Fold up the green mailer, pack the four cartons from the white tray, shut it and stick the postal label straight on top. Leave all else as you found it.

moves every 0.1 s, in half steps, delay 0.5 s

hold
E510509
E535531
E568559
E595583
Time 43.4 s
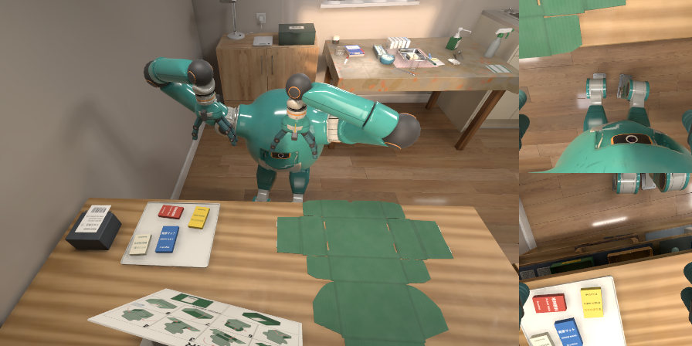C547 R453638420500600500598500482126t500425646i512574647m488574647e399600468 L521645410499600500402499519126t500575645i512426647m488426647e588607383

E607593
E598586
E570561
hold
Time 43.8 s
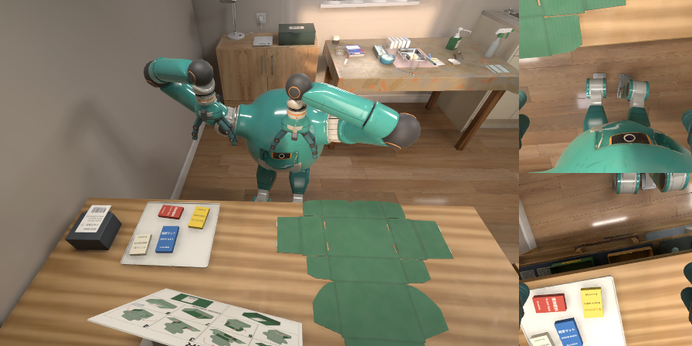C547 R453638420500600500598500482126t500425646i512574647m488574647e399600468 L521645410499600500402499519126t500575645i512426647m488426647e588607383

hold
hold
hold
hold
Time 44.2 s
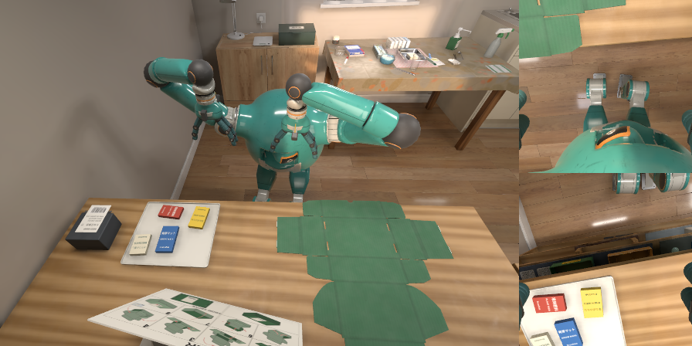C547 R453638420500600500598500482126t500425646i512574647m488574647e399600468 L521645410499600500402499519126t500575645i512426647m488426647e588607383

hold
hold
R500496500 L500496500
R500488500e508480514 L500488500e492502491
R501478503e515464522 L499478502e486498488
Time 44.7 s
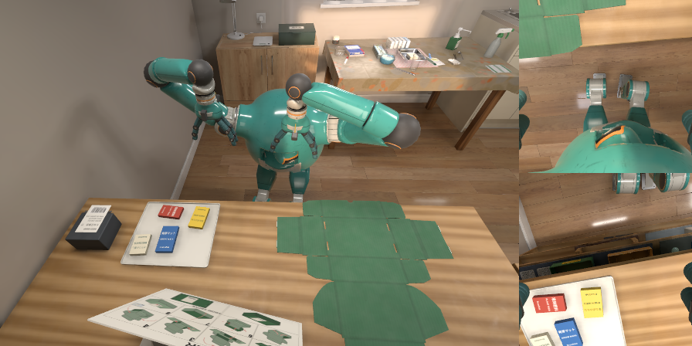C547 R453638420500600500598500482126t500425646i512574647m488574647e399600468 L521645410499600500402499519126t500575645i512426647m488426647e588607383

R501468503e516454525 L501468503e487488490
R501458503e518448524 L502460501e490480494
R500450500e523442524 L500450500498500499500e489474496
R500452500497500501500e519446522 L500452500e489470499
R500454500e517448519 L500454500e493468501
R500456500e516448516 L500456500e496468502
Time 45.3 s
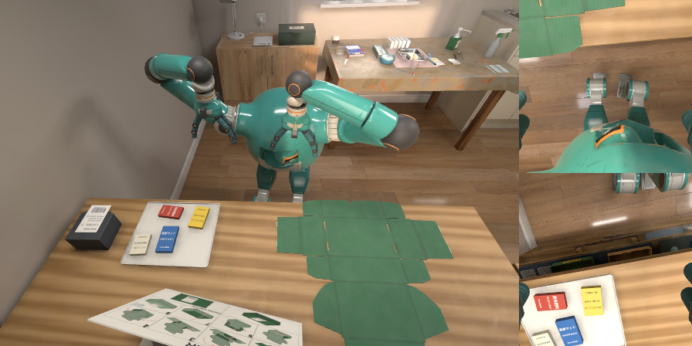C547 R453634420500600500598500482126t500425646i512574647m488574647e402593472 L521641410499600500402499519126t500575645i512426647m488426647e586606381

R500458500e516448516 L500458500499500502500e498466503
R501458503e516448516 L500458500e498464503
R501460503e516448516 L499460502e500464504
R500458500e516448516 L501460503e499462506
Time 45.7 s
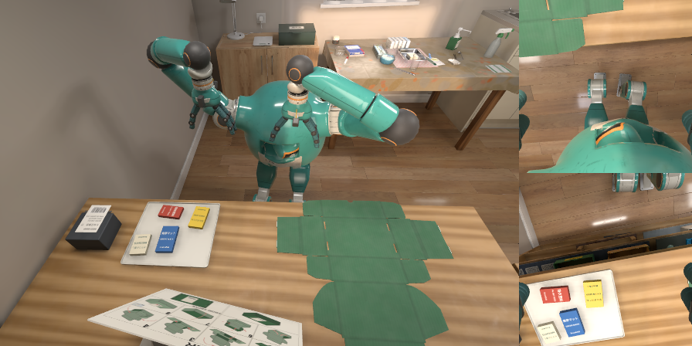C547 R453623420500600499598500482126t500425646i512574647m488574647e406581477 L521631410499600499402500519126t500575645i512426647m488426647e584599381

R500458500e516448516 L502460501e499462506
R500458500e514448515 L500458500e501462507
R501456503e511450513 L499456502e500460509
R501458503497500501500e507452511 L499458502498500499500e501460510
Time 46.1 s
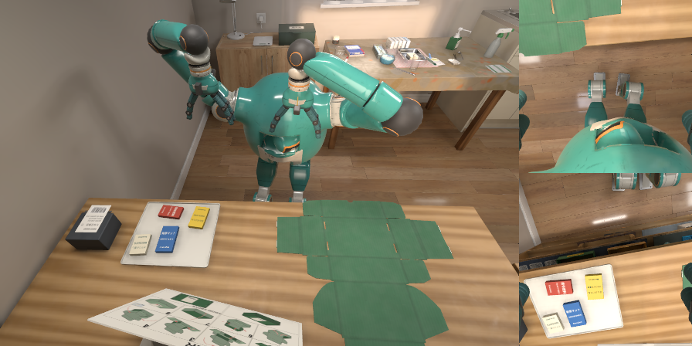C547 R453614421500600499598500482126t500425646i512574647m488574647e410570480 L521621410499600498402499519126t500575645i512426647m488426647e584592382

R499462502e505452507 L502462501e503460511
R499460502e503450506 L502460501e507460513
R500454500e506448506 L500454500e506456517
R500458500e506450506 L500458500e508460518
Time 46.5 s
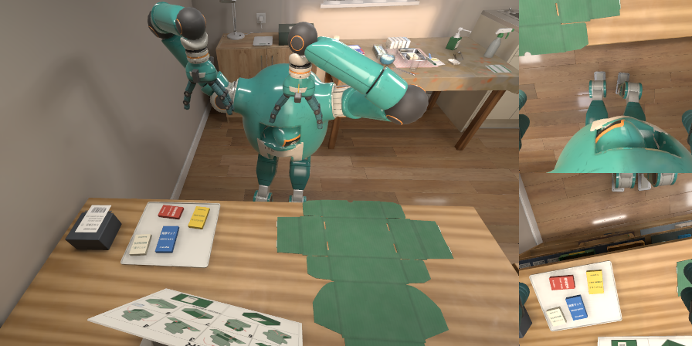C547 R453605421500600499598500482126t500425646i512574647m488574647e413558483 L521612410499600498402499519126t500575645i512426647m488426647e584583383

R500462500e505452503 L500462500e509464521
R500466500e503454502 L500466500e511466522
R499472497503500499500e506456501 L499474497e511470525
R498486495e505468496 L500486496503500499500e510484519
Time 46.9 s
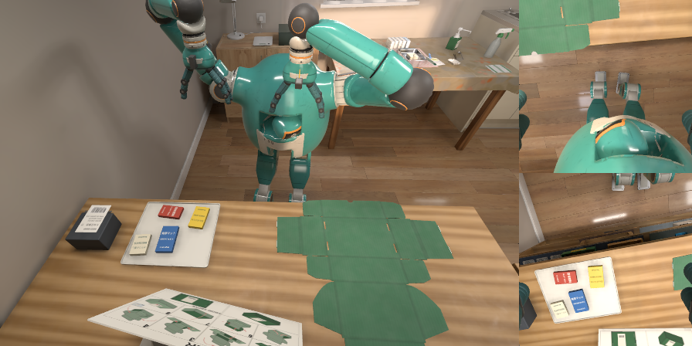C547 R453595421499600497598500482126t500425646i512574647m488574647e414548485 L521602411499600498402499519126t500575645i512426647m488426647e585574386

R498498492503500499500e500486491 L499496493504500500500e503500506
R498504492e496500491 L499504493e499510497
hold
hold
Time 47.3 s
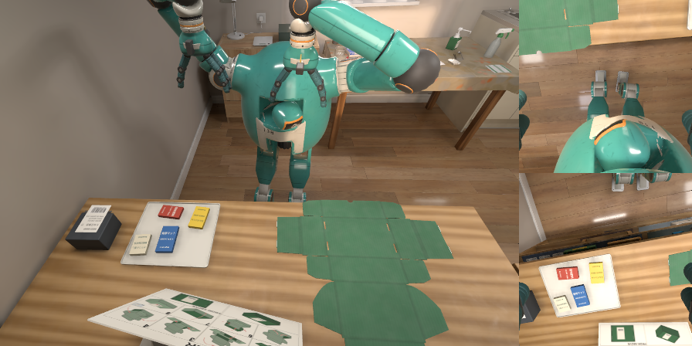C547 R453587421499600498598500482126t500425646i512574647m488574647e415537486 L521594411499600498402500519126t500575645i512426647m488426647e587567391

hold
hold
E491500
E469499
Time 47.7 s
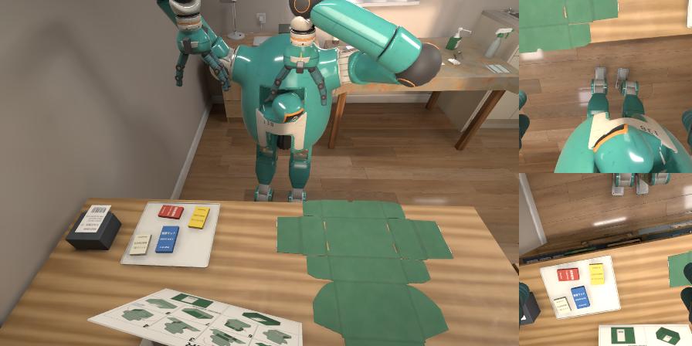C547 R453587419500600501598500482126t500425646i512574647m488574647e415536484 L521594409499600500402499519126t500575645i512426647m488426647e587568392

E438498
E405497
E378497
E360496
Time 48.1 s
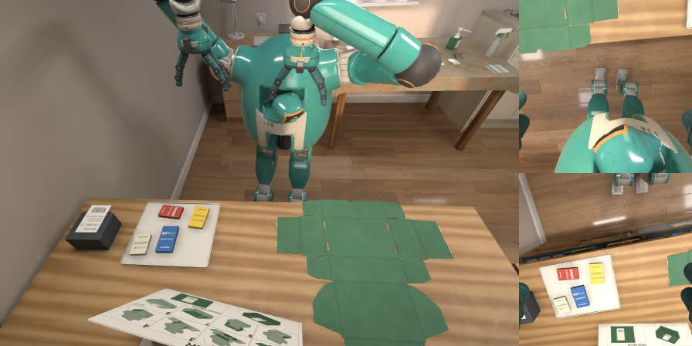C547 R453586420500600500598500482126t500425646i512574647m488574647e415536484 L521593409499600500402499519126t500575645i512426647m488426647e587567392

E353496
E358496
E375496
E402497
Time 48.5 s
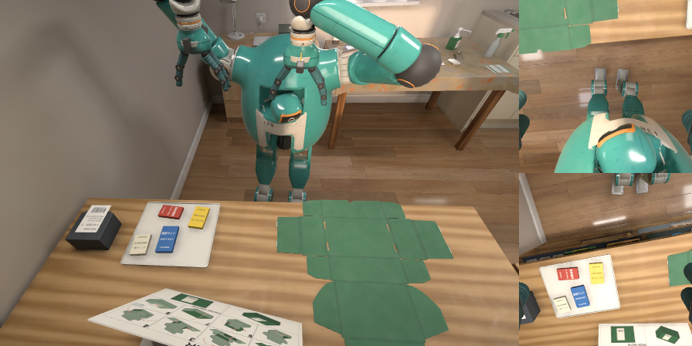C547 R453586420500600500598500482126t500425646i512574647m488574647e415536484 L521593409499600500402499519126t500575645i512426647m488426647e587567392

E437498
hold
hold
hold
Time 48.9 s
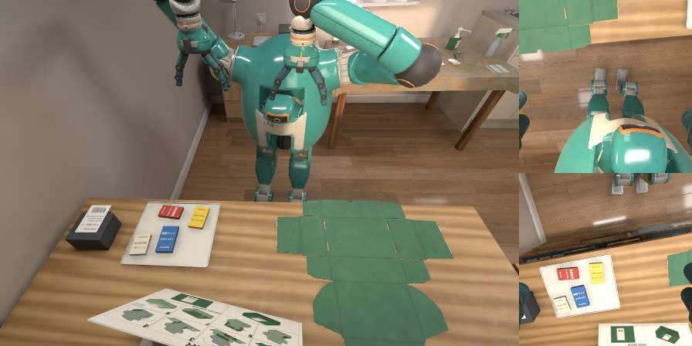C547 R453586420500600500598500482126t500425646i512574647m488574647e415536484 L521593409499600500402499519126t500575645i512426647m488426647e587567392

hold
hold
hold
hold
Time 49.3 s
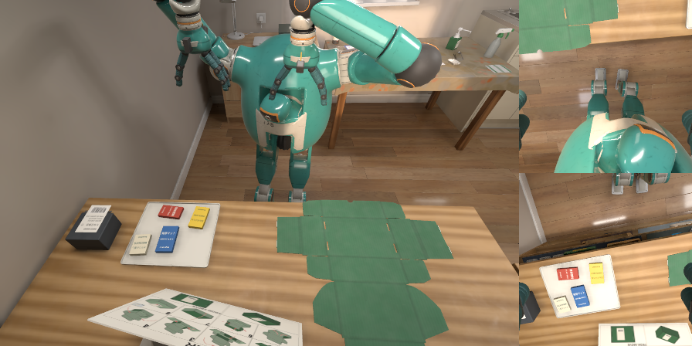C547 R453586420500600500598500482126t500425646i512574647m488574647e415536484 L521593409499600500402499519126t500575645i512426647m488426647e587567392

B500502501
B499505502
B498510503
B497515505
B497520506
L503500500 B496523508
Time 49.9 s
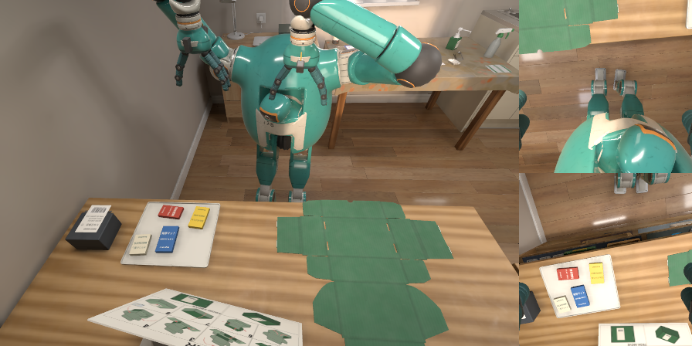C547 R453586420500600500598500482126t500425646i512574647m488574647e416536484 L521593409499600500402499519126t500575645i512426647m488426647e588567392

B495527509
B494530510
B494533511
B494535511
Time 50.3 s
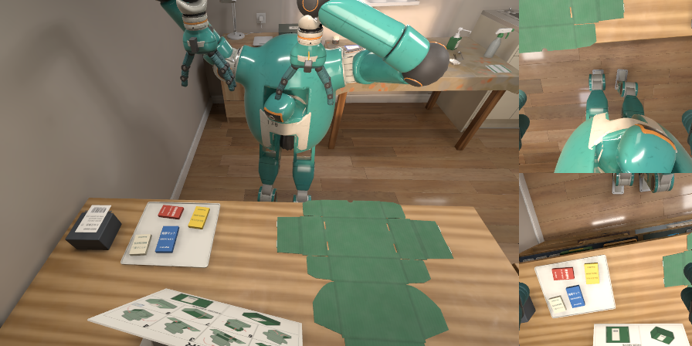C547 R460586419500600500599500483126t500425646i512574647m488574647e422536483 L529593410499600500402499518126t500575645i512426647m488426647e595567393

B493536512
B493537512
B493537512
B493536512
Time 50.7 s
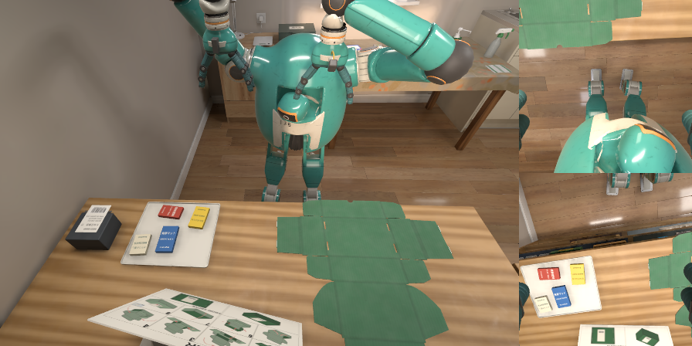C547 R475586417500600500599500486126t500425646i512574647m488574647e435536480 L544593410499600500401499515126t500575645i512426647m488426647e611567395

B493535512
B494533511
B495531510
B495528510
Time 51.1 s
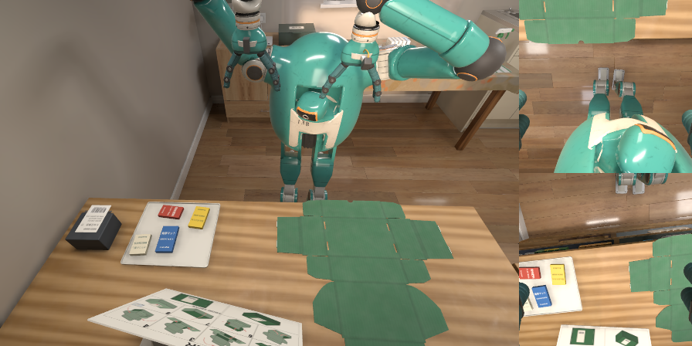C547 R494586416500600500600500490126t500425646i512574647m488574647e452536477 L563593411499600499401499511126t500575645i512426647m488426647e630567399

B495525509
B496520507
B497516505
B498512504
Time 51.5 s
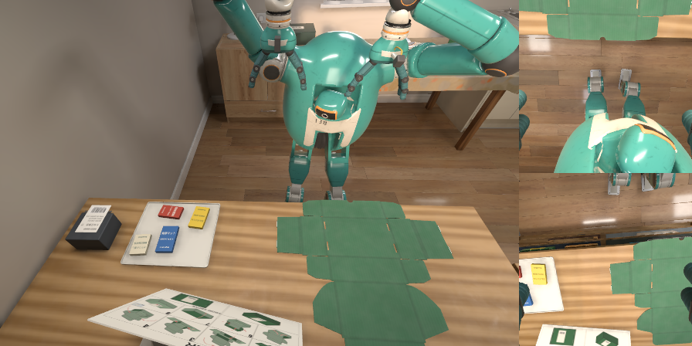C547 R512586415500600500600500493126t500425646i512574647m488574647e467536475 L581593413499600499400499508126t500575645i512426647m488426647e648567403

B499507502
hold
hold
hold
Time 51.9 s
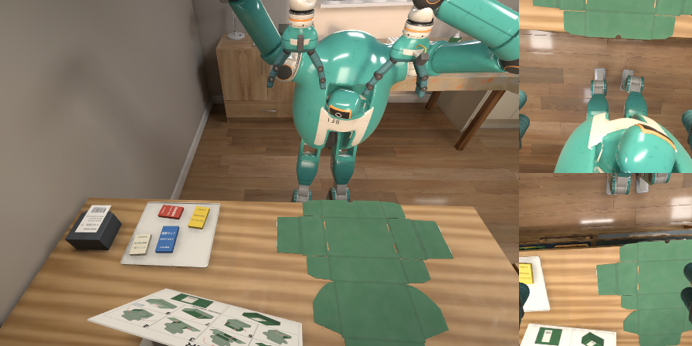C547 R523586415500600500600500496126t500425646i512574647m488574647e477536473 L592593414499600499400499505126t500575645i512426647m488426647e659567406

E511501
E535503
E566505
E589506
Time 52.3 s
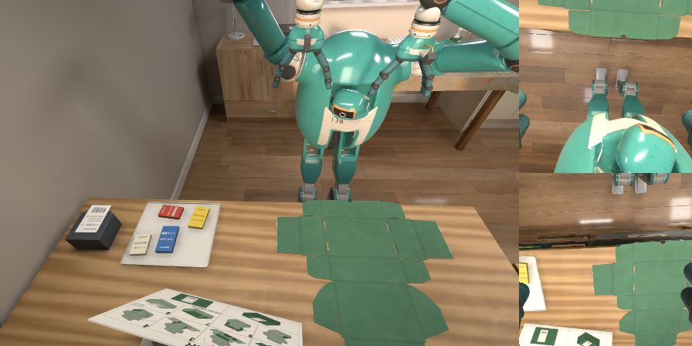C547 R525586415500600500600500496126t500425646i512574647m488574647e479536473 L594593414499600499400499505126t500575645i512426647m488426647e662567406

E594507
E576505
hold
hold
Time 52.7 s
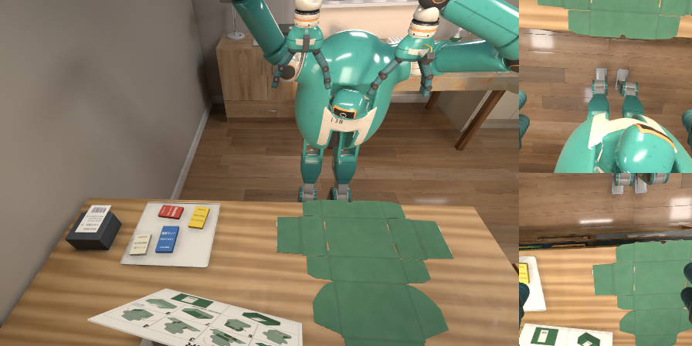C547 R525586415500600500600500496126t500425646i512574647m488574647e478536473 L594593414499600499400499505126t500575645i512426647m488426647e661567406

hold
hold
hold
hold
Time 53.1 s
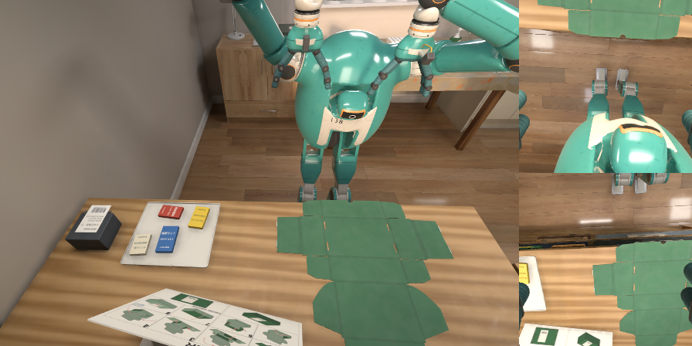C547 R525586415500600500600500496126t500425646i512574647m488574647e478536473 L594593414499600499400499505126t500575645i512426647m488426647e661567406

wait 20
R496500498
R488496497498496498500
R478494495494494498500e487506513
R470492493492492496500e483506521
R462490492490488496500e477510523
R451490490488484497500e471516527
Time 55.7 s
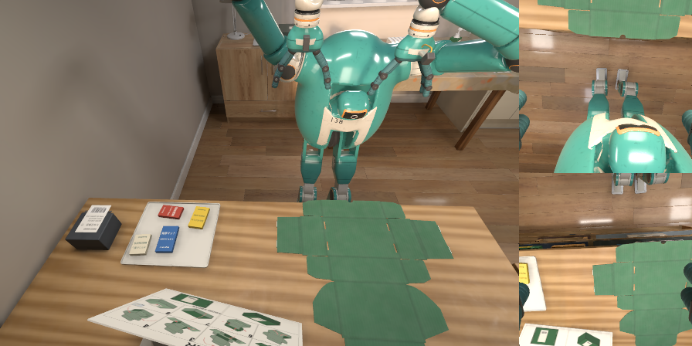C547 R524586415500600500600500496126t500425646i512574647m488574647e478536473 L594593414499600499400499505126t500575645i512426647m488426647e661567406

R443492489488480495500e465522528
R437494489486478495500e461528530
R433496489484474497500e459530530
R431504489484470497500e455538526
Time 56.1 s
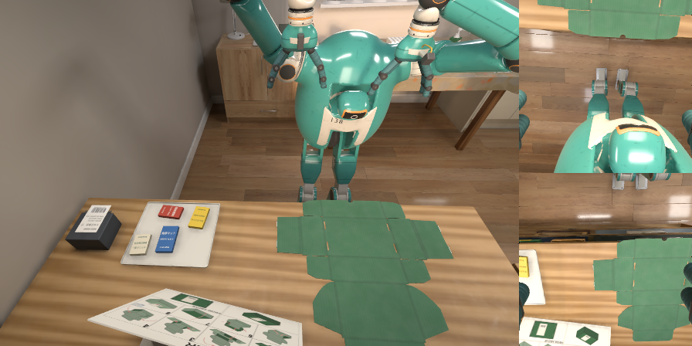C547 R519585413502600495600498501126t500425646i512574647m488574647e474538477 L594593414499600499400499505126t500575645i512426647m488426647e661567406

R429510487484466495500e453544524
R431522483484462497500e451552516
R439528479482458499500e452556510
R447536476482454499500e454560502
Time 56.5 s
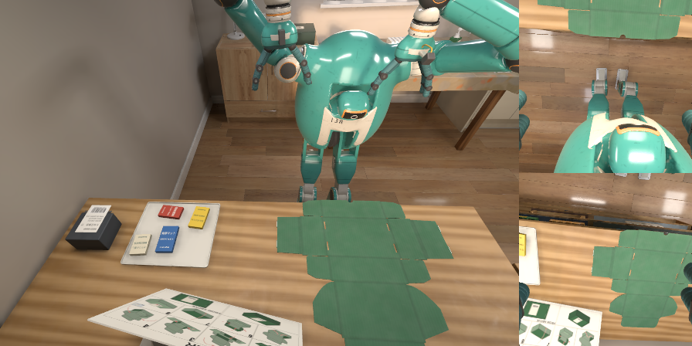C547 R507583411508599486598495517126t500425646i512574647m488574647e466544483 L594593414499600499400499505126t500575645i512426647m488426647e661567406

R457546472482448501500e458564492
R470552467480444503500
R484558461480440505500e466566468
R500560456480436507500e472562457
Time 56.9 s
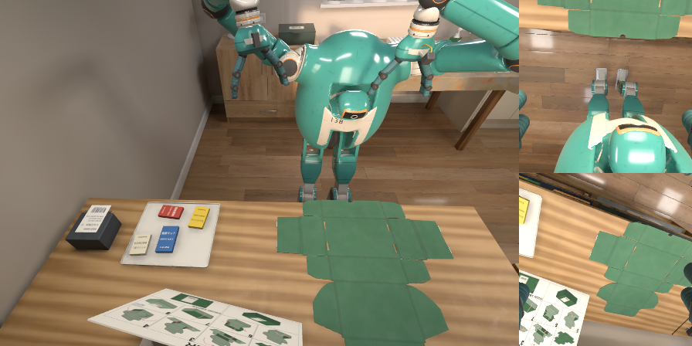C547 R492586407517596476590495544126t500425646i512574647m488574647e455555487 L594593414499600499400499505126t500575645i512426647m488426647e662567406

R516564453480432511500e480558447
R534564452481428513500e487552439
R548558452479426515500e495546432
R558554451479426515500e505532430
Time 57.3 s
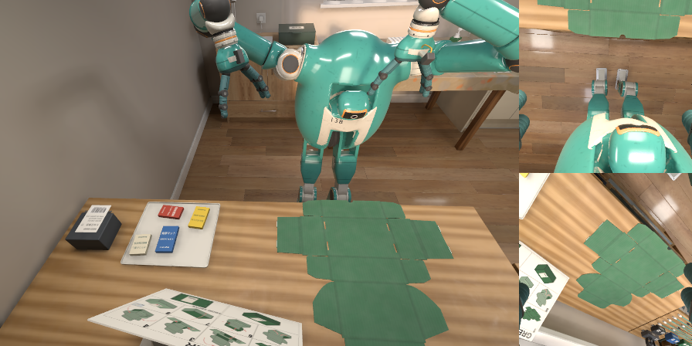C547 R484596400527592472565504576126t500425646i512574647m488574647e446569483 L594593414499600500400499505126t500575645i512426647m488426647e661567406

R566552455479426517500e511526427
R570544459479426519500e519516425
R572540465479426521500e523508429
R573534469479428523500e529498431
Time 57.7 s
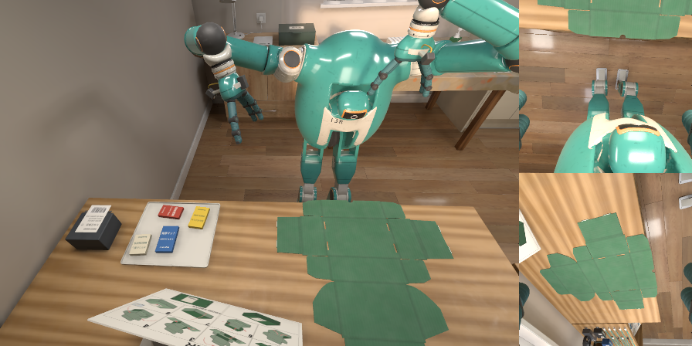C547 R489609390534590474517521596126t500425646i512574647m488574647e443581469 L594593414499600499400499505126t500575645i512426647m488426647e661567406

R569532475481432523500e531494436
R563524479481436521500e533486444
R559522483483440521500e534484448
R551518486485446521500e534484454
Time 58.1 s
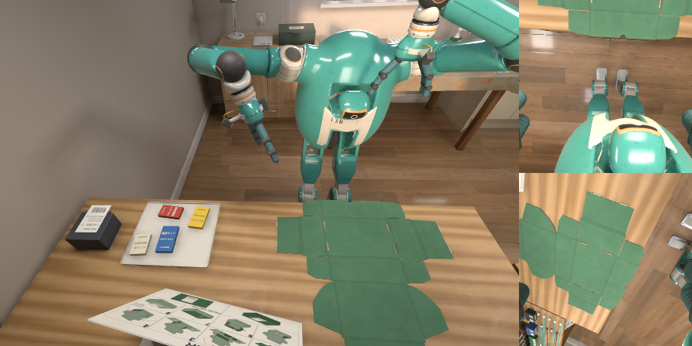C547 R504620381535591480460534585126t500425646i512574647m488574647e447585453 L594593414499600499400499505126t500575645i512426647m488426647e661567406

R543514488487454521500e532482460
R536510490489460519500e529480471
R530514495493466516500e525486473
R522504495493472512500e519484483
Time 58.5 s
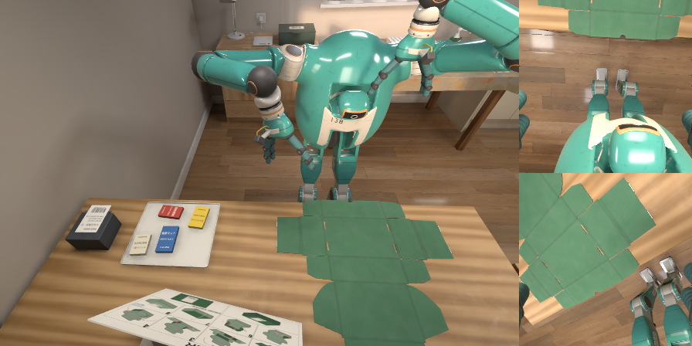C547 R518626375529594483419533548126t500425646i512574647m488574647e454583440 L594593414499600499400499505126t500575645i512426647m488426647e661567406

R514506497496480508500e513490487
R510500498496490504500
R504502500498496502500
hold
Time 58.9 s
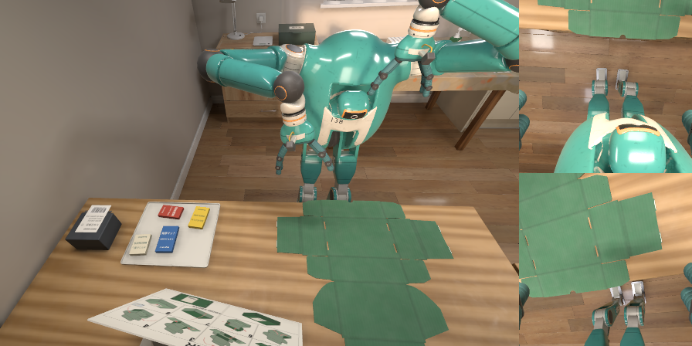C547 R527630373520597483404522515126t500425646i512574647m488574647e461579432 L594593414499600499400499505126t500575645i512426647m488426647e661567406

hold
hold
R501532478502500498500t500506500i500494500m500494500 L511532473500500502500t500494500i500506500m500506500e531502511
R504566458502500496500t500512500i500488500m500488500 L519564445498500506500t500488500i500512500m500512500e557504521
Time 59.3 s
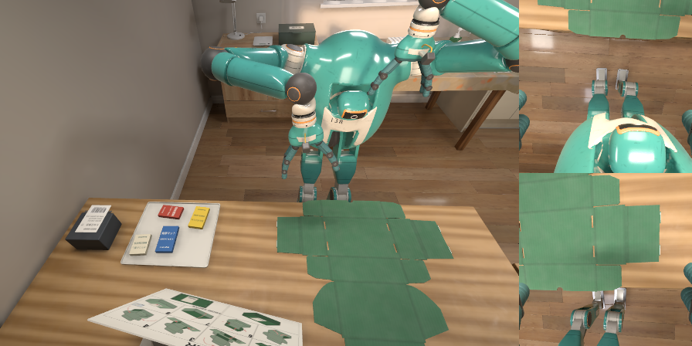C547 R530631372517597482401517502126t500425646i512574647m488574647e463577431 L594593414499600499400499505126t500575645i512426647m488426647e661567406

R506582448504500496500t500511500i500489500m500489500 L525574433498500508500t500488500i500511500m500511500e561508523
R506578448502500496500t500509499i500490499m500490499 L525572435498500506500t500490500i500511500m500511500e549520514
R504578450502500496500t500507500i500489500m500489500 L525574437498500506500t500493500i500511500m500511500
R504576452502500494500t500506500i500489500m500489500 L523574439496500506500t500495500i500511500m500511500
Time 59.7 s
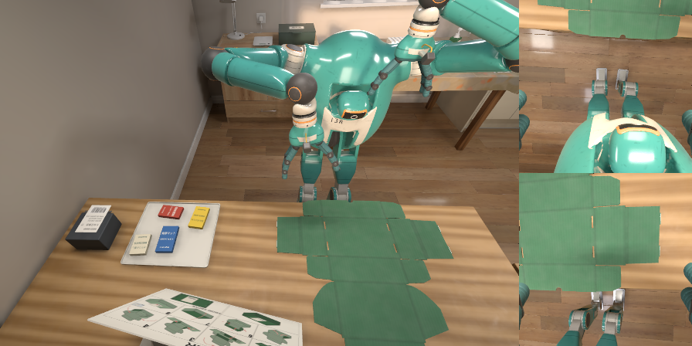C547 R530633371517597482402518501126t500427646i512572647m488572647e463579430 L594596412499600499400499505126t500574646i512428647m488428647e664567407

R506576450502500494500t500506500i500488500m500488500 L523574437496500506500t500495500i500511500m500511500
R504576450500500496500t500507500i500489497m500489497 L523574437498500506500t500494499i500511497m500511497
R504578450500500496500t500507499i500489492m500489492 L523574437498500508500t500493499i500511493m500511493
R504576452502500496500t500508500i500487486m500487486 L523572437496500508500t500492500i500512487m500512487
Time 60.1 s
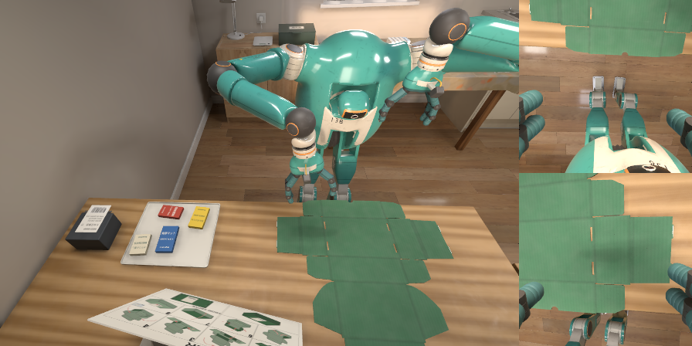C547 R531650360520597485402521502100t500440646i512557647m488557647e468588422 L599612398494600499400494505099t500559646i512443647m488443647e675572410

R504578452502500496500t500509497i500488487m500488487 L525574437496500506500t500491498i500512487m500512487
R506578450502498496500t500509493i500496493m500496493 L525574437496500506500t500491494i500504493m500504493
R506578450502500494500t500509490i500497497m500497497 L523574437496500506500t500491491i500504496m500504496
R504572454t500512487 L523574437498500506500t500489487
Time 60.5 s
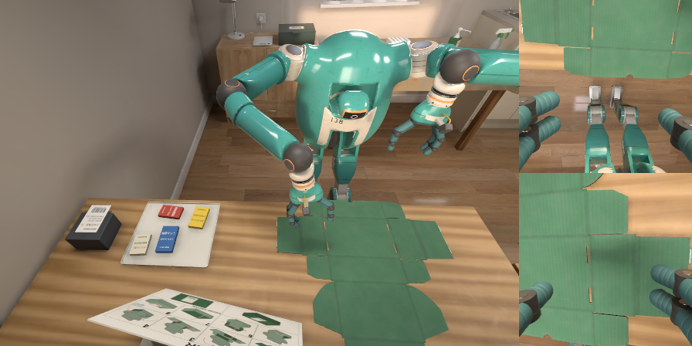C547 R532667348524596486403525502076t500448646i512542644m488542644e475599416 L604628384489599497401489505077t500552645i512458644m488458644e680584409

R503544472500500498500t500513495i500497498m500497498 L523574437498500506500t500489494i500502499m500502499
Rt500498501i500499499m500499499 L523574439496502506500t500490500i500508497m500508497
Rt500498499 L523572439496500506500t500502501i500501500m500501500
R498500500t500499496 L521574439496500506500t500502496i500499500m500499500
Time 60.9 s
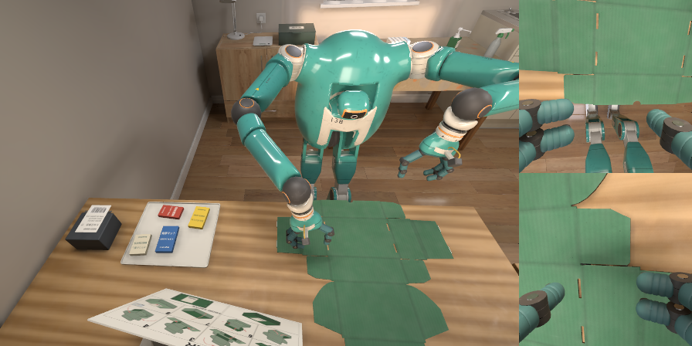C547 R533684337528595489404528502054t500460639i512531632m488531632e487612410 L609644369484599495401484506055t500540640i512468632m488468632e683593410

Rt500504497i500499500m500499500 L521574437496500506500t500501495
Rt500509498i500493498m500493498 L523574435498500506500t500496498i500504499m500504499
Rt500501499i500501501m500501501 L523572437498500508500t500501500i500499500m500499500
Ri500502501m500502501 L523574439496500508500t500500499
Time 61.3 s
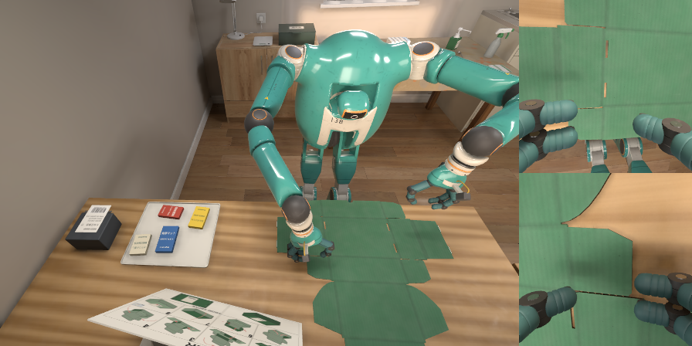C547 R534689334529595489404529502046t500466634i512529630m488529630e493616408 L614660355479598494402479507039t500530635i512474630m488474630e682603409

L521572437496500506500
L519566441496500504500t500500499
L512540463
L503514488
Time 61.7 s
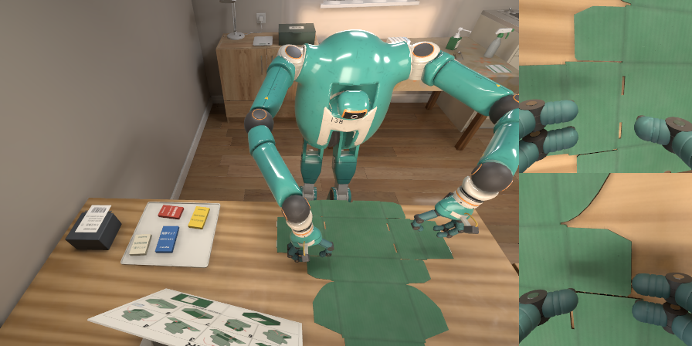C547 R534689334529595489404529502037t500472630i512526629m488526630e492616408 L619676341474596494404474507040t500530631i512473630m488473630e676613406

hold
hold
hold
hold
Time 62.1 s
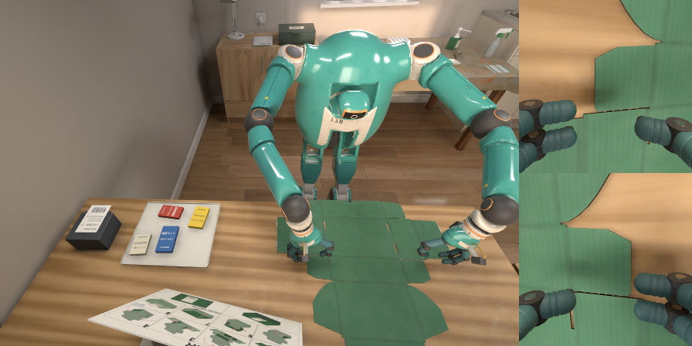C547 R534690334529595489404529502043t500469630i512529631m488529631e492616408 L623690330471595492405471508043t500531630i512471630m488471630e666620403

R500518498 L492518494500500502500
R498536496 L484536491
R498548494 L477544489
R500542494 L479538487
R506528496 L484528493
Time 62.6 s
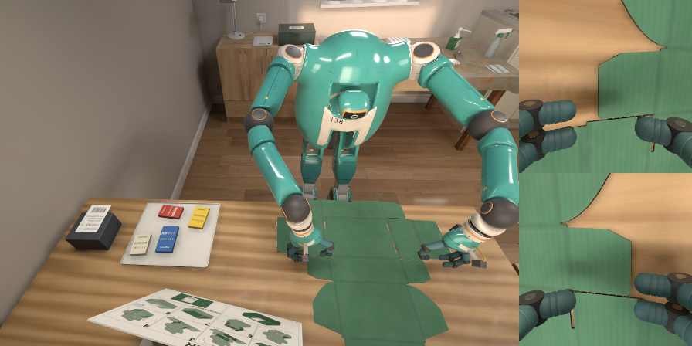C547 R534689334529595489404529502043t500469630i512529631m488529631e492616408 L623690330471595492404471508043t500531630i512470630m488470630e666620404

R508516498 L488516499
R508512500 L492512500
Lm500499502
Rm500502502 Lm500498503
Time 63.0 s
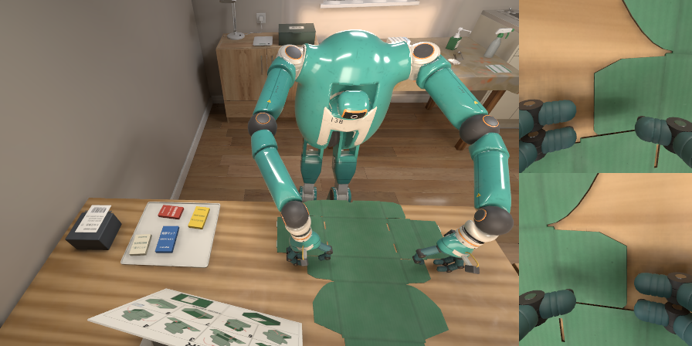C547 R533697333529595489404529502043t500469630i512529631m488529631e497621408 L619697328470595492405470508043t500531630i512470630m488470630e656625402

Lm500498504
R506508502i500501500m500503503 L494510500m500497504
R512506499m500503504 L488506501i500499501
R518502499m500503504 L480504501m500497505
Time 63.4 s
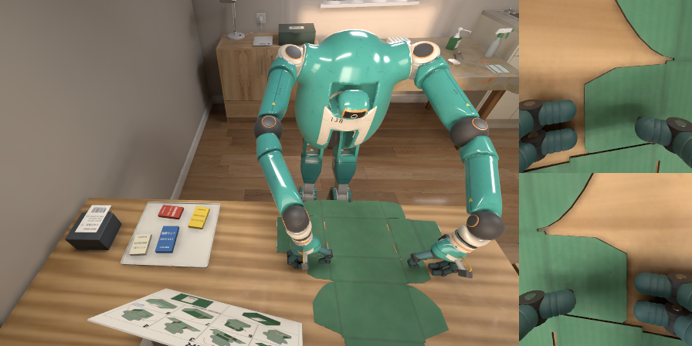C547 R534699332528595489404529502043t500469630i512529631m488528629e500622408 L618699327471595491405471508043t500531630i512471630m488472628e653625402

R522502499m500503504 L478504501m500497505
R518502499 L480502501
R514496499498498494500m500502503 L486496501498500506500m500498504
R512486499498498490500i500498500m500500503 L488488501499502512500i500502499
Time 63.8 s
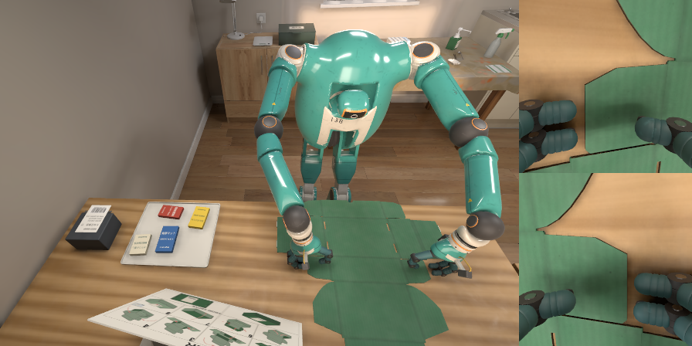C547 R534699332528595489404528502043t500469630i512530630m488529629e500622408 L618699327471595492404472507043t500531629i512471630m488471628e653625402

R512474499499498486500 L488476501501502516500m500501502
R512464497499498484500m500496500 L486466501501502516500
R516460497m500493499 L482460503m500507498
R526460501m500491498 L476460503m500509497
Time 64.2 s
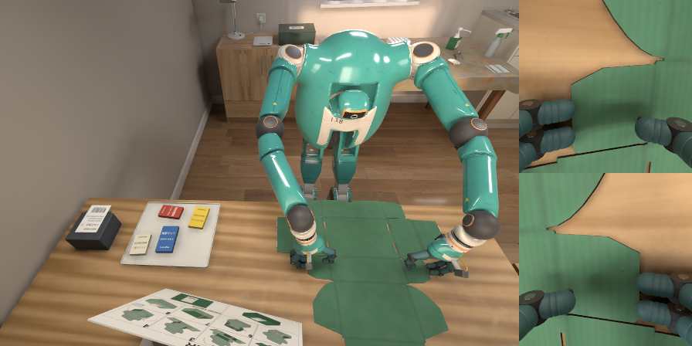C547 R537698332528595489404528502046t500469630i512532631m488532631e500622407 L615698327471595492404472507046t500531629i512468632m488468631e653625401

R534462500m500488497 L466464502m500512496
R534470500m500486496 L466470502m500514496
R502486502500500498500m500485496 L498484502500500502500m500515496
R466504504500500500500m500486496 L534502500500500500500m500515497
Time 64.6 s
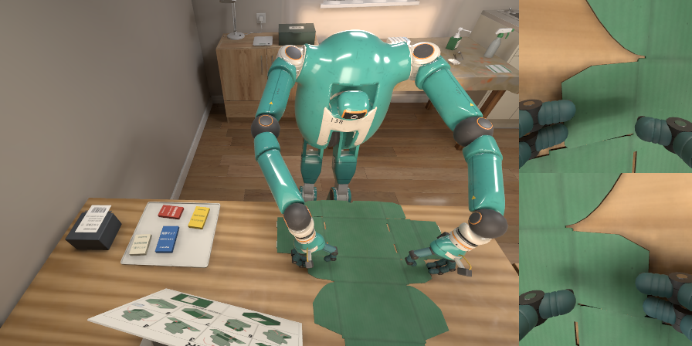C547 R538693332536593489407536501048t500469630i512530631m488538634e497619408 L613693327463593492407464508048t500531630i512470631m488462635e657623402

R448524502500502502500m500496499 L554524497500498496500m500505499
R456534502500502504500m500503501 L544534498m500497501
R472548503m500506502 L528548501502500496500m500495501
R484544501500500504500 L516544499500500496500m500495501
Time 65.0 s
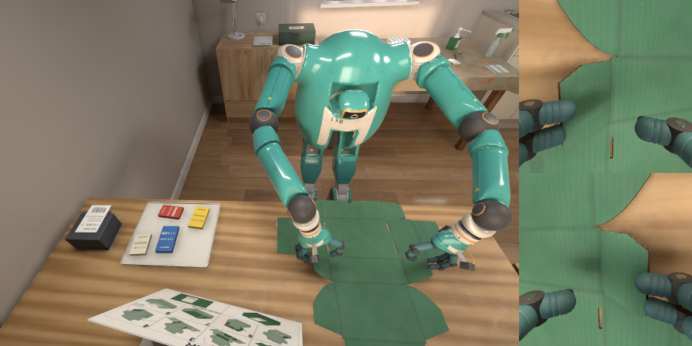C547 R542685332536593488407536500045t500469630i512530631m488533631e496616407 L609684327463593492407464509046t500531630i512470631m488466631e658620401

R492526498 L508526500
R496510500m500501500
L500502500
hold
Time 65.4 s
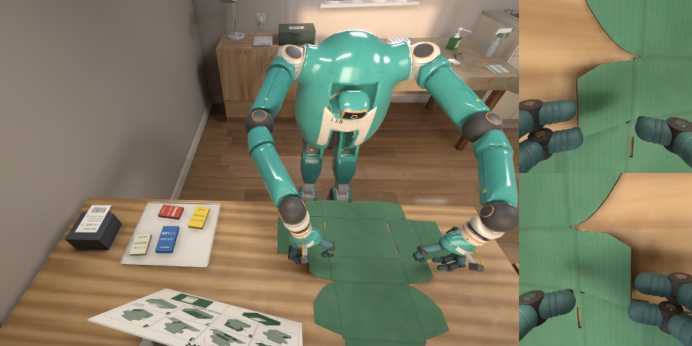C547 R533691332533594488406534501042t500469630i512530631m488526630e493619409 L619691327465593492406466508042t500531629i512470631m488474630e660623402

hold
hold
hold
hold
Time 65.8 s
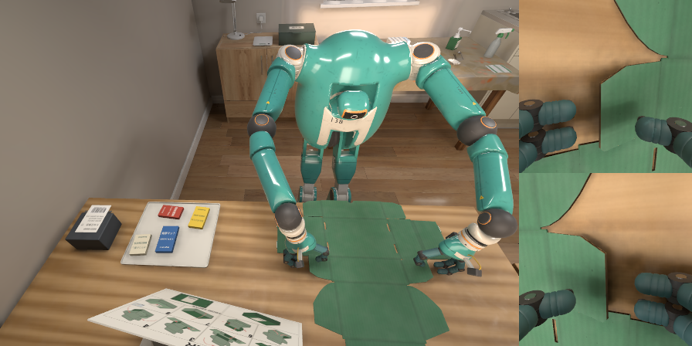C547 R531695332532594488406533501044t500469630i512530631m488530631e495621409 L620695327466594491406467508044t500531630i512470631m488470630e659624402

R502502500
hold
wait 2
R512510497500500504500 L490510500500498496500
R528518495500500508500 L478518499500498492500
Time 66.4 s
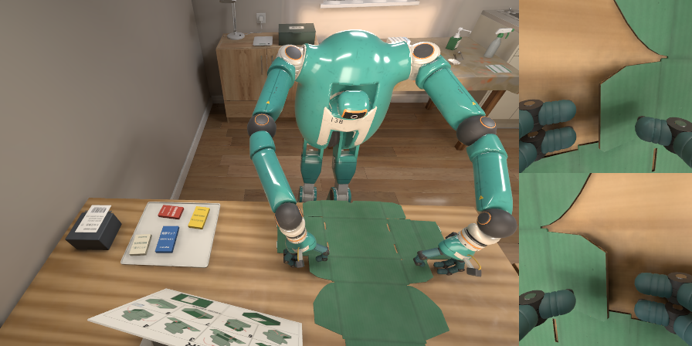C547 R531695332532594488405533501044t500469630i512530631m488530631e495621409 L620695327466594491406467508044t500531630i512470631m488470630e659624402

R542514494501500514500 L462514498499498486500
R548504496501502518500 L452504500499498482500
R552494498501502522500 L446494503499498478500
R552490498501504526500 L448492502499498474500
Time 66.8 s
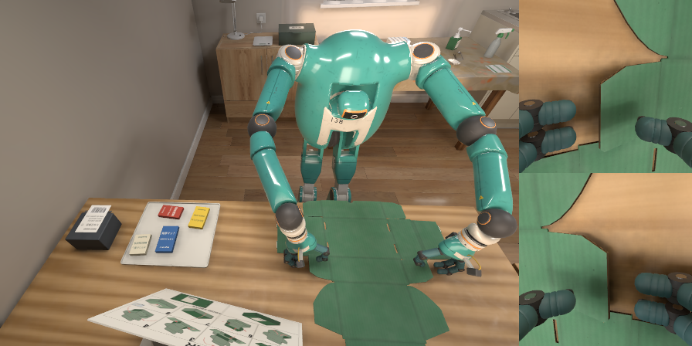C547 R532696332531594488405532501044t500469630i512530631m488530631e496621408 L619696327468594491406468508044t500531630i512470631m488470630e658624402

R554488495497502522500 L448488500497498478500
R552488498495502512500 L448488500495498488500
R546488498494500496500 L452488502492500504500
R542486498491496482500 L456486504491504518500
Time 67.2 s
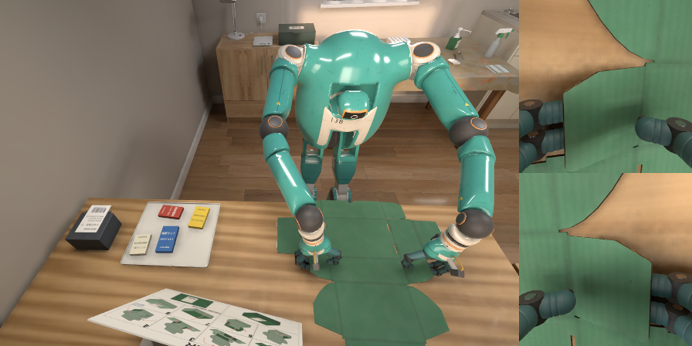C547 R542698331519598489402519502044t500469630i512530631m488530631e507620405 L610697327480597490402480506044t500531630i512470631m488470630e649623400

R536488500489494472500i500498499 L466488506493506528500
R528490503489494468500 L472488503493506532500m500502500
R526492503490494466500m500497499 L474492503494506534500i500502499
R526496503492494464500m500496499 L474496503494506536500i500501500m500504499
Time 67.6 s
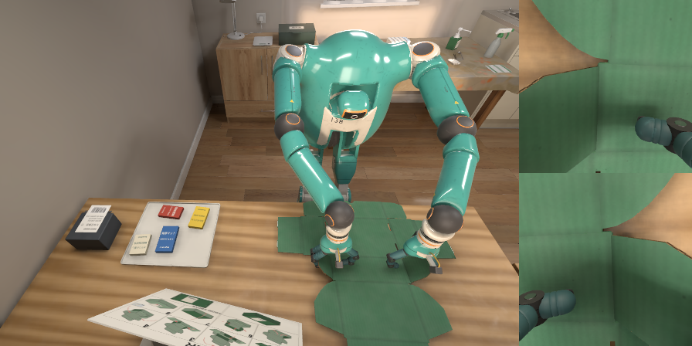C547 R553695330511598486401511503045t500469630i512531631m488531631e516617404 L600695327488598487401489506045t500531630i512469631m488469631e641620399

R524500501494492464500m500496499 L476502503496508536500m500504499
R522504499494492466500m500496499 L476504503498508536500m500504499
R522512501494492466500 L476510503500508534500
R520518501496492466500m500499500 L480518503499508532500m500501500
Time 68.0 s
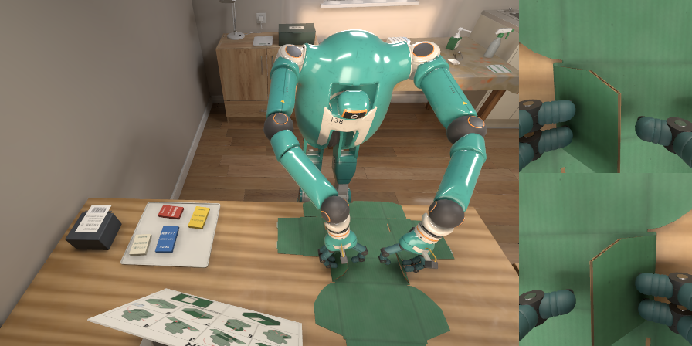C547 R560692331532592479405532497045t500469630i512530630m488532631e505619405 L593692328466592482406467511045t500531629i512470630m488468631e651623401

R512516501497496478500 L488516503499504522500m500500501
R506508502500498494500 L496508502500500506500
R494478500506500506500m500502502 L506480500506498494500m500498502
R480440501509504512500 L522442499507498488500m500497502
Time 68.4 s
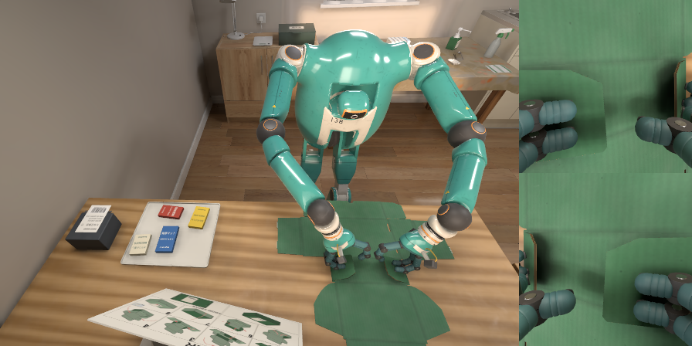C547 R566692331556580478417555490043t500469630i512530630m488528630e502627409 L587692328442580483419445517043t500531629i512471631m488472630e654630404

R456414498507506518500m500502502 L546414496505496482500
R440424509509504522500 L560424503507494476500
R435450529511504522500m500501500e448436504 L567452523509496478500
R434470549509504520500 L568470545509496480500
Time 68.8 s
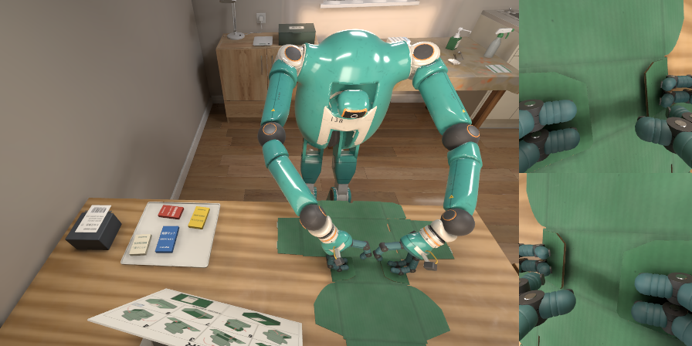C547 R566692331561577480421560489043t500469630i512530630m488528629e502629409 L586691329437576485422440518042t500531630i512471631m488473630e654632404

R443486569509502516500 L563486563507498484500
R450494580509500512500 L558494575507500488500
R456504584509500512500 L552504582508500490500
R460510584508502510500 L546510582508498490500
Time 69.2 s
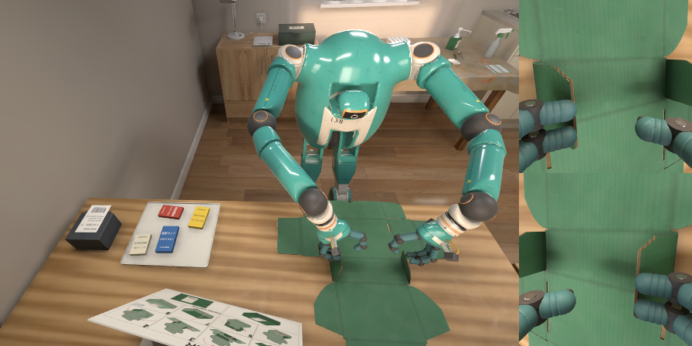C547 R555676333548586482413548495044t500469630i512530630m488529631e491614409 L598676330450586487413452513043t500531630i512471631m488471631e664619403

R468516586508502510500 L540516582508498492500
R474524587508500508500 L534524585508500492500
R482530587506500508500 L526530585506500492500
R488536587504500508500 L522534585504500492500
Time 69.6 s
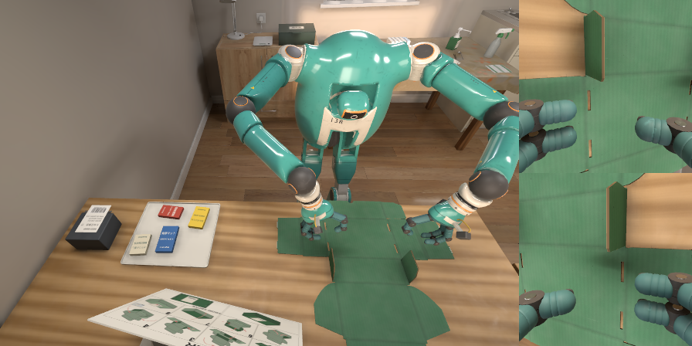C547 R543675350539591487408539499044t500469630i512530630m488530631e475607416 L611675346460591490409461509043t500531630i512471631m488470631e682615410

R492536586504500506500 L518536585504500494500
R492534580504500506500 L516536579504500494500
R494522550 L510522552
R497508516
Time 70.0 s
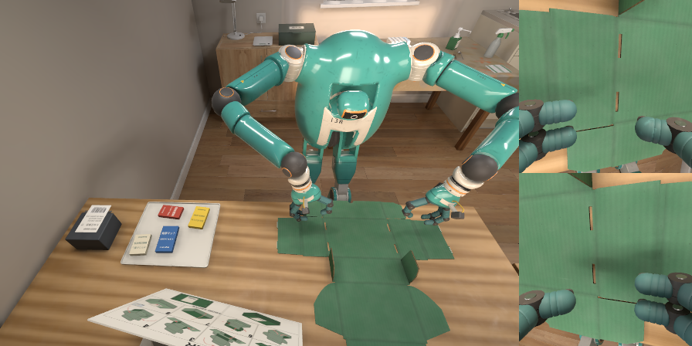C547 R537680369533594491406533502044t500469630i512530630m488530631e465604424 L619680364466594494406467506043t500531630i512471631m488470631e693614418

L500502500
hold
hold
hold
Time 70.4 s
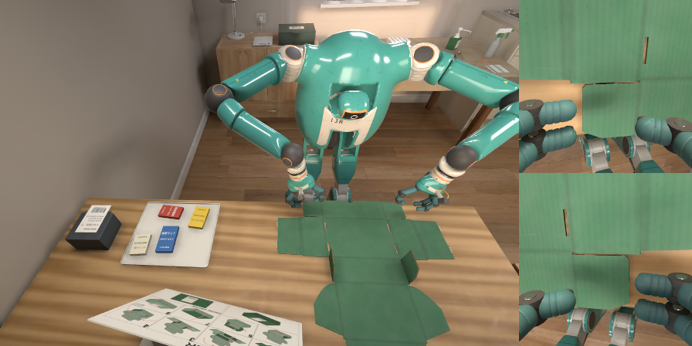C547 R535687385529595493404529503044t500469630i512530630m488530631e460605429 L622686380470595495405471506043t500531630i512471631m488470631e700614425

R504522502e508506494 L498522500
R506546504 L496544502
R506556504 L496554502
R506550504500498500500 L494550504
R508534504 L492536502500500500500
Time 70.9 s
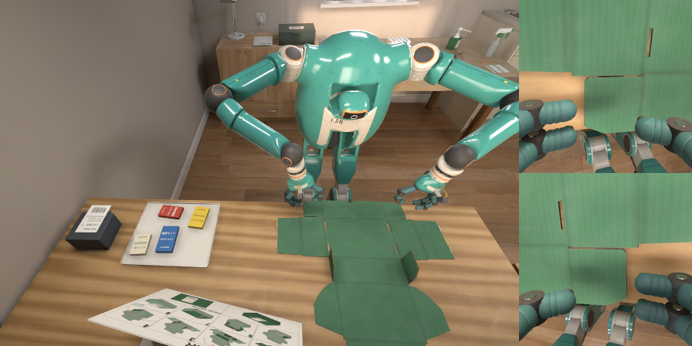C547 R535687386529595493404529503044t500469630i512530630m488530631e460605429 L622687380470595496405470506043t500531630i512471631m488470631e700614425

R508518500500500500500 L490520502
R506508500
hold
hold
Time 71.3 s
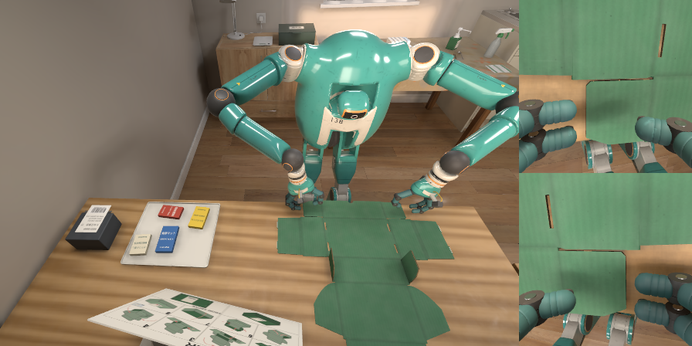C547 R536696386529595494404529503044t500469630i512530630m488530631e462611427 L622696381470595496405470506043t500531630i512471631m488470631e698620424

R508502502 L492504500
R516502501 L484502501m500498501
R518502499m500501501 L480502501
R516500499m500502502 L484500501
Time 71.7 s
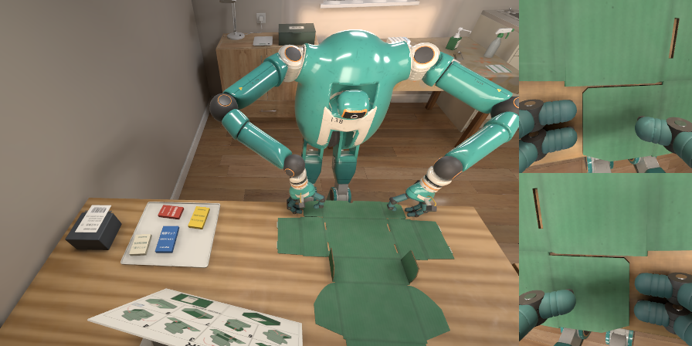C547 R537699386529595494404529502043t500469630i512530630m488529630e464612427 L620699381470595496405471506043t500531630i512471631m488471630e697621424

R514492499500500494500 L486492501500500506500i500501500m500500502
R512482499500500490500i500498500m500499502 L490484500500500510500
R510472500499498486500i500496499m500497501 L490472500501502514500i500505499m500504501
R514462499497498486500i500494499m500495500 L488462501501502514500i500506498
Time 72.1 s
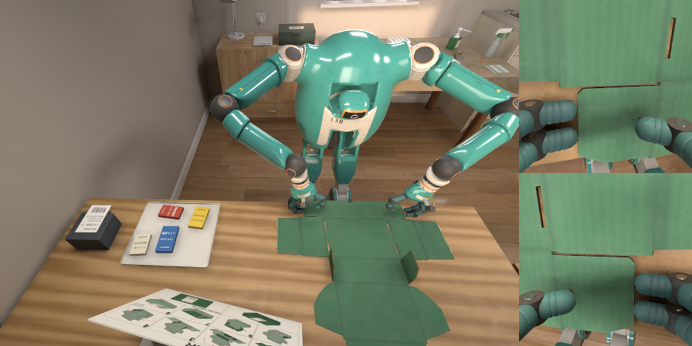C547 R539699386529596494404529503044t500469630i512530630m488530630e465613425 L618699381471596496404471506044t500531630i512470631m488470630e695622423

R520460499498500490500i500493498m500494499 L480460503500500510500i500507498m500507499
R528460499500500494500i500492498m500492499 L472460501498500506500i500508498
R536462498i500491498m500491498 L464464502i500509497m500509498
R536468498i500491498m500490498 L464470502i500510497m500510498
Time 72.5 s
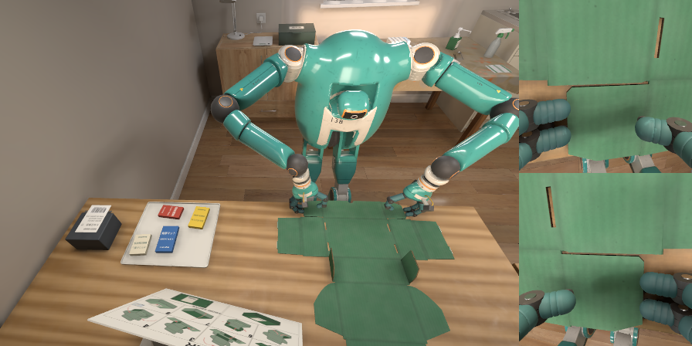C547 R540697386532595494405532503048t500469630i512534632m488534632e463612427 L617697381468595497405468505049t500531629i512466632m488465632e697621424

R502484500500500498500i500491498m500490499e498486500 L496484500500502502500m500509499
R462504502500500500500 L538502498502500500500i500506499m500507500
R448522502500500502500i500501501m500498501 L552522498500498498500i500499501m500502501
R456536504500500504500i500504501m500503501 L544536500500500496500i500496502m500497501
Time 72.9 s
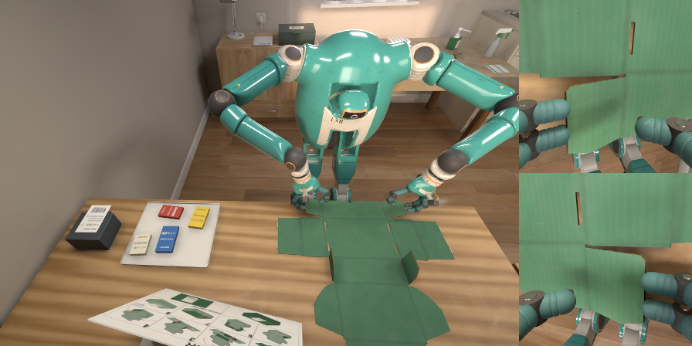C547 R543688386536593494407536502048t500469630i512533631m488535631e463608427 L615688381464593496407464506048t500531630i512466631m488465631e697617423

R472544501500500504500i500505501m500504501 L528546501500500496500i500495502m500496501
R484542499500500504500m500504500 L518542499500500496500m500496501
R492528500 L508528500
hold
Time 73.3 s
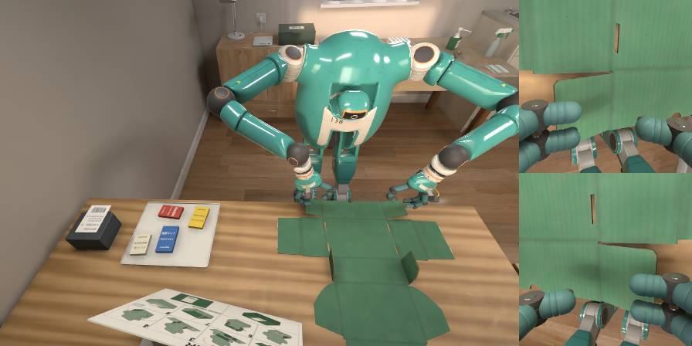C547 R540686386535593494407536502039t500469630i512525629m488525630e460606429 L618686381464593497407464506039t500531629i512475629m488475629e700616425

hold
hold
R512510497500500504500 L488510501500500496500
R526516497500500508500 L476516499500500490500
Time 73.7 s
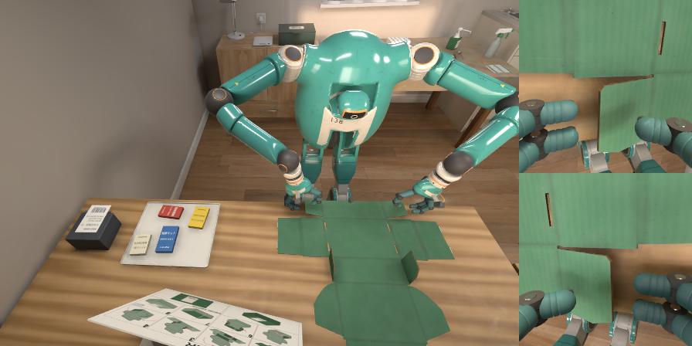C547 R535695386533594494406533502043t500469630i512529630m488529631e460610430 L623695381466594497406467506043t500531630i512471631m488471631e700619427

R540512496499502514500 L462514500499498486500
R548504496499502518500 L454504500497498482500
R554496497497502522500 L448494500493498478500
R554490497493502526500 L446490501491498474500
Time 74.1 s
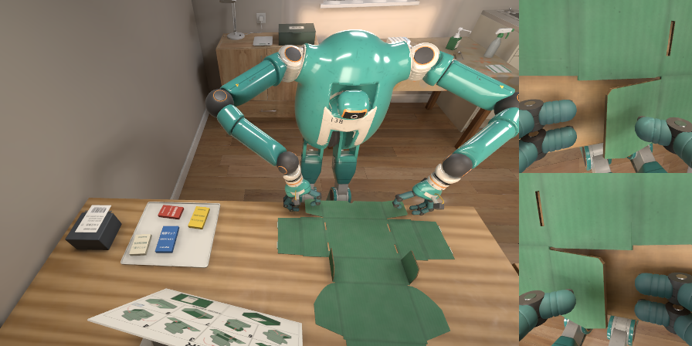C547 R534696386532594494405533502044t500469630i512530630m488530631e461610429 L623695381467594496406467506043t500531629i512471631m488470631e699620426

R554486497491502522500e566492453 L448488500489498478500e440498455
R552488498491500512500e554492463 L450486502489500488500
R546486500490498496500i500499500 L454486504490502504500
R542486500489496482500 L458486504491504518500i500502499
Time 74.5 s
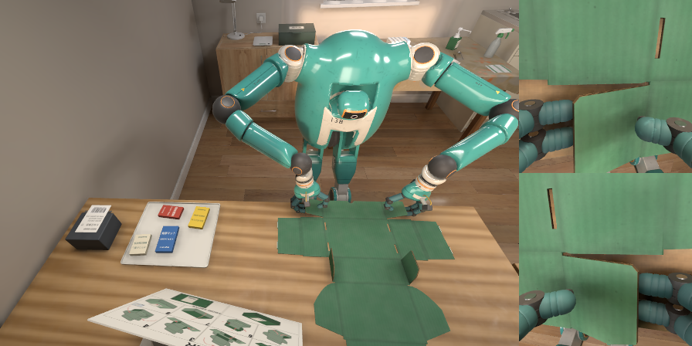C547 R543698386522597493402522503044t500469630i512530630m488530630e471612420 L615697381478597495403478505043t500531629i512470631m488470631e690623418

R534486500489496472500i500497500 L464488504493504528500m500501499
R528490501491494468500m500498500 L472490503493506532500i500503499
R526492503492494466500i500497500 L474492503494506534500
R524496501492494464500i500499500m500496500 L474496505496506536500i500501500m500504499
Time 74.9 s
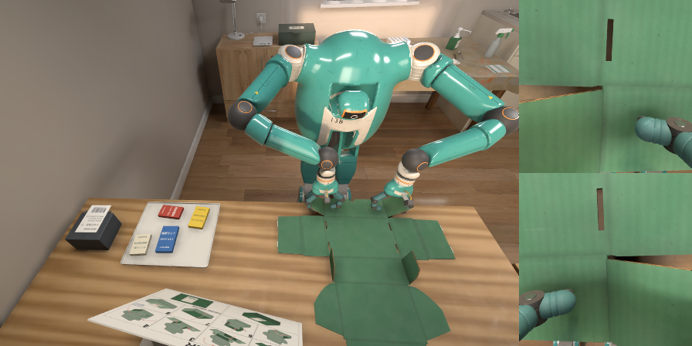C547 R554696385509599487400509503045t500469630i512532631m488530631e482611413 L604695381490599487401490506045t500531629i512468631m488470631e680623411

R524500501492492464500m500496499 L476500503496508536500m500504499
R524504501492492466500i500501500 L476504503496508534500i500499500
R522512501494492466500 L478512503498508534500m500502500
R518518501497492468500m500499500 L480518505499508532500
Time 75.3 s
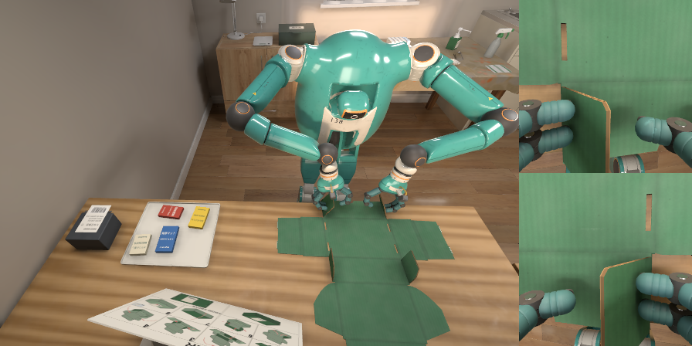C547 R561692385529594480404529498045t500469630i512530631m488532631e475614417 L596692382469593483405470510045t500531629i512470630m488468631e686626416

R512514501499496480500 L488514501501504520500
R504506502 L496508500m500500501
R496482500504500502500m500501502e498478494 L504482500504498498500m500499502
R486452501506502508500e492450492 L516452499506498492500
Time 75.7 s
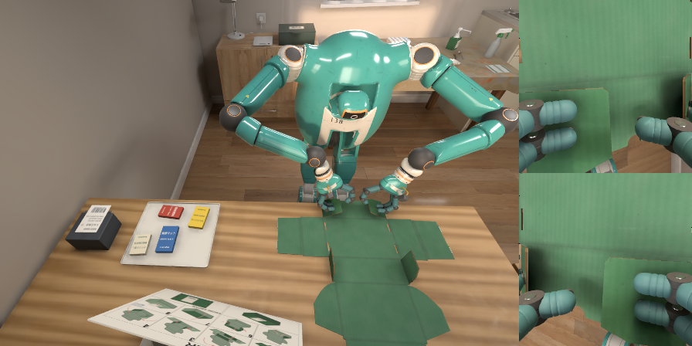C547 R567692385553582478415553491043t500469630i512529631m488529630e470621423 L590692383445582482417447517043t500531629i512471630m488471630e691630422

R470430497505504514500m500501502 L530430495503496486500m500498502
R458434502507504518500m500501501 L540434498505496484500m500499501
R450442502509504520500m500501500 L550442496507496482500m500499500
R450450500507504518500 L552450494505496480500e516440497
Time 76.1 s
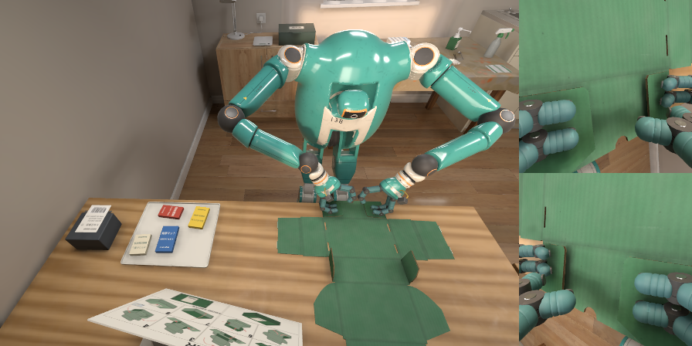C547 R569693385562576479422561488043t500469630i512530631m488528629e468620424 L589692383436575484423439518043t500531629i512470630m488473629e692631423

R468472499505502512500 L532472499503498486500
R488490501m500500499 L512492499
L502500500
hold
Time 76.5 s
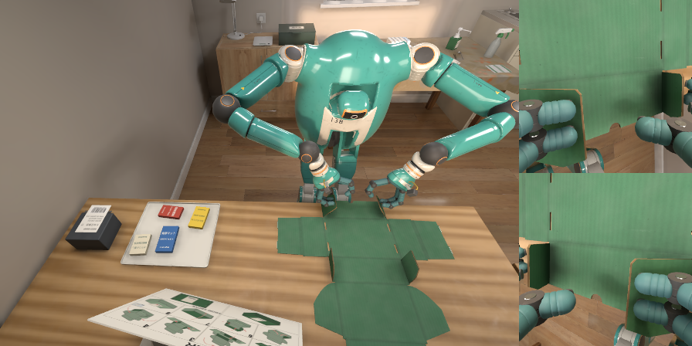C547 R562679386553583481415552493043t500469630i512530631m488529632e465606424 L596679382445582485416447514044t500531629i512470630m488471631e696619422

hold
hold
R492500454501502512500t500506500i500495500m500495500 L506500504489498488500t500494500i500505500m500506499
R484498411501504524500 L512500509479494477500
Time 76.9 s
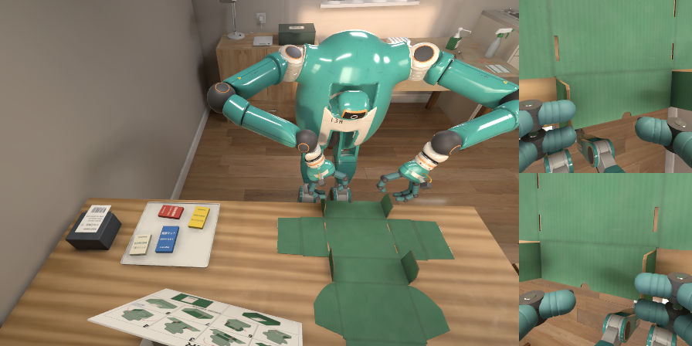C547 R556674386546587483412546496044t500469630i512530631m488530631e463602425 L602674382452587487412454512044t500531629i512470630m488470631e697614422

R483494395501506528500t500505500i500495500m500495500e562480449 L514498509475490473500i500505500
R483496397501506530500t500503500i500495500m500495500 L512500509475490473500t500497500i500505500m500505500
R483496399501504528500 L511502512473490475500i500504500
R485500399503504528500t500502500 L509506512473490475500t500498500
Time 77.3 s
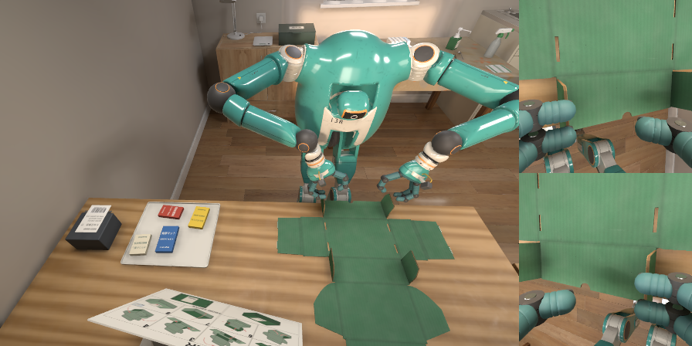C547 R555674385545587483411545496043t500469630i512529631m488529630e465602424 L602674382453587486412455512044t500531629i512470630m488470631e697613422

R489504400505504526500t500499499 L507512512471490477500t500501499i500501500
R494506404507504524500t500504498i500495498m500496499 L505516512469490481500t500496498i500504499m500504499
R494506420507504520500t500500499i500499500m500499500 L502518510473490485500t500499500i500501500m500501500
R497506434505502516500t500504499i500496499m500496499 L500516508477492487500t500495499i500504499m500504499
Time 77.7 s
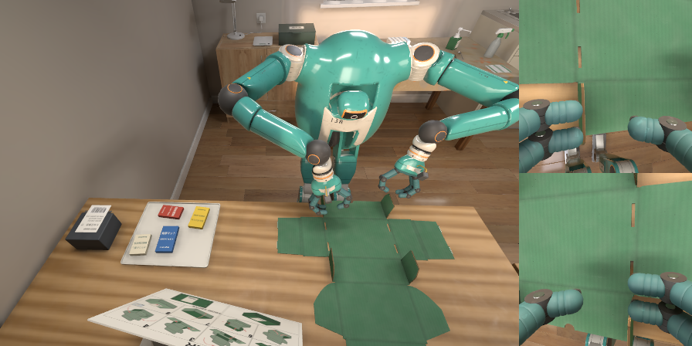C547 R551673362525595483403526499031t500475630i512523631m488523630e480599413 L606674384472590466404475512031t500525630i512477630m488477630e694613419

R495508442503502514500t500500501i500502501m500501501 L498514508479494489500t500500501i500499501m500498501
R498504462m500502501 L498510506488496493500
R499502486500502504500
Lm500499500
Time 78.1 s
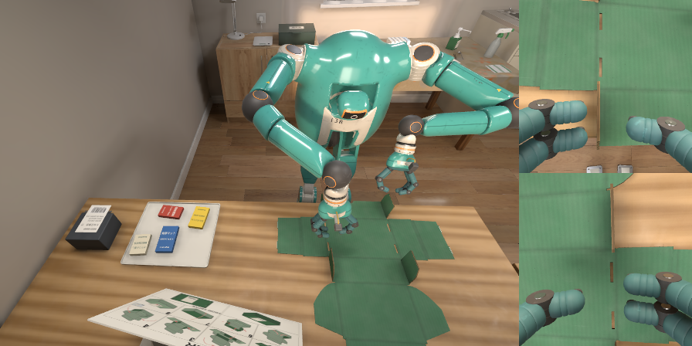C547 R549674340508599487400508503025t500477629i512520630m488520630e501601404 L607677386489583446401492508026t500523628i512480630m488480630e687621415

L498500502500500500500
hold
Rt500503500i500497500m500497500 L500502500t500497500i500503500m500503500
R500512498t500506500i500495500m500495500 L500510492t500495500i500505500m500505500
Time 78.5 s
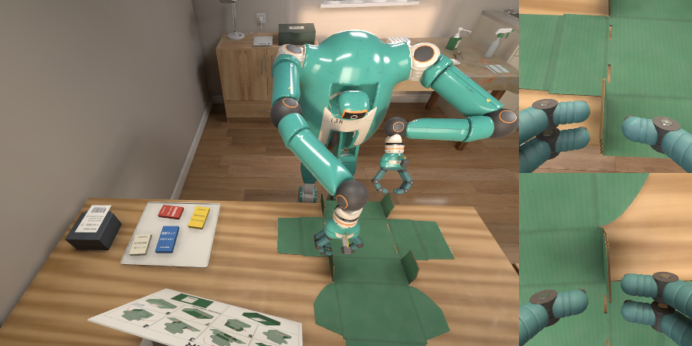C547 R548675330500599490400501504025t500478629i512520631m488520631e515604402 L608679387497577436400499505025t500522629i512480631m488479631e683626414

R500528496t500505500i500495500m500495500 L499522482t500495500i500505500m500505500
R500538494t500504500i500495500m500495500 L499530478t500496500i500505500m500505500
R502540494i500495500m500495500 L499530478i500505500m500505500
R500538496t500502500i500495500m500495500 L499528478t500497500i500505500m500505500
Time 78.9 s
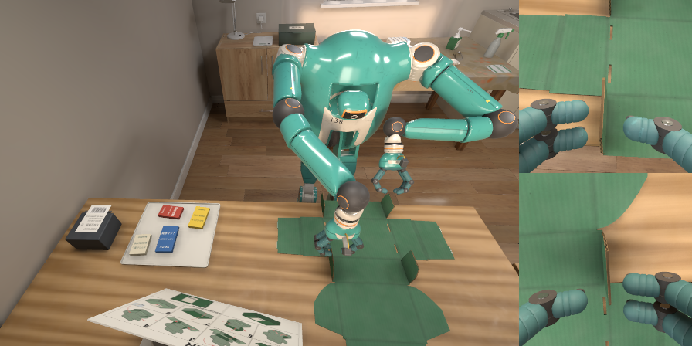C547 R548675330499599490400500504026t500478629i512521631m488521631e515604402 L607679387497577436400500504026t500522629i512479631m488479631e683626414

R500536496t500503500i500495500m500495500 L499528478t500497500i500505500m500505500
R500524496t500504500i500495500m500495500 L499520486t500496500i500505500m500505500
Rt500504500i500495500m500495500 Lt500496500i500505500m500505500
R500500500t500504500i500495500m500495500 Lt500496500i500505500m500505500
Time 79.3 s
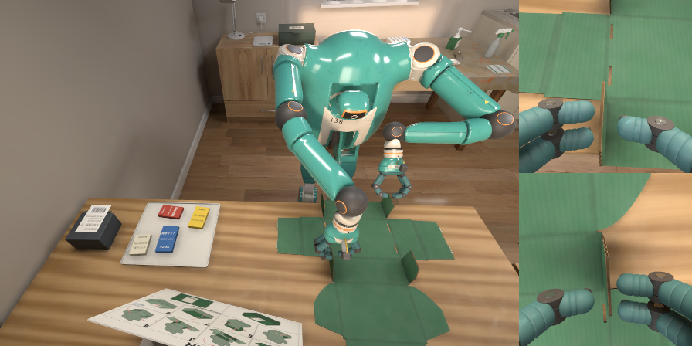C547 R548681329499599490400500505015t500483629i512515631m488515631e519609402 L607684383497577436400500504014t500516629i512485631m488485631e683628414

Rt500504500i500495500m500495500 Lt500496500i500504500m500504500
R500502500t500499500i500499500m500499500 Lt500499499i500502499m500502499
Rt500505496i500495497m500495497 Lt500492494i500507495m500507495
R502498502492500500500t500512491i500490493m500490493 L500500494508500500500t500485488i500513491m500512491
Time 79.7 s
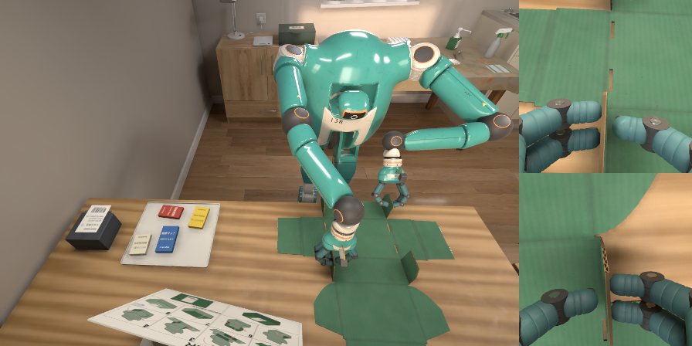C547 R548688329499599490400500505005t500487630i512509631m488509631e522613403 L607689379497577436400500504005t500513630i512491631m488491631e682630415

R500496506482500501500t500518486i500485489m500485489 L499498488520500499500t500482486i500515490m500514490
R498492510478500501500i500486490m500486490 L497494486526500499500i500514491
R501494514476500501500t500518488i500485490m500485491 L497494486530500499500i500515490m500515490e493464484
R503494514476500499500 L499496486530500499500
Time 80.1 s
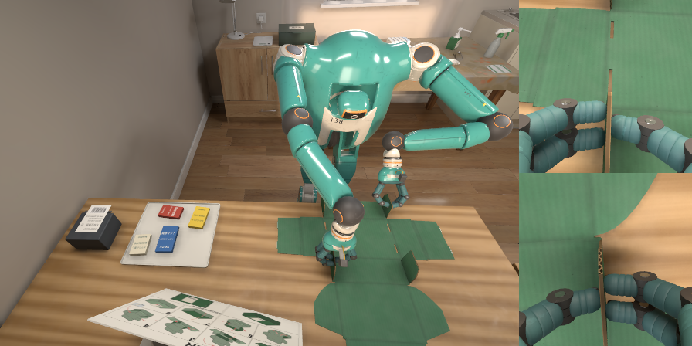C547 R548688329499599490400500505001t500489630i512506631m488506631e522613403 L607688380497577436400500504000t500511630i512494631m488494631e682630415

R503494514476498499500 L499496484530500499500
R503498514476498501500t500517487i500484489m500484490 L499500484530500501500
R503496514476500501500 L499498484530498501500
R503496514476500499500 L499500484530498499500
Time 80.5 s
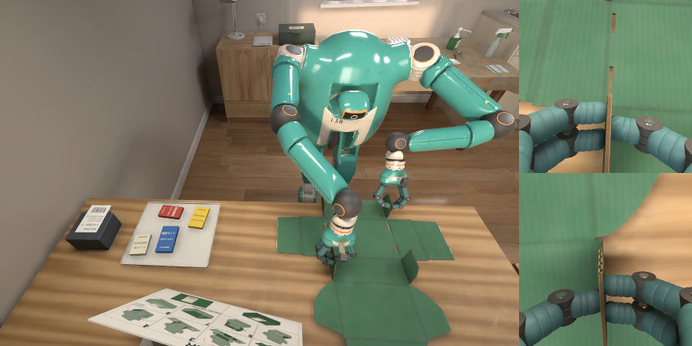C547 R548687330498597477400499505000t500490628i512505630m488505630e508608403 L607688378498585448400500504000t500509629i512494630m488494630e681624412

R503496514476498499500 L497502482530500499500
R503498516476498501500 L497502484530500499500
R505500516476500501500 L499504484530500499500
R505502516474500501500i500483487 L499506484530498501500
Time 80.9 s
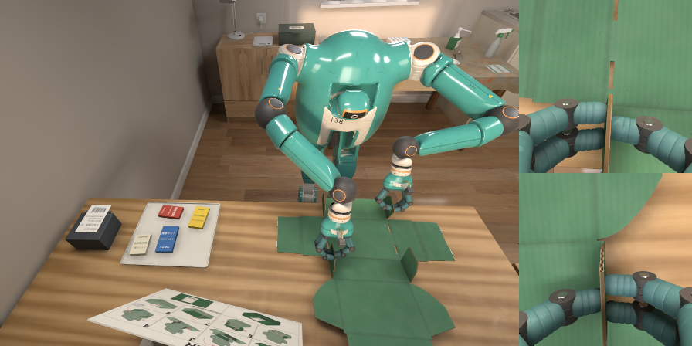C547 R548686333498592460400499504000t500491629i512506631m488506630e499604405 L607688375498595468400500505000t500509629i512494630m488494631e679620410

R503502516476498501500e486510505 L499508484530498501500
R503504512484498501500e492508502 L497508488520500499500
R504504504492498500500e498506500 L498506496510500500500
hold
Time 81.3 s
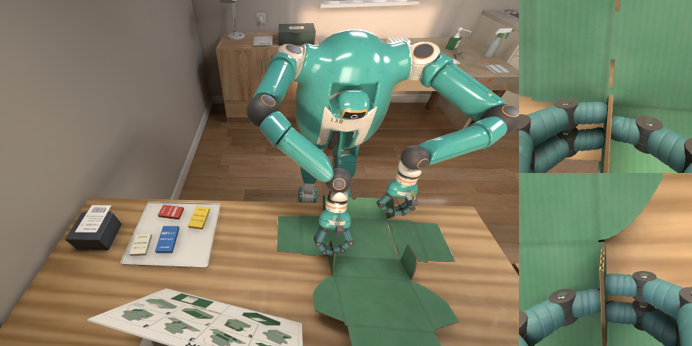C547 R548685336497583445400500505000t500491629i512506632m488506630e494603406 L607688372500599489400500505000t500509628i512494630m488494631e674618407

Lt500483488i500515491m500517488
R502504502500500500500
R500506508500502500500t500514490i500485489m500487493 L500508492498500498500t500486490i500512493m500514490
R501508516500506502500t500512492i500487491m500489494 L499512482498504498500t500488492i500511494m500512491
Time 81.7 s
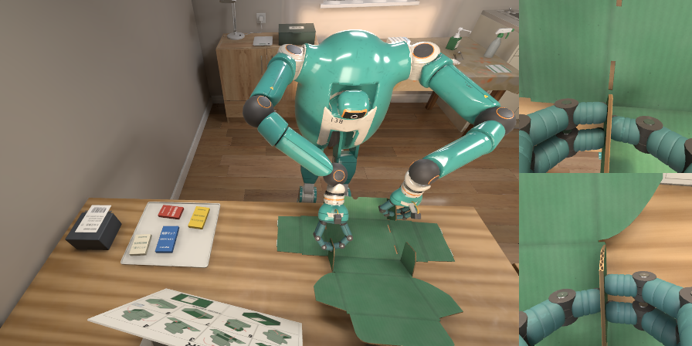C547 R548685338497575434400500505000t500491629i512506631m488506630e493604407 L606688370500600506400499505000t500509629i512494630m488494631e670619405

R501512524500508506500t500511493i500488492m500490495 L499518474498504500500t500489493i500509495m500511493
R503516530500508508500t500510494i500489493m500491495 L499520472496502500500t500490494i500508496m500510494
R501518532502508508500t500509494i500490493 L497522474494500500500t500491495m500509496
R501522532502506508500i500491494m500492495 L497524476494498500500t500492495
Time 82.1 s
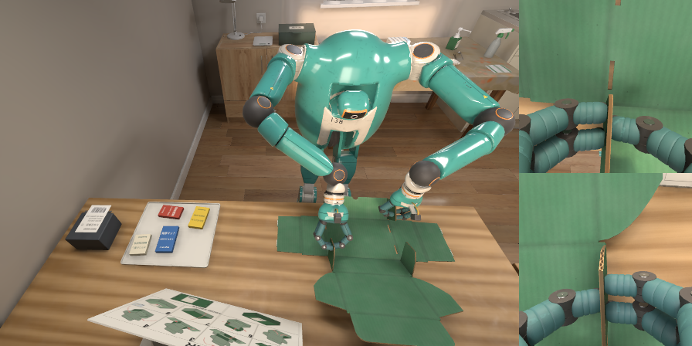C547 R548685338496574433400500505000t500491629i512506631m488506630e493604407 L606688369500600506400500505000t500509629i512495630m488494630e670619404

R501524530502506508500t500508495 L497524476494498500500t500492496
R501526530504508510500i500492496 L497526478492500500500m500509497
R501526526504508510500m500493495 L497526480492500500500
R503528524502506510500i500492497 L497528482492500498500t500493496i500507495
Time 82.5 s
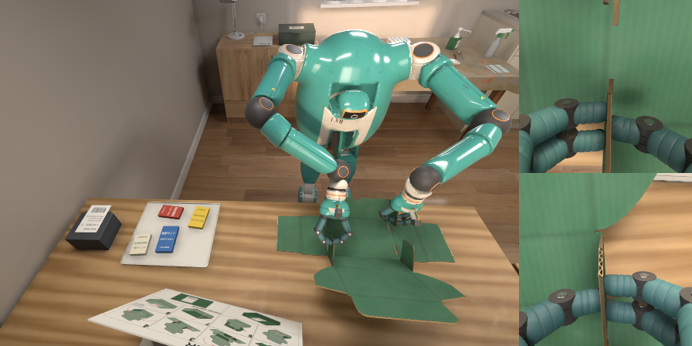C547 R548685343489574433401496512000t500491629i512505630m488505631e495605406 L606691364500600504400499508000t500509628i512494631m488494629e667620404

R501528522496506510500 L499522488m500509496
R499528520486506511500 L500514494494498500500
R499522512480506509500
R500516506480502505500i500492497 Lm500508496
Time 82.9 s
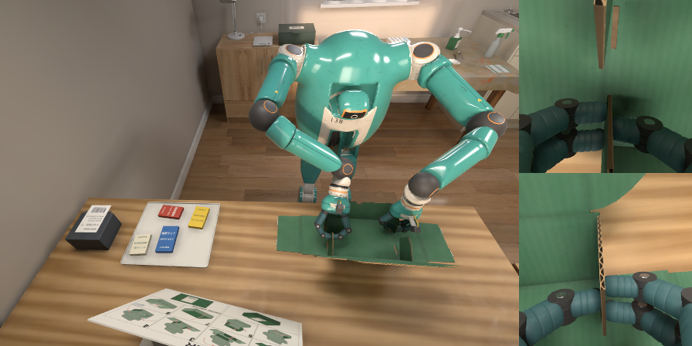C547 R549689349482573434402491517000t500490629i512506629m488505631e498608405 L605695360499600501400499508000t500509629i512494631m488494630e665622404

R498512502480500505500
R498510502482500505500e522512497 L500508498
R498510500488502503500e522502497
hold
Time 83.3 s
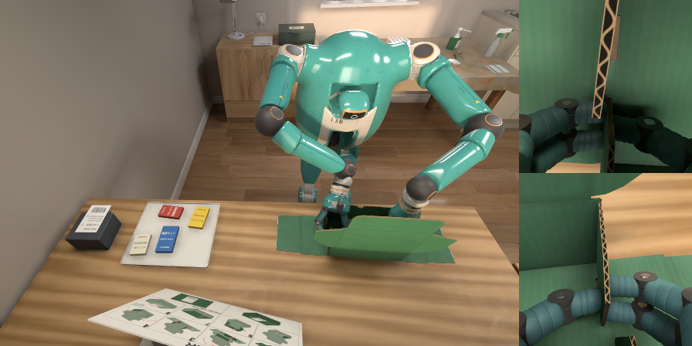C547 R549692353475566429403487522000t500490630i512506630m488505631e502613405 L605697359499600497400499507000t500509628i512495631m488494630e665623404

hold
hold
R498512502494500504500
Rt500511492i500490495m500491494 Lt500496498i500505496m500505498
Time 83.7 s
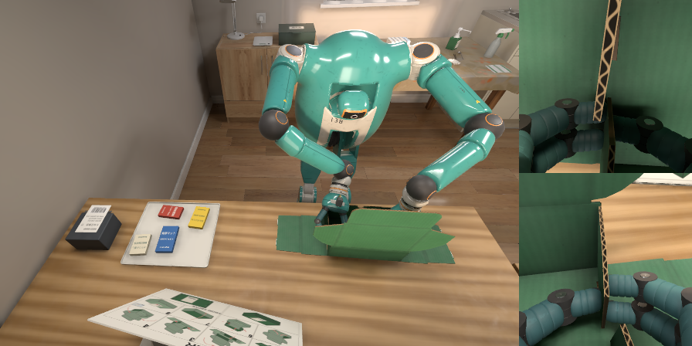C547 R549692353475557422403490524000t500490630i512506630m488505631e505614405 L605697359499600497400499507000t500509628i512495631m488493630e665623404

Rt500517487i500485491m500486490e516508497 L500506498t500499500i500501500m500502500
R498514502t500518486i500484490m500485489 L500504498t500501500i500499500m500499500
Rt500519485m500485489e522502495 L500502500t500502500i500497500m500498500
Ri500483490 L500500500t500504500i500496500m500496500
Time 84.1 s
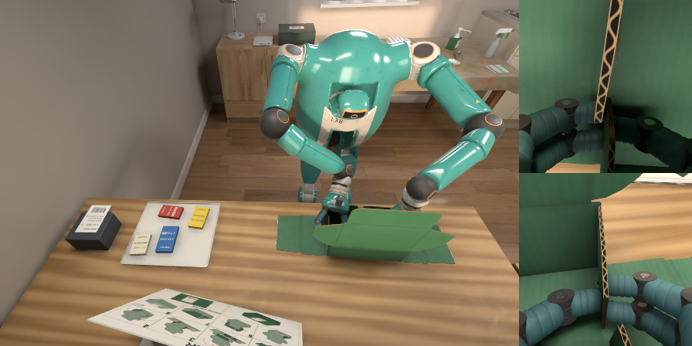C547 R549692353475557422403490523000t500490630i512506630m488505631e505614405 L605697359499600497400499507000t500509628i512495631m488493629e665623404

L502498498t500506501i500493500m500494500
L502492496498502500500t500514501i500485500m500486501
L500486490496502500500t500518501i500480500m500481501
L497480484494502500500t500513501
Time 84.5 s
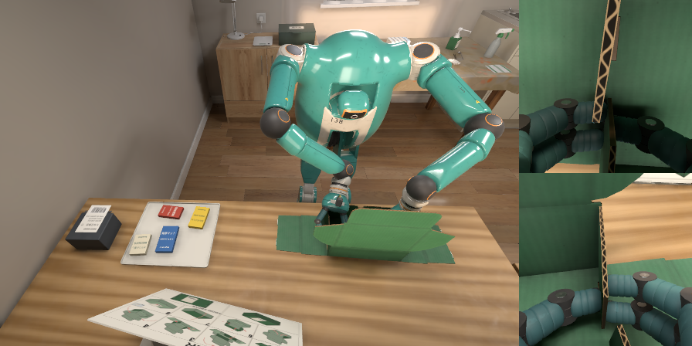C547 R549692353476557422403491523000t500490630i512506630m488505631e506612404 L605697359499600497400499507001t500511628i512493631m488492630e665623404

L499478482492500500500t500507500
L495480482492500500500
L483484487494502502500
L469488489498502506500
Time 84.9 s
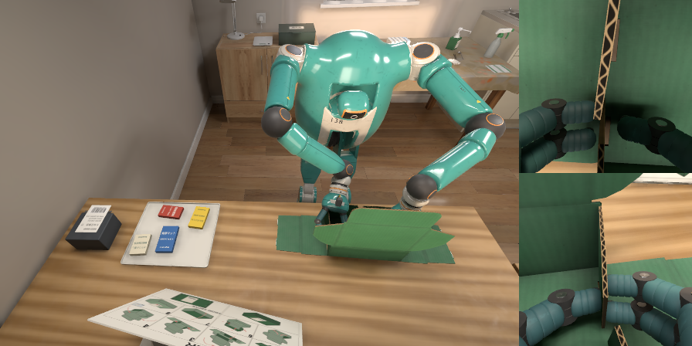C547 R549692353476557422403491523000t500490630i512506631m488505631e506612404 L605696358499600495400499508028t500524629i512479631m488479630e665622404

L462492494500502508500
L470488497500500506500
L510466498498500504500
L544442498498500506500
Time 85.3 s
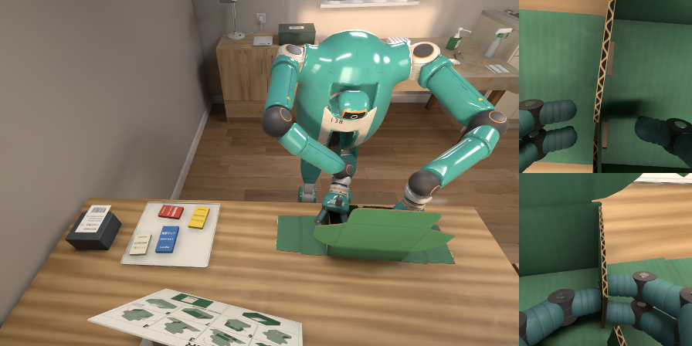C547 R549692353476557422403491523000t500490630i512506631m488504631e506612404 L603691354498599490400499509043t500531629i512470631m488471631e665620403

L552428498500500508500
L554432495500502510500
L568454489503502512500
L588480488505502512500
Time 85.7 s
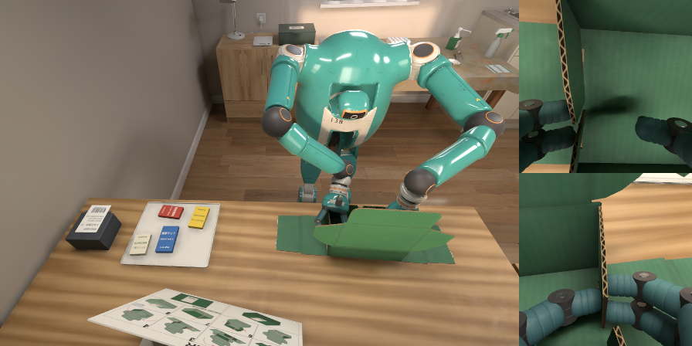C547 R549692353476557422403491523000t500490630i512506631m488504631e506612404 L599687354493599490401494509044t500531629i512470631m488470631e664619402

L594502488505502512500
L592522490507500512500
L586540490507500514500
L584550492507502514500
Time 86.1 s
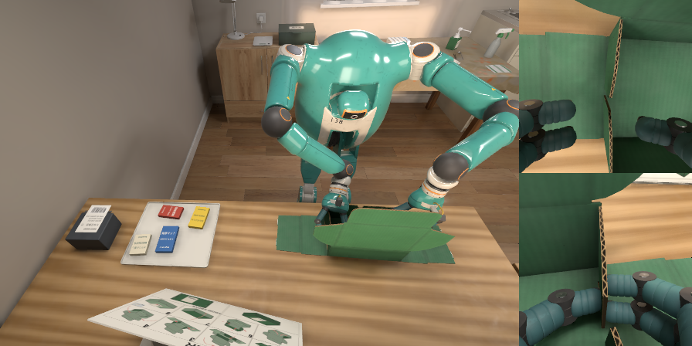C547 R549692353476557422403491523000t500490630i512506631m488504631e506612404 L612673353486598489401487510044t500531629i512470631m488470631e677612407

L580556494507502512500
L568552495506500510500
L538530496
hold
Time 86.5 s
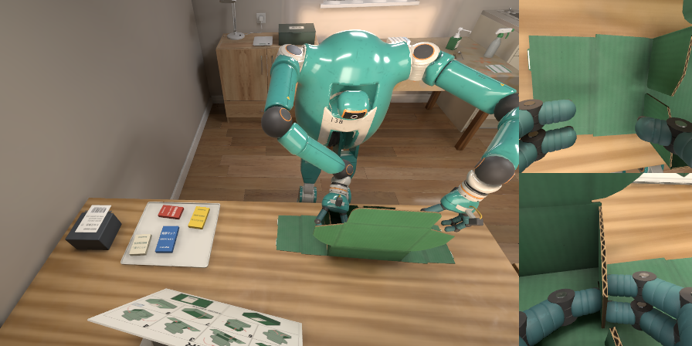C547 R549692353476557422403491523000t500490630i512506631m488504631e506612404 L631677350477597494403478510044t500531629i512470631m488470631e689613414

hold
hold
L498524498
L496546496
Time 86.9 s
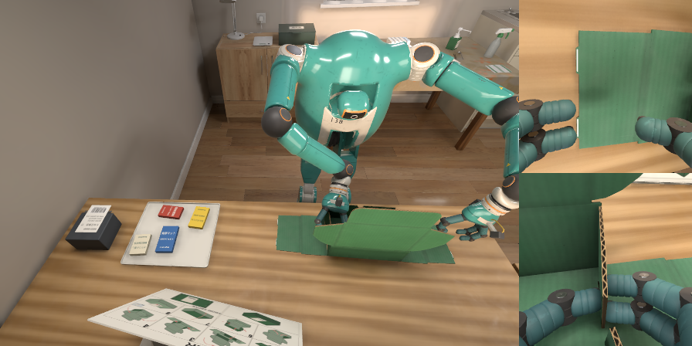C547 R549692353476557422403491523000t500490630i512506631m488504631e506612404 L645686349470595498405470510044t500531629i512470631m488470631e692618418

L494556498500502500500
L492552498
L492536498
L492520498
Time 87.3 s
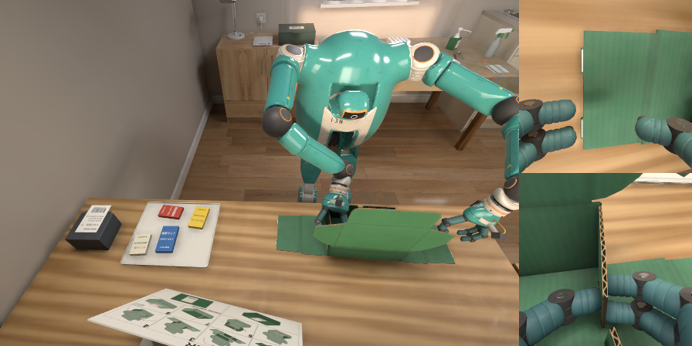C547 R549692353476557422403491523000t500490630i512506631m488504631e506612404 L645688349470595497405471510044t500531629i512470631m488470631e692619418

L494508500
hold
L498504500
Lm500499501
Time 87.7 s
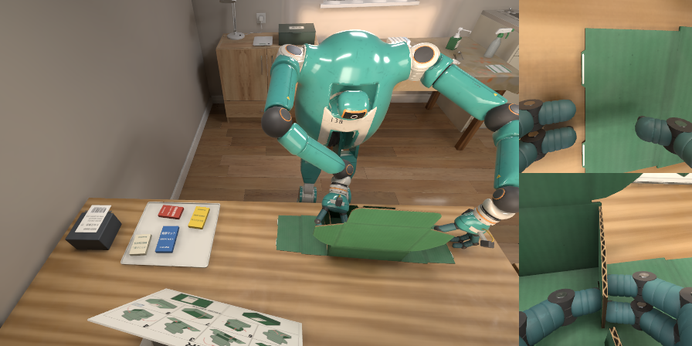C547 R549692353476557422403491523000t500490630i512506631m488504631e506612404 L643698349470595498405470511044t500531629i512470631m488470631e688624417

L498504500
L490504500
L484502501
L480502501
L484500501500500502500
Rt500519484i500484491 L486494501500500506500i500501499
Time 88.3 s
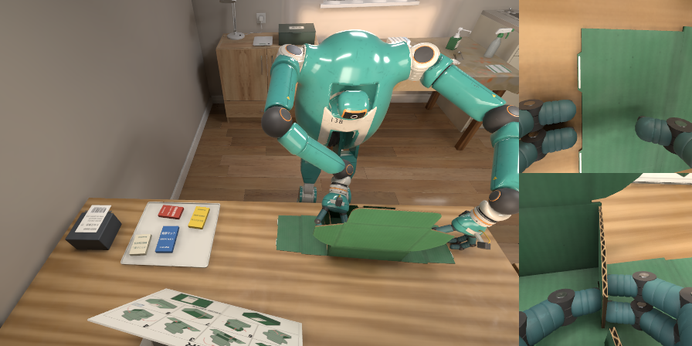C547 R549692353476557422403491523000t500490630i512506631m488504631e506612404 L643699349471596497405471511043t500531629i512470631m488471630e688625417

L488484501500500510500
L488470501503502512500i500504499
L484458501503502514500i500505498m500505500
L476456501501500512500i500507498
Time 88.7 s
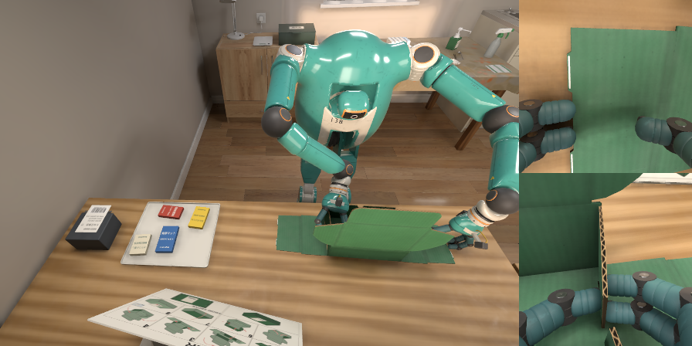C547 R549692353476557422403491523000t500490630i512506631m488504631e506612404 L641698349471596497405471510045t500531629i512469631m488469630e687625417

L468458501m500507499
L460460502i500505499m500509499
L454464502i500500501m500512498
L460472502i500498501m500504499
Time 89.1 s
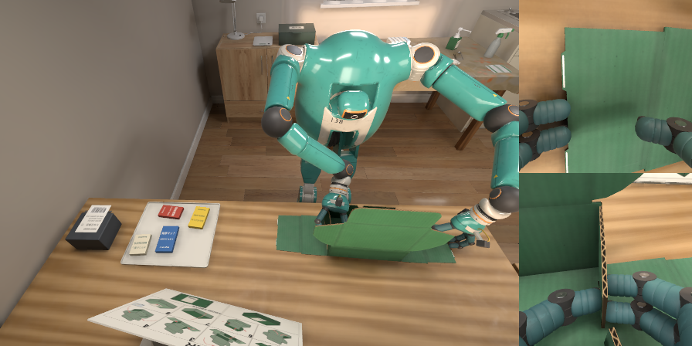C547 R549692353476557422403491523000t500490630i512506631m488504631e506612404 L640694349465594498407466510048t500531629i512466631m488466632e689623417

L468476502m500499500
L506480500500500500500m500497500
L546486496498500500500
L560506493494500498500
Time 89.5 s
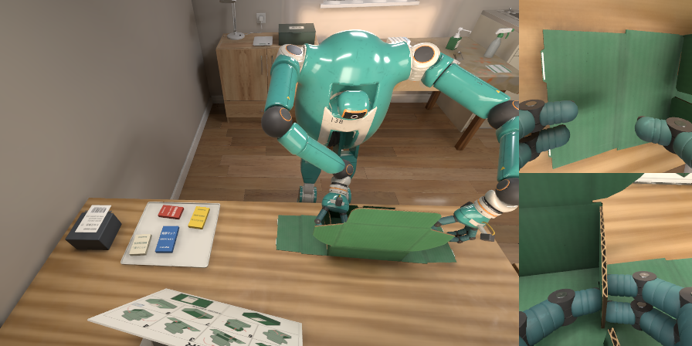C547 R549692353476557422403491523000t500490630i512506631m488504631e506612404 L633685350462592498408462511042t500531629i512472630m488470631e689620416

L554528495490500496500
L548540496488500497500
L544538496488500499500
L528524499492500498500
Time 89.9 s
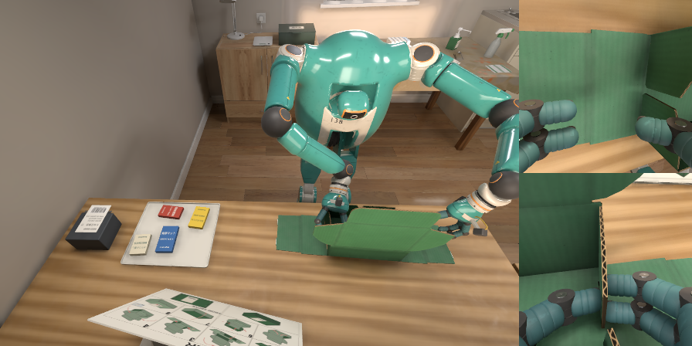C547 R549692353476557422403491523000t500490630i512506631m488504631e506612404 L631680350462592498408462511043t500531629i512471631m488471631e690618417

L510510500
hold
hold
hold
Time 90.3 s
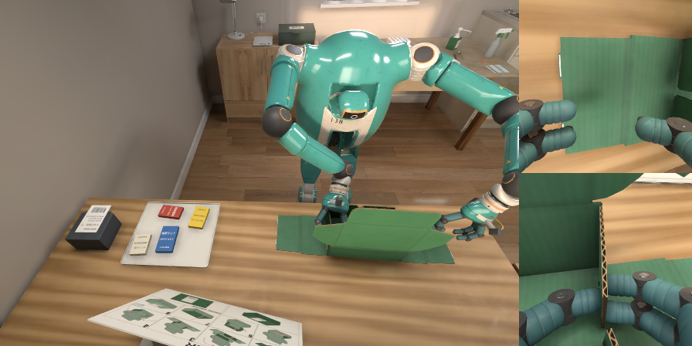C547 R549692353476557422403491523000t500490630i512506631m488504631e506612404 L643685349464593491407465513044t500531629i512470631m488470631e695620422

hold
hold
L500502498
hold
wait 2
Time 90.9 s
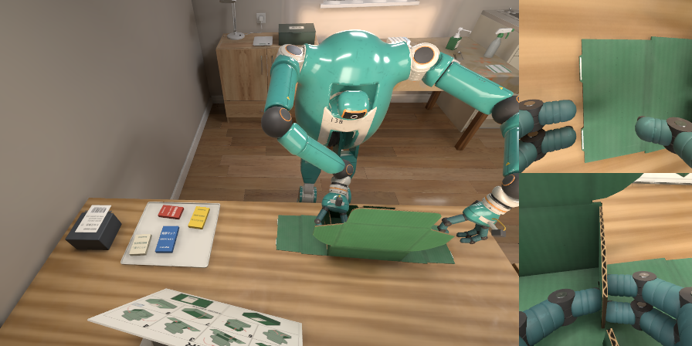C547 R549692353476557422403491523000t500490630i512506631m488504631e506612404 L645688348464593488407466514044t500531629i512470631m488470631e696620423

L500496496512500493500
L500492494521500487500
Rt500520483m500485490
L500498498506500496500
hold
L500500498500500500500
L498506500
L496524500
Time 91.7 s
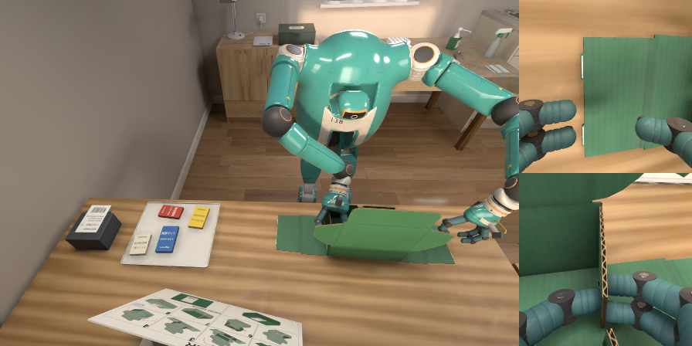C547 R549692353476557422403491523000t500490630i512506631m488504631e506612404 L645686348469595497405470511044t500531629i512470631m488470631e691619418

L494544500
L494554500
L494550500
L492536498
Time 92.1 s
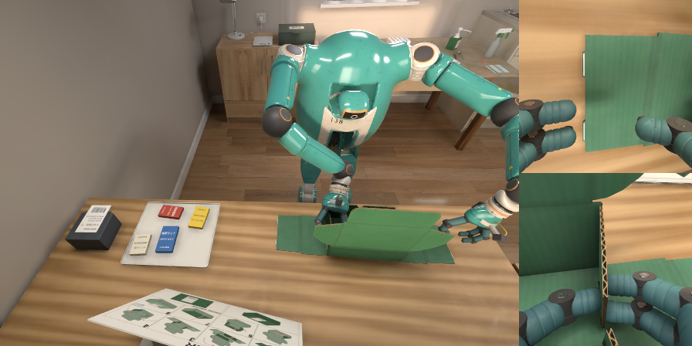C547 R549692353476557422403491523000t500491630i512506631m488505631e506612404 L645686348470595498405471511044t500531629i512470631m488470631e691619418

L492520498
L494510500
hold
hold
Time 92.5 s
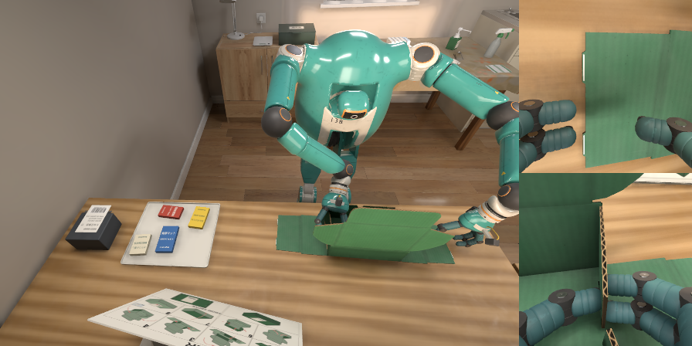C547 R549692353476557422403491523000t500491630i512506631m488505631e506612404 L644695348470595498405470511044t500531629i512470631m488470631e688624417

L492504502
L484504503
L482502501
L484500501m500499502
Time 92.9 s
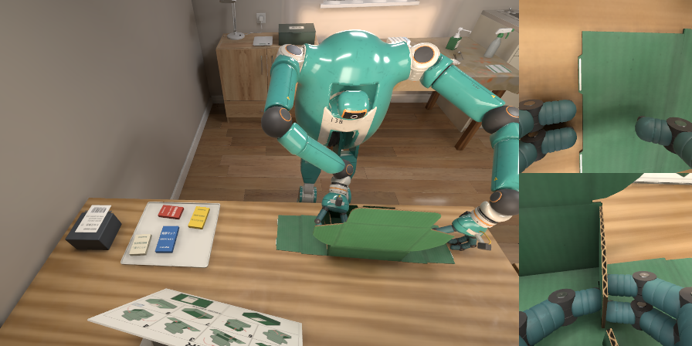C547 R549692353476557422403491523000t500491630i512506631m488505631e506612404 L643699348470595498405471511043t500531629i512470631m488471630e687625417

L486494501500500506500
L488484501500502510500
L488470501501502512500i500504499m500503500
R498514500494502506500 L486460501501500514500m500505499
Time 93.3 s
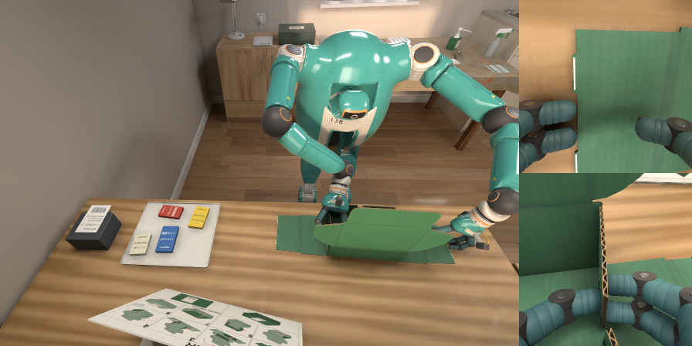C547 R549692353476557422403491523000t500491630i512506631m488505631e506612404 L641699349471596498405471511044t500531629i512470631m488470630e687625416

L478456501i500506498m500506499
L468458501502502506500i500507498m500507499
L460460502i500508498m500508498
L452464504i500508498m500509498
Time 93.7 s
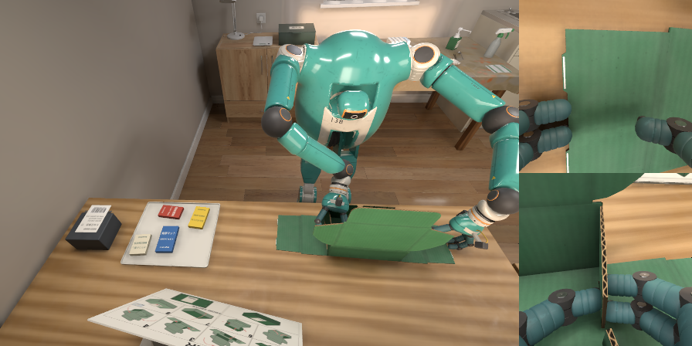C547 R549692353476557422403491523000t500491630i512506631m488505631e506612404 L640696349467594498406468511048t500531629i512466632m488466632e688624417

L448472504i500501500m500512498
L454480504i500498501m500512499
L492488500498500502500i500497501m500510500
L536494496i500496501m500507501
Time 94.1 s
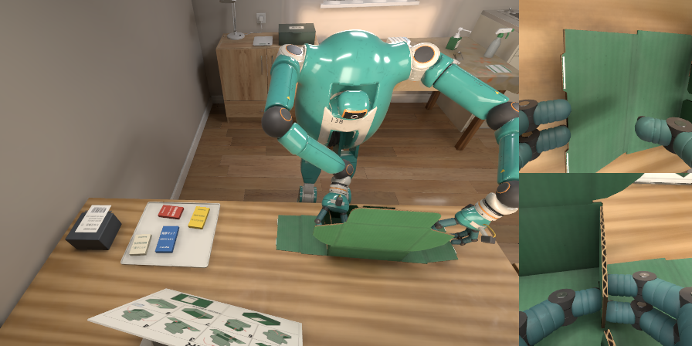C547 R549692353476557422403491523000t500491630i512506631m488505631e506612404 L637687349463593499408463511047t500531630i512469631m488464632e689621417

Rt500519485i500483489m500484489 L556506493492498500500m500500501
L554526495488498501500i500499500m500495501
L548540496488500499500m500494501e523506525
L544538494490500496500
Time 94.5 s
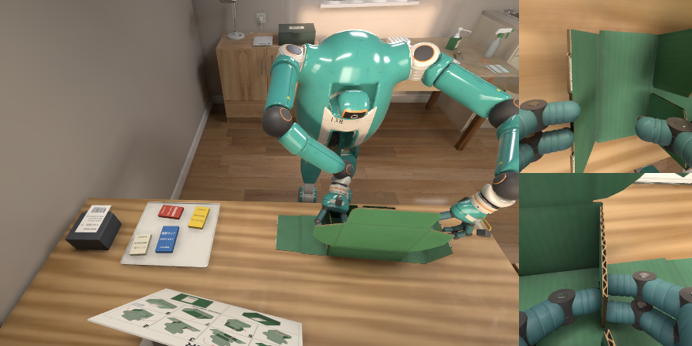C547 R549692353476557422403491523000t500491630i512506631m488505631e506612404 L629680350463593499408463512041t500531629i512473630m488472629e688619415

L526524497494500498500
L510510500
hold
hold
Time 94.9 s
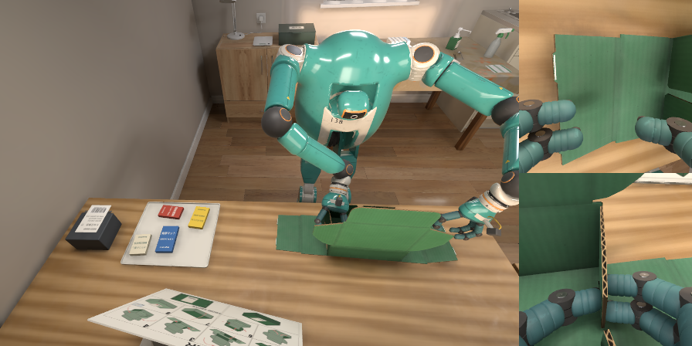C547 R549692353476557422403491523000t500490630i512506631m488504631e506612404 L640684349463593493408464513042t500531630i512470630m488473630e694619420

L498520500498500500500
L498538500498500502500
L498546500498500502500
L492540498498500502500
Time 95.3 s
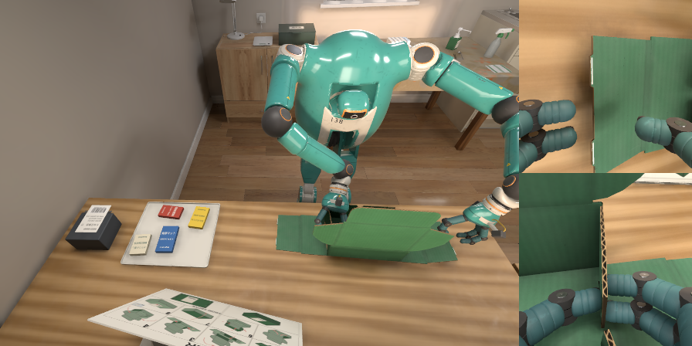C547 R549692353476557422403491523000t500490630i512506631m488504631e506612404 L645687348464593489407466515043t500531630i512470630m488471630e695620422

L470524503
L450506504500500504500
L442494505
L444488505500502504500
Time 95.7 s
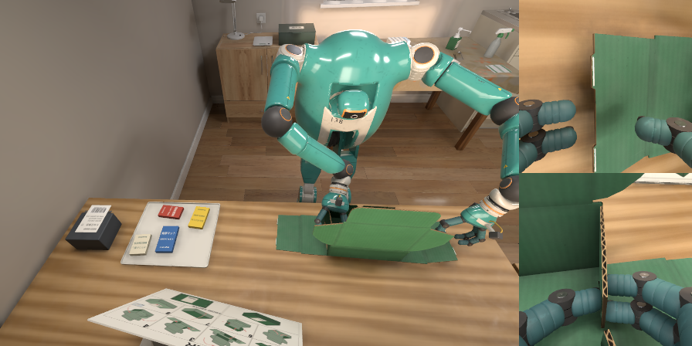C547 R549692353475557422403491523000t500490630i512506631m488504631e506612404 L645692348463592488408465515043t500531630i512470630m488471630e695623422

L452478502500502508500
L460472502500502510500
L466466502500502510500
L470464501498502510500i500501500
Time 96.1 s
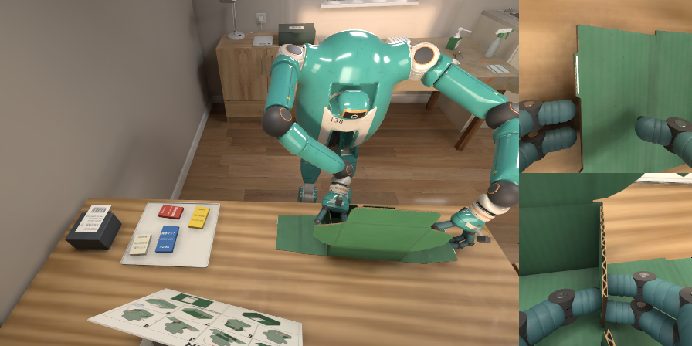C547 R549692353476557422403491523000t500490630i512506631m488504631e506612404 L637696349461591487408463515044t500531630i512470630m488471630e692625421

L474462501498502510500i500502500
L474464503498502510500
L472464503498502510500i500503500
L470468501499502512500
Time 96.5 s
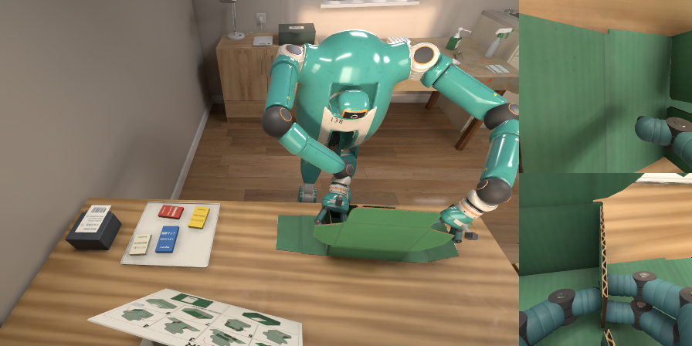C547 R549692353476557422403491523000t500490630i512506631m488504631e506612404 L627691350456589488411458517044t500531630i512469631m488471630e691624420

L466470502501502512500
L464472504501502512500i500503500
L460474504501504512500
L458478504503504512500
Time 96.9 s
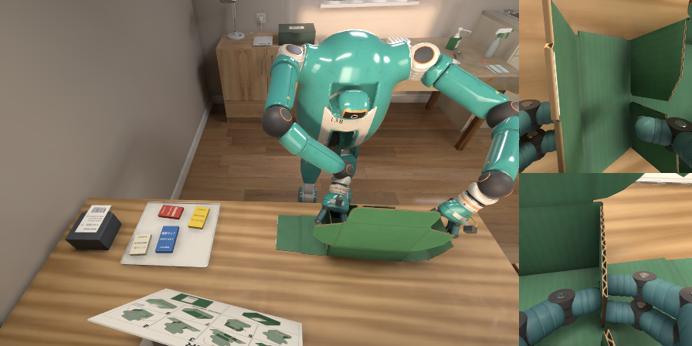C547 R549692353476557422403491523000t500490630i512506631m488504631e506612404 L621682351450585487414452518045t500531629i512469631m488470630e692623420

L452480502502502510500
L448484502500502510500
L444488503500502508500
L454490502500500508500i500499500m500501501
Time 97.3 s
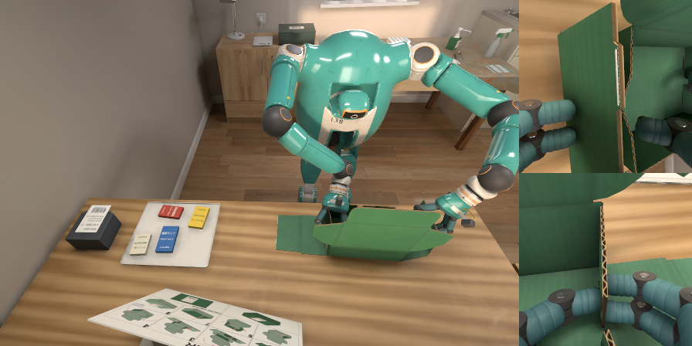C547 R549692353476557422403491523000t500490630i512506631m488504631e506612404 L614675352442581488419445520044t500531629i512470631m488470630e691623419

L508486498500500508500i500498500
L568484493500502508500
R498514498 L598490487
L599496485498500502500
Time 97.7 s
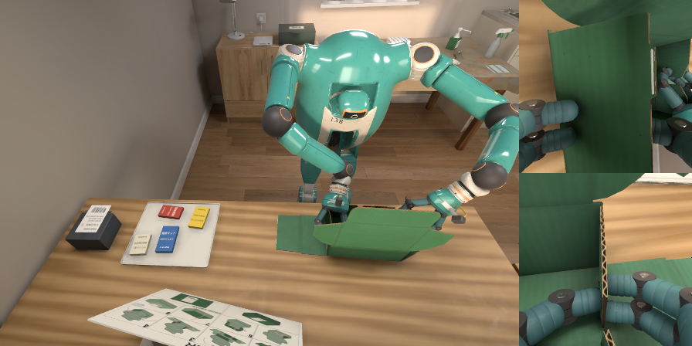C547 R549692353476557422403491523000t500490630i512506631m488504631e506612404 L604670353436576490424439521043t500531629i512472631m488470630e687624416

L597504483496500500500
L597512481496500498500m500499500
L593522482496500496500
L589532484496498496500
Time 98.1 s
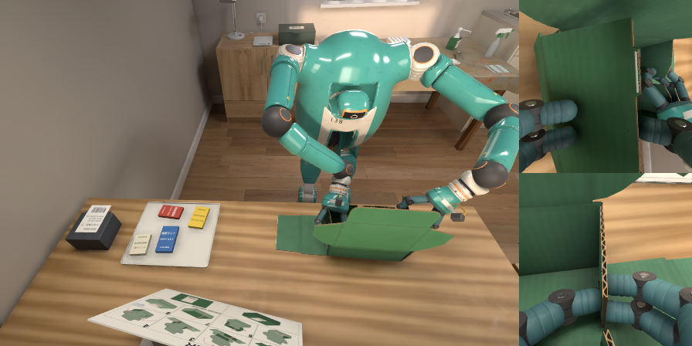C547 R549692353475557422403491523000t500490630i512506631m488504631e506612404 L609667352432573491427435522043t500531629i512471631m488470631e692623420

L572556489
L550572492
L526552497
L510518498
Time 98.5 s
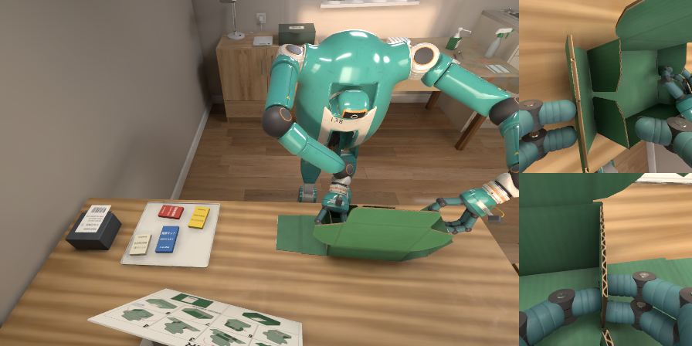C547 R549692353476557422403491523000t500490630i512506631m488504631e506612404 L630668349433573488427436523044t500531629i512470631m488471631e698623425

hold
hold
L464504502500502504500
L430504505500502508500
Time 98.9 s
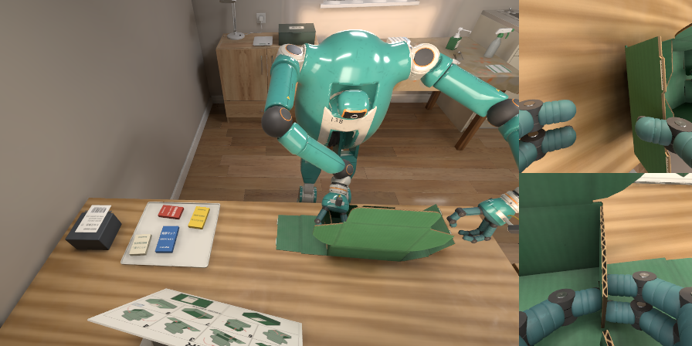C547 R549692353476557422403491523000t500490630i512506631m488504631e506612404 L644680347434574487426437524044t500531629i512470631m488470631e697627427

L418498506500502510500
L420490506500502510500
L420488506500504510500
L420488506500504510500
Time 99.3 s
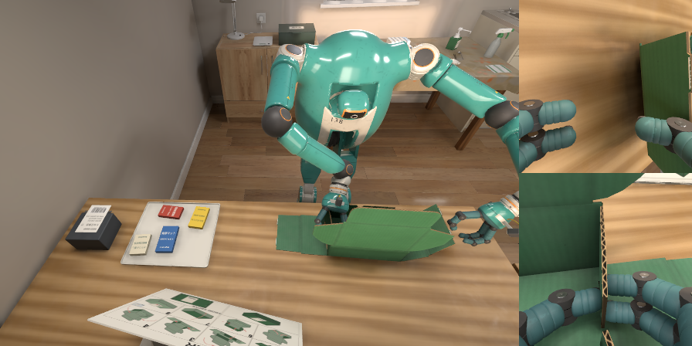C547 R549692353475557422403491523000t500490630i512506631m488504631e506612404 L642681347433573487427437524044t500531629i512470631m488470631e697628427

L422492508500502508500e483506485
L422496512498500504500e485502489
L427500517494498500500
L435502521490498494500
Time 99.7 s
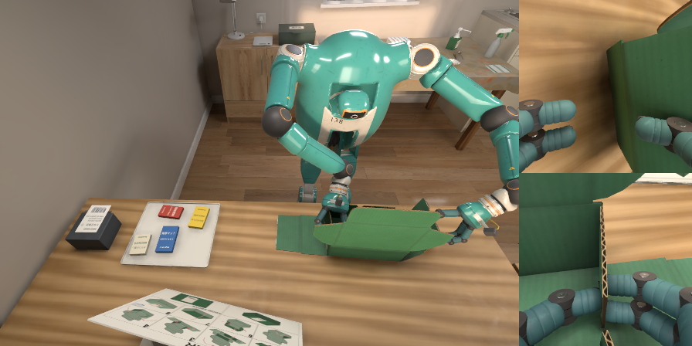C547 R549692353476557422403491523000t500490630i512506631m488504631e506612404 L624679349427568489432431525044t500531629i512470631m488470631e693631425

L457510514489494482500
L480514499489490472500
L494516490487488469500
L496518490486486467500t500501502
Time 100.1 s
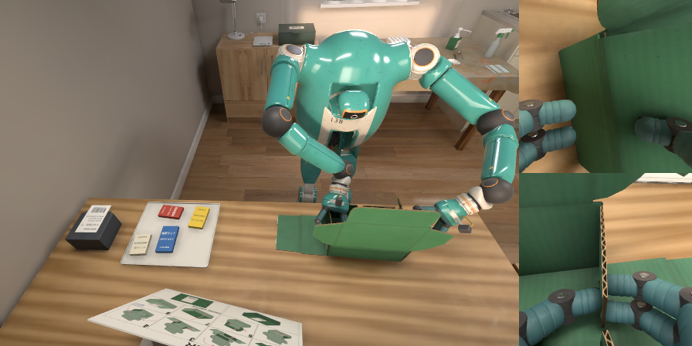C547 R549692353476557422403491523000t500490630i512506631m488504631e506612404 L607677351425565487434430527044t500531629i512470631m488470631e690632422

L496518490486486467500
L496518490486486467500
L495518488486486467500
L495520488487484469500
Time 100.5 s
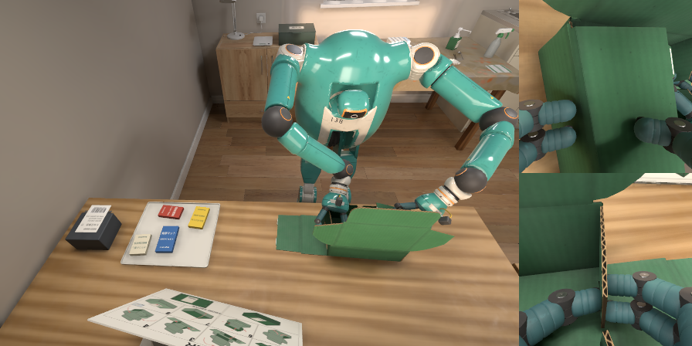C547 R549692353476557422403491523000t500490630i512506631m488504631e506612404 L601679353438575477422444529043t500531629i512470631m488470631e689627419

L497524488487484469500
L497528488485482469500
L497528488485482469500
L497526488487484473500
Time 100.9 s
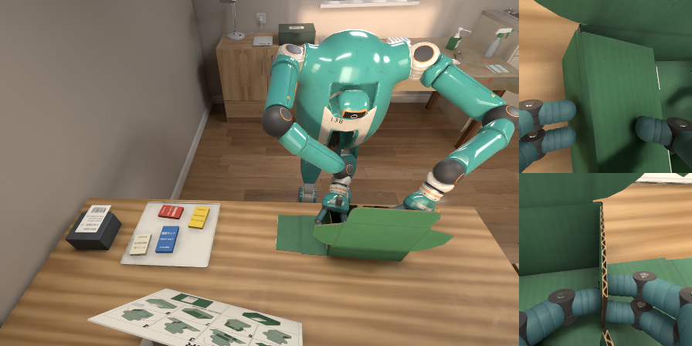C547 R549692353475557422403491523000t500490630i512506631m488504631e506612404 L600683351461584464408468524044t500531630i512470631m488470631e684624414

L500516492491490482500t500499500
L502508496
hold
hold
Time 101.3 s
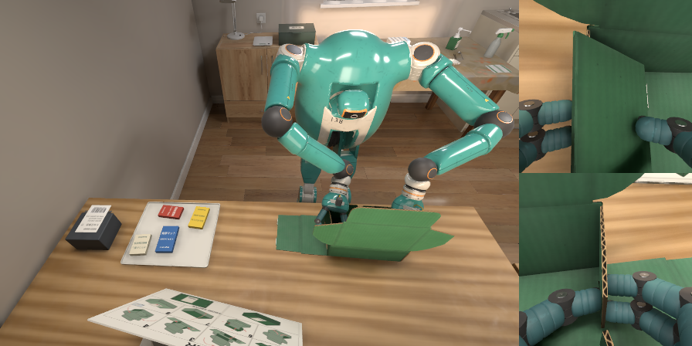C547 R549692353475557422403491523000t500490630i512506631m488504631e506612404 L600688348486586451401492514044t500532630i512470631m488470631e675626410

hold
L506506496t500498499i500505500m500506499
L510512496498500500500
L514514495496500500500t500499499i500505500
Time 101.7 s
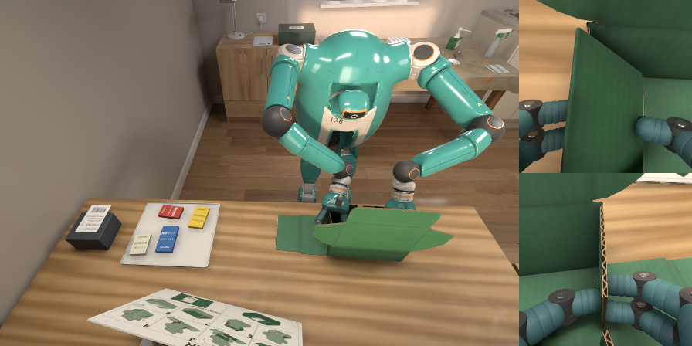C547 R549692353475557422403491523000t500490630i512506631m488504631e506612404 L600690347494585447400499510044t500532630i512470631m488470631e671628408

L514514495t500499500i500505500m500505500
L512514495498500500500i500505500m500505500
L512512495498500500500i500505500m500505500
L510508496498500500500i500505500m500505500
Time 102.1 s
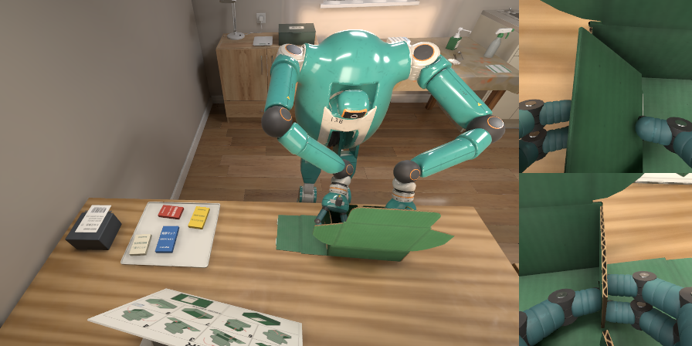C547 R549692353475557422403491523000t500490630i512506631m488504631e506612404 L601691347494584446400500510040t500531630i512473631m488474630e672628409

Lt500502500i500505500m500505500
L504502498i500505500m500505500
Lt500501501i500505500m500505500
L500500498i500505500m500505500
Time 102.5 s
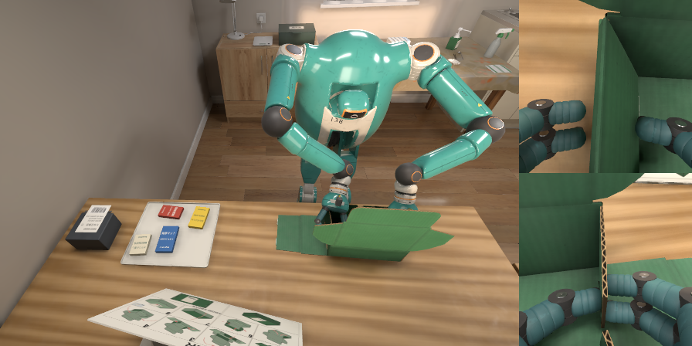C547 R549692353476557422403491523000t500490630i512506631m488504631e506612404 L604694346494583445400499510035t500532630i512479630m488479630e673629410

L500498498i500505500m500505500
Li500505500m500505500
Li500505500m500505500
L500500498i500505500m500505500
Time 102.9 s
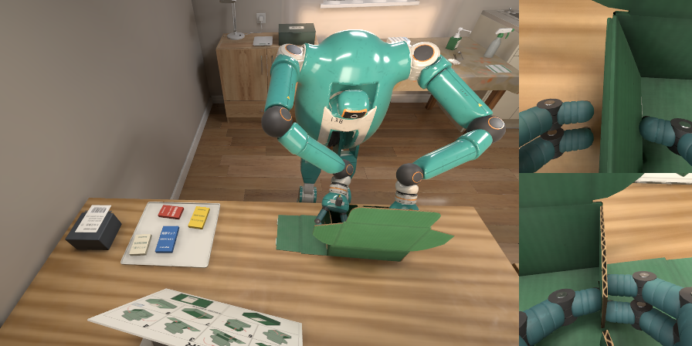C547 R549692353475557422403491523000t500490630i512506631m488504631e506612404 L604694346494583444400499510033t500535630i512485630m488485630e674629410

L500500498t500496500i500502499m500502499
Lt500487496i500507495m500507495
Lt500479492i500511491m500511491
Lt500479491i500513491m500513491
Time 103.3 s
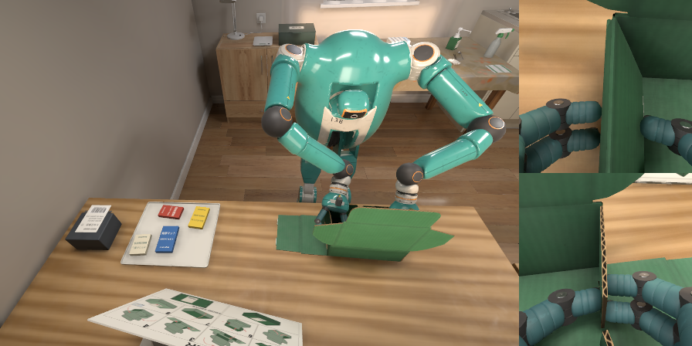C547 R549692353476557422403491523000t500490630i512506631m488504631e506612404 L604693346494583444400500510028t500535631i512491631m488491631e674629410

Lt500483492m500513492
L496498500500502502500t500487495i500512495m500512495
L494506500500506508500t500496498i500504498m500504498
L494516500501510514500t500503500i500498500m500498500
L494522502t500504500i500496500m500496500
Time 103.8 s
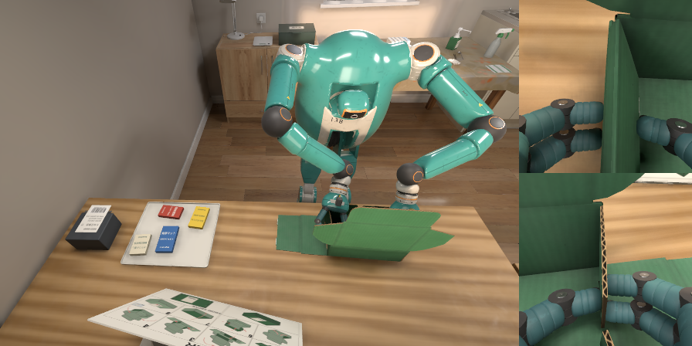C547 R549692353476557422403491523000t500490630i512506631m488504631e506612404 L605693346494583444400500510018t500528630i512493629m488493629e674629410

L496524502502502502500t500505500i500496500m500496500
L498520500502496492500t500506503i500500501m500500501
L498518502499492486500t500502502i500503500m500503500
L496516502499488484500t500497501i500505499m500505499
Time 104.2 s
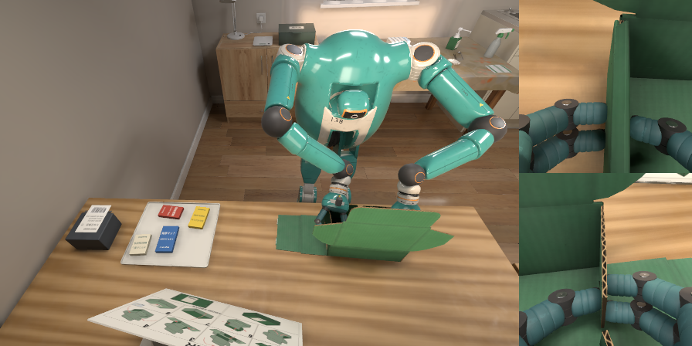C547 R549692353475557422403491523000t500490630i512506631m488504631e506612404 L605694346490582444401496512014t500525630i512494629m488494629e677630412

L494516500497488484500t500495499i500505498
L492514500497492486500i500503499m500503499
Lt500497499i500502500
L490514500496494494500t500498499m500502500
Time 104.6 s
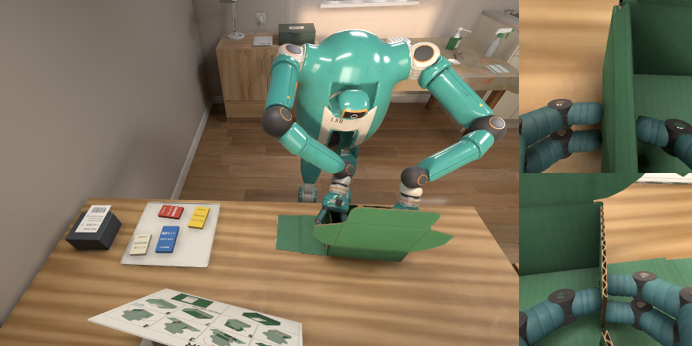C547 R549692353475557422403491524000t500490630i512506631m488504631e506612404 L605696346490583445401496513024t500532631i512491629m488491629e675630411

hold
Lt500499499
L488516501498496494500t500497498i500502499m500502499
L488518501498498498500t500492496i500506497m500506497
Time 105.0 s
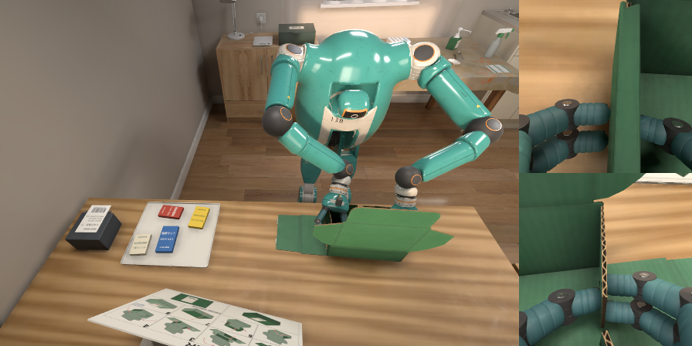C547 R549692353475557422403491523000t500490630i512506631m488504631e506612404 L606696346498584445400503509016t500529631i512496628m488495628e672631410

L488520501498502502500t500488495i500508495m500508495
L490520500498500502500i500508495
L490520500496500500500t500487494i500515494m500515494
L490518500496500500500
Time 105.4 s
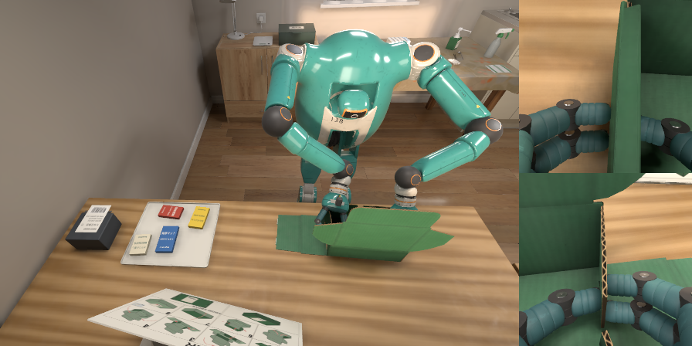C547 R549692353475557422403491524000t500490630i512506631m488504631e506612404 L606696346498584445400503508014t500527630i512496628m488496628e672631410

hold
L488520501498502502500
hold
hold
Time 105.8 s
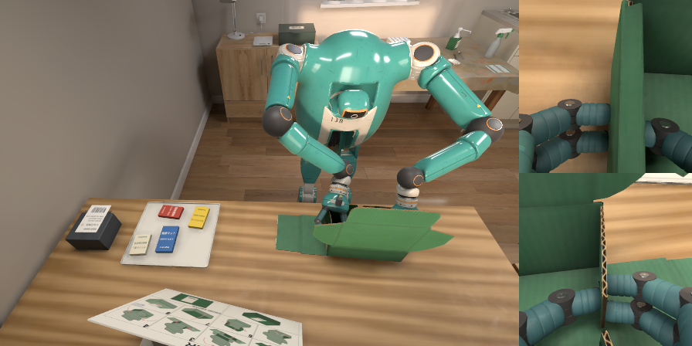C547 R549692353475557422403491524000t500490630i512506631m488504631e506612404 L606697346495583445400500510005t500519627i512497628m488497628e674631411

L488514501
L488508501t500492495i500512494m500512494
L486514501t500495497i500509496m500509496
L486522501t500497498i500508497m500508497
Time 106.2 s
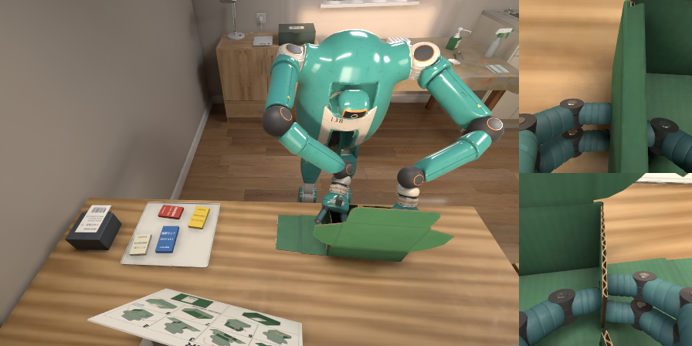C547 R549692353475557422403491524000t500490630i512506631m488504631e506612404 L606696346494583445400500510004t500519628i512498629m488498629e674631411

L488530503t500498499i500506498m500506498
L488536503500500500500t500499500
L488536503t500500501i500505499m500505499
Li500504499
L488534503498498496500t500501501m500504499
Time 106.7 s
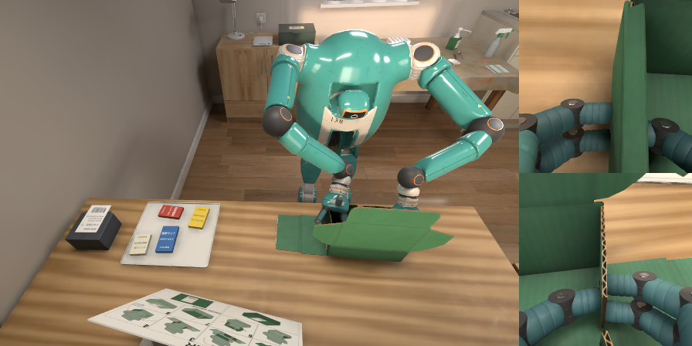C547 R549692353475557422403491524000t500490630i512506631m488504631e506612404 L606696346494583444400500510004t500520628i512499630m488499630e674631411

L488534503496498494500
L488532503
hold
hold
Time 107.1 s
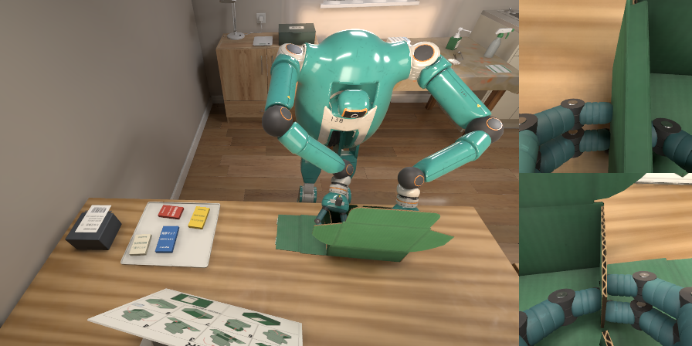C547 R549692353475557422403490524000t500490630i512506631m488504631e506612404 L606697346493583445401498510006t500521628i512498630m488498630e674631411

L488520503t500496498i500507497m500507497
L488508503t500490494i500511493m500512493
L488498501t500484490i500516489m500516489
L486488501t500485491
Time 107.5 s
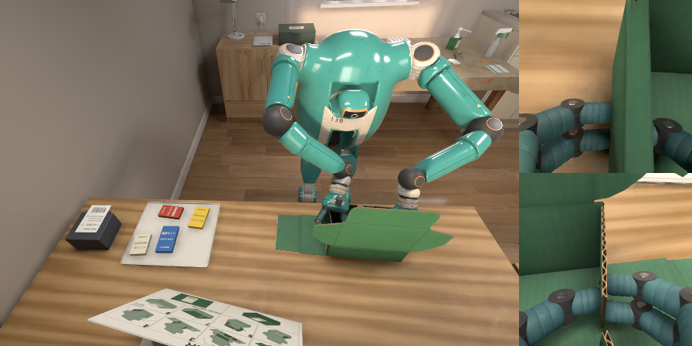C547 R549692353475557422403491524000t500490630i512506631m488504631e506612404 L606697346493584446401499510006t500522629i512499630m488498631e674631411

L486486501496502502500t500483490
L486488501496506508500
L488492503497506512500m500516488
L490494502499508514500
L490494502501510514500
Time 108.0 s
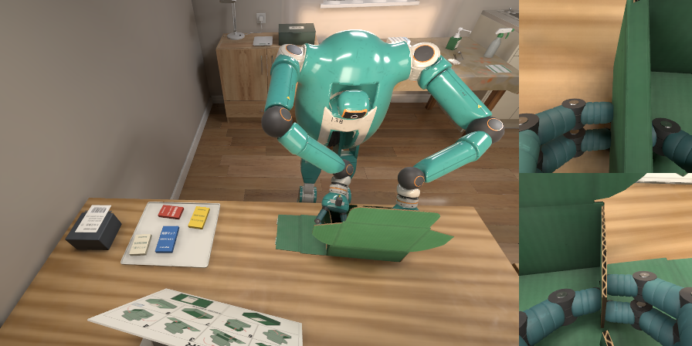C547 R549692353475557422403491524000t500490630i512506631m488504631e506612404 L606697346495584446400500510004t500520628i512499631m488499631e674631410

L490494502501508514500
hold
hold
hold
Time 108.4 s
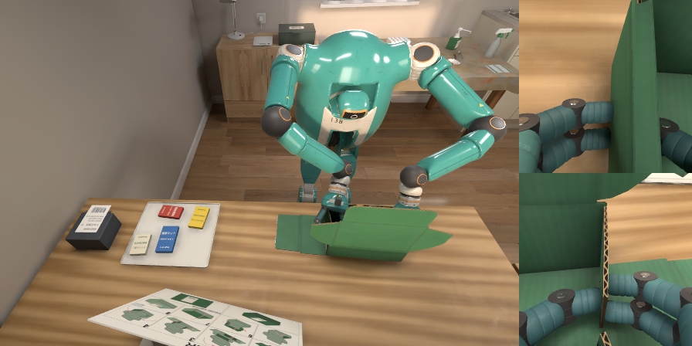C547 R549692353476557422403491523000t500490630i512506631m488504631e506611404 L605695346489583445401495513004t500520629i512499631m488499632e677630412

L488510503500494494500t500485490i500513490m500514490
L488522503497488482500t500489493i500511492m500511492
L488526503497492488500t500492495i500508494m500508494
L490524504500498498500t500495497i500507495m500507495
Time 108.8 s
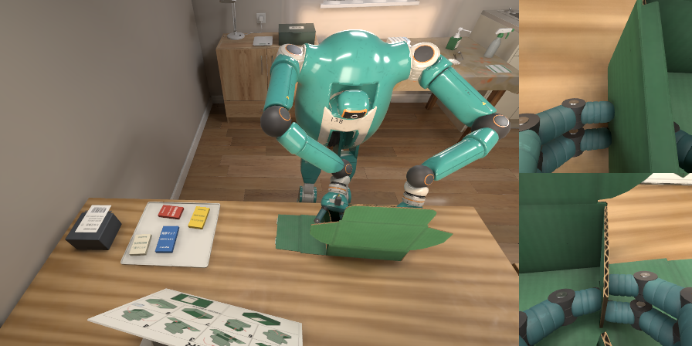C547 R549692353476557421403491523000t500490630i512507631m488504631e506611404 L605694346483582446402491516005t500521630i512499632m488498632e679629413

L492534504t500496498i500505497m500505497
L492540504
L492540506500496496500t500497499i500504498m500504498
L492540506
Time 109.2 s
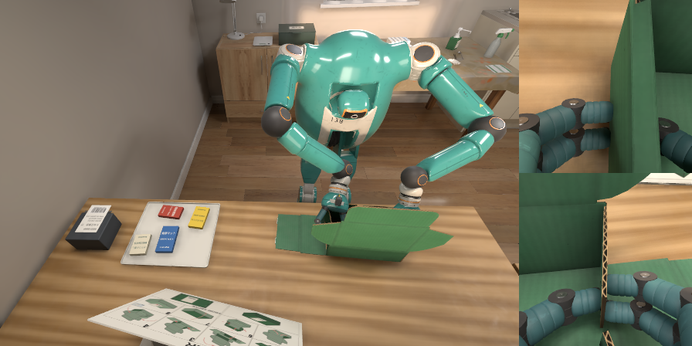C547 R549692353475557422403491523000t500490630i512506631m488504631e506612404 L605697345493583444401499511004t500520629i512499631m488499631e674631411

L492540506498496494500t500498500
L492538504498496492500i500503499
Lm500503499
hold
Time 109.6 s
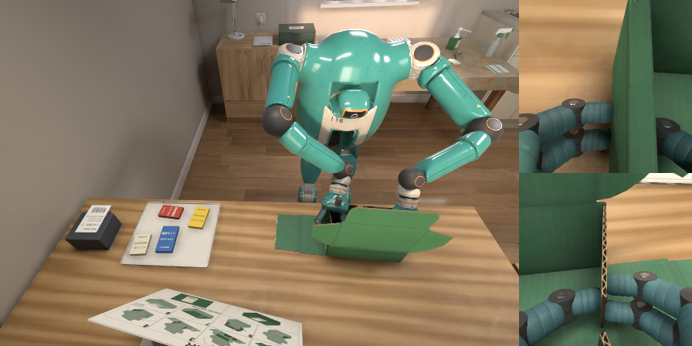C547 R549692353475557422403490524000t500490630i512506631m488504631e506612404 L605697345492583445401498511005t500521628i512499631m488499631e674631411

hold
L490526504t500494498i500506497m500506497
L490518504t500489495i500510494m500510494
L490516502t500484491i500513490m500514490
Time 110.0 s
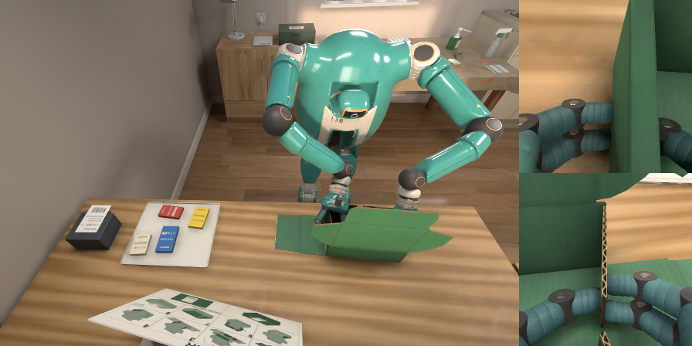C547 R549692353475557422403490524000t500490630i512506631m488504631e506612404 L605698346492584446401498511005t500521629i512499631m488499631e674631411

L490516502494496494500
L490516502494498496500e488508497
hold
hold
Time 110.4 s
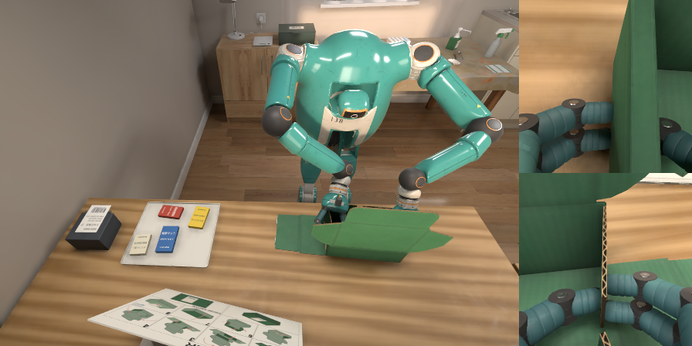C547 R549692353475557422403490524000t500490630i512506631m488504631e506612404 L605697346492584447401498511004t500521629i512499631m488499631e674631411

hold
L490508502t500488493i500511492m500511492
L490502502t500491496i500508495m500509495
L490506502t500493497i500507496m500507496
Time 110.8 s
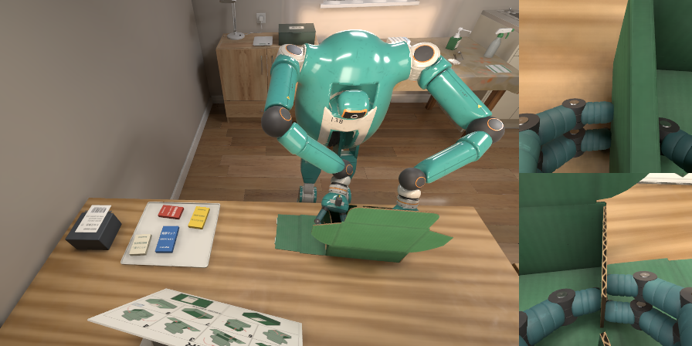C547 R549692353475557422403490524000t500490630i512506631m488504631e506612404 L605697346492584446401498512004t500520629i512499631m488499631e674631411

L490514502t500495497i500506496m500506496
L490522502t500495497i500505496m500505496
L490528504t500496498i500504497m500504497
L490534504t500497499
L492540504
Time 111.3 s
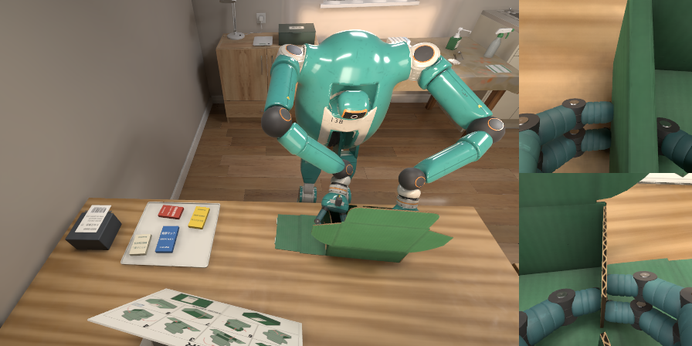C547 R549692353475557422403490524000t500490630i512506631m488504631e506612404 L605697346492584446401498511004t500520629i512499631m488499631e674631410

L492540504i500503498m500504498
L492540504t500498499
L492540504496494492500m500503499
Li500503499
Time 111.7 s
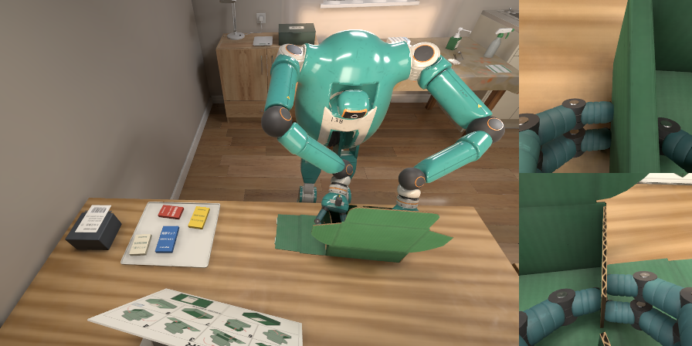C547 R549692353475557422403490524000t500490630i512506631m488504631e506612404 L605697346492584446401498512005t500521629i512499631m488499631e674631411

L490538504494494492500
hold
hold
L490528504t500494498i500506497m500506497
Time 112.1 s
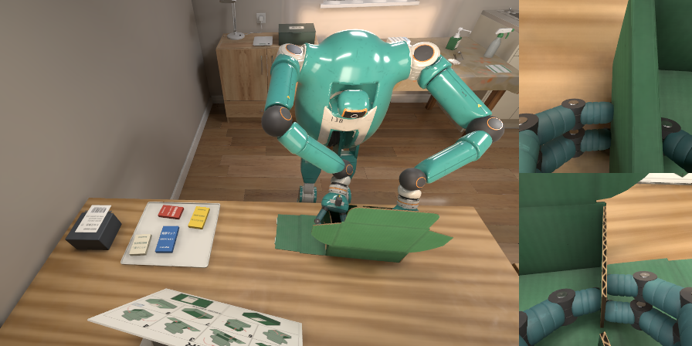C547 R549692353475557422403490524000t500490630i512506631m488504631e506612404 L605698346491584446401497512005t500521629i512499630m488499631e674631411

L490520504t500488495i500510494m500510494
L490518502t500484491i500513491m500514491
L490518502494496494500t500484491
hold
L490518502494496496500
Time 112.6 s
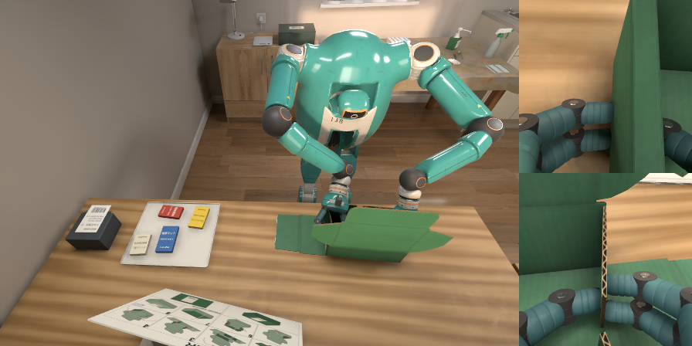C547 R549692353475557422403490524000t500490630i512506631m488504631e506612404 L605698346491584447401497511005t500521629i512499631m488499631e674631411

hold
hold
L490508502t500486492m500512491
L490500502t500489495i500509494m500509494
L490504502t500492496i500507495m500508495
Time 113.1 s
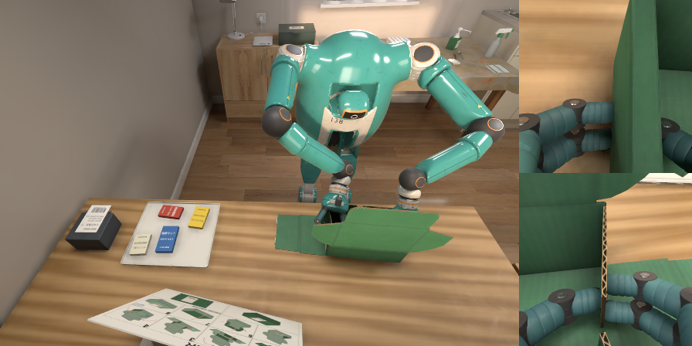C547 R549692353475557422403490524000t500490630i512506631m488504631e506612404 L605698346491584447401497511004t500520629i512500631m488499631e675631411

L490512502494498496500t500494497i500506496m500506496
L490522502t500495497i500505496m500505496
L490528502t500496498i500504497m500504497
L490536504
L490542504t500497499i500503498
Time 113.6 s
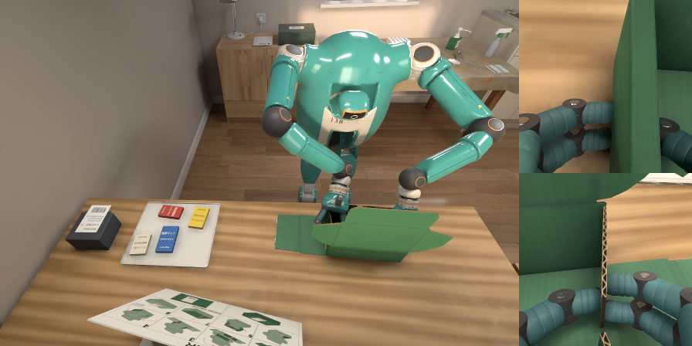C547 R549692353475557422403490523000t500490630i512506631m488504631e506612404 L605697346492584446401498511004t500521629i512500631m488499631e675631411

Lm500503498
L492540504496494492500
Li500503499m500503499
L490540504494494490500
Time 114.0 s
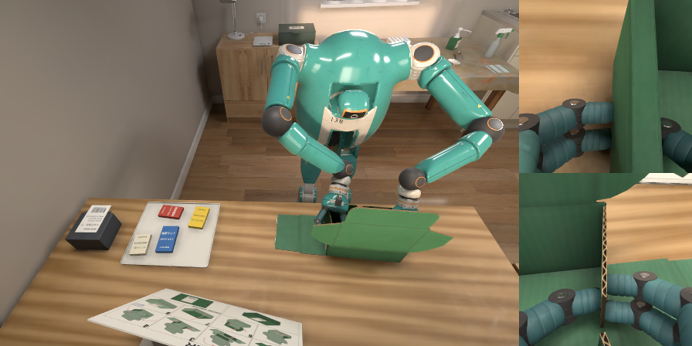C547 R549692353475557422403490524000t500490630i512506631m488504631e506612404 L605698346491584446401497512005t500521629i512499631m488499631e675631411

hold
Lt500498499
Lt500498500
hold
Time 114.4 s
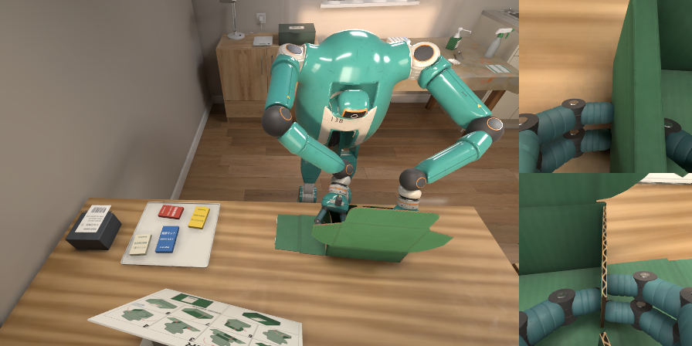C547 R549692353475557422403490524000t500490630i512506631m488504631e506612404 L605698346491584446401497512005t500521629i512499630m488499630e675631411

L490536504t500496499i500504498m500504498
L490524504t500490495i500508495m500508495
L490508502t500484492i500513492m500513492
L490494502t500481490i500515490m500515490
L490482502t500481489
L488480501494498498500m500515488
L490486498494502506500i500515488
L490494500496504510500
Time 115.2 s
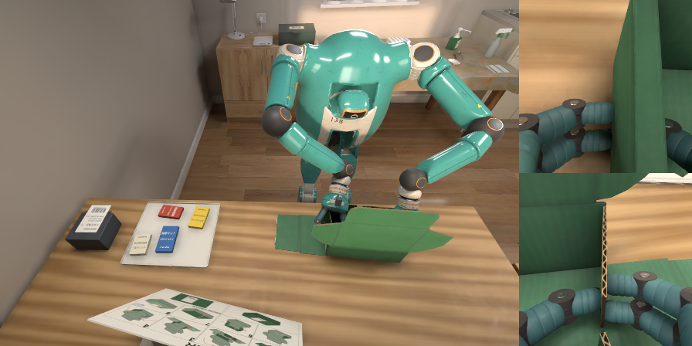C547 R549692353475557422403490524000t500490630i512506631m488504631e506612404 L606698346491584447401497512004t500521629i512500630m488500630e675631411

L492494500499506512500
L492494500501508514500
L490494502501508514500
L490494502
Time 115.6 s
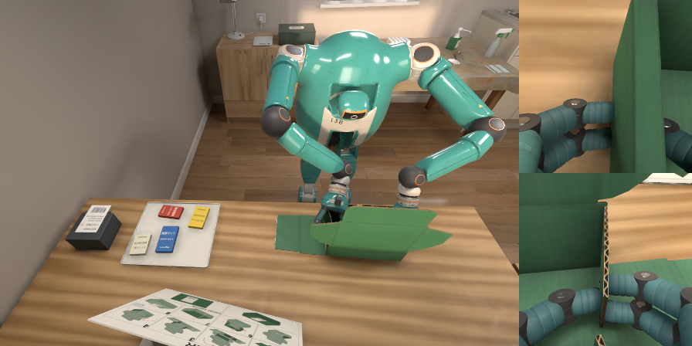C547 R549692353476557421403491523000t500490630i512507631m488504631e505611404 L605695346492584446401498512004t500520630i512500631m488499632e676630411

hold
hold
hold
L490510502498496496500t500485489i500514489m500515489
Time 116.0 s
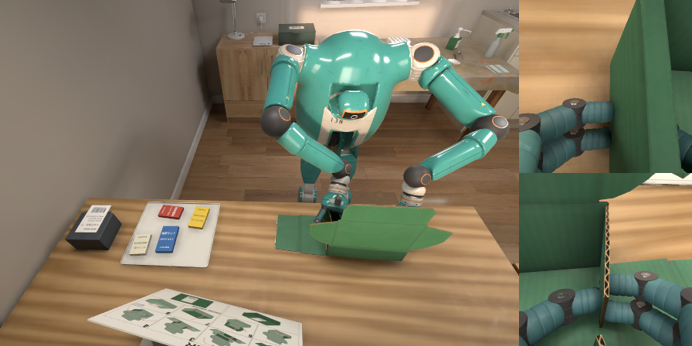C547 R549692353476557421403491523000t500490630i512507631m488504631e506611404 L605694346485583446402492515004t500520631i512499632m488498632e679629412

L490522502497490484500t500489492i500511492m500512492
R500518500 L490524502498492490500t500493494i500509494m500509494
L490522502t500494495i500507495m500507495
L492522500t500494496i500505496m500504496
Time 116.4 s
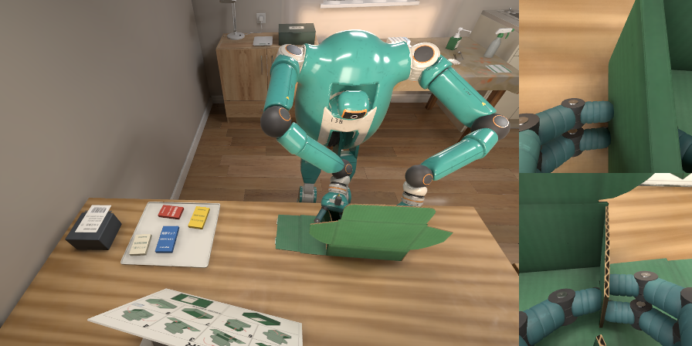C547 R549692353476556421403491523000t500490630i512507631m488504631e506611404 L605694346484583446402492516005t500520631i512499632m488498632e679629412

L492530502t500495497i500504497m500504497
L492536502498496494500t500495498i500503498m500503498
L492542502t500496498
L492542502t500496499
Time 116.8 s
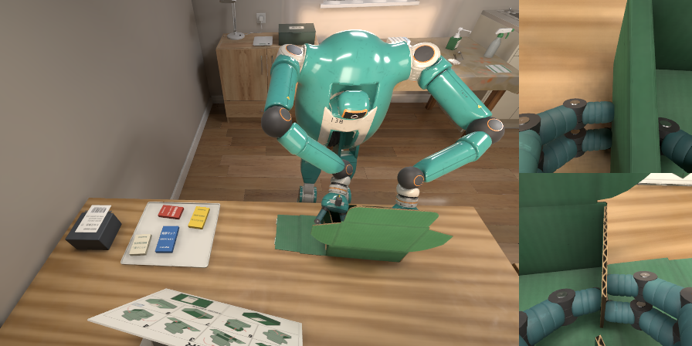C547 R549692353476557421403491523000t500490630i512506631m488504631e506612404 L605697346492583445401498511004t500521630i512500631m488500631e675632411

L492542502t500497499i500503499m500503499
L492542502496494490500
hold
hold
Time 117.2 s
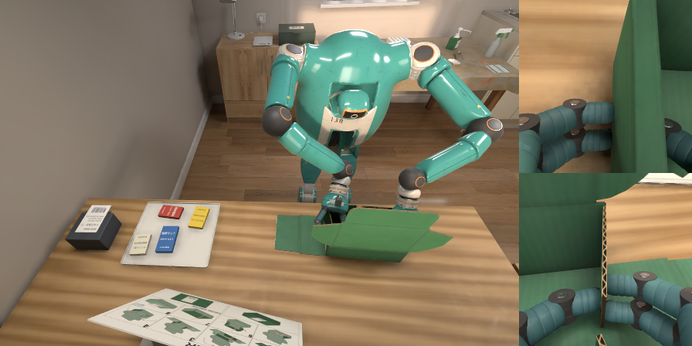C547 R549692353475557422403490524000t500490630i512506631m488504631e506612404 L605698346491583445401497512005t500522629i512500631m488500630e675632412

L492528502t500496499i500503498m500504498
L492518502t500491496i500507496m500507496
L490516502t500485492i500511492m500511492
L490516502494494492500t500483491i500513491m500513491
L490518502496496494500
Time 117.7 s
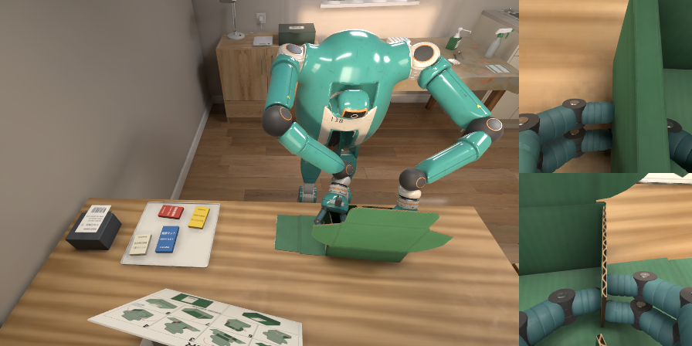C547 R549692353475557422403490524000t500490630i512506631m488504631e506612404 L605698346490584446401496512005t500522629i512500631m488499630e675632411

hold
hold
L490506502t500485492i500511492m500512492
L490496502t500489494i500509494m500509494
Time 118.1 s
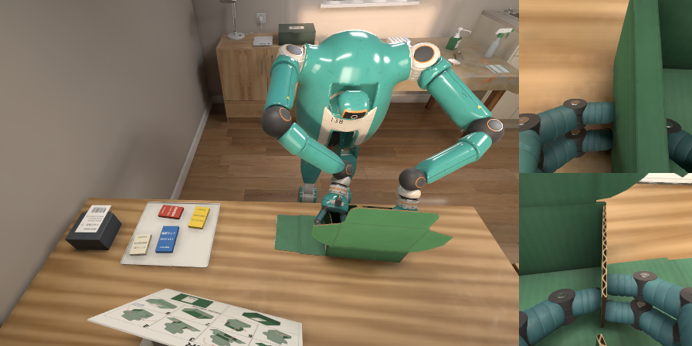C547 R549692353475557422403490524000t500490630i512506631m488504631e506612404 L605698346491584446401497512004t500521629i512500630m488500630e675632411

L490502500t500491495i500507495m500507495
L490510500t500493496i500505496m500505496
L490520502496496496500t500494497i500504497m500504497
L490526502t500495498
L490534504i500503498m500503498
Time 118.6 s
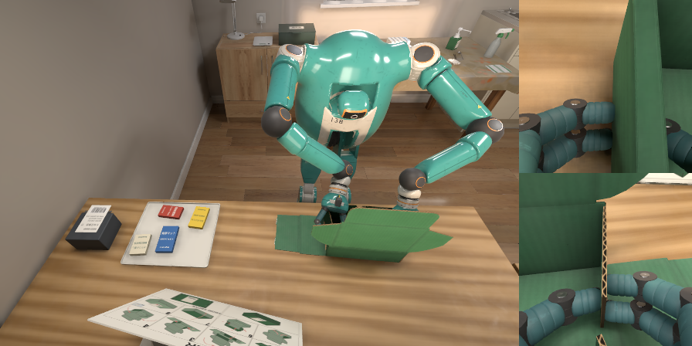C547 R549692353475557422403490524000t500490630i512506631m488504631e506612404 L605698346491584446401497512004t500521630i512500631m488500631e675631411

L492540504t500496498
hold
L492540504496494492500t500497499i500503499m500503499
L492538504496492490500
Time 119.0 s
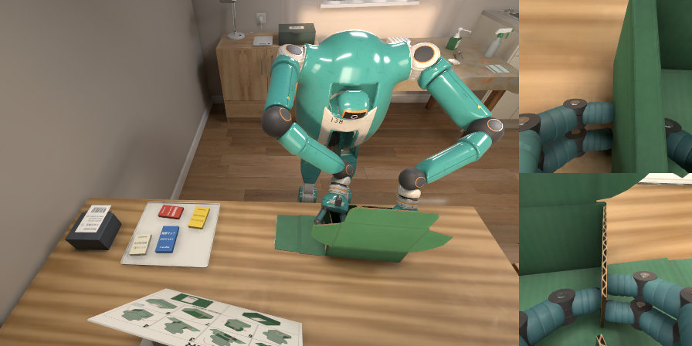C547 R549692353475557422403490524000t500490630i512506631m488504631e506612404 L605698346491583445401497512005t500522629i512500631m488500631e675632412

Li500502499
Lm500502499
hold
hold
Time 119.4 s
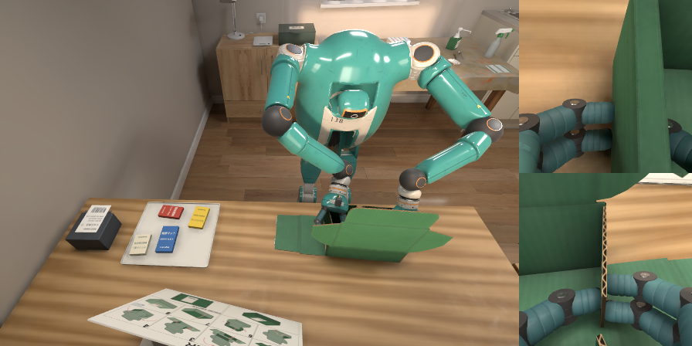C547 R549692353475557422403490524000t500490630i512506631m488504631e506612404 L605698346490584446401496512005t500522629i512500630m488500630e675632412

L490522500t500495498i500504498m500504498
L488508499494496490500t500491497i500506497m500506497
L486494497494498492500t500490496i500507496m500507496
L484482495
L482480495494494490500i500508495m500508495
L480490499496492490500
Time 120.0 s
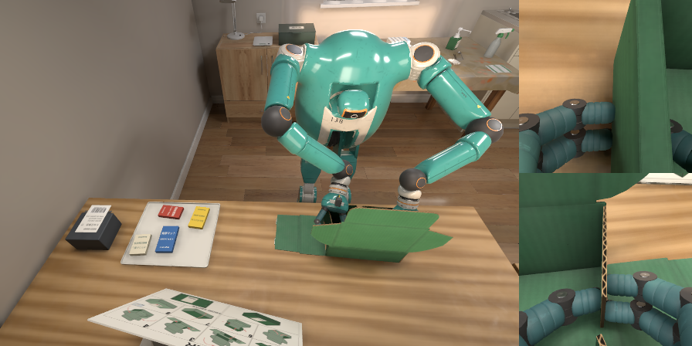C547 R549692353475557422403490524000t500490630i512506631m488504631e506612404 L605698346490584447401496512005t500522629i512500630m488500630e675632411

L482508503
L484524503498494494500e472510493
L484530503
L484528501
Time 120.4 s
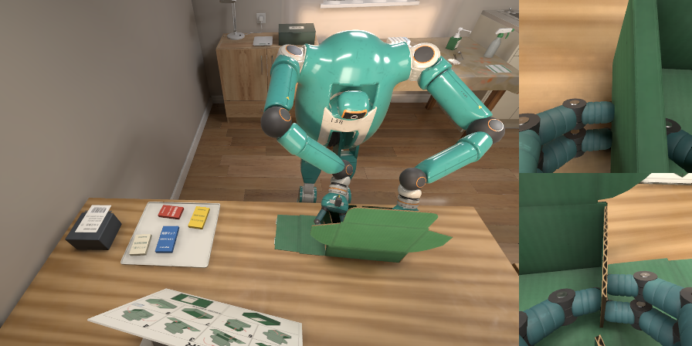C547 R548692353475557422403491524000t500490630i512507631m488504631e505611404 L605696345492583446401498513004t500521630i512500631m488499631e674631410

L486522503i500505496m500505496
hold
hold
L488516503t500495498i500503498m500503498
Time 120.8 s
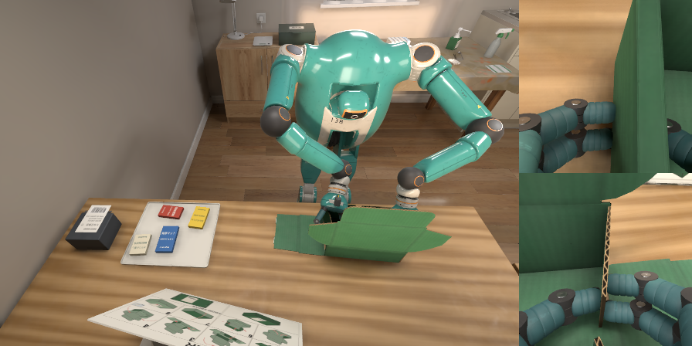C547 R548692353476557422403491523000t500490631i512507631m488504632e505611404 L604697345492583445401499512004t500522630i512501631m488501631e673631410

L488510501496494492500t500501500i500501500m500501500
L488506499t500502500i500499500m500499500
L490500496496494492500t500503500i500497500m500497500
L490496496496496494500t500503500i500496500m500496500
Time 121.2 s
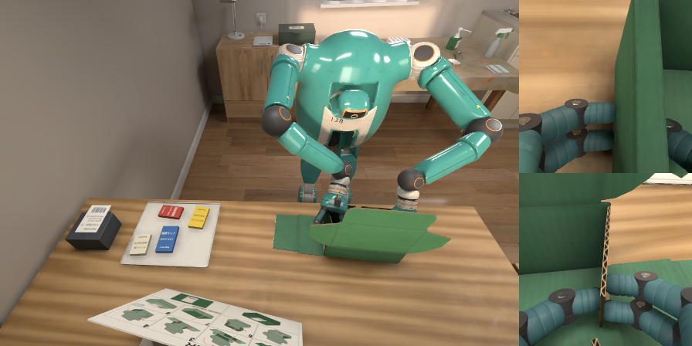C547 R548692353475557422403490524000t500490631i512507632m488504632e506611404 L604698345491584446401498513004t500522630i512501631m488501630e673631410

L490494496t500505500i500487500m500487500
L492494498t500505501i500483500m500484500
L494494500500498496500t500503500
L494496500i500492500
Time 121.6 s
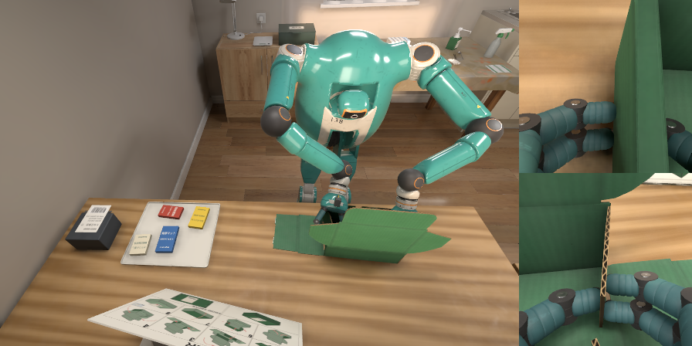C547 R548692353475557422403490524000t500490631i512507631m488504632e506612404 L604697345491583445401498513009t500525630i512499631m488499631e673631410

L496496498t500499500
L496494498500498500500t500498500
L498494500t500497500
Lt500497500
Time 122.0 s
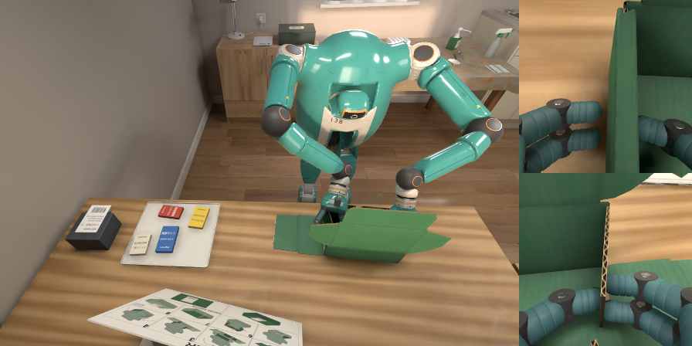C547 R549692353475557422403490524000t500491631i512506631m488504632e506612404 L603695344492583444401500513029t500531631i512484631m488485631e673630410

Lt500503502i500501499m500501499
Lt500500501i500504498m500504498
Lt500496499i500506497m500506497
L500504500t500496498i500505498m500505498
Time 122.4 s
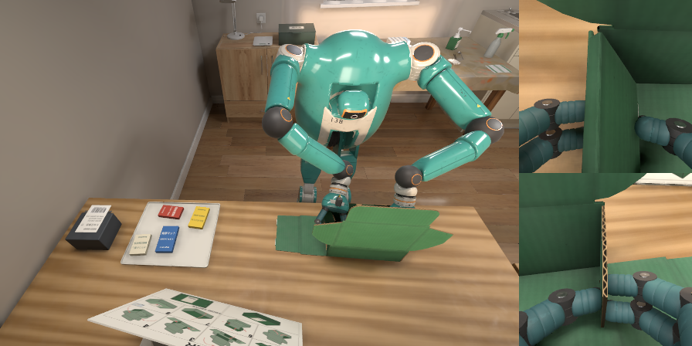C547 R549692353475556421403490524000t500491630i512506631m488504632e507612404 L602693344493583444401500512031t500530630i512481631m488482631e672629409

hold
Lt500497498
L496504502t500492496i500509499m500509499
hold
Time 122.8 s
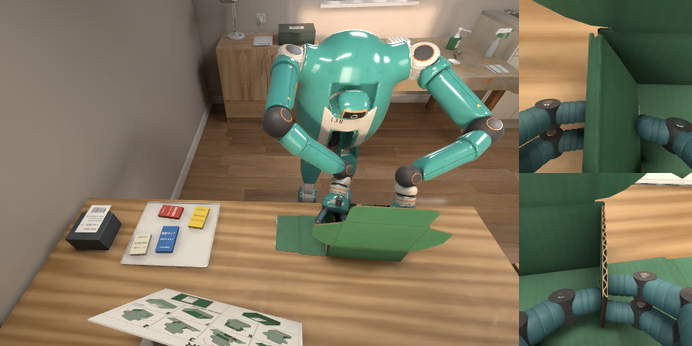C547 R549692353475556421403490524000t500491630i512506631m488504632e507612404 L602693344493583444401500512029t500530632i512484630m488484630e672629409

Lm500509498
Lt500497499i500506498m500506498
Lt500498499i500505498m500505498
Rt500516487i500485491m500487490 Lt500499500i500504499m500504499
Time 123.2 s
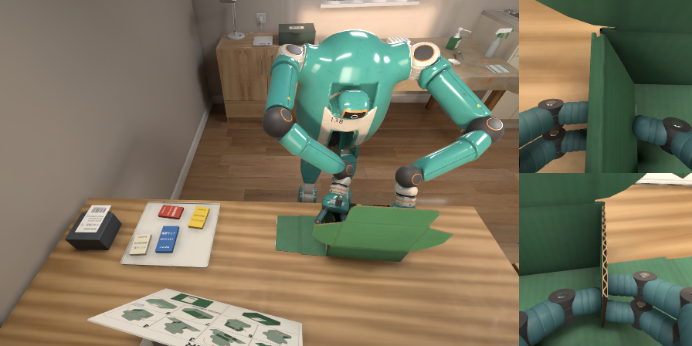C547 R549692353475556421403490524000t500491630i512506631m488504632e507612404 L602693344493583444401500512025t500528630i512485630m488486630e672629409

Rt500513490i500488493m500490492 Lt500499500i500503499m500503499
Rt500509493i500491495m500492494 Lt500499500
Rt500508494i500493496m500494495 Lt500500499
R498514500t500507495i500494497m500495496
R498516498500500504500t500506496i500495498m500496497 Li500503499
R498516496t500505497 Lt500499500m500503499
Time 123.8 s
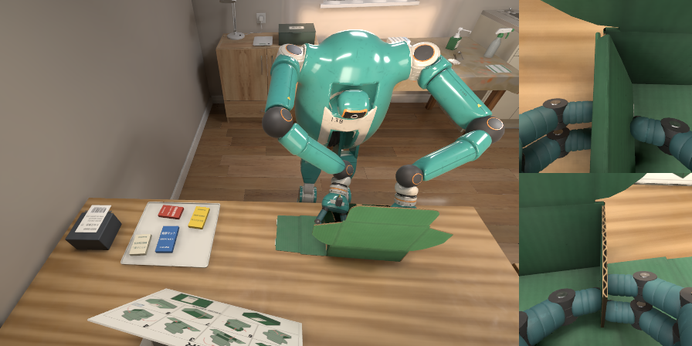C547 R549693353475556421403490524000t500490630i512506631m488504631e507612404 L603693344493583444401500512023t500527630i512487631m488487631e672629409

R496516494500502504500m500496498 Lt500497500i500504499m500505499
R496518492500502504500t500504498i500495499m500497498 Lt500494499i500507497m500507497
R496518490500502504500 Lt500491497i500509495m500510495
R495518488500502504500 Lt500494498i500508496m500508496
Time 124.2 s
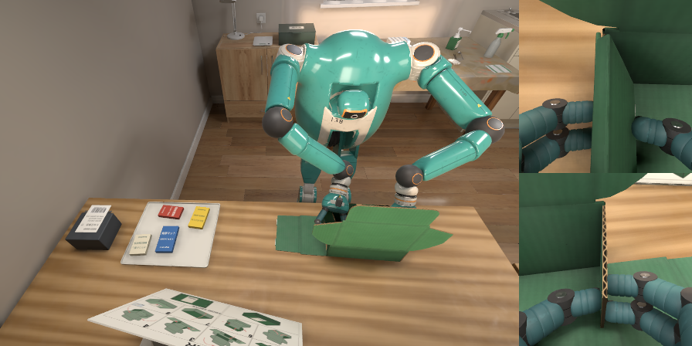C547 R549693353475557422403490523000t500490630i512506631m488505631e507612404 L603693344493583444401500512024t500528629i512487631m488487631e672629409

R493518488500502504500t500503499i500495498 Lt500497499i500506497m500506497
R496518490500502504500 Lt500499499i500504498m500504498
Lt500501500i500504499
Li500503499m500503499
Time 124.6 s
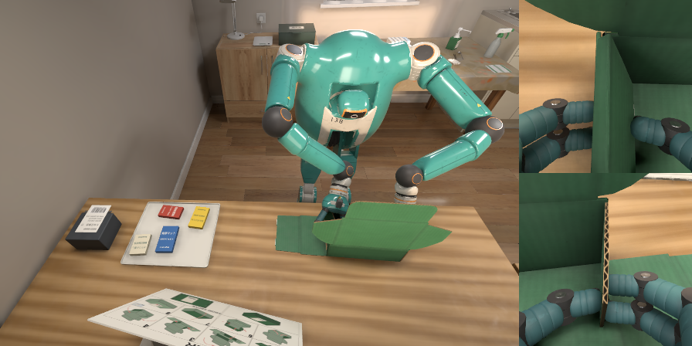C547 R550694353476559423403489523000t500490629i512507631m488505630e507612404 L603693344493583444401500512021t500526630i512488630m488488631e672629409

hold
Li500503499m500503499
L496504502t500497499i500505498m500505498
L498506504500498498500t500492497i500509496m500509496
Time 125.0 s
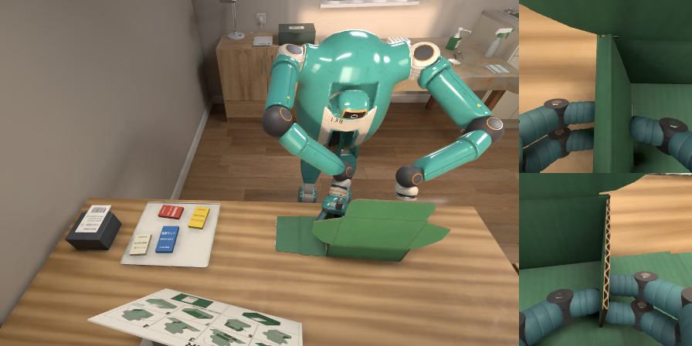C547 R549695352476561424403489522000t500490629i512507631m488504630e506612404 L603693344493583444401500512021t500527629i512488630m488488630e672629409

L502506506500494496500t500487494i500512493m500512493
L502506508500494496500t500488494i500512493m500512493
L502504510500494496500t500487495i500514493m500514493
L502504510500494494500i500513494m500513494
L500504508502494496500t500489496m500513494
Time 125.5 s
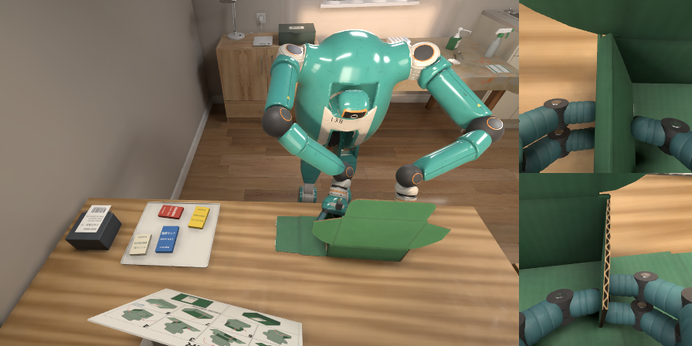C547 R549695352476561424403489522000t500490629i512507631m488504630e506612404 L603693344494583444401501511020t500526629i512489630m488489630e672629409

L500504506502496496500t500488495i500512494m500512494
L500506504
L500506504t500489495
L500506504500498496500
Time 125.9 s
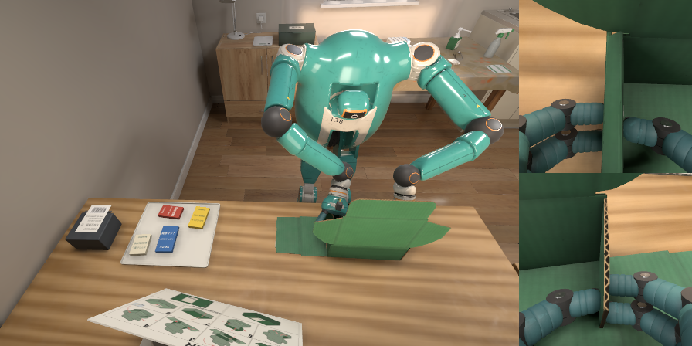C547 R549695352476561424403489521000t500489629i512506631m488504630e506612404 L605694346500582443400504506008t500520628i512494629m488495629e671630409

L502508504
hold
hold
hold
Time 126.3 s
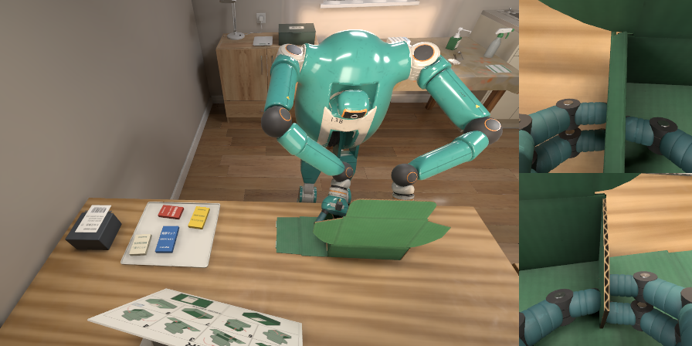C547 R549695352476561424403489521000t500489629i512506631m488504630e506612404 L605694346502582443400506504006t500519629i512496629m488496630e671630409

hold
R498510494500504504500t500502499i500498499m500499500
R498508496504504504500t500499500i500499500m500499500 Lm500511492
R498504496506504504500t500499500i500501500m500501500
R500500496508504504500t500497500i500503500m500503500
R502498498508504502500t500496500i500504500m500504500
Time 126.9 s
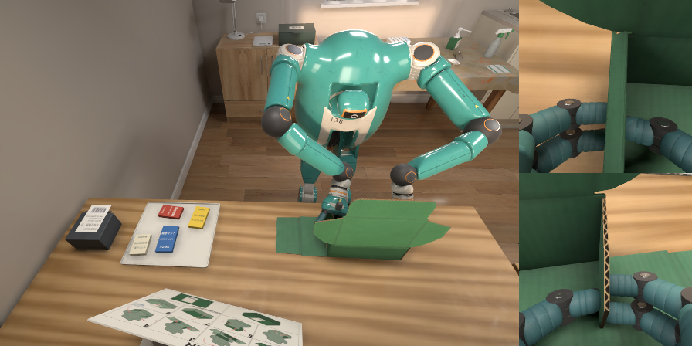C547 R549695352476561425403489521000t500489629i512506631m488504630e506612404 L606694346504582443400507503005t500519629i512496629m488497629e670630409

R502496500510502500500t500492500i500510500m500511500
R500492502518496495500t500485501i500517499m500518500
R500490506524490489500t500489501i500515500e472464503
R500490508527488485500
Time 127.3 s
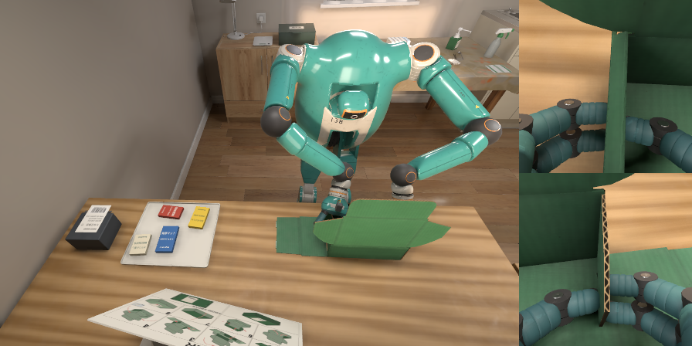C547 R549695352475565428403487521002t500487629i512507631m488506630e506611404 L606694346504582443400507503005t500519629i512496629m488497629e670630409

R502492508529488483500i500504500m500505500 Lt500490496i500511492
R502492510531490483500
R505492512531490485500t500500499
R505500520532494491500
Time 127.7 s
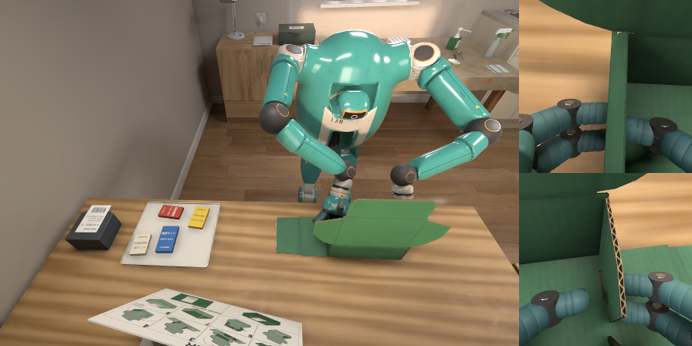C547 R550693353481574436402489517030t500475630i512522630m488521630e503606404 L606694346504582443400507504005t500519629i512496629m488497629e671630409

R507508530534498494500
R508510534536500496500
R507510532534500496500
R505506520522500499500
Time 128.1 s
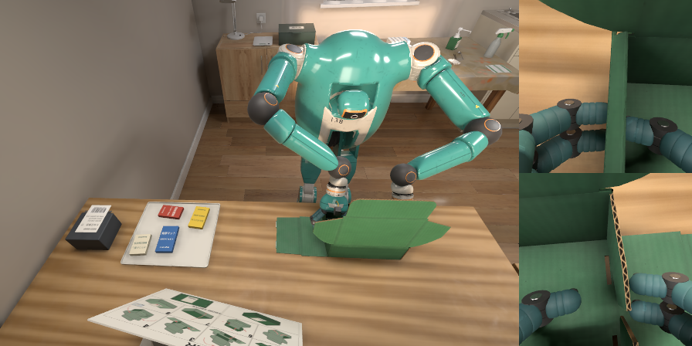C547 R551691356495588453400499507036t500473630i512526631m488526630e495600406 L606694346504582443400507503005t500519629i512496629m488497629e670630409

hold
hold
R496502500t500505500i500496500m500496500
R492504500i500495500
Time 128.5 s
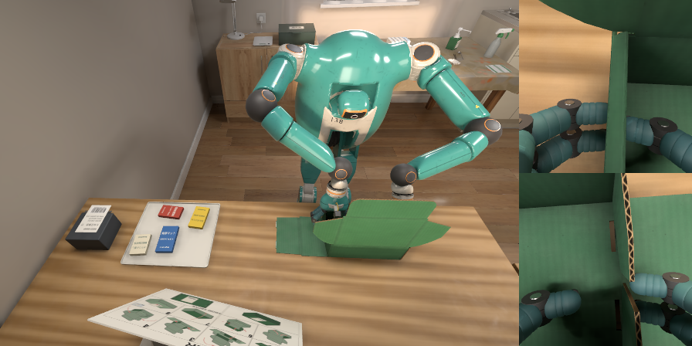C547 R552693363499597476400500506036t500473629i512526631m488526630e496599406 L606694346504582443400507503005t500519629i512497629m488497629e670630409

R490504502t500505500i500495500m500496500
R490502502i500495500m500495500
R490502500i500495500
R490502500t500502500i500495500m500496500 Lt500491497m500512491
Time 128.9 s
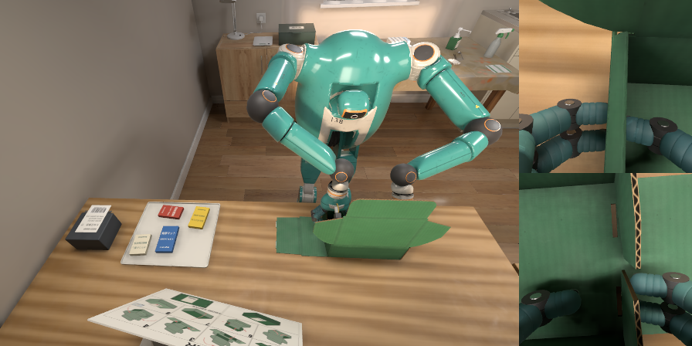C547 R552693364499598479400500506034t500474629i512525631m488525630e496599406 L606694346504582443400507503005t500519629i512497629m488497629e670630409

R494502500t500503500i500495500m500496500
Rt500503500i500495500m500496500
Rt500504500i500495500m500496500
Rt500504500i500495500m500496500
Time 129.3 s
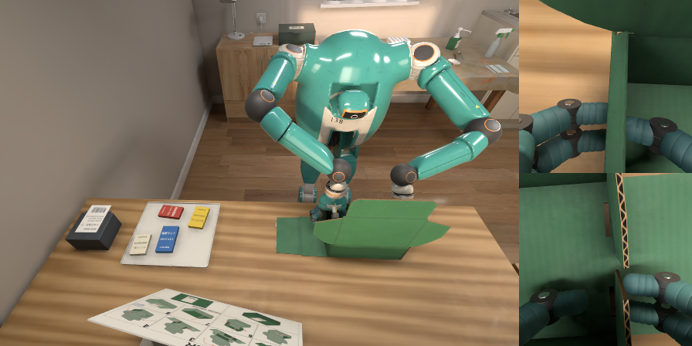C547 R550694364499598479400500506024t500479629i512519631m488520630e494599406 L606694346504582443400507503005t500519629i512497629m488497629e670630409

Rt500504500i500495500m500496500
Rt500504500i500495500m500496500
Rt500504500i500495500m500496500
Rt500504500i500495500m500496501 L500506502
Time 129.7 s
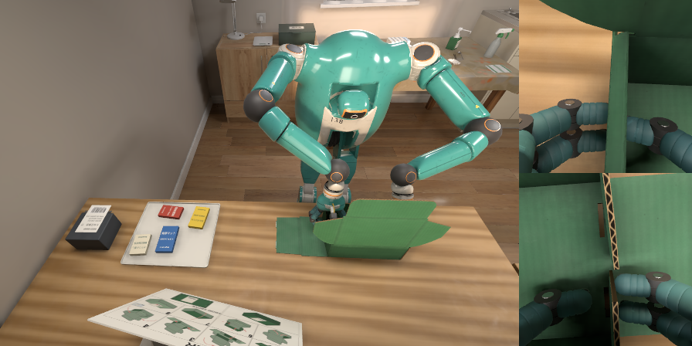C547 R550694364499598479400500506015t500482629i512513631m488515630e494599406 L606694346504582443400507503005t500519629i512497629m488497629e670630409

R500504498t500504500m500496501
R500508498t500504500m500495500
R500510496t500503498i500497498m500498498
R498512496t500509493i500491494m500492494
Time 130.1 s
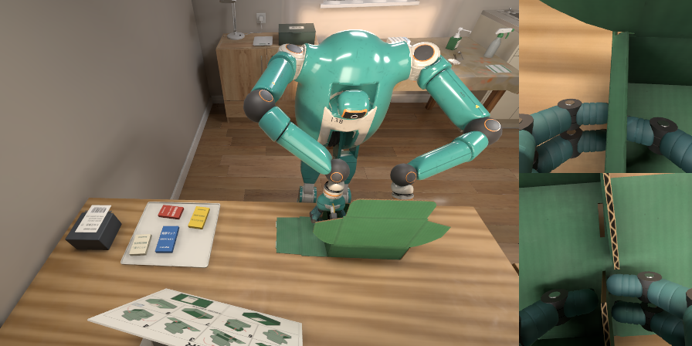C547 R550694364499598479400500506005t500487630i512508631m488511630e494599406 L606694346504582443400507503005t500519629i512497629m488497629e671630409

R498514496t500515488i500486490m500487491
R498514494t500517488i500485490m500486491
R500516494 Lt500491497i500511491
R500520492t500516489
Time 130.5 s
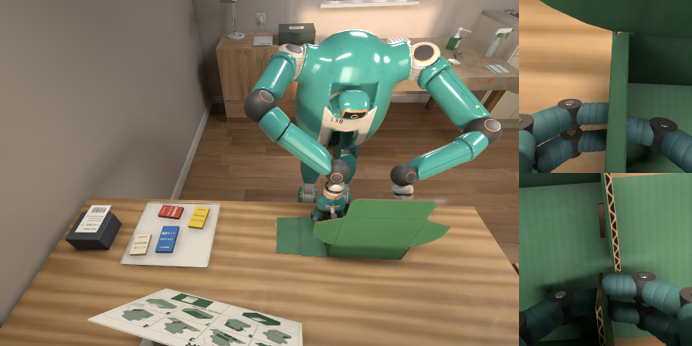C547 R550695364499598479400500506000t500490629i512505631m488508631e494600406 L606694346504582443400507503005t500519629i512497629m488497629e670630409

hold
Rt500516489
hold
hold
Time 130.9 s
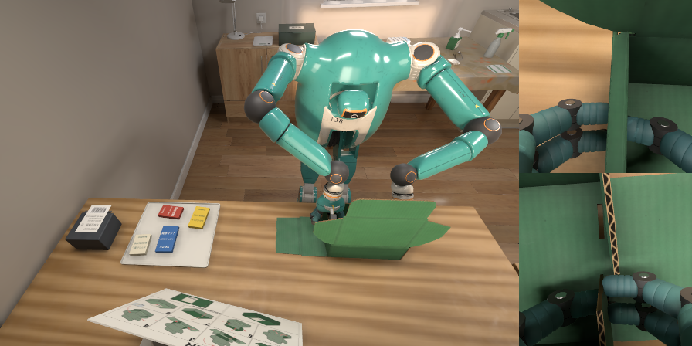C547 R549695363499598479400500506000t500491628i512505629m488507629e494600406 L606694346504582443400507503005t500519629i512497629m488498629e670630409

L500506504502498498500t500494499i500509493m500509493
L500506506t500496499i500507494m500508494
L500508506500496498500t500497499i500506495m500506494
L500508508500496498500t500498499i500505496m500505496
L500508508i500503498m500504498
L500508508502498498500t500498500m500503499
Li500502499
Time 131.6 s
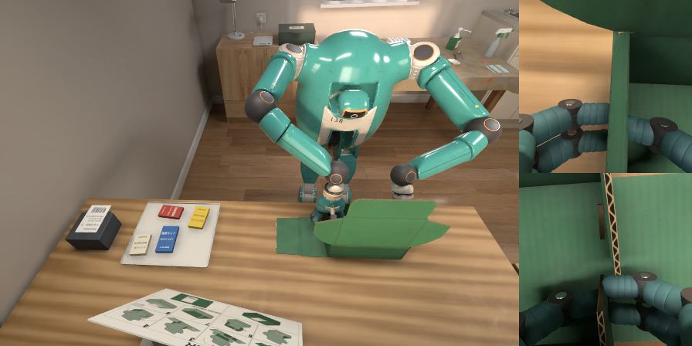C547 R550695363499598479400500505000t500491627i512506629m488508629e494601406 L606694346505582444400507502005t500519629i512497629m488498629e670630409

Lt500498500m500502499
Li500502499
hold
L500508502500498500500t500499500i500502500
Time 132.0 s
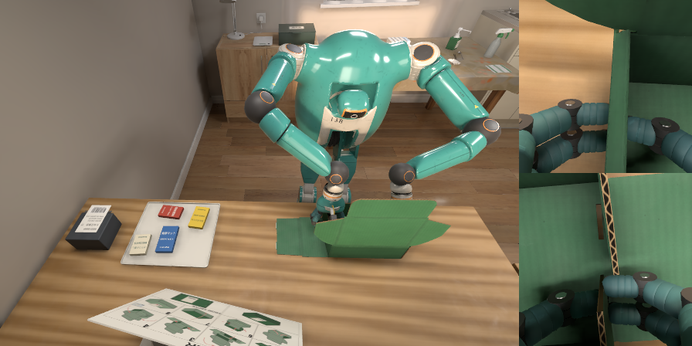C547 R550695363499598479400500505000t500491627i512506629m488508629e494601406 L606694347506582443400508500006t500520629i512497629m488498629e670630409

L502514506500496498500
L504522508500496498500t500498499m500502499
L504522506
L502526504502498498500i500501499
L502530504
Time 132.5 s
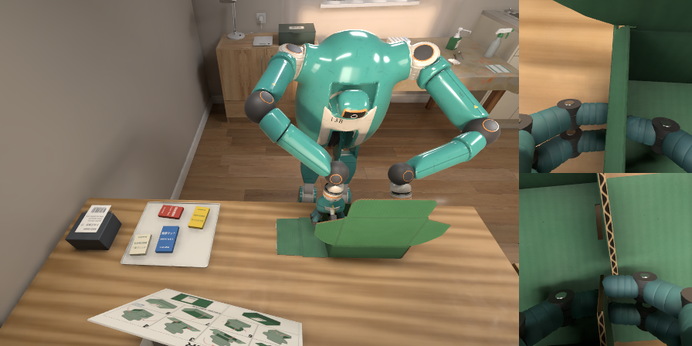C547 R549695363499598479400500505000t500491627i512506629m488508629e494601406 L606694348507582444400508499007t500521630i512497629m488497629e670631409

L502532502t500498499i500501500m500501500
L504530502i500501500
Li500501500
hold
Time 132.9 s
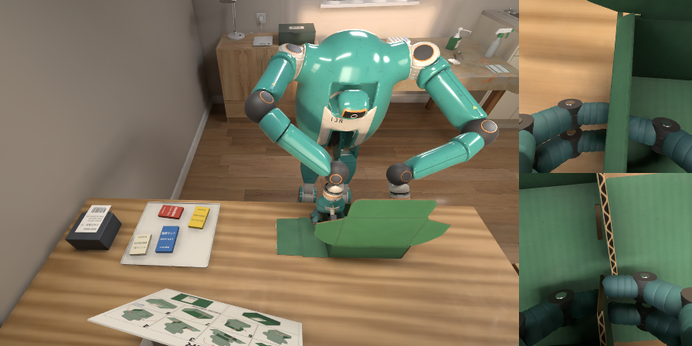C547 R549695363499598479400500506000t500491627i512506629m488508629e494601406 L607696349509583444400509497007t500521630i512497629m488497629e669631409

L504528500494498496500
Rt500517487m500487493
hold
hold
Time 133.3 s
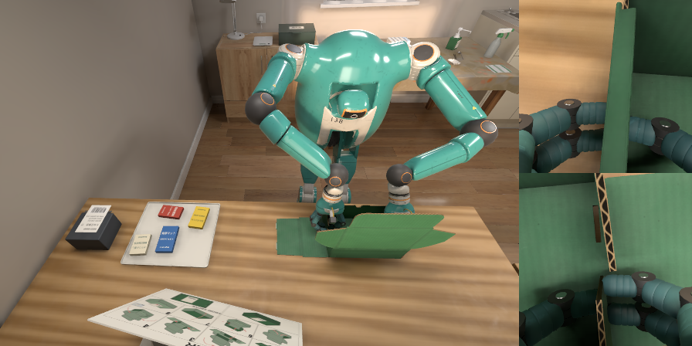C547 R549697362498598479400500506000t500491628i512505630m488507628e495602406 L606696349509584446400508497007t500520629i512496630m488496630e669632409

L504530500
L504534500494500498500
L504538500494502498500
Ri500484489m500487494 L506540500494502498500
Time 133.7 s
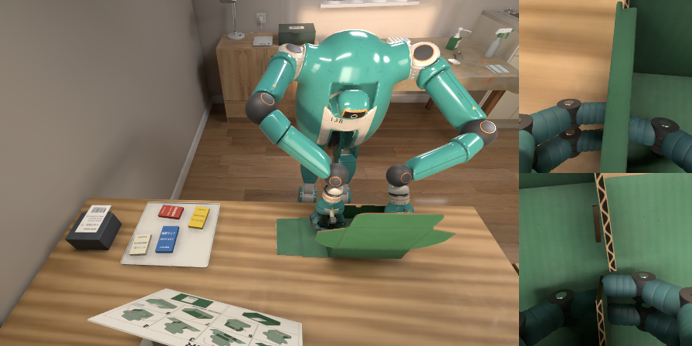C547 R549697362498598479400500506000t500491628i512505630m488507628e495602406 L606696349509584446400509497007t500520629i512496630m488496630e669632409

L506540500494500498500
hold
hold
L506540500492498496500
hold
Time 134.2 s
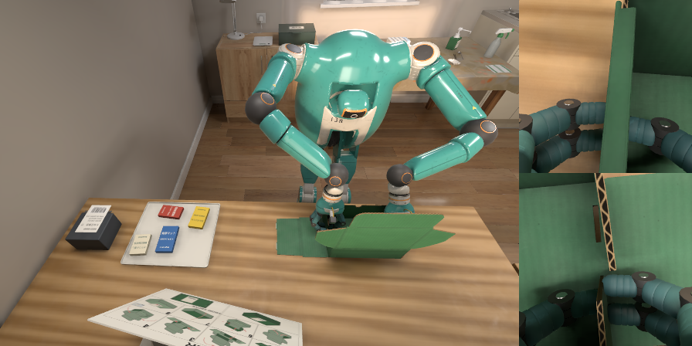C547 R549697362498598479400500506000t500491628i512505630m488507628e495602406 L606697349508584446400508498007t500520629i512496630m488496630e669632409

hold
Rt500514490i500487491m500490496 L506534498
R502504500t500506497i500495497m500496499 L506528498492500496500t500496498i500504498m500505498
R502502500t500499500i500501500m500501500 L506524498t500492496i500507496m500508496
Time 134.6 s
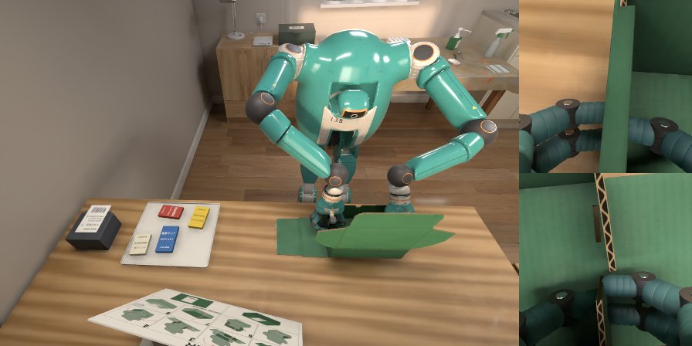C547 R549697362498598479400500506000t500491628i512505630m488507628e495602406 L606697349507584447400507498007t500519629i512495630m488496630e669632409

R502500500t500498500i500502500m500502500 L506520498490500498500t500490494i500510494m500510494
Rt500496500i500503500m500503500 L506514498
R500498498t500496500i500504500m500504500 L504512498t500487494i500512494m500512494
R500490490496498500500t500489500i500514500m500512501e502486500 L504510498m500512494
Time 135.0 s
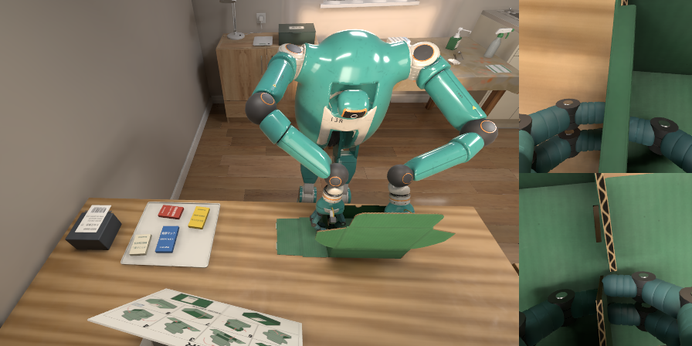C547 R549697362499598480400500506000t500491628i512505630m488507629e495602406 L606697349507585447400507498006t500519629i512496630m488496630e669632409

R499482482494498500500t500483502i500520500m500519501
R499482478494498500500t500485501i500518500m500516501 Lt500487493m500512493
R501484478494496500500m500510501 L504512498
R513488481492496498500
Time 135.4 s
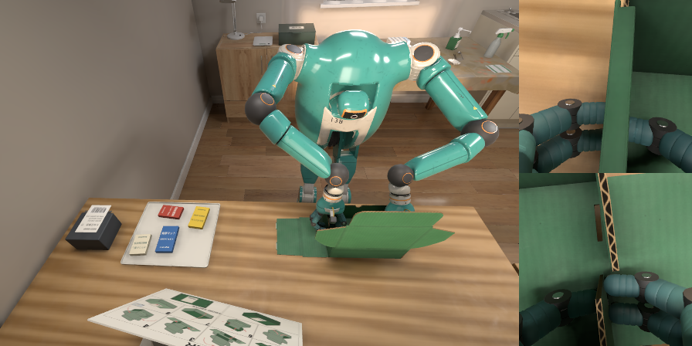C547 R549696362499598479400500506005t500487629i512508630m488510629e494601406 L606697349507584447400507498004t500518629i512497630m488497630e669632409

R527492487492498494500i500502500
R540498494494498492500
R536496498496498494500
R500476504500498496500
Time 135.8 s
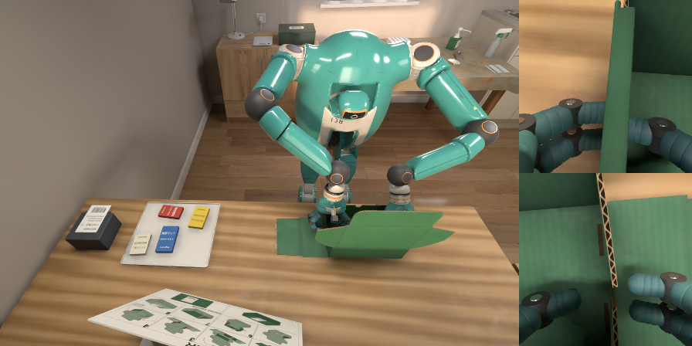C547 R549691358499597474400500504040t500471630i512528631m488528630e495598406 L606696349508584446400508498004t500518629i512497631m488497631e670632409

R462452508504498496500
R446436507510498492500
R446434503514498489500
R432452499518498489500
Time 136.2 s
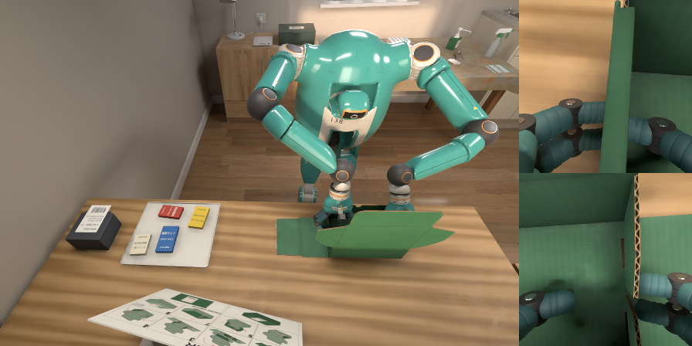C547 R556689356503595469400504502043t500469630i512530631m488529631e497598405 L606696349508584446400508498004t500518629i512497631m488497631e670632409

R416478500520498489500
R406502500517498487500
R406518500515498485500e444518537
R412538500513498485500e455526530
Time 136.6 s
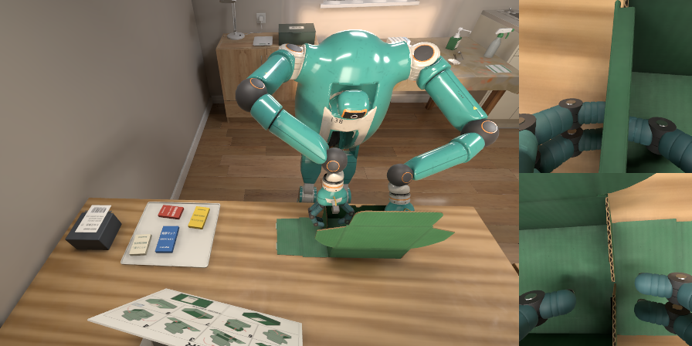C547 R547676357509596474400510501043t500469630i512530631m488529631e485590411 L606696349508584446400508498004t500518629i512497631m488497631e669632409

R418552502509498488500
R420558504509498488500
R426554503507498488500
R454536502
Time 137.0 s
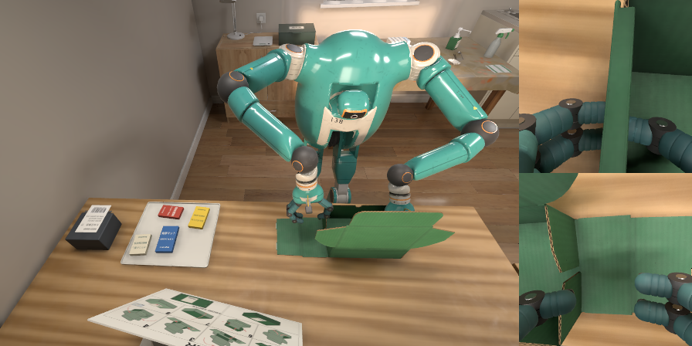C547 R528674358519597486402519501043t500469630i512530631m488529631e472591419 L606696349508584446400508498004t500518629i512497631m488497631e670632409

R486514499502500498500
R502502498
hold
hold
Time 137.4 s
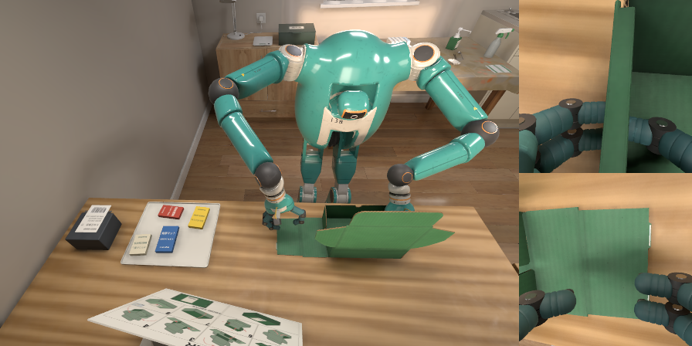C547 R511685358529596493404529502043t500469630i512530631m488529631e465600424 L606696349508584446400507498004t500518629i512497631m488497631e670632409

hold
R500502498
R500504498
hold
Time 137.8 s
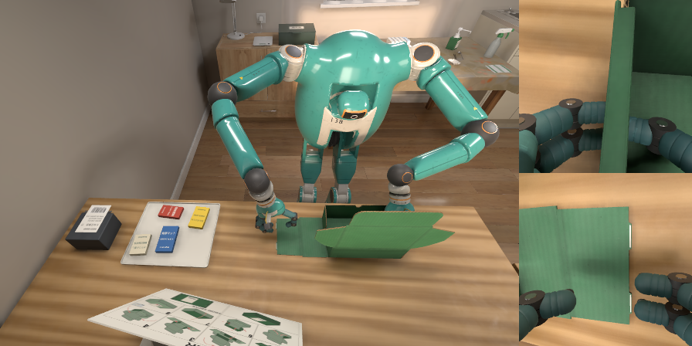C547 R509686358530595494405530502043t500469630i512530631m488529631e464601425 L606696349508584446400507498004t500518629i512497631m488497631e670632409

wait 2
R504524498
R506546498
R506556500
R506550500
R508536500
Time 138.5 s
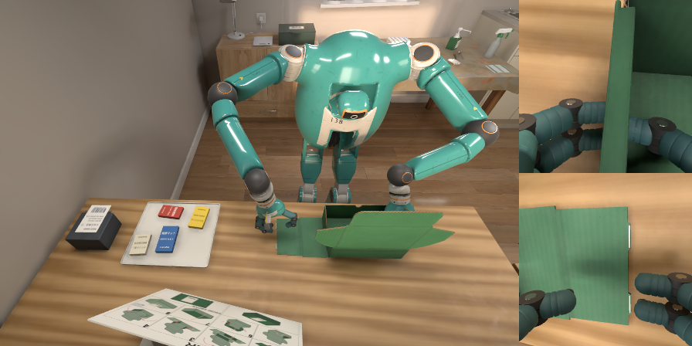C547 R509687358529595494404530502043t500469630i512530631m488529631e464601424 L606696349508584446400507498004t500518629i512497631m488497631e670632409

R510520500
hold
R504504500
Rm500501501
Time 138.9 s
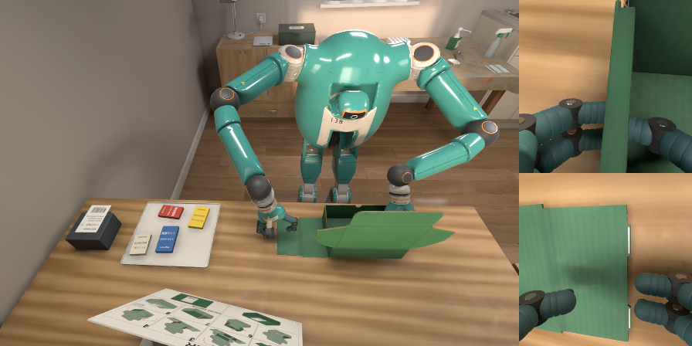C547 R510696358529595494404530502043t500469630i512530631m488529631e467607423 L606696349508584446400507498004t500518629i512497631m488497631e670632409

hold
hold
R508504500m500502501
R516502499
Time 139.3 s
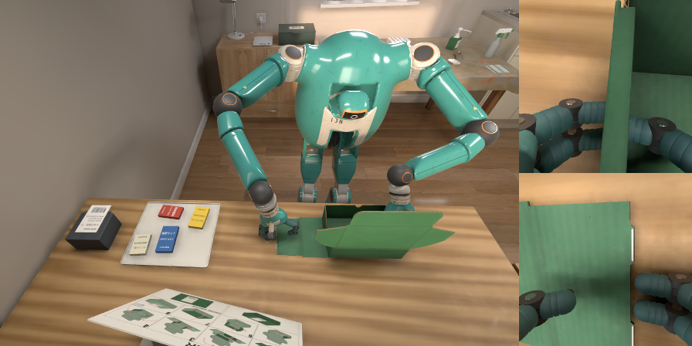C547 R511699358529595494404529502043t500469630i512530631m488529630e468609422 L606696349508584446400507498004t500518629i512497631m488497631e670632409

R520502499
R518500497
R516494497500498496500
R514482499500498490500m500498501
R514470499499500486500i500495499m500496501 L504512498494502500500
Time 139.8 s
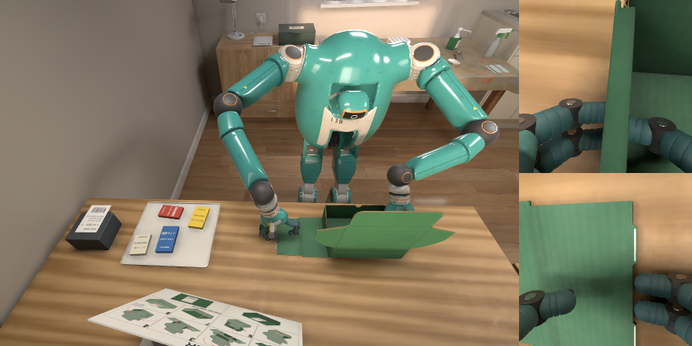C547 R513699358529596494404529502044t500469630i512530631m488530630e468609421 L606696349508584446400507498004t500518629i512497631m488497631e670632409

R516460497499500486500i500494498m500494500
R522456497500498490500i500493498 L500512500
R530456499i500492498m500492499
R540458498m500491498
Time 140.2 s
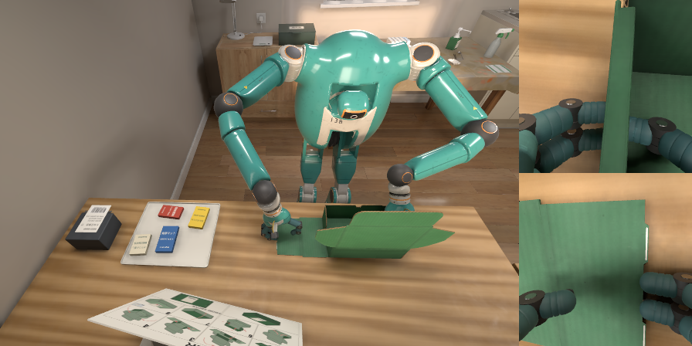C547 R514697358531595494405531502048t500469630i512534632m488534631e468608422 L607696349508584446400508498004t500518629i512497631m488497631e670632409

R544464496i500500501m500488497e512476489
R550472496i500502501m500486497
R548478498m500487498
R508486500i500502500m500489500 Li500512492m500513492
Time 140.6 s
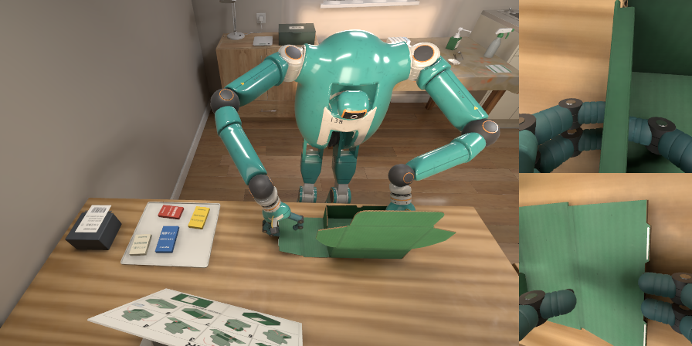C547 R517689358536593494407536501046t500469630i512529630m488537632e466605423 L607696349507584446400507498004t500518629i512497631m488497631e670632409

R464494502498500498500i500503501
R442506501492502500500m500503501
R446526502488502503500m500506501
R450538502488500505500m500506501
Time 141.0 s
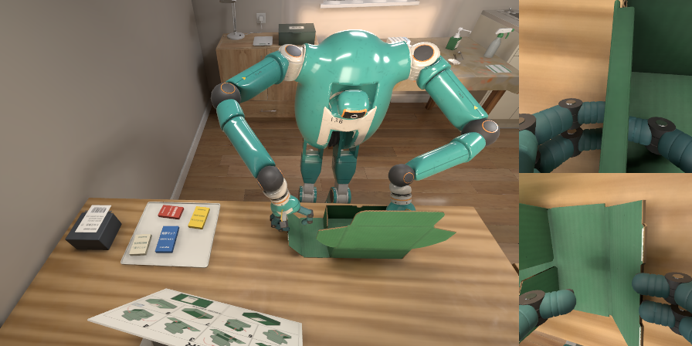C547 R524681358536593494407536501042t500469630i512527630m488529629e468600421 L607696349507584446400507498004t500518629i512497631m488497631e670631409

R456536500490500504500m500504501
R474524501494500502500
R490508500
hold
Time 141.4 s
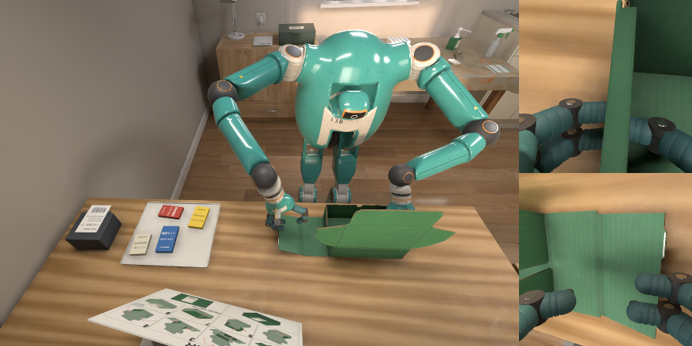C547 R515683358536593489407536499042t500469630i512530631m488526630e463601426 L607696349507584446400507499004t500518629i512497631m488497631e670632409

hold
R502520502498502500500
R504540506498502498500
R504548508498502498500
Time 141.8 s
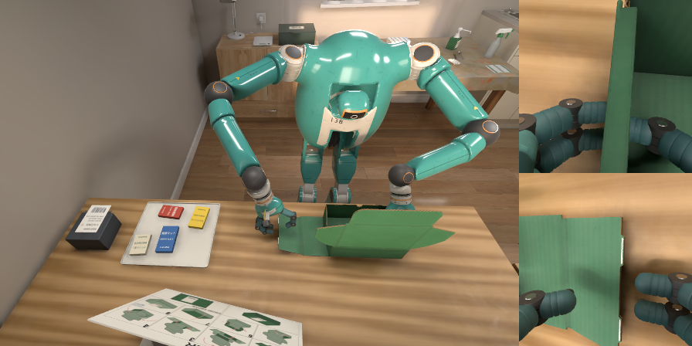C547 R509688358534593485406534498043t500469630i512530631m488530631e460602429 L607696349507584446400507499004t500518629i512497631m488497631e670632409

R508542506498502498500
R530526503e511510487
R552508498500500496500e519500479
R560492493
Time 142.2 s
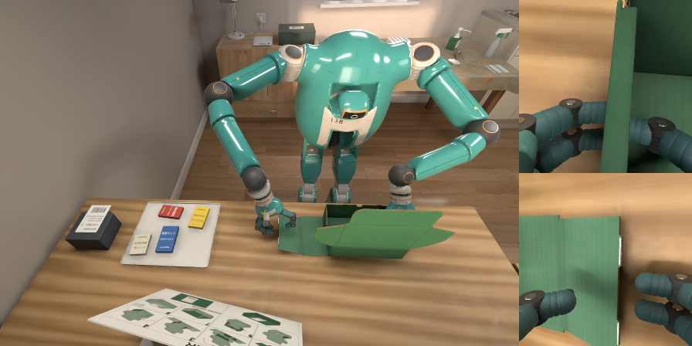C547 R509692359534592483406534498043t500469630i512530631m488530631e461604429 L607696349507584446400507499004t500518629i512497631m488497631e670632409

R556486495500500496500
R548478498500498494500
R540470498500498492500
R534464496498498490500i500499499
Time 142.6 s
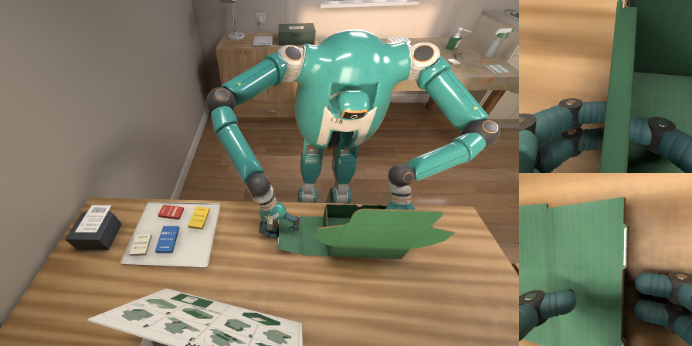C547 R516697360536592482407536498044t500469630i512530631m488530631e463607426 L607696349507584446400507499004t500518629i512497631m488497631e670632409

R530462497496498490500
R528462499496498490500i500498499
R528462499498498490500
R530464499497498488500i500497500
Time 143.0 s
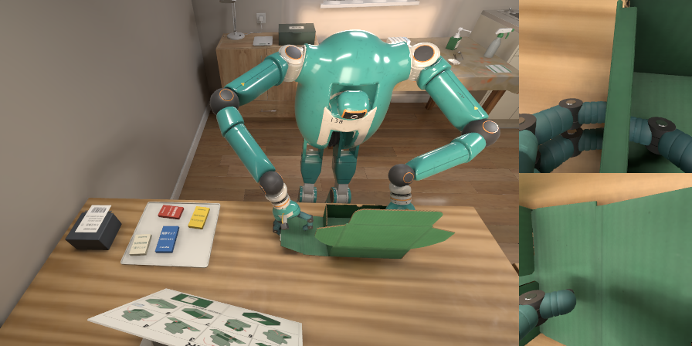C547 R526693359540590482408540498044t500469630i512531631m488530631e465606424 L607696349507584446400507499004t500518629i512497631m488497631e670632409

R530466499497498488500
R532468499497496488500i500497500m500499500
R536470498499496488500i500497500
R540472498499498488500
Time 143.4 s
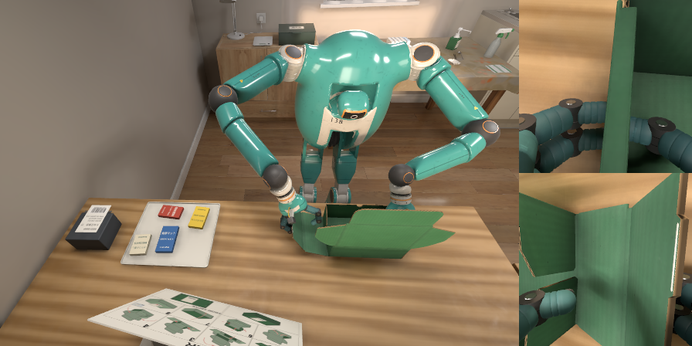C547 R532684359546586480412546495045t500469630i512531630m488530631e464603425 L607696349507584446400507499004t500518629i512497631m488497631e670632409

R544476498499498488500
R548478496499498488500
R552482496500498490500
R556486495500498492500i500501500e525498479
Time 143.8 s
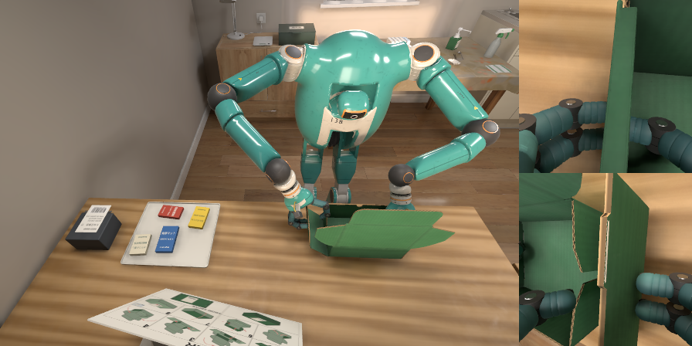C547 R539676359554582480416554493044t500469630i512530630m488530631e464603425 L607696349507584446400507499004t500518629i512497631m488497631e670632409

R548490496500498492500
R494486500500498492500
R432486503500500494500i500501500
R400488503
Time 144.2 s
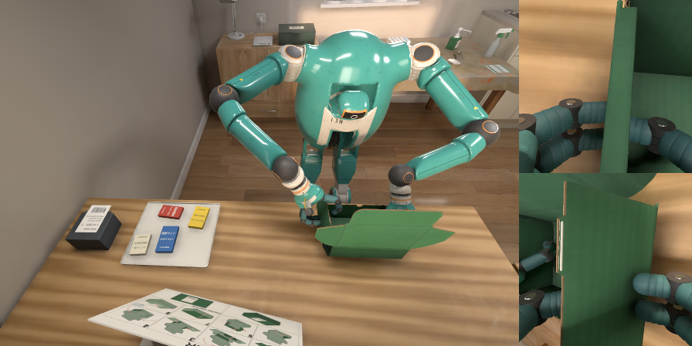C547 R550671358561577480421560491043t500469630i512528630m488530631e467603422 L607696349507584446400507499004t500518629i512497631m488497631e670632409

R400496501498500498500m500499500
R402504499496500500500
R402512497496500502500
R404520496496500504500
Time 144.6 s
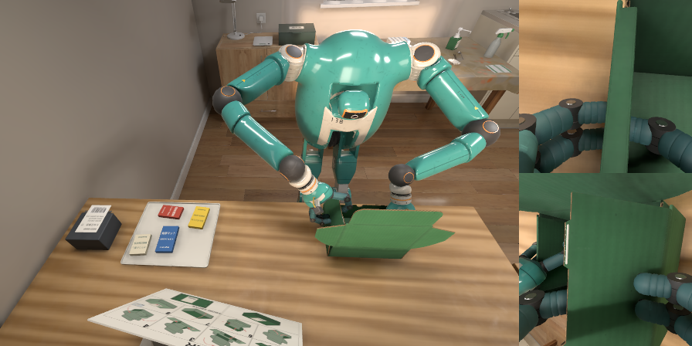C547 R549668358565574481424564490043t500469630i512529630m488530631e465604424 L607696349507584446400507499004t500518629i512497631m488497631e670631409

R410532496496500504500
R428556499e491524516
R450572500e498532506
R474552501m500501500
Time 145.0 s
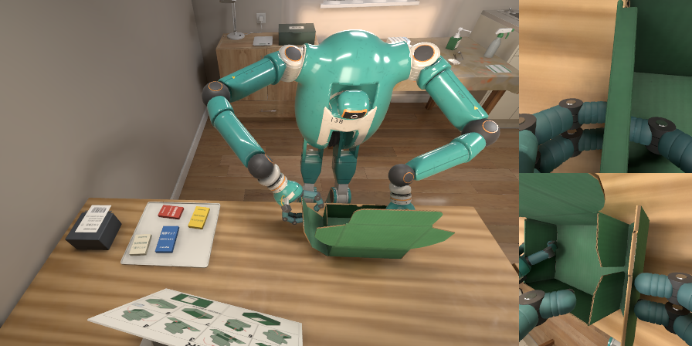C547 R527668358565573479424564489043t500469630i512530631m488529631e456605434 L607696349506584446400507499004t500518630i512497631m488497631e670631409

hold
hold
hold
R534504498500500496500
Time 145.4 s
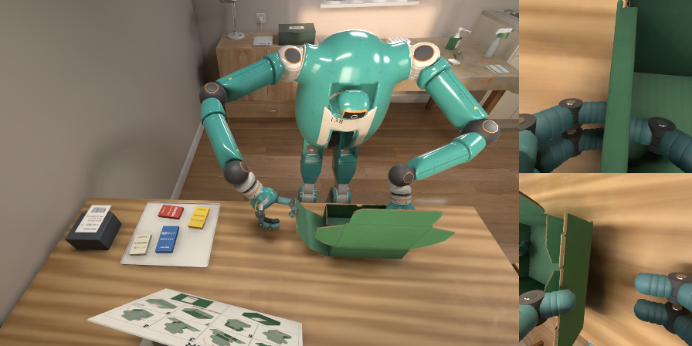C547 R511679358563574477423562487043t500469630i512530631m488529631e454610438 L607696349506584446400507499004t500518629i512497631m488497631e670632409

R568504497500498492500
R582498494500498490500
R582488494500498490500
R580486494499496488500
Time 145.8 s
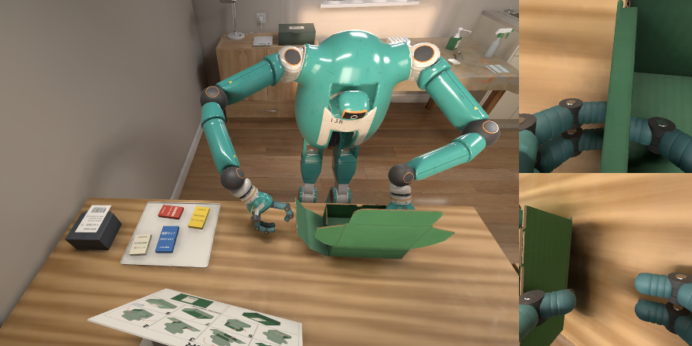C547 R510681358563574477423562487044t500469630i512530631m488530631e454611438 L607696349506584446400507499004t500518630i512497631m488497631e670632409

R580488494500496490500
R580494496498498494500
R578496502496500496500e523494475
R574498509494502500500
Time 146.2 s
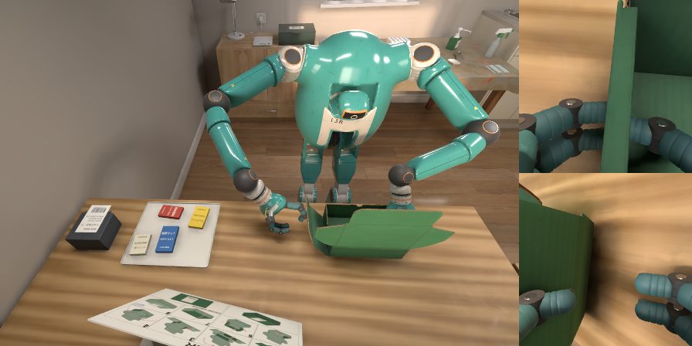C547 R526680357569569478427567486044t500469630i512530631m488530631e457614434 L607696349507584446400507499004t500518630i512497631m488497631e670632409

R569502511490502508500
R544510506491506520500
R522514497491510528500
R508514492491512530500t500498501
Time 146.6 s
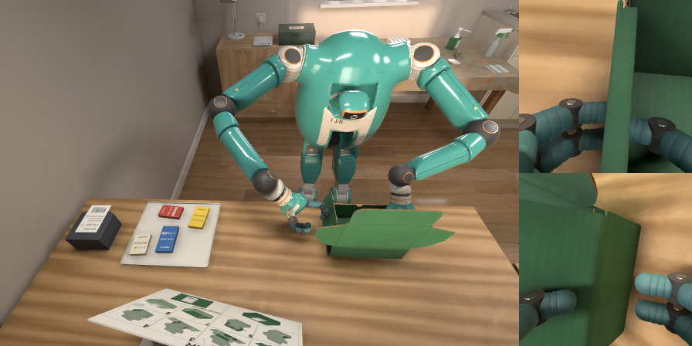C547 R543678357573565478431571484043t500469630i512530631m488530631e462615429 L607696349507584446400507499004t500518630i512497631m488497631e670632409

R504514490493514532500
R502514490493514532500e550448466
R501516488492514534500
R501520488492514534500t500499502
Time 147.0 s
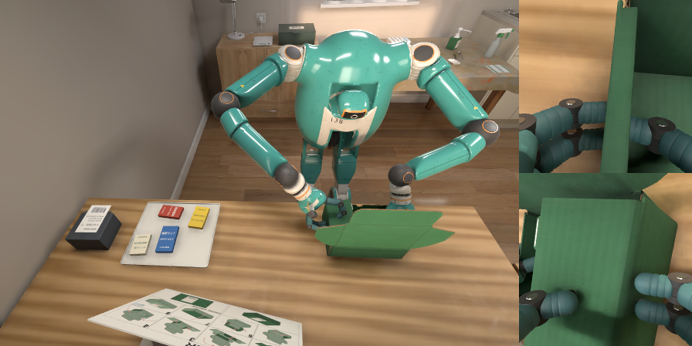C547 R553679358563572471423561482043t500470629i512530631m488530631e468604421 L607696349507584446400507499004t500518630i512497631m488497631e670631409

R501518486490516535500
R501522486490518535500
R501526486490518535500t500498501
R499528486489518533500t500502499i500498499m500498499
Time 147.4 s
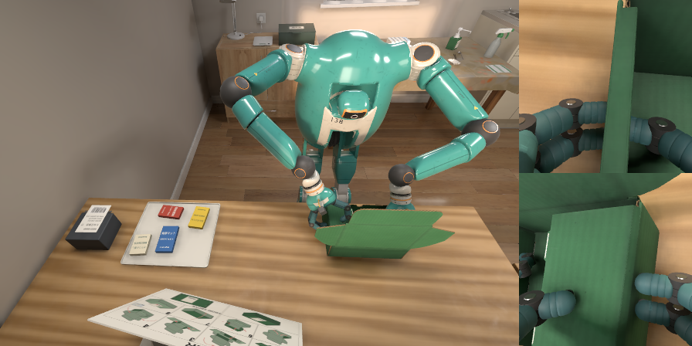C547 R554683357542582462409541487044t500469629i512530631m488530631e478593414 L607696349506584446400507499004t500518630i512497631m488497631e670632409

R499528488489518533500t500503499i500497499m500497499
R500520492493512522500
R502510496496506510500t500504499i500496500m500496500
R500504498i500496500
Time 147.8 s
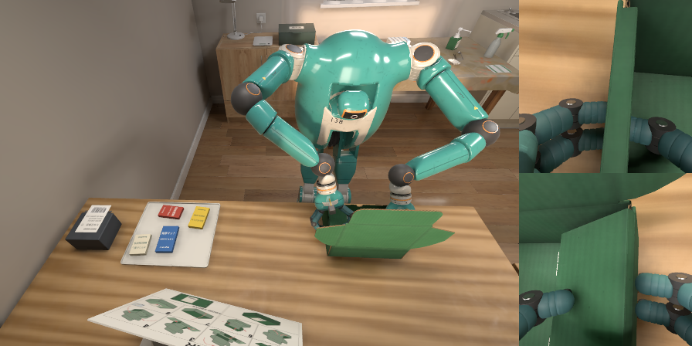C547 R554687354516586452401516497046t500467630i512530630m488530631e488597409 L607696349507584446400507499004t500518630i512497631m488497631e670632409

hold
Rt500501500i500498500m500498500
Ri500499500
R500504498t500504499i500496499m500495499
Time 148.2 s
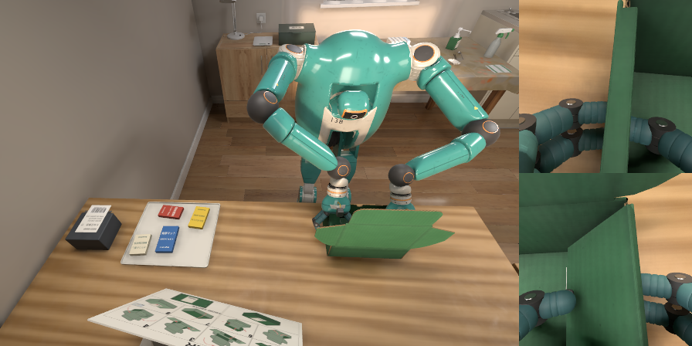C547 R553691353497585447400500505041t500470629i512528630m488528630e497600405 L607696349507584446400507499004t500518630i512497631m488497631e670632409

R496510498t500505498i500494498m500494498e500500500
R492514496498498500500t500507498i500493498m500493498e496502502
R490514496496498500500t500506499i500494499m500494499
R488514499t500505499i500495500m500494499
R488514499498500500500t500505499i500495500m500495499
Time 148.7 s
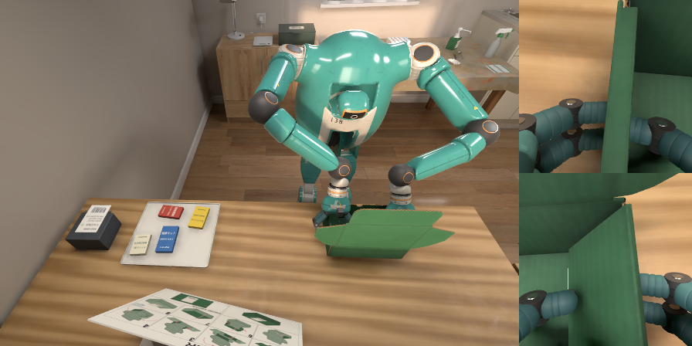C547 R553691353497585447400500506039t500471629i512527630m488527630e497600405 L607696349507584446400507499004t500518630i512497631m488497631e670632409

R490510496t500506499i500495499m500495499
R492504496498500500500t500507498i500494499m500495499
Rt500507498i500494499m500494499
R496500496t500508497i500494499m500494499
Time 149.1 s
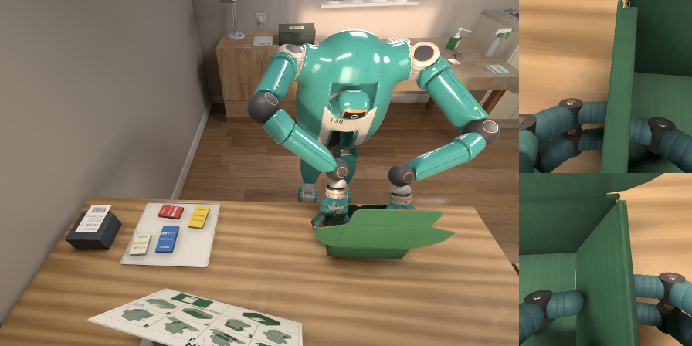C547 R551693352497584445400500505027t500477628i512521628m488521629e496601406 L607696349507584446400507499004t500518630i512497631m488497631e670631409

R496498496t500510497i500494499m500494499
Rt500511496i500493498m500493499
R498496498t500511495i500492498m500492498
Rt500511494i500492497m500492497
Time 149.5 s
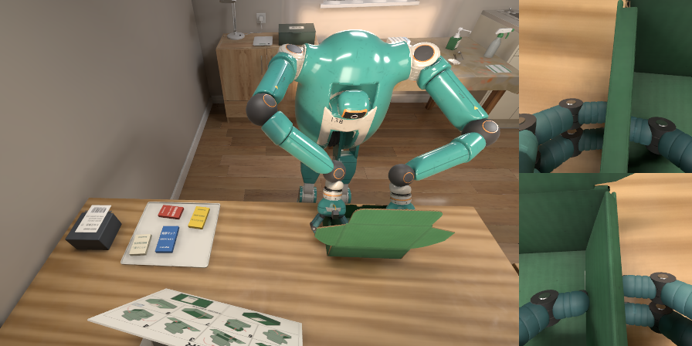C547 R550695352498583444400500504019t500480627i512516628m488516628e495602406 L607696349506584446400507499004t500518630i512497631m488497631e670632409

R500496498t500512494i500492497m500492497
R502498498i500491497m500491497
Rt500511493m500491497
Rt500512492i500490496m500490496
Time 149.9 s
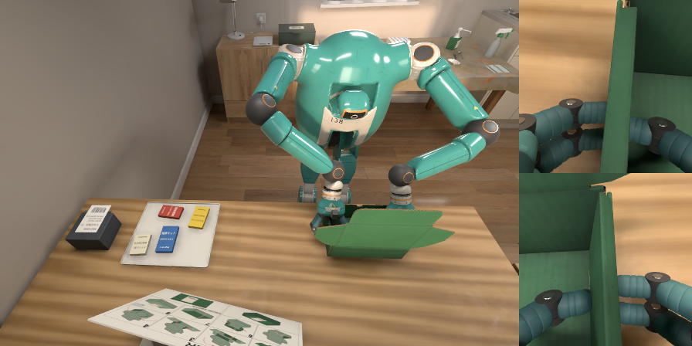C547 R549694352498583444400500505012t500483628i512513628m488513628e495602406 L607696349506584446400507499004t500518630i512497631m488497631e670631409

Rt500513491m500490495
Rt500514491i500489495m500488495
R504502500t500514490i500488495
R502508498t500511492i500491496m500490496
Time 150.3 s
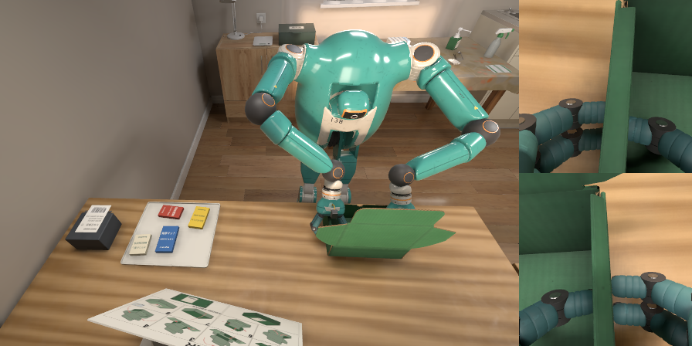C547 R549694352497583444400500505007t500487628i512511629m488511628e495601406 L607696349506584446400507499004t500518630i512497631m488497631e670631409

R502516496500498500500t500509494i500493497m500493497
R502520494500498502500t500507495i500495498m500495498
R502524494t500505497i500496499m500496499
R502530496t500504498i500497500m500497500
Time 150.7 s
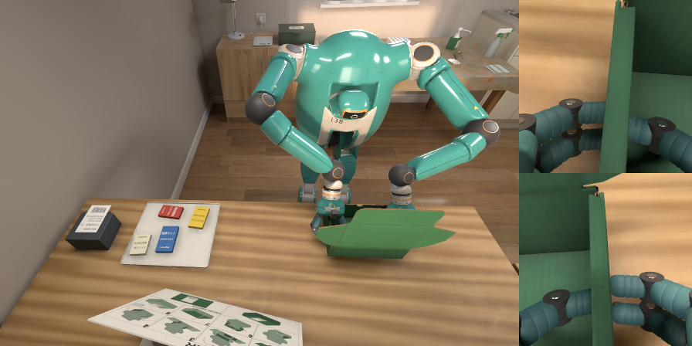C547 R549694352497583444400500505005t500487629i512510629m488510629e495602406 L607696349506584446400507499004t500518630i512497631m488497631e670631409

R500534498t500502500
R500538500t500501501i500497500m500497500
R500544500
R500542500t500500501m500497500
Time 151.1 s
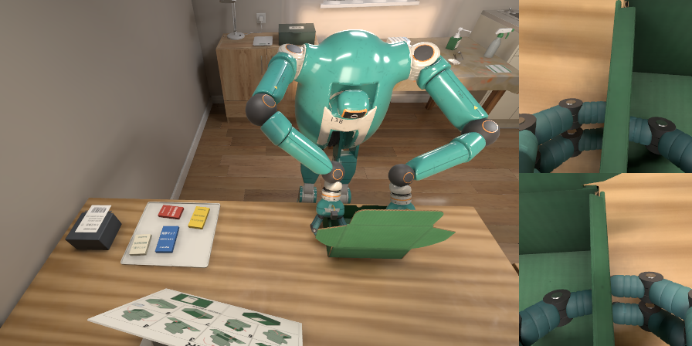C547 R549695351497582443400499504005t500488627i512510629m488510629e496603406 L607696349507584446400507498004t500518630i512497631m488497631e670631409

Ri500497499
R498536498496498502500m500497499
hold
R498534498494500502500
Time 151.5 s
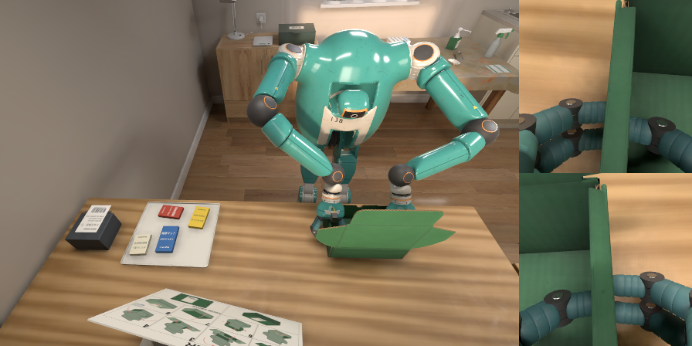C547 R549697351497583445400499504005t500488627i512511630m488511630e496604406 L607696349507584446400507498004t500518630i512497631m488497631e670631409

hold
hold
R500524498492498500500i500498499m500498499 L496508498494502502500t500491496i500510494m500510494
R500514498i500499500m500499500 L494502498494504504500t500497499i500504498m500504498
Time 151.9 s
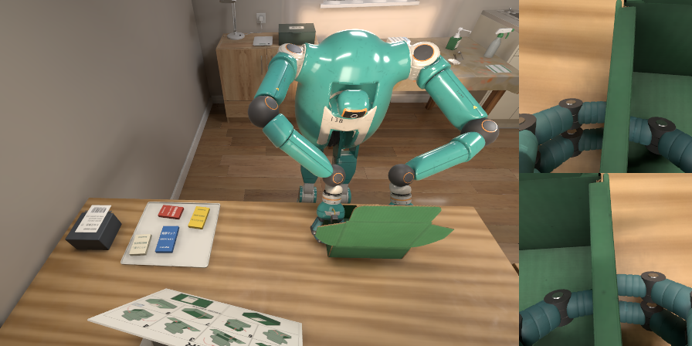C547 R549698351497584447400498504006t500488628i512512630m488512631e497604406 L607696349507584446400507498004t500518630i512497631m488497631e670632409

R500506498492498498500t500499500i500501500m500501500 L494498498494506506500t500501500i500499500m500499500
R502496498t500498500i500502500m500502500e498496502 L492494498494506508500t500502500i500498500m500498500
R502488498t500496500i500503499m500503499 L492490498494504508500t500503499i500498499m500498499
R504478500498498498500t500495500i500504499m500504499 L492482500498504508500t500504499i500497499m500497499
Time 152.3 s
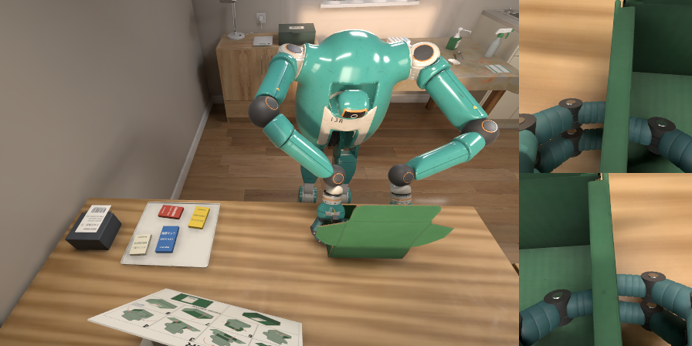C547 R549698351497585447400498504006t500488628i512511631m488512631e496604405 L607696349507584446400507498004t500518630i512497631m488497631e670632409

R502452504512500497500t500488501i500512499m500512499 L496458504514502505500t500510499i500484498m500484498
R500426508526500499500t500487502i500515499m500515499 L498428508528500501500t500514503i500479498m500476497
R498416510534500500500i500511500m500511500 L502414510534500498500t500509500i500480498m500480498
R495422516536500500500i500504500m500504500 L509420516536500498500t500501500i500490500m500490500
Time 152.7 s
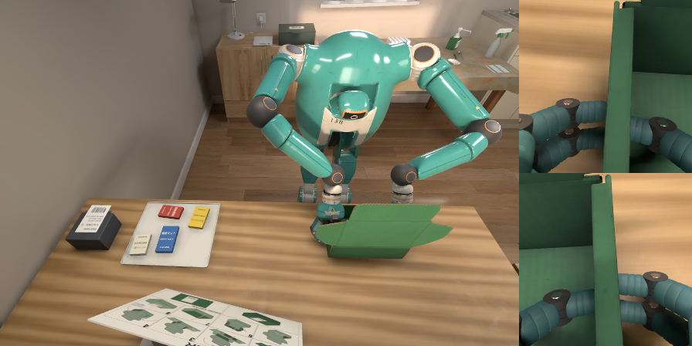C547 R549697351498584445400499503011t500487628i512514631m488514631e496603406 L606695349501584445400502501009t500520630i512494632m488494633e673631410

R481430529532500499500t500498500 L528428533532500499500t500497499m500498501
R464446544526502499500i500499500m500499500 L548442552524502501500t500497500i500500501m500501501
R451462556520502499500 L565458567518502499500
R443472561514502499500 L574468575514502499500t500499500
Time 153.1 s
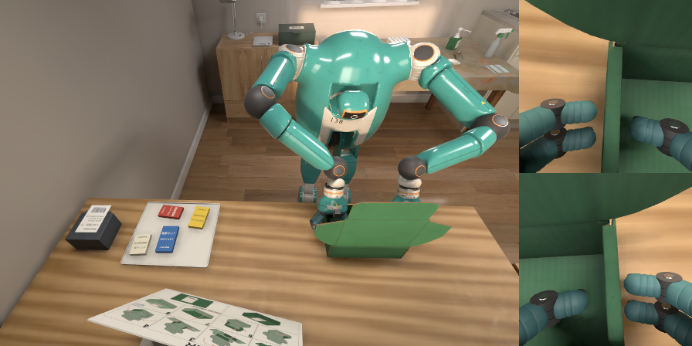C547 R550684352499589455400500502035t500474630i512527630m488527630e494590407 L605683350499589455400499502037t500531631i512478630m488477630e673621407

R439480561512502499500e442472541 L576474577512500499500
R441480561512502499500 L578474574512500499500
R441480561512502499500 L578474576512502499500
R445480557510502502500 L571474573512502499500
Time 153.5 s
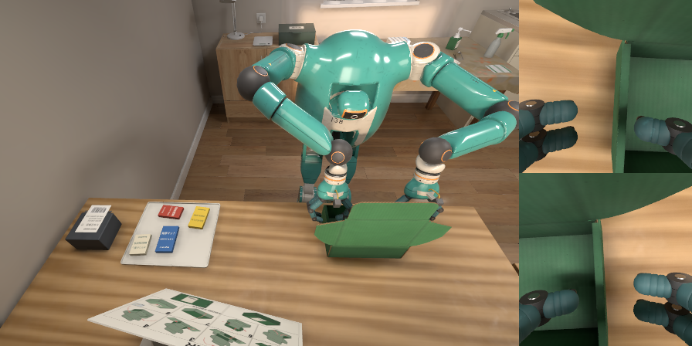C547 R544669359499597474400500503040t500471630i512529630m488529630e486581412 L613668359498597474400499503041t500530630i512472630m488472631e682612410

R466488536506500502500 L544486544
L517498515
R498506500
hold
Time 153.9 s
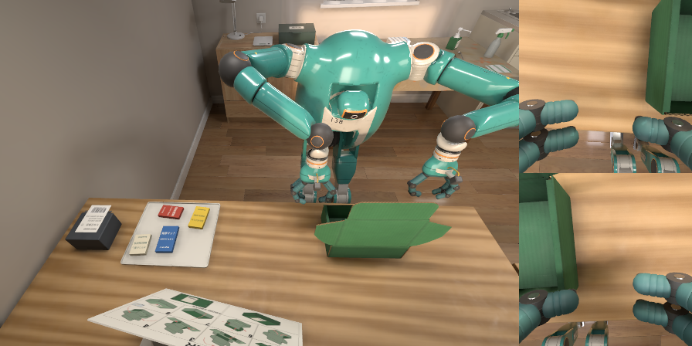C547 R531664373500598482400501505040t500471630i512528630m488528630e473575422 L629661376498598482400499504040t500529630i512472631m488472631e699605422

hold
hold
hold
R500502502 L502500500
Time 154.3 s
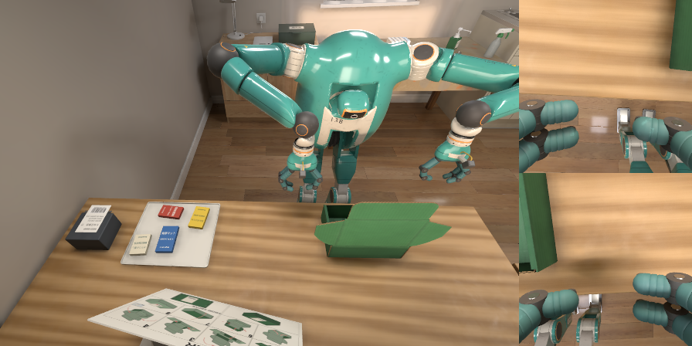C547 R525661379500599485400500505040t500471630i512528630m488528630e469574426 L637659384499599486400499505040t500529630i512472631m488472631e704602428

L502500500
hold
hold
hold
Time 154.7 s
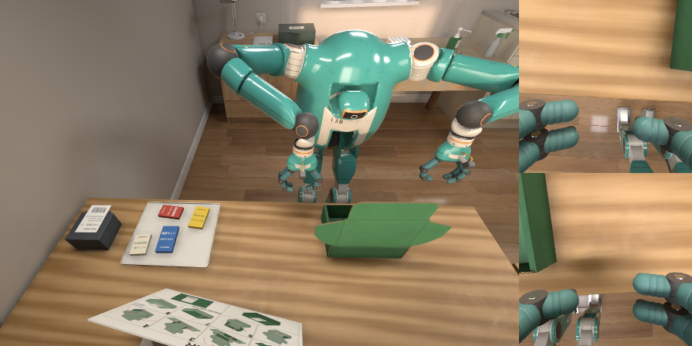C547 R525661380499599486400500505040t500471630i512528630m488528630e469574426 L637659384499599486400499505040t500529630i512472631m488472631e703602428

B501497501
B502492502
B504485503
B505479504
B507474505
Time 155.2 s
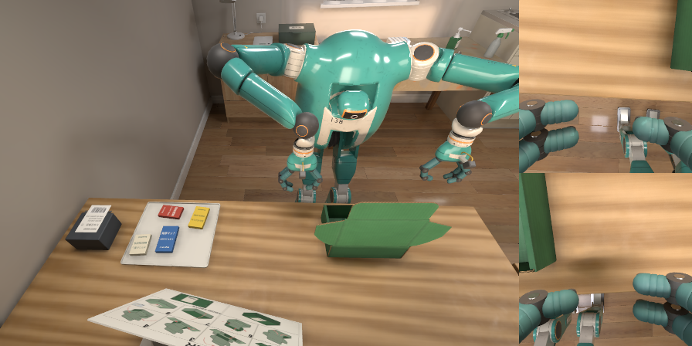C547 R525661380499599486400500505040t500471630i512528630m488528630e469574426 L637658384499599486400499505040t500529630i512472631m488472631e704602428

B508470505
B508467506
B508466507
B509465507
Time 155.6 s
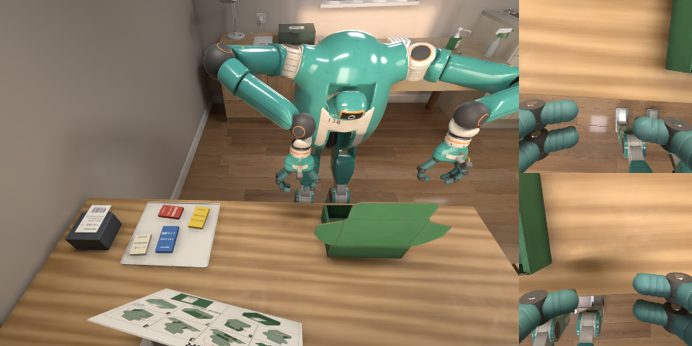C547 R521661378499599486400500504040t500471630i512528630m488528630e463574424 L632659383499599486400499504040t500529630i512472631m488472631e698602428

R500500500 B509466506
B508468506
B507472505
B507476505
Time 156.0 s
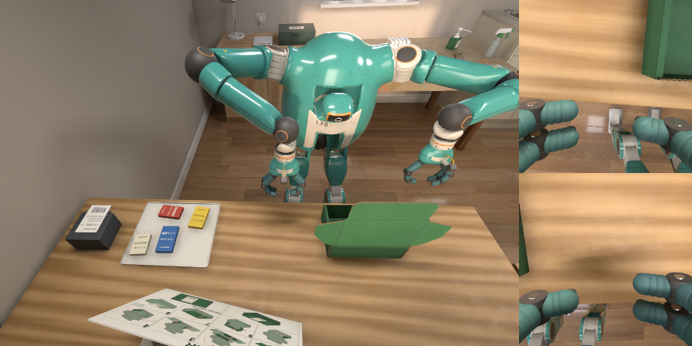C547 R508662374500599486400500502040t500471630i512528630m488528630e451574419 L620659381499599486400499502040t500529630i512472631m488472631e685602427

B506480504
B504485503
B502492501
hold
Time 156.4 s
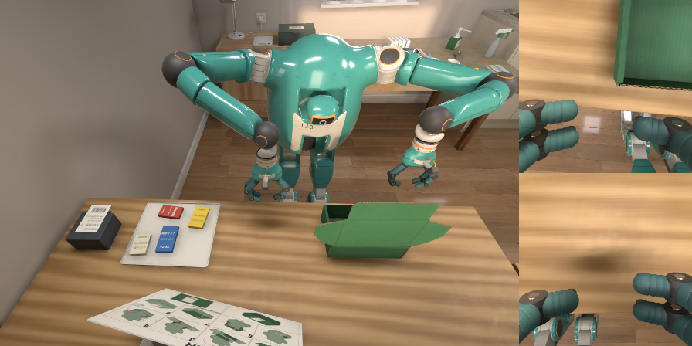C547 R496662370500599486400500500040t500471630i512528630m488528630e438574413 L607659379500599486400500500040t500529630i512472631m488472631e672602426

hold
hold
hold
hold
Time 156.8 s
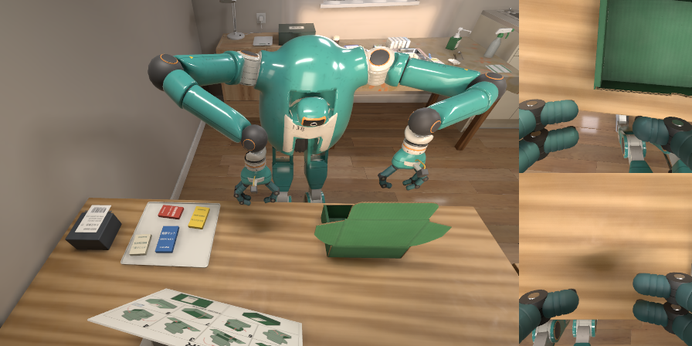C547 R490662367500599486400500499040t500471630i512528630m488528630e431574410 L601658377500599486400500499040t500529630i512472631m488472631e666602425

Rt500499501i500501502m500500502
Rt500492508i500508509m500508509
Rt500476516i500524516m500524516
Rt500467515i500536514m500537514
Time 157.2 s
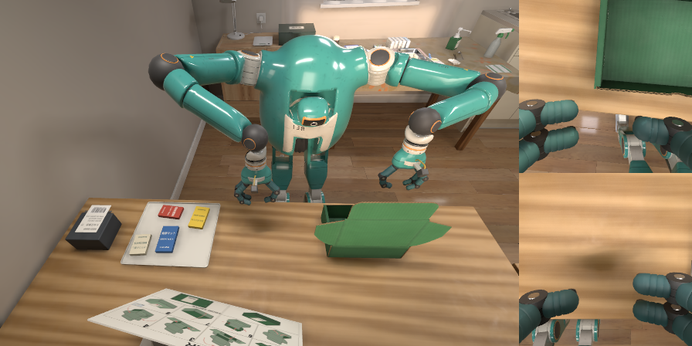C547 R491662367500599486400500499040t500471630i512528630m488528630e432574411 L602659377499599486400499499040t500529630i512472631m488472631e666602425

Rt500469507i500531507m500531507
Rt500477500
Rt500487498i500510499m500510499
hold
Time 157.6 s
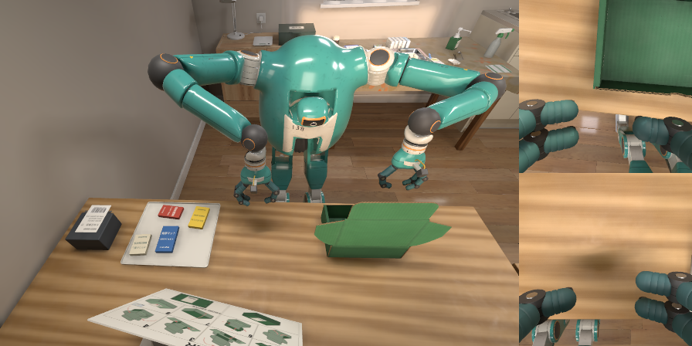C547 R491662367500599486400500499060t500461639i512539640m488539640e432574411 L602659377499599486400499499040t500529630i512472631m488472631e666602425

hold
R456504490500510500500t500508500i500493500m500493500
R412510479502518500500t500513500i500488500m500488500
R394512475504522500500t500512500i500489500m500489500
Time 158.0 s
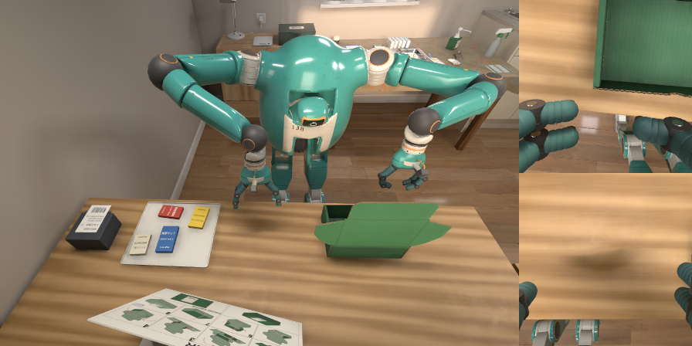C547 R490662367500599486400500499126t500427646i512571647m488571647e432574411 L602659377500599486400499499040t500529630i512472631m488472631e666602425

R396512475502522500500t500509499i500490499m500490499
R398512475502522502500t500506500i500489500m500490500e472506530
R398512475502522502500t500505500i500489500m500489500e478506524
R398510473502522502500t500505500i500488500m500488500e480508522
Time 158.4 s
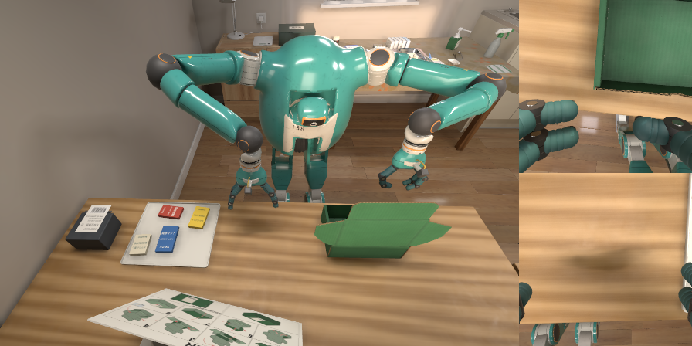C547 R481663365499599486400500506116t500433646i512566647m488566647e427575414 L602659377499599486400499499040t500529630i512472631m488472631e666602425

R398512475502522500500t500506500i500488500m500489500e482512518
R398510475502520500500t500507500i500495500m500496500
R398512477502520502500t500508500i500495500m500495500
R398510475502522502500t500509500
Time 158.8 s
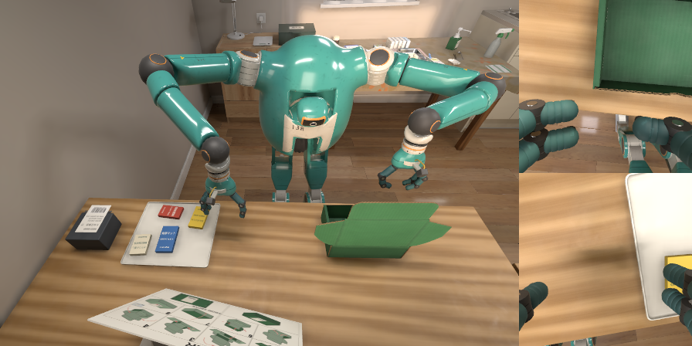C547 R459665359497599489403499523093t500443646i512553647m488553647e420577421 L602658377499599486400499499040t500529630i512472631m488472631e666602425

R398512475502522502500t500501500i500496500
R398512475502522502500t500512500i500487499m500487499
R406510475502520500500t500503500i500500499m500499500
R442506486500512500500t500506500i500499500m500497500
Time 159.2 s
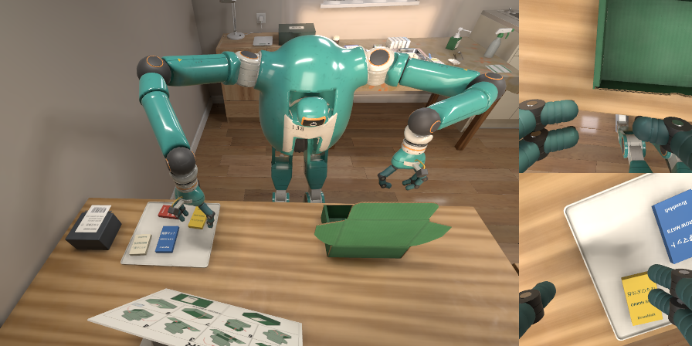C547 R436668354495599491407499538076t500451646i512543647m488544647e417580424 L602659377499599486400499499040t500529630i512472631m488472631e666602425

R482502496500504502500t500498499i500506500m500505500
Rt500498500
hold
hold
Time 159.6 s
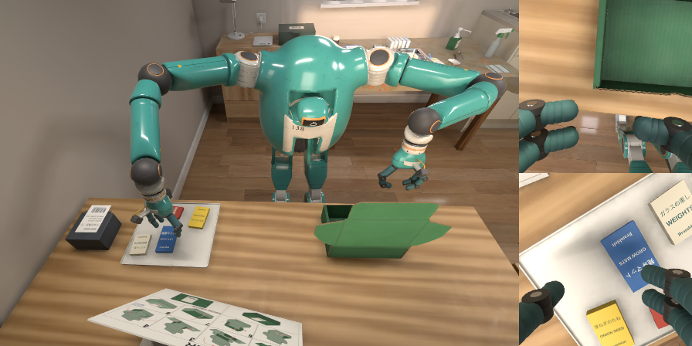C547 R414670348494600494415498553058t500460646i512535646m488536646e417586422 L602659377500599486400499499040t500529630i512472631m488472631e666602425

hold
hold
R500500498
hold
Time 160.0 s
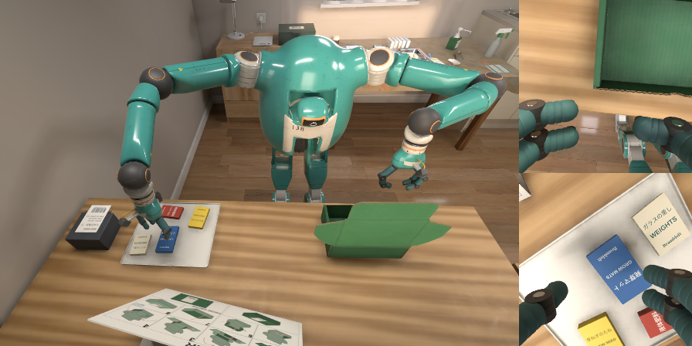C547 R412670348493600494416497554065t500458646i512540646m488540647e417587421 L602659377499599486400499499040t500529630i512472631m488472631e666602425

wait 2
R498516508500486500500t500501500
R494532514500470500500
R492540518500464500500e492508510
R494538516500464498500
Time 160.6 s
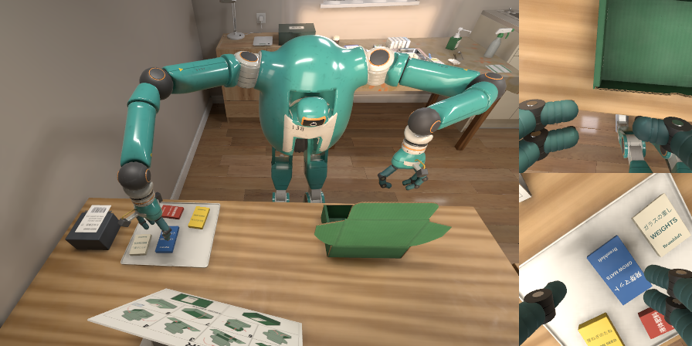C547 R412670347493600494416497554066t500458646i512540646m488540646e417587421 L602659377500599486400499499040t500529630i512472631m488472631e666602425

R494538516500464498500
R494540518500464500500
R494540518500464500500
R494542516500466500500
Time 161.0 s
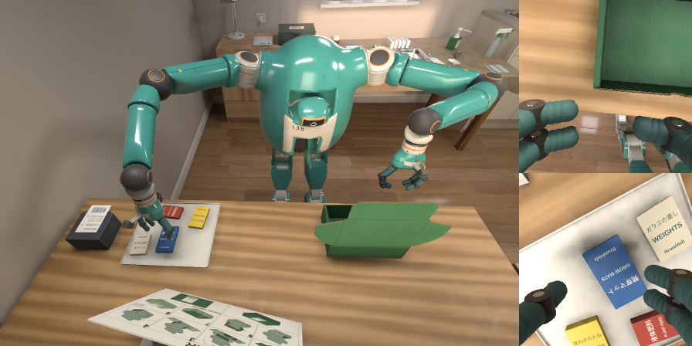C547 R411676350494600493408497538065t500458646i512541646m488540646e416588422 L602659377499599486400499499040t500529630i512472631m488472631e666602425

R496550510500476500500
R498554504500488500500
R500544502
R500526500
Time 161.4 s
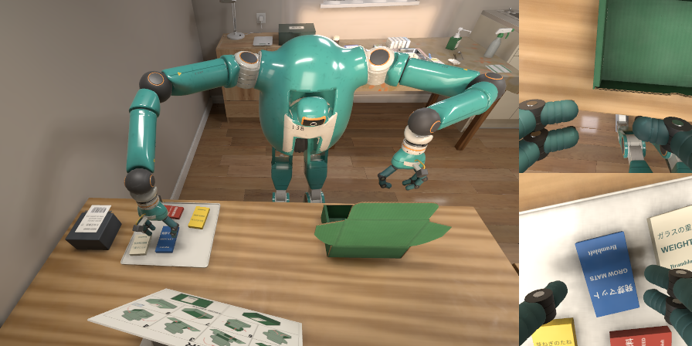C547 R410684354496600492401497512065t500458646i512541646m488540646e414592424 L602659377499599486400499499040t500529630i512472631m488472631e666602425

R500510500
hold
hold
Rt500508500i500491500m500492500
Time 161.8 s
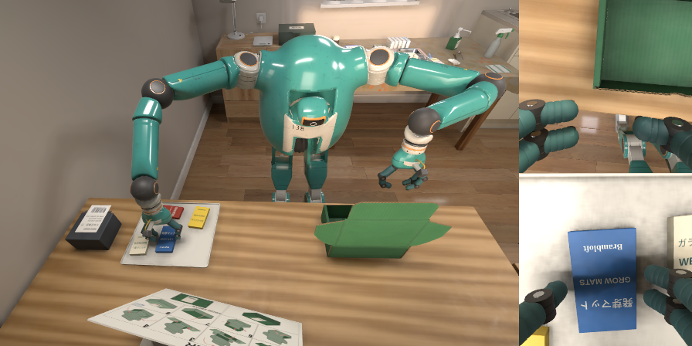C547 R409695355497600492400497500065t500458646i512541646m488540646e414597423 L602659377500599486400499499040t500529630i512472631m488472631e666602425

Rt500512500i500488500m500488500
Rt500512500i500488500m500488500
Rt500502499i500499500m500499500
Rt500507498i500497499m500497499
Rt500513497i500493498m500493498
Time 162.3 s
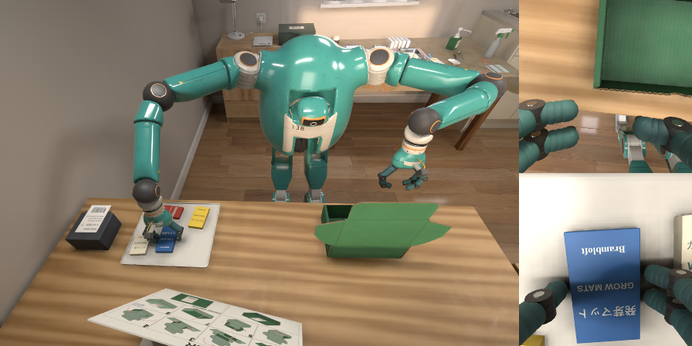C547 R409696355497600492400497500064t500459646i512540646m488540646e415598423 L602659377500599486400499499040t500529630i512472631m488472631e666602425

Rt500514497i500491498m500491498
Rt500515497i500489498m500489498
hold
hold
hold
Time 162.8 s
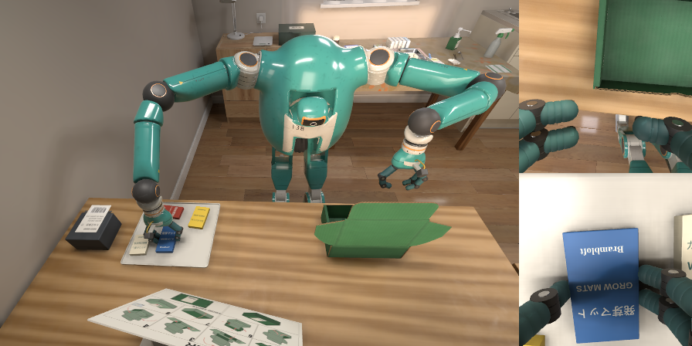C547 R409696355497600492400497501054t500464645i512535646m488535647e415598423 L602659377499599486400499499040t500529630i512472631m488472631e666602425

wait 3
R502466500
R508434500
R538432504
R572450509e500458508
R594466509e506464500
R604476509500502500500e510474492
R608480511
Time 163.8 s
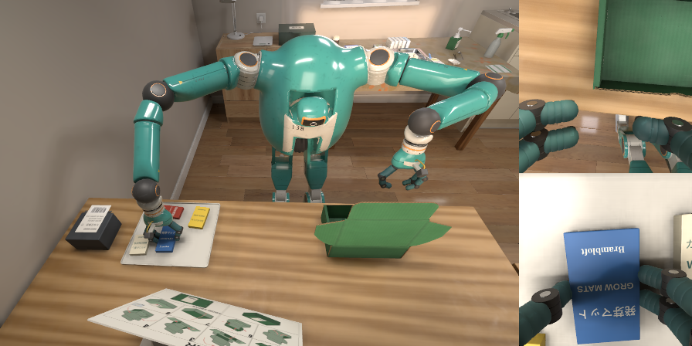C547 R410691355497600491400497501052t500465645i512534646m488534646e413594425 L602659377500599486400499499040t500529630i512472631m488472631e666602425

R610482511
R612482511
R612480511
R614480511e534484462
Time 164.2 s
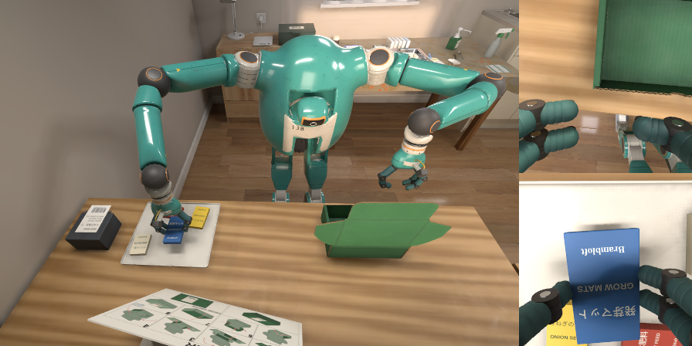C547 R426681357497600491400497501052t500465645i512534646m488534646e414586425 L602659377500599486400499499040t500529630i512472631m488472631e666602425

R612482511500502500500e540484458
R612482511e544488456
R610480511e548490456
R612482511500500498500e556490454
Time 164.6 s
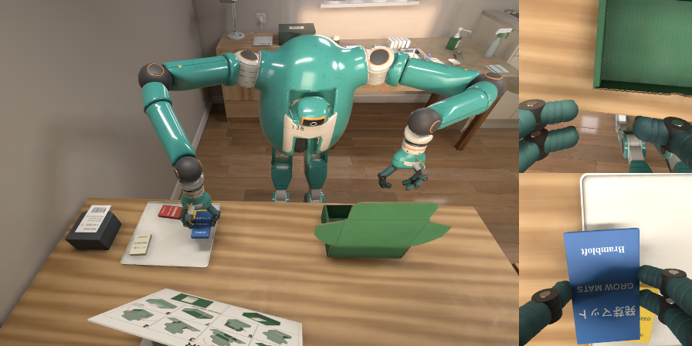C547 R450677360497600491400497501052t500465645i512534646m488534646e419584420 L602659377500599486400499499040t500529630i512472631m488472631e666602425

R612482511500502498500
R612484509
R612486505
R612488501
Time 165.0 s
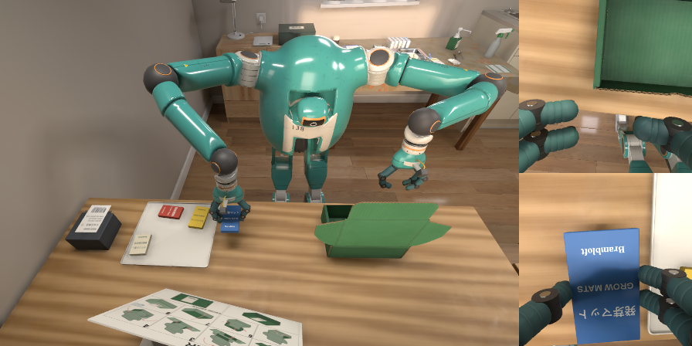C547 R474673362497600491400497502052t500465645i512534646m488534646e429581411 L602659377500599486400499499040t500529630i512472631m488472631e666602425

R614492497e590500461
R612496493e594502465
R614496491498502498500
R612500489
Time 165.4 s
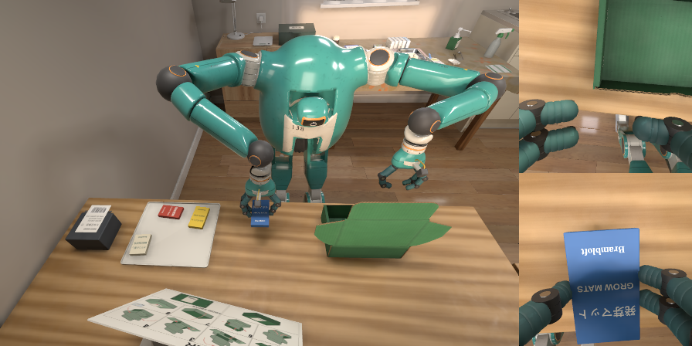C547 R499669364497600492400497503052t500465645i512534646m488534646e443580401 L602659377500599486400499499040t500529630i512472631m488472631e666602425

R612498487
R612500487
R610500487500500500500
R612500489
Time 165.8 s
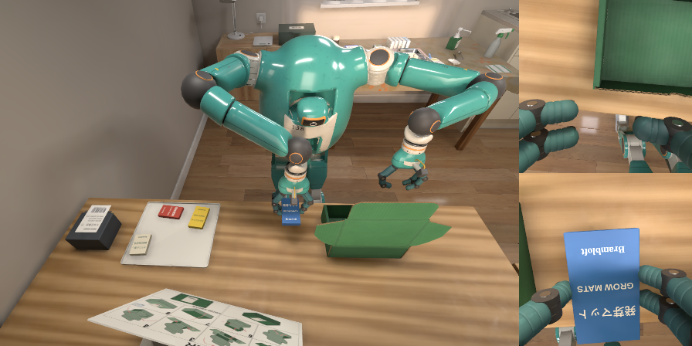C547 R523667363497600492400497503052t500465645i512534646m488534646e464581393 L602659377500599486400500499040t500529630i512472631m488472631e666602425

R612500489
R612500487
R602500487498502498500
R564500494
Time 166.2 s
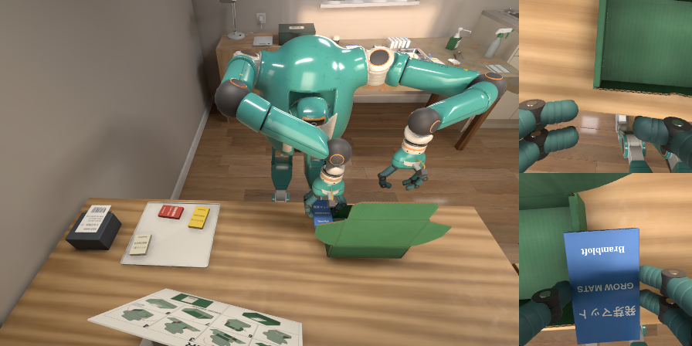C547 R548667361497600491400497504052t500465645i512534646m488534646e486586390 L602659377500599486400500499040t500529630i512472631m488472631e666602425

R522500498
R500500496500500500500
R498500498500500500500
hold
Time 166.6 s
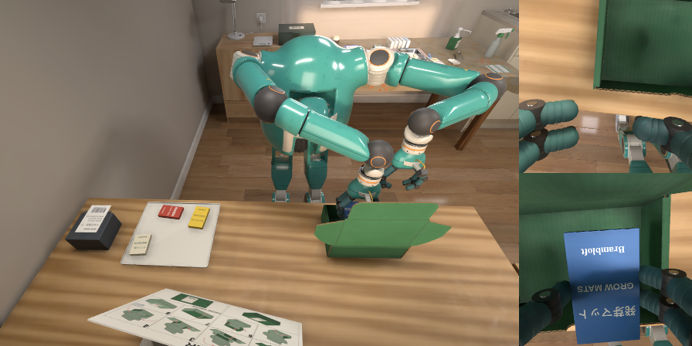C547 R572667358497600492400497504052t500465645i512534646m488534646e511593395 L602659377500599486400500499040t500529630i512472631m488472631e666602425

hold
R500528500500498500500
R498556502
R500566502
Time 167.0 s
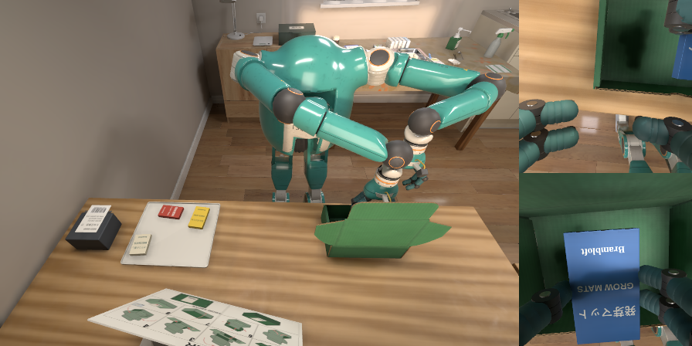C547 R578667357497600492400497505052t500465645i512534646m488534646e515594396 L602659377500599486400499499040t500529630i512472631m488472631e666602425

R500560500
R500560500
R500560500
R500560502
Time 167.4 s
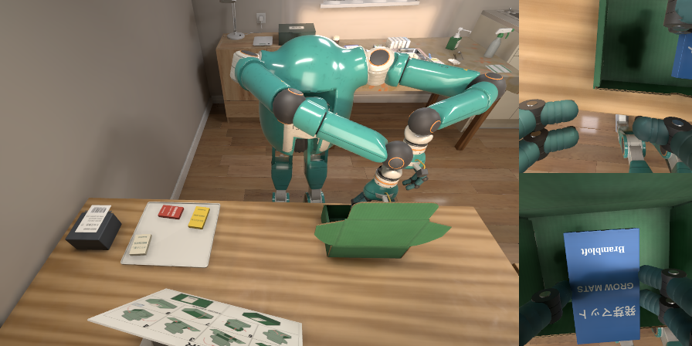C547 R578671357497600492400498504052t500465645i512534646m488534646e515598396 L602659377500599486400499499040t500529630i512472631m488472631e666602425

R500556500
R500542500
R500524500
R500510500
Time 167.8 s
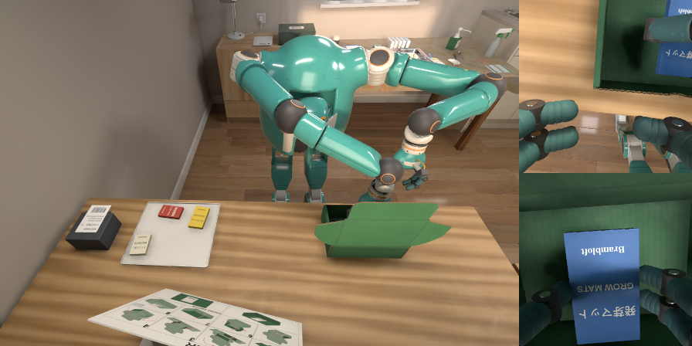C547 R578685357497600492400498504052t500465645i512534646m488534646e518606398 L602659377500599486400499499040t500529630i512472631m488472631e666602425

hold
hold
R500500500t500510499i500492499m500492499
R500502500t500503500i500497500m500497500
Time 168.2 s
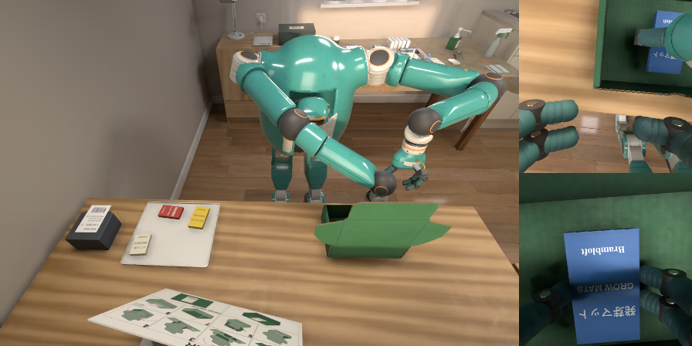C547 R578696358497600492400498504052t500465645i512534646m488534646e520613400 L602659377500599486400499499040t500529630i512472631m488472631e666602425

Rt500499500i500501500m500501500
R500498500t500498500i500502500m500502500
R500464500t500497500i500503500m500503500
R500424498t500497500i500504500m500504500
R500404498i500503500m500503500
R496406502t500498500
R482414502
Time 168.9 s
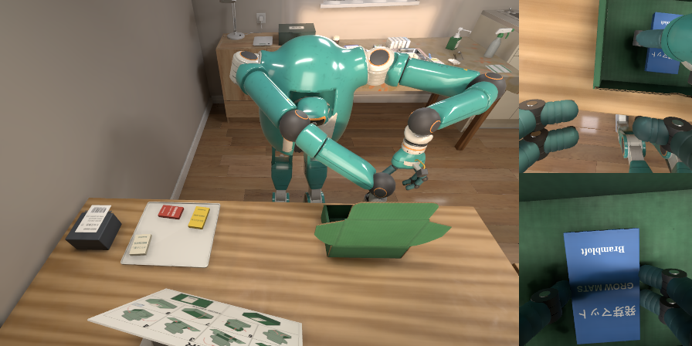C547 R578696358497600492400498504055t500463645i512536646m488536647e520613400 L602659377500599486400499499040t500529630i512472631m488472631e666602425

R460426504e448432482
R430456508
R406484511500502500500
R394502513
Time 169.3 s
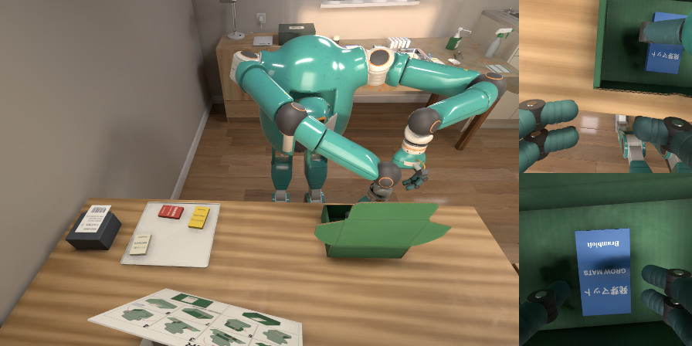C547 R578680358497600491400498504062t500460646i512539646m488539647e515600396 L602658377500599486400499499040t500529630i512472631m488472631e666602425

R394502513502502500500
R394502515502502502500
R392502515500504502500
R394502513
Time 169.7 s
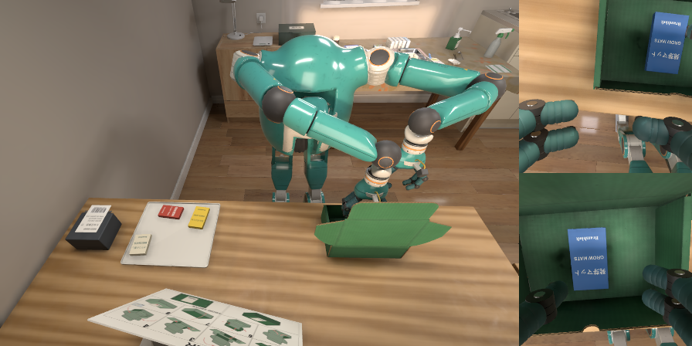C547 R566667359497600491400498504063t500459646i512539646m488539647e499588392 L602659377499599486400499499040t500529630i512472631m488472631e666602425

R394504513502502500500
R394502513502502500500
R394502513e412482529
R394502515500502502500
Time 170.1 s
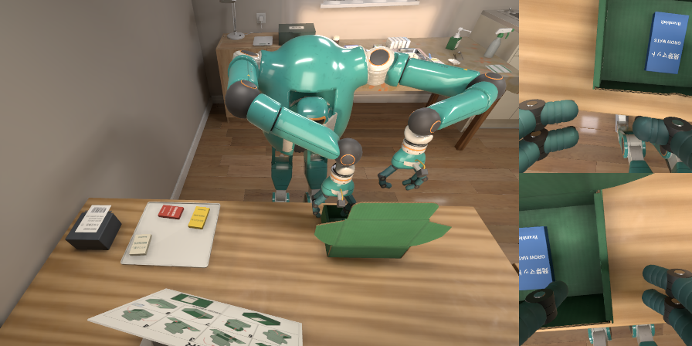C547 R543668362497600491400498506063t500459646i512539646m488539647e476583391 L602659377499599486400499499040t500529630i512472631m488472631e666602425

R394502515500504502500
R394504515
R394502513502502500500
R392502513502502500500
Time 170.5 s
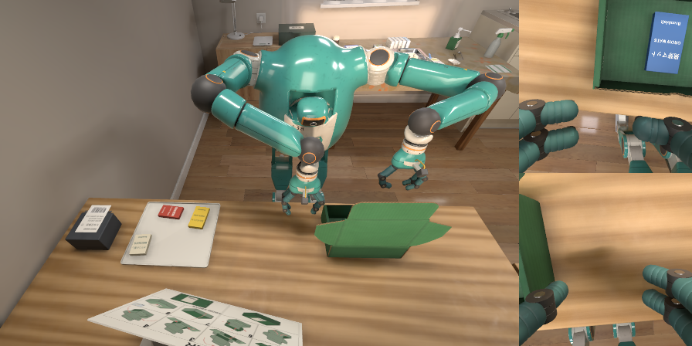C547 R519668365497600491400498508063t500459646i512539646m488539647e455580396 L602659377499599486400499499040t500529630i512472631m488472631e666602425

R392502515e430492560
R394502515500504502500
R394500513
R394502515
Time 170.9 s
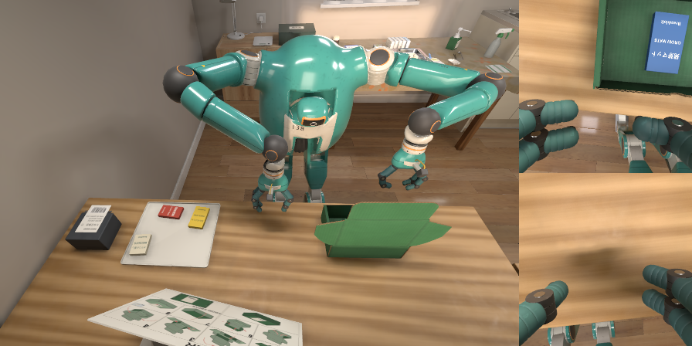C547 R496669369497600491401498510063t500459646i512539646m488539647e436578406 L602659377499599486400499499040t500529630i512472631m488472631e666602425

R392502515502502500500
R394502515
R392502515500504502500e464498566
R392502515e472498560
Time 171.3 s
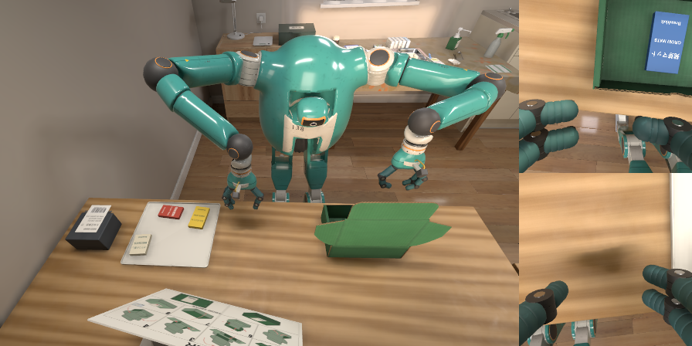C547 R473669372497600491401498512063t500459646i512539646m488539647e421577420 L602659377499599486400499499040t500529630i512472631m488472631e666602425

R402502513500502500500
R440502510
R478502504
hold
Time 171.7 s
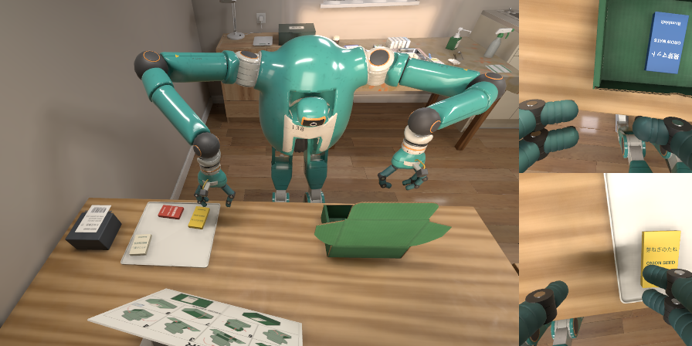C547 R450670375497600492401498513063t500459646i512539646m488539647e411578435 L602659377499599486400499499040t500529630i512472631m488472631e666602425

hold
hold
hold
R504534502t500501500i500499500m500499500
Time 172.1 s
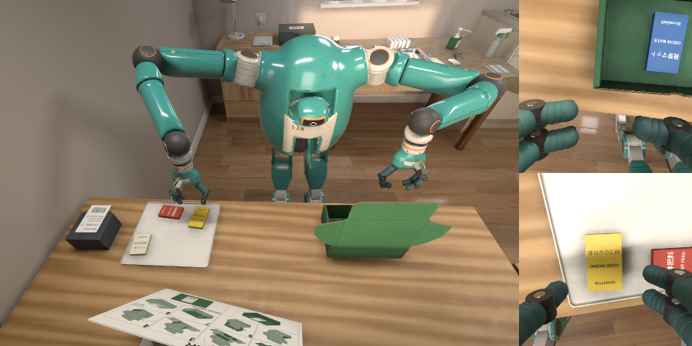C547 R433670377497600492401498515063t500459646i512539646m488539647e407578443 L602659377500599486400499499040t500529630i512472631m488472631e666602425

R504570502500502500500
R504584504
R504580502
R502572502e510520468
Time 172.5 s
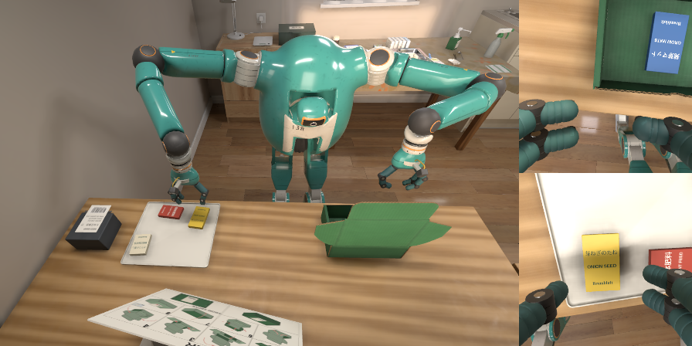C547 R433670377496600492401498515063t500459646i512539646m488539647e407578443 L602659377500599486400499499040t500529630i512472631m488472631e666602425

R500560502
R500540500
R500524502
R500510500
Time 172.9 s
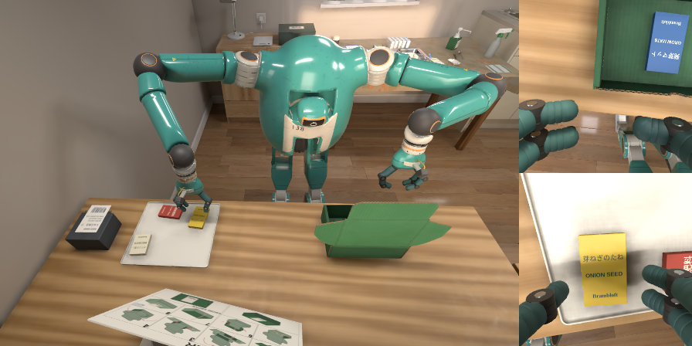C547 R434686378496600492401498516062t500460646i512539646m488539647e409584436 L602659377500599486400499499040t500529630i512472631m488472631e666602425

hold
hold
Rt500504500i500496500m500496500
Rt500512500i500488500m500488500
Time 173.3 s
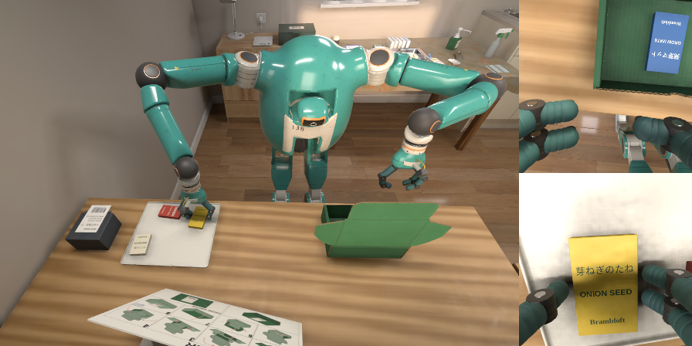C547 R434696378497600492401498516062t500460646i512539646m488539647e410587431 L602659377500599486400499499040t500529630i512472631m488472631e666602425

Ri500488500m500488500
Rt500508500i500489500m500489500
Rt500505499i500498499m500498499
Rt500511497i500495498m500495498
Rt500515496i500492497m500492497
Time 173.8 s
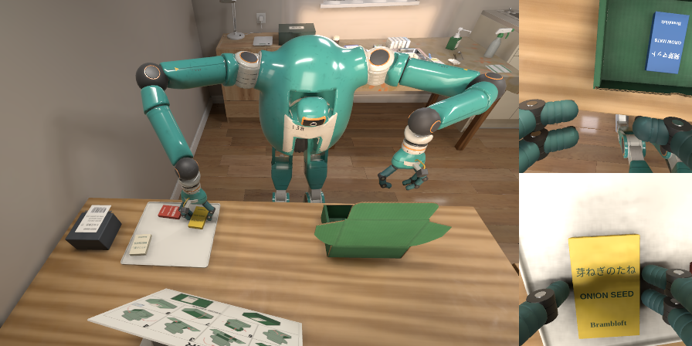C547 R434696378497600492401498516058t500461645i512537646m488537647e410587431 L602659377499599486400499499040t500529630i512472631m488472631e666602425

Ri500491498
Rt500514497i500489498m500489498
hold
hold
hold
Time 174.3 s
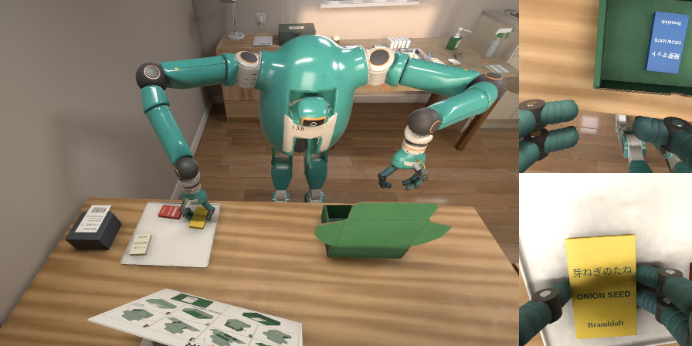C547 R434696378497600492401498516050t500466645i512533646m488533646e410587431 L602659377499599486400499499040t500529630i512472631m488472631e666602425

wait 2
R500468500
R506438500
R530428494
R556438490
R580448487500498502500
R594460485500496500500e528486456
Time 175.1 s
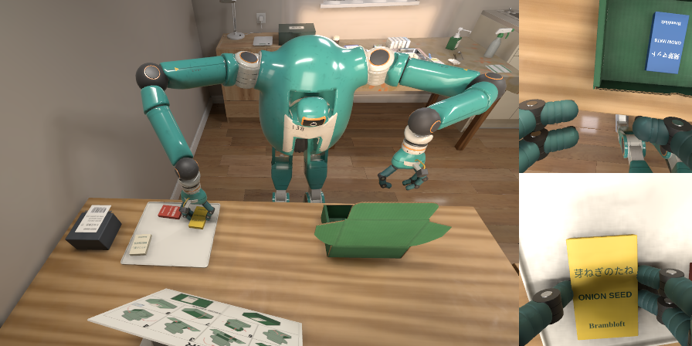C547 R434696378497600492401498516049t500466645i512533646m488533646e410586432 L602659377500599486400499499040t500529630i512472631m488472631e666602425

R600464483500496500500e534486448
R600464485e540486446
R602464485500496500500e544484446
R600470485e548488444
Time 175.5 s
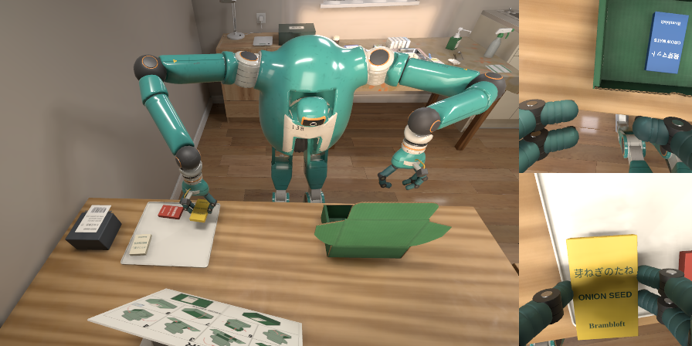C547 R442681377496600491401498516049t500466645i512533646m488533646e411582433 L602658377500599486400499499040t500529630i512472631m488472631e666602425

R602476487502498498500e556492440
R604478485500498498500e564492440
R606486483500496498500e570496440
R606494485
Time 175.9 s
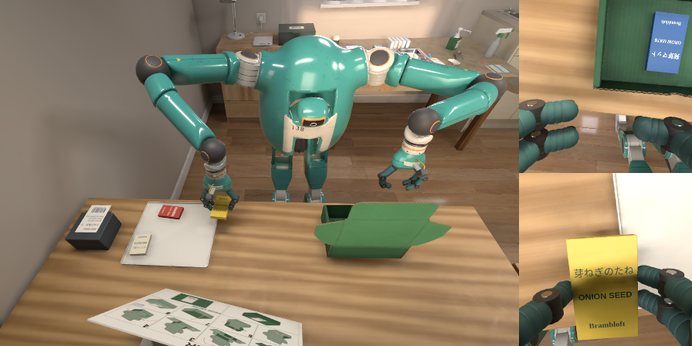C547 R464673374496600491401497513049t500466645i512533646m488533646e420578421 L602658377500599486400499499040t500529630i512472631m488472631e666602425

R604498487500498500500
R606500485
R606500485500498498500
R606500485500496498500e590506463
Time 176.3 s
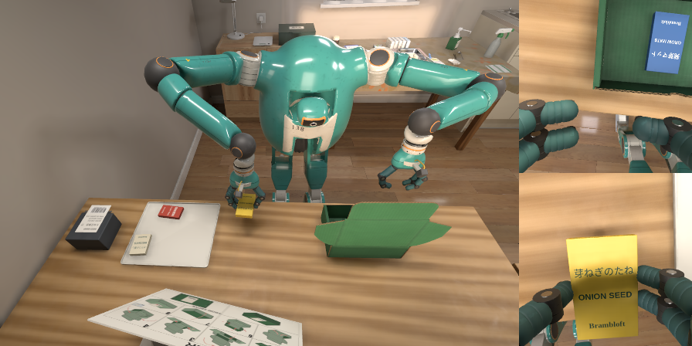C547 R486668370496600492401497511049t500466645i512533646m488533646e433576408 L602659377500599486400499499040t500529630i512472631m488472631e666602425

R604500485
R606500485498498500500
R606500487498498500500
R604500487
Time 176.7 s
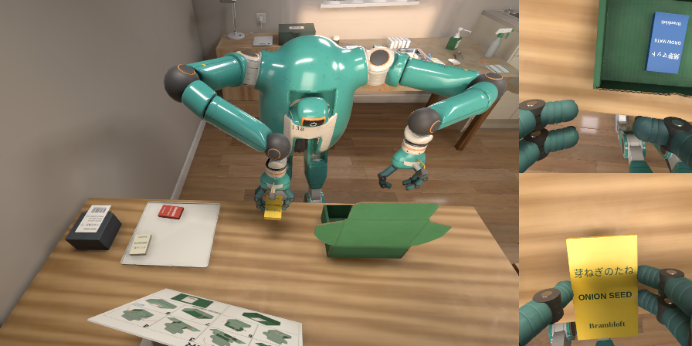C547 R509667367496600492400497509049t500466645i512533646m488533646e451579397 L602659377500599486400500499040t500529630i512472631m488472631e666602425

R606500485500498498500
R606500485500496498500
R604500487
R604500487500498500500
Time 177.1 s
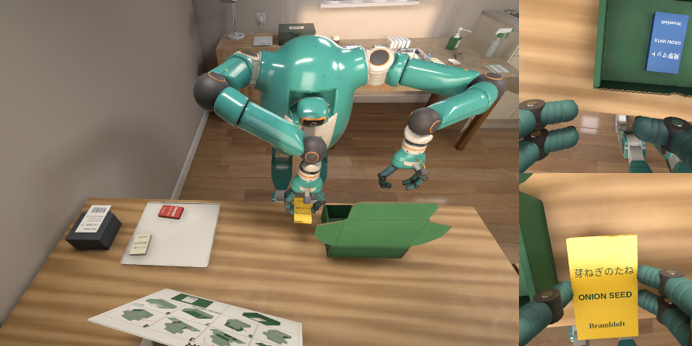C547 R532667364496600492400497507049t500466645i512533646m488533646e472581391 L602659377500599486400500499040t500529630i512472631m488472631e666602425

R604500485
R598500487498498500500
R560500492
hold
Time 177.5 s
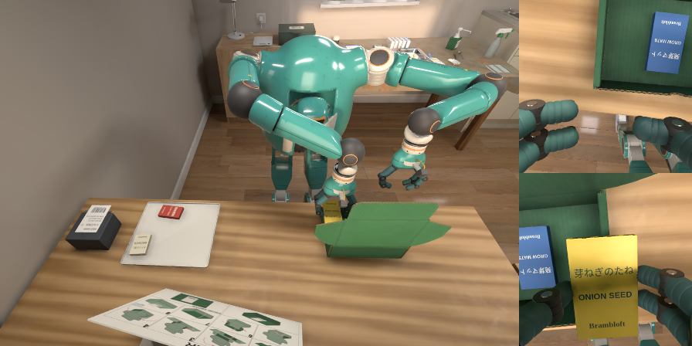C547 R555667361497600492400498505049t500466645i512533646m488533646e494587391 L602659377500599486400500499040t500529630i512472631m488472631e666602425

hold
hold
R500500498
hold
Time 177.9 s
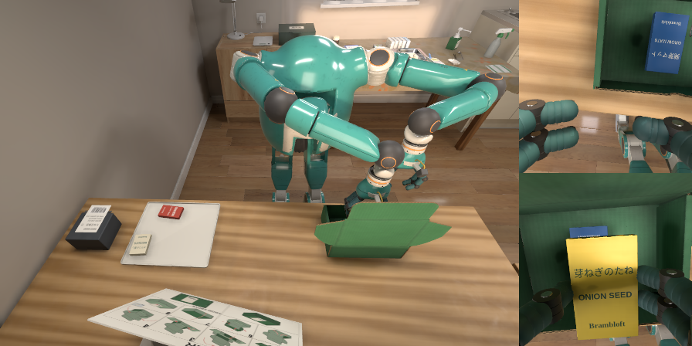C547 R577667358497600492400497504049t500466645i512533646m488533646e515594396 L602659377500599486400499499040t500529630i512472631m488472631e666602425

R500518500
R500548500
R500570500
R500572500
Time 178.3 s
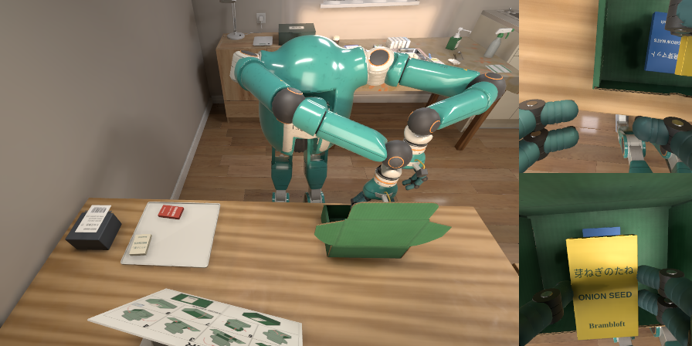C547 R577667358497600491400497504049t500466645i512533646m488533646e514593396 L602659377500599486400499499040t500529630i512472631m488472631e666602425

R500572502
R500570502
R500558502500498500500
R500536500
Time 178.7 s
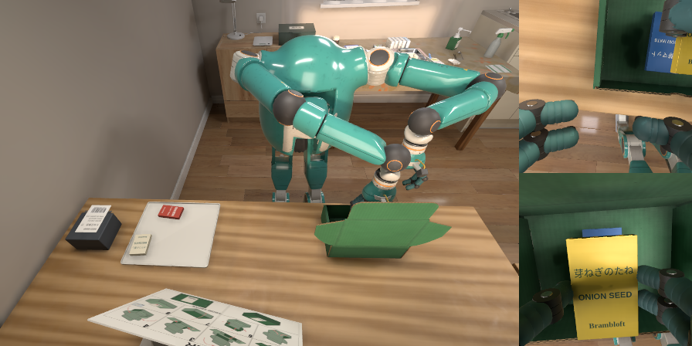C547 R578674357497600491400497504049t500466645i512533646m488533646e516599397 L602659377500599486400499499040t500529630i512472631m488472631e666602425

R500518498
hold
hold
hold
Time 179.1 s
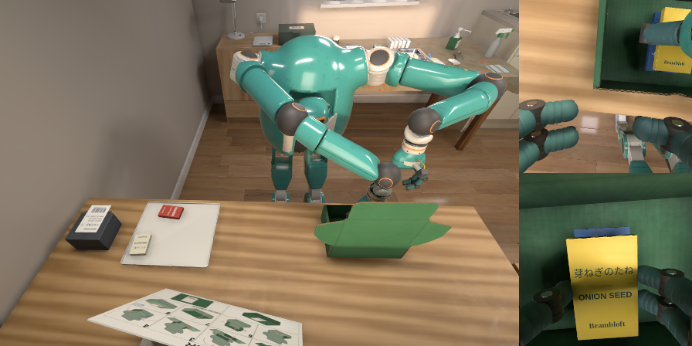C547 R578690358497600492400497504049t500466645i512533646m488533646e518609399 L602659377500599486400499499040t500529630i512472631m488472631e666602425

R500504500t500510498i500492499m500492499
R500504502t500503500i500497500m500497500
R500506502t500499500i500501500m500501500
R500500502t500498500i500502500m500502500
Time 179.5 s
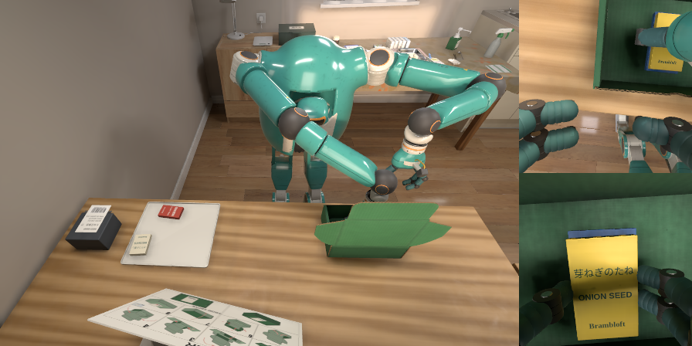C547 R578693357497600491400497503049t500466645i512533646m488533646e519611399 L602659377500599486400499499040t500529630i512472631m488472631e666602425

R502466500t500497500i500503500m500503500
R502422498t500496500i500504500m500504500
R498404500t500489500i500512500m500512500
R492408502t500482500i500519500m500519500
R466426506502502500500
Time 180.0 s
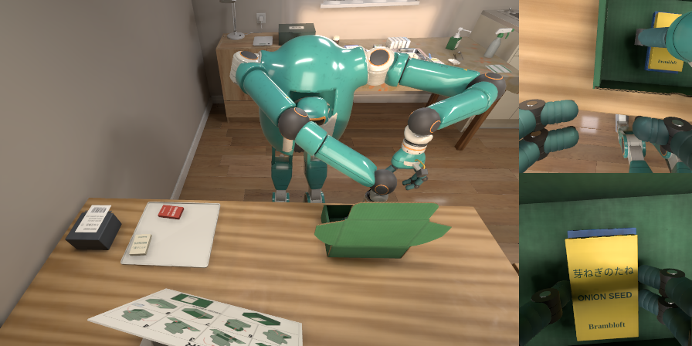C547 R578693358497600491400497503053t500464645i512534646m488534646e519611399 L602659377500599486400499499040t500529630i512472631m488472631e666602425

R434448508e424436475
R408474511500502500500e404446475
R396492515
R394502517502502500500
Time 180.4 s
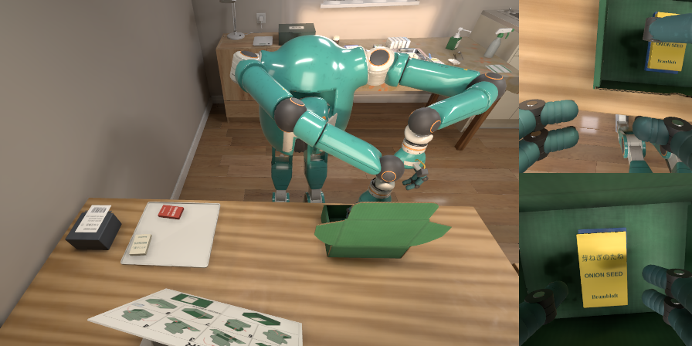C547 R577675358497600491400498503075t500453646i512545647m488546647e514598396 L602658377499599486400499499040t500529630i512472631m488472631e666602425

R394502515
R394502517502502502500
R392502517
R394502515500502500500
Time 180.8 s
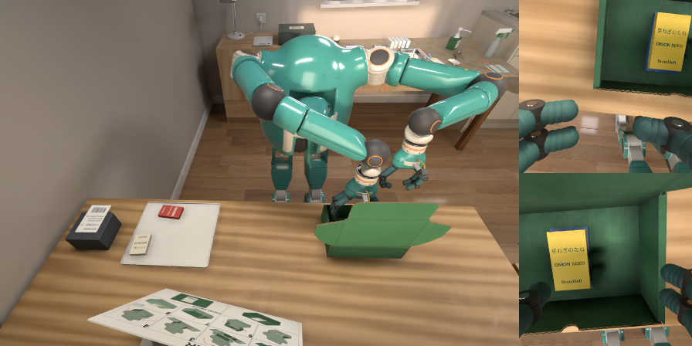C547 R559668360497600491400498504093t500444645i512554646m488555647e494586391 L602659377499599486400499499040t500529630i512472631m488472631e666602425

R394502515500504500500
R392502517e410482527
R394502517502502502500e414482533
R394500515e414488539
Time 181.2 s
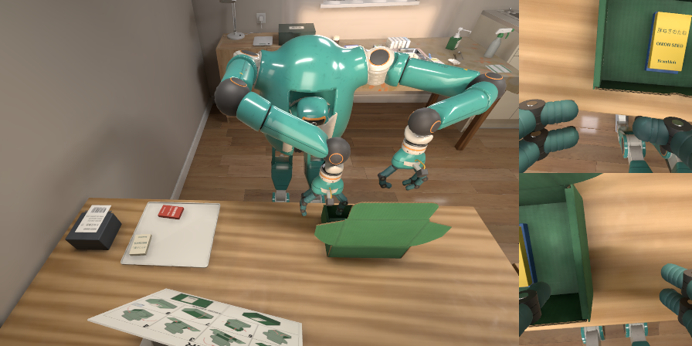C547 R536668364497600491400497506093t500444645i512554646m488555646e472582391 L602659377499599486400499499040t500529630i512472631m488472631e666602425

R394500515e414492545
R392504517502502500500e416494551
R394504517
R394502517500502502500
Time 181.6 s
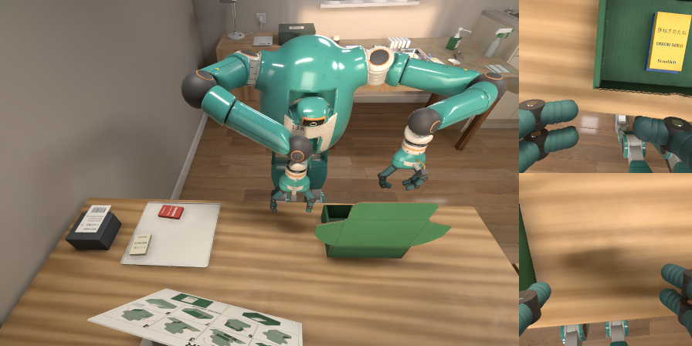C547 R512669368497600491400497508093t500444645i512554646m488555646e451578397 L602659377499599486400499499040t500529630i512472631m488472631e666602425

R392502517500502502500
R392500517
R394502517500502500500
R394502515500504500500e449496572
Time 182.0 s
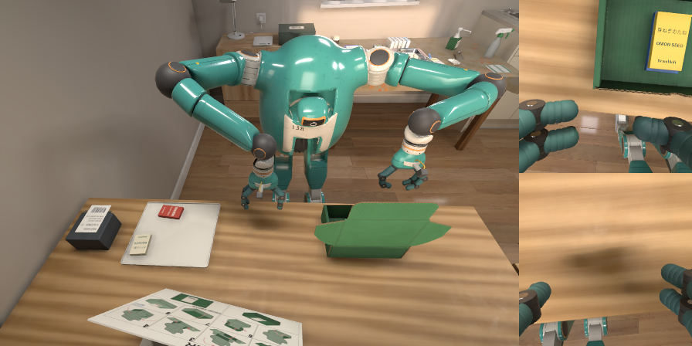C547 R489669371497600492400498509093t500444645i512554646m488555646e433577409 L602659377499599486400499499040t500529630i512472631m488472631e666602425

R392502517
R392500517502502502500
R392502517502502502500
R394502517
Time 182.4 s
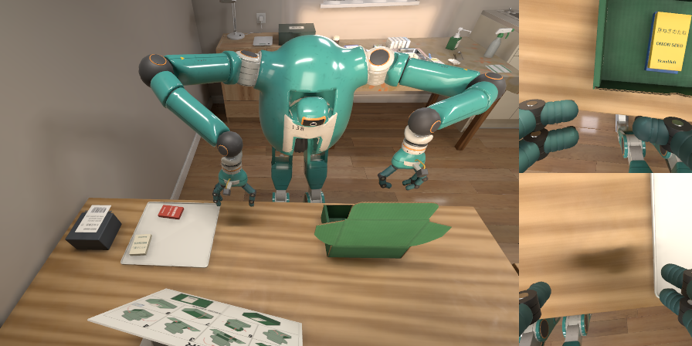C547 R466670375497600491401498510093t500444645i512554646m488555646e418578424 L602659377499599486400499499040t500529630i512472631m488472631e666602425

R394500517500502500500
R394500517500504500500
R392502517
R394502517500502502500
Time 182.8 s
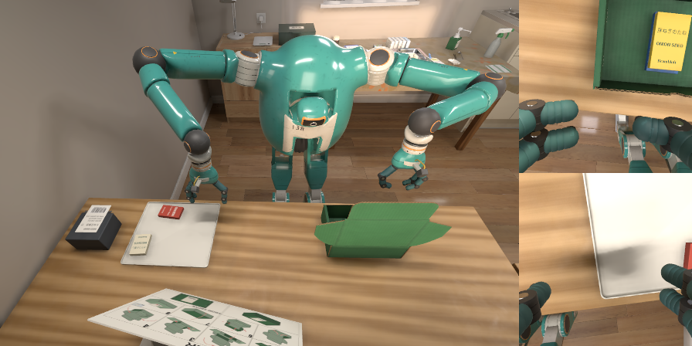C547 R442670379497600492401497512093t500444645i512554646m488555646e409578439 L602659377499599486400499499040t500529630i512472631m488472631e666602425

R402502517
R438500512
hold
hold
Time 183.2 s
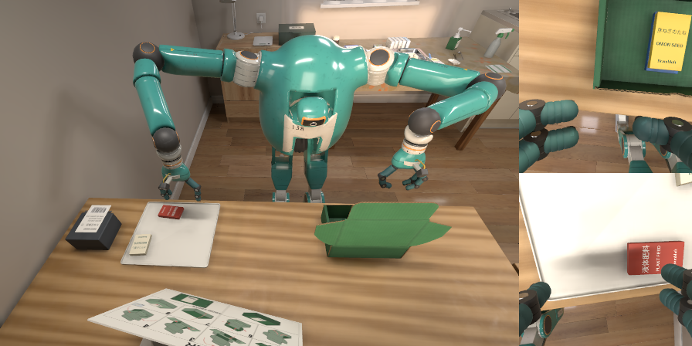C547 R419670382497600492401498514093t500444645i512555646m488555646e404579452 L602659377499599486400499499040t500529630i512472631m488472631e666602425

R502500498
R500506498t500501500i500499500m500499500
R500536498500502500500
R500568500e506510466
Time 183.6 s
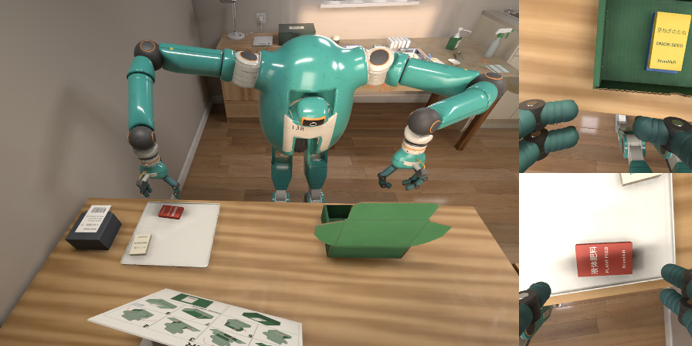C547 R405670385496600492401497514093t500444645i512555646m488555646e403579456 L602659377500599486400499499040t500529630i512472631m488472631e666602425

R500582498e506514456
R500576496e508516454
R500570500e506524462
R500558500e506520468
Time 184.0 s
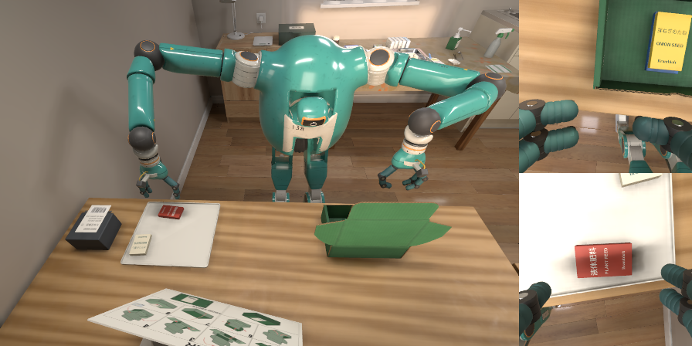C547 R405673384496600492401497515092t500445645i512554646m488554646e404580455 L602658377499599486400499499040t500529630i512472631m488472631e666602425

R500542502500500500500e504514480
R500522500
R500514502
hold
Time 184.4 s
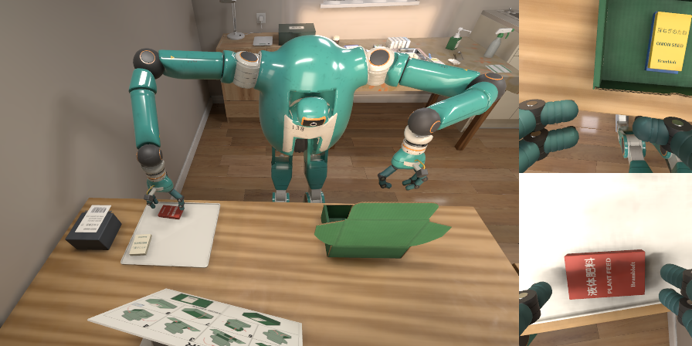C547 R405690384496600492401497515092t500445645i512554646m488554646e405583445 L602659377500599486400499499040t500529630i512472631m488472631e666602425

hold
hold
Rt500508500i500491500m500491500
Rt500511500i500487500m500488500
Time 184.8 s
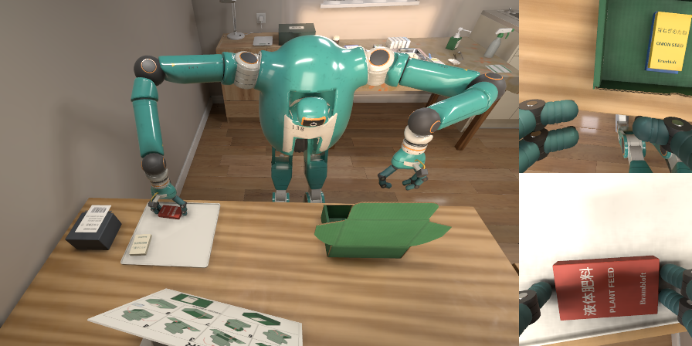C547 R405696384496600492401498515092t500445645i512554646m488554646e406586442 L602659377499599486400499499040t500529630i512472631m488472631e666602425

Rt500511500i500487500m500488500
Rt500499500i500499500m500499500
Rt500504501i500497500m500497500
Rt500510501i500493500m500493500
Rt500515501i500490500m500490500
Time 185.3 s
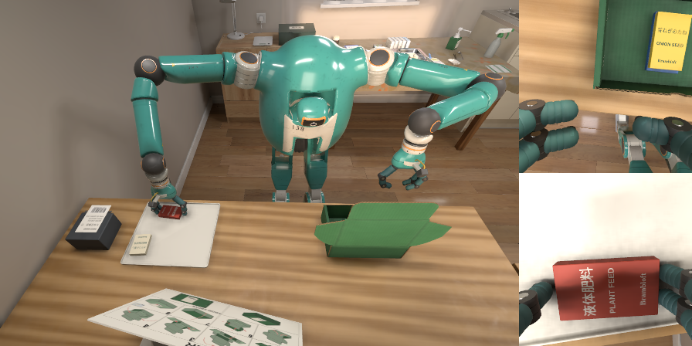C547 R406696384497600492401498515082t500448645i512548646m488548646e406586442 L602659377499599486400499499040t500529630i512472631m488472631e666602425

Rm500491500
R498502500t500517499i500488499m500488499
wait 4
R498500500
hold
hold
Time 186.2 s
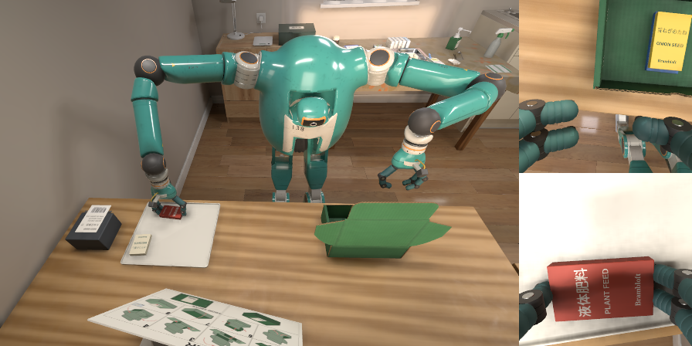C547 R405696384496600492401498515080t500449645i512545646m488546646e406586442 L602659377499599486400499499040t500529630i512472631m488472631e666602425

hold
R500468500
R506436498
R532428494
R562440490
R584454485500498500500
R598464481
R606468481502498500500e514488464
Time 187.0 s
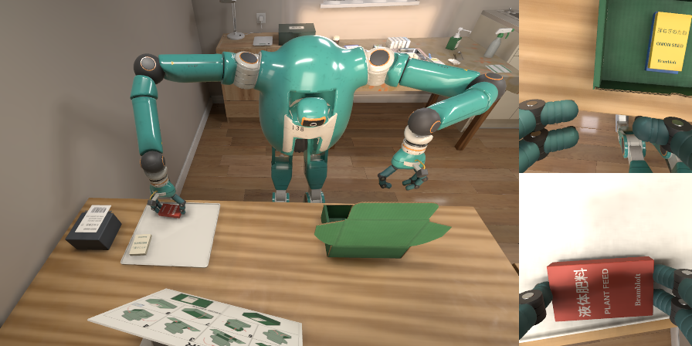C547 R406689384496600492401497515080t500449645i512545646m488546646e405583446 L602658377500599486400499499040t500529630i512472631m488472631e666602425

R606470483500496500500e520484456
R604470483
R604470483
R606474483502498498500
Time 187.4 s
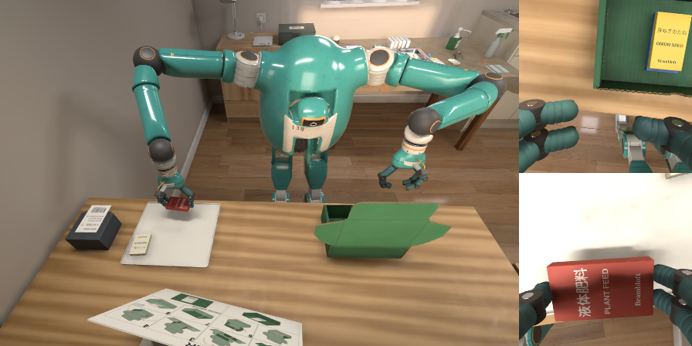C547 R423679381496600492401497514080t500449645i512545646m488546646e406580446 L602659377500599486400499499040t500529630i512472631m488472631e666602425

R606476483500496498500
R608482481e546488432
R608488481500498500500e555488428
R608494483e563494426
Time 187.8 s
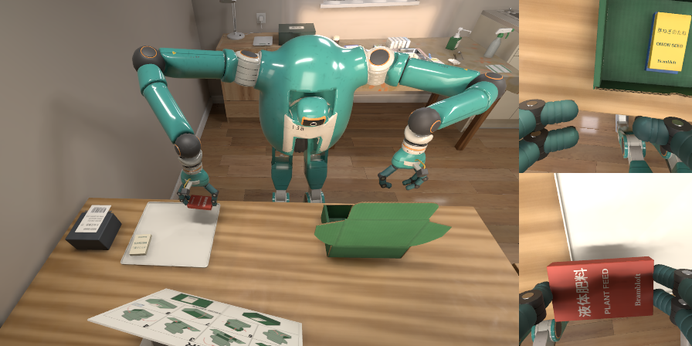C547 R446672378496600492401497513080t500449645i512545646m488546646e411577436 L602659377500599486400499499040t500529630i512472631m488472631e666602425

R610496483500498498500e566498430
R610502483500496498500e572502433
R608500483e578504437
R610498481e582504443
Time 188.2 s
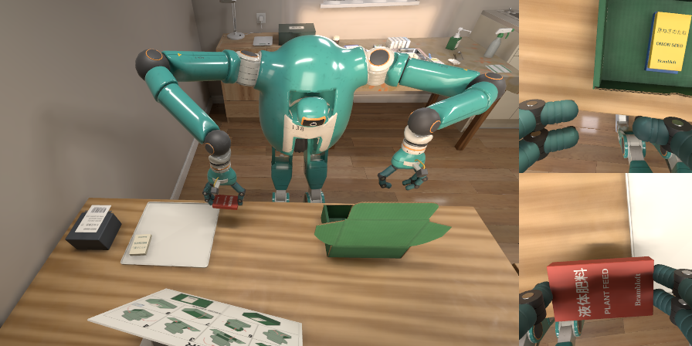C547 R469668374496600492401497511080t500449645i512545646m488546646e420575421 L602659377500599486400499499040t500529630i512472631m488472631e666602425

R608502483500498498500e584508449
R608500483
R608500483500498500500
R608500483500498500500
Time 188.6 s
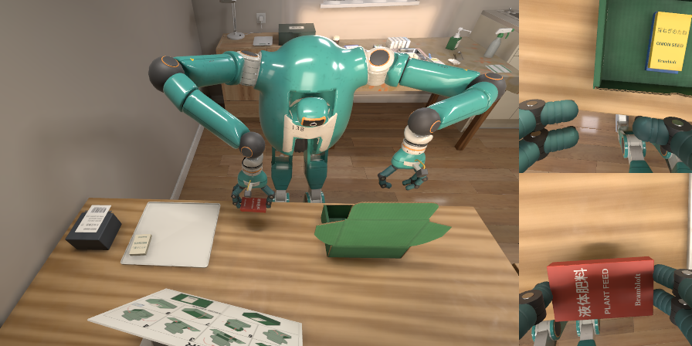C547 R493667370496600492400497509080t500449645i512545646m488546646e436575406 L602658377500599486400500499040t500529630i512472631m488472631e666602425

R608500483
R608500485498498498500
R608500485
R608500483500498500500e602516493
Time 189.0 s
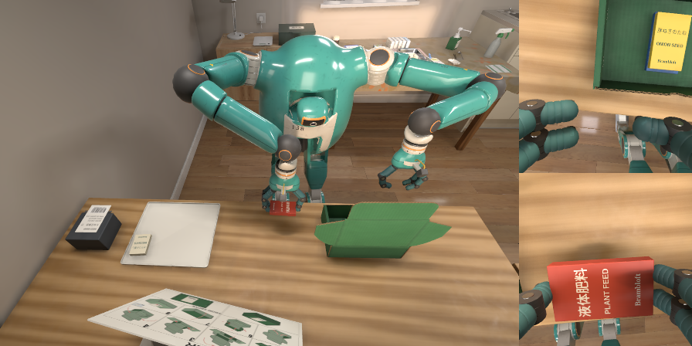C547 R516668366496600492400497508080t500449645i512545646m488546646e456577396 L602659377500599486400499499040t500529630i512472631m488472631e666602425

R610500483
R608498483498498500500
R608498485498498498500
R608500483500498498500
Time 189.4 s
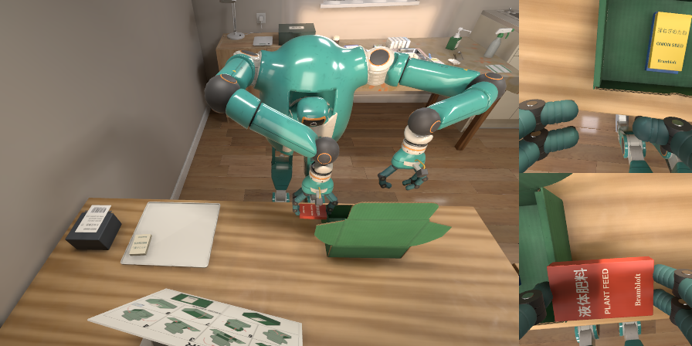C547 R540668363497600492400497506080t500449645i512545646m488546646e477582391 L602659377500599486400500499040t500529630i512472631m488472631e666602425

R598502485500498500500
R560500490
R520498496
R500498496498500498500
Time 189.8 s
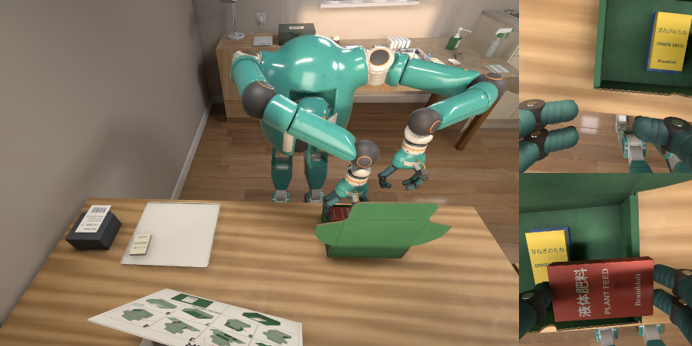C547 R564667359497600492400497505080t500449645i512545646m488546646e500588392 L602659377500599486400500499040t500529630i512472631m488472631e666602425

hold
R498506500
R498528502498498500500
R496554504
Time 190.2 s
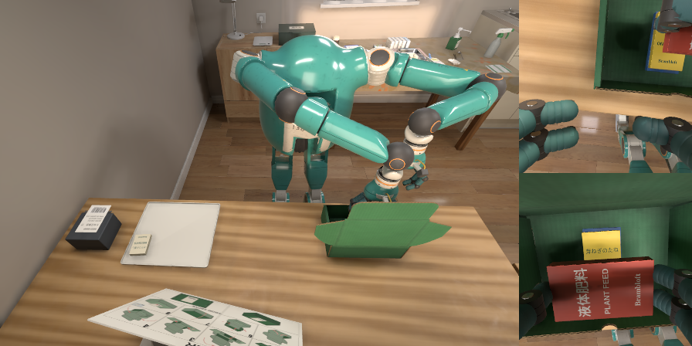C547 R578668357496600492400497504080t500449645i512545646m488546646e516594397 L602659377499599486400499499040t500529630i512472631m488472631e666602425

R498564504498498500500
R500562502
R500560500
R500558500
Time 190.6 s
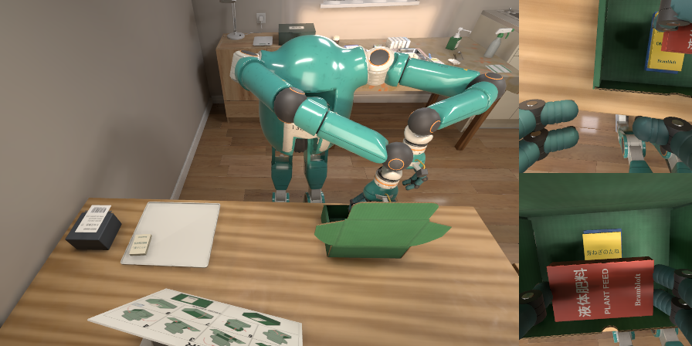C547 R578670357497600491400497503080t500449645i512545646m488546646e515595397 L602659377499599486400499499040t500529630i512472631m488472631e666602425

R500542500
R500524500
R500510500
hold
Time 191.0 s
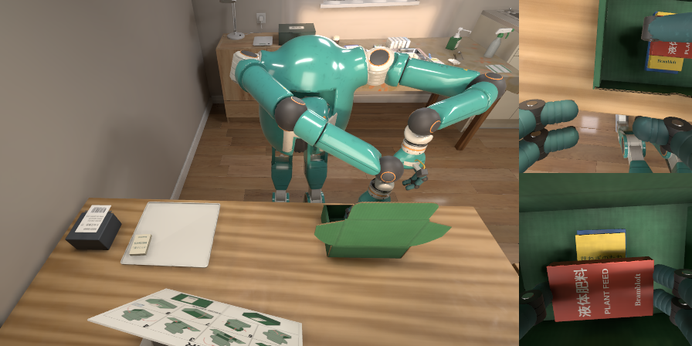C547 R577684357497600491400497502080t500449645i512545646m488546646e517603397 L602659377500599486400499499040t500529630i512472631m488472631e666602425

hold
R500500500500500500500
hold
hold
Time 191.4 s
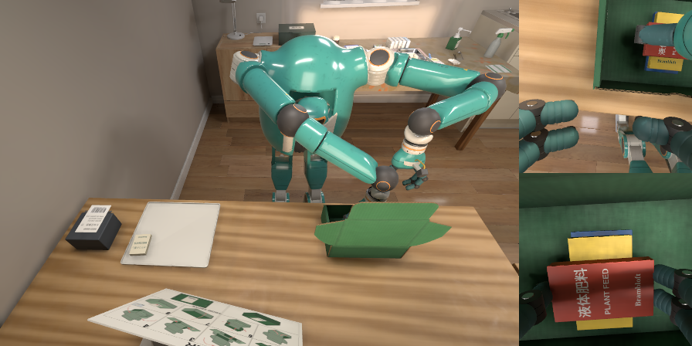C547 R577690357497600490400498502080t500449645i512546646m488546646e518607398 L602658377500599486400499499040t500529630i512472631m488472631e666602425

hold
R500500500
hold
hold
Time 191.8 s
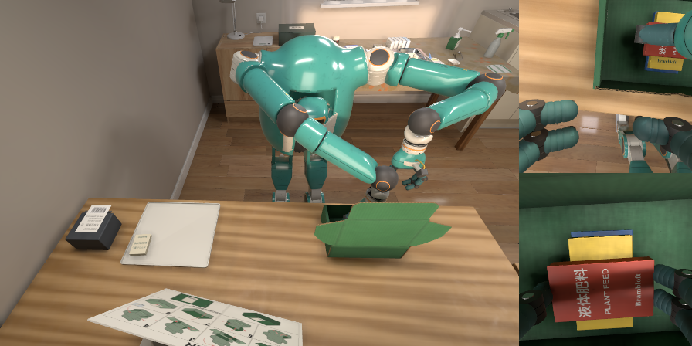C547 R577690357498600490400498502080t500449645i512546646m488546646e518607398 L602659377499599486400499499040t500529630i512472631m488472631e666602425

hold
Rt500511500i500491500m500492500
R500502500t500503500i500498500m500498500
R502504502t500499500i500501500m500501500
Rt500498500i500502500m500502500
Rt500497500i500503500m500503500
Rt500496500i500504500m500504500
Rt500498500
Rt500501500i500503500
hold
Rt500502500i500501500
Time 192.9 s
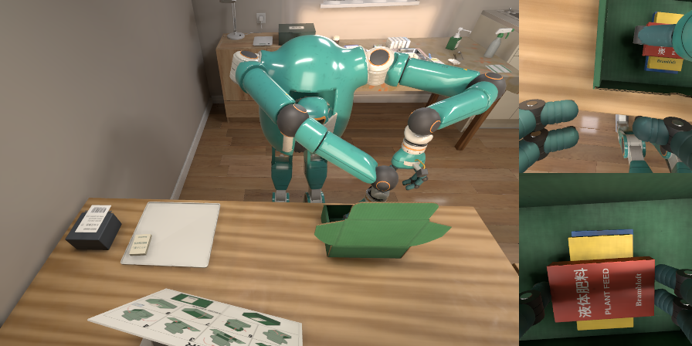C547 R578690357498600490400498502084t500447645i512548646m488548646e518607398 L602659377500599486400499499040t500529630i512472631m488472631e666602425

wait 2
R498490500
R500456500
R498420500
R492406500
R476416502
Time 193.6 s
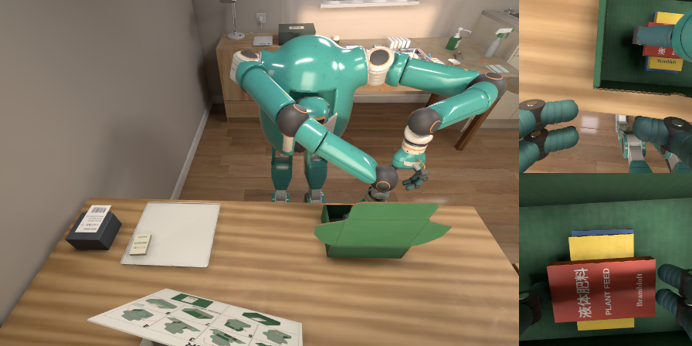C547 R578690357498600490400498502088t500446645i512552646m488551646e518607398 L602659377500599486400499499040t500529630i512472631m488472631e666602425

R442446504
R410474507
R394492509
R392496509
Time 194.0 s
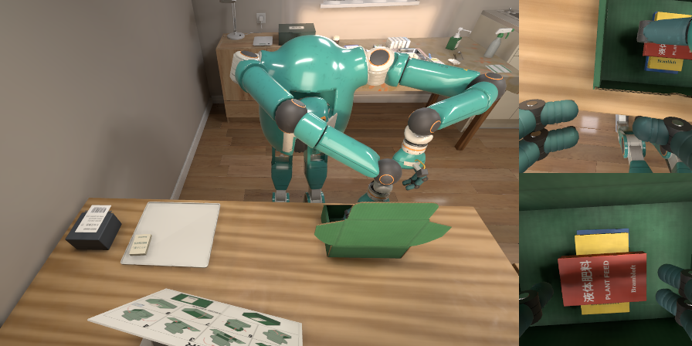C547 R577678357498599490400498502088t500446645i512552646m488551646e514597396 L602658377499599486400499499040t500529630i512472631m488472631e666602425

R392500509
R392502509
R392502509e406478509
R390502509
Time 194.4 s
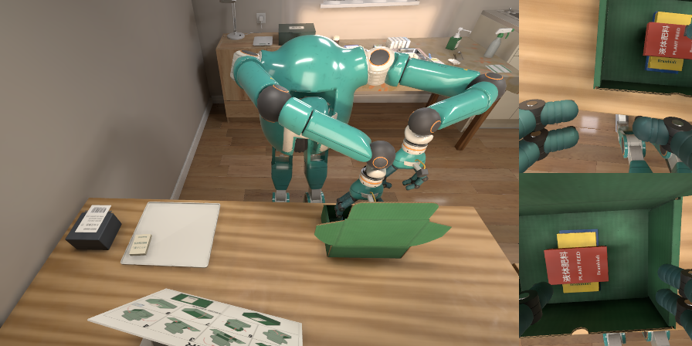C547 R563668359498599490400498502088t500446645i512552646m488551646e495586391 L602659377499599486400499499040t500529630i512472631m488472631e666602425

R392498509
R392502509502502502500
R392500505
R392502503
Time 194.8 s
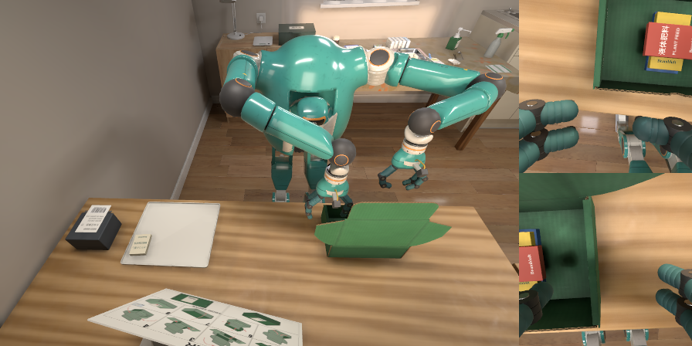C547 R539668361498599490400498502088t500446645i512552646m488551646e473582391 L602659377499599486400499499040t500529630i512472631m488472631e666602425

R390502499e420490539
R390502495498500502500e426490543
R392502491e430498546
R392500487498500500500e434500550
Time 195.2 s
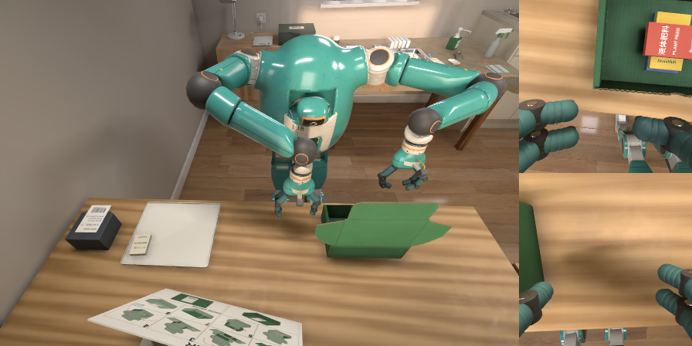C547 R515668363497600490400498503088t500446645i512552646m488551646e452579397 L602659377499599486400499499040t500529630i512472631m488472631e666602425

R392504487498500500500e442502548
R392502487
R392504487498500502500
R394502487496500502500
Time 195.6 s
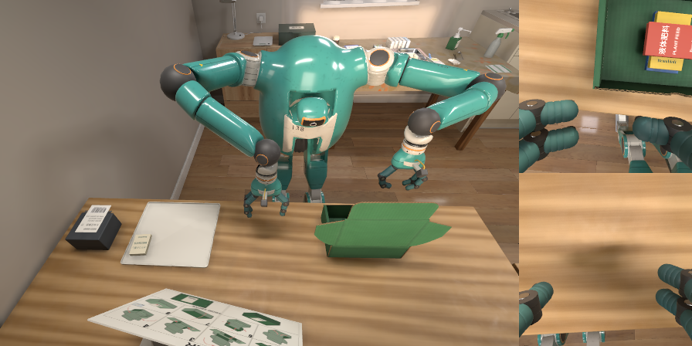C547 R491668362497599489400497503088t500446645i512552646m488551646e435578407 L602659377499599486400499499040t500529630i512472631m488472631e666602425

R392502487
R392502489498502502500
R392502489498502502500e474504536
R394502487e480502530
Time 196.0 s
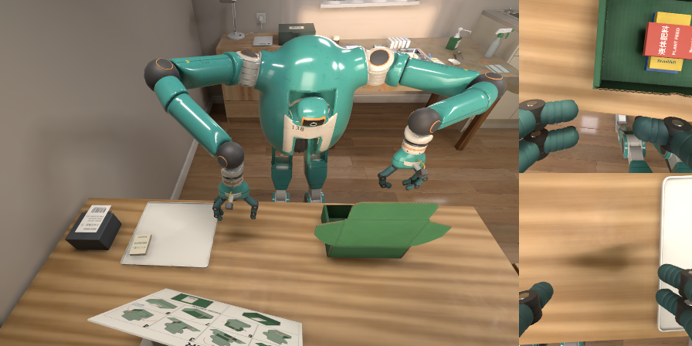C547 R467669359497599488400498503088t500446645i512552646m488551646e423579417 L602659377499599486400499499040t500529630i512472631m488472631e666602425

R392504487496500500500e482506526
R392504487
R394500487
R394502489498500502500
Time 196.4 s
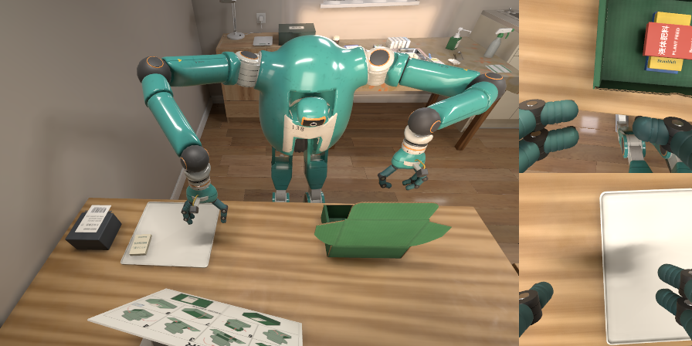C547 R444669357496599486400497504088t500446645i512552646m488551646e415580426 L602659377499599486400499499040t500529630i512472631m488472631e666602425

R394504487496500502500
R392504487
R392502487496500502500
R406502489
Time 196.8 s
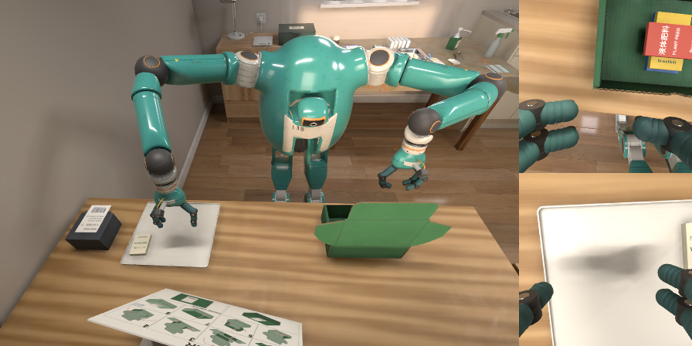C547 R420670353496599484400497504088t500446645i512552646m488551646e412582430 L602659377499599486400499499040t500529630i512472631m488472631e666602425

R444502496
R484500498
hold
hold
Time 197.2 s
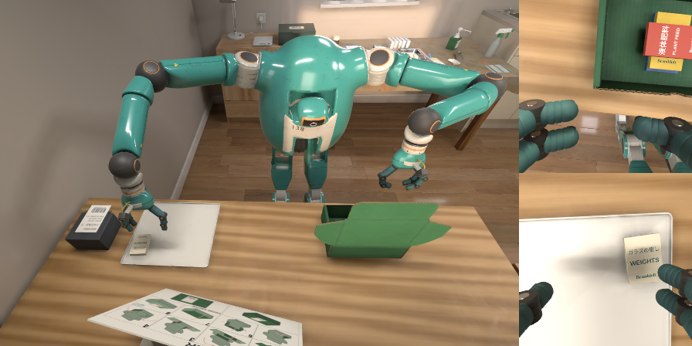C547 R397670351496598482400497504088t500446645i512552646m488551646e411588430 L602659377499599486400499499040t500529630i512472631m488472631e666602425

R500504500500516500500t500501500i500499500m500499500
R500508498500530500500t500505501i500496501m500496501
R502508498500536500500t500503500i500497500m500498500e508492492
R504508498500536500500t500505500i500496500m500496500
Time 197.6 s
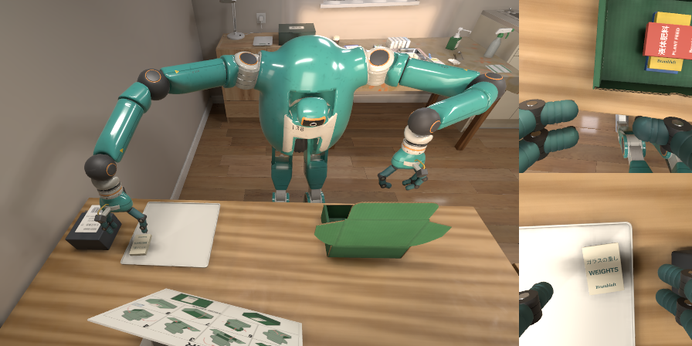C547 R387671349495598481400496504088t500446645i512552646m488551646e412590428 L602659377500599486400499499040t500529630i512472631m488472631e666602425

R504506498500536500500t500501500i500499500m500501500
R502508500500536500500t500499500i500501500m500501500
R502508500498536502500i500501500
R502508500500536502500t500499500
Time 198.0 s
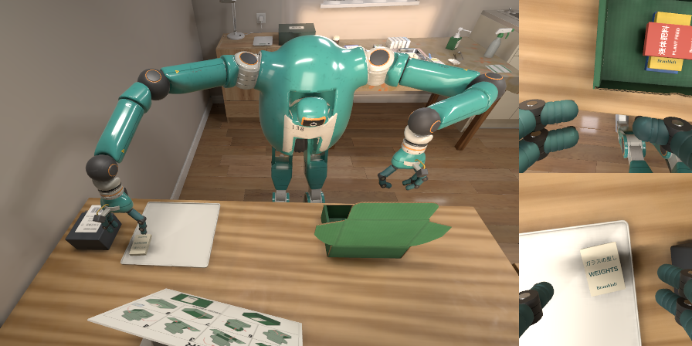C547 R387672349493598482402496519084t500449645i512550647m488549647e413590427 L602659377500599486400499499040t500529630i512472631m488472631e666602425

R504508500500536500500
R502508498500534500500
R502508498500534500500
R502508500500536500500
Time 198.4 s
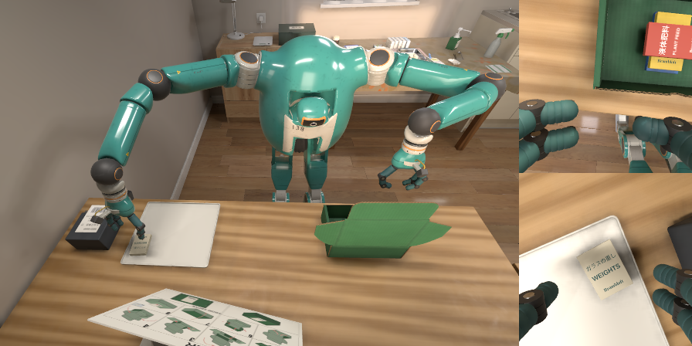C547 R387673349488598484411496545082t500450645i512549647m488549647e414589425 L602659377500599486400499499040t500529630i512472631m488472631e666602425

R502508500500536500500
R502508500500536500500
R502508498500536500500
R502508498500536500500
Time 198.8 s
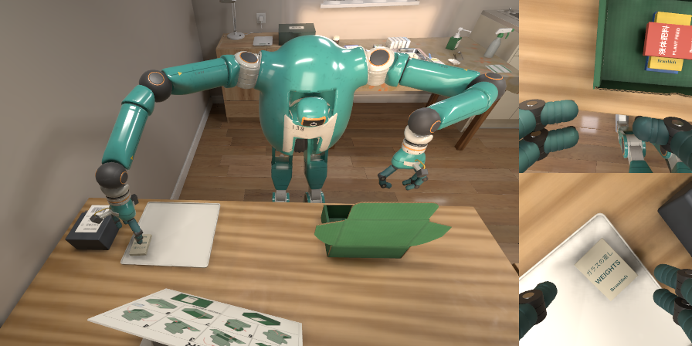C547 R388675349484598488426496567082t500450645i512549647m488549647e416590422 L602659377500599486400499499040t500529630i512472631m488472631e666602425

R502508500500536500500
R502508500500534502500
R502508500500534502500
R502508500500536500500
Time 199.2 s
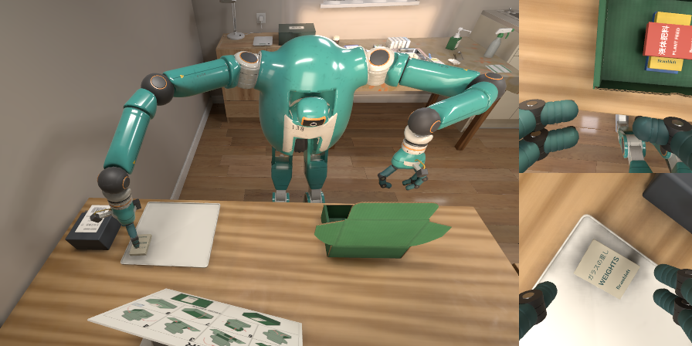C547 R388677349482598493447496585082t500450645i512549647m488549647e418591419 L602659377500599486400499499040t500529630i512472631m488472631e666602425

R502508500500536500500e518510480
R502508498500532500500e518510480
R502502498500520500500
hold
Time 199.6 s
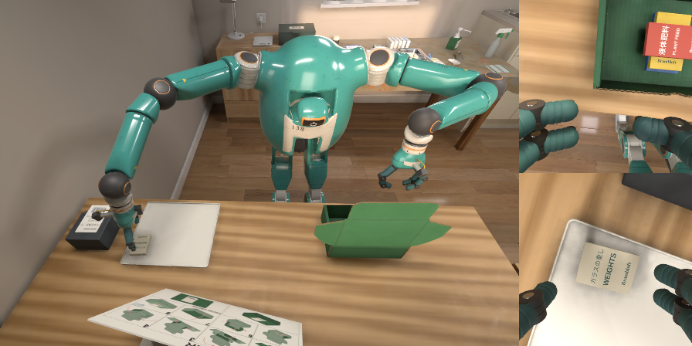C547 R388678349480598498471496596082t500450645i512549647m488549647e420594416 L602659377500599486400499499040t500529630i512472631m488472631e666602425

hold
hold
R496534502
R494564502500498500500
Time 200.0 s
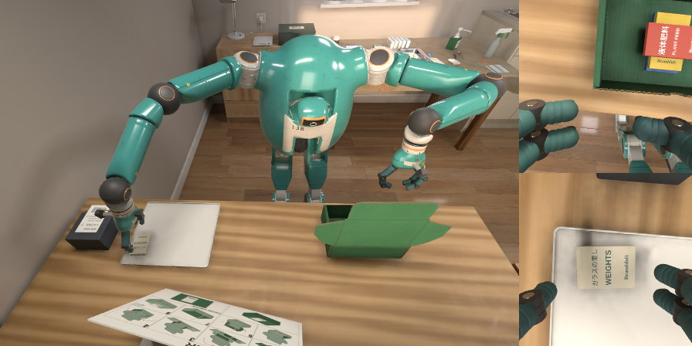C547 R389680349481598503496496600082t500450645i512549647m488549647e423596413 L602659377500599486400499499040t500529630i512472631m488472631e666602425

R496570500
R498556498
R500540500
R500524502
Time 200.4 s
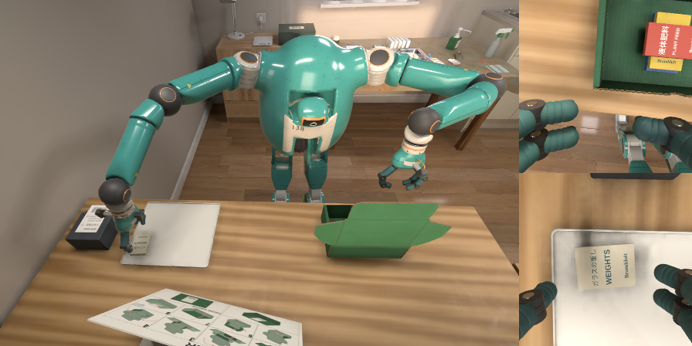C547 R389681349481598503497496600082t500450645i512549647m488549647e424597412 L602658377500599486400499499040t500529630i512472631m488472631e666602425

R500510500
hold
hold
hold
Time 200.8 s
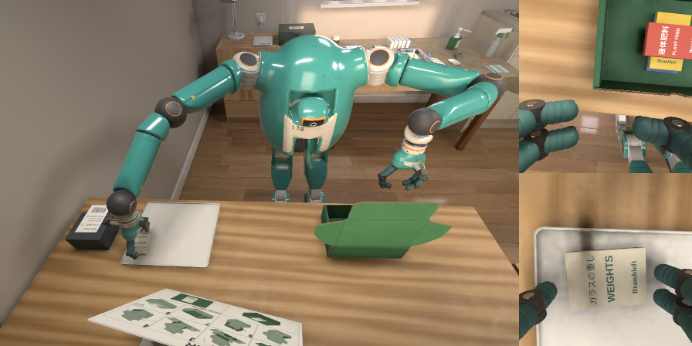C547 R388695349481598503496496600082t500450645i512549647m488549647e427608410 L602659377500599486400499499040t500529630i512472631m488472631e666602425

Rt500504500i500496500m500496500
Rt500512500i500488500m500488500
Ri500488500m500488500
Rt500510500i500490500m500489500
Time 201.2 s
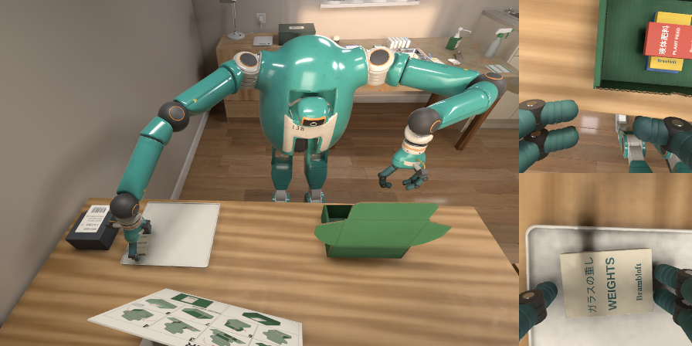C547 R388696349481598502496497600082t500450645i512549647m488549647e427608410 L602659377499599486400499499040t500529630i512472631m488472631e666602425

Rt500502500i500498500m500498500
Rt500508500i500495500m500495500
Rt500514499i500492499m500492499
hold
Rt500516499i500489499m500489499
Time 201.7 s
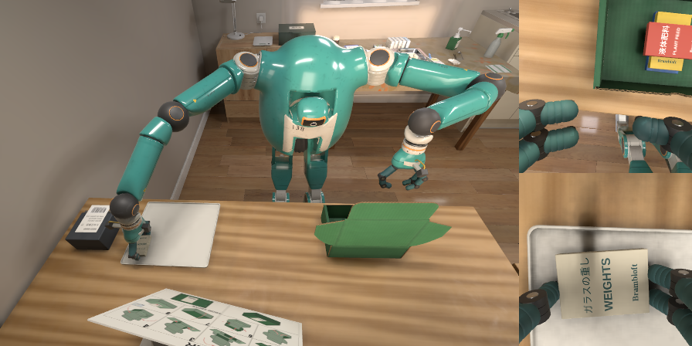C547 R388696349481598502496497600071t500454645i512542647m488542647e427608410 L602659377499599486400499499040t500529630i512472631m488472631e666602425

Ri500488499
R500502502t500515499
Rm500488499
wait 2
R502468502
R508436502502498500500
R536430504500492500500
R568448510502484498500
R592466513502478498500
R604480513502474498500e496444514
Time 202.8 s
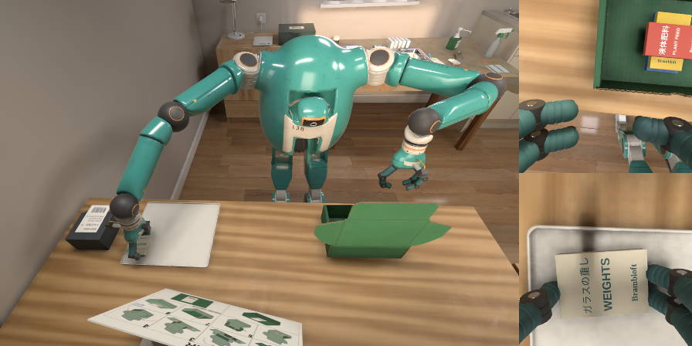C547 R388696349481598503496496600070t500454645i512541647m488542647e426606410 L602659377500599486400499499040t500529630i512472631m488472631e666602425

R608484511502474496500e504454506
R608484513502474496500
R610484513502474496500
R610486513502474496500
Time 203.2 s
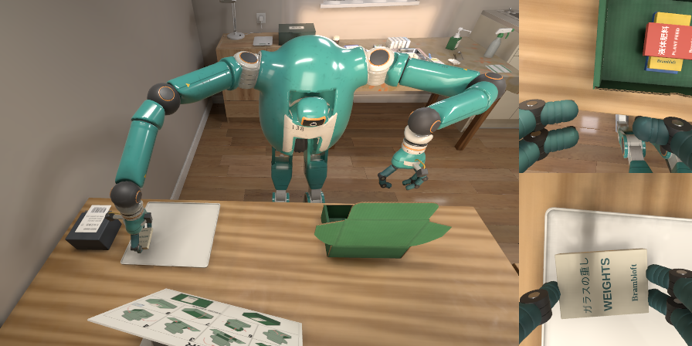C547 R398683351481598501488496599070t500455645i512541647m488542647e421590416 L602658377500599486400499499040t500529630i512472631m488472631e666602425

R610486513502474496500
R610486513502474496500
R610484513502474496500e530480478
R608486513502474498500
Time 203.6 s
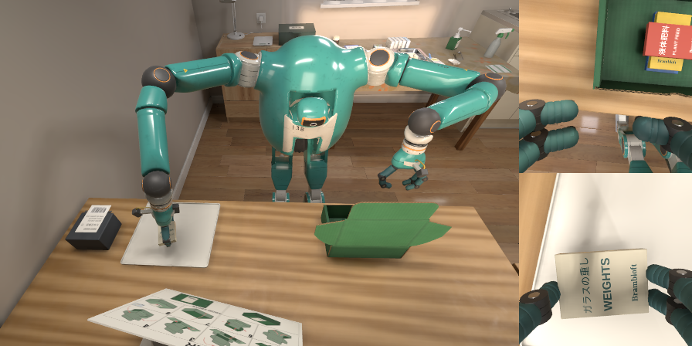C547 R422679354483598499468496595070t500455645i512541647m488542647e422581417 L602659377500599486400499499040t500529630i512472631m488472631e666602425

R608484513502474498500
R610488515502474496500
R610484513502474496500
R608484513502476496500e550486468
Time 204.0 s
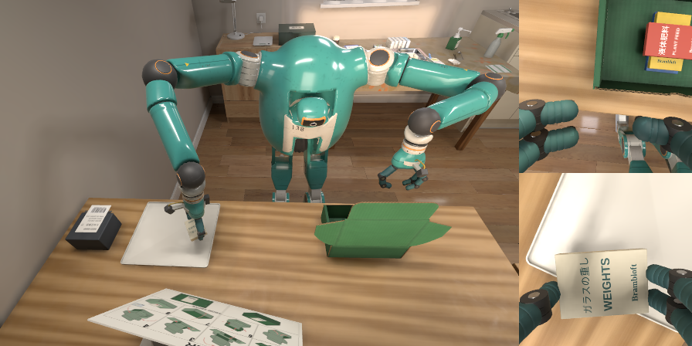C547 R446676357486599497450496586070t500455645i512541647m488542647e427577414 L602659377500599486400499499040t500529630i512472631m488472631e666602425

R610484511500476496500e556486468
R610486513500474496500e558492468
R610486509500474498500e562496468
R610492507502474498500e570500466
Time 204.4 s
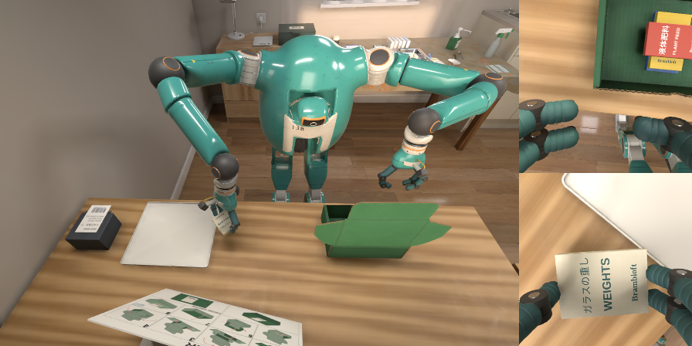C547 R470673360488599495434496575070t500455645i512541647m488542647e435575408 L602659377500599486400499499040t500529630i512472631m488472631e666602425

R612490503500476498500
R610492499498476500500
R610496495496476500500
R612500493496476500500
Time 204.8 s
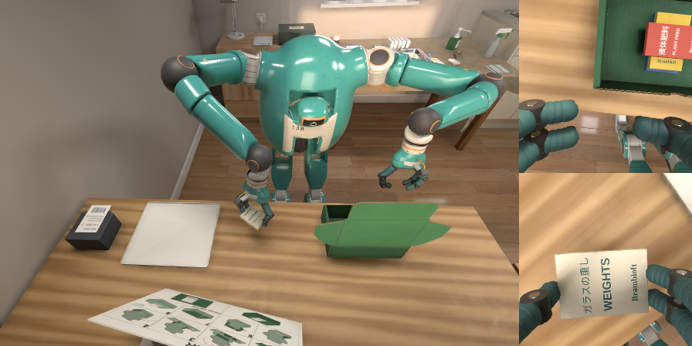C547 R494669362491599493420497560070t500455645i512541647m488542647e448573401 L602659377500599486400499499040t500529630i512472631m488472631e666602425

R610500493496478502500
R610500491496478502500
R612500491496476500500e596518497
R610500491494476500500
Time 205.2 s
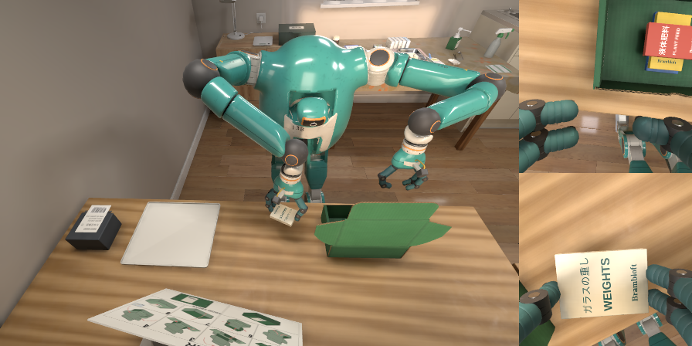C547 R518668363492599491411497545070t500455645i512541647m488542647e466574394 L602658377500599486400499499040t500529630i512472631m488472631e666602425

R610498491494478500500
R608502491496478502500
R608500491496478502500
R602500493494478502500
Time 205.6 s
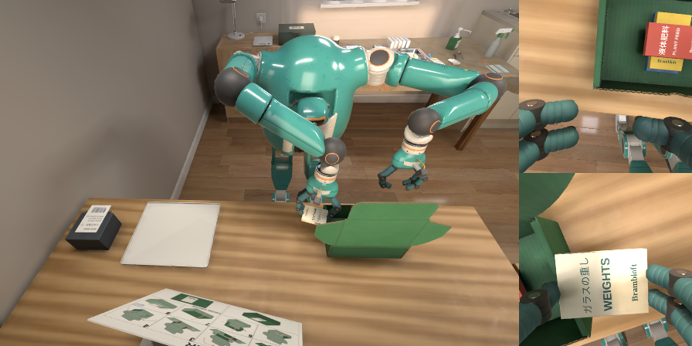C547 R542668360493599488404497528070t500455645i512541647m488542647e486578392 L602659377500599486400500499040t500529630i512472631m488472631e666602425

R562500496496486500500
R520498498
hold
hold
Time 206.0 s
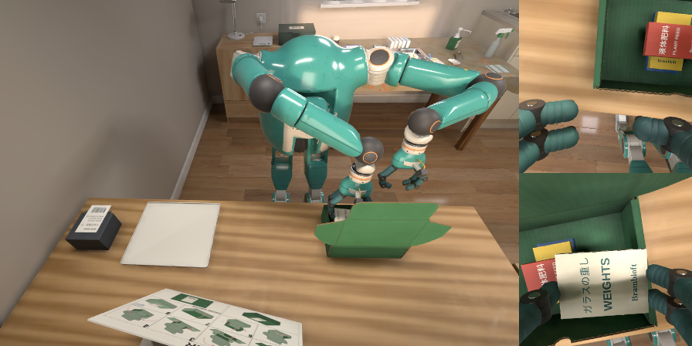C547 R566668358494598484401496511070t500455645i512541647m488542647e508585395 L602659377500599486400500499040t500529630i512472631m488472631e666602425

R500500500
hold
R500518500
R502550502
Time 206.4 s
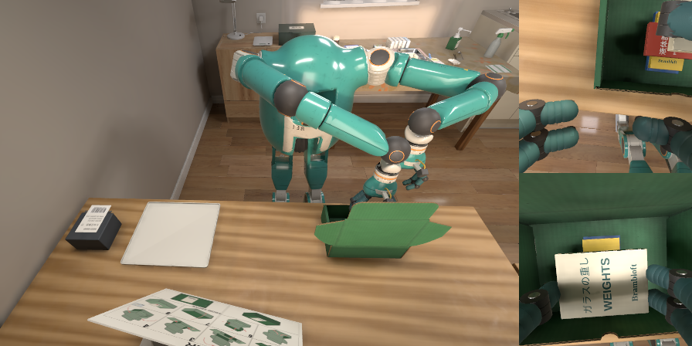C547 R578668357495598481400496503070t500455645i512541647m488542647e515588397 L602659377500599486400499499040t500529630i512472631m488472631e666602425

R502572504498498500500
R502574502
R500558500500500500500
R498538500
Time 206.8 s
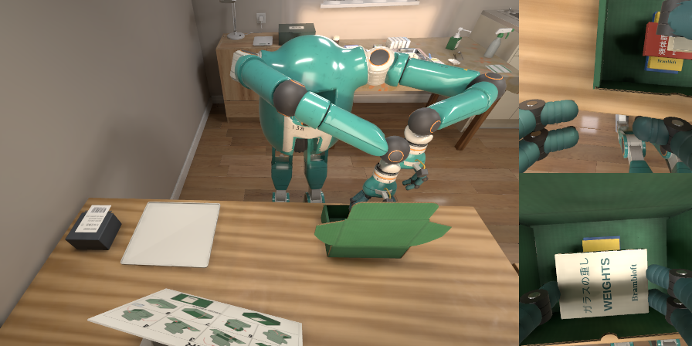C547 R578668357495598481400496503070t500455645i512541647m488542647e515589397 L602659377499599486400499499040t500529630i512472631m488472631e666602425

R500518500
hold
hold
hold
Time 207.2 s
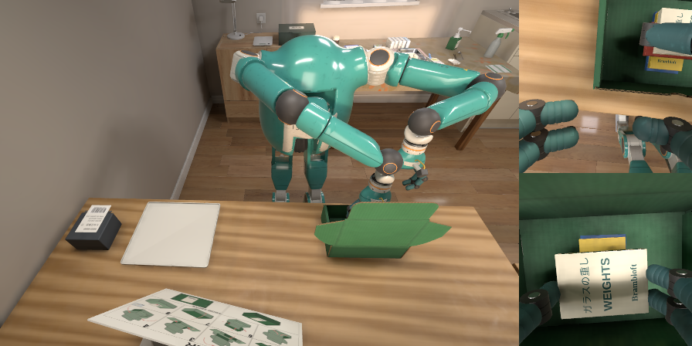C547 R578683358495598480400496503070t500455645i512541647m488542647e518599398 L602659377499599486400499499040t500529630i512472631m488472631e666602425

hold
R500500500500500500500
hold
hold
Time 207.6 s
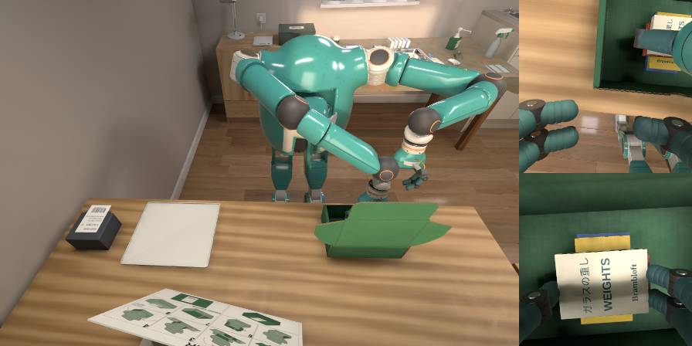C547 R578686358496598480400496503070t500455645i512541647m488542647e518600398 L602659377500599486400499499040t500529630i512472631m488472631e666602425

hold
R500500500500500500500
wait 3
R500502500t500511499i500492499m500492499 L530490500
R500502500500500502500t500503500i500498500m500498500 L560482500
R500502500t500499500i500501500m500501500 L574478501
R500496500t500498500i500502500m500502500 L574478501
R498460500t500497500i500503500m500503500 L570478498
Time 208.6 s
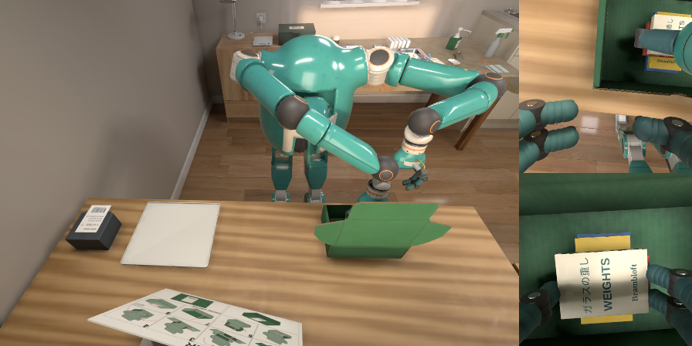C547 R578686358496598480400496503070t500455645i512541647m488542647e518600398 L602659377500599486400499499040t500529630i512472631m488472631e666602425

R496422500t500496500i500504500m500504500 L564480498
R484408506502500500500t500497500i500505500m500504500 L540486500
R466416516504500500500t500499500m500503500
R440434524506500498500t500501500i500502500
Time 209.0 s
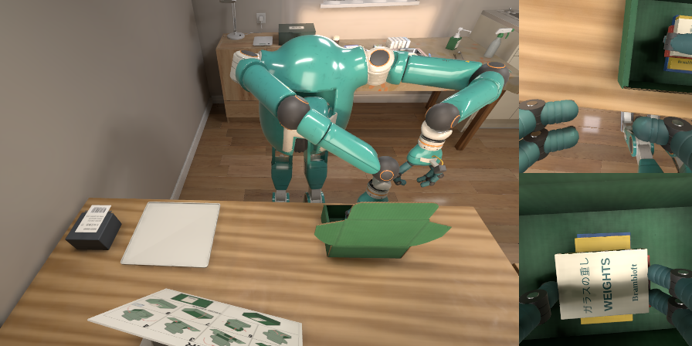C547 R578686358495598480400496503074t500453645i512543647m488543647e518600398 L616654377499599486400499499040t500529630i512472631m488472631e672596436

R418450531508500498500
R408458535510500500500 L500500500
R406458537510500500500
R406460539510500500500
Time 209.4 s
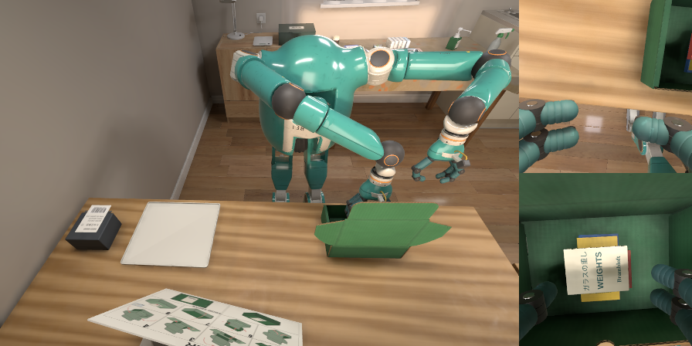C547 R574668360495598481400496503081t500449645i512548647m488547647e511587396 L625651377499599486400499500040t500529630i512472631m488472631e674592442

R412464535508500500500e410458511
R446478522506500500500
hold
R500502500
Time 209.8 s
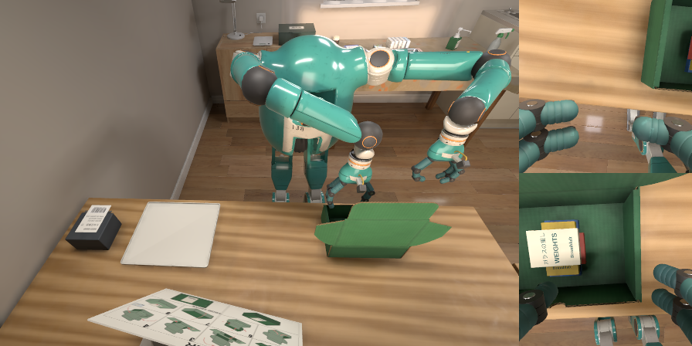C547 R555658367497599487400497502081t500450645i512548647m488548647e490574393 L625651377500599486400499500040t500529630i512472631m488472631e674592442

hold
R500500500
hold
L498498500
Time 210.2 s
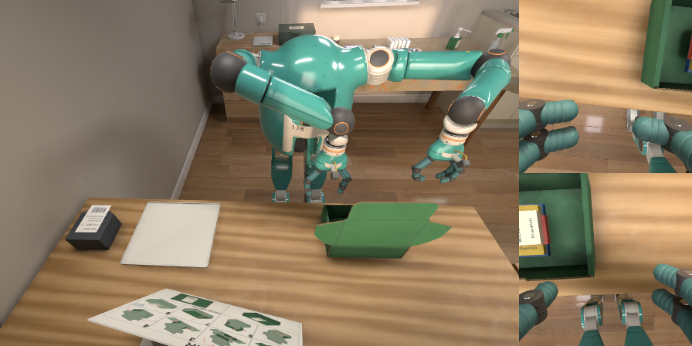C547 R543653372497599490400497502081t500450645i512548647m488548647e477568395 L625651377500599486400500499040t500529630i512472631m488472631e674592442

R500500500 L498498498
R498500500
hold
hold
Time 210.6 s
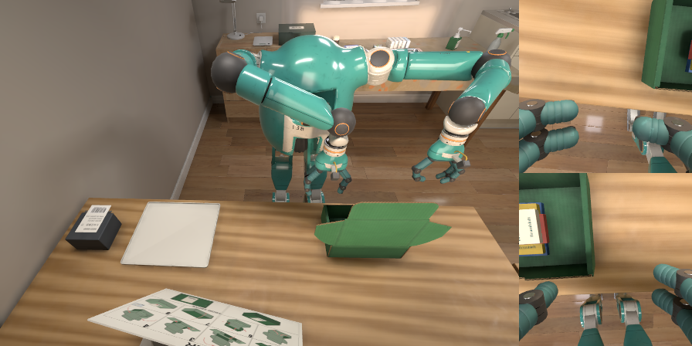C547 R543653372497600491400497502081t500450645i512548647m488548647e477569395 L625651377500599486400500499040t500529630i512472631m488472631e674592442

hold
E509500
E532497
E564494
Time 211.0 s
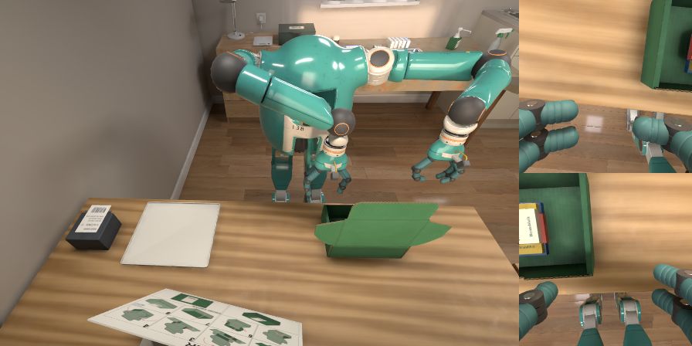C547 R543653372497600491400497502081t500450645i512548647m488548647e477569395 L625651377500599486400500499040t500529630i512472631m488472631e674592442

E591491
E600490
E588491
E558494
hold
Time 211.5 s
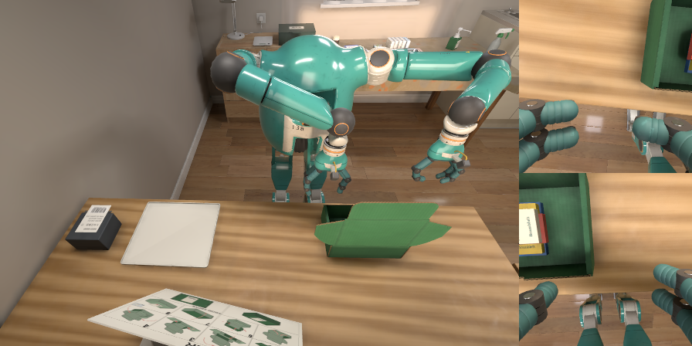C547 R543653372497600491400497502081t500450645i512548647m488548647e477569395 L625651377500599486400500499040t500529630i512472631m488472631e674592442

hold
hold
hold
hold
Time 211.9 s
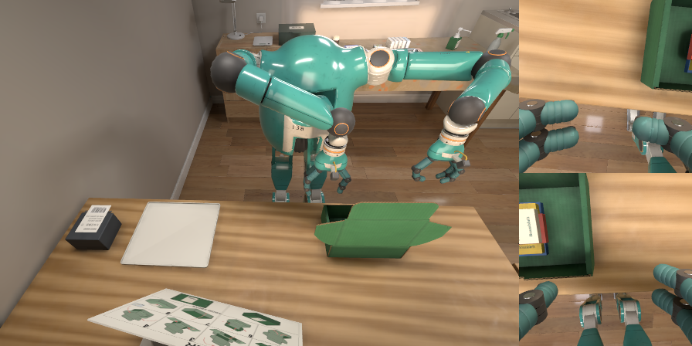C547 R543653372497600491400497502081t500450645i512548647m488548647e477569395 L625651377500599486400500499040t500529630i512472631m488472631e674592442

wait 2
Lt500504505i500496505m500496505
Lt500515512i500482513m500482513
Lt500530516i500466516m500466516
Lt500536511i500463510m500463510
Li500477503m500477503
Lt500517499i500487499m500487499
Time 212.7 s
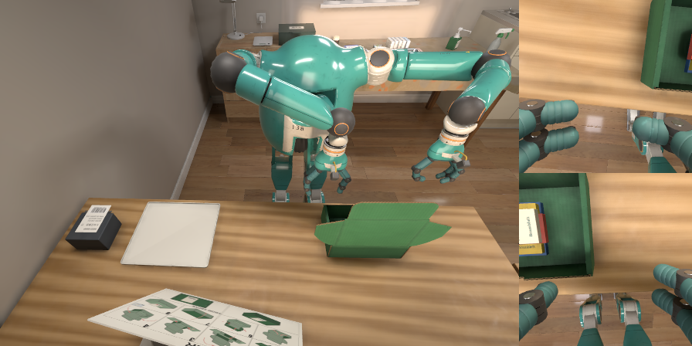C547 R543653372497600491400497502081t500450645i512548647m488548647e477569395 L625651377500599486400500499040t500529630i512472631m488472631e674592442

hold
hold
R495494497495486497500t500504500i500497500m500497500 L498494492496516502500t500497499i500504500m500504500
R489486491491470495500t500512500i500489500m500489500 L496488484492532505500t500488500i500513500m500512500
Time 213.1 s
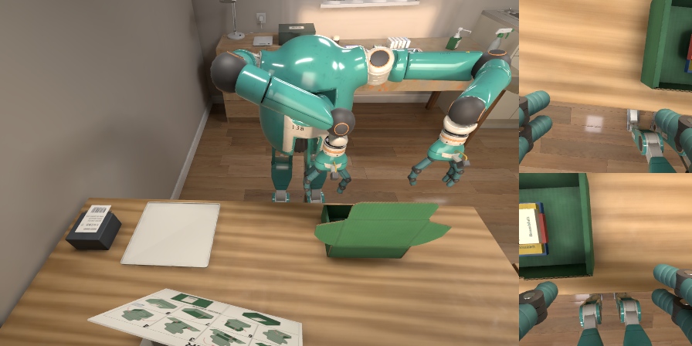C547 R543653372497600491400497502081t500450645i512548647m488548647e477569395 L625651377500599486400500499112t500564647i512434647m488434648e674592442

R485482491491464495500t500512500i500489500m500488500 L497484482491536504500t500488500i500512500m500512500
R485484491491464495500t500509500i500488500m500488500 L497484482491536504500t500490500i500511500m500511500
R487484490489466496500t500511500i500488500m500488500 L495486481491536504500t500493500i500511500m500511500
R486484492489466496500t500504500i500497500m500497500 L497486482491536504500t500495500i500512500m500511500
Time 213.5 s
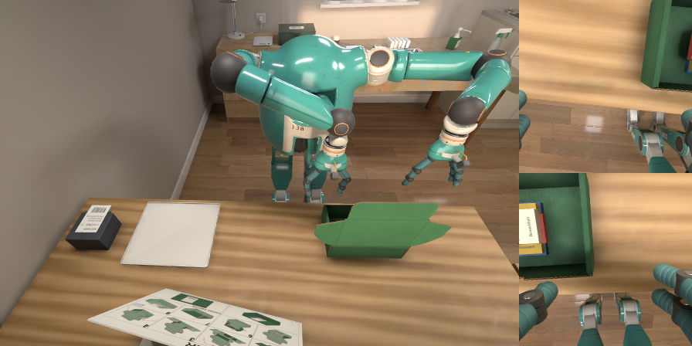C547 R543653372497599490400497501080t500450645i512548647m488548647e476568395 L625651377499599486400499501126t500575646i512426646m488426646e674592442

R485484491490464494500t500516497i500489498m500489498 L497486482491536506500t500495500i500511500m500511500
R485486491490464494500t500504500i500496500m500497500 L498486480491536506500t500494500i500512500m500511500
R486486489489464496500t500511498i500490498m500490498 L495486481491538504500t500492500i500512500m500512500
R486484489490466497500t500497502i500501501m500501501 L495486481491538504500t500491500i500512500m500512500
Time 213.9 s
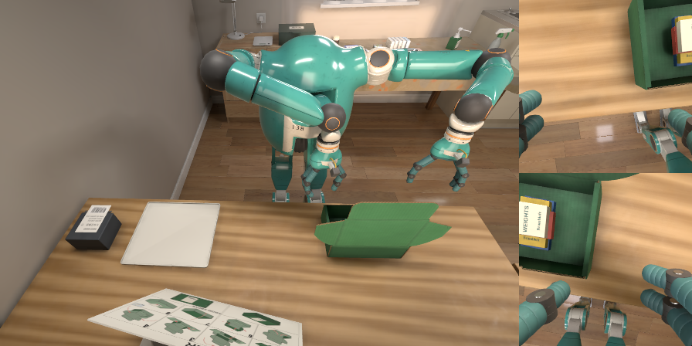C547 R540649370505598483403500475055t500463645i512536647m488535647e468567396 L624648373492598480404498528103t500561646i512441647m488441647e675591444

R487484487491466495500t500496501e464500513 L496486479491536504500t500491500i500512500m500512500
R487486487491464495500t500495501i500503501 L497486477491536504500t500491500i500511500m500512500
R486486485491464495500 L497486475491538504500t500491500i500505500m500505500
R485488482491464495500m500501500 L497488475492538505500t500491500i500504500m500505500
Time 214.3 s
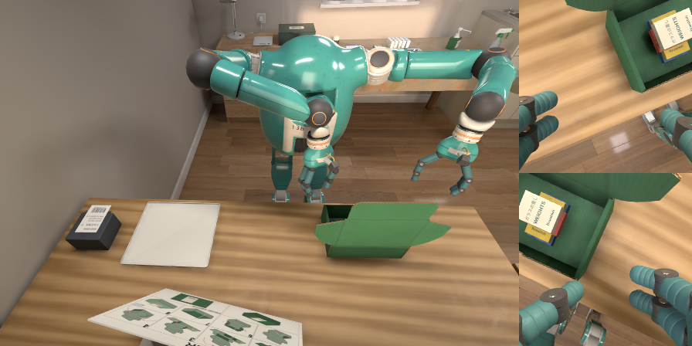C547 R537646368514596477414501449036t500474644i512527646m488527646e459567399 L623644368482596477416497553081t500554646i512456647m488455647e675591444

R486486477491464495500 L497488470492536505500t500488500
R487488476493464496500 L496488467492536505500t500497499i500504499m500504499e488510469
R488490469493464496500 L498490464493538503500t500487496i500512497m500512497
R489492463493464496500 L498492457495538501500t500497499i500502499m500502499
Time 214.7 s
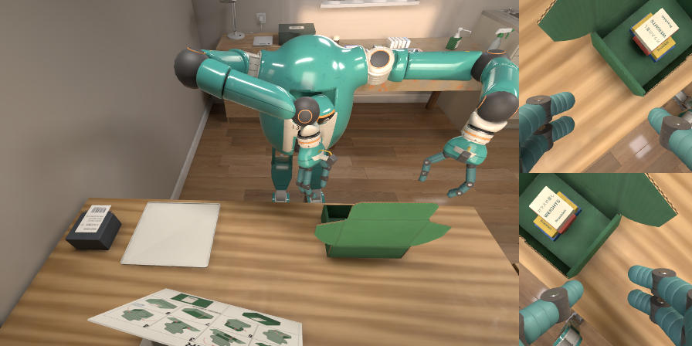C547 R534642365524594476430499428039t500472645i512527647m488527647e451568401 L622641364473593476434500575057t500543646i512469647m488469647e674593442

R492492451497462498500 L498494445496538502500t500488498i500506499m500506499
R492498439498462499500 L499498436499538502500t500501502i500494502m500494502
R495500431500462500500 L500500430500538500500
R494500433500464500500 L499500432500534500500i500495501
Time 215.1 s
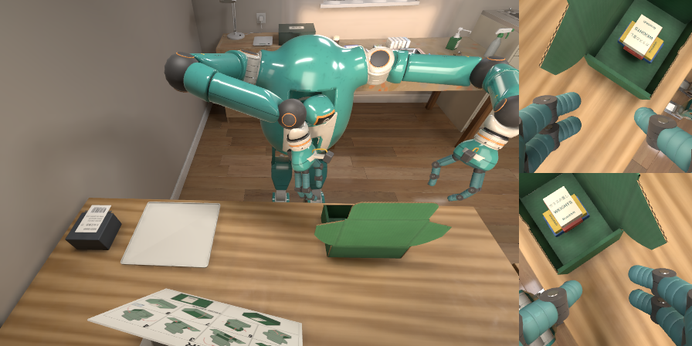C547 R532639360534592478452497412039t500471645i512527647m488528647e444573402 L621638357464591480457503590043t500533646i512473646m488473646e672596435

R497500458498478499500 L500500458498522499500m500498500
Lt500501500
L502500501
R501500503499500502500
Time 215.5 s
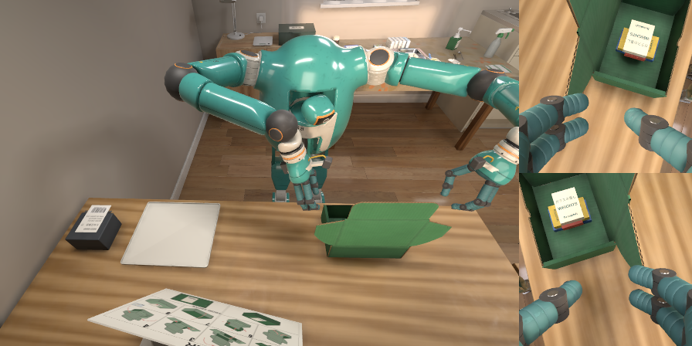C547 R530638349540590486478495403039t500471645i512527647m488528647e447580399 L621637345458590490485504599033t500525645i512476646m488476646e662601419

hold
hold
hold
L502498501
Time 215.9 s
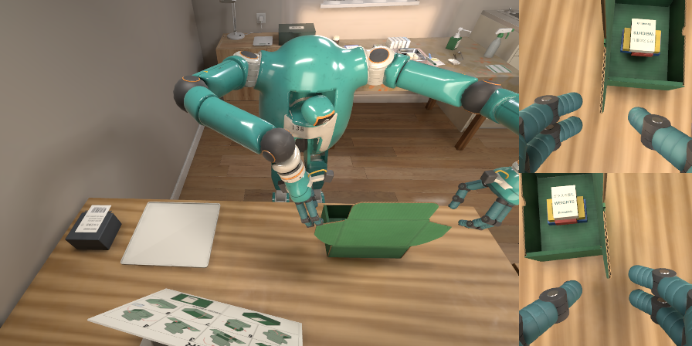C547 R530638341542590491491495401039t500471645i512527647m488528647e450583397 L621637338458590495499505600039t500528646i512473647m488473647e656601413

L503500499
hold
hold
hold
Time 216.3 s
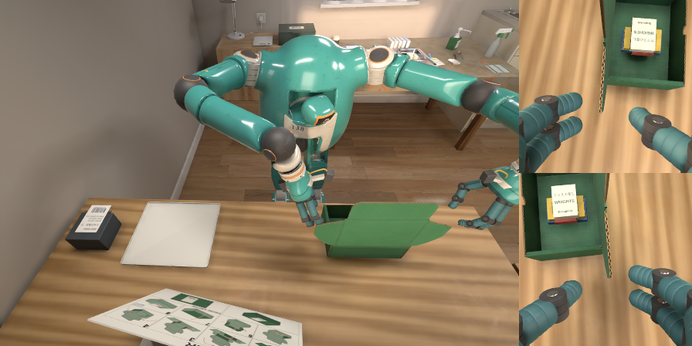C547 R530638341542590491491494401039t500471645i512527647m488528647e450583397 L621637337458591495498505600039t500529646i512473647m488473647e656601413

R508516498t500504500i500495500m500495500 L491516499t500495500i500504500m500504500
R516534496t500505500m500494500e514510492 L483534497i500505500m500505500
R519544495i500495500 L481544496502500501500t500495500i500505500m500505500
R519540495t500505500i500494500m500494500 L481540493t500495500i500505500m500505500
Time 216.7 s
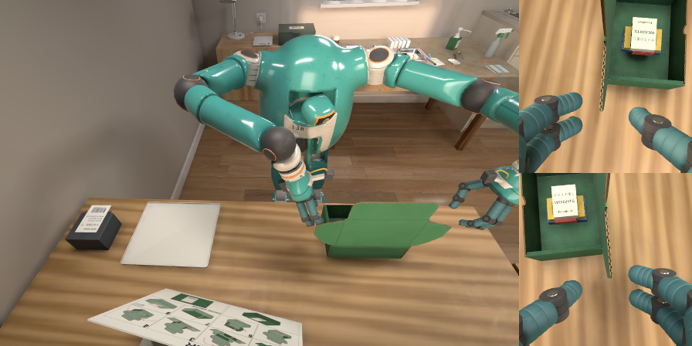C547 R530638342542590491491494401039t500471645i512527647m488528647e450583397 L621637337458590495498505600039t500529646i512473647m488473647e656601413

R519542495t500505500i500495500m500494500 L481540496t500495500i500505500m500505500
R516540496i500494500m500494500 L481538496t500495500i500505500m500505500
R511524497t500505500i500494500m500494500 L489524498t500495500i500505500m500505500
Rt500504500i500494500m500494500 Lt500495500i500505500m500505500
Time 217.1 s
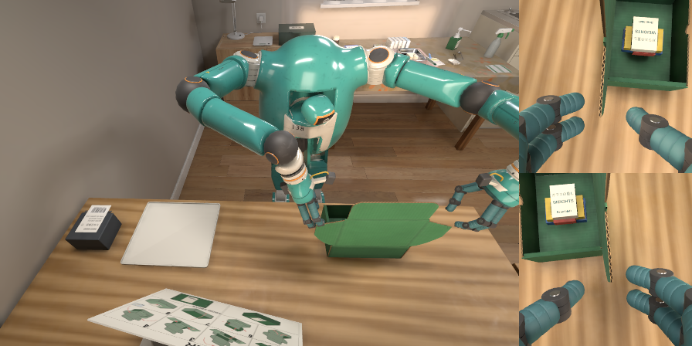C547 R532643341542591491491494401031t500475645i512524647m488524647e452585395 L619642337458591495498505600031t500525646i512476647m488476647e655604413

R500500500501500498500t500504500i500494500m500494500 L500500500t500495500i500505500m500505500
Rt500504501i500494500m500494500 Lt500495500i500505500m500505500
Rt500504500i500494499m500494499 Lt500495500i500505500m500505500
Rt500505500i500494500m500494500 Lt500495500i500505500m500505500
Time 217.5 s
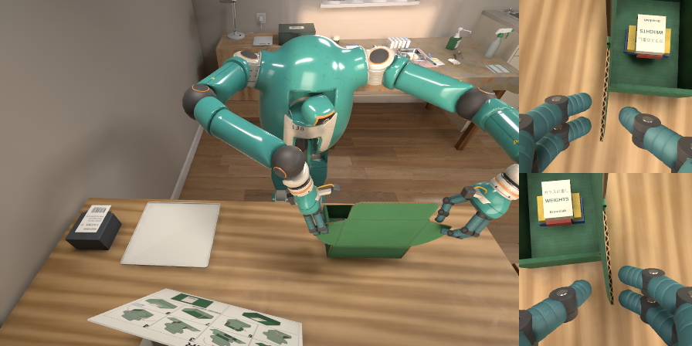C547 R536651340542591491491495401020t500480645i512517647m488517647e456589393 L615650336457590495498505600020t500519646i512482647m488482647e654608412

Rt500506500i500495500m500494500 Lt500495500i500505500m500505500
R501498503500502500500t500505500i500496500 L501500503500498500500t500500499i500505500m500505500
R502500508502516501500t500501499i500498499m500498499 L499500506502484501500t500499499i500501499m500501499
R506500513503530499500t500512493i500489494m500489494 L496500514503470502500t500487494i500508496m500510496
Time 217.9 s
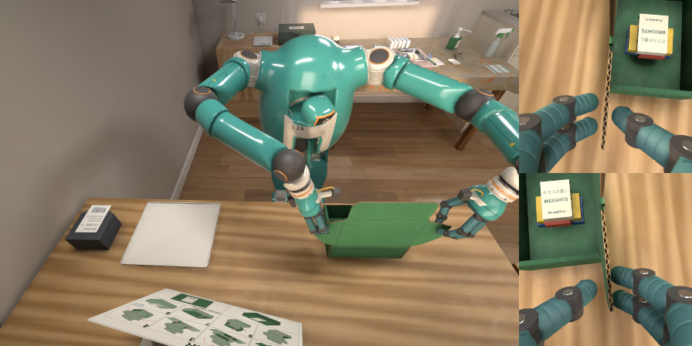C547 R536652340542590492491495401008t500485646i512510647m488511647e455589394 L615651336457590495498505600008t500513646i512487647m488487647e654608412

R509500517502536497500t500524486i500481490m500480489 L496500519503464502500t500474486i500517491m500518491
R510500518502538497500t500531480i500476486m500474484 L494500517503462502500t500469480i500523487m500525486
R510498518503538495500i500478487e499468506 L491500518502462504500m500526485
R511498516503538495500t500529481e503468507 L490500517502462504500i500523487
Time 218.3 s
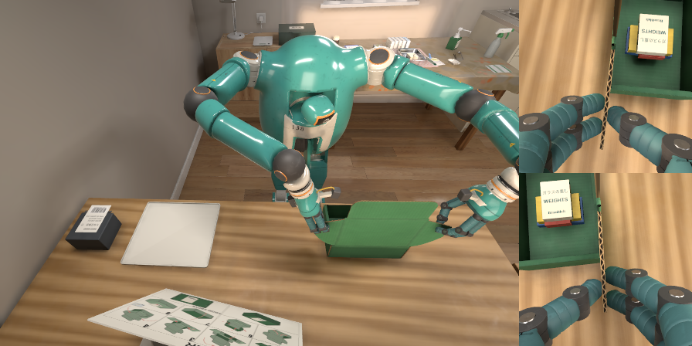C547 R536651340542590491489495401000t500489646i512507647m488507648e455588394 L615651336457590494496504600001t500510646i512493647m488492647e655608413

R514498515503538495500i500477487m500474485 L488502516504462505500
R514498515503538495500 L485502517504464505500
R517500515503538495500 L484502516504464505500
R518500513503538495500 L482502515506462506500
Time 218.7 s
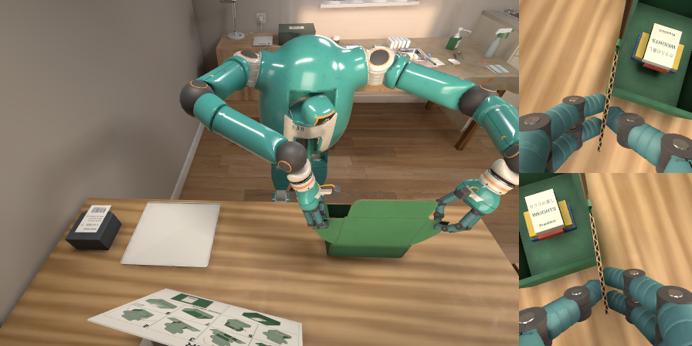C547 R537652344540590482463498407000t500492644i512504646m488506647e453583395 L614651340459590485469502595000t500506644i512494646m488492647e662607420

R519500511504538493500 L483502513506462506500
R520500510504538493500 L481504512506464506500
R521502508503536490500 L481504512506464506500
R521502508503536490500 L479504511505464508500
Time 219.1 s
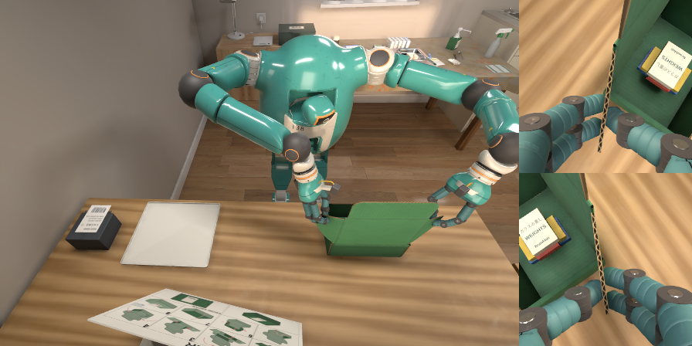C547 R538652347536590474438502421000t500492644i512504646m488506646e455578396 L613651343462589476444498583000t500506644i512493646m488492646e666606425

R519502507505536491500 L479504508505464508500t500472482i500525486m500524487
R520500505503538490500e528490496 L480504506505464510500
R521500503503538490500 L478504505505464510500
R521502503502536489500 L478504505504464509500
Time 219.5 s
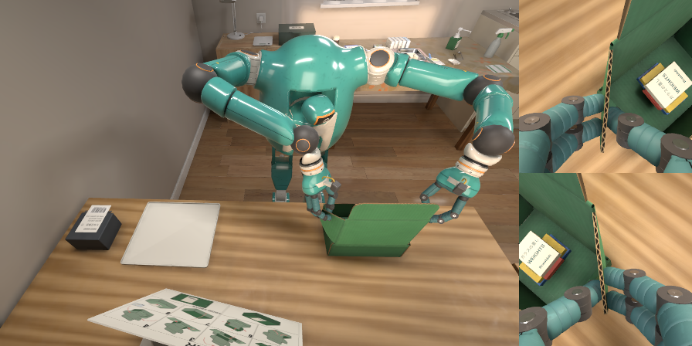C547 R542652350531589467419507442000t500492644i512505646m488505646e459575396 L610651346467589469423493563000t500506644i512493646m488493646e668604428

R521502503501536487500 L480506506503464511500e499496497
R520506510499534486500 L479510511502466513500
R518520525492528486500 L485524526493474515500
R514534539483518485500 L489540542485482517500
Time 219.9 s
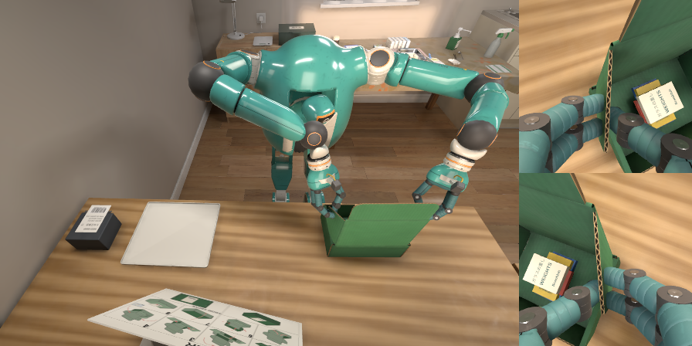C547 R545652351526589462407514467000t500491645i512505646m488505646e464573395 L607651348471588464409486539000t500507645i512493646m488493646e668604429

R509556550477506484500 L494560552482494517500
R506572552477496484500i500479489m500475486 L497578555481504516500t500470480i500522488
R504582544483488485500e487582487 L501592549486512515500
R503574534487486487500e484576492 L503582537490516513500
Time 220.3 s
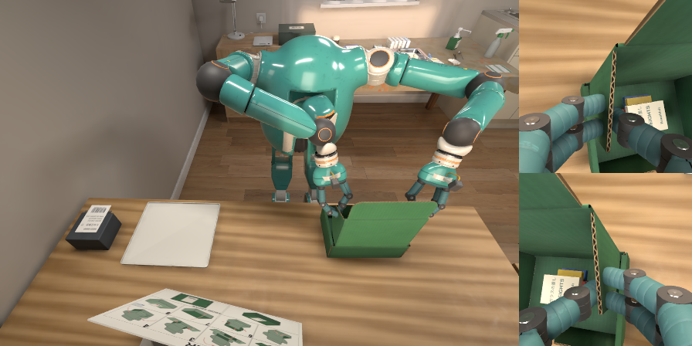C547 R549653353523586455403522492000t500491645i512504646m488505646e468574394 L603652350474586457404478515000t500507645i512494645m488493646e670603431

R503546523494490491500 L503554523495510509500
L501530510
R504500500
hold
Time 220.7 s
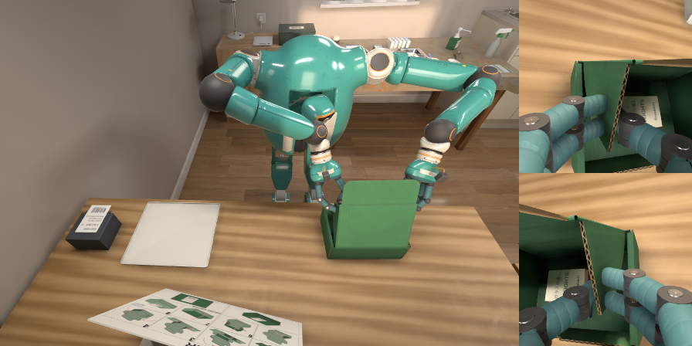C547 R550665364530576442405531491000t500490645i512504645m488505646e467587391 L602663361466576444406469515000t500508645i512494644m488494646e676606445

Rt500532479i500480491m500477487 Lt500475486i500516493m500517492
L497512501t500491496i500506498m500506498
L495512497503498499500t500501500i500499500m500499500
L496510495503496499500t500502500i500498501m500498500
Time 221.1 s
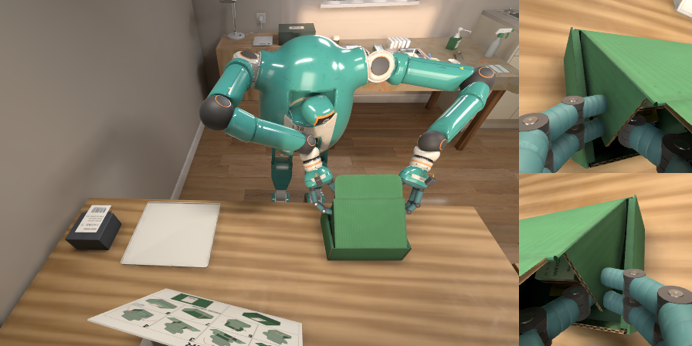C547 R550673368536571440407535485000t500489646i512503644m488504646e466594390 L602671364459571442409465521000t500509646i512494644m488494646e677608448

L495506497502496501500t500502500i500496501m500496500
L499488513496500502500t500503499i500496500m500496500
L504470533492502502500t500512499i500485501m500486500
L515458537491504504500t500519500i500474501m500476500
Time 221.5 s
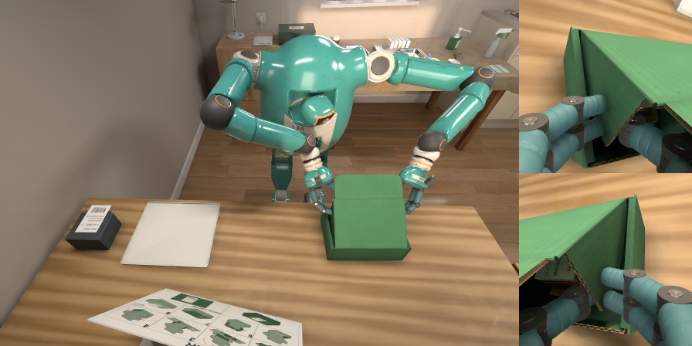C547 R550673368536571440407535485000t500490646i512504645m488504646e466594390 L602671364460571442408465520000t500510646i512494644m488493646e677609448

L524458533493506503500t500525500i500468500m500468498
Rt500532478i500482491m500477486 L533470515500508500500t500526500i500471501m500471500
L540482499507510500500t500527499i500474500m500475500
L544484489509510501500t500524500i500479501m500480501
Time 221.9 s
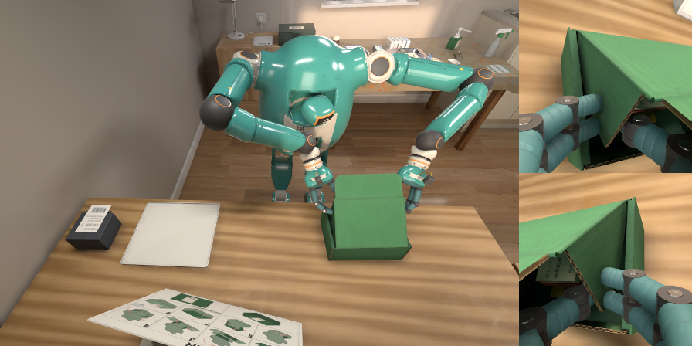C547 R550672368537571440407535485000t500490646i512503645m488504646e466594390 L602669367460569440409465520012t500515646i512486645m488486646e678606451

L545482487511508502500i500488500m500488500
L546482486512510500500
L546480478513514501500
L547476472515518502500
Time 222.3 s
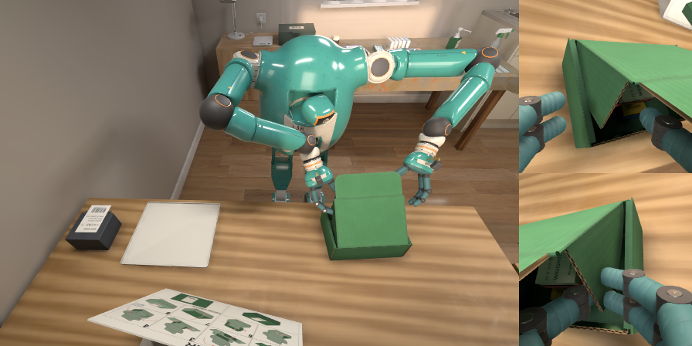C547 R550672368537571440408535485000t500489646i512503645m488504646e466594390 L609662371456569442410464525078t500547646i512451647m488451646e679592458

L529476456515520502500
L496480430514524504500
L468486410514526504500
Ri500483492 L455492405514526504500
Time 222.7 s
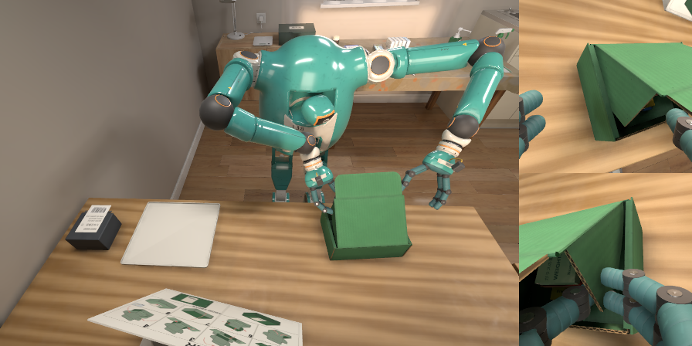C547 R550672368537571440408535485000t500489646i512503645m488504646e466594390 L619658368452573451412462529105t500562646i512439647m488440647e678588458

L445498413512524503500
L434510427511522502500
L426522444511518502500
L421534464509516501500
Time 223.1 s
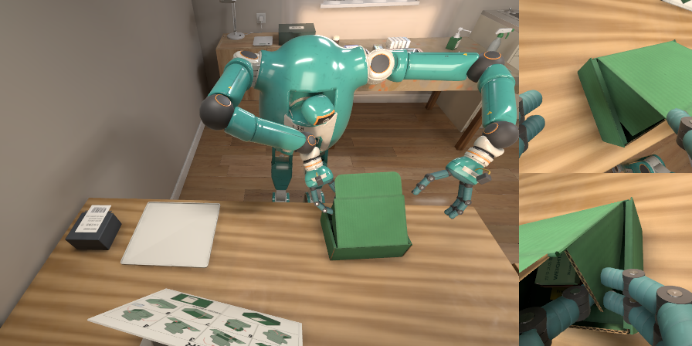C547 R550673368537571440407535485000t500489646i512503645m488504646e466594390 L619653354443576469419456539106t500562646i512439647m488440646e675601443

L418540477506512501500
L418544485503510502500
L418544488503510502500
Rt500533477i500484493 L417544487506510501500
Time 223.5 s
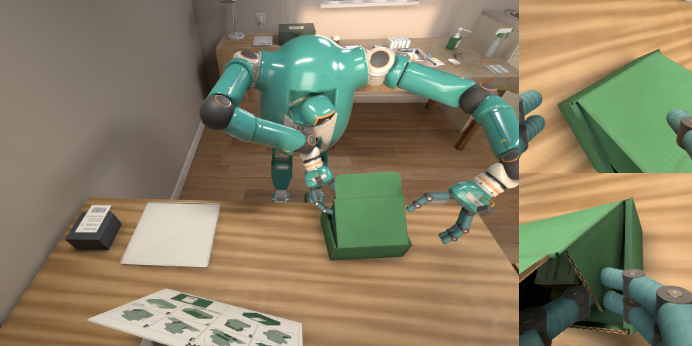C547 R550673368537571440407535485000t500489646i512503645m488504646e466594390 L605655339437577486428450548106t500562646i512439647m488440646e660611419

L436534490504508500500
L470518496
hold
hold
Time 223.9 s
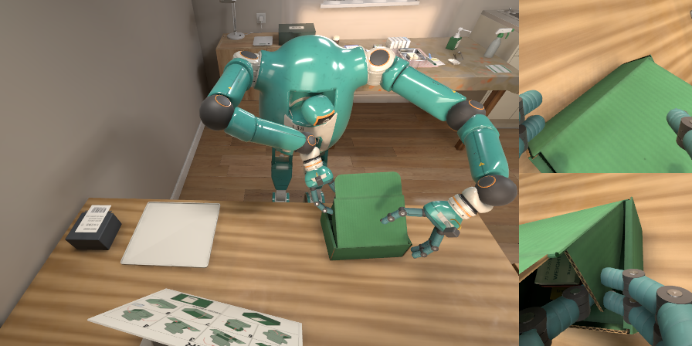C547 R550673368537571440407535485000t500490646i512503645m488504646e466594390 L587664335435576496434447553106t500562646i512439647m488440646e648618409

hold
R497504493503494499500t500528482i500487495m500481489 L496514511500498500500
R496504488502490501500t500511495i500495499m500492497 L490530520500496500500
R497504486500488500500t500499500i500501500m500501500 L489536526500494500500
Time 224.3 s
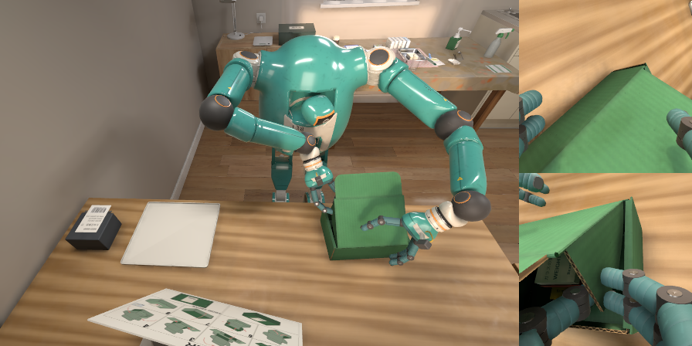C547 R550673368537571440407535485000t500490645i512503645m488504646e466594390 L578668334435576500436445554106t500562646i512439647m488440646e641620404

R497500489500488500500t500498500i500502500m500502500 L490532524498494499500
R495484509497492498500t500498499i500504500m500503499 L493520515
R494466529490496497500t500497499i500504500m500504500 L498510508
R492462544t500490500i500514501m500514500 Lt500498500
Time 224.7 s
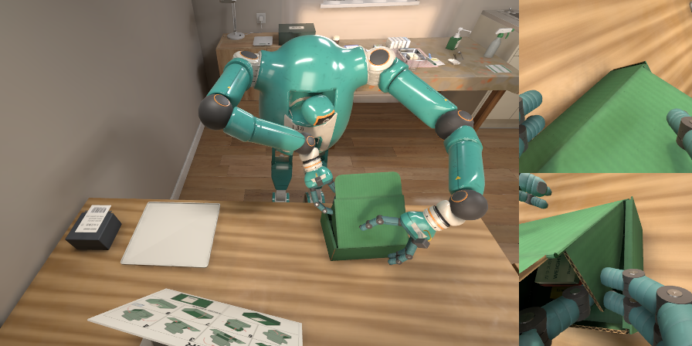C547 R550673367539572442408534481000t500489646i512503645m488504646e464593391 L577671336435576499435445553106t500562646i512439647m488440646e643622406

R488466547501500503500t500480499i500521501m500522500e497470505 L500504500
R485478540513504510500t500476499i500527501m500526500e509454505 Lt500497500
R483490532524510514500t500481500i500524501m500522500e516448505
R484496530530512516500t500490500m500514500
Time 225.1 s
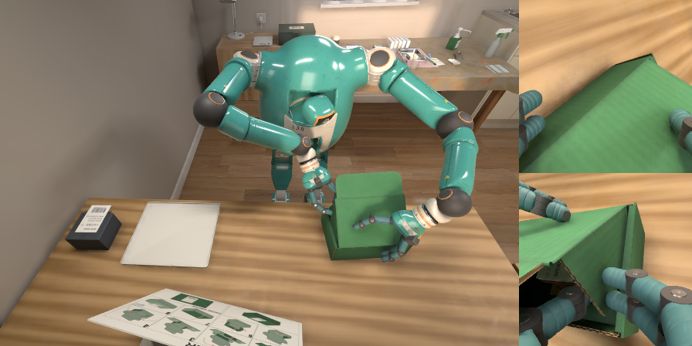C547 R549669369543569442410535475005t500485646i512507645m488508646e460592392 L576675339435576496434446551108t500564646i512439647m488440646e646624409

R484496530532510517500 Lt500496500
R484494530532510517500 L502502501499502497500
R484494530532510517500
R488496532531510519500 Lt500496501
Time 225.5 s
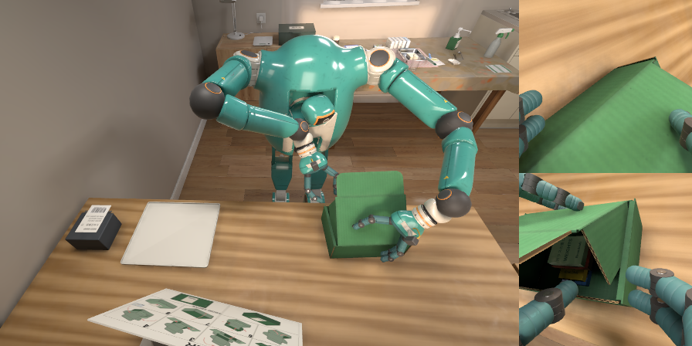C547 R546664378537576446407531481055t500461645i512533647m488534647e461583393 L576676339435576496434446551107t500563645i512439647m488440646e645624409

R495498535531510519500e531472502 L501504503498502496500t500496501
R516498540532510517500e546482497 L501506503495506492500
R538496546531508514500e560494494 L500508504496508488500
R566498549524506510500 L501510505494510482500t500496501
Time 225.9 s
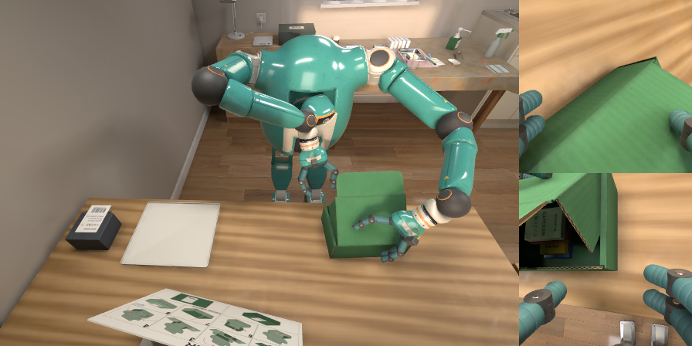C547 R542664385523590464403522494065t500458645i512540647m488540646e464574394 L576676339435576497433446551106t500563645i512439647m488440646e645624408

R585500544516506508500 L501510505493510477500t500495502
R591508527510504506500 L501512505495510474500
R589514507 L500514504496510472500
R582520489499500502500 L500514504496510472500t500493501
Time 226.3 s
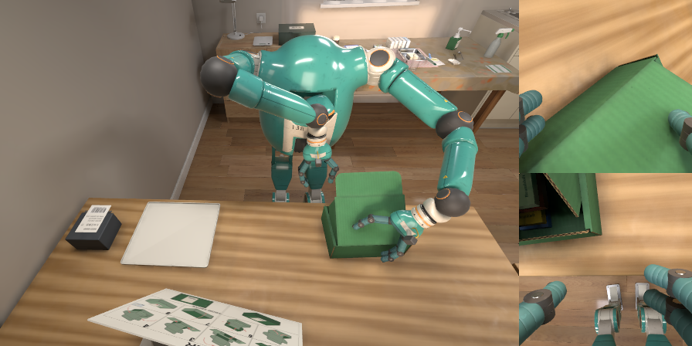C547 R545663394509598484401510505066t500458645i512540647m488541646e474571394 L576676339438579497433449554106t500563645i512439647m488440646e645623408

R568522473496500500500 L501512503496508476500
R546524458 L502508501496504484500
R525528450 L502506501499502490500
R512538461 Lt500493501
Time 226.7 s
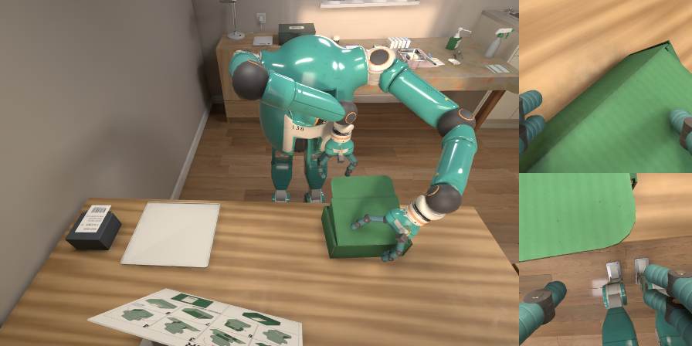C547 R563665400504600492400505509066t500458645i512541647m488541646e494575393 L576678340452588498429463560108t500564645i512439647m488440646e642619405

R506546478
R503550490
R500554496 L503500499t500497501
R499556497e512528503
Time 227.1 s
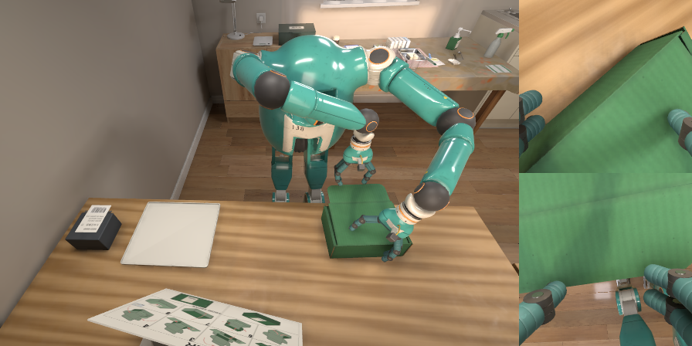C547 R574670392504600491400505508066t500458645i512541647m488541646e504582394 L576679341462593498428472563106t500562645i512439647m488440646e640617403

R499562502e513532501 Lt500499500
R499560497i500501501 Lt500500499
R499556497 Lt500501500
R497536493 Lt500501500
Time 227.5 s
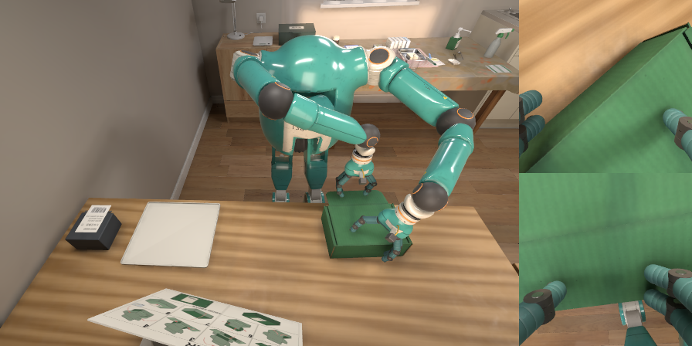C547 R575680389504599490400505508066t500458645i512541646m488541646e506589393 L576680341463593498428472563102t500558646i512439647m488440646e640617403

Lt500501500
Lt500501500
R499500497
R500500496 L498500499499500502500t500501500
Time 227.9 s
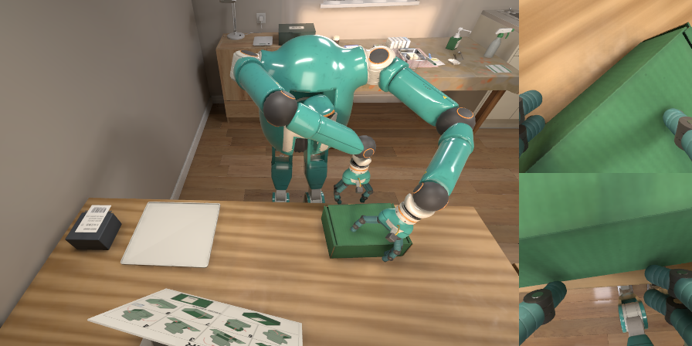C547 R575691390503599490400504509066t500458645i512542646m488541646e509596394 L576680341463593499428472563103t500559646i512439647m488440646e640617403

R504494489500502500500i500499500 L500496496499500513500t500501500
R508486484500504500500 L502492492502496524500t500501500
R507476481 L504492493504494528500
R505466480t500500501 L503494495505492526500m500504501
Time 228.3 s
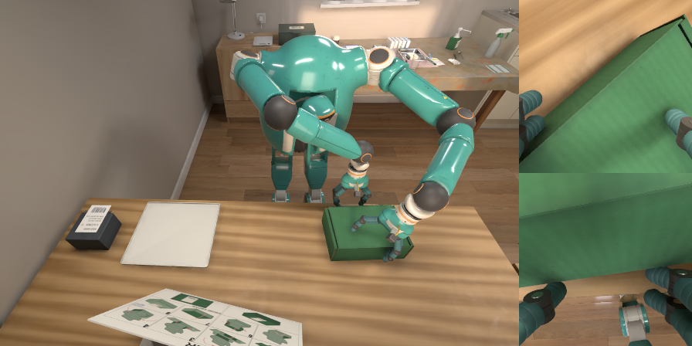C547 R575693389504599491400505508066t500458645i512542647m488541646e508597394 L576680341463593499428472563104t500561646i512439647m488440646e640617403

R503460479t500499501 L500496496507492523500m500506502
R502460478 L498498499506492520500m500507502
R501462475500502500500i500498500 L498498499507490516500m500508502
R500464472t500498500 L498498499508490514500m500509502
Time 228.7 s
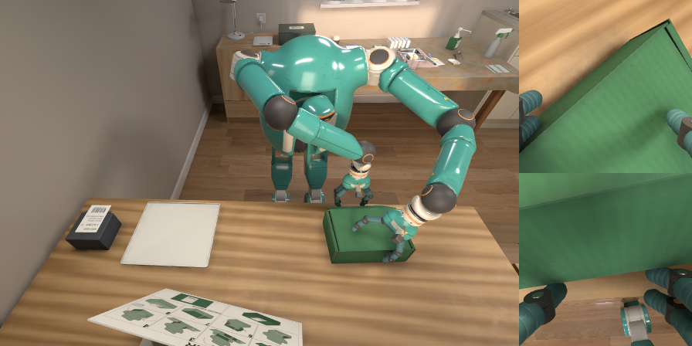C547 R576691387504599491401505510066t500458645i512542647m488541646e509597394 L576678339450587498431462562108t500562646i512439647m488435645e642620405

R501462475 L497500501507492511500m500510502
R502462478i500498499 L497500501505494508500m500510502
R501466475 L499500502504496505500m500509502
R500470472t500498499
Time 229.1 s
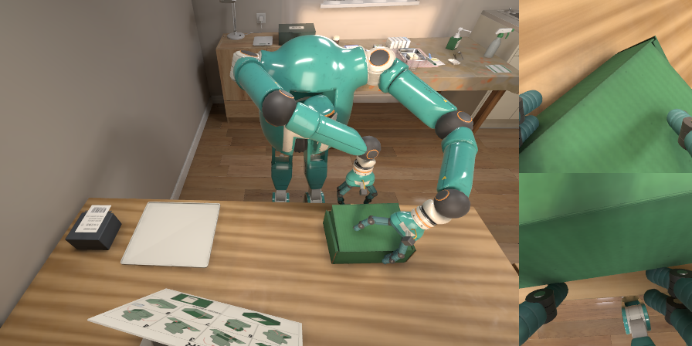C547 R577683383504599491401505510065t500459646i512542647m488541646e507593393 L577676338439579498434451557108t500562646i512439647m488435646e644623407

R501476471 L496502502503498502500m500508502
R501484471
R501490479
Ri500498500 Lt500498500
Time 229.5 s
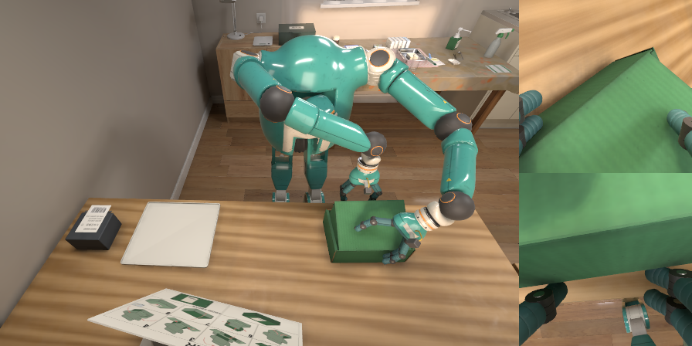C547 R577676378504599491401505511065t500458646i512541646m488541646e506590393 L577675337435576498435445553106t500562646i512439647m488438646e644624408

Lt500497500m500503500
Lm500502500
R502496497497500501500
R504502493495502501500 L498508503497508493500t500496501m500502500
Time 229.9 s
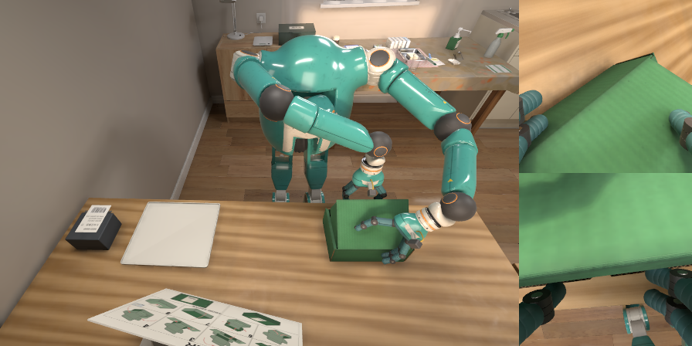C547 R577673373504600491401505511067t500457645i512541646m488541646e506589393 L576675337434575498435444551106t500564645i512439647m488442648e644624407

R506506490490504501500 L499510502493514489500m500501500
R506506494486504501500t500500501i500498500 L499512502493516484500m500499500
R505504503485504502500 L501514503492514481500m500497500
R503498518487502502500 L501512503492512481500t500494502m500497499
R502490532492500502500t500501500i500498501 L500512504492510481500
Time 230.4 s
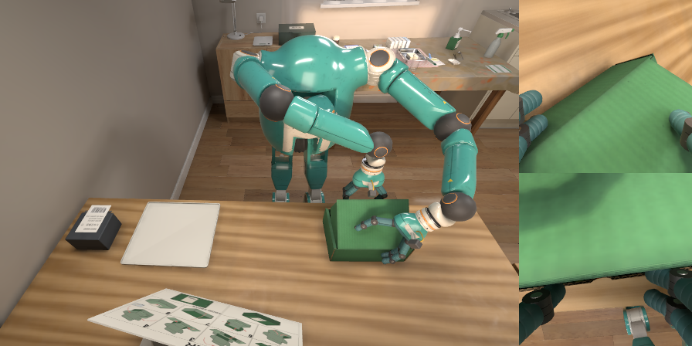C547 R577673373504599489401505512067t500457645i512541646m488541646e507589394 L576675337434575499436444553106t500564645i512439647m488442647e643624407

R501484540i500499501 L501512505494508480500t500493502
R501482545 L502510504494506480500t500493502m500499500
R501478538503500499500i500501500 L502508501495506481500t500494501
R500476531505500499500i500502499 L502508501496506479500
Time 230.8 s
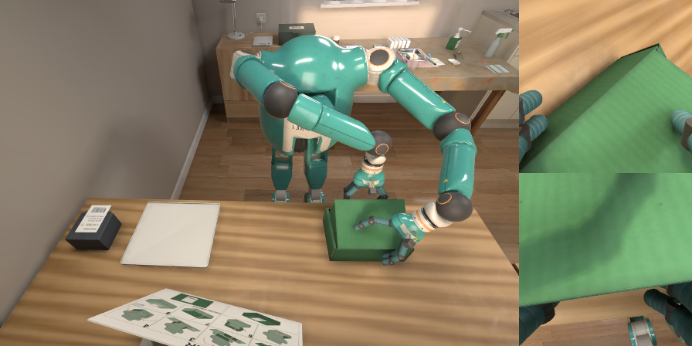C547 R578674374502598480401505514066t500457646i512540646m488541646e509587395 L576677338442582501436454561108t500565645i512439647m488441647e641622405

R500476523505500499500 L500510500497506477500
R500476519505500499500 L500510500498504476500
R501480514507500500500 L502510501498502476500t500496500
R500482512507500500500 L502512501497502477500
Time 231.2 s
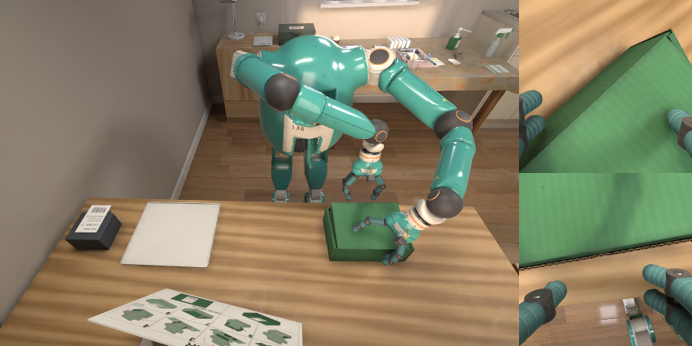C547 R578670383502598479401505514065t500458646i512539647m488541646e509582396 L576678338454589501433465566106t500562646i512439647m488439647e640619403

R501490505504500500500
hold
L502508501499500495500
L502508501
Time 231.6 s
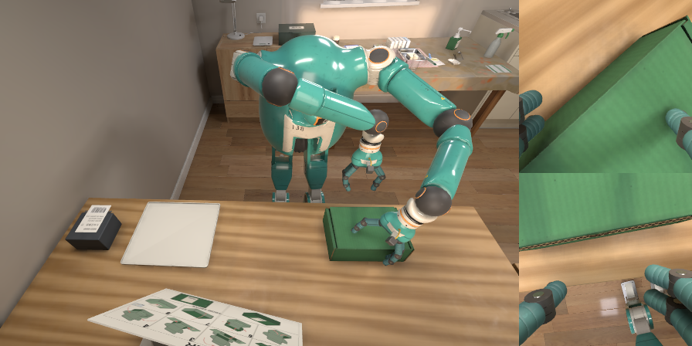C547 R578665387503598483401505514066t500458646i512541646m488541646e508579396 L576680339468595501431476568105t500561646i512439647m488439647e636616400

hold
hold
hold
Lt500496501
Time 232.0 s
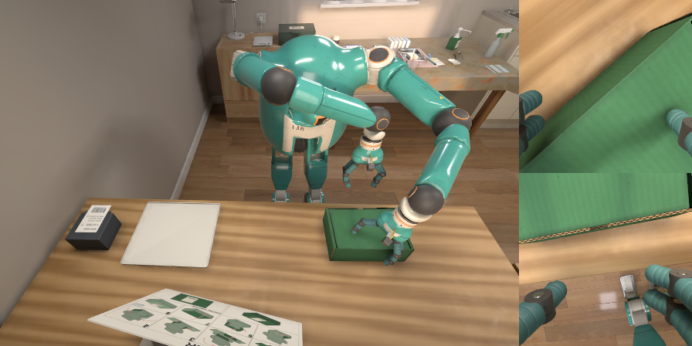C547 R578664388503599485401505514066t500458646i512541646m488541646e507579396 L576680339473596501430480568106t500562645i512439647m488439647e634615399

R501498498
hold
R501500498
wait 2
Re495510497
Re485540486
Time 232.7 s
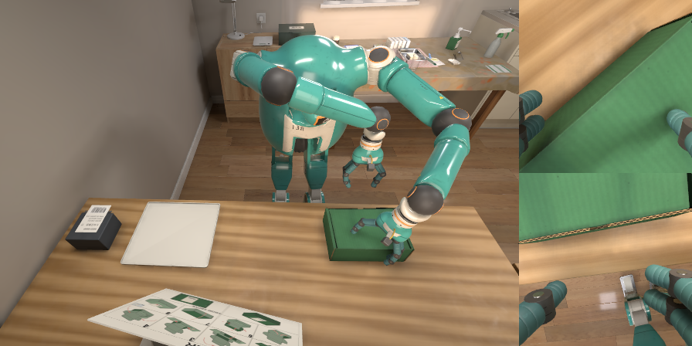C547 R578664388503599485401505514066t500458646i512541646m488541646e507579396 L576680339473596501430480568106t500562645i512439647m488439647e634615399

Re479564480 Lt500496502
R498502499e480576483
Re483576490
Re489578496
Re494580499 L502510501
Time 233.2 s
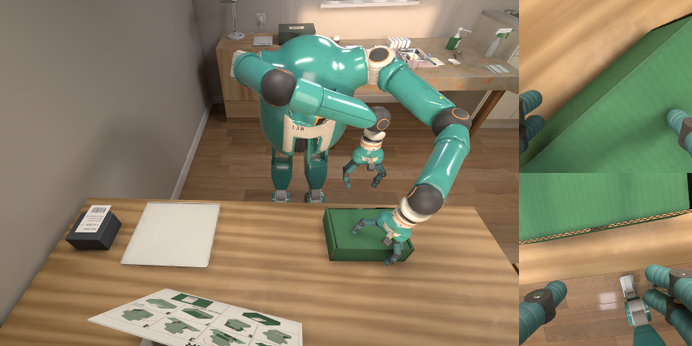C547 R579664388503599485401505514066t500458646i512541646m488541646e506583395 L576680339473596501430480568106t500562645i512439647m488439647e634615399

R500502500e498580503
Re501578510 Lt500496500
R481498489498494503500t500507500i500492500m500492500e490546505 L503490502t500491500i500507500m500507500
R445490464493482512500t500512500i500488500m500488500e461500491 L506446501499498497500t500488500i500511500m500512500
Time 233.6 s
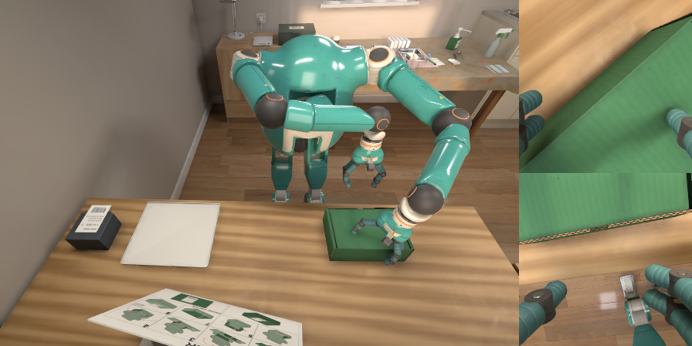C547 R578664388503599485401505514066t500458646i512541646m488541646e502599392 L576680339473596501430480568106t500562646i512439647m488439647e634615400

R415482447490472517500t500512500i500488500m500488500 L516418500499490502500i500511500m500512500
R407480441489468519500t500512500i500488500m500488500 L537432504501478505500t500494499i500511500m500512500
R407484441490468520500t500503499i500498500m500498500 L557462506506468506500i500512500m500512500e551474528
R409484443489470522500t500514496i500490498m500490498 L564482506505464508500t500496500i500512500m500512500
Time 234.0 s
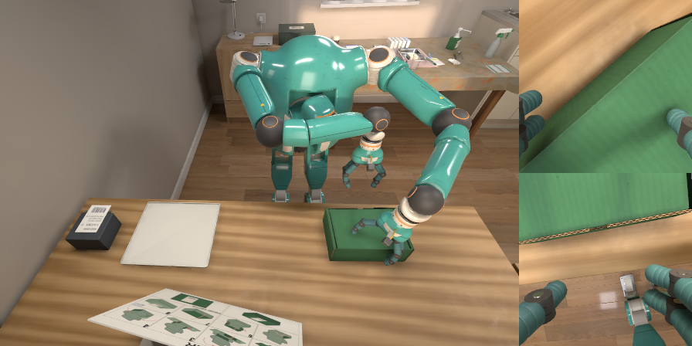C547 R577664387503599485401504512063t500459646i512540646m488539647e501614393 L577679339474596501430480568102t500559646i512440647m488441647e634615400

R406482443488470521500t500505500i500495500m500495500 L564492506505464508500t500494500i500512500m500512500
R408482444489468519500 L562494509506466509500t500492500i500512500m500512500
R405486445490468520500t500505499i500496499m500495499 L563494508506466509500t500491500i500512500m500512500
R406488450490468520500t500499500i500499500m500500501 L561496507505464508500t500489500i500512500m500512500
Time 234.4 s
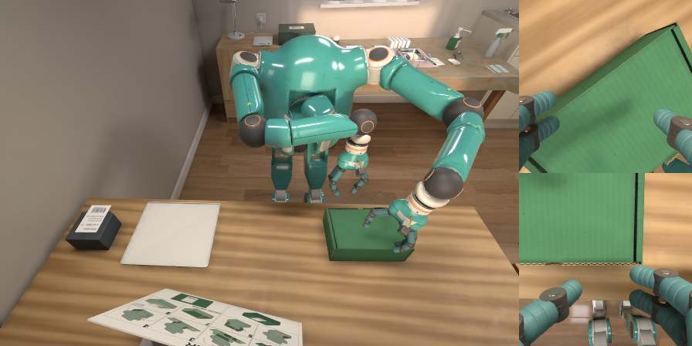C547 R558660375494597476401491490036t500473646i512526646m488526647e487608390 L584665340471596498421477556076t500549645i512455647m488456647e643607403

R406490458489468519500i500500501 L563496508505464508500t500488500i500506500m500505500
R406492462489470519500i500501501m500502501 L562494509506466509500t500488500i500506500m500505500
R407496468488470521500t500498501 L550496507505472508500t500488500
R407500472488468521500 L524498503t500494498i500508498m500508498
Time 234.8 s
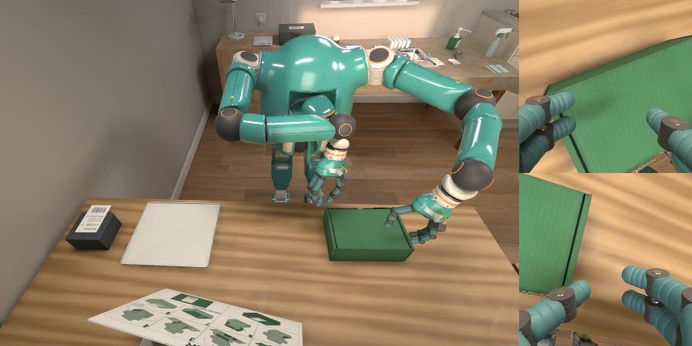C547 R537656362487593465409475468024t500480645i512521646m488521646e470602390 L598663341466594494411470533054t500541646i512469647m488470647e653606411

R404502473489468519500 L507500500500496500500t500498500i500501500m500501500
R405500475489470519500e418502544 Lt500494499i500504499m500504499
R404500477489468519500 Lt500486496i500509497m500508497
R407502476490468520500 Lt500499500i500498500m500498500
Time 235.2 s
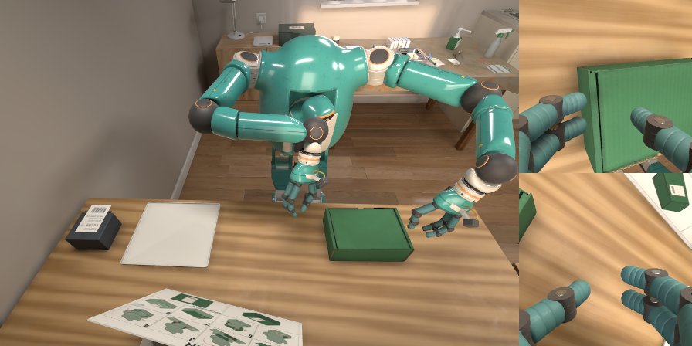C547 R516654353484587453423459451026t500478645i512521647m488521647e453597394 L611662342462592488407463508032t500527646i512478647m488478647e661604419

R404502477490470520500
R399502481489468519500 Lm500494502
R393502484489470519500 Lt500503501i500497501
R389504491490472517500
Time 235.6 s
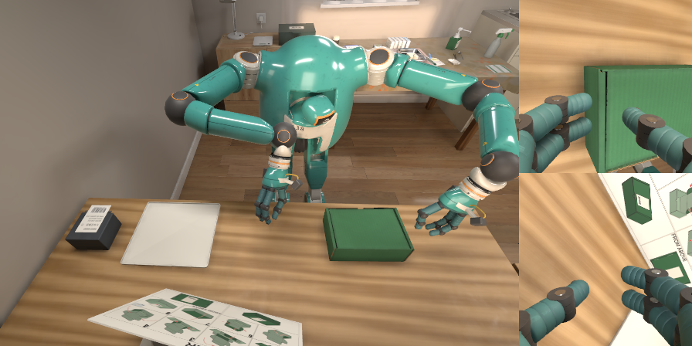C547 R496654347485580442444444439027t500477646i512521647m488521647e434596404 L612662342462592487407463507018t500518644i512483645m488484645e661604419

R387506502491476515500
R385506512493480512500
R387506521495486509500
R390508527496490507500
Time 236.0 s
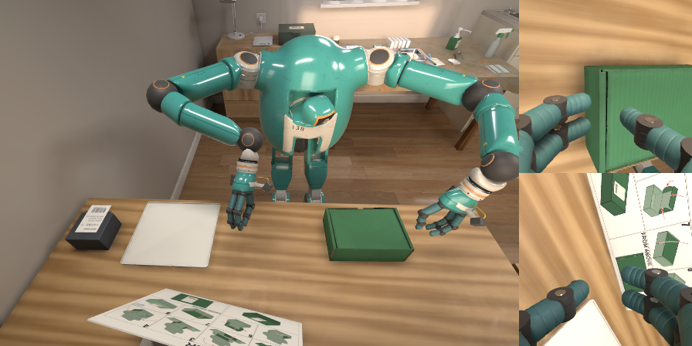C547 R474654343488573432468433434027t500477646i512521647m488521647e418593419 L612662342462592488407463507025t500522645i512479646m488480646e661604419

R392510533497492505500
R391508534498492503500
R391508534498492503500
R392508535498494503500
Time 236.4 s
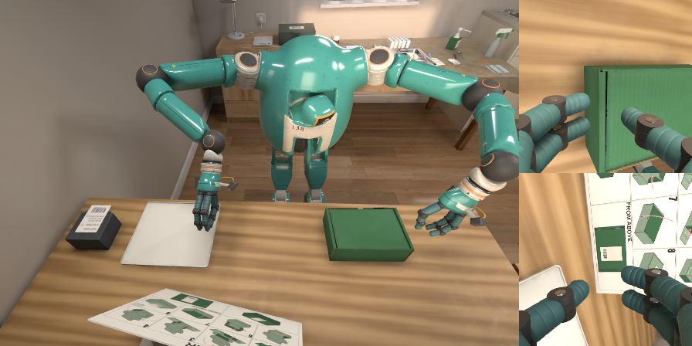C547 R449655345492567427484426434027t500477646i512521647m488521647e407588439 L612662342462592488407463507026t500522645i512479646m488479646e661604419

R392510535498494503500
R394510536500494504500
R403510537500496504500
R428506531499498502500
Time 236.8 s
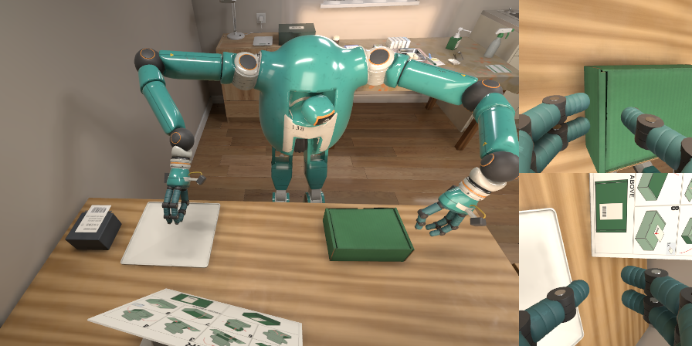C547 R426657352495566425491425435027t500477646i512521647m488521647e403583456 L612662342462592488407463507026t500522645i512479646m488479646e661604419

R445508525500498500500
R452508522
R455506520
R464504518
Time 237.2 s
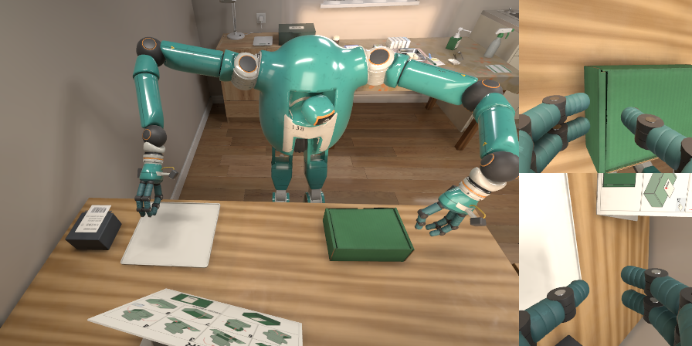C547 R403659360496564424496423436027t500477646i512521647m488521647e403578465 L612662342462592488407463507026t500522645i512479646m488479646e661604419

R467502515
R469504516500498500500
R469504516
R466504517e502494497
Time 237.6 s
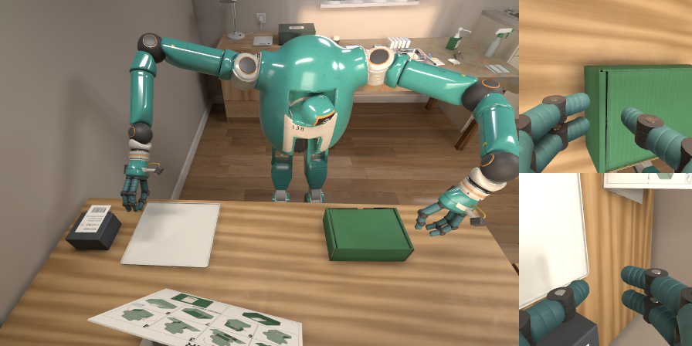C547 R392660365497564423497423436027t500477646i512521647m488521647e403577468 L612662342463592488407463507026t500522645i512479646m488479646e661604419

R447508529
R425512543
R416512547
R414514549
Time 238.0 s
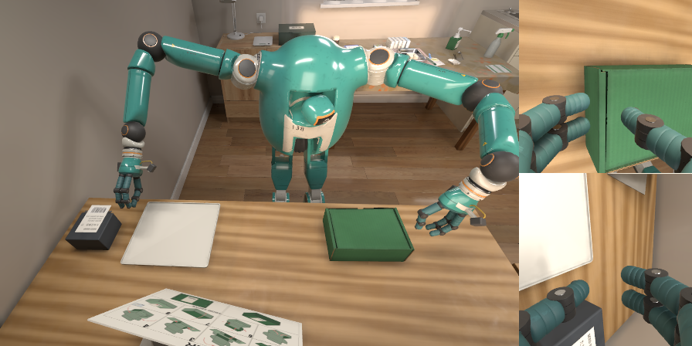C547 R385661368497564423497423436027t500477646i512521647m488521647e403576468 L612662342463592488407463507026t500522645i512479646m488479646e661604419

R414514549
R413512551
R416514550
R419512549
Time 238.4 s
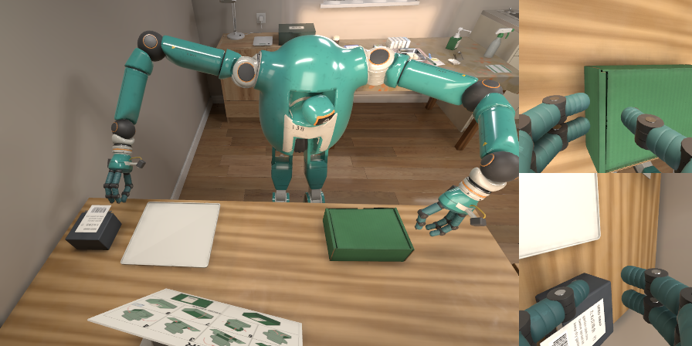C547 R370663376497564423497423436027t500477646i512521647m488521647e403576468 L612662342463592488407463507026t500522645i512479646m488479646e661604419

R446508531
hold
L500500500
hold
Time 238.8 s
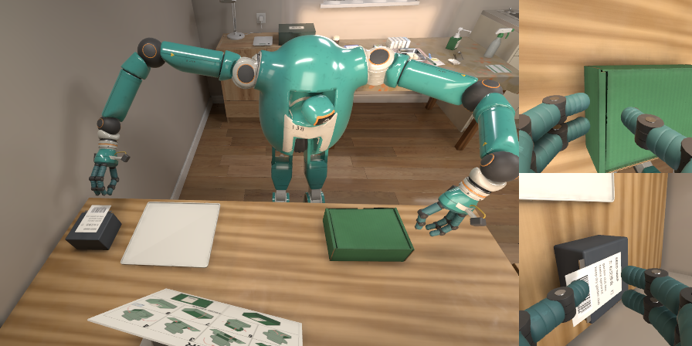C547 R351666387498564423497423436027t500477646i512521647m488521647e401583466 L612662342462592488407463507026t500522645i512479646m488479646e661604419

R500502500499500502500t500504500i500497500m500496500
R499524495492500502500t500506498i500496499m500495498
R503550488484498500500t500502500i500498500m500497500
R504562481479498499500t500506498i500495499m500495499
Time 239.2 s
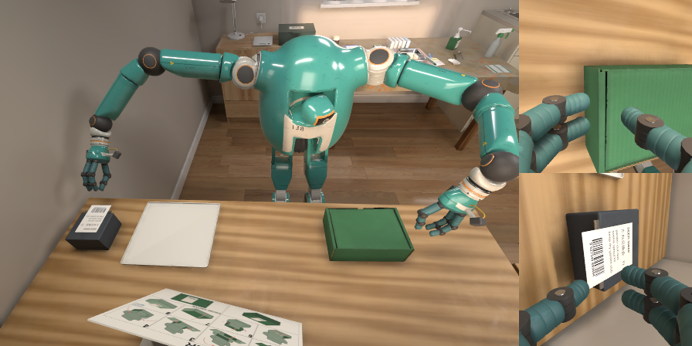C547 R345667391497564423497423436027t500477646i512521647m488521647e400587465 L612662342463592488407463507026t500522645i512479646m488479646e661604419

R501558479478500501500t500513495i500490497m500489497
R501540475485500502500t500501500i500499500m500499500
R501520471490500501500t500495502i500503501m500504501
R500508465493500500500m500506502
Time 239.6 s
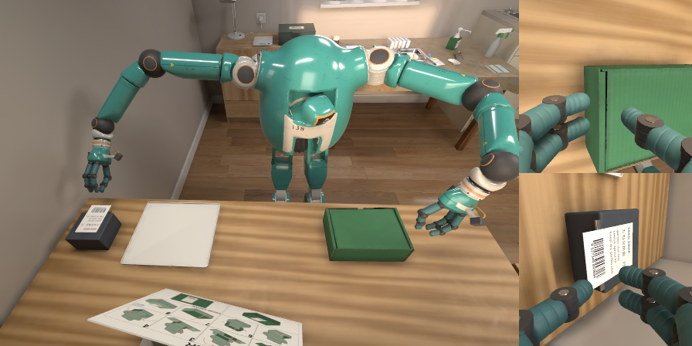C547 R345672389498559419498419441019t500482645i512518646m488518646e399593464 L612662343463592488407463507026t500522645i512479646m488479646e661604419

R500504465495500501500
R499500478
R498500492
hold
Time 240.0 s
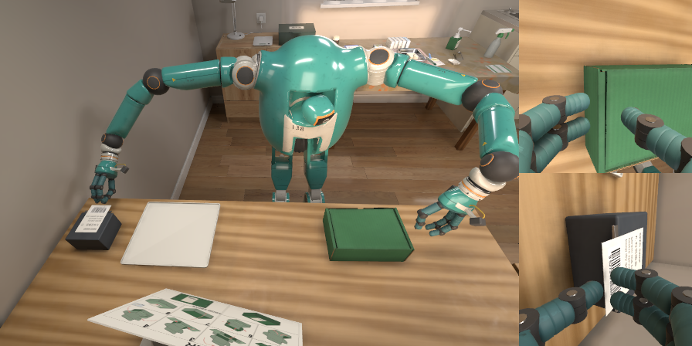C547 R345680384498549413499413451012t500485644i512515646m488514646e399606462 L612662342463592488407463507026t500522645i512479646m488479646e661604419

hold
hold
hold
hold
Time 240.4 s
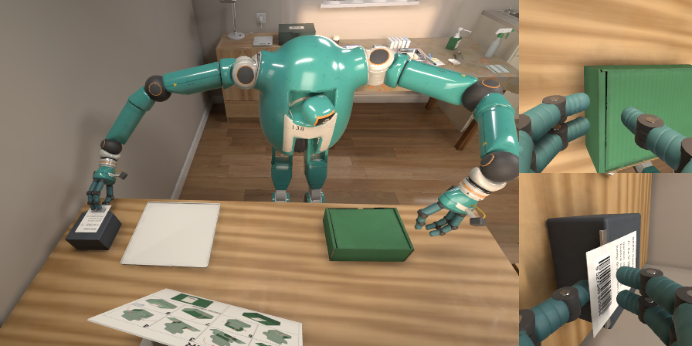C547 R345681379498546411499411454018t500482645i512517646m488517647e400610459 L612662342463592488407463507026t500522645i512479646m488479646e661604419

R499500502
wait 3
Rt500504500i500496500m500495500
hold
Rt500504500i500496500m500495500
Rt500504500i500496500m500495500
Rt500504500i500496500m500495500
Rt500504500i500496500m500495500
Rt500504501i500496501m500495500
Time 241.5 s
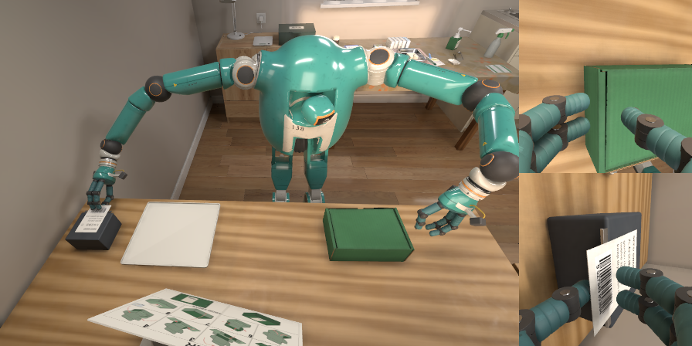C547 R345681379497547412499412453014t500484645i512516646m488515647e400610459 L612662342463592488407463507026t500522645i512479646m488479646e661604419

Rt500504501i500496501m500496500
Rt500505500i500495500m500499499
Rt500502498i500498498m500496498
R501500498t500505497i500496497m500493497
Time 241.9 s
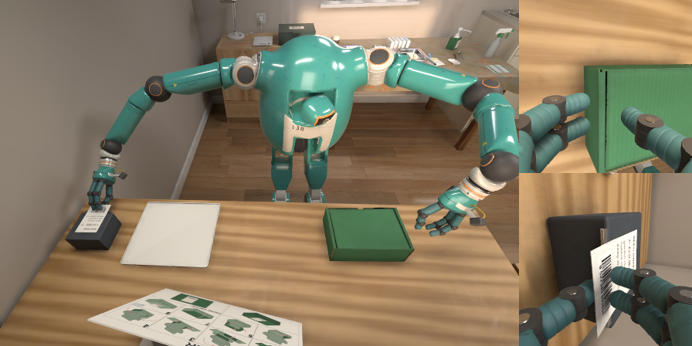C547 R345681379497547412499412453004t500489645i512511646m488509647e400610459 L612662342463592488407463507026t500522645i512479646m488479646e661604419

Ri500495497
Rt500506497
hold
Ri500496499
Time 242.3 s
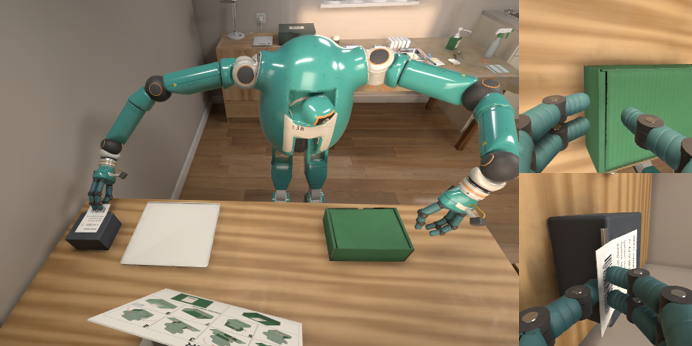C547 R345681379497547412499411453000t500491646i512508648m488508647e400610459 L612662343463592488407463507026t500522645i512479646m488479646e661604419

hold
R501496510501500498500
R500488531505500499500
R502480550509500501500
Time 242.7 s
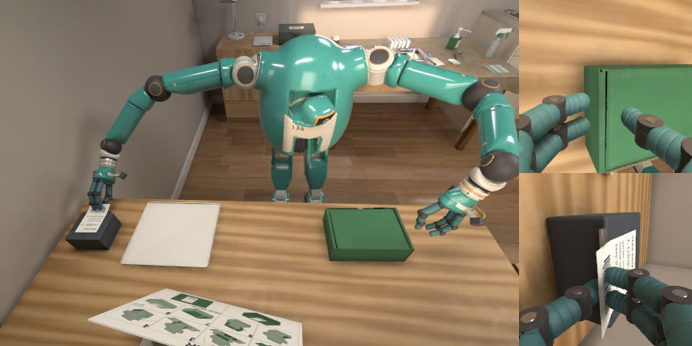C547 R345681379497546411499411454000t500492645i512507646m488507647e400609459 L612662342463592488407463507026t500522645i512479646m488479646e661604419

R501474552507500500500t500505498
R501476549507500500500i500496498
R501478549509500501500
R503476549510498499500
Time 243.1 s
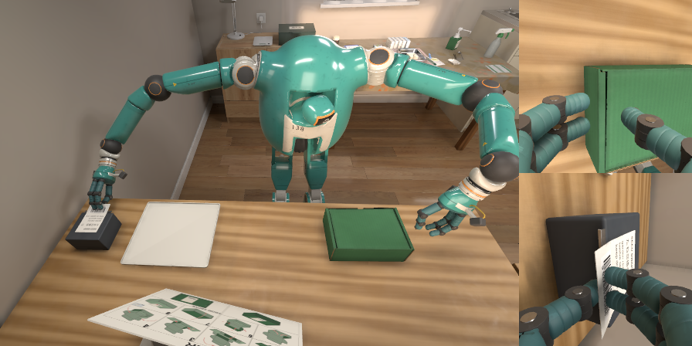C547 R345680382498548412499412452000t500492645i512507647m488507647e399607461 L611662342463592488407463507026t500522645i512479646m488479646e661604419

R505474545508498498500
R517466538507500500500
R539452521509500501500
R560442501510498499500
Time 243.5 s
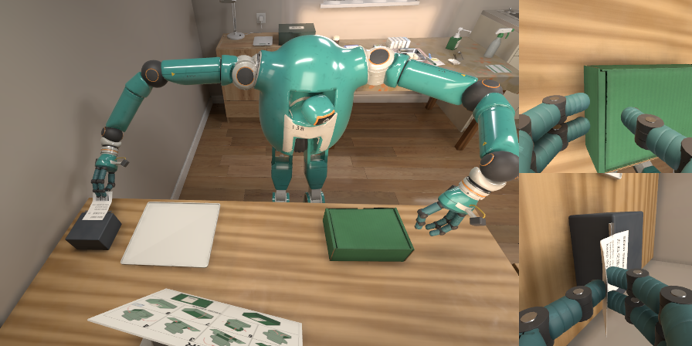C547 R345675393497553415499415447000t500493644i512507646m488506647e399595466 L612662342463592488407463507026t500522645i512479646m488479646e661604419

R575438480510498499500
R583440466507498500500
R585446456505498499500
R586460447e527452514
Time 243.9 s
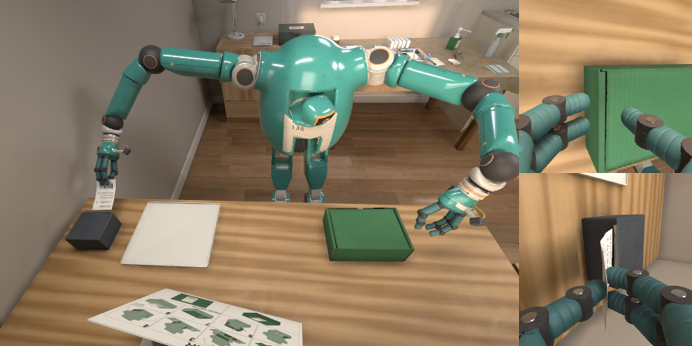C547 R349667401497558419499419442000t500493644i512507646m488506647e401581468 L611662342463592488407463507026t500522645i512479646m488479646e661604419

R587474438503498499500e516472512
R585484432
R583490431
R574492439
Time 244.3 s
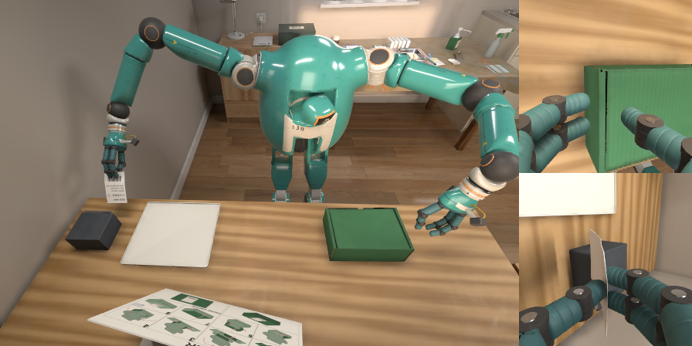C547 R367655395498563422499422437000t500493644i512507646m488506647e409563471 L612662342463592488407463507026t500522645i512479646m488479646e661604419

R555494456
R537496469
R533498473
R532498475
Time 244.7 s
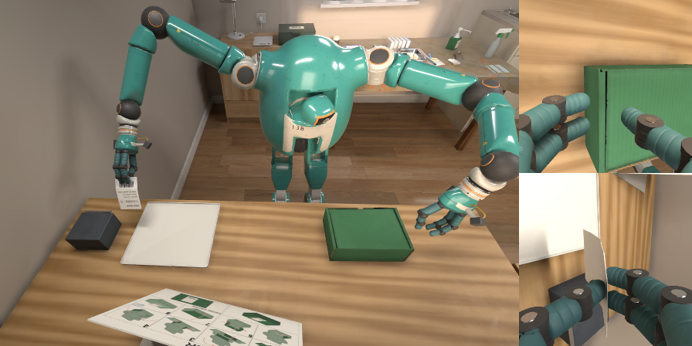C547 R386650381499564423499423436000t500493644i512507646m488506647e411560472 L612662342463592488407463507026t500522645i512479646m488479646e661604419

R533498476e484536516
R535498477e481544516
R536498475
R535502477
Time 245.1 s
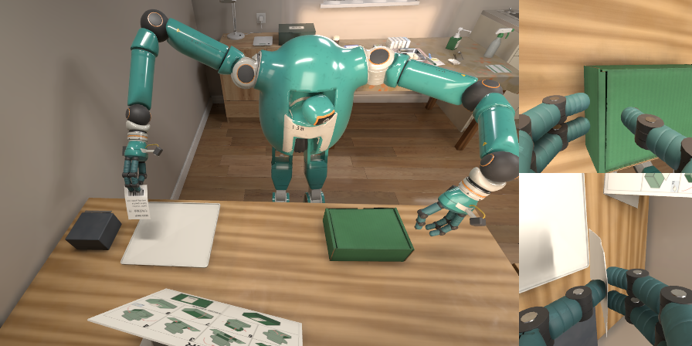C547 R396649373499564423499423436000t500493644i512507646m488506647e409563473 L612662342463592488407463507026t500522645i512479646m488479646e661604419

R533492476
R539496474t500503499m500494497
R560498466498502499500
R585498456
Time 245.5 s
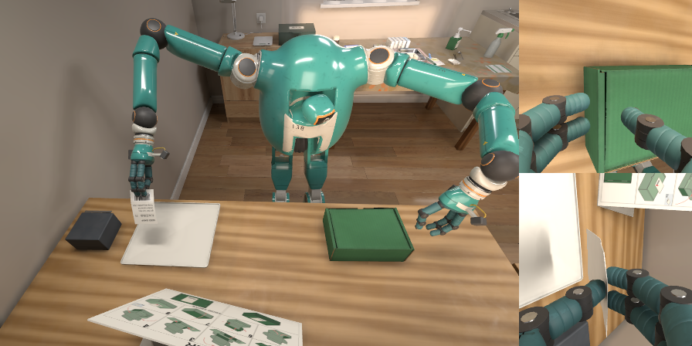C547 R403649368499564424499423436000t500493644i512507646m488506647e405570474 L611663343463592488407463507026t500522645i512479646m488479646e661605419

R599496452
R603498457
R604498460
R602500463
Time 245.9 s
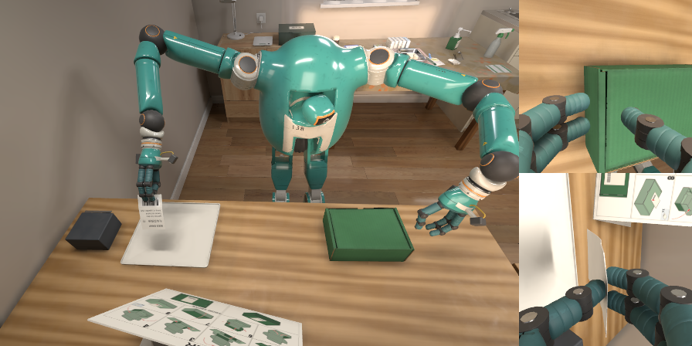C547 R413649362499564423499423436000t500492645i512507646m488505646e404574471 L612662343463592488407463507026t500522645i512479646m488479646e661604419

R603500464e512532418
R604500467e518530415
R608498472e524532414
R608502479e531534414
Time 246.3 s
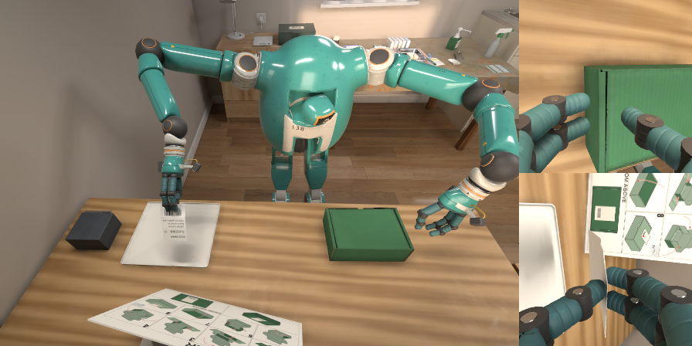C547 R435648352499564423499423436000t500492645i512507646m488505646e403581457 L612662342463592488407463507026t500522645i512479646m488479646e661604419

R610500484e537532415
R610500492e547530414
R609502498e555530416
R609500501e563528419
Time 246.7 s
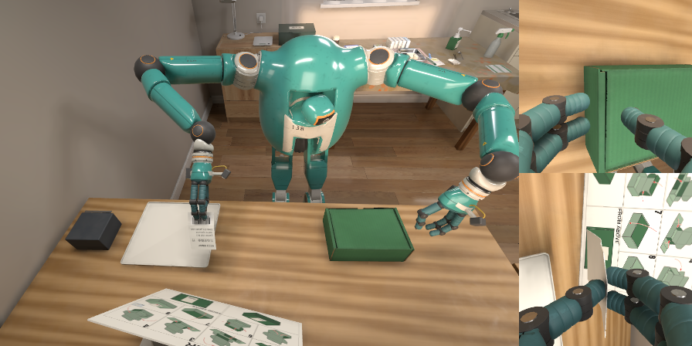C547 R458648345499564423499423436000t500492645i512507646m488505646e406588439 L612662342463592488407463507026t500522645i512479646m488479646e661604419

R609498505498500499500e573516422
R610502508e580512425
R610498508
R609500509
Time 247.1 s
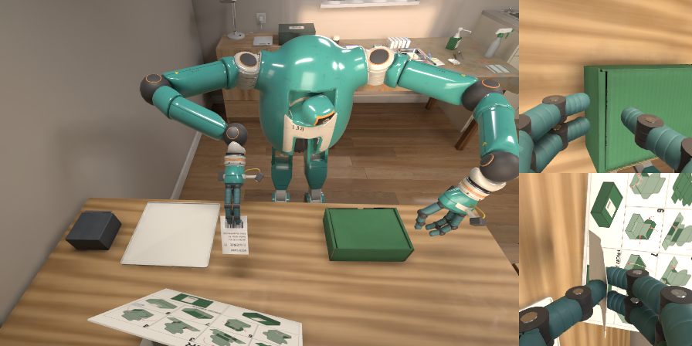C547 R482648343499564423499423436000t500492645i512507646m488505646e417595420 L612662343463592488407463507026t500522645i512479646m488479646e661604419

R608500511
R610500511
R610502511
R609500509
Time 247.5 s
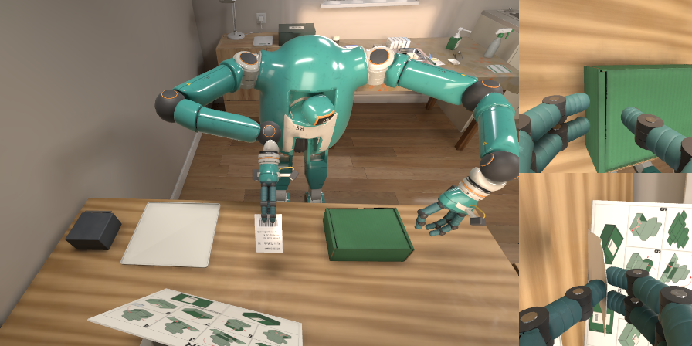C547 R506648345499564423499423436000t500492645i512507646m488505646e434599404 L612662342463592488407463507026t500522645i512479646m488479646e661604419

R609500509
R610500511
R608500511
R608500511
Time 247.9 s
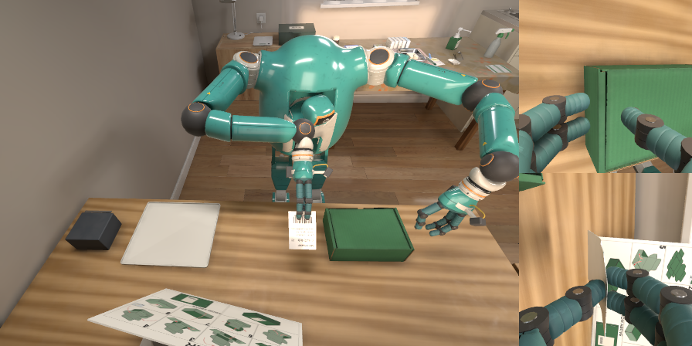C547 R529648347499564423499423436000t500492645i512507646m488505646e456602393 L612662342463592488407463507026t500522645i512479646m488479646e661604419

R609500509
R602500510
R561500507
R520500502
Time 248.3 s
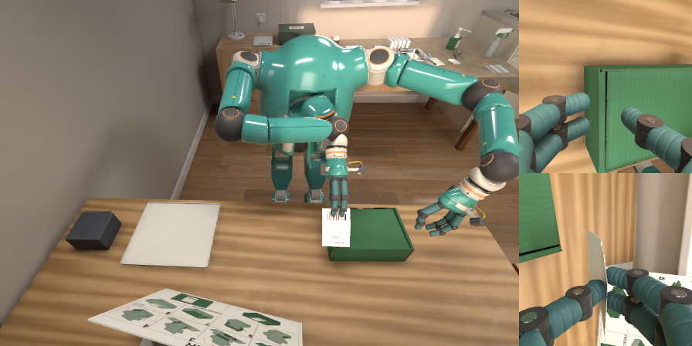C547 R553648349498564423499423436000t500492645i512507646m488505646e480603389 L612662342463592488407463507026t500522645i512479646m488479646e661604419

R500500500
Ri500495498m500495498
R500504500
R501520510500496504500
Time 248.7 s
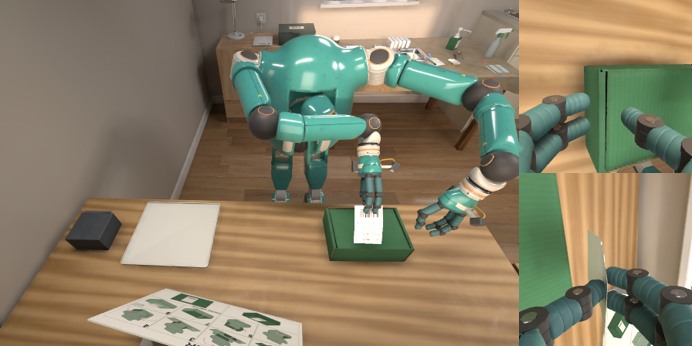C547 R573648351498564423499423436000t500492645i512507646m488505646e500603391 L612662342463592488407463507026t500522645i512479646m488479646e661604419

R503536518500494507500
R503542518502496508500
R502540515500496507500
R502536513e512500503
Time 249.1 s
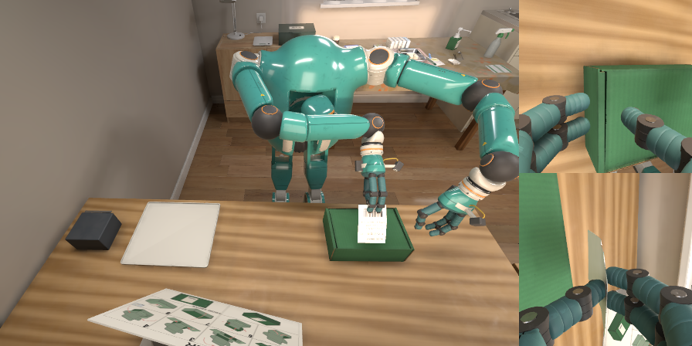C547 R573648351499564423499423436000t500492645i512507646m488505646e500603391 L612662342463592488407463507026t500522645i512479646m488479646e661604419

R501532514e512490503
R500532519e511500504
R501534522 L496502500
R501532517502500501500 L479506497501500494500
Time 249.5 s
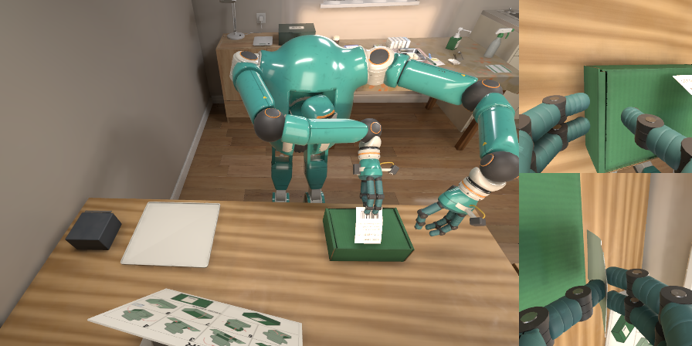C547 R574657355498564423506423436000t500492645i512507646m488505646e502607392 L612662342463592488407463507026t500522645i512479646m488479646e661604419

R500526512 L460510492504500486500
R500518507 L450510491503498483500
R499514506 L449512492503498483500
R500512504 L445512495501500482500
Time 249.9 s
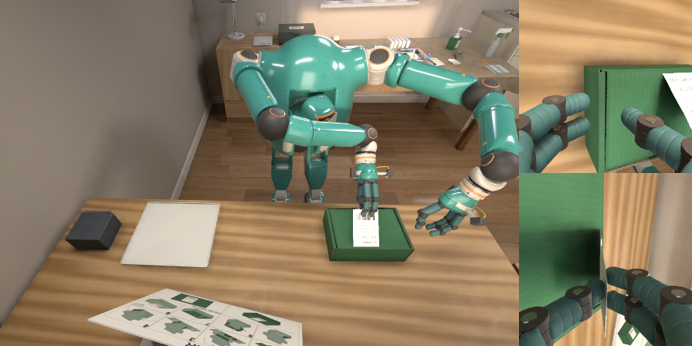C547 R574664359498564423506423436000t500492645i512507646m488505646e504607393 L611662342463592488407463507026t500522645i512479646m488479646e661604419

R501510503 L439512496502500480500
L433512499502498480500
R499502502 L425512501502498480500
L422514505502498480500
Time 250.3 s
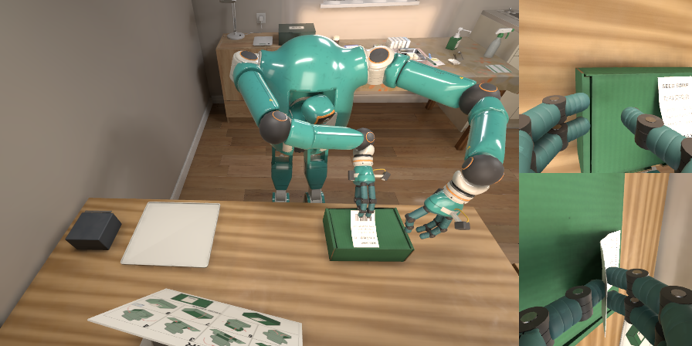C547 R574669360497564423507424436000t500492645i512507646m488505646e505610393 L602665341473596490404473505026t500522645i512479646m488479646e654604412

R500500500 L422516505502498480500
L432522504501498482500
L448528506502500485500
L471536506501500491500
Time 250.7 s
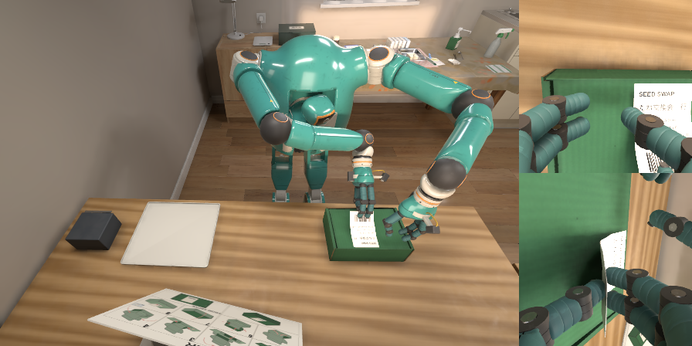C547 R574670361497564423507424436000t500492645i512507646m488505646e505610394 L587667341487599491401487504026t500522645i512479646m488479646e643604403

L490538505
L500526504
hold
Lt500502501
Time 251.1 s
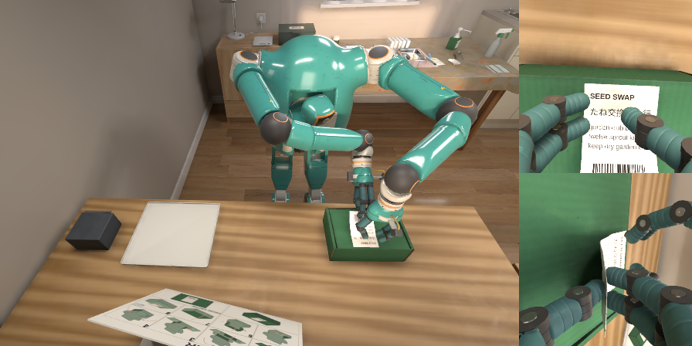C547 R574670361497564423507424436000t500492645i512507646m488505646e505610394 L573672342501600493400501503026t500522645i512479646m488479646e628606396

Lt500502502
Lt500503502m500500501
hold
R501496498
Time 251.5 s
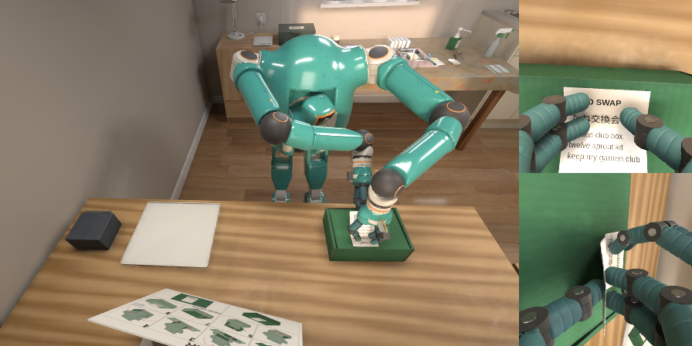C547 R574670361497564423507424436000t500492645i512507646m488505646e505610394 L572676342501600492400501502025t500521644i512479647m488479646e627607395

R502496497 Lt500504502
hold
Lt500505502
hold
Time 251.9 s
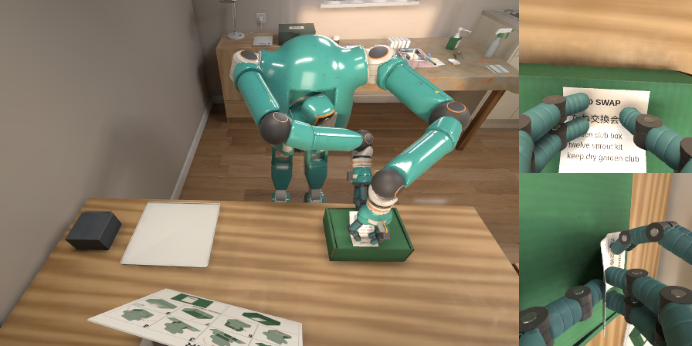C547 R574670361497564423507424436000t500492645i512507646m488505646e505611394 L571676342501600492400501502025t500521645i512479647m488479646e627607395

hold
Rt500502499i500498499m500498499 L502520504t500506502
Rt500501500i500499500m500499500 L502524504t500506503
Rt500499500i500502500m500502500 Lm500499501
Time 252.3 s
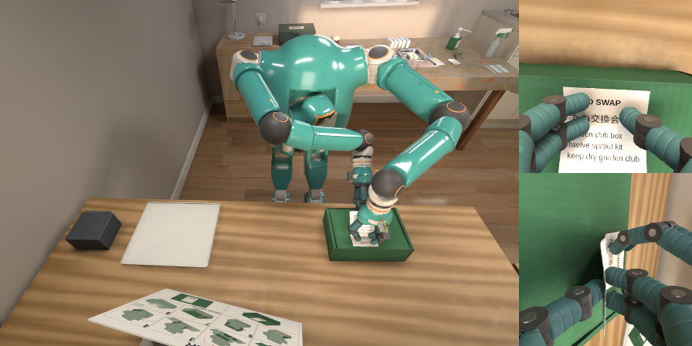C547 R574670361497564423507424436000t500492645i512507646m488505646e505610394 L571676342501600492400501502025t500521645i512479647m488479647e627607395

Rt500497500i500503500m500503500 Lt500507503
Rt500496500i500504500m500504500
Rt500491500i500508500m500510500 L505524503
Rt500489500i500509500m500511500 Lt500508502
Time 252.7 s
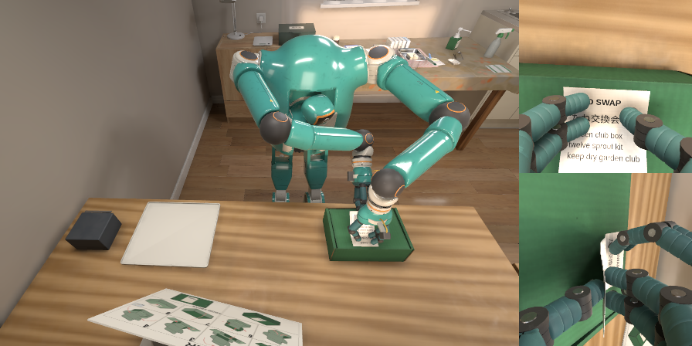C547 R574670361497564423507424436000t500492645i512507646m488505646e505610394 L571676342501600492400501502025t500521645i512479647m488479647e627607395

Rt500489500
Rt500492499 Lt500509503
hold
Rt500499499
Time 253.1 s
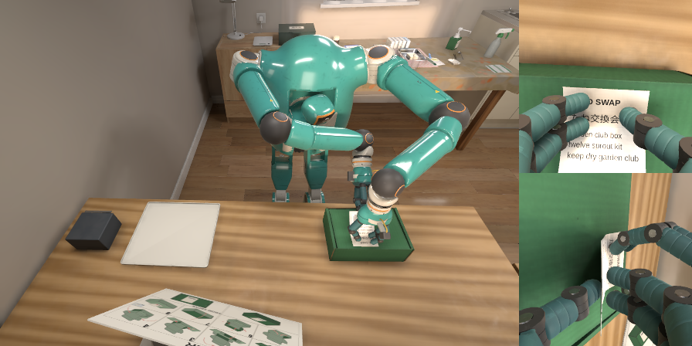C547 R574670361497564423507424436007t500487645i512511646m488510646e505610394 L571676342501600492400501502025t500520645i512479647m488479647e627608395

Rt500501500
Rt500502500 Lt500509503
R499498502t500503500 Lm500498501
R499498509t500503500
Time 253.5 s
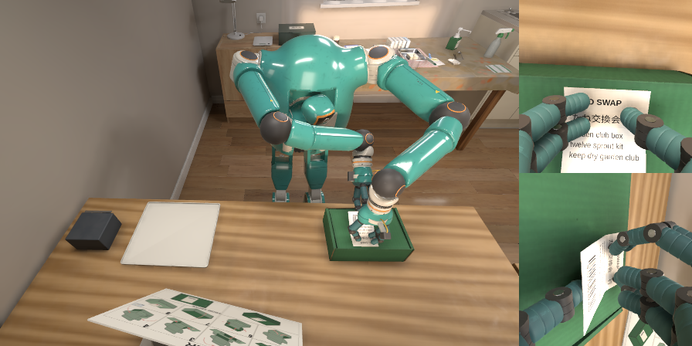C547 R574670361497564423507424436026t500475645i512518646m488518646e505610394 L572676342501600492400501502025t500521645i512479647m488480647e627608395

R501498514500500500500t500503500e507486500
R502498520t500503500e512478500 Lt500510503m500497501
R503496523t500503499e512482500
R505496526t500504499
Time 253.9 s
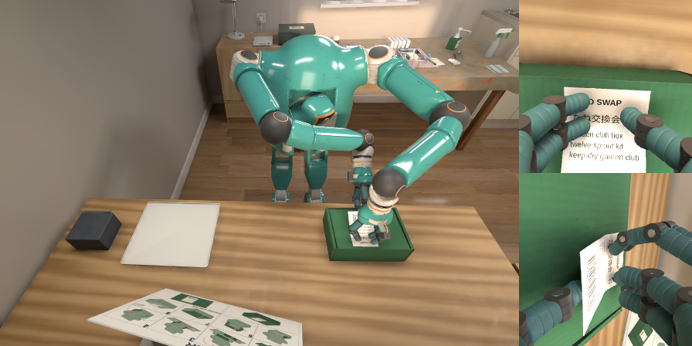C547 R574670361498564423507423436025t500476645i512518646m488519646e505610394 L572676342501600492400501502025t500521645i512479647m488480647e627608396

R505496526
Rt500504498 Lt500511503
R506496513 Lt500510503
hold
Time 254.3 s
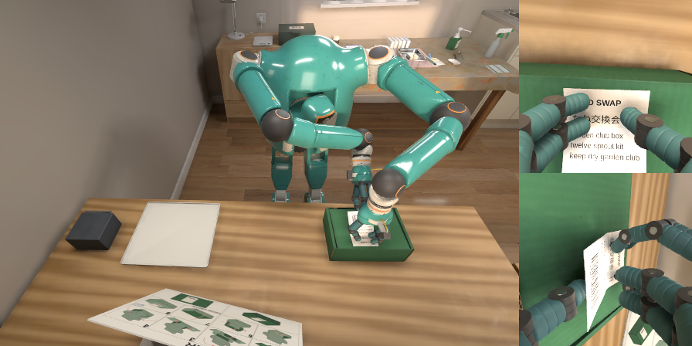C547 R573670363497563423506423437023t500478647i512518646m488519646e507607394 L572676343500600493400501503025t500521645i512479647m488479646e627608395

Rt500502498
R504498512t500502498 Lt500509503
R505496519t500502498
R505496526
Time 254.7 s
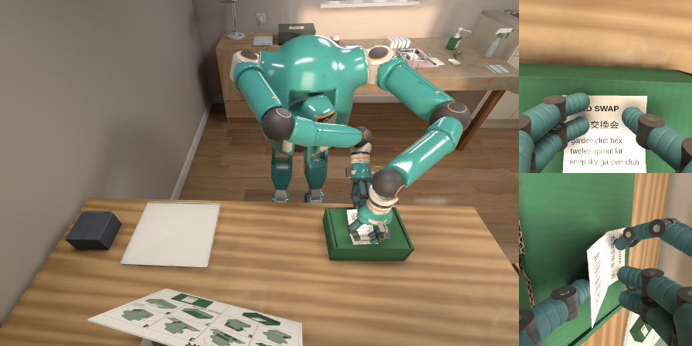C547 R573670365497563423507423437022t500480646i512518646m488519646e507607394 L571676343500600493400501503027t500523645i512479647m488479647e627608395

R506496532e511490504 Lt500508503
R506494529t500501499e514482504
R501498517t500499501e512482503 Lt500507503
R500502512e508488502 Lm500498500
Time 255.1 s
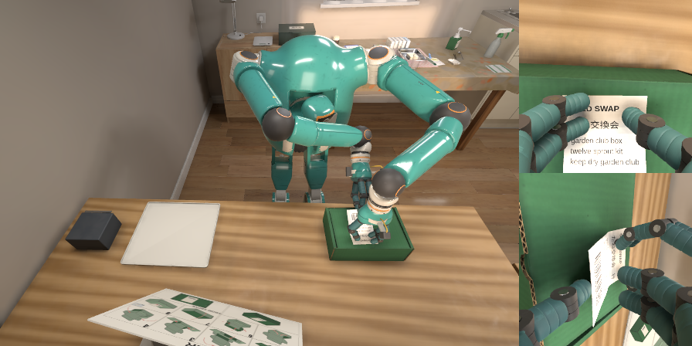C547 R573669366497563423506423437022t500480646i512518646m488519646e507607394 L571676343500600493400500503027t500523645i512479647m488479647e627608395

Rt500499501 Lt500506502
hold
Lt500506502m500499500
hold
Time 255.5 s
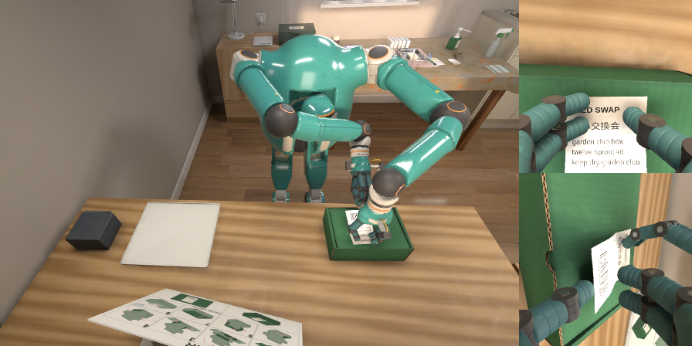C547 R574668372498564423507423436020t500481644i512518646m488519646e510604395 L572676343500600492400500503028t500523646i512479647m488478647e627608396

Lm500500501
Lt500505502
R500504496
Lm500501500
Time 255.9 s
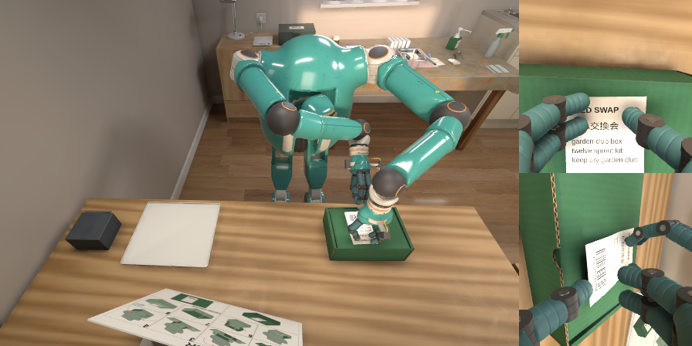C547 R574668373497564423507423436021t500480645i512518646m488519646e510603395 L571676343500600492400500503028t500523645i512479647m488477647e627608396

hold
Lt500504502
hold
R498500496
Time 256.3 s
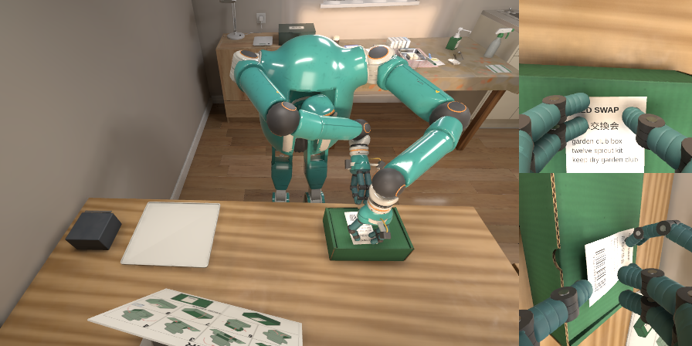C547 R574669373497564423507423436021t500480645i512518646m488519646e510604395 L571676343500600492400500503028t500523646i512479647m488478647e627608396

R480482495505500499500
R455460494513502498500 Lt500503502m500502500
R431464491518502497500 L505512503
R417480490524504496500 L505498508
R410488490525504497500 L504492521
R409488492525504497500 L503488534501498498500t500501500
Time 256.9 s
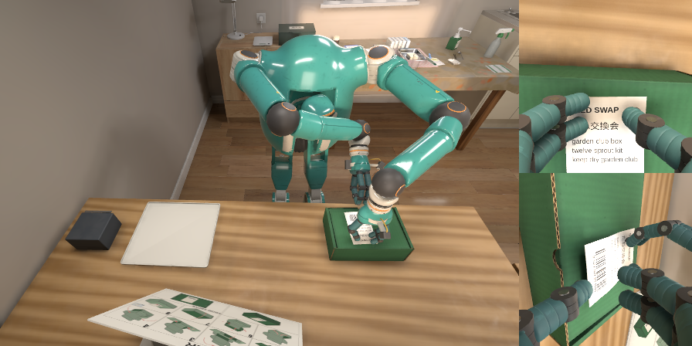C547 R573668373497564424507424436021t500480645i512518646m488519646e508602394 L571676343500600492400500503028t500523646i512479647m488478647e627608395

R408488494525504497500 L501490545t500498499m500499500
R408490494525504497500 L501500549500500500500t500497498e524490510
R409492492527504498500 L502518536
R414492492524502498500 L501528517
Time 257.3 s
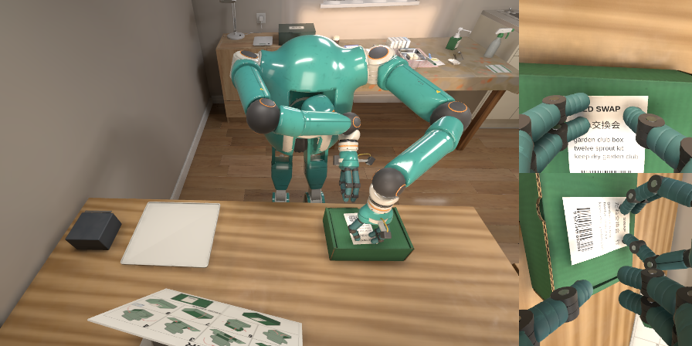C547 R558662371498575434503434425021t500480645i512518646m488519646e488596389 L572675344501600493400501502029t500525647i512479647m488479647e629607396

R443494494515502498500 L501524505
R479500499 L499510502
L501498505
L502484513t500501501m500501500
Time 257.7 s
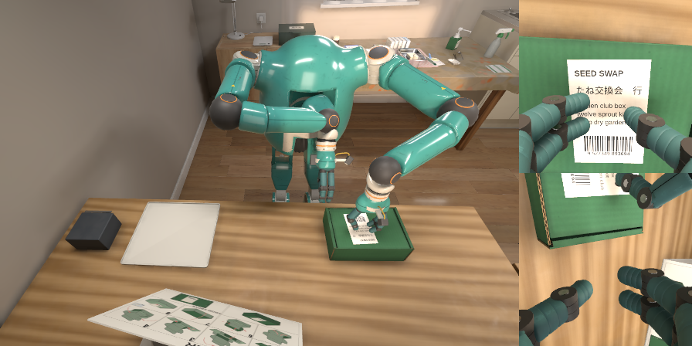C547 R538659370499586449500449414021t500480645i512518646m488519646e464592391 L572674353501600492400502502027t500523646i512479647m488479647e634605398

R501502498 L501482526
L500492542
L501514538
L501528522
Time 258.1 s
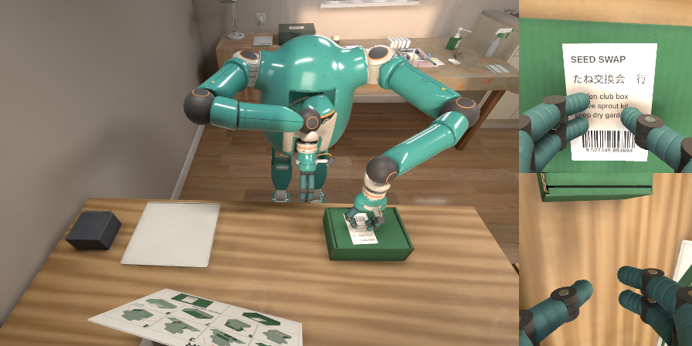C547 R528658370500590457498457410021t500480645i512518646m488519646e455591393 L572676354501600493400501502026t500522645i512479647m488478647e634606398

L499524509
hold
hold
hold
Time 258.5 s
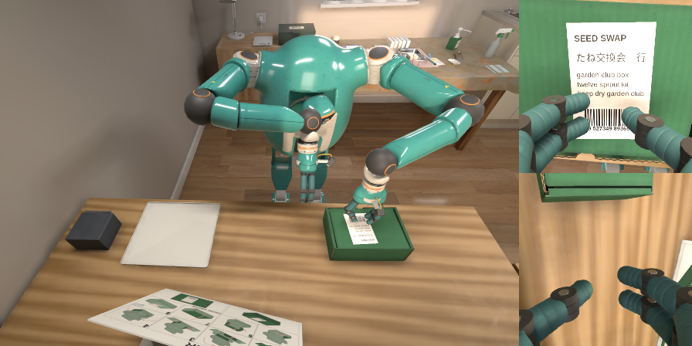C547 R528658370499590457498457410021t500480645i512518646m488519646e455591393 L572674361501600492400502502027t500523646i512479647m488479647e638605400

hold
Lt500502500
R499500502
hold
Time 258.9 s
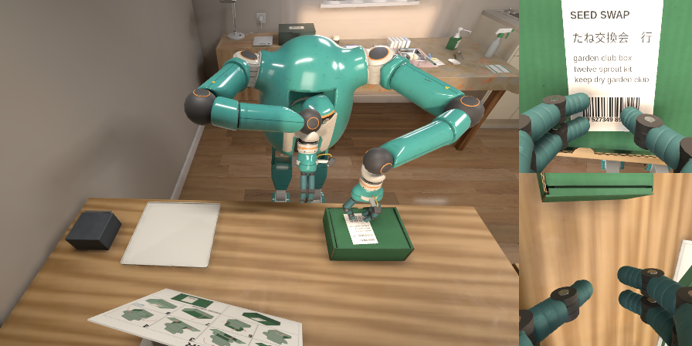C547 R528658370499590457498457410021t500480645i512518646m488519646e455591393 L572676363501600493400501502025t500521645i512479647m488479647e638606400

Lt500502501m500499500
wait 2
L503480502t500510501i500494500m500492500
L510456503t500511501m500490500
L536444503498500503500t500506500m500494500
L568454508498500508500t500501500m500499500
R502502501502500501500 L589466511498500511500t500498500
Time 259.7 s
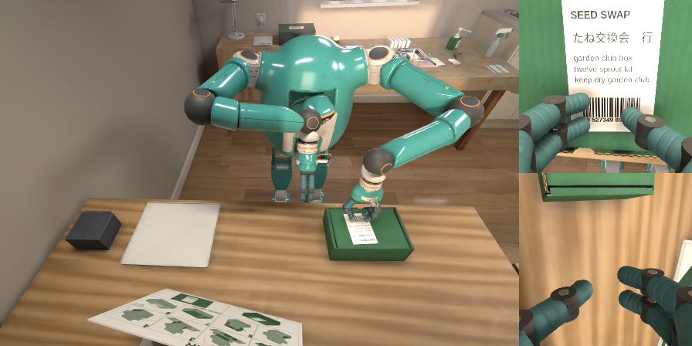C547 R528658370499590457498457410021t500480645i512518646m488519646e455591393 L572676363501600493400501502026t500522645i512479647m488479646e638606400

L597474514498502511500i500499500
L598476515497502510500
L598474515497502510500
L599474513498500511500
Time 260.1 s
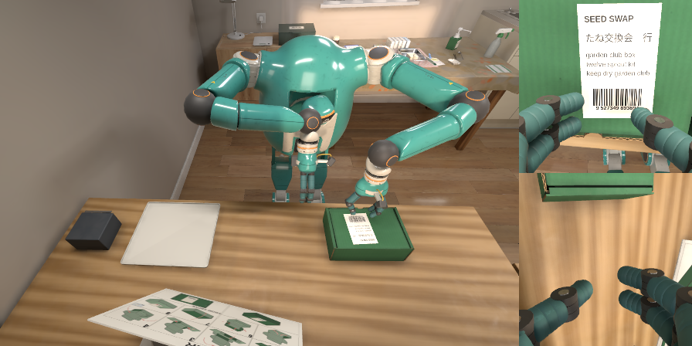C547 R528658370499590457498457410021t500480645i512518646m488519646e455591393 L578667363499600492400500502042t500531646i512473647m488471646e646600405

L601476514498500511500e550466584
L601476514498502511500e540464580
L592478514497502510500
L556488508
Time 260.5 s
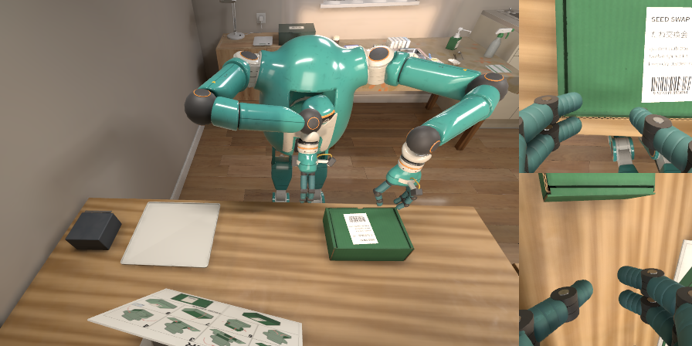C547 R528658370499590457498457410021t500480645i512518646m488519646e455591393 L599661366492599489400492503040t500529646i512472647m488472646e663595422

hold
hold
L498502499
hold
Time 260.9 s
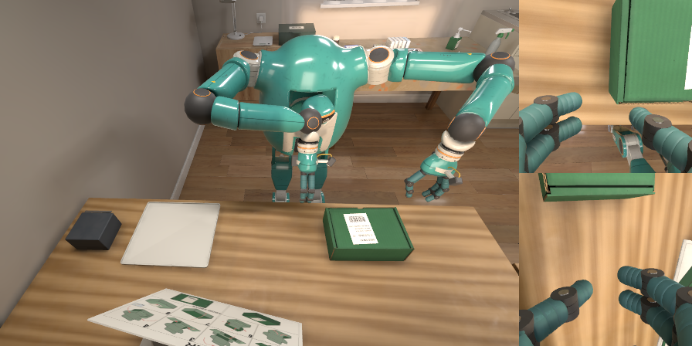C547 R528658370499591457498457410021t500480645i512518646m488519646e455591393 L620656369484598487401484504040t500529646i512472647m488472646e673588440

hold
hold
hold
hold
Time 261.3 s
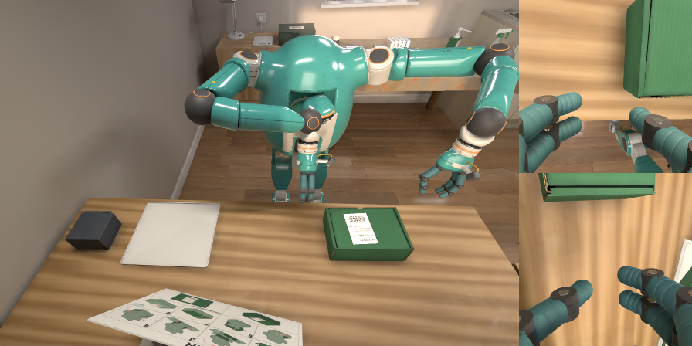C547 R528658370499591457498457410021t500480645i512518646m488519646e455591393 L625654370482598486402483505040t500529646i512472647m488472646e673587441

hold
hold
hold
hold
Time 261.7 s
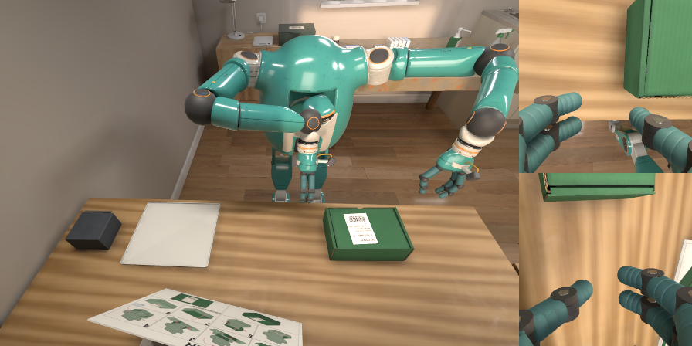C547 R528658370499590457498457410021t500480645i512518646m488519646e456591393 L625654370483598486402483504040t500529646i512472647m488472646e673588441

hold
hold
hold
hold
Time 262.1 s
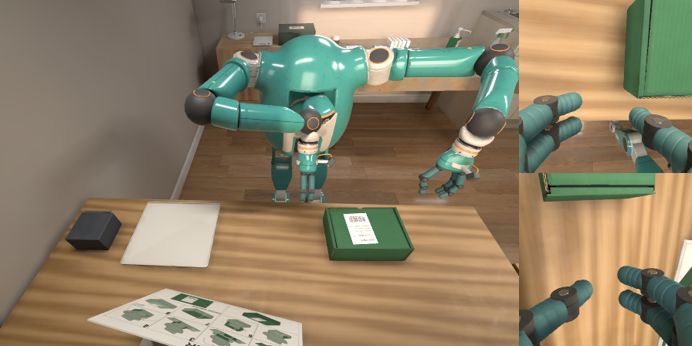C547 R528658370499591457498457410021t500480645i512518646m488519646e456591393 L625654370483598486402483504040t500529646i512472647m488472646e673588441

done
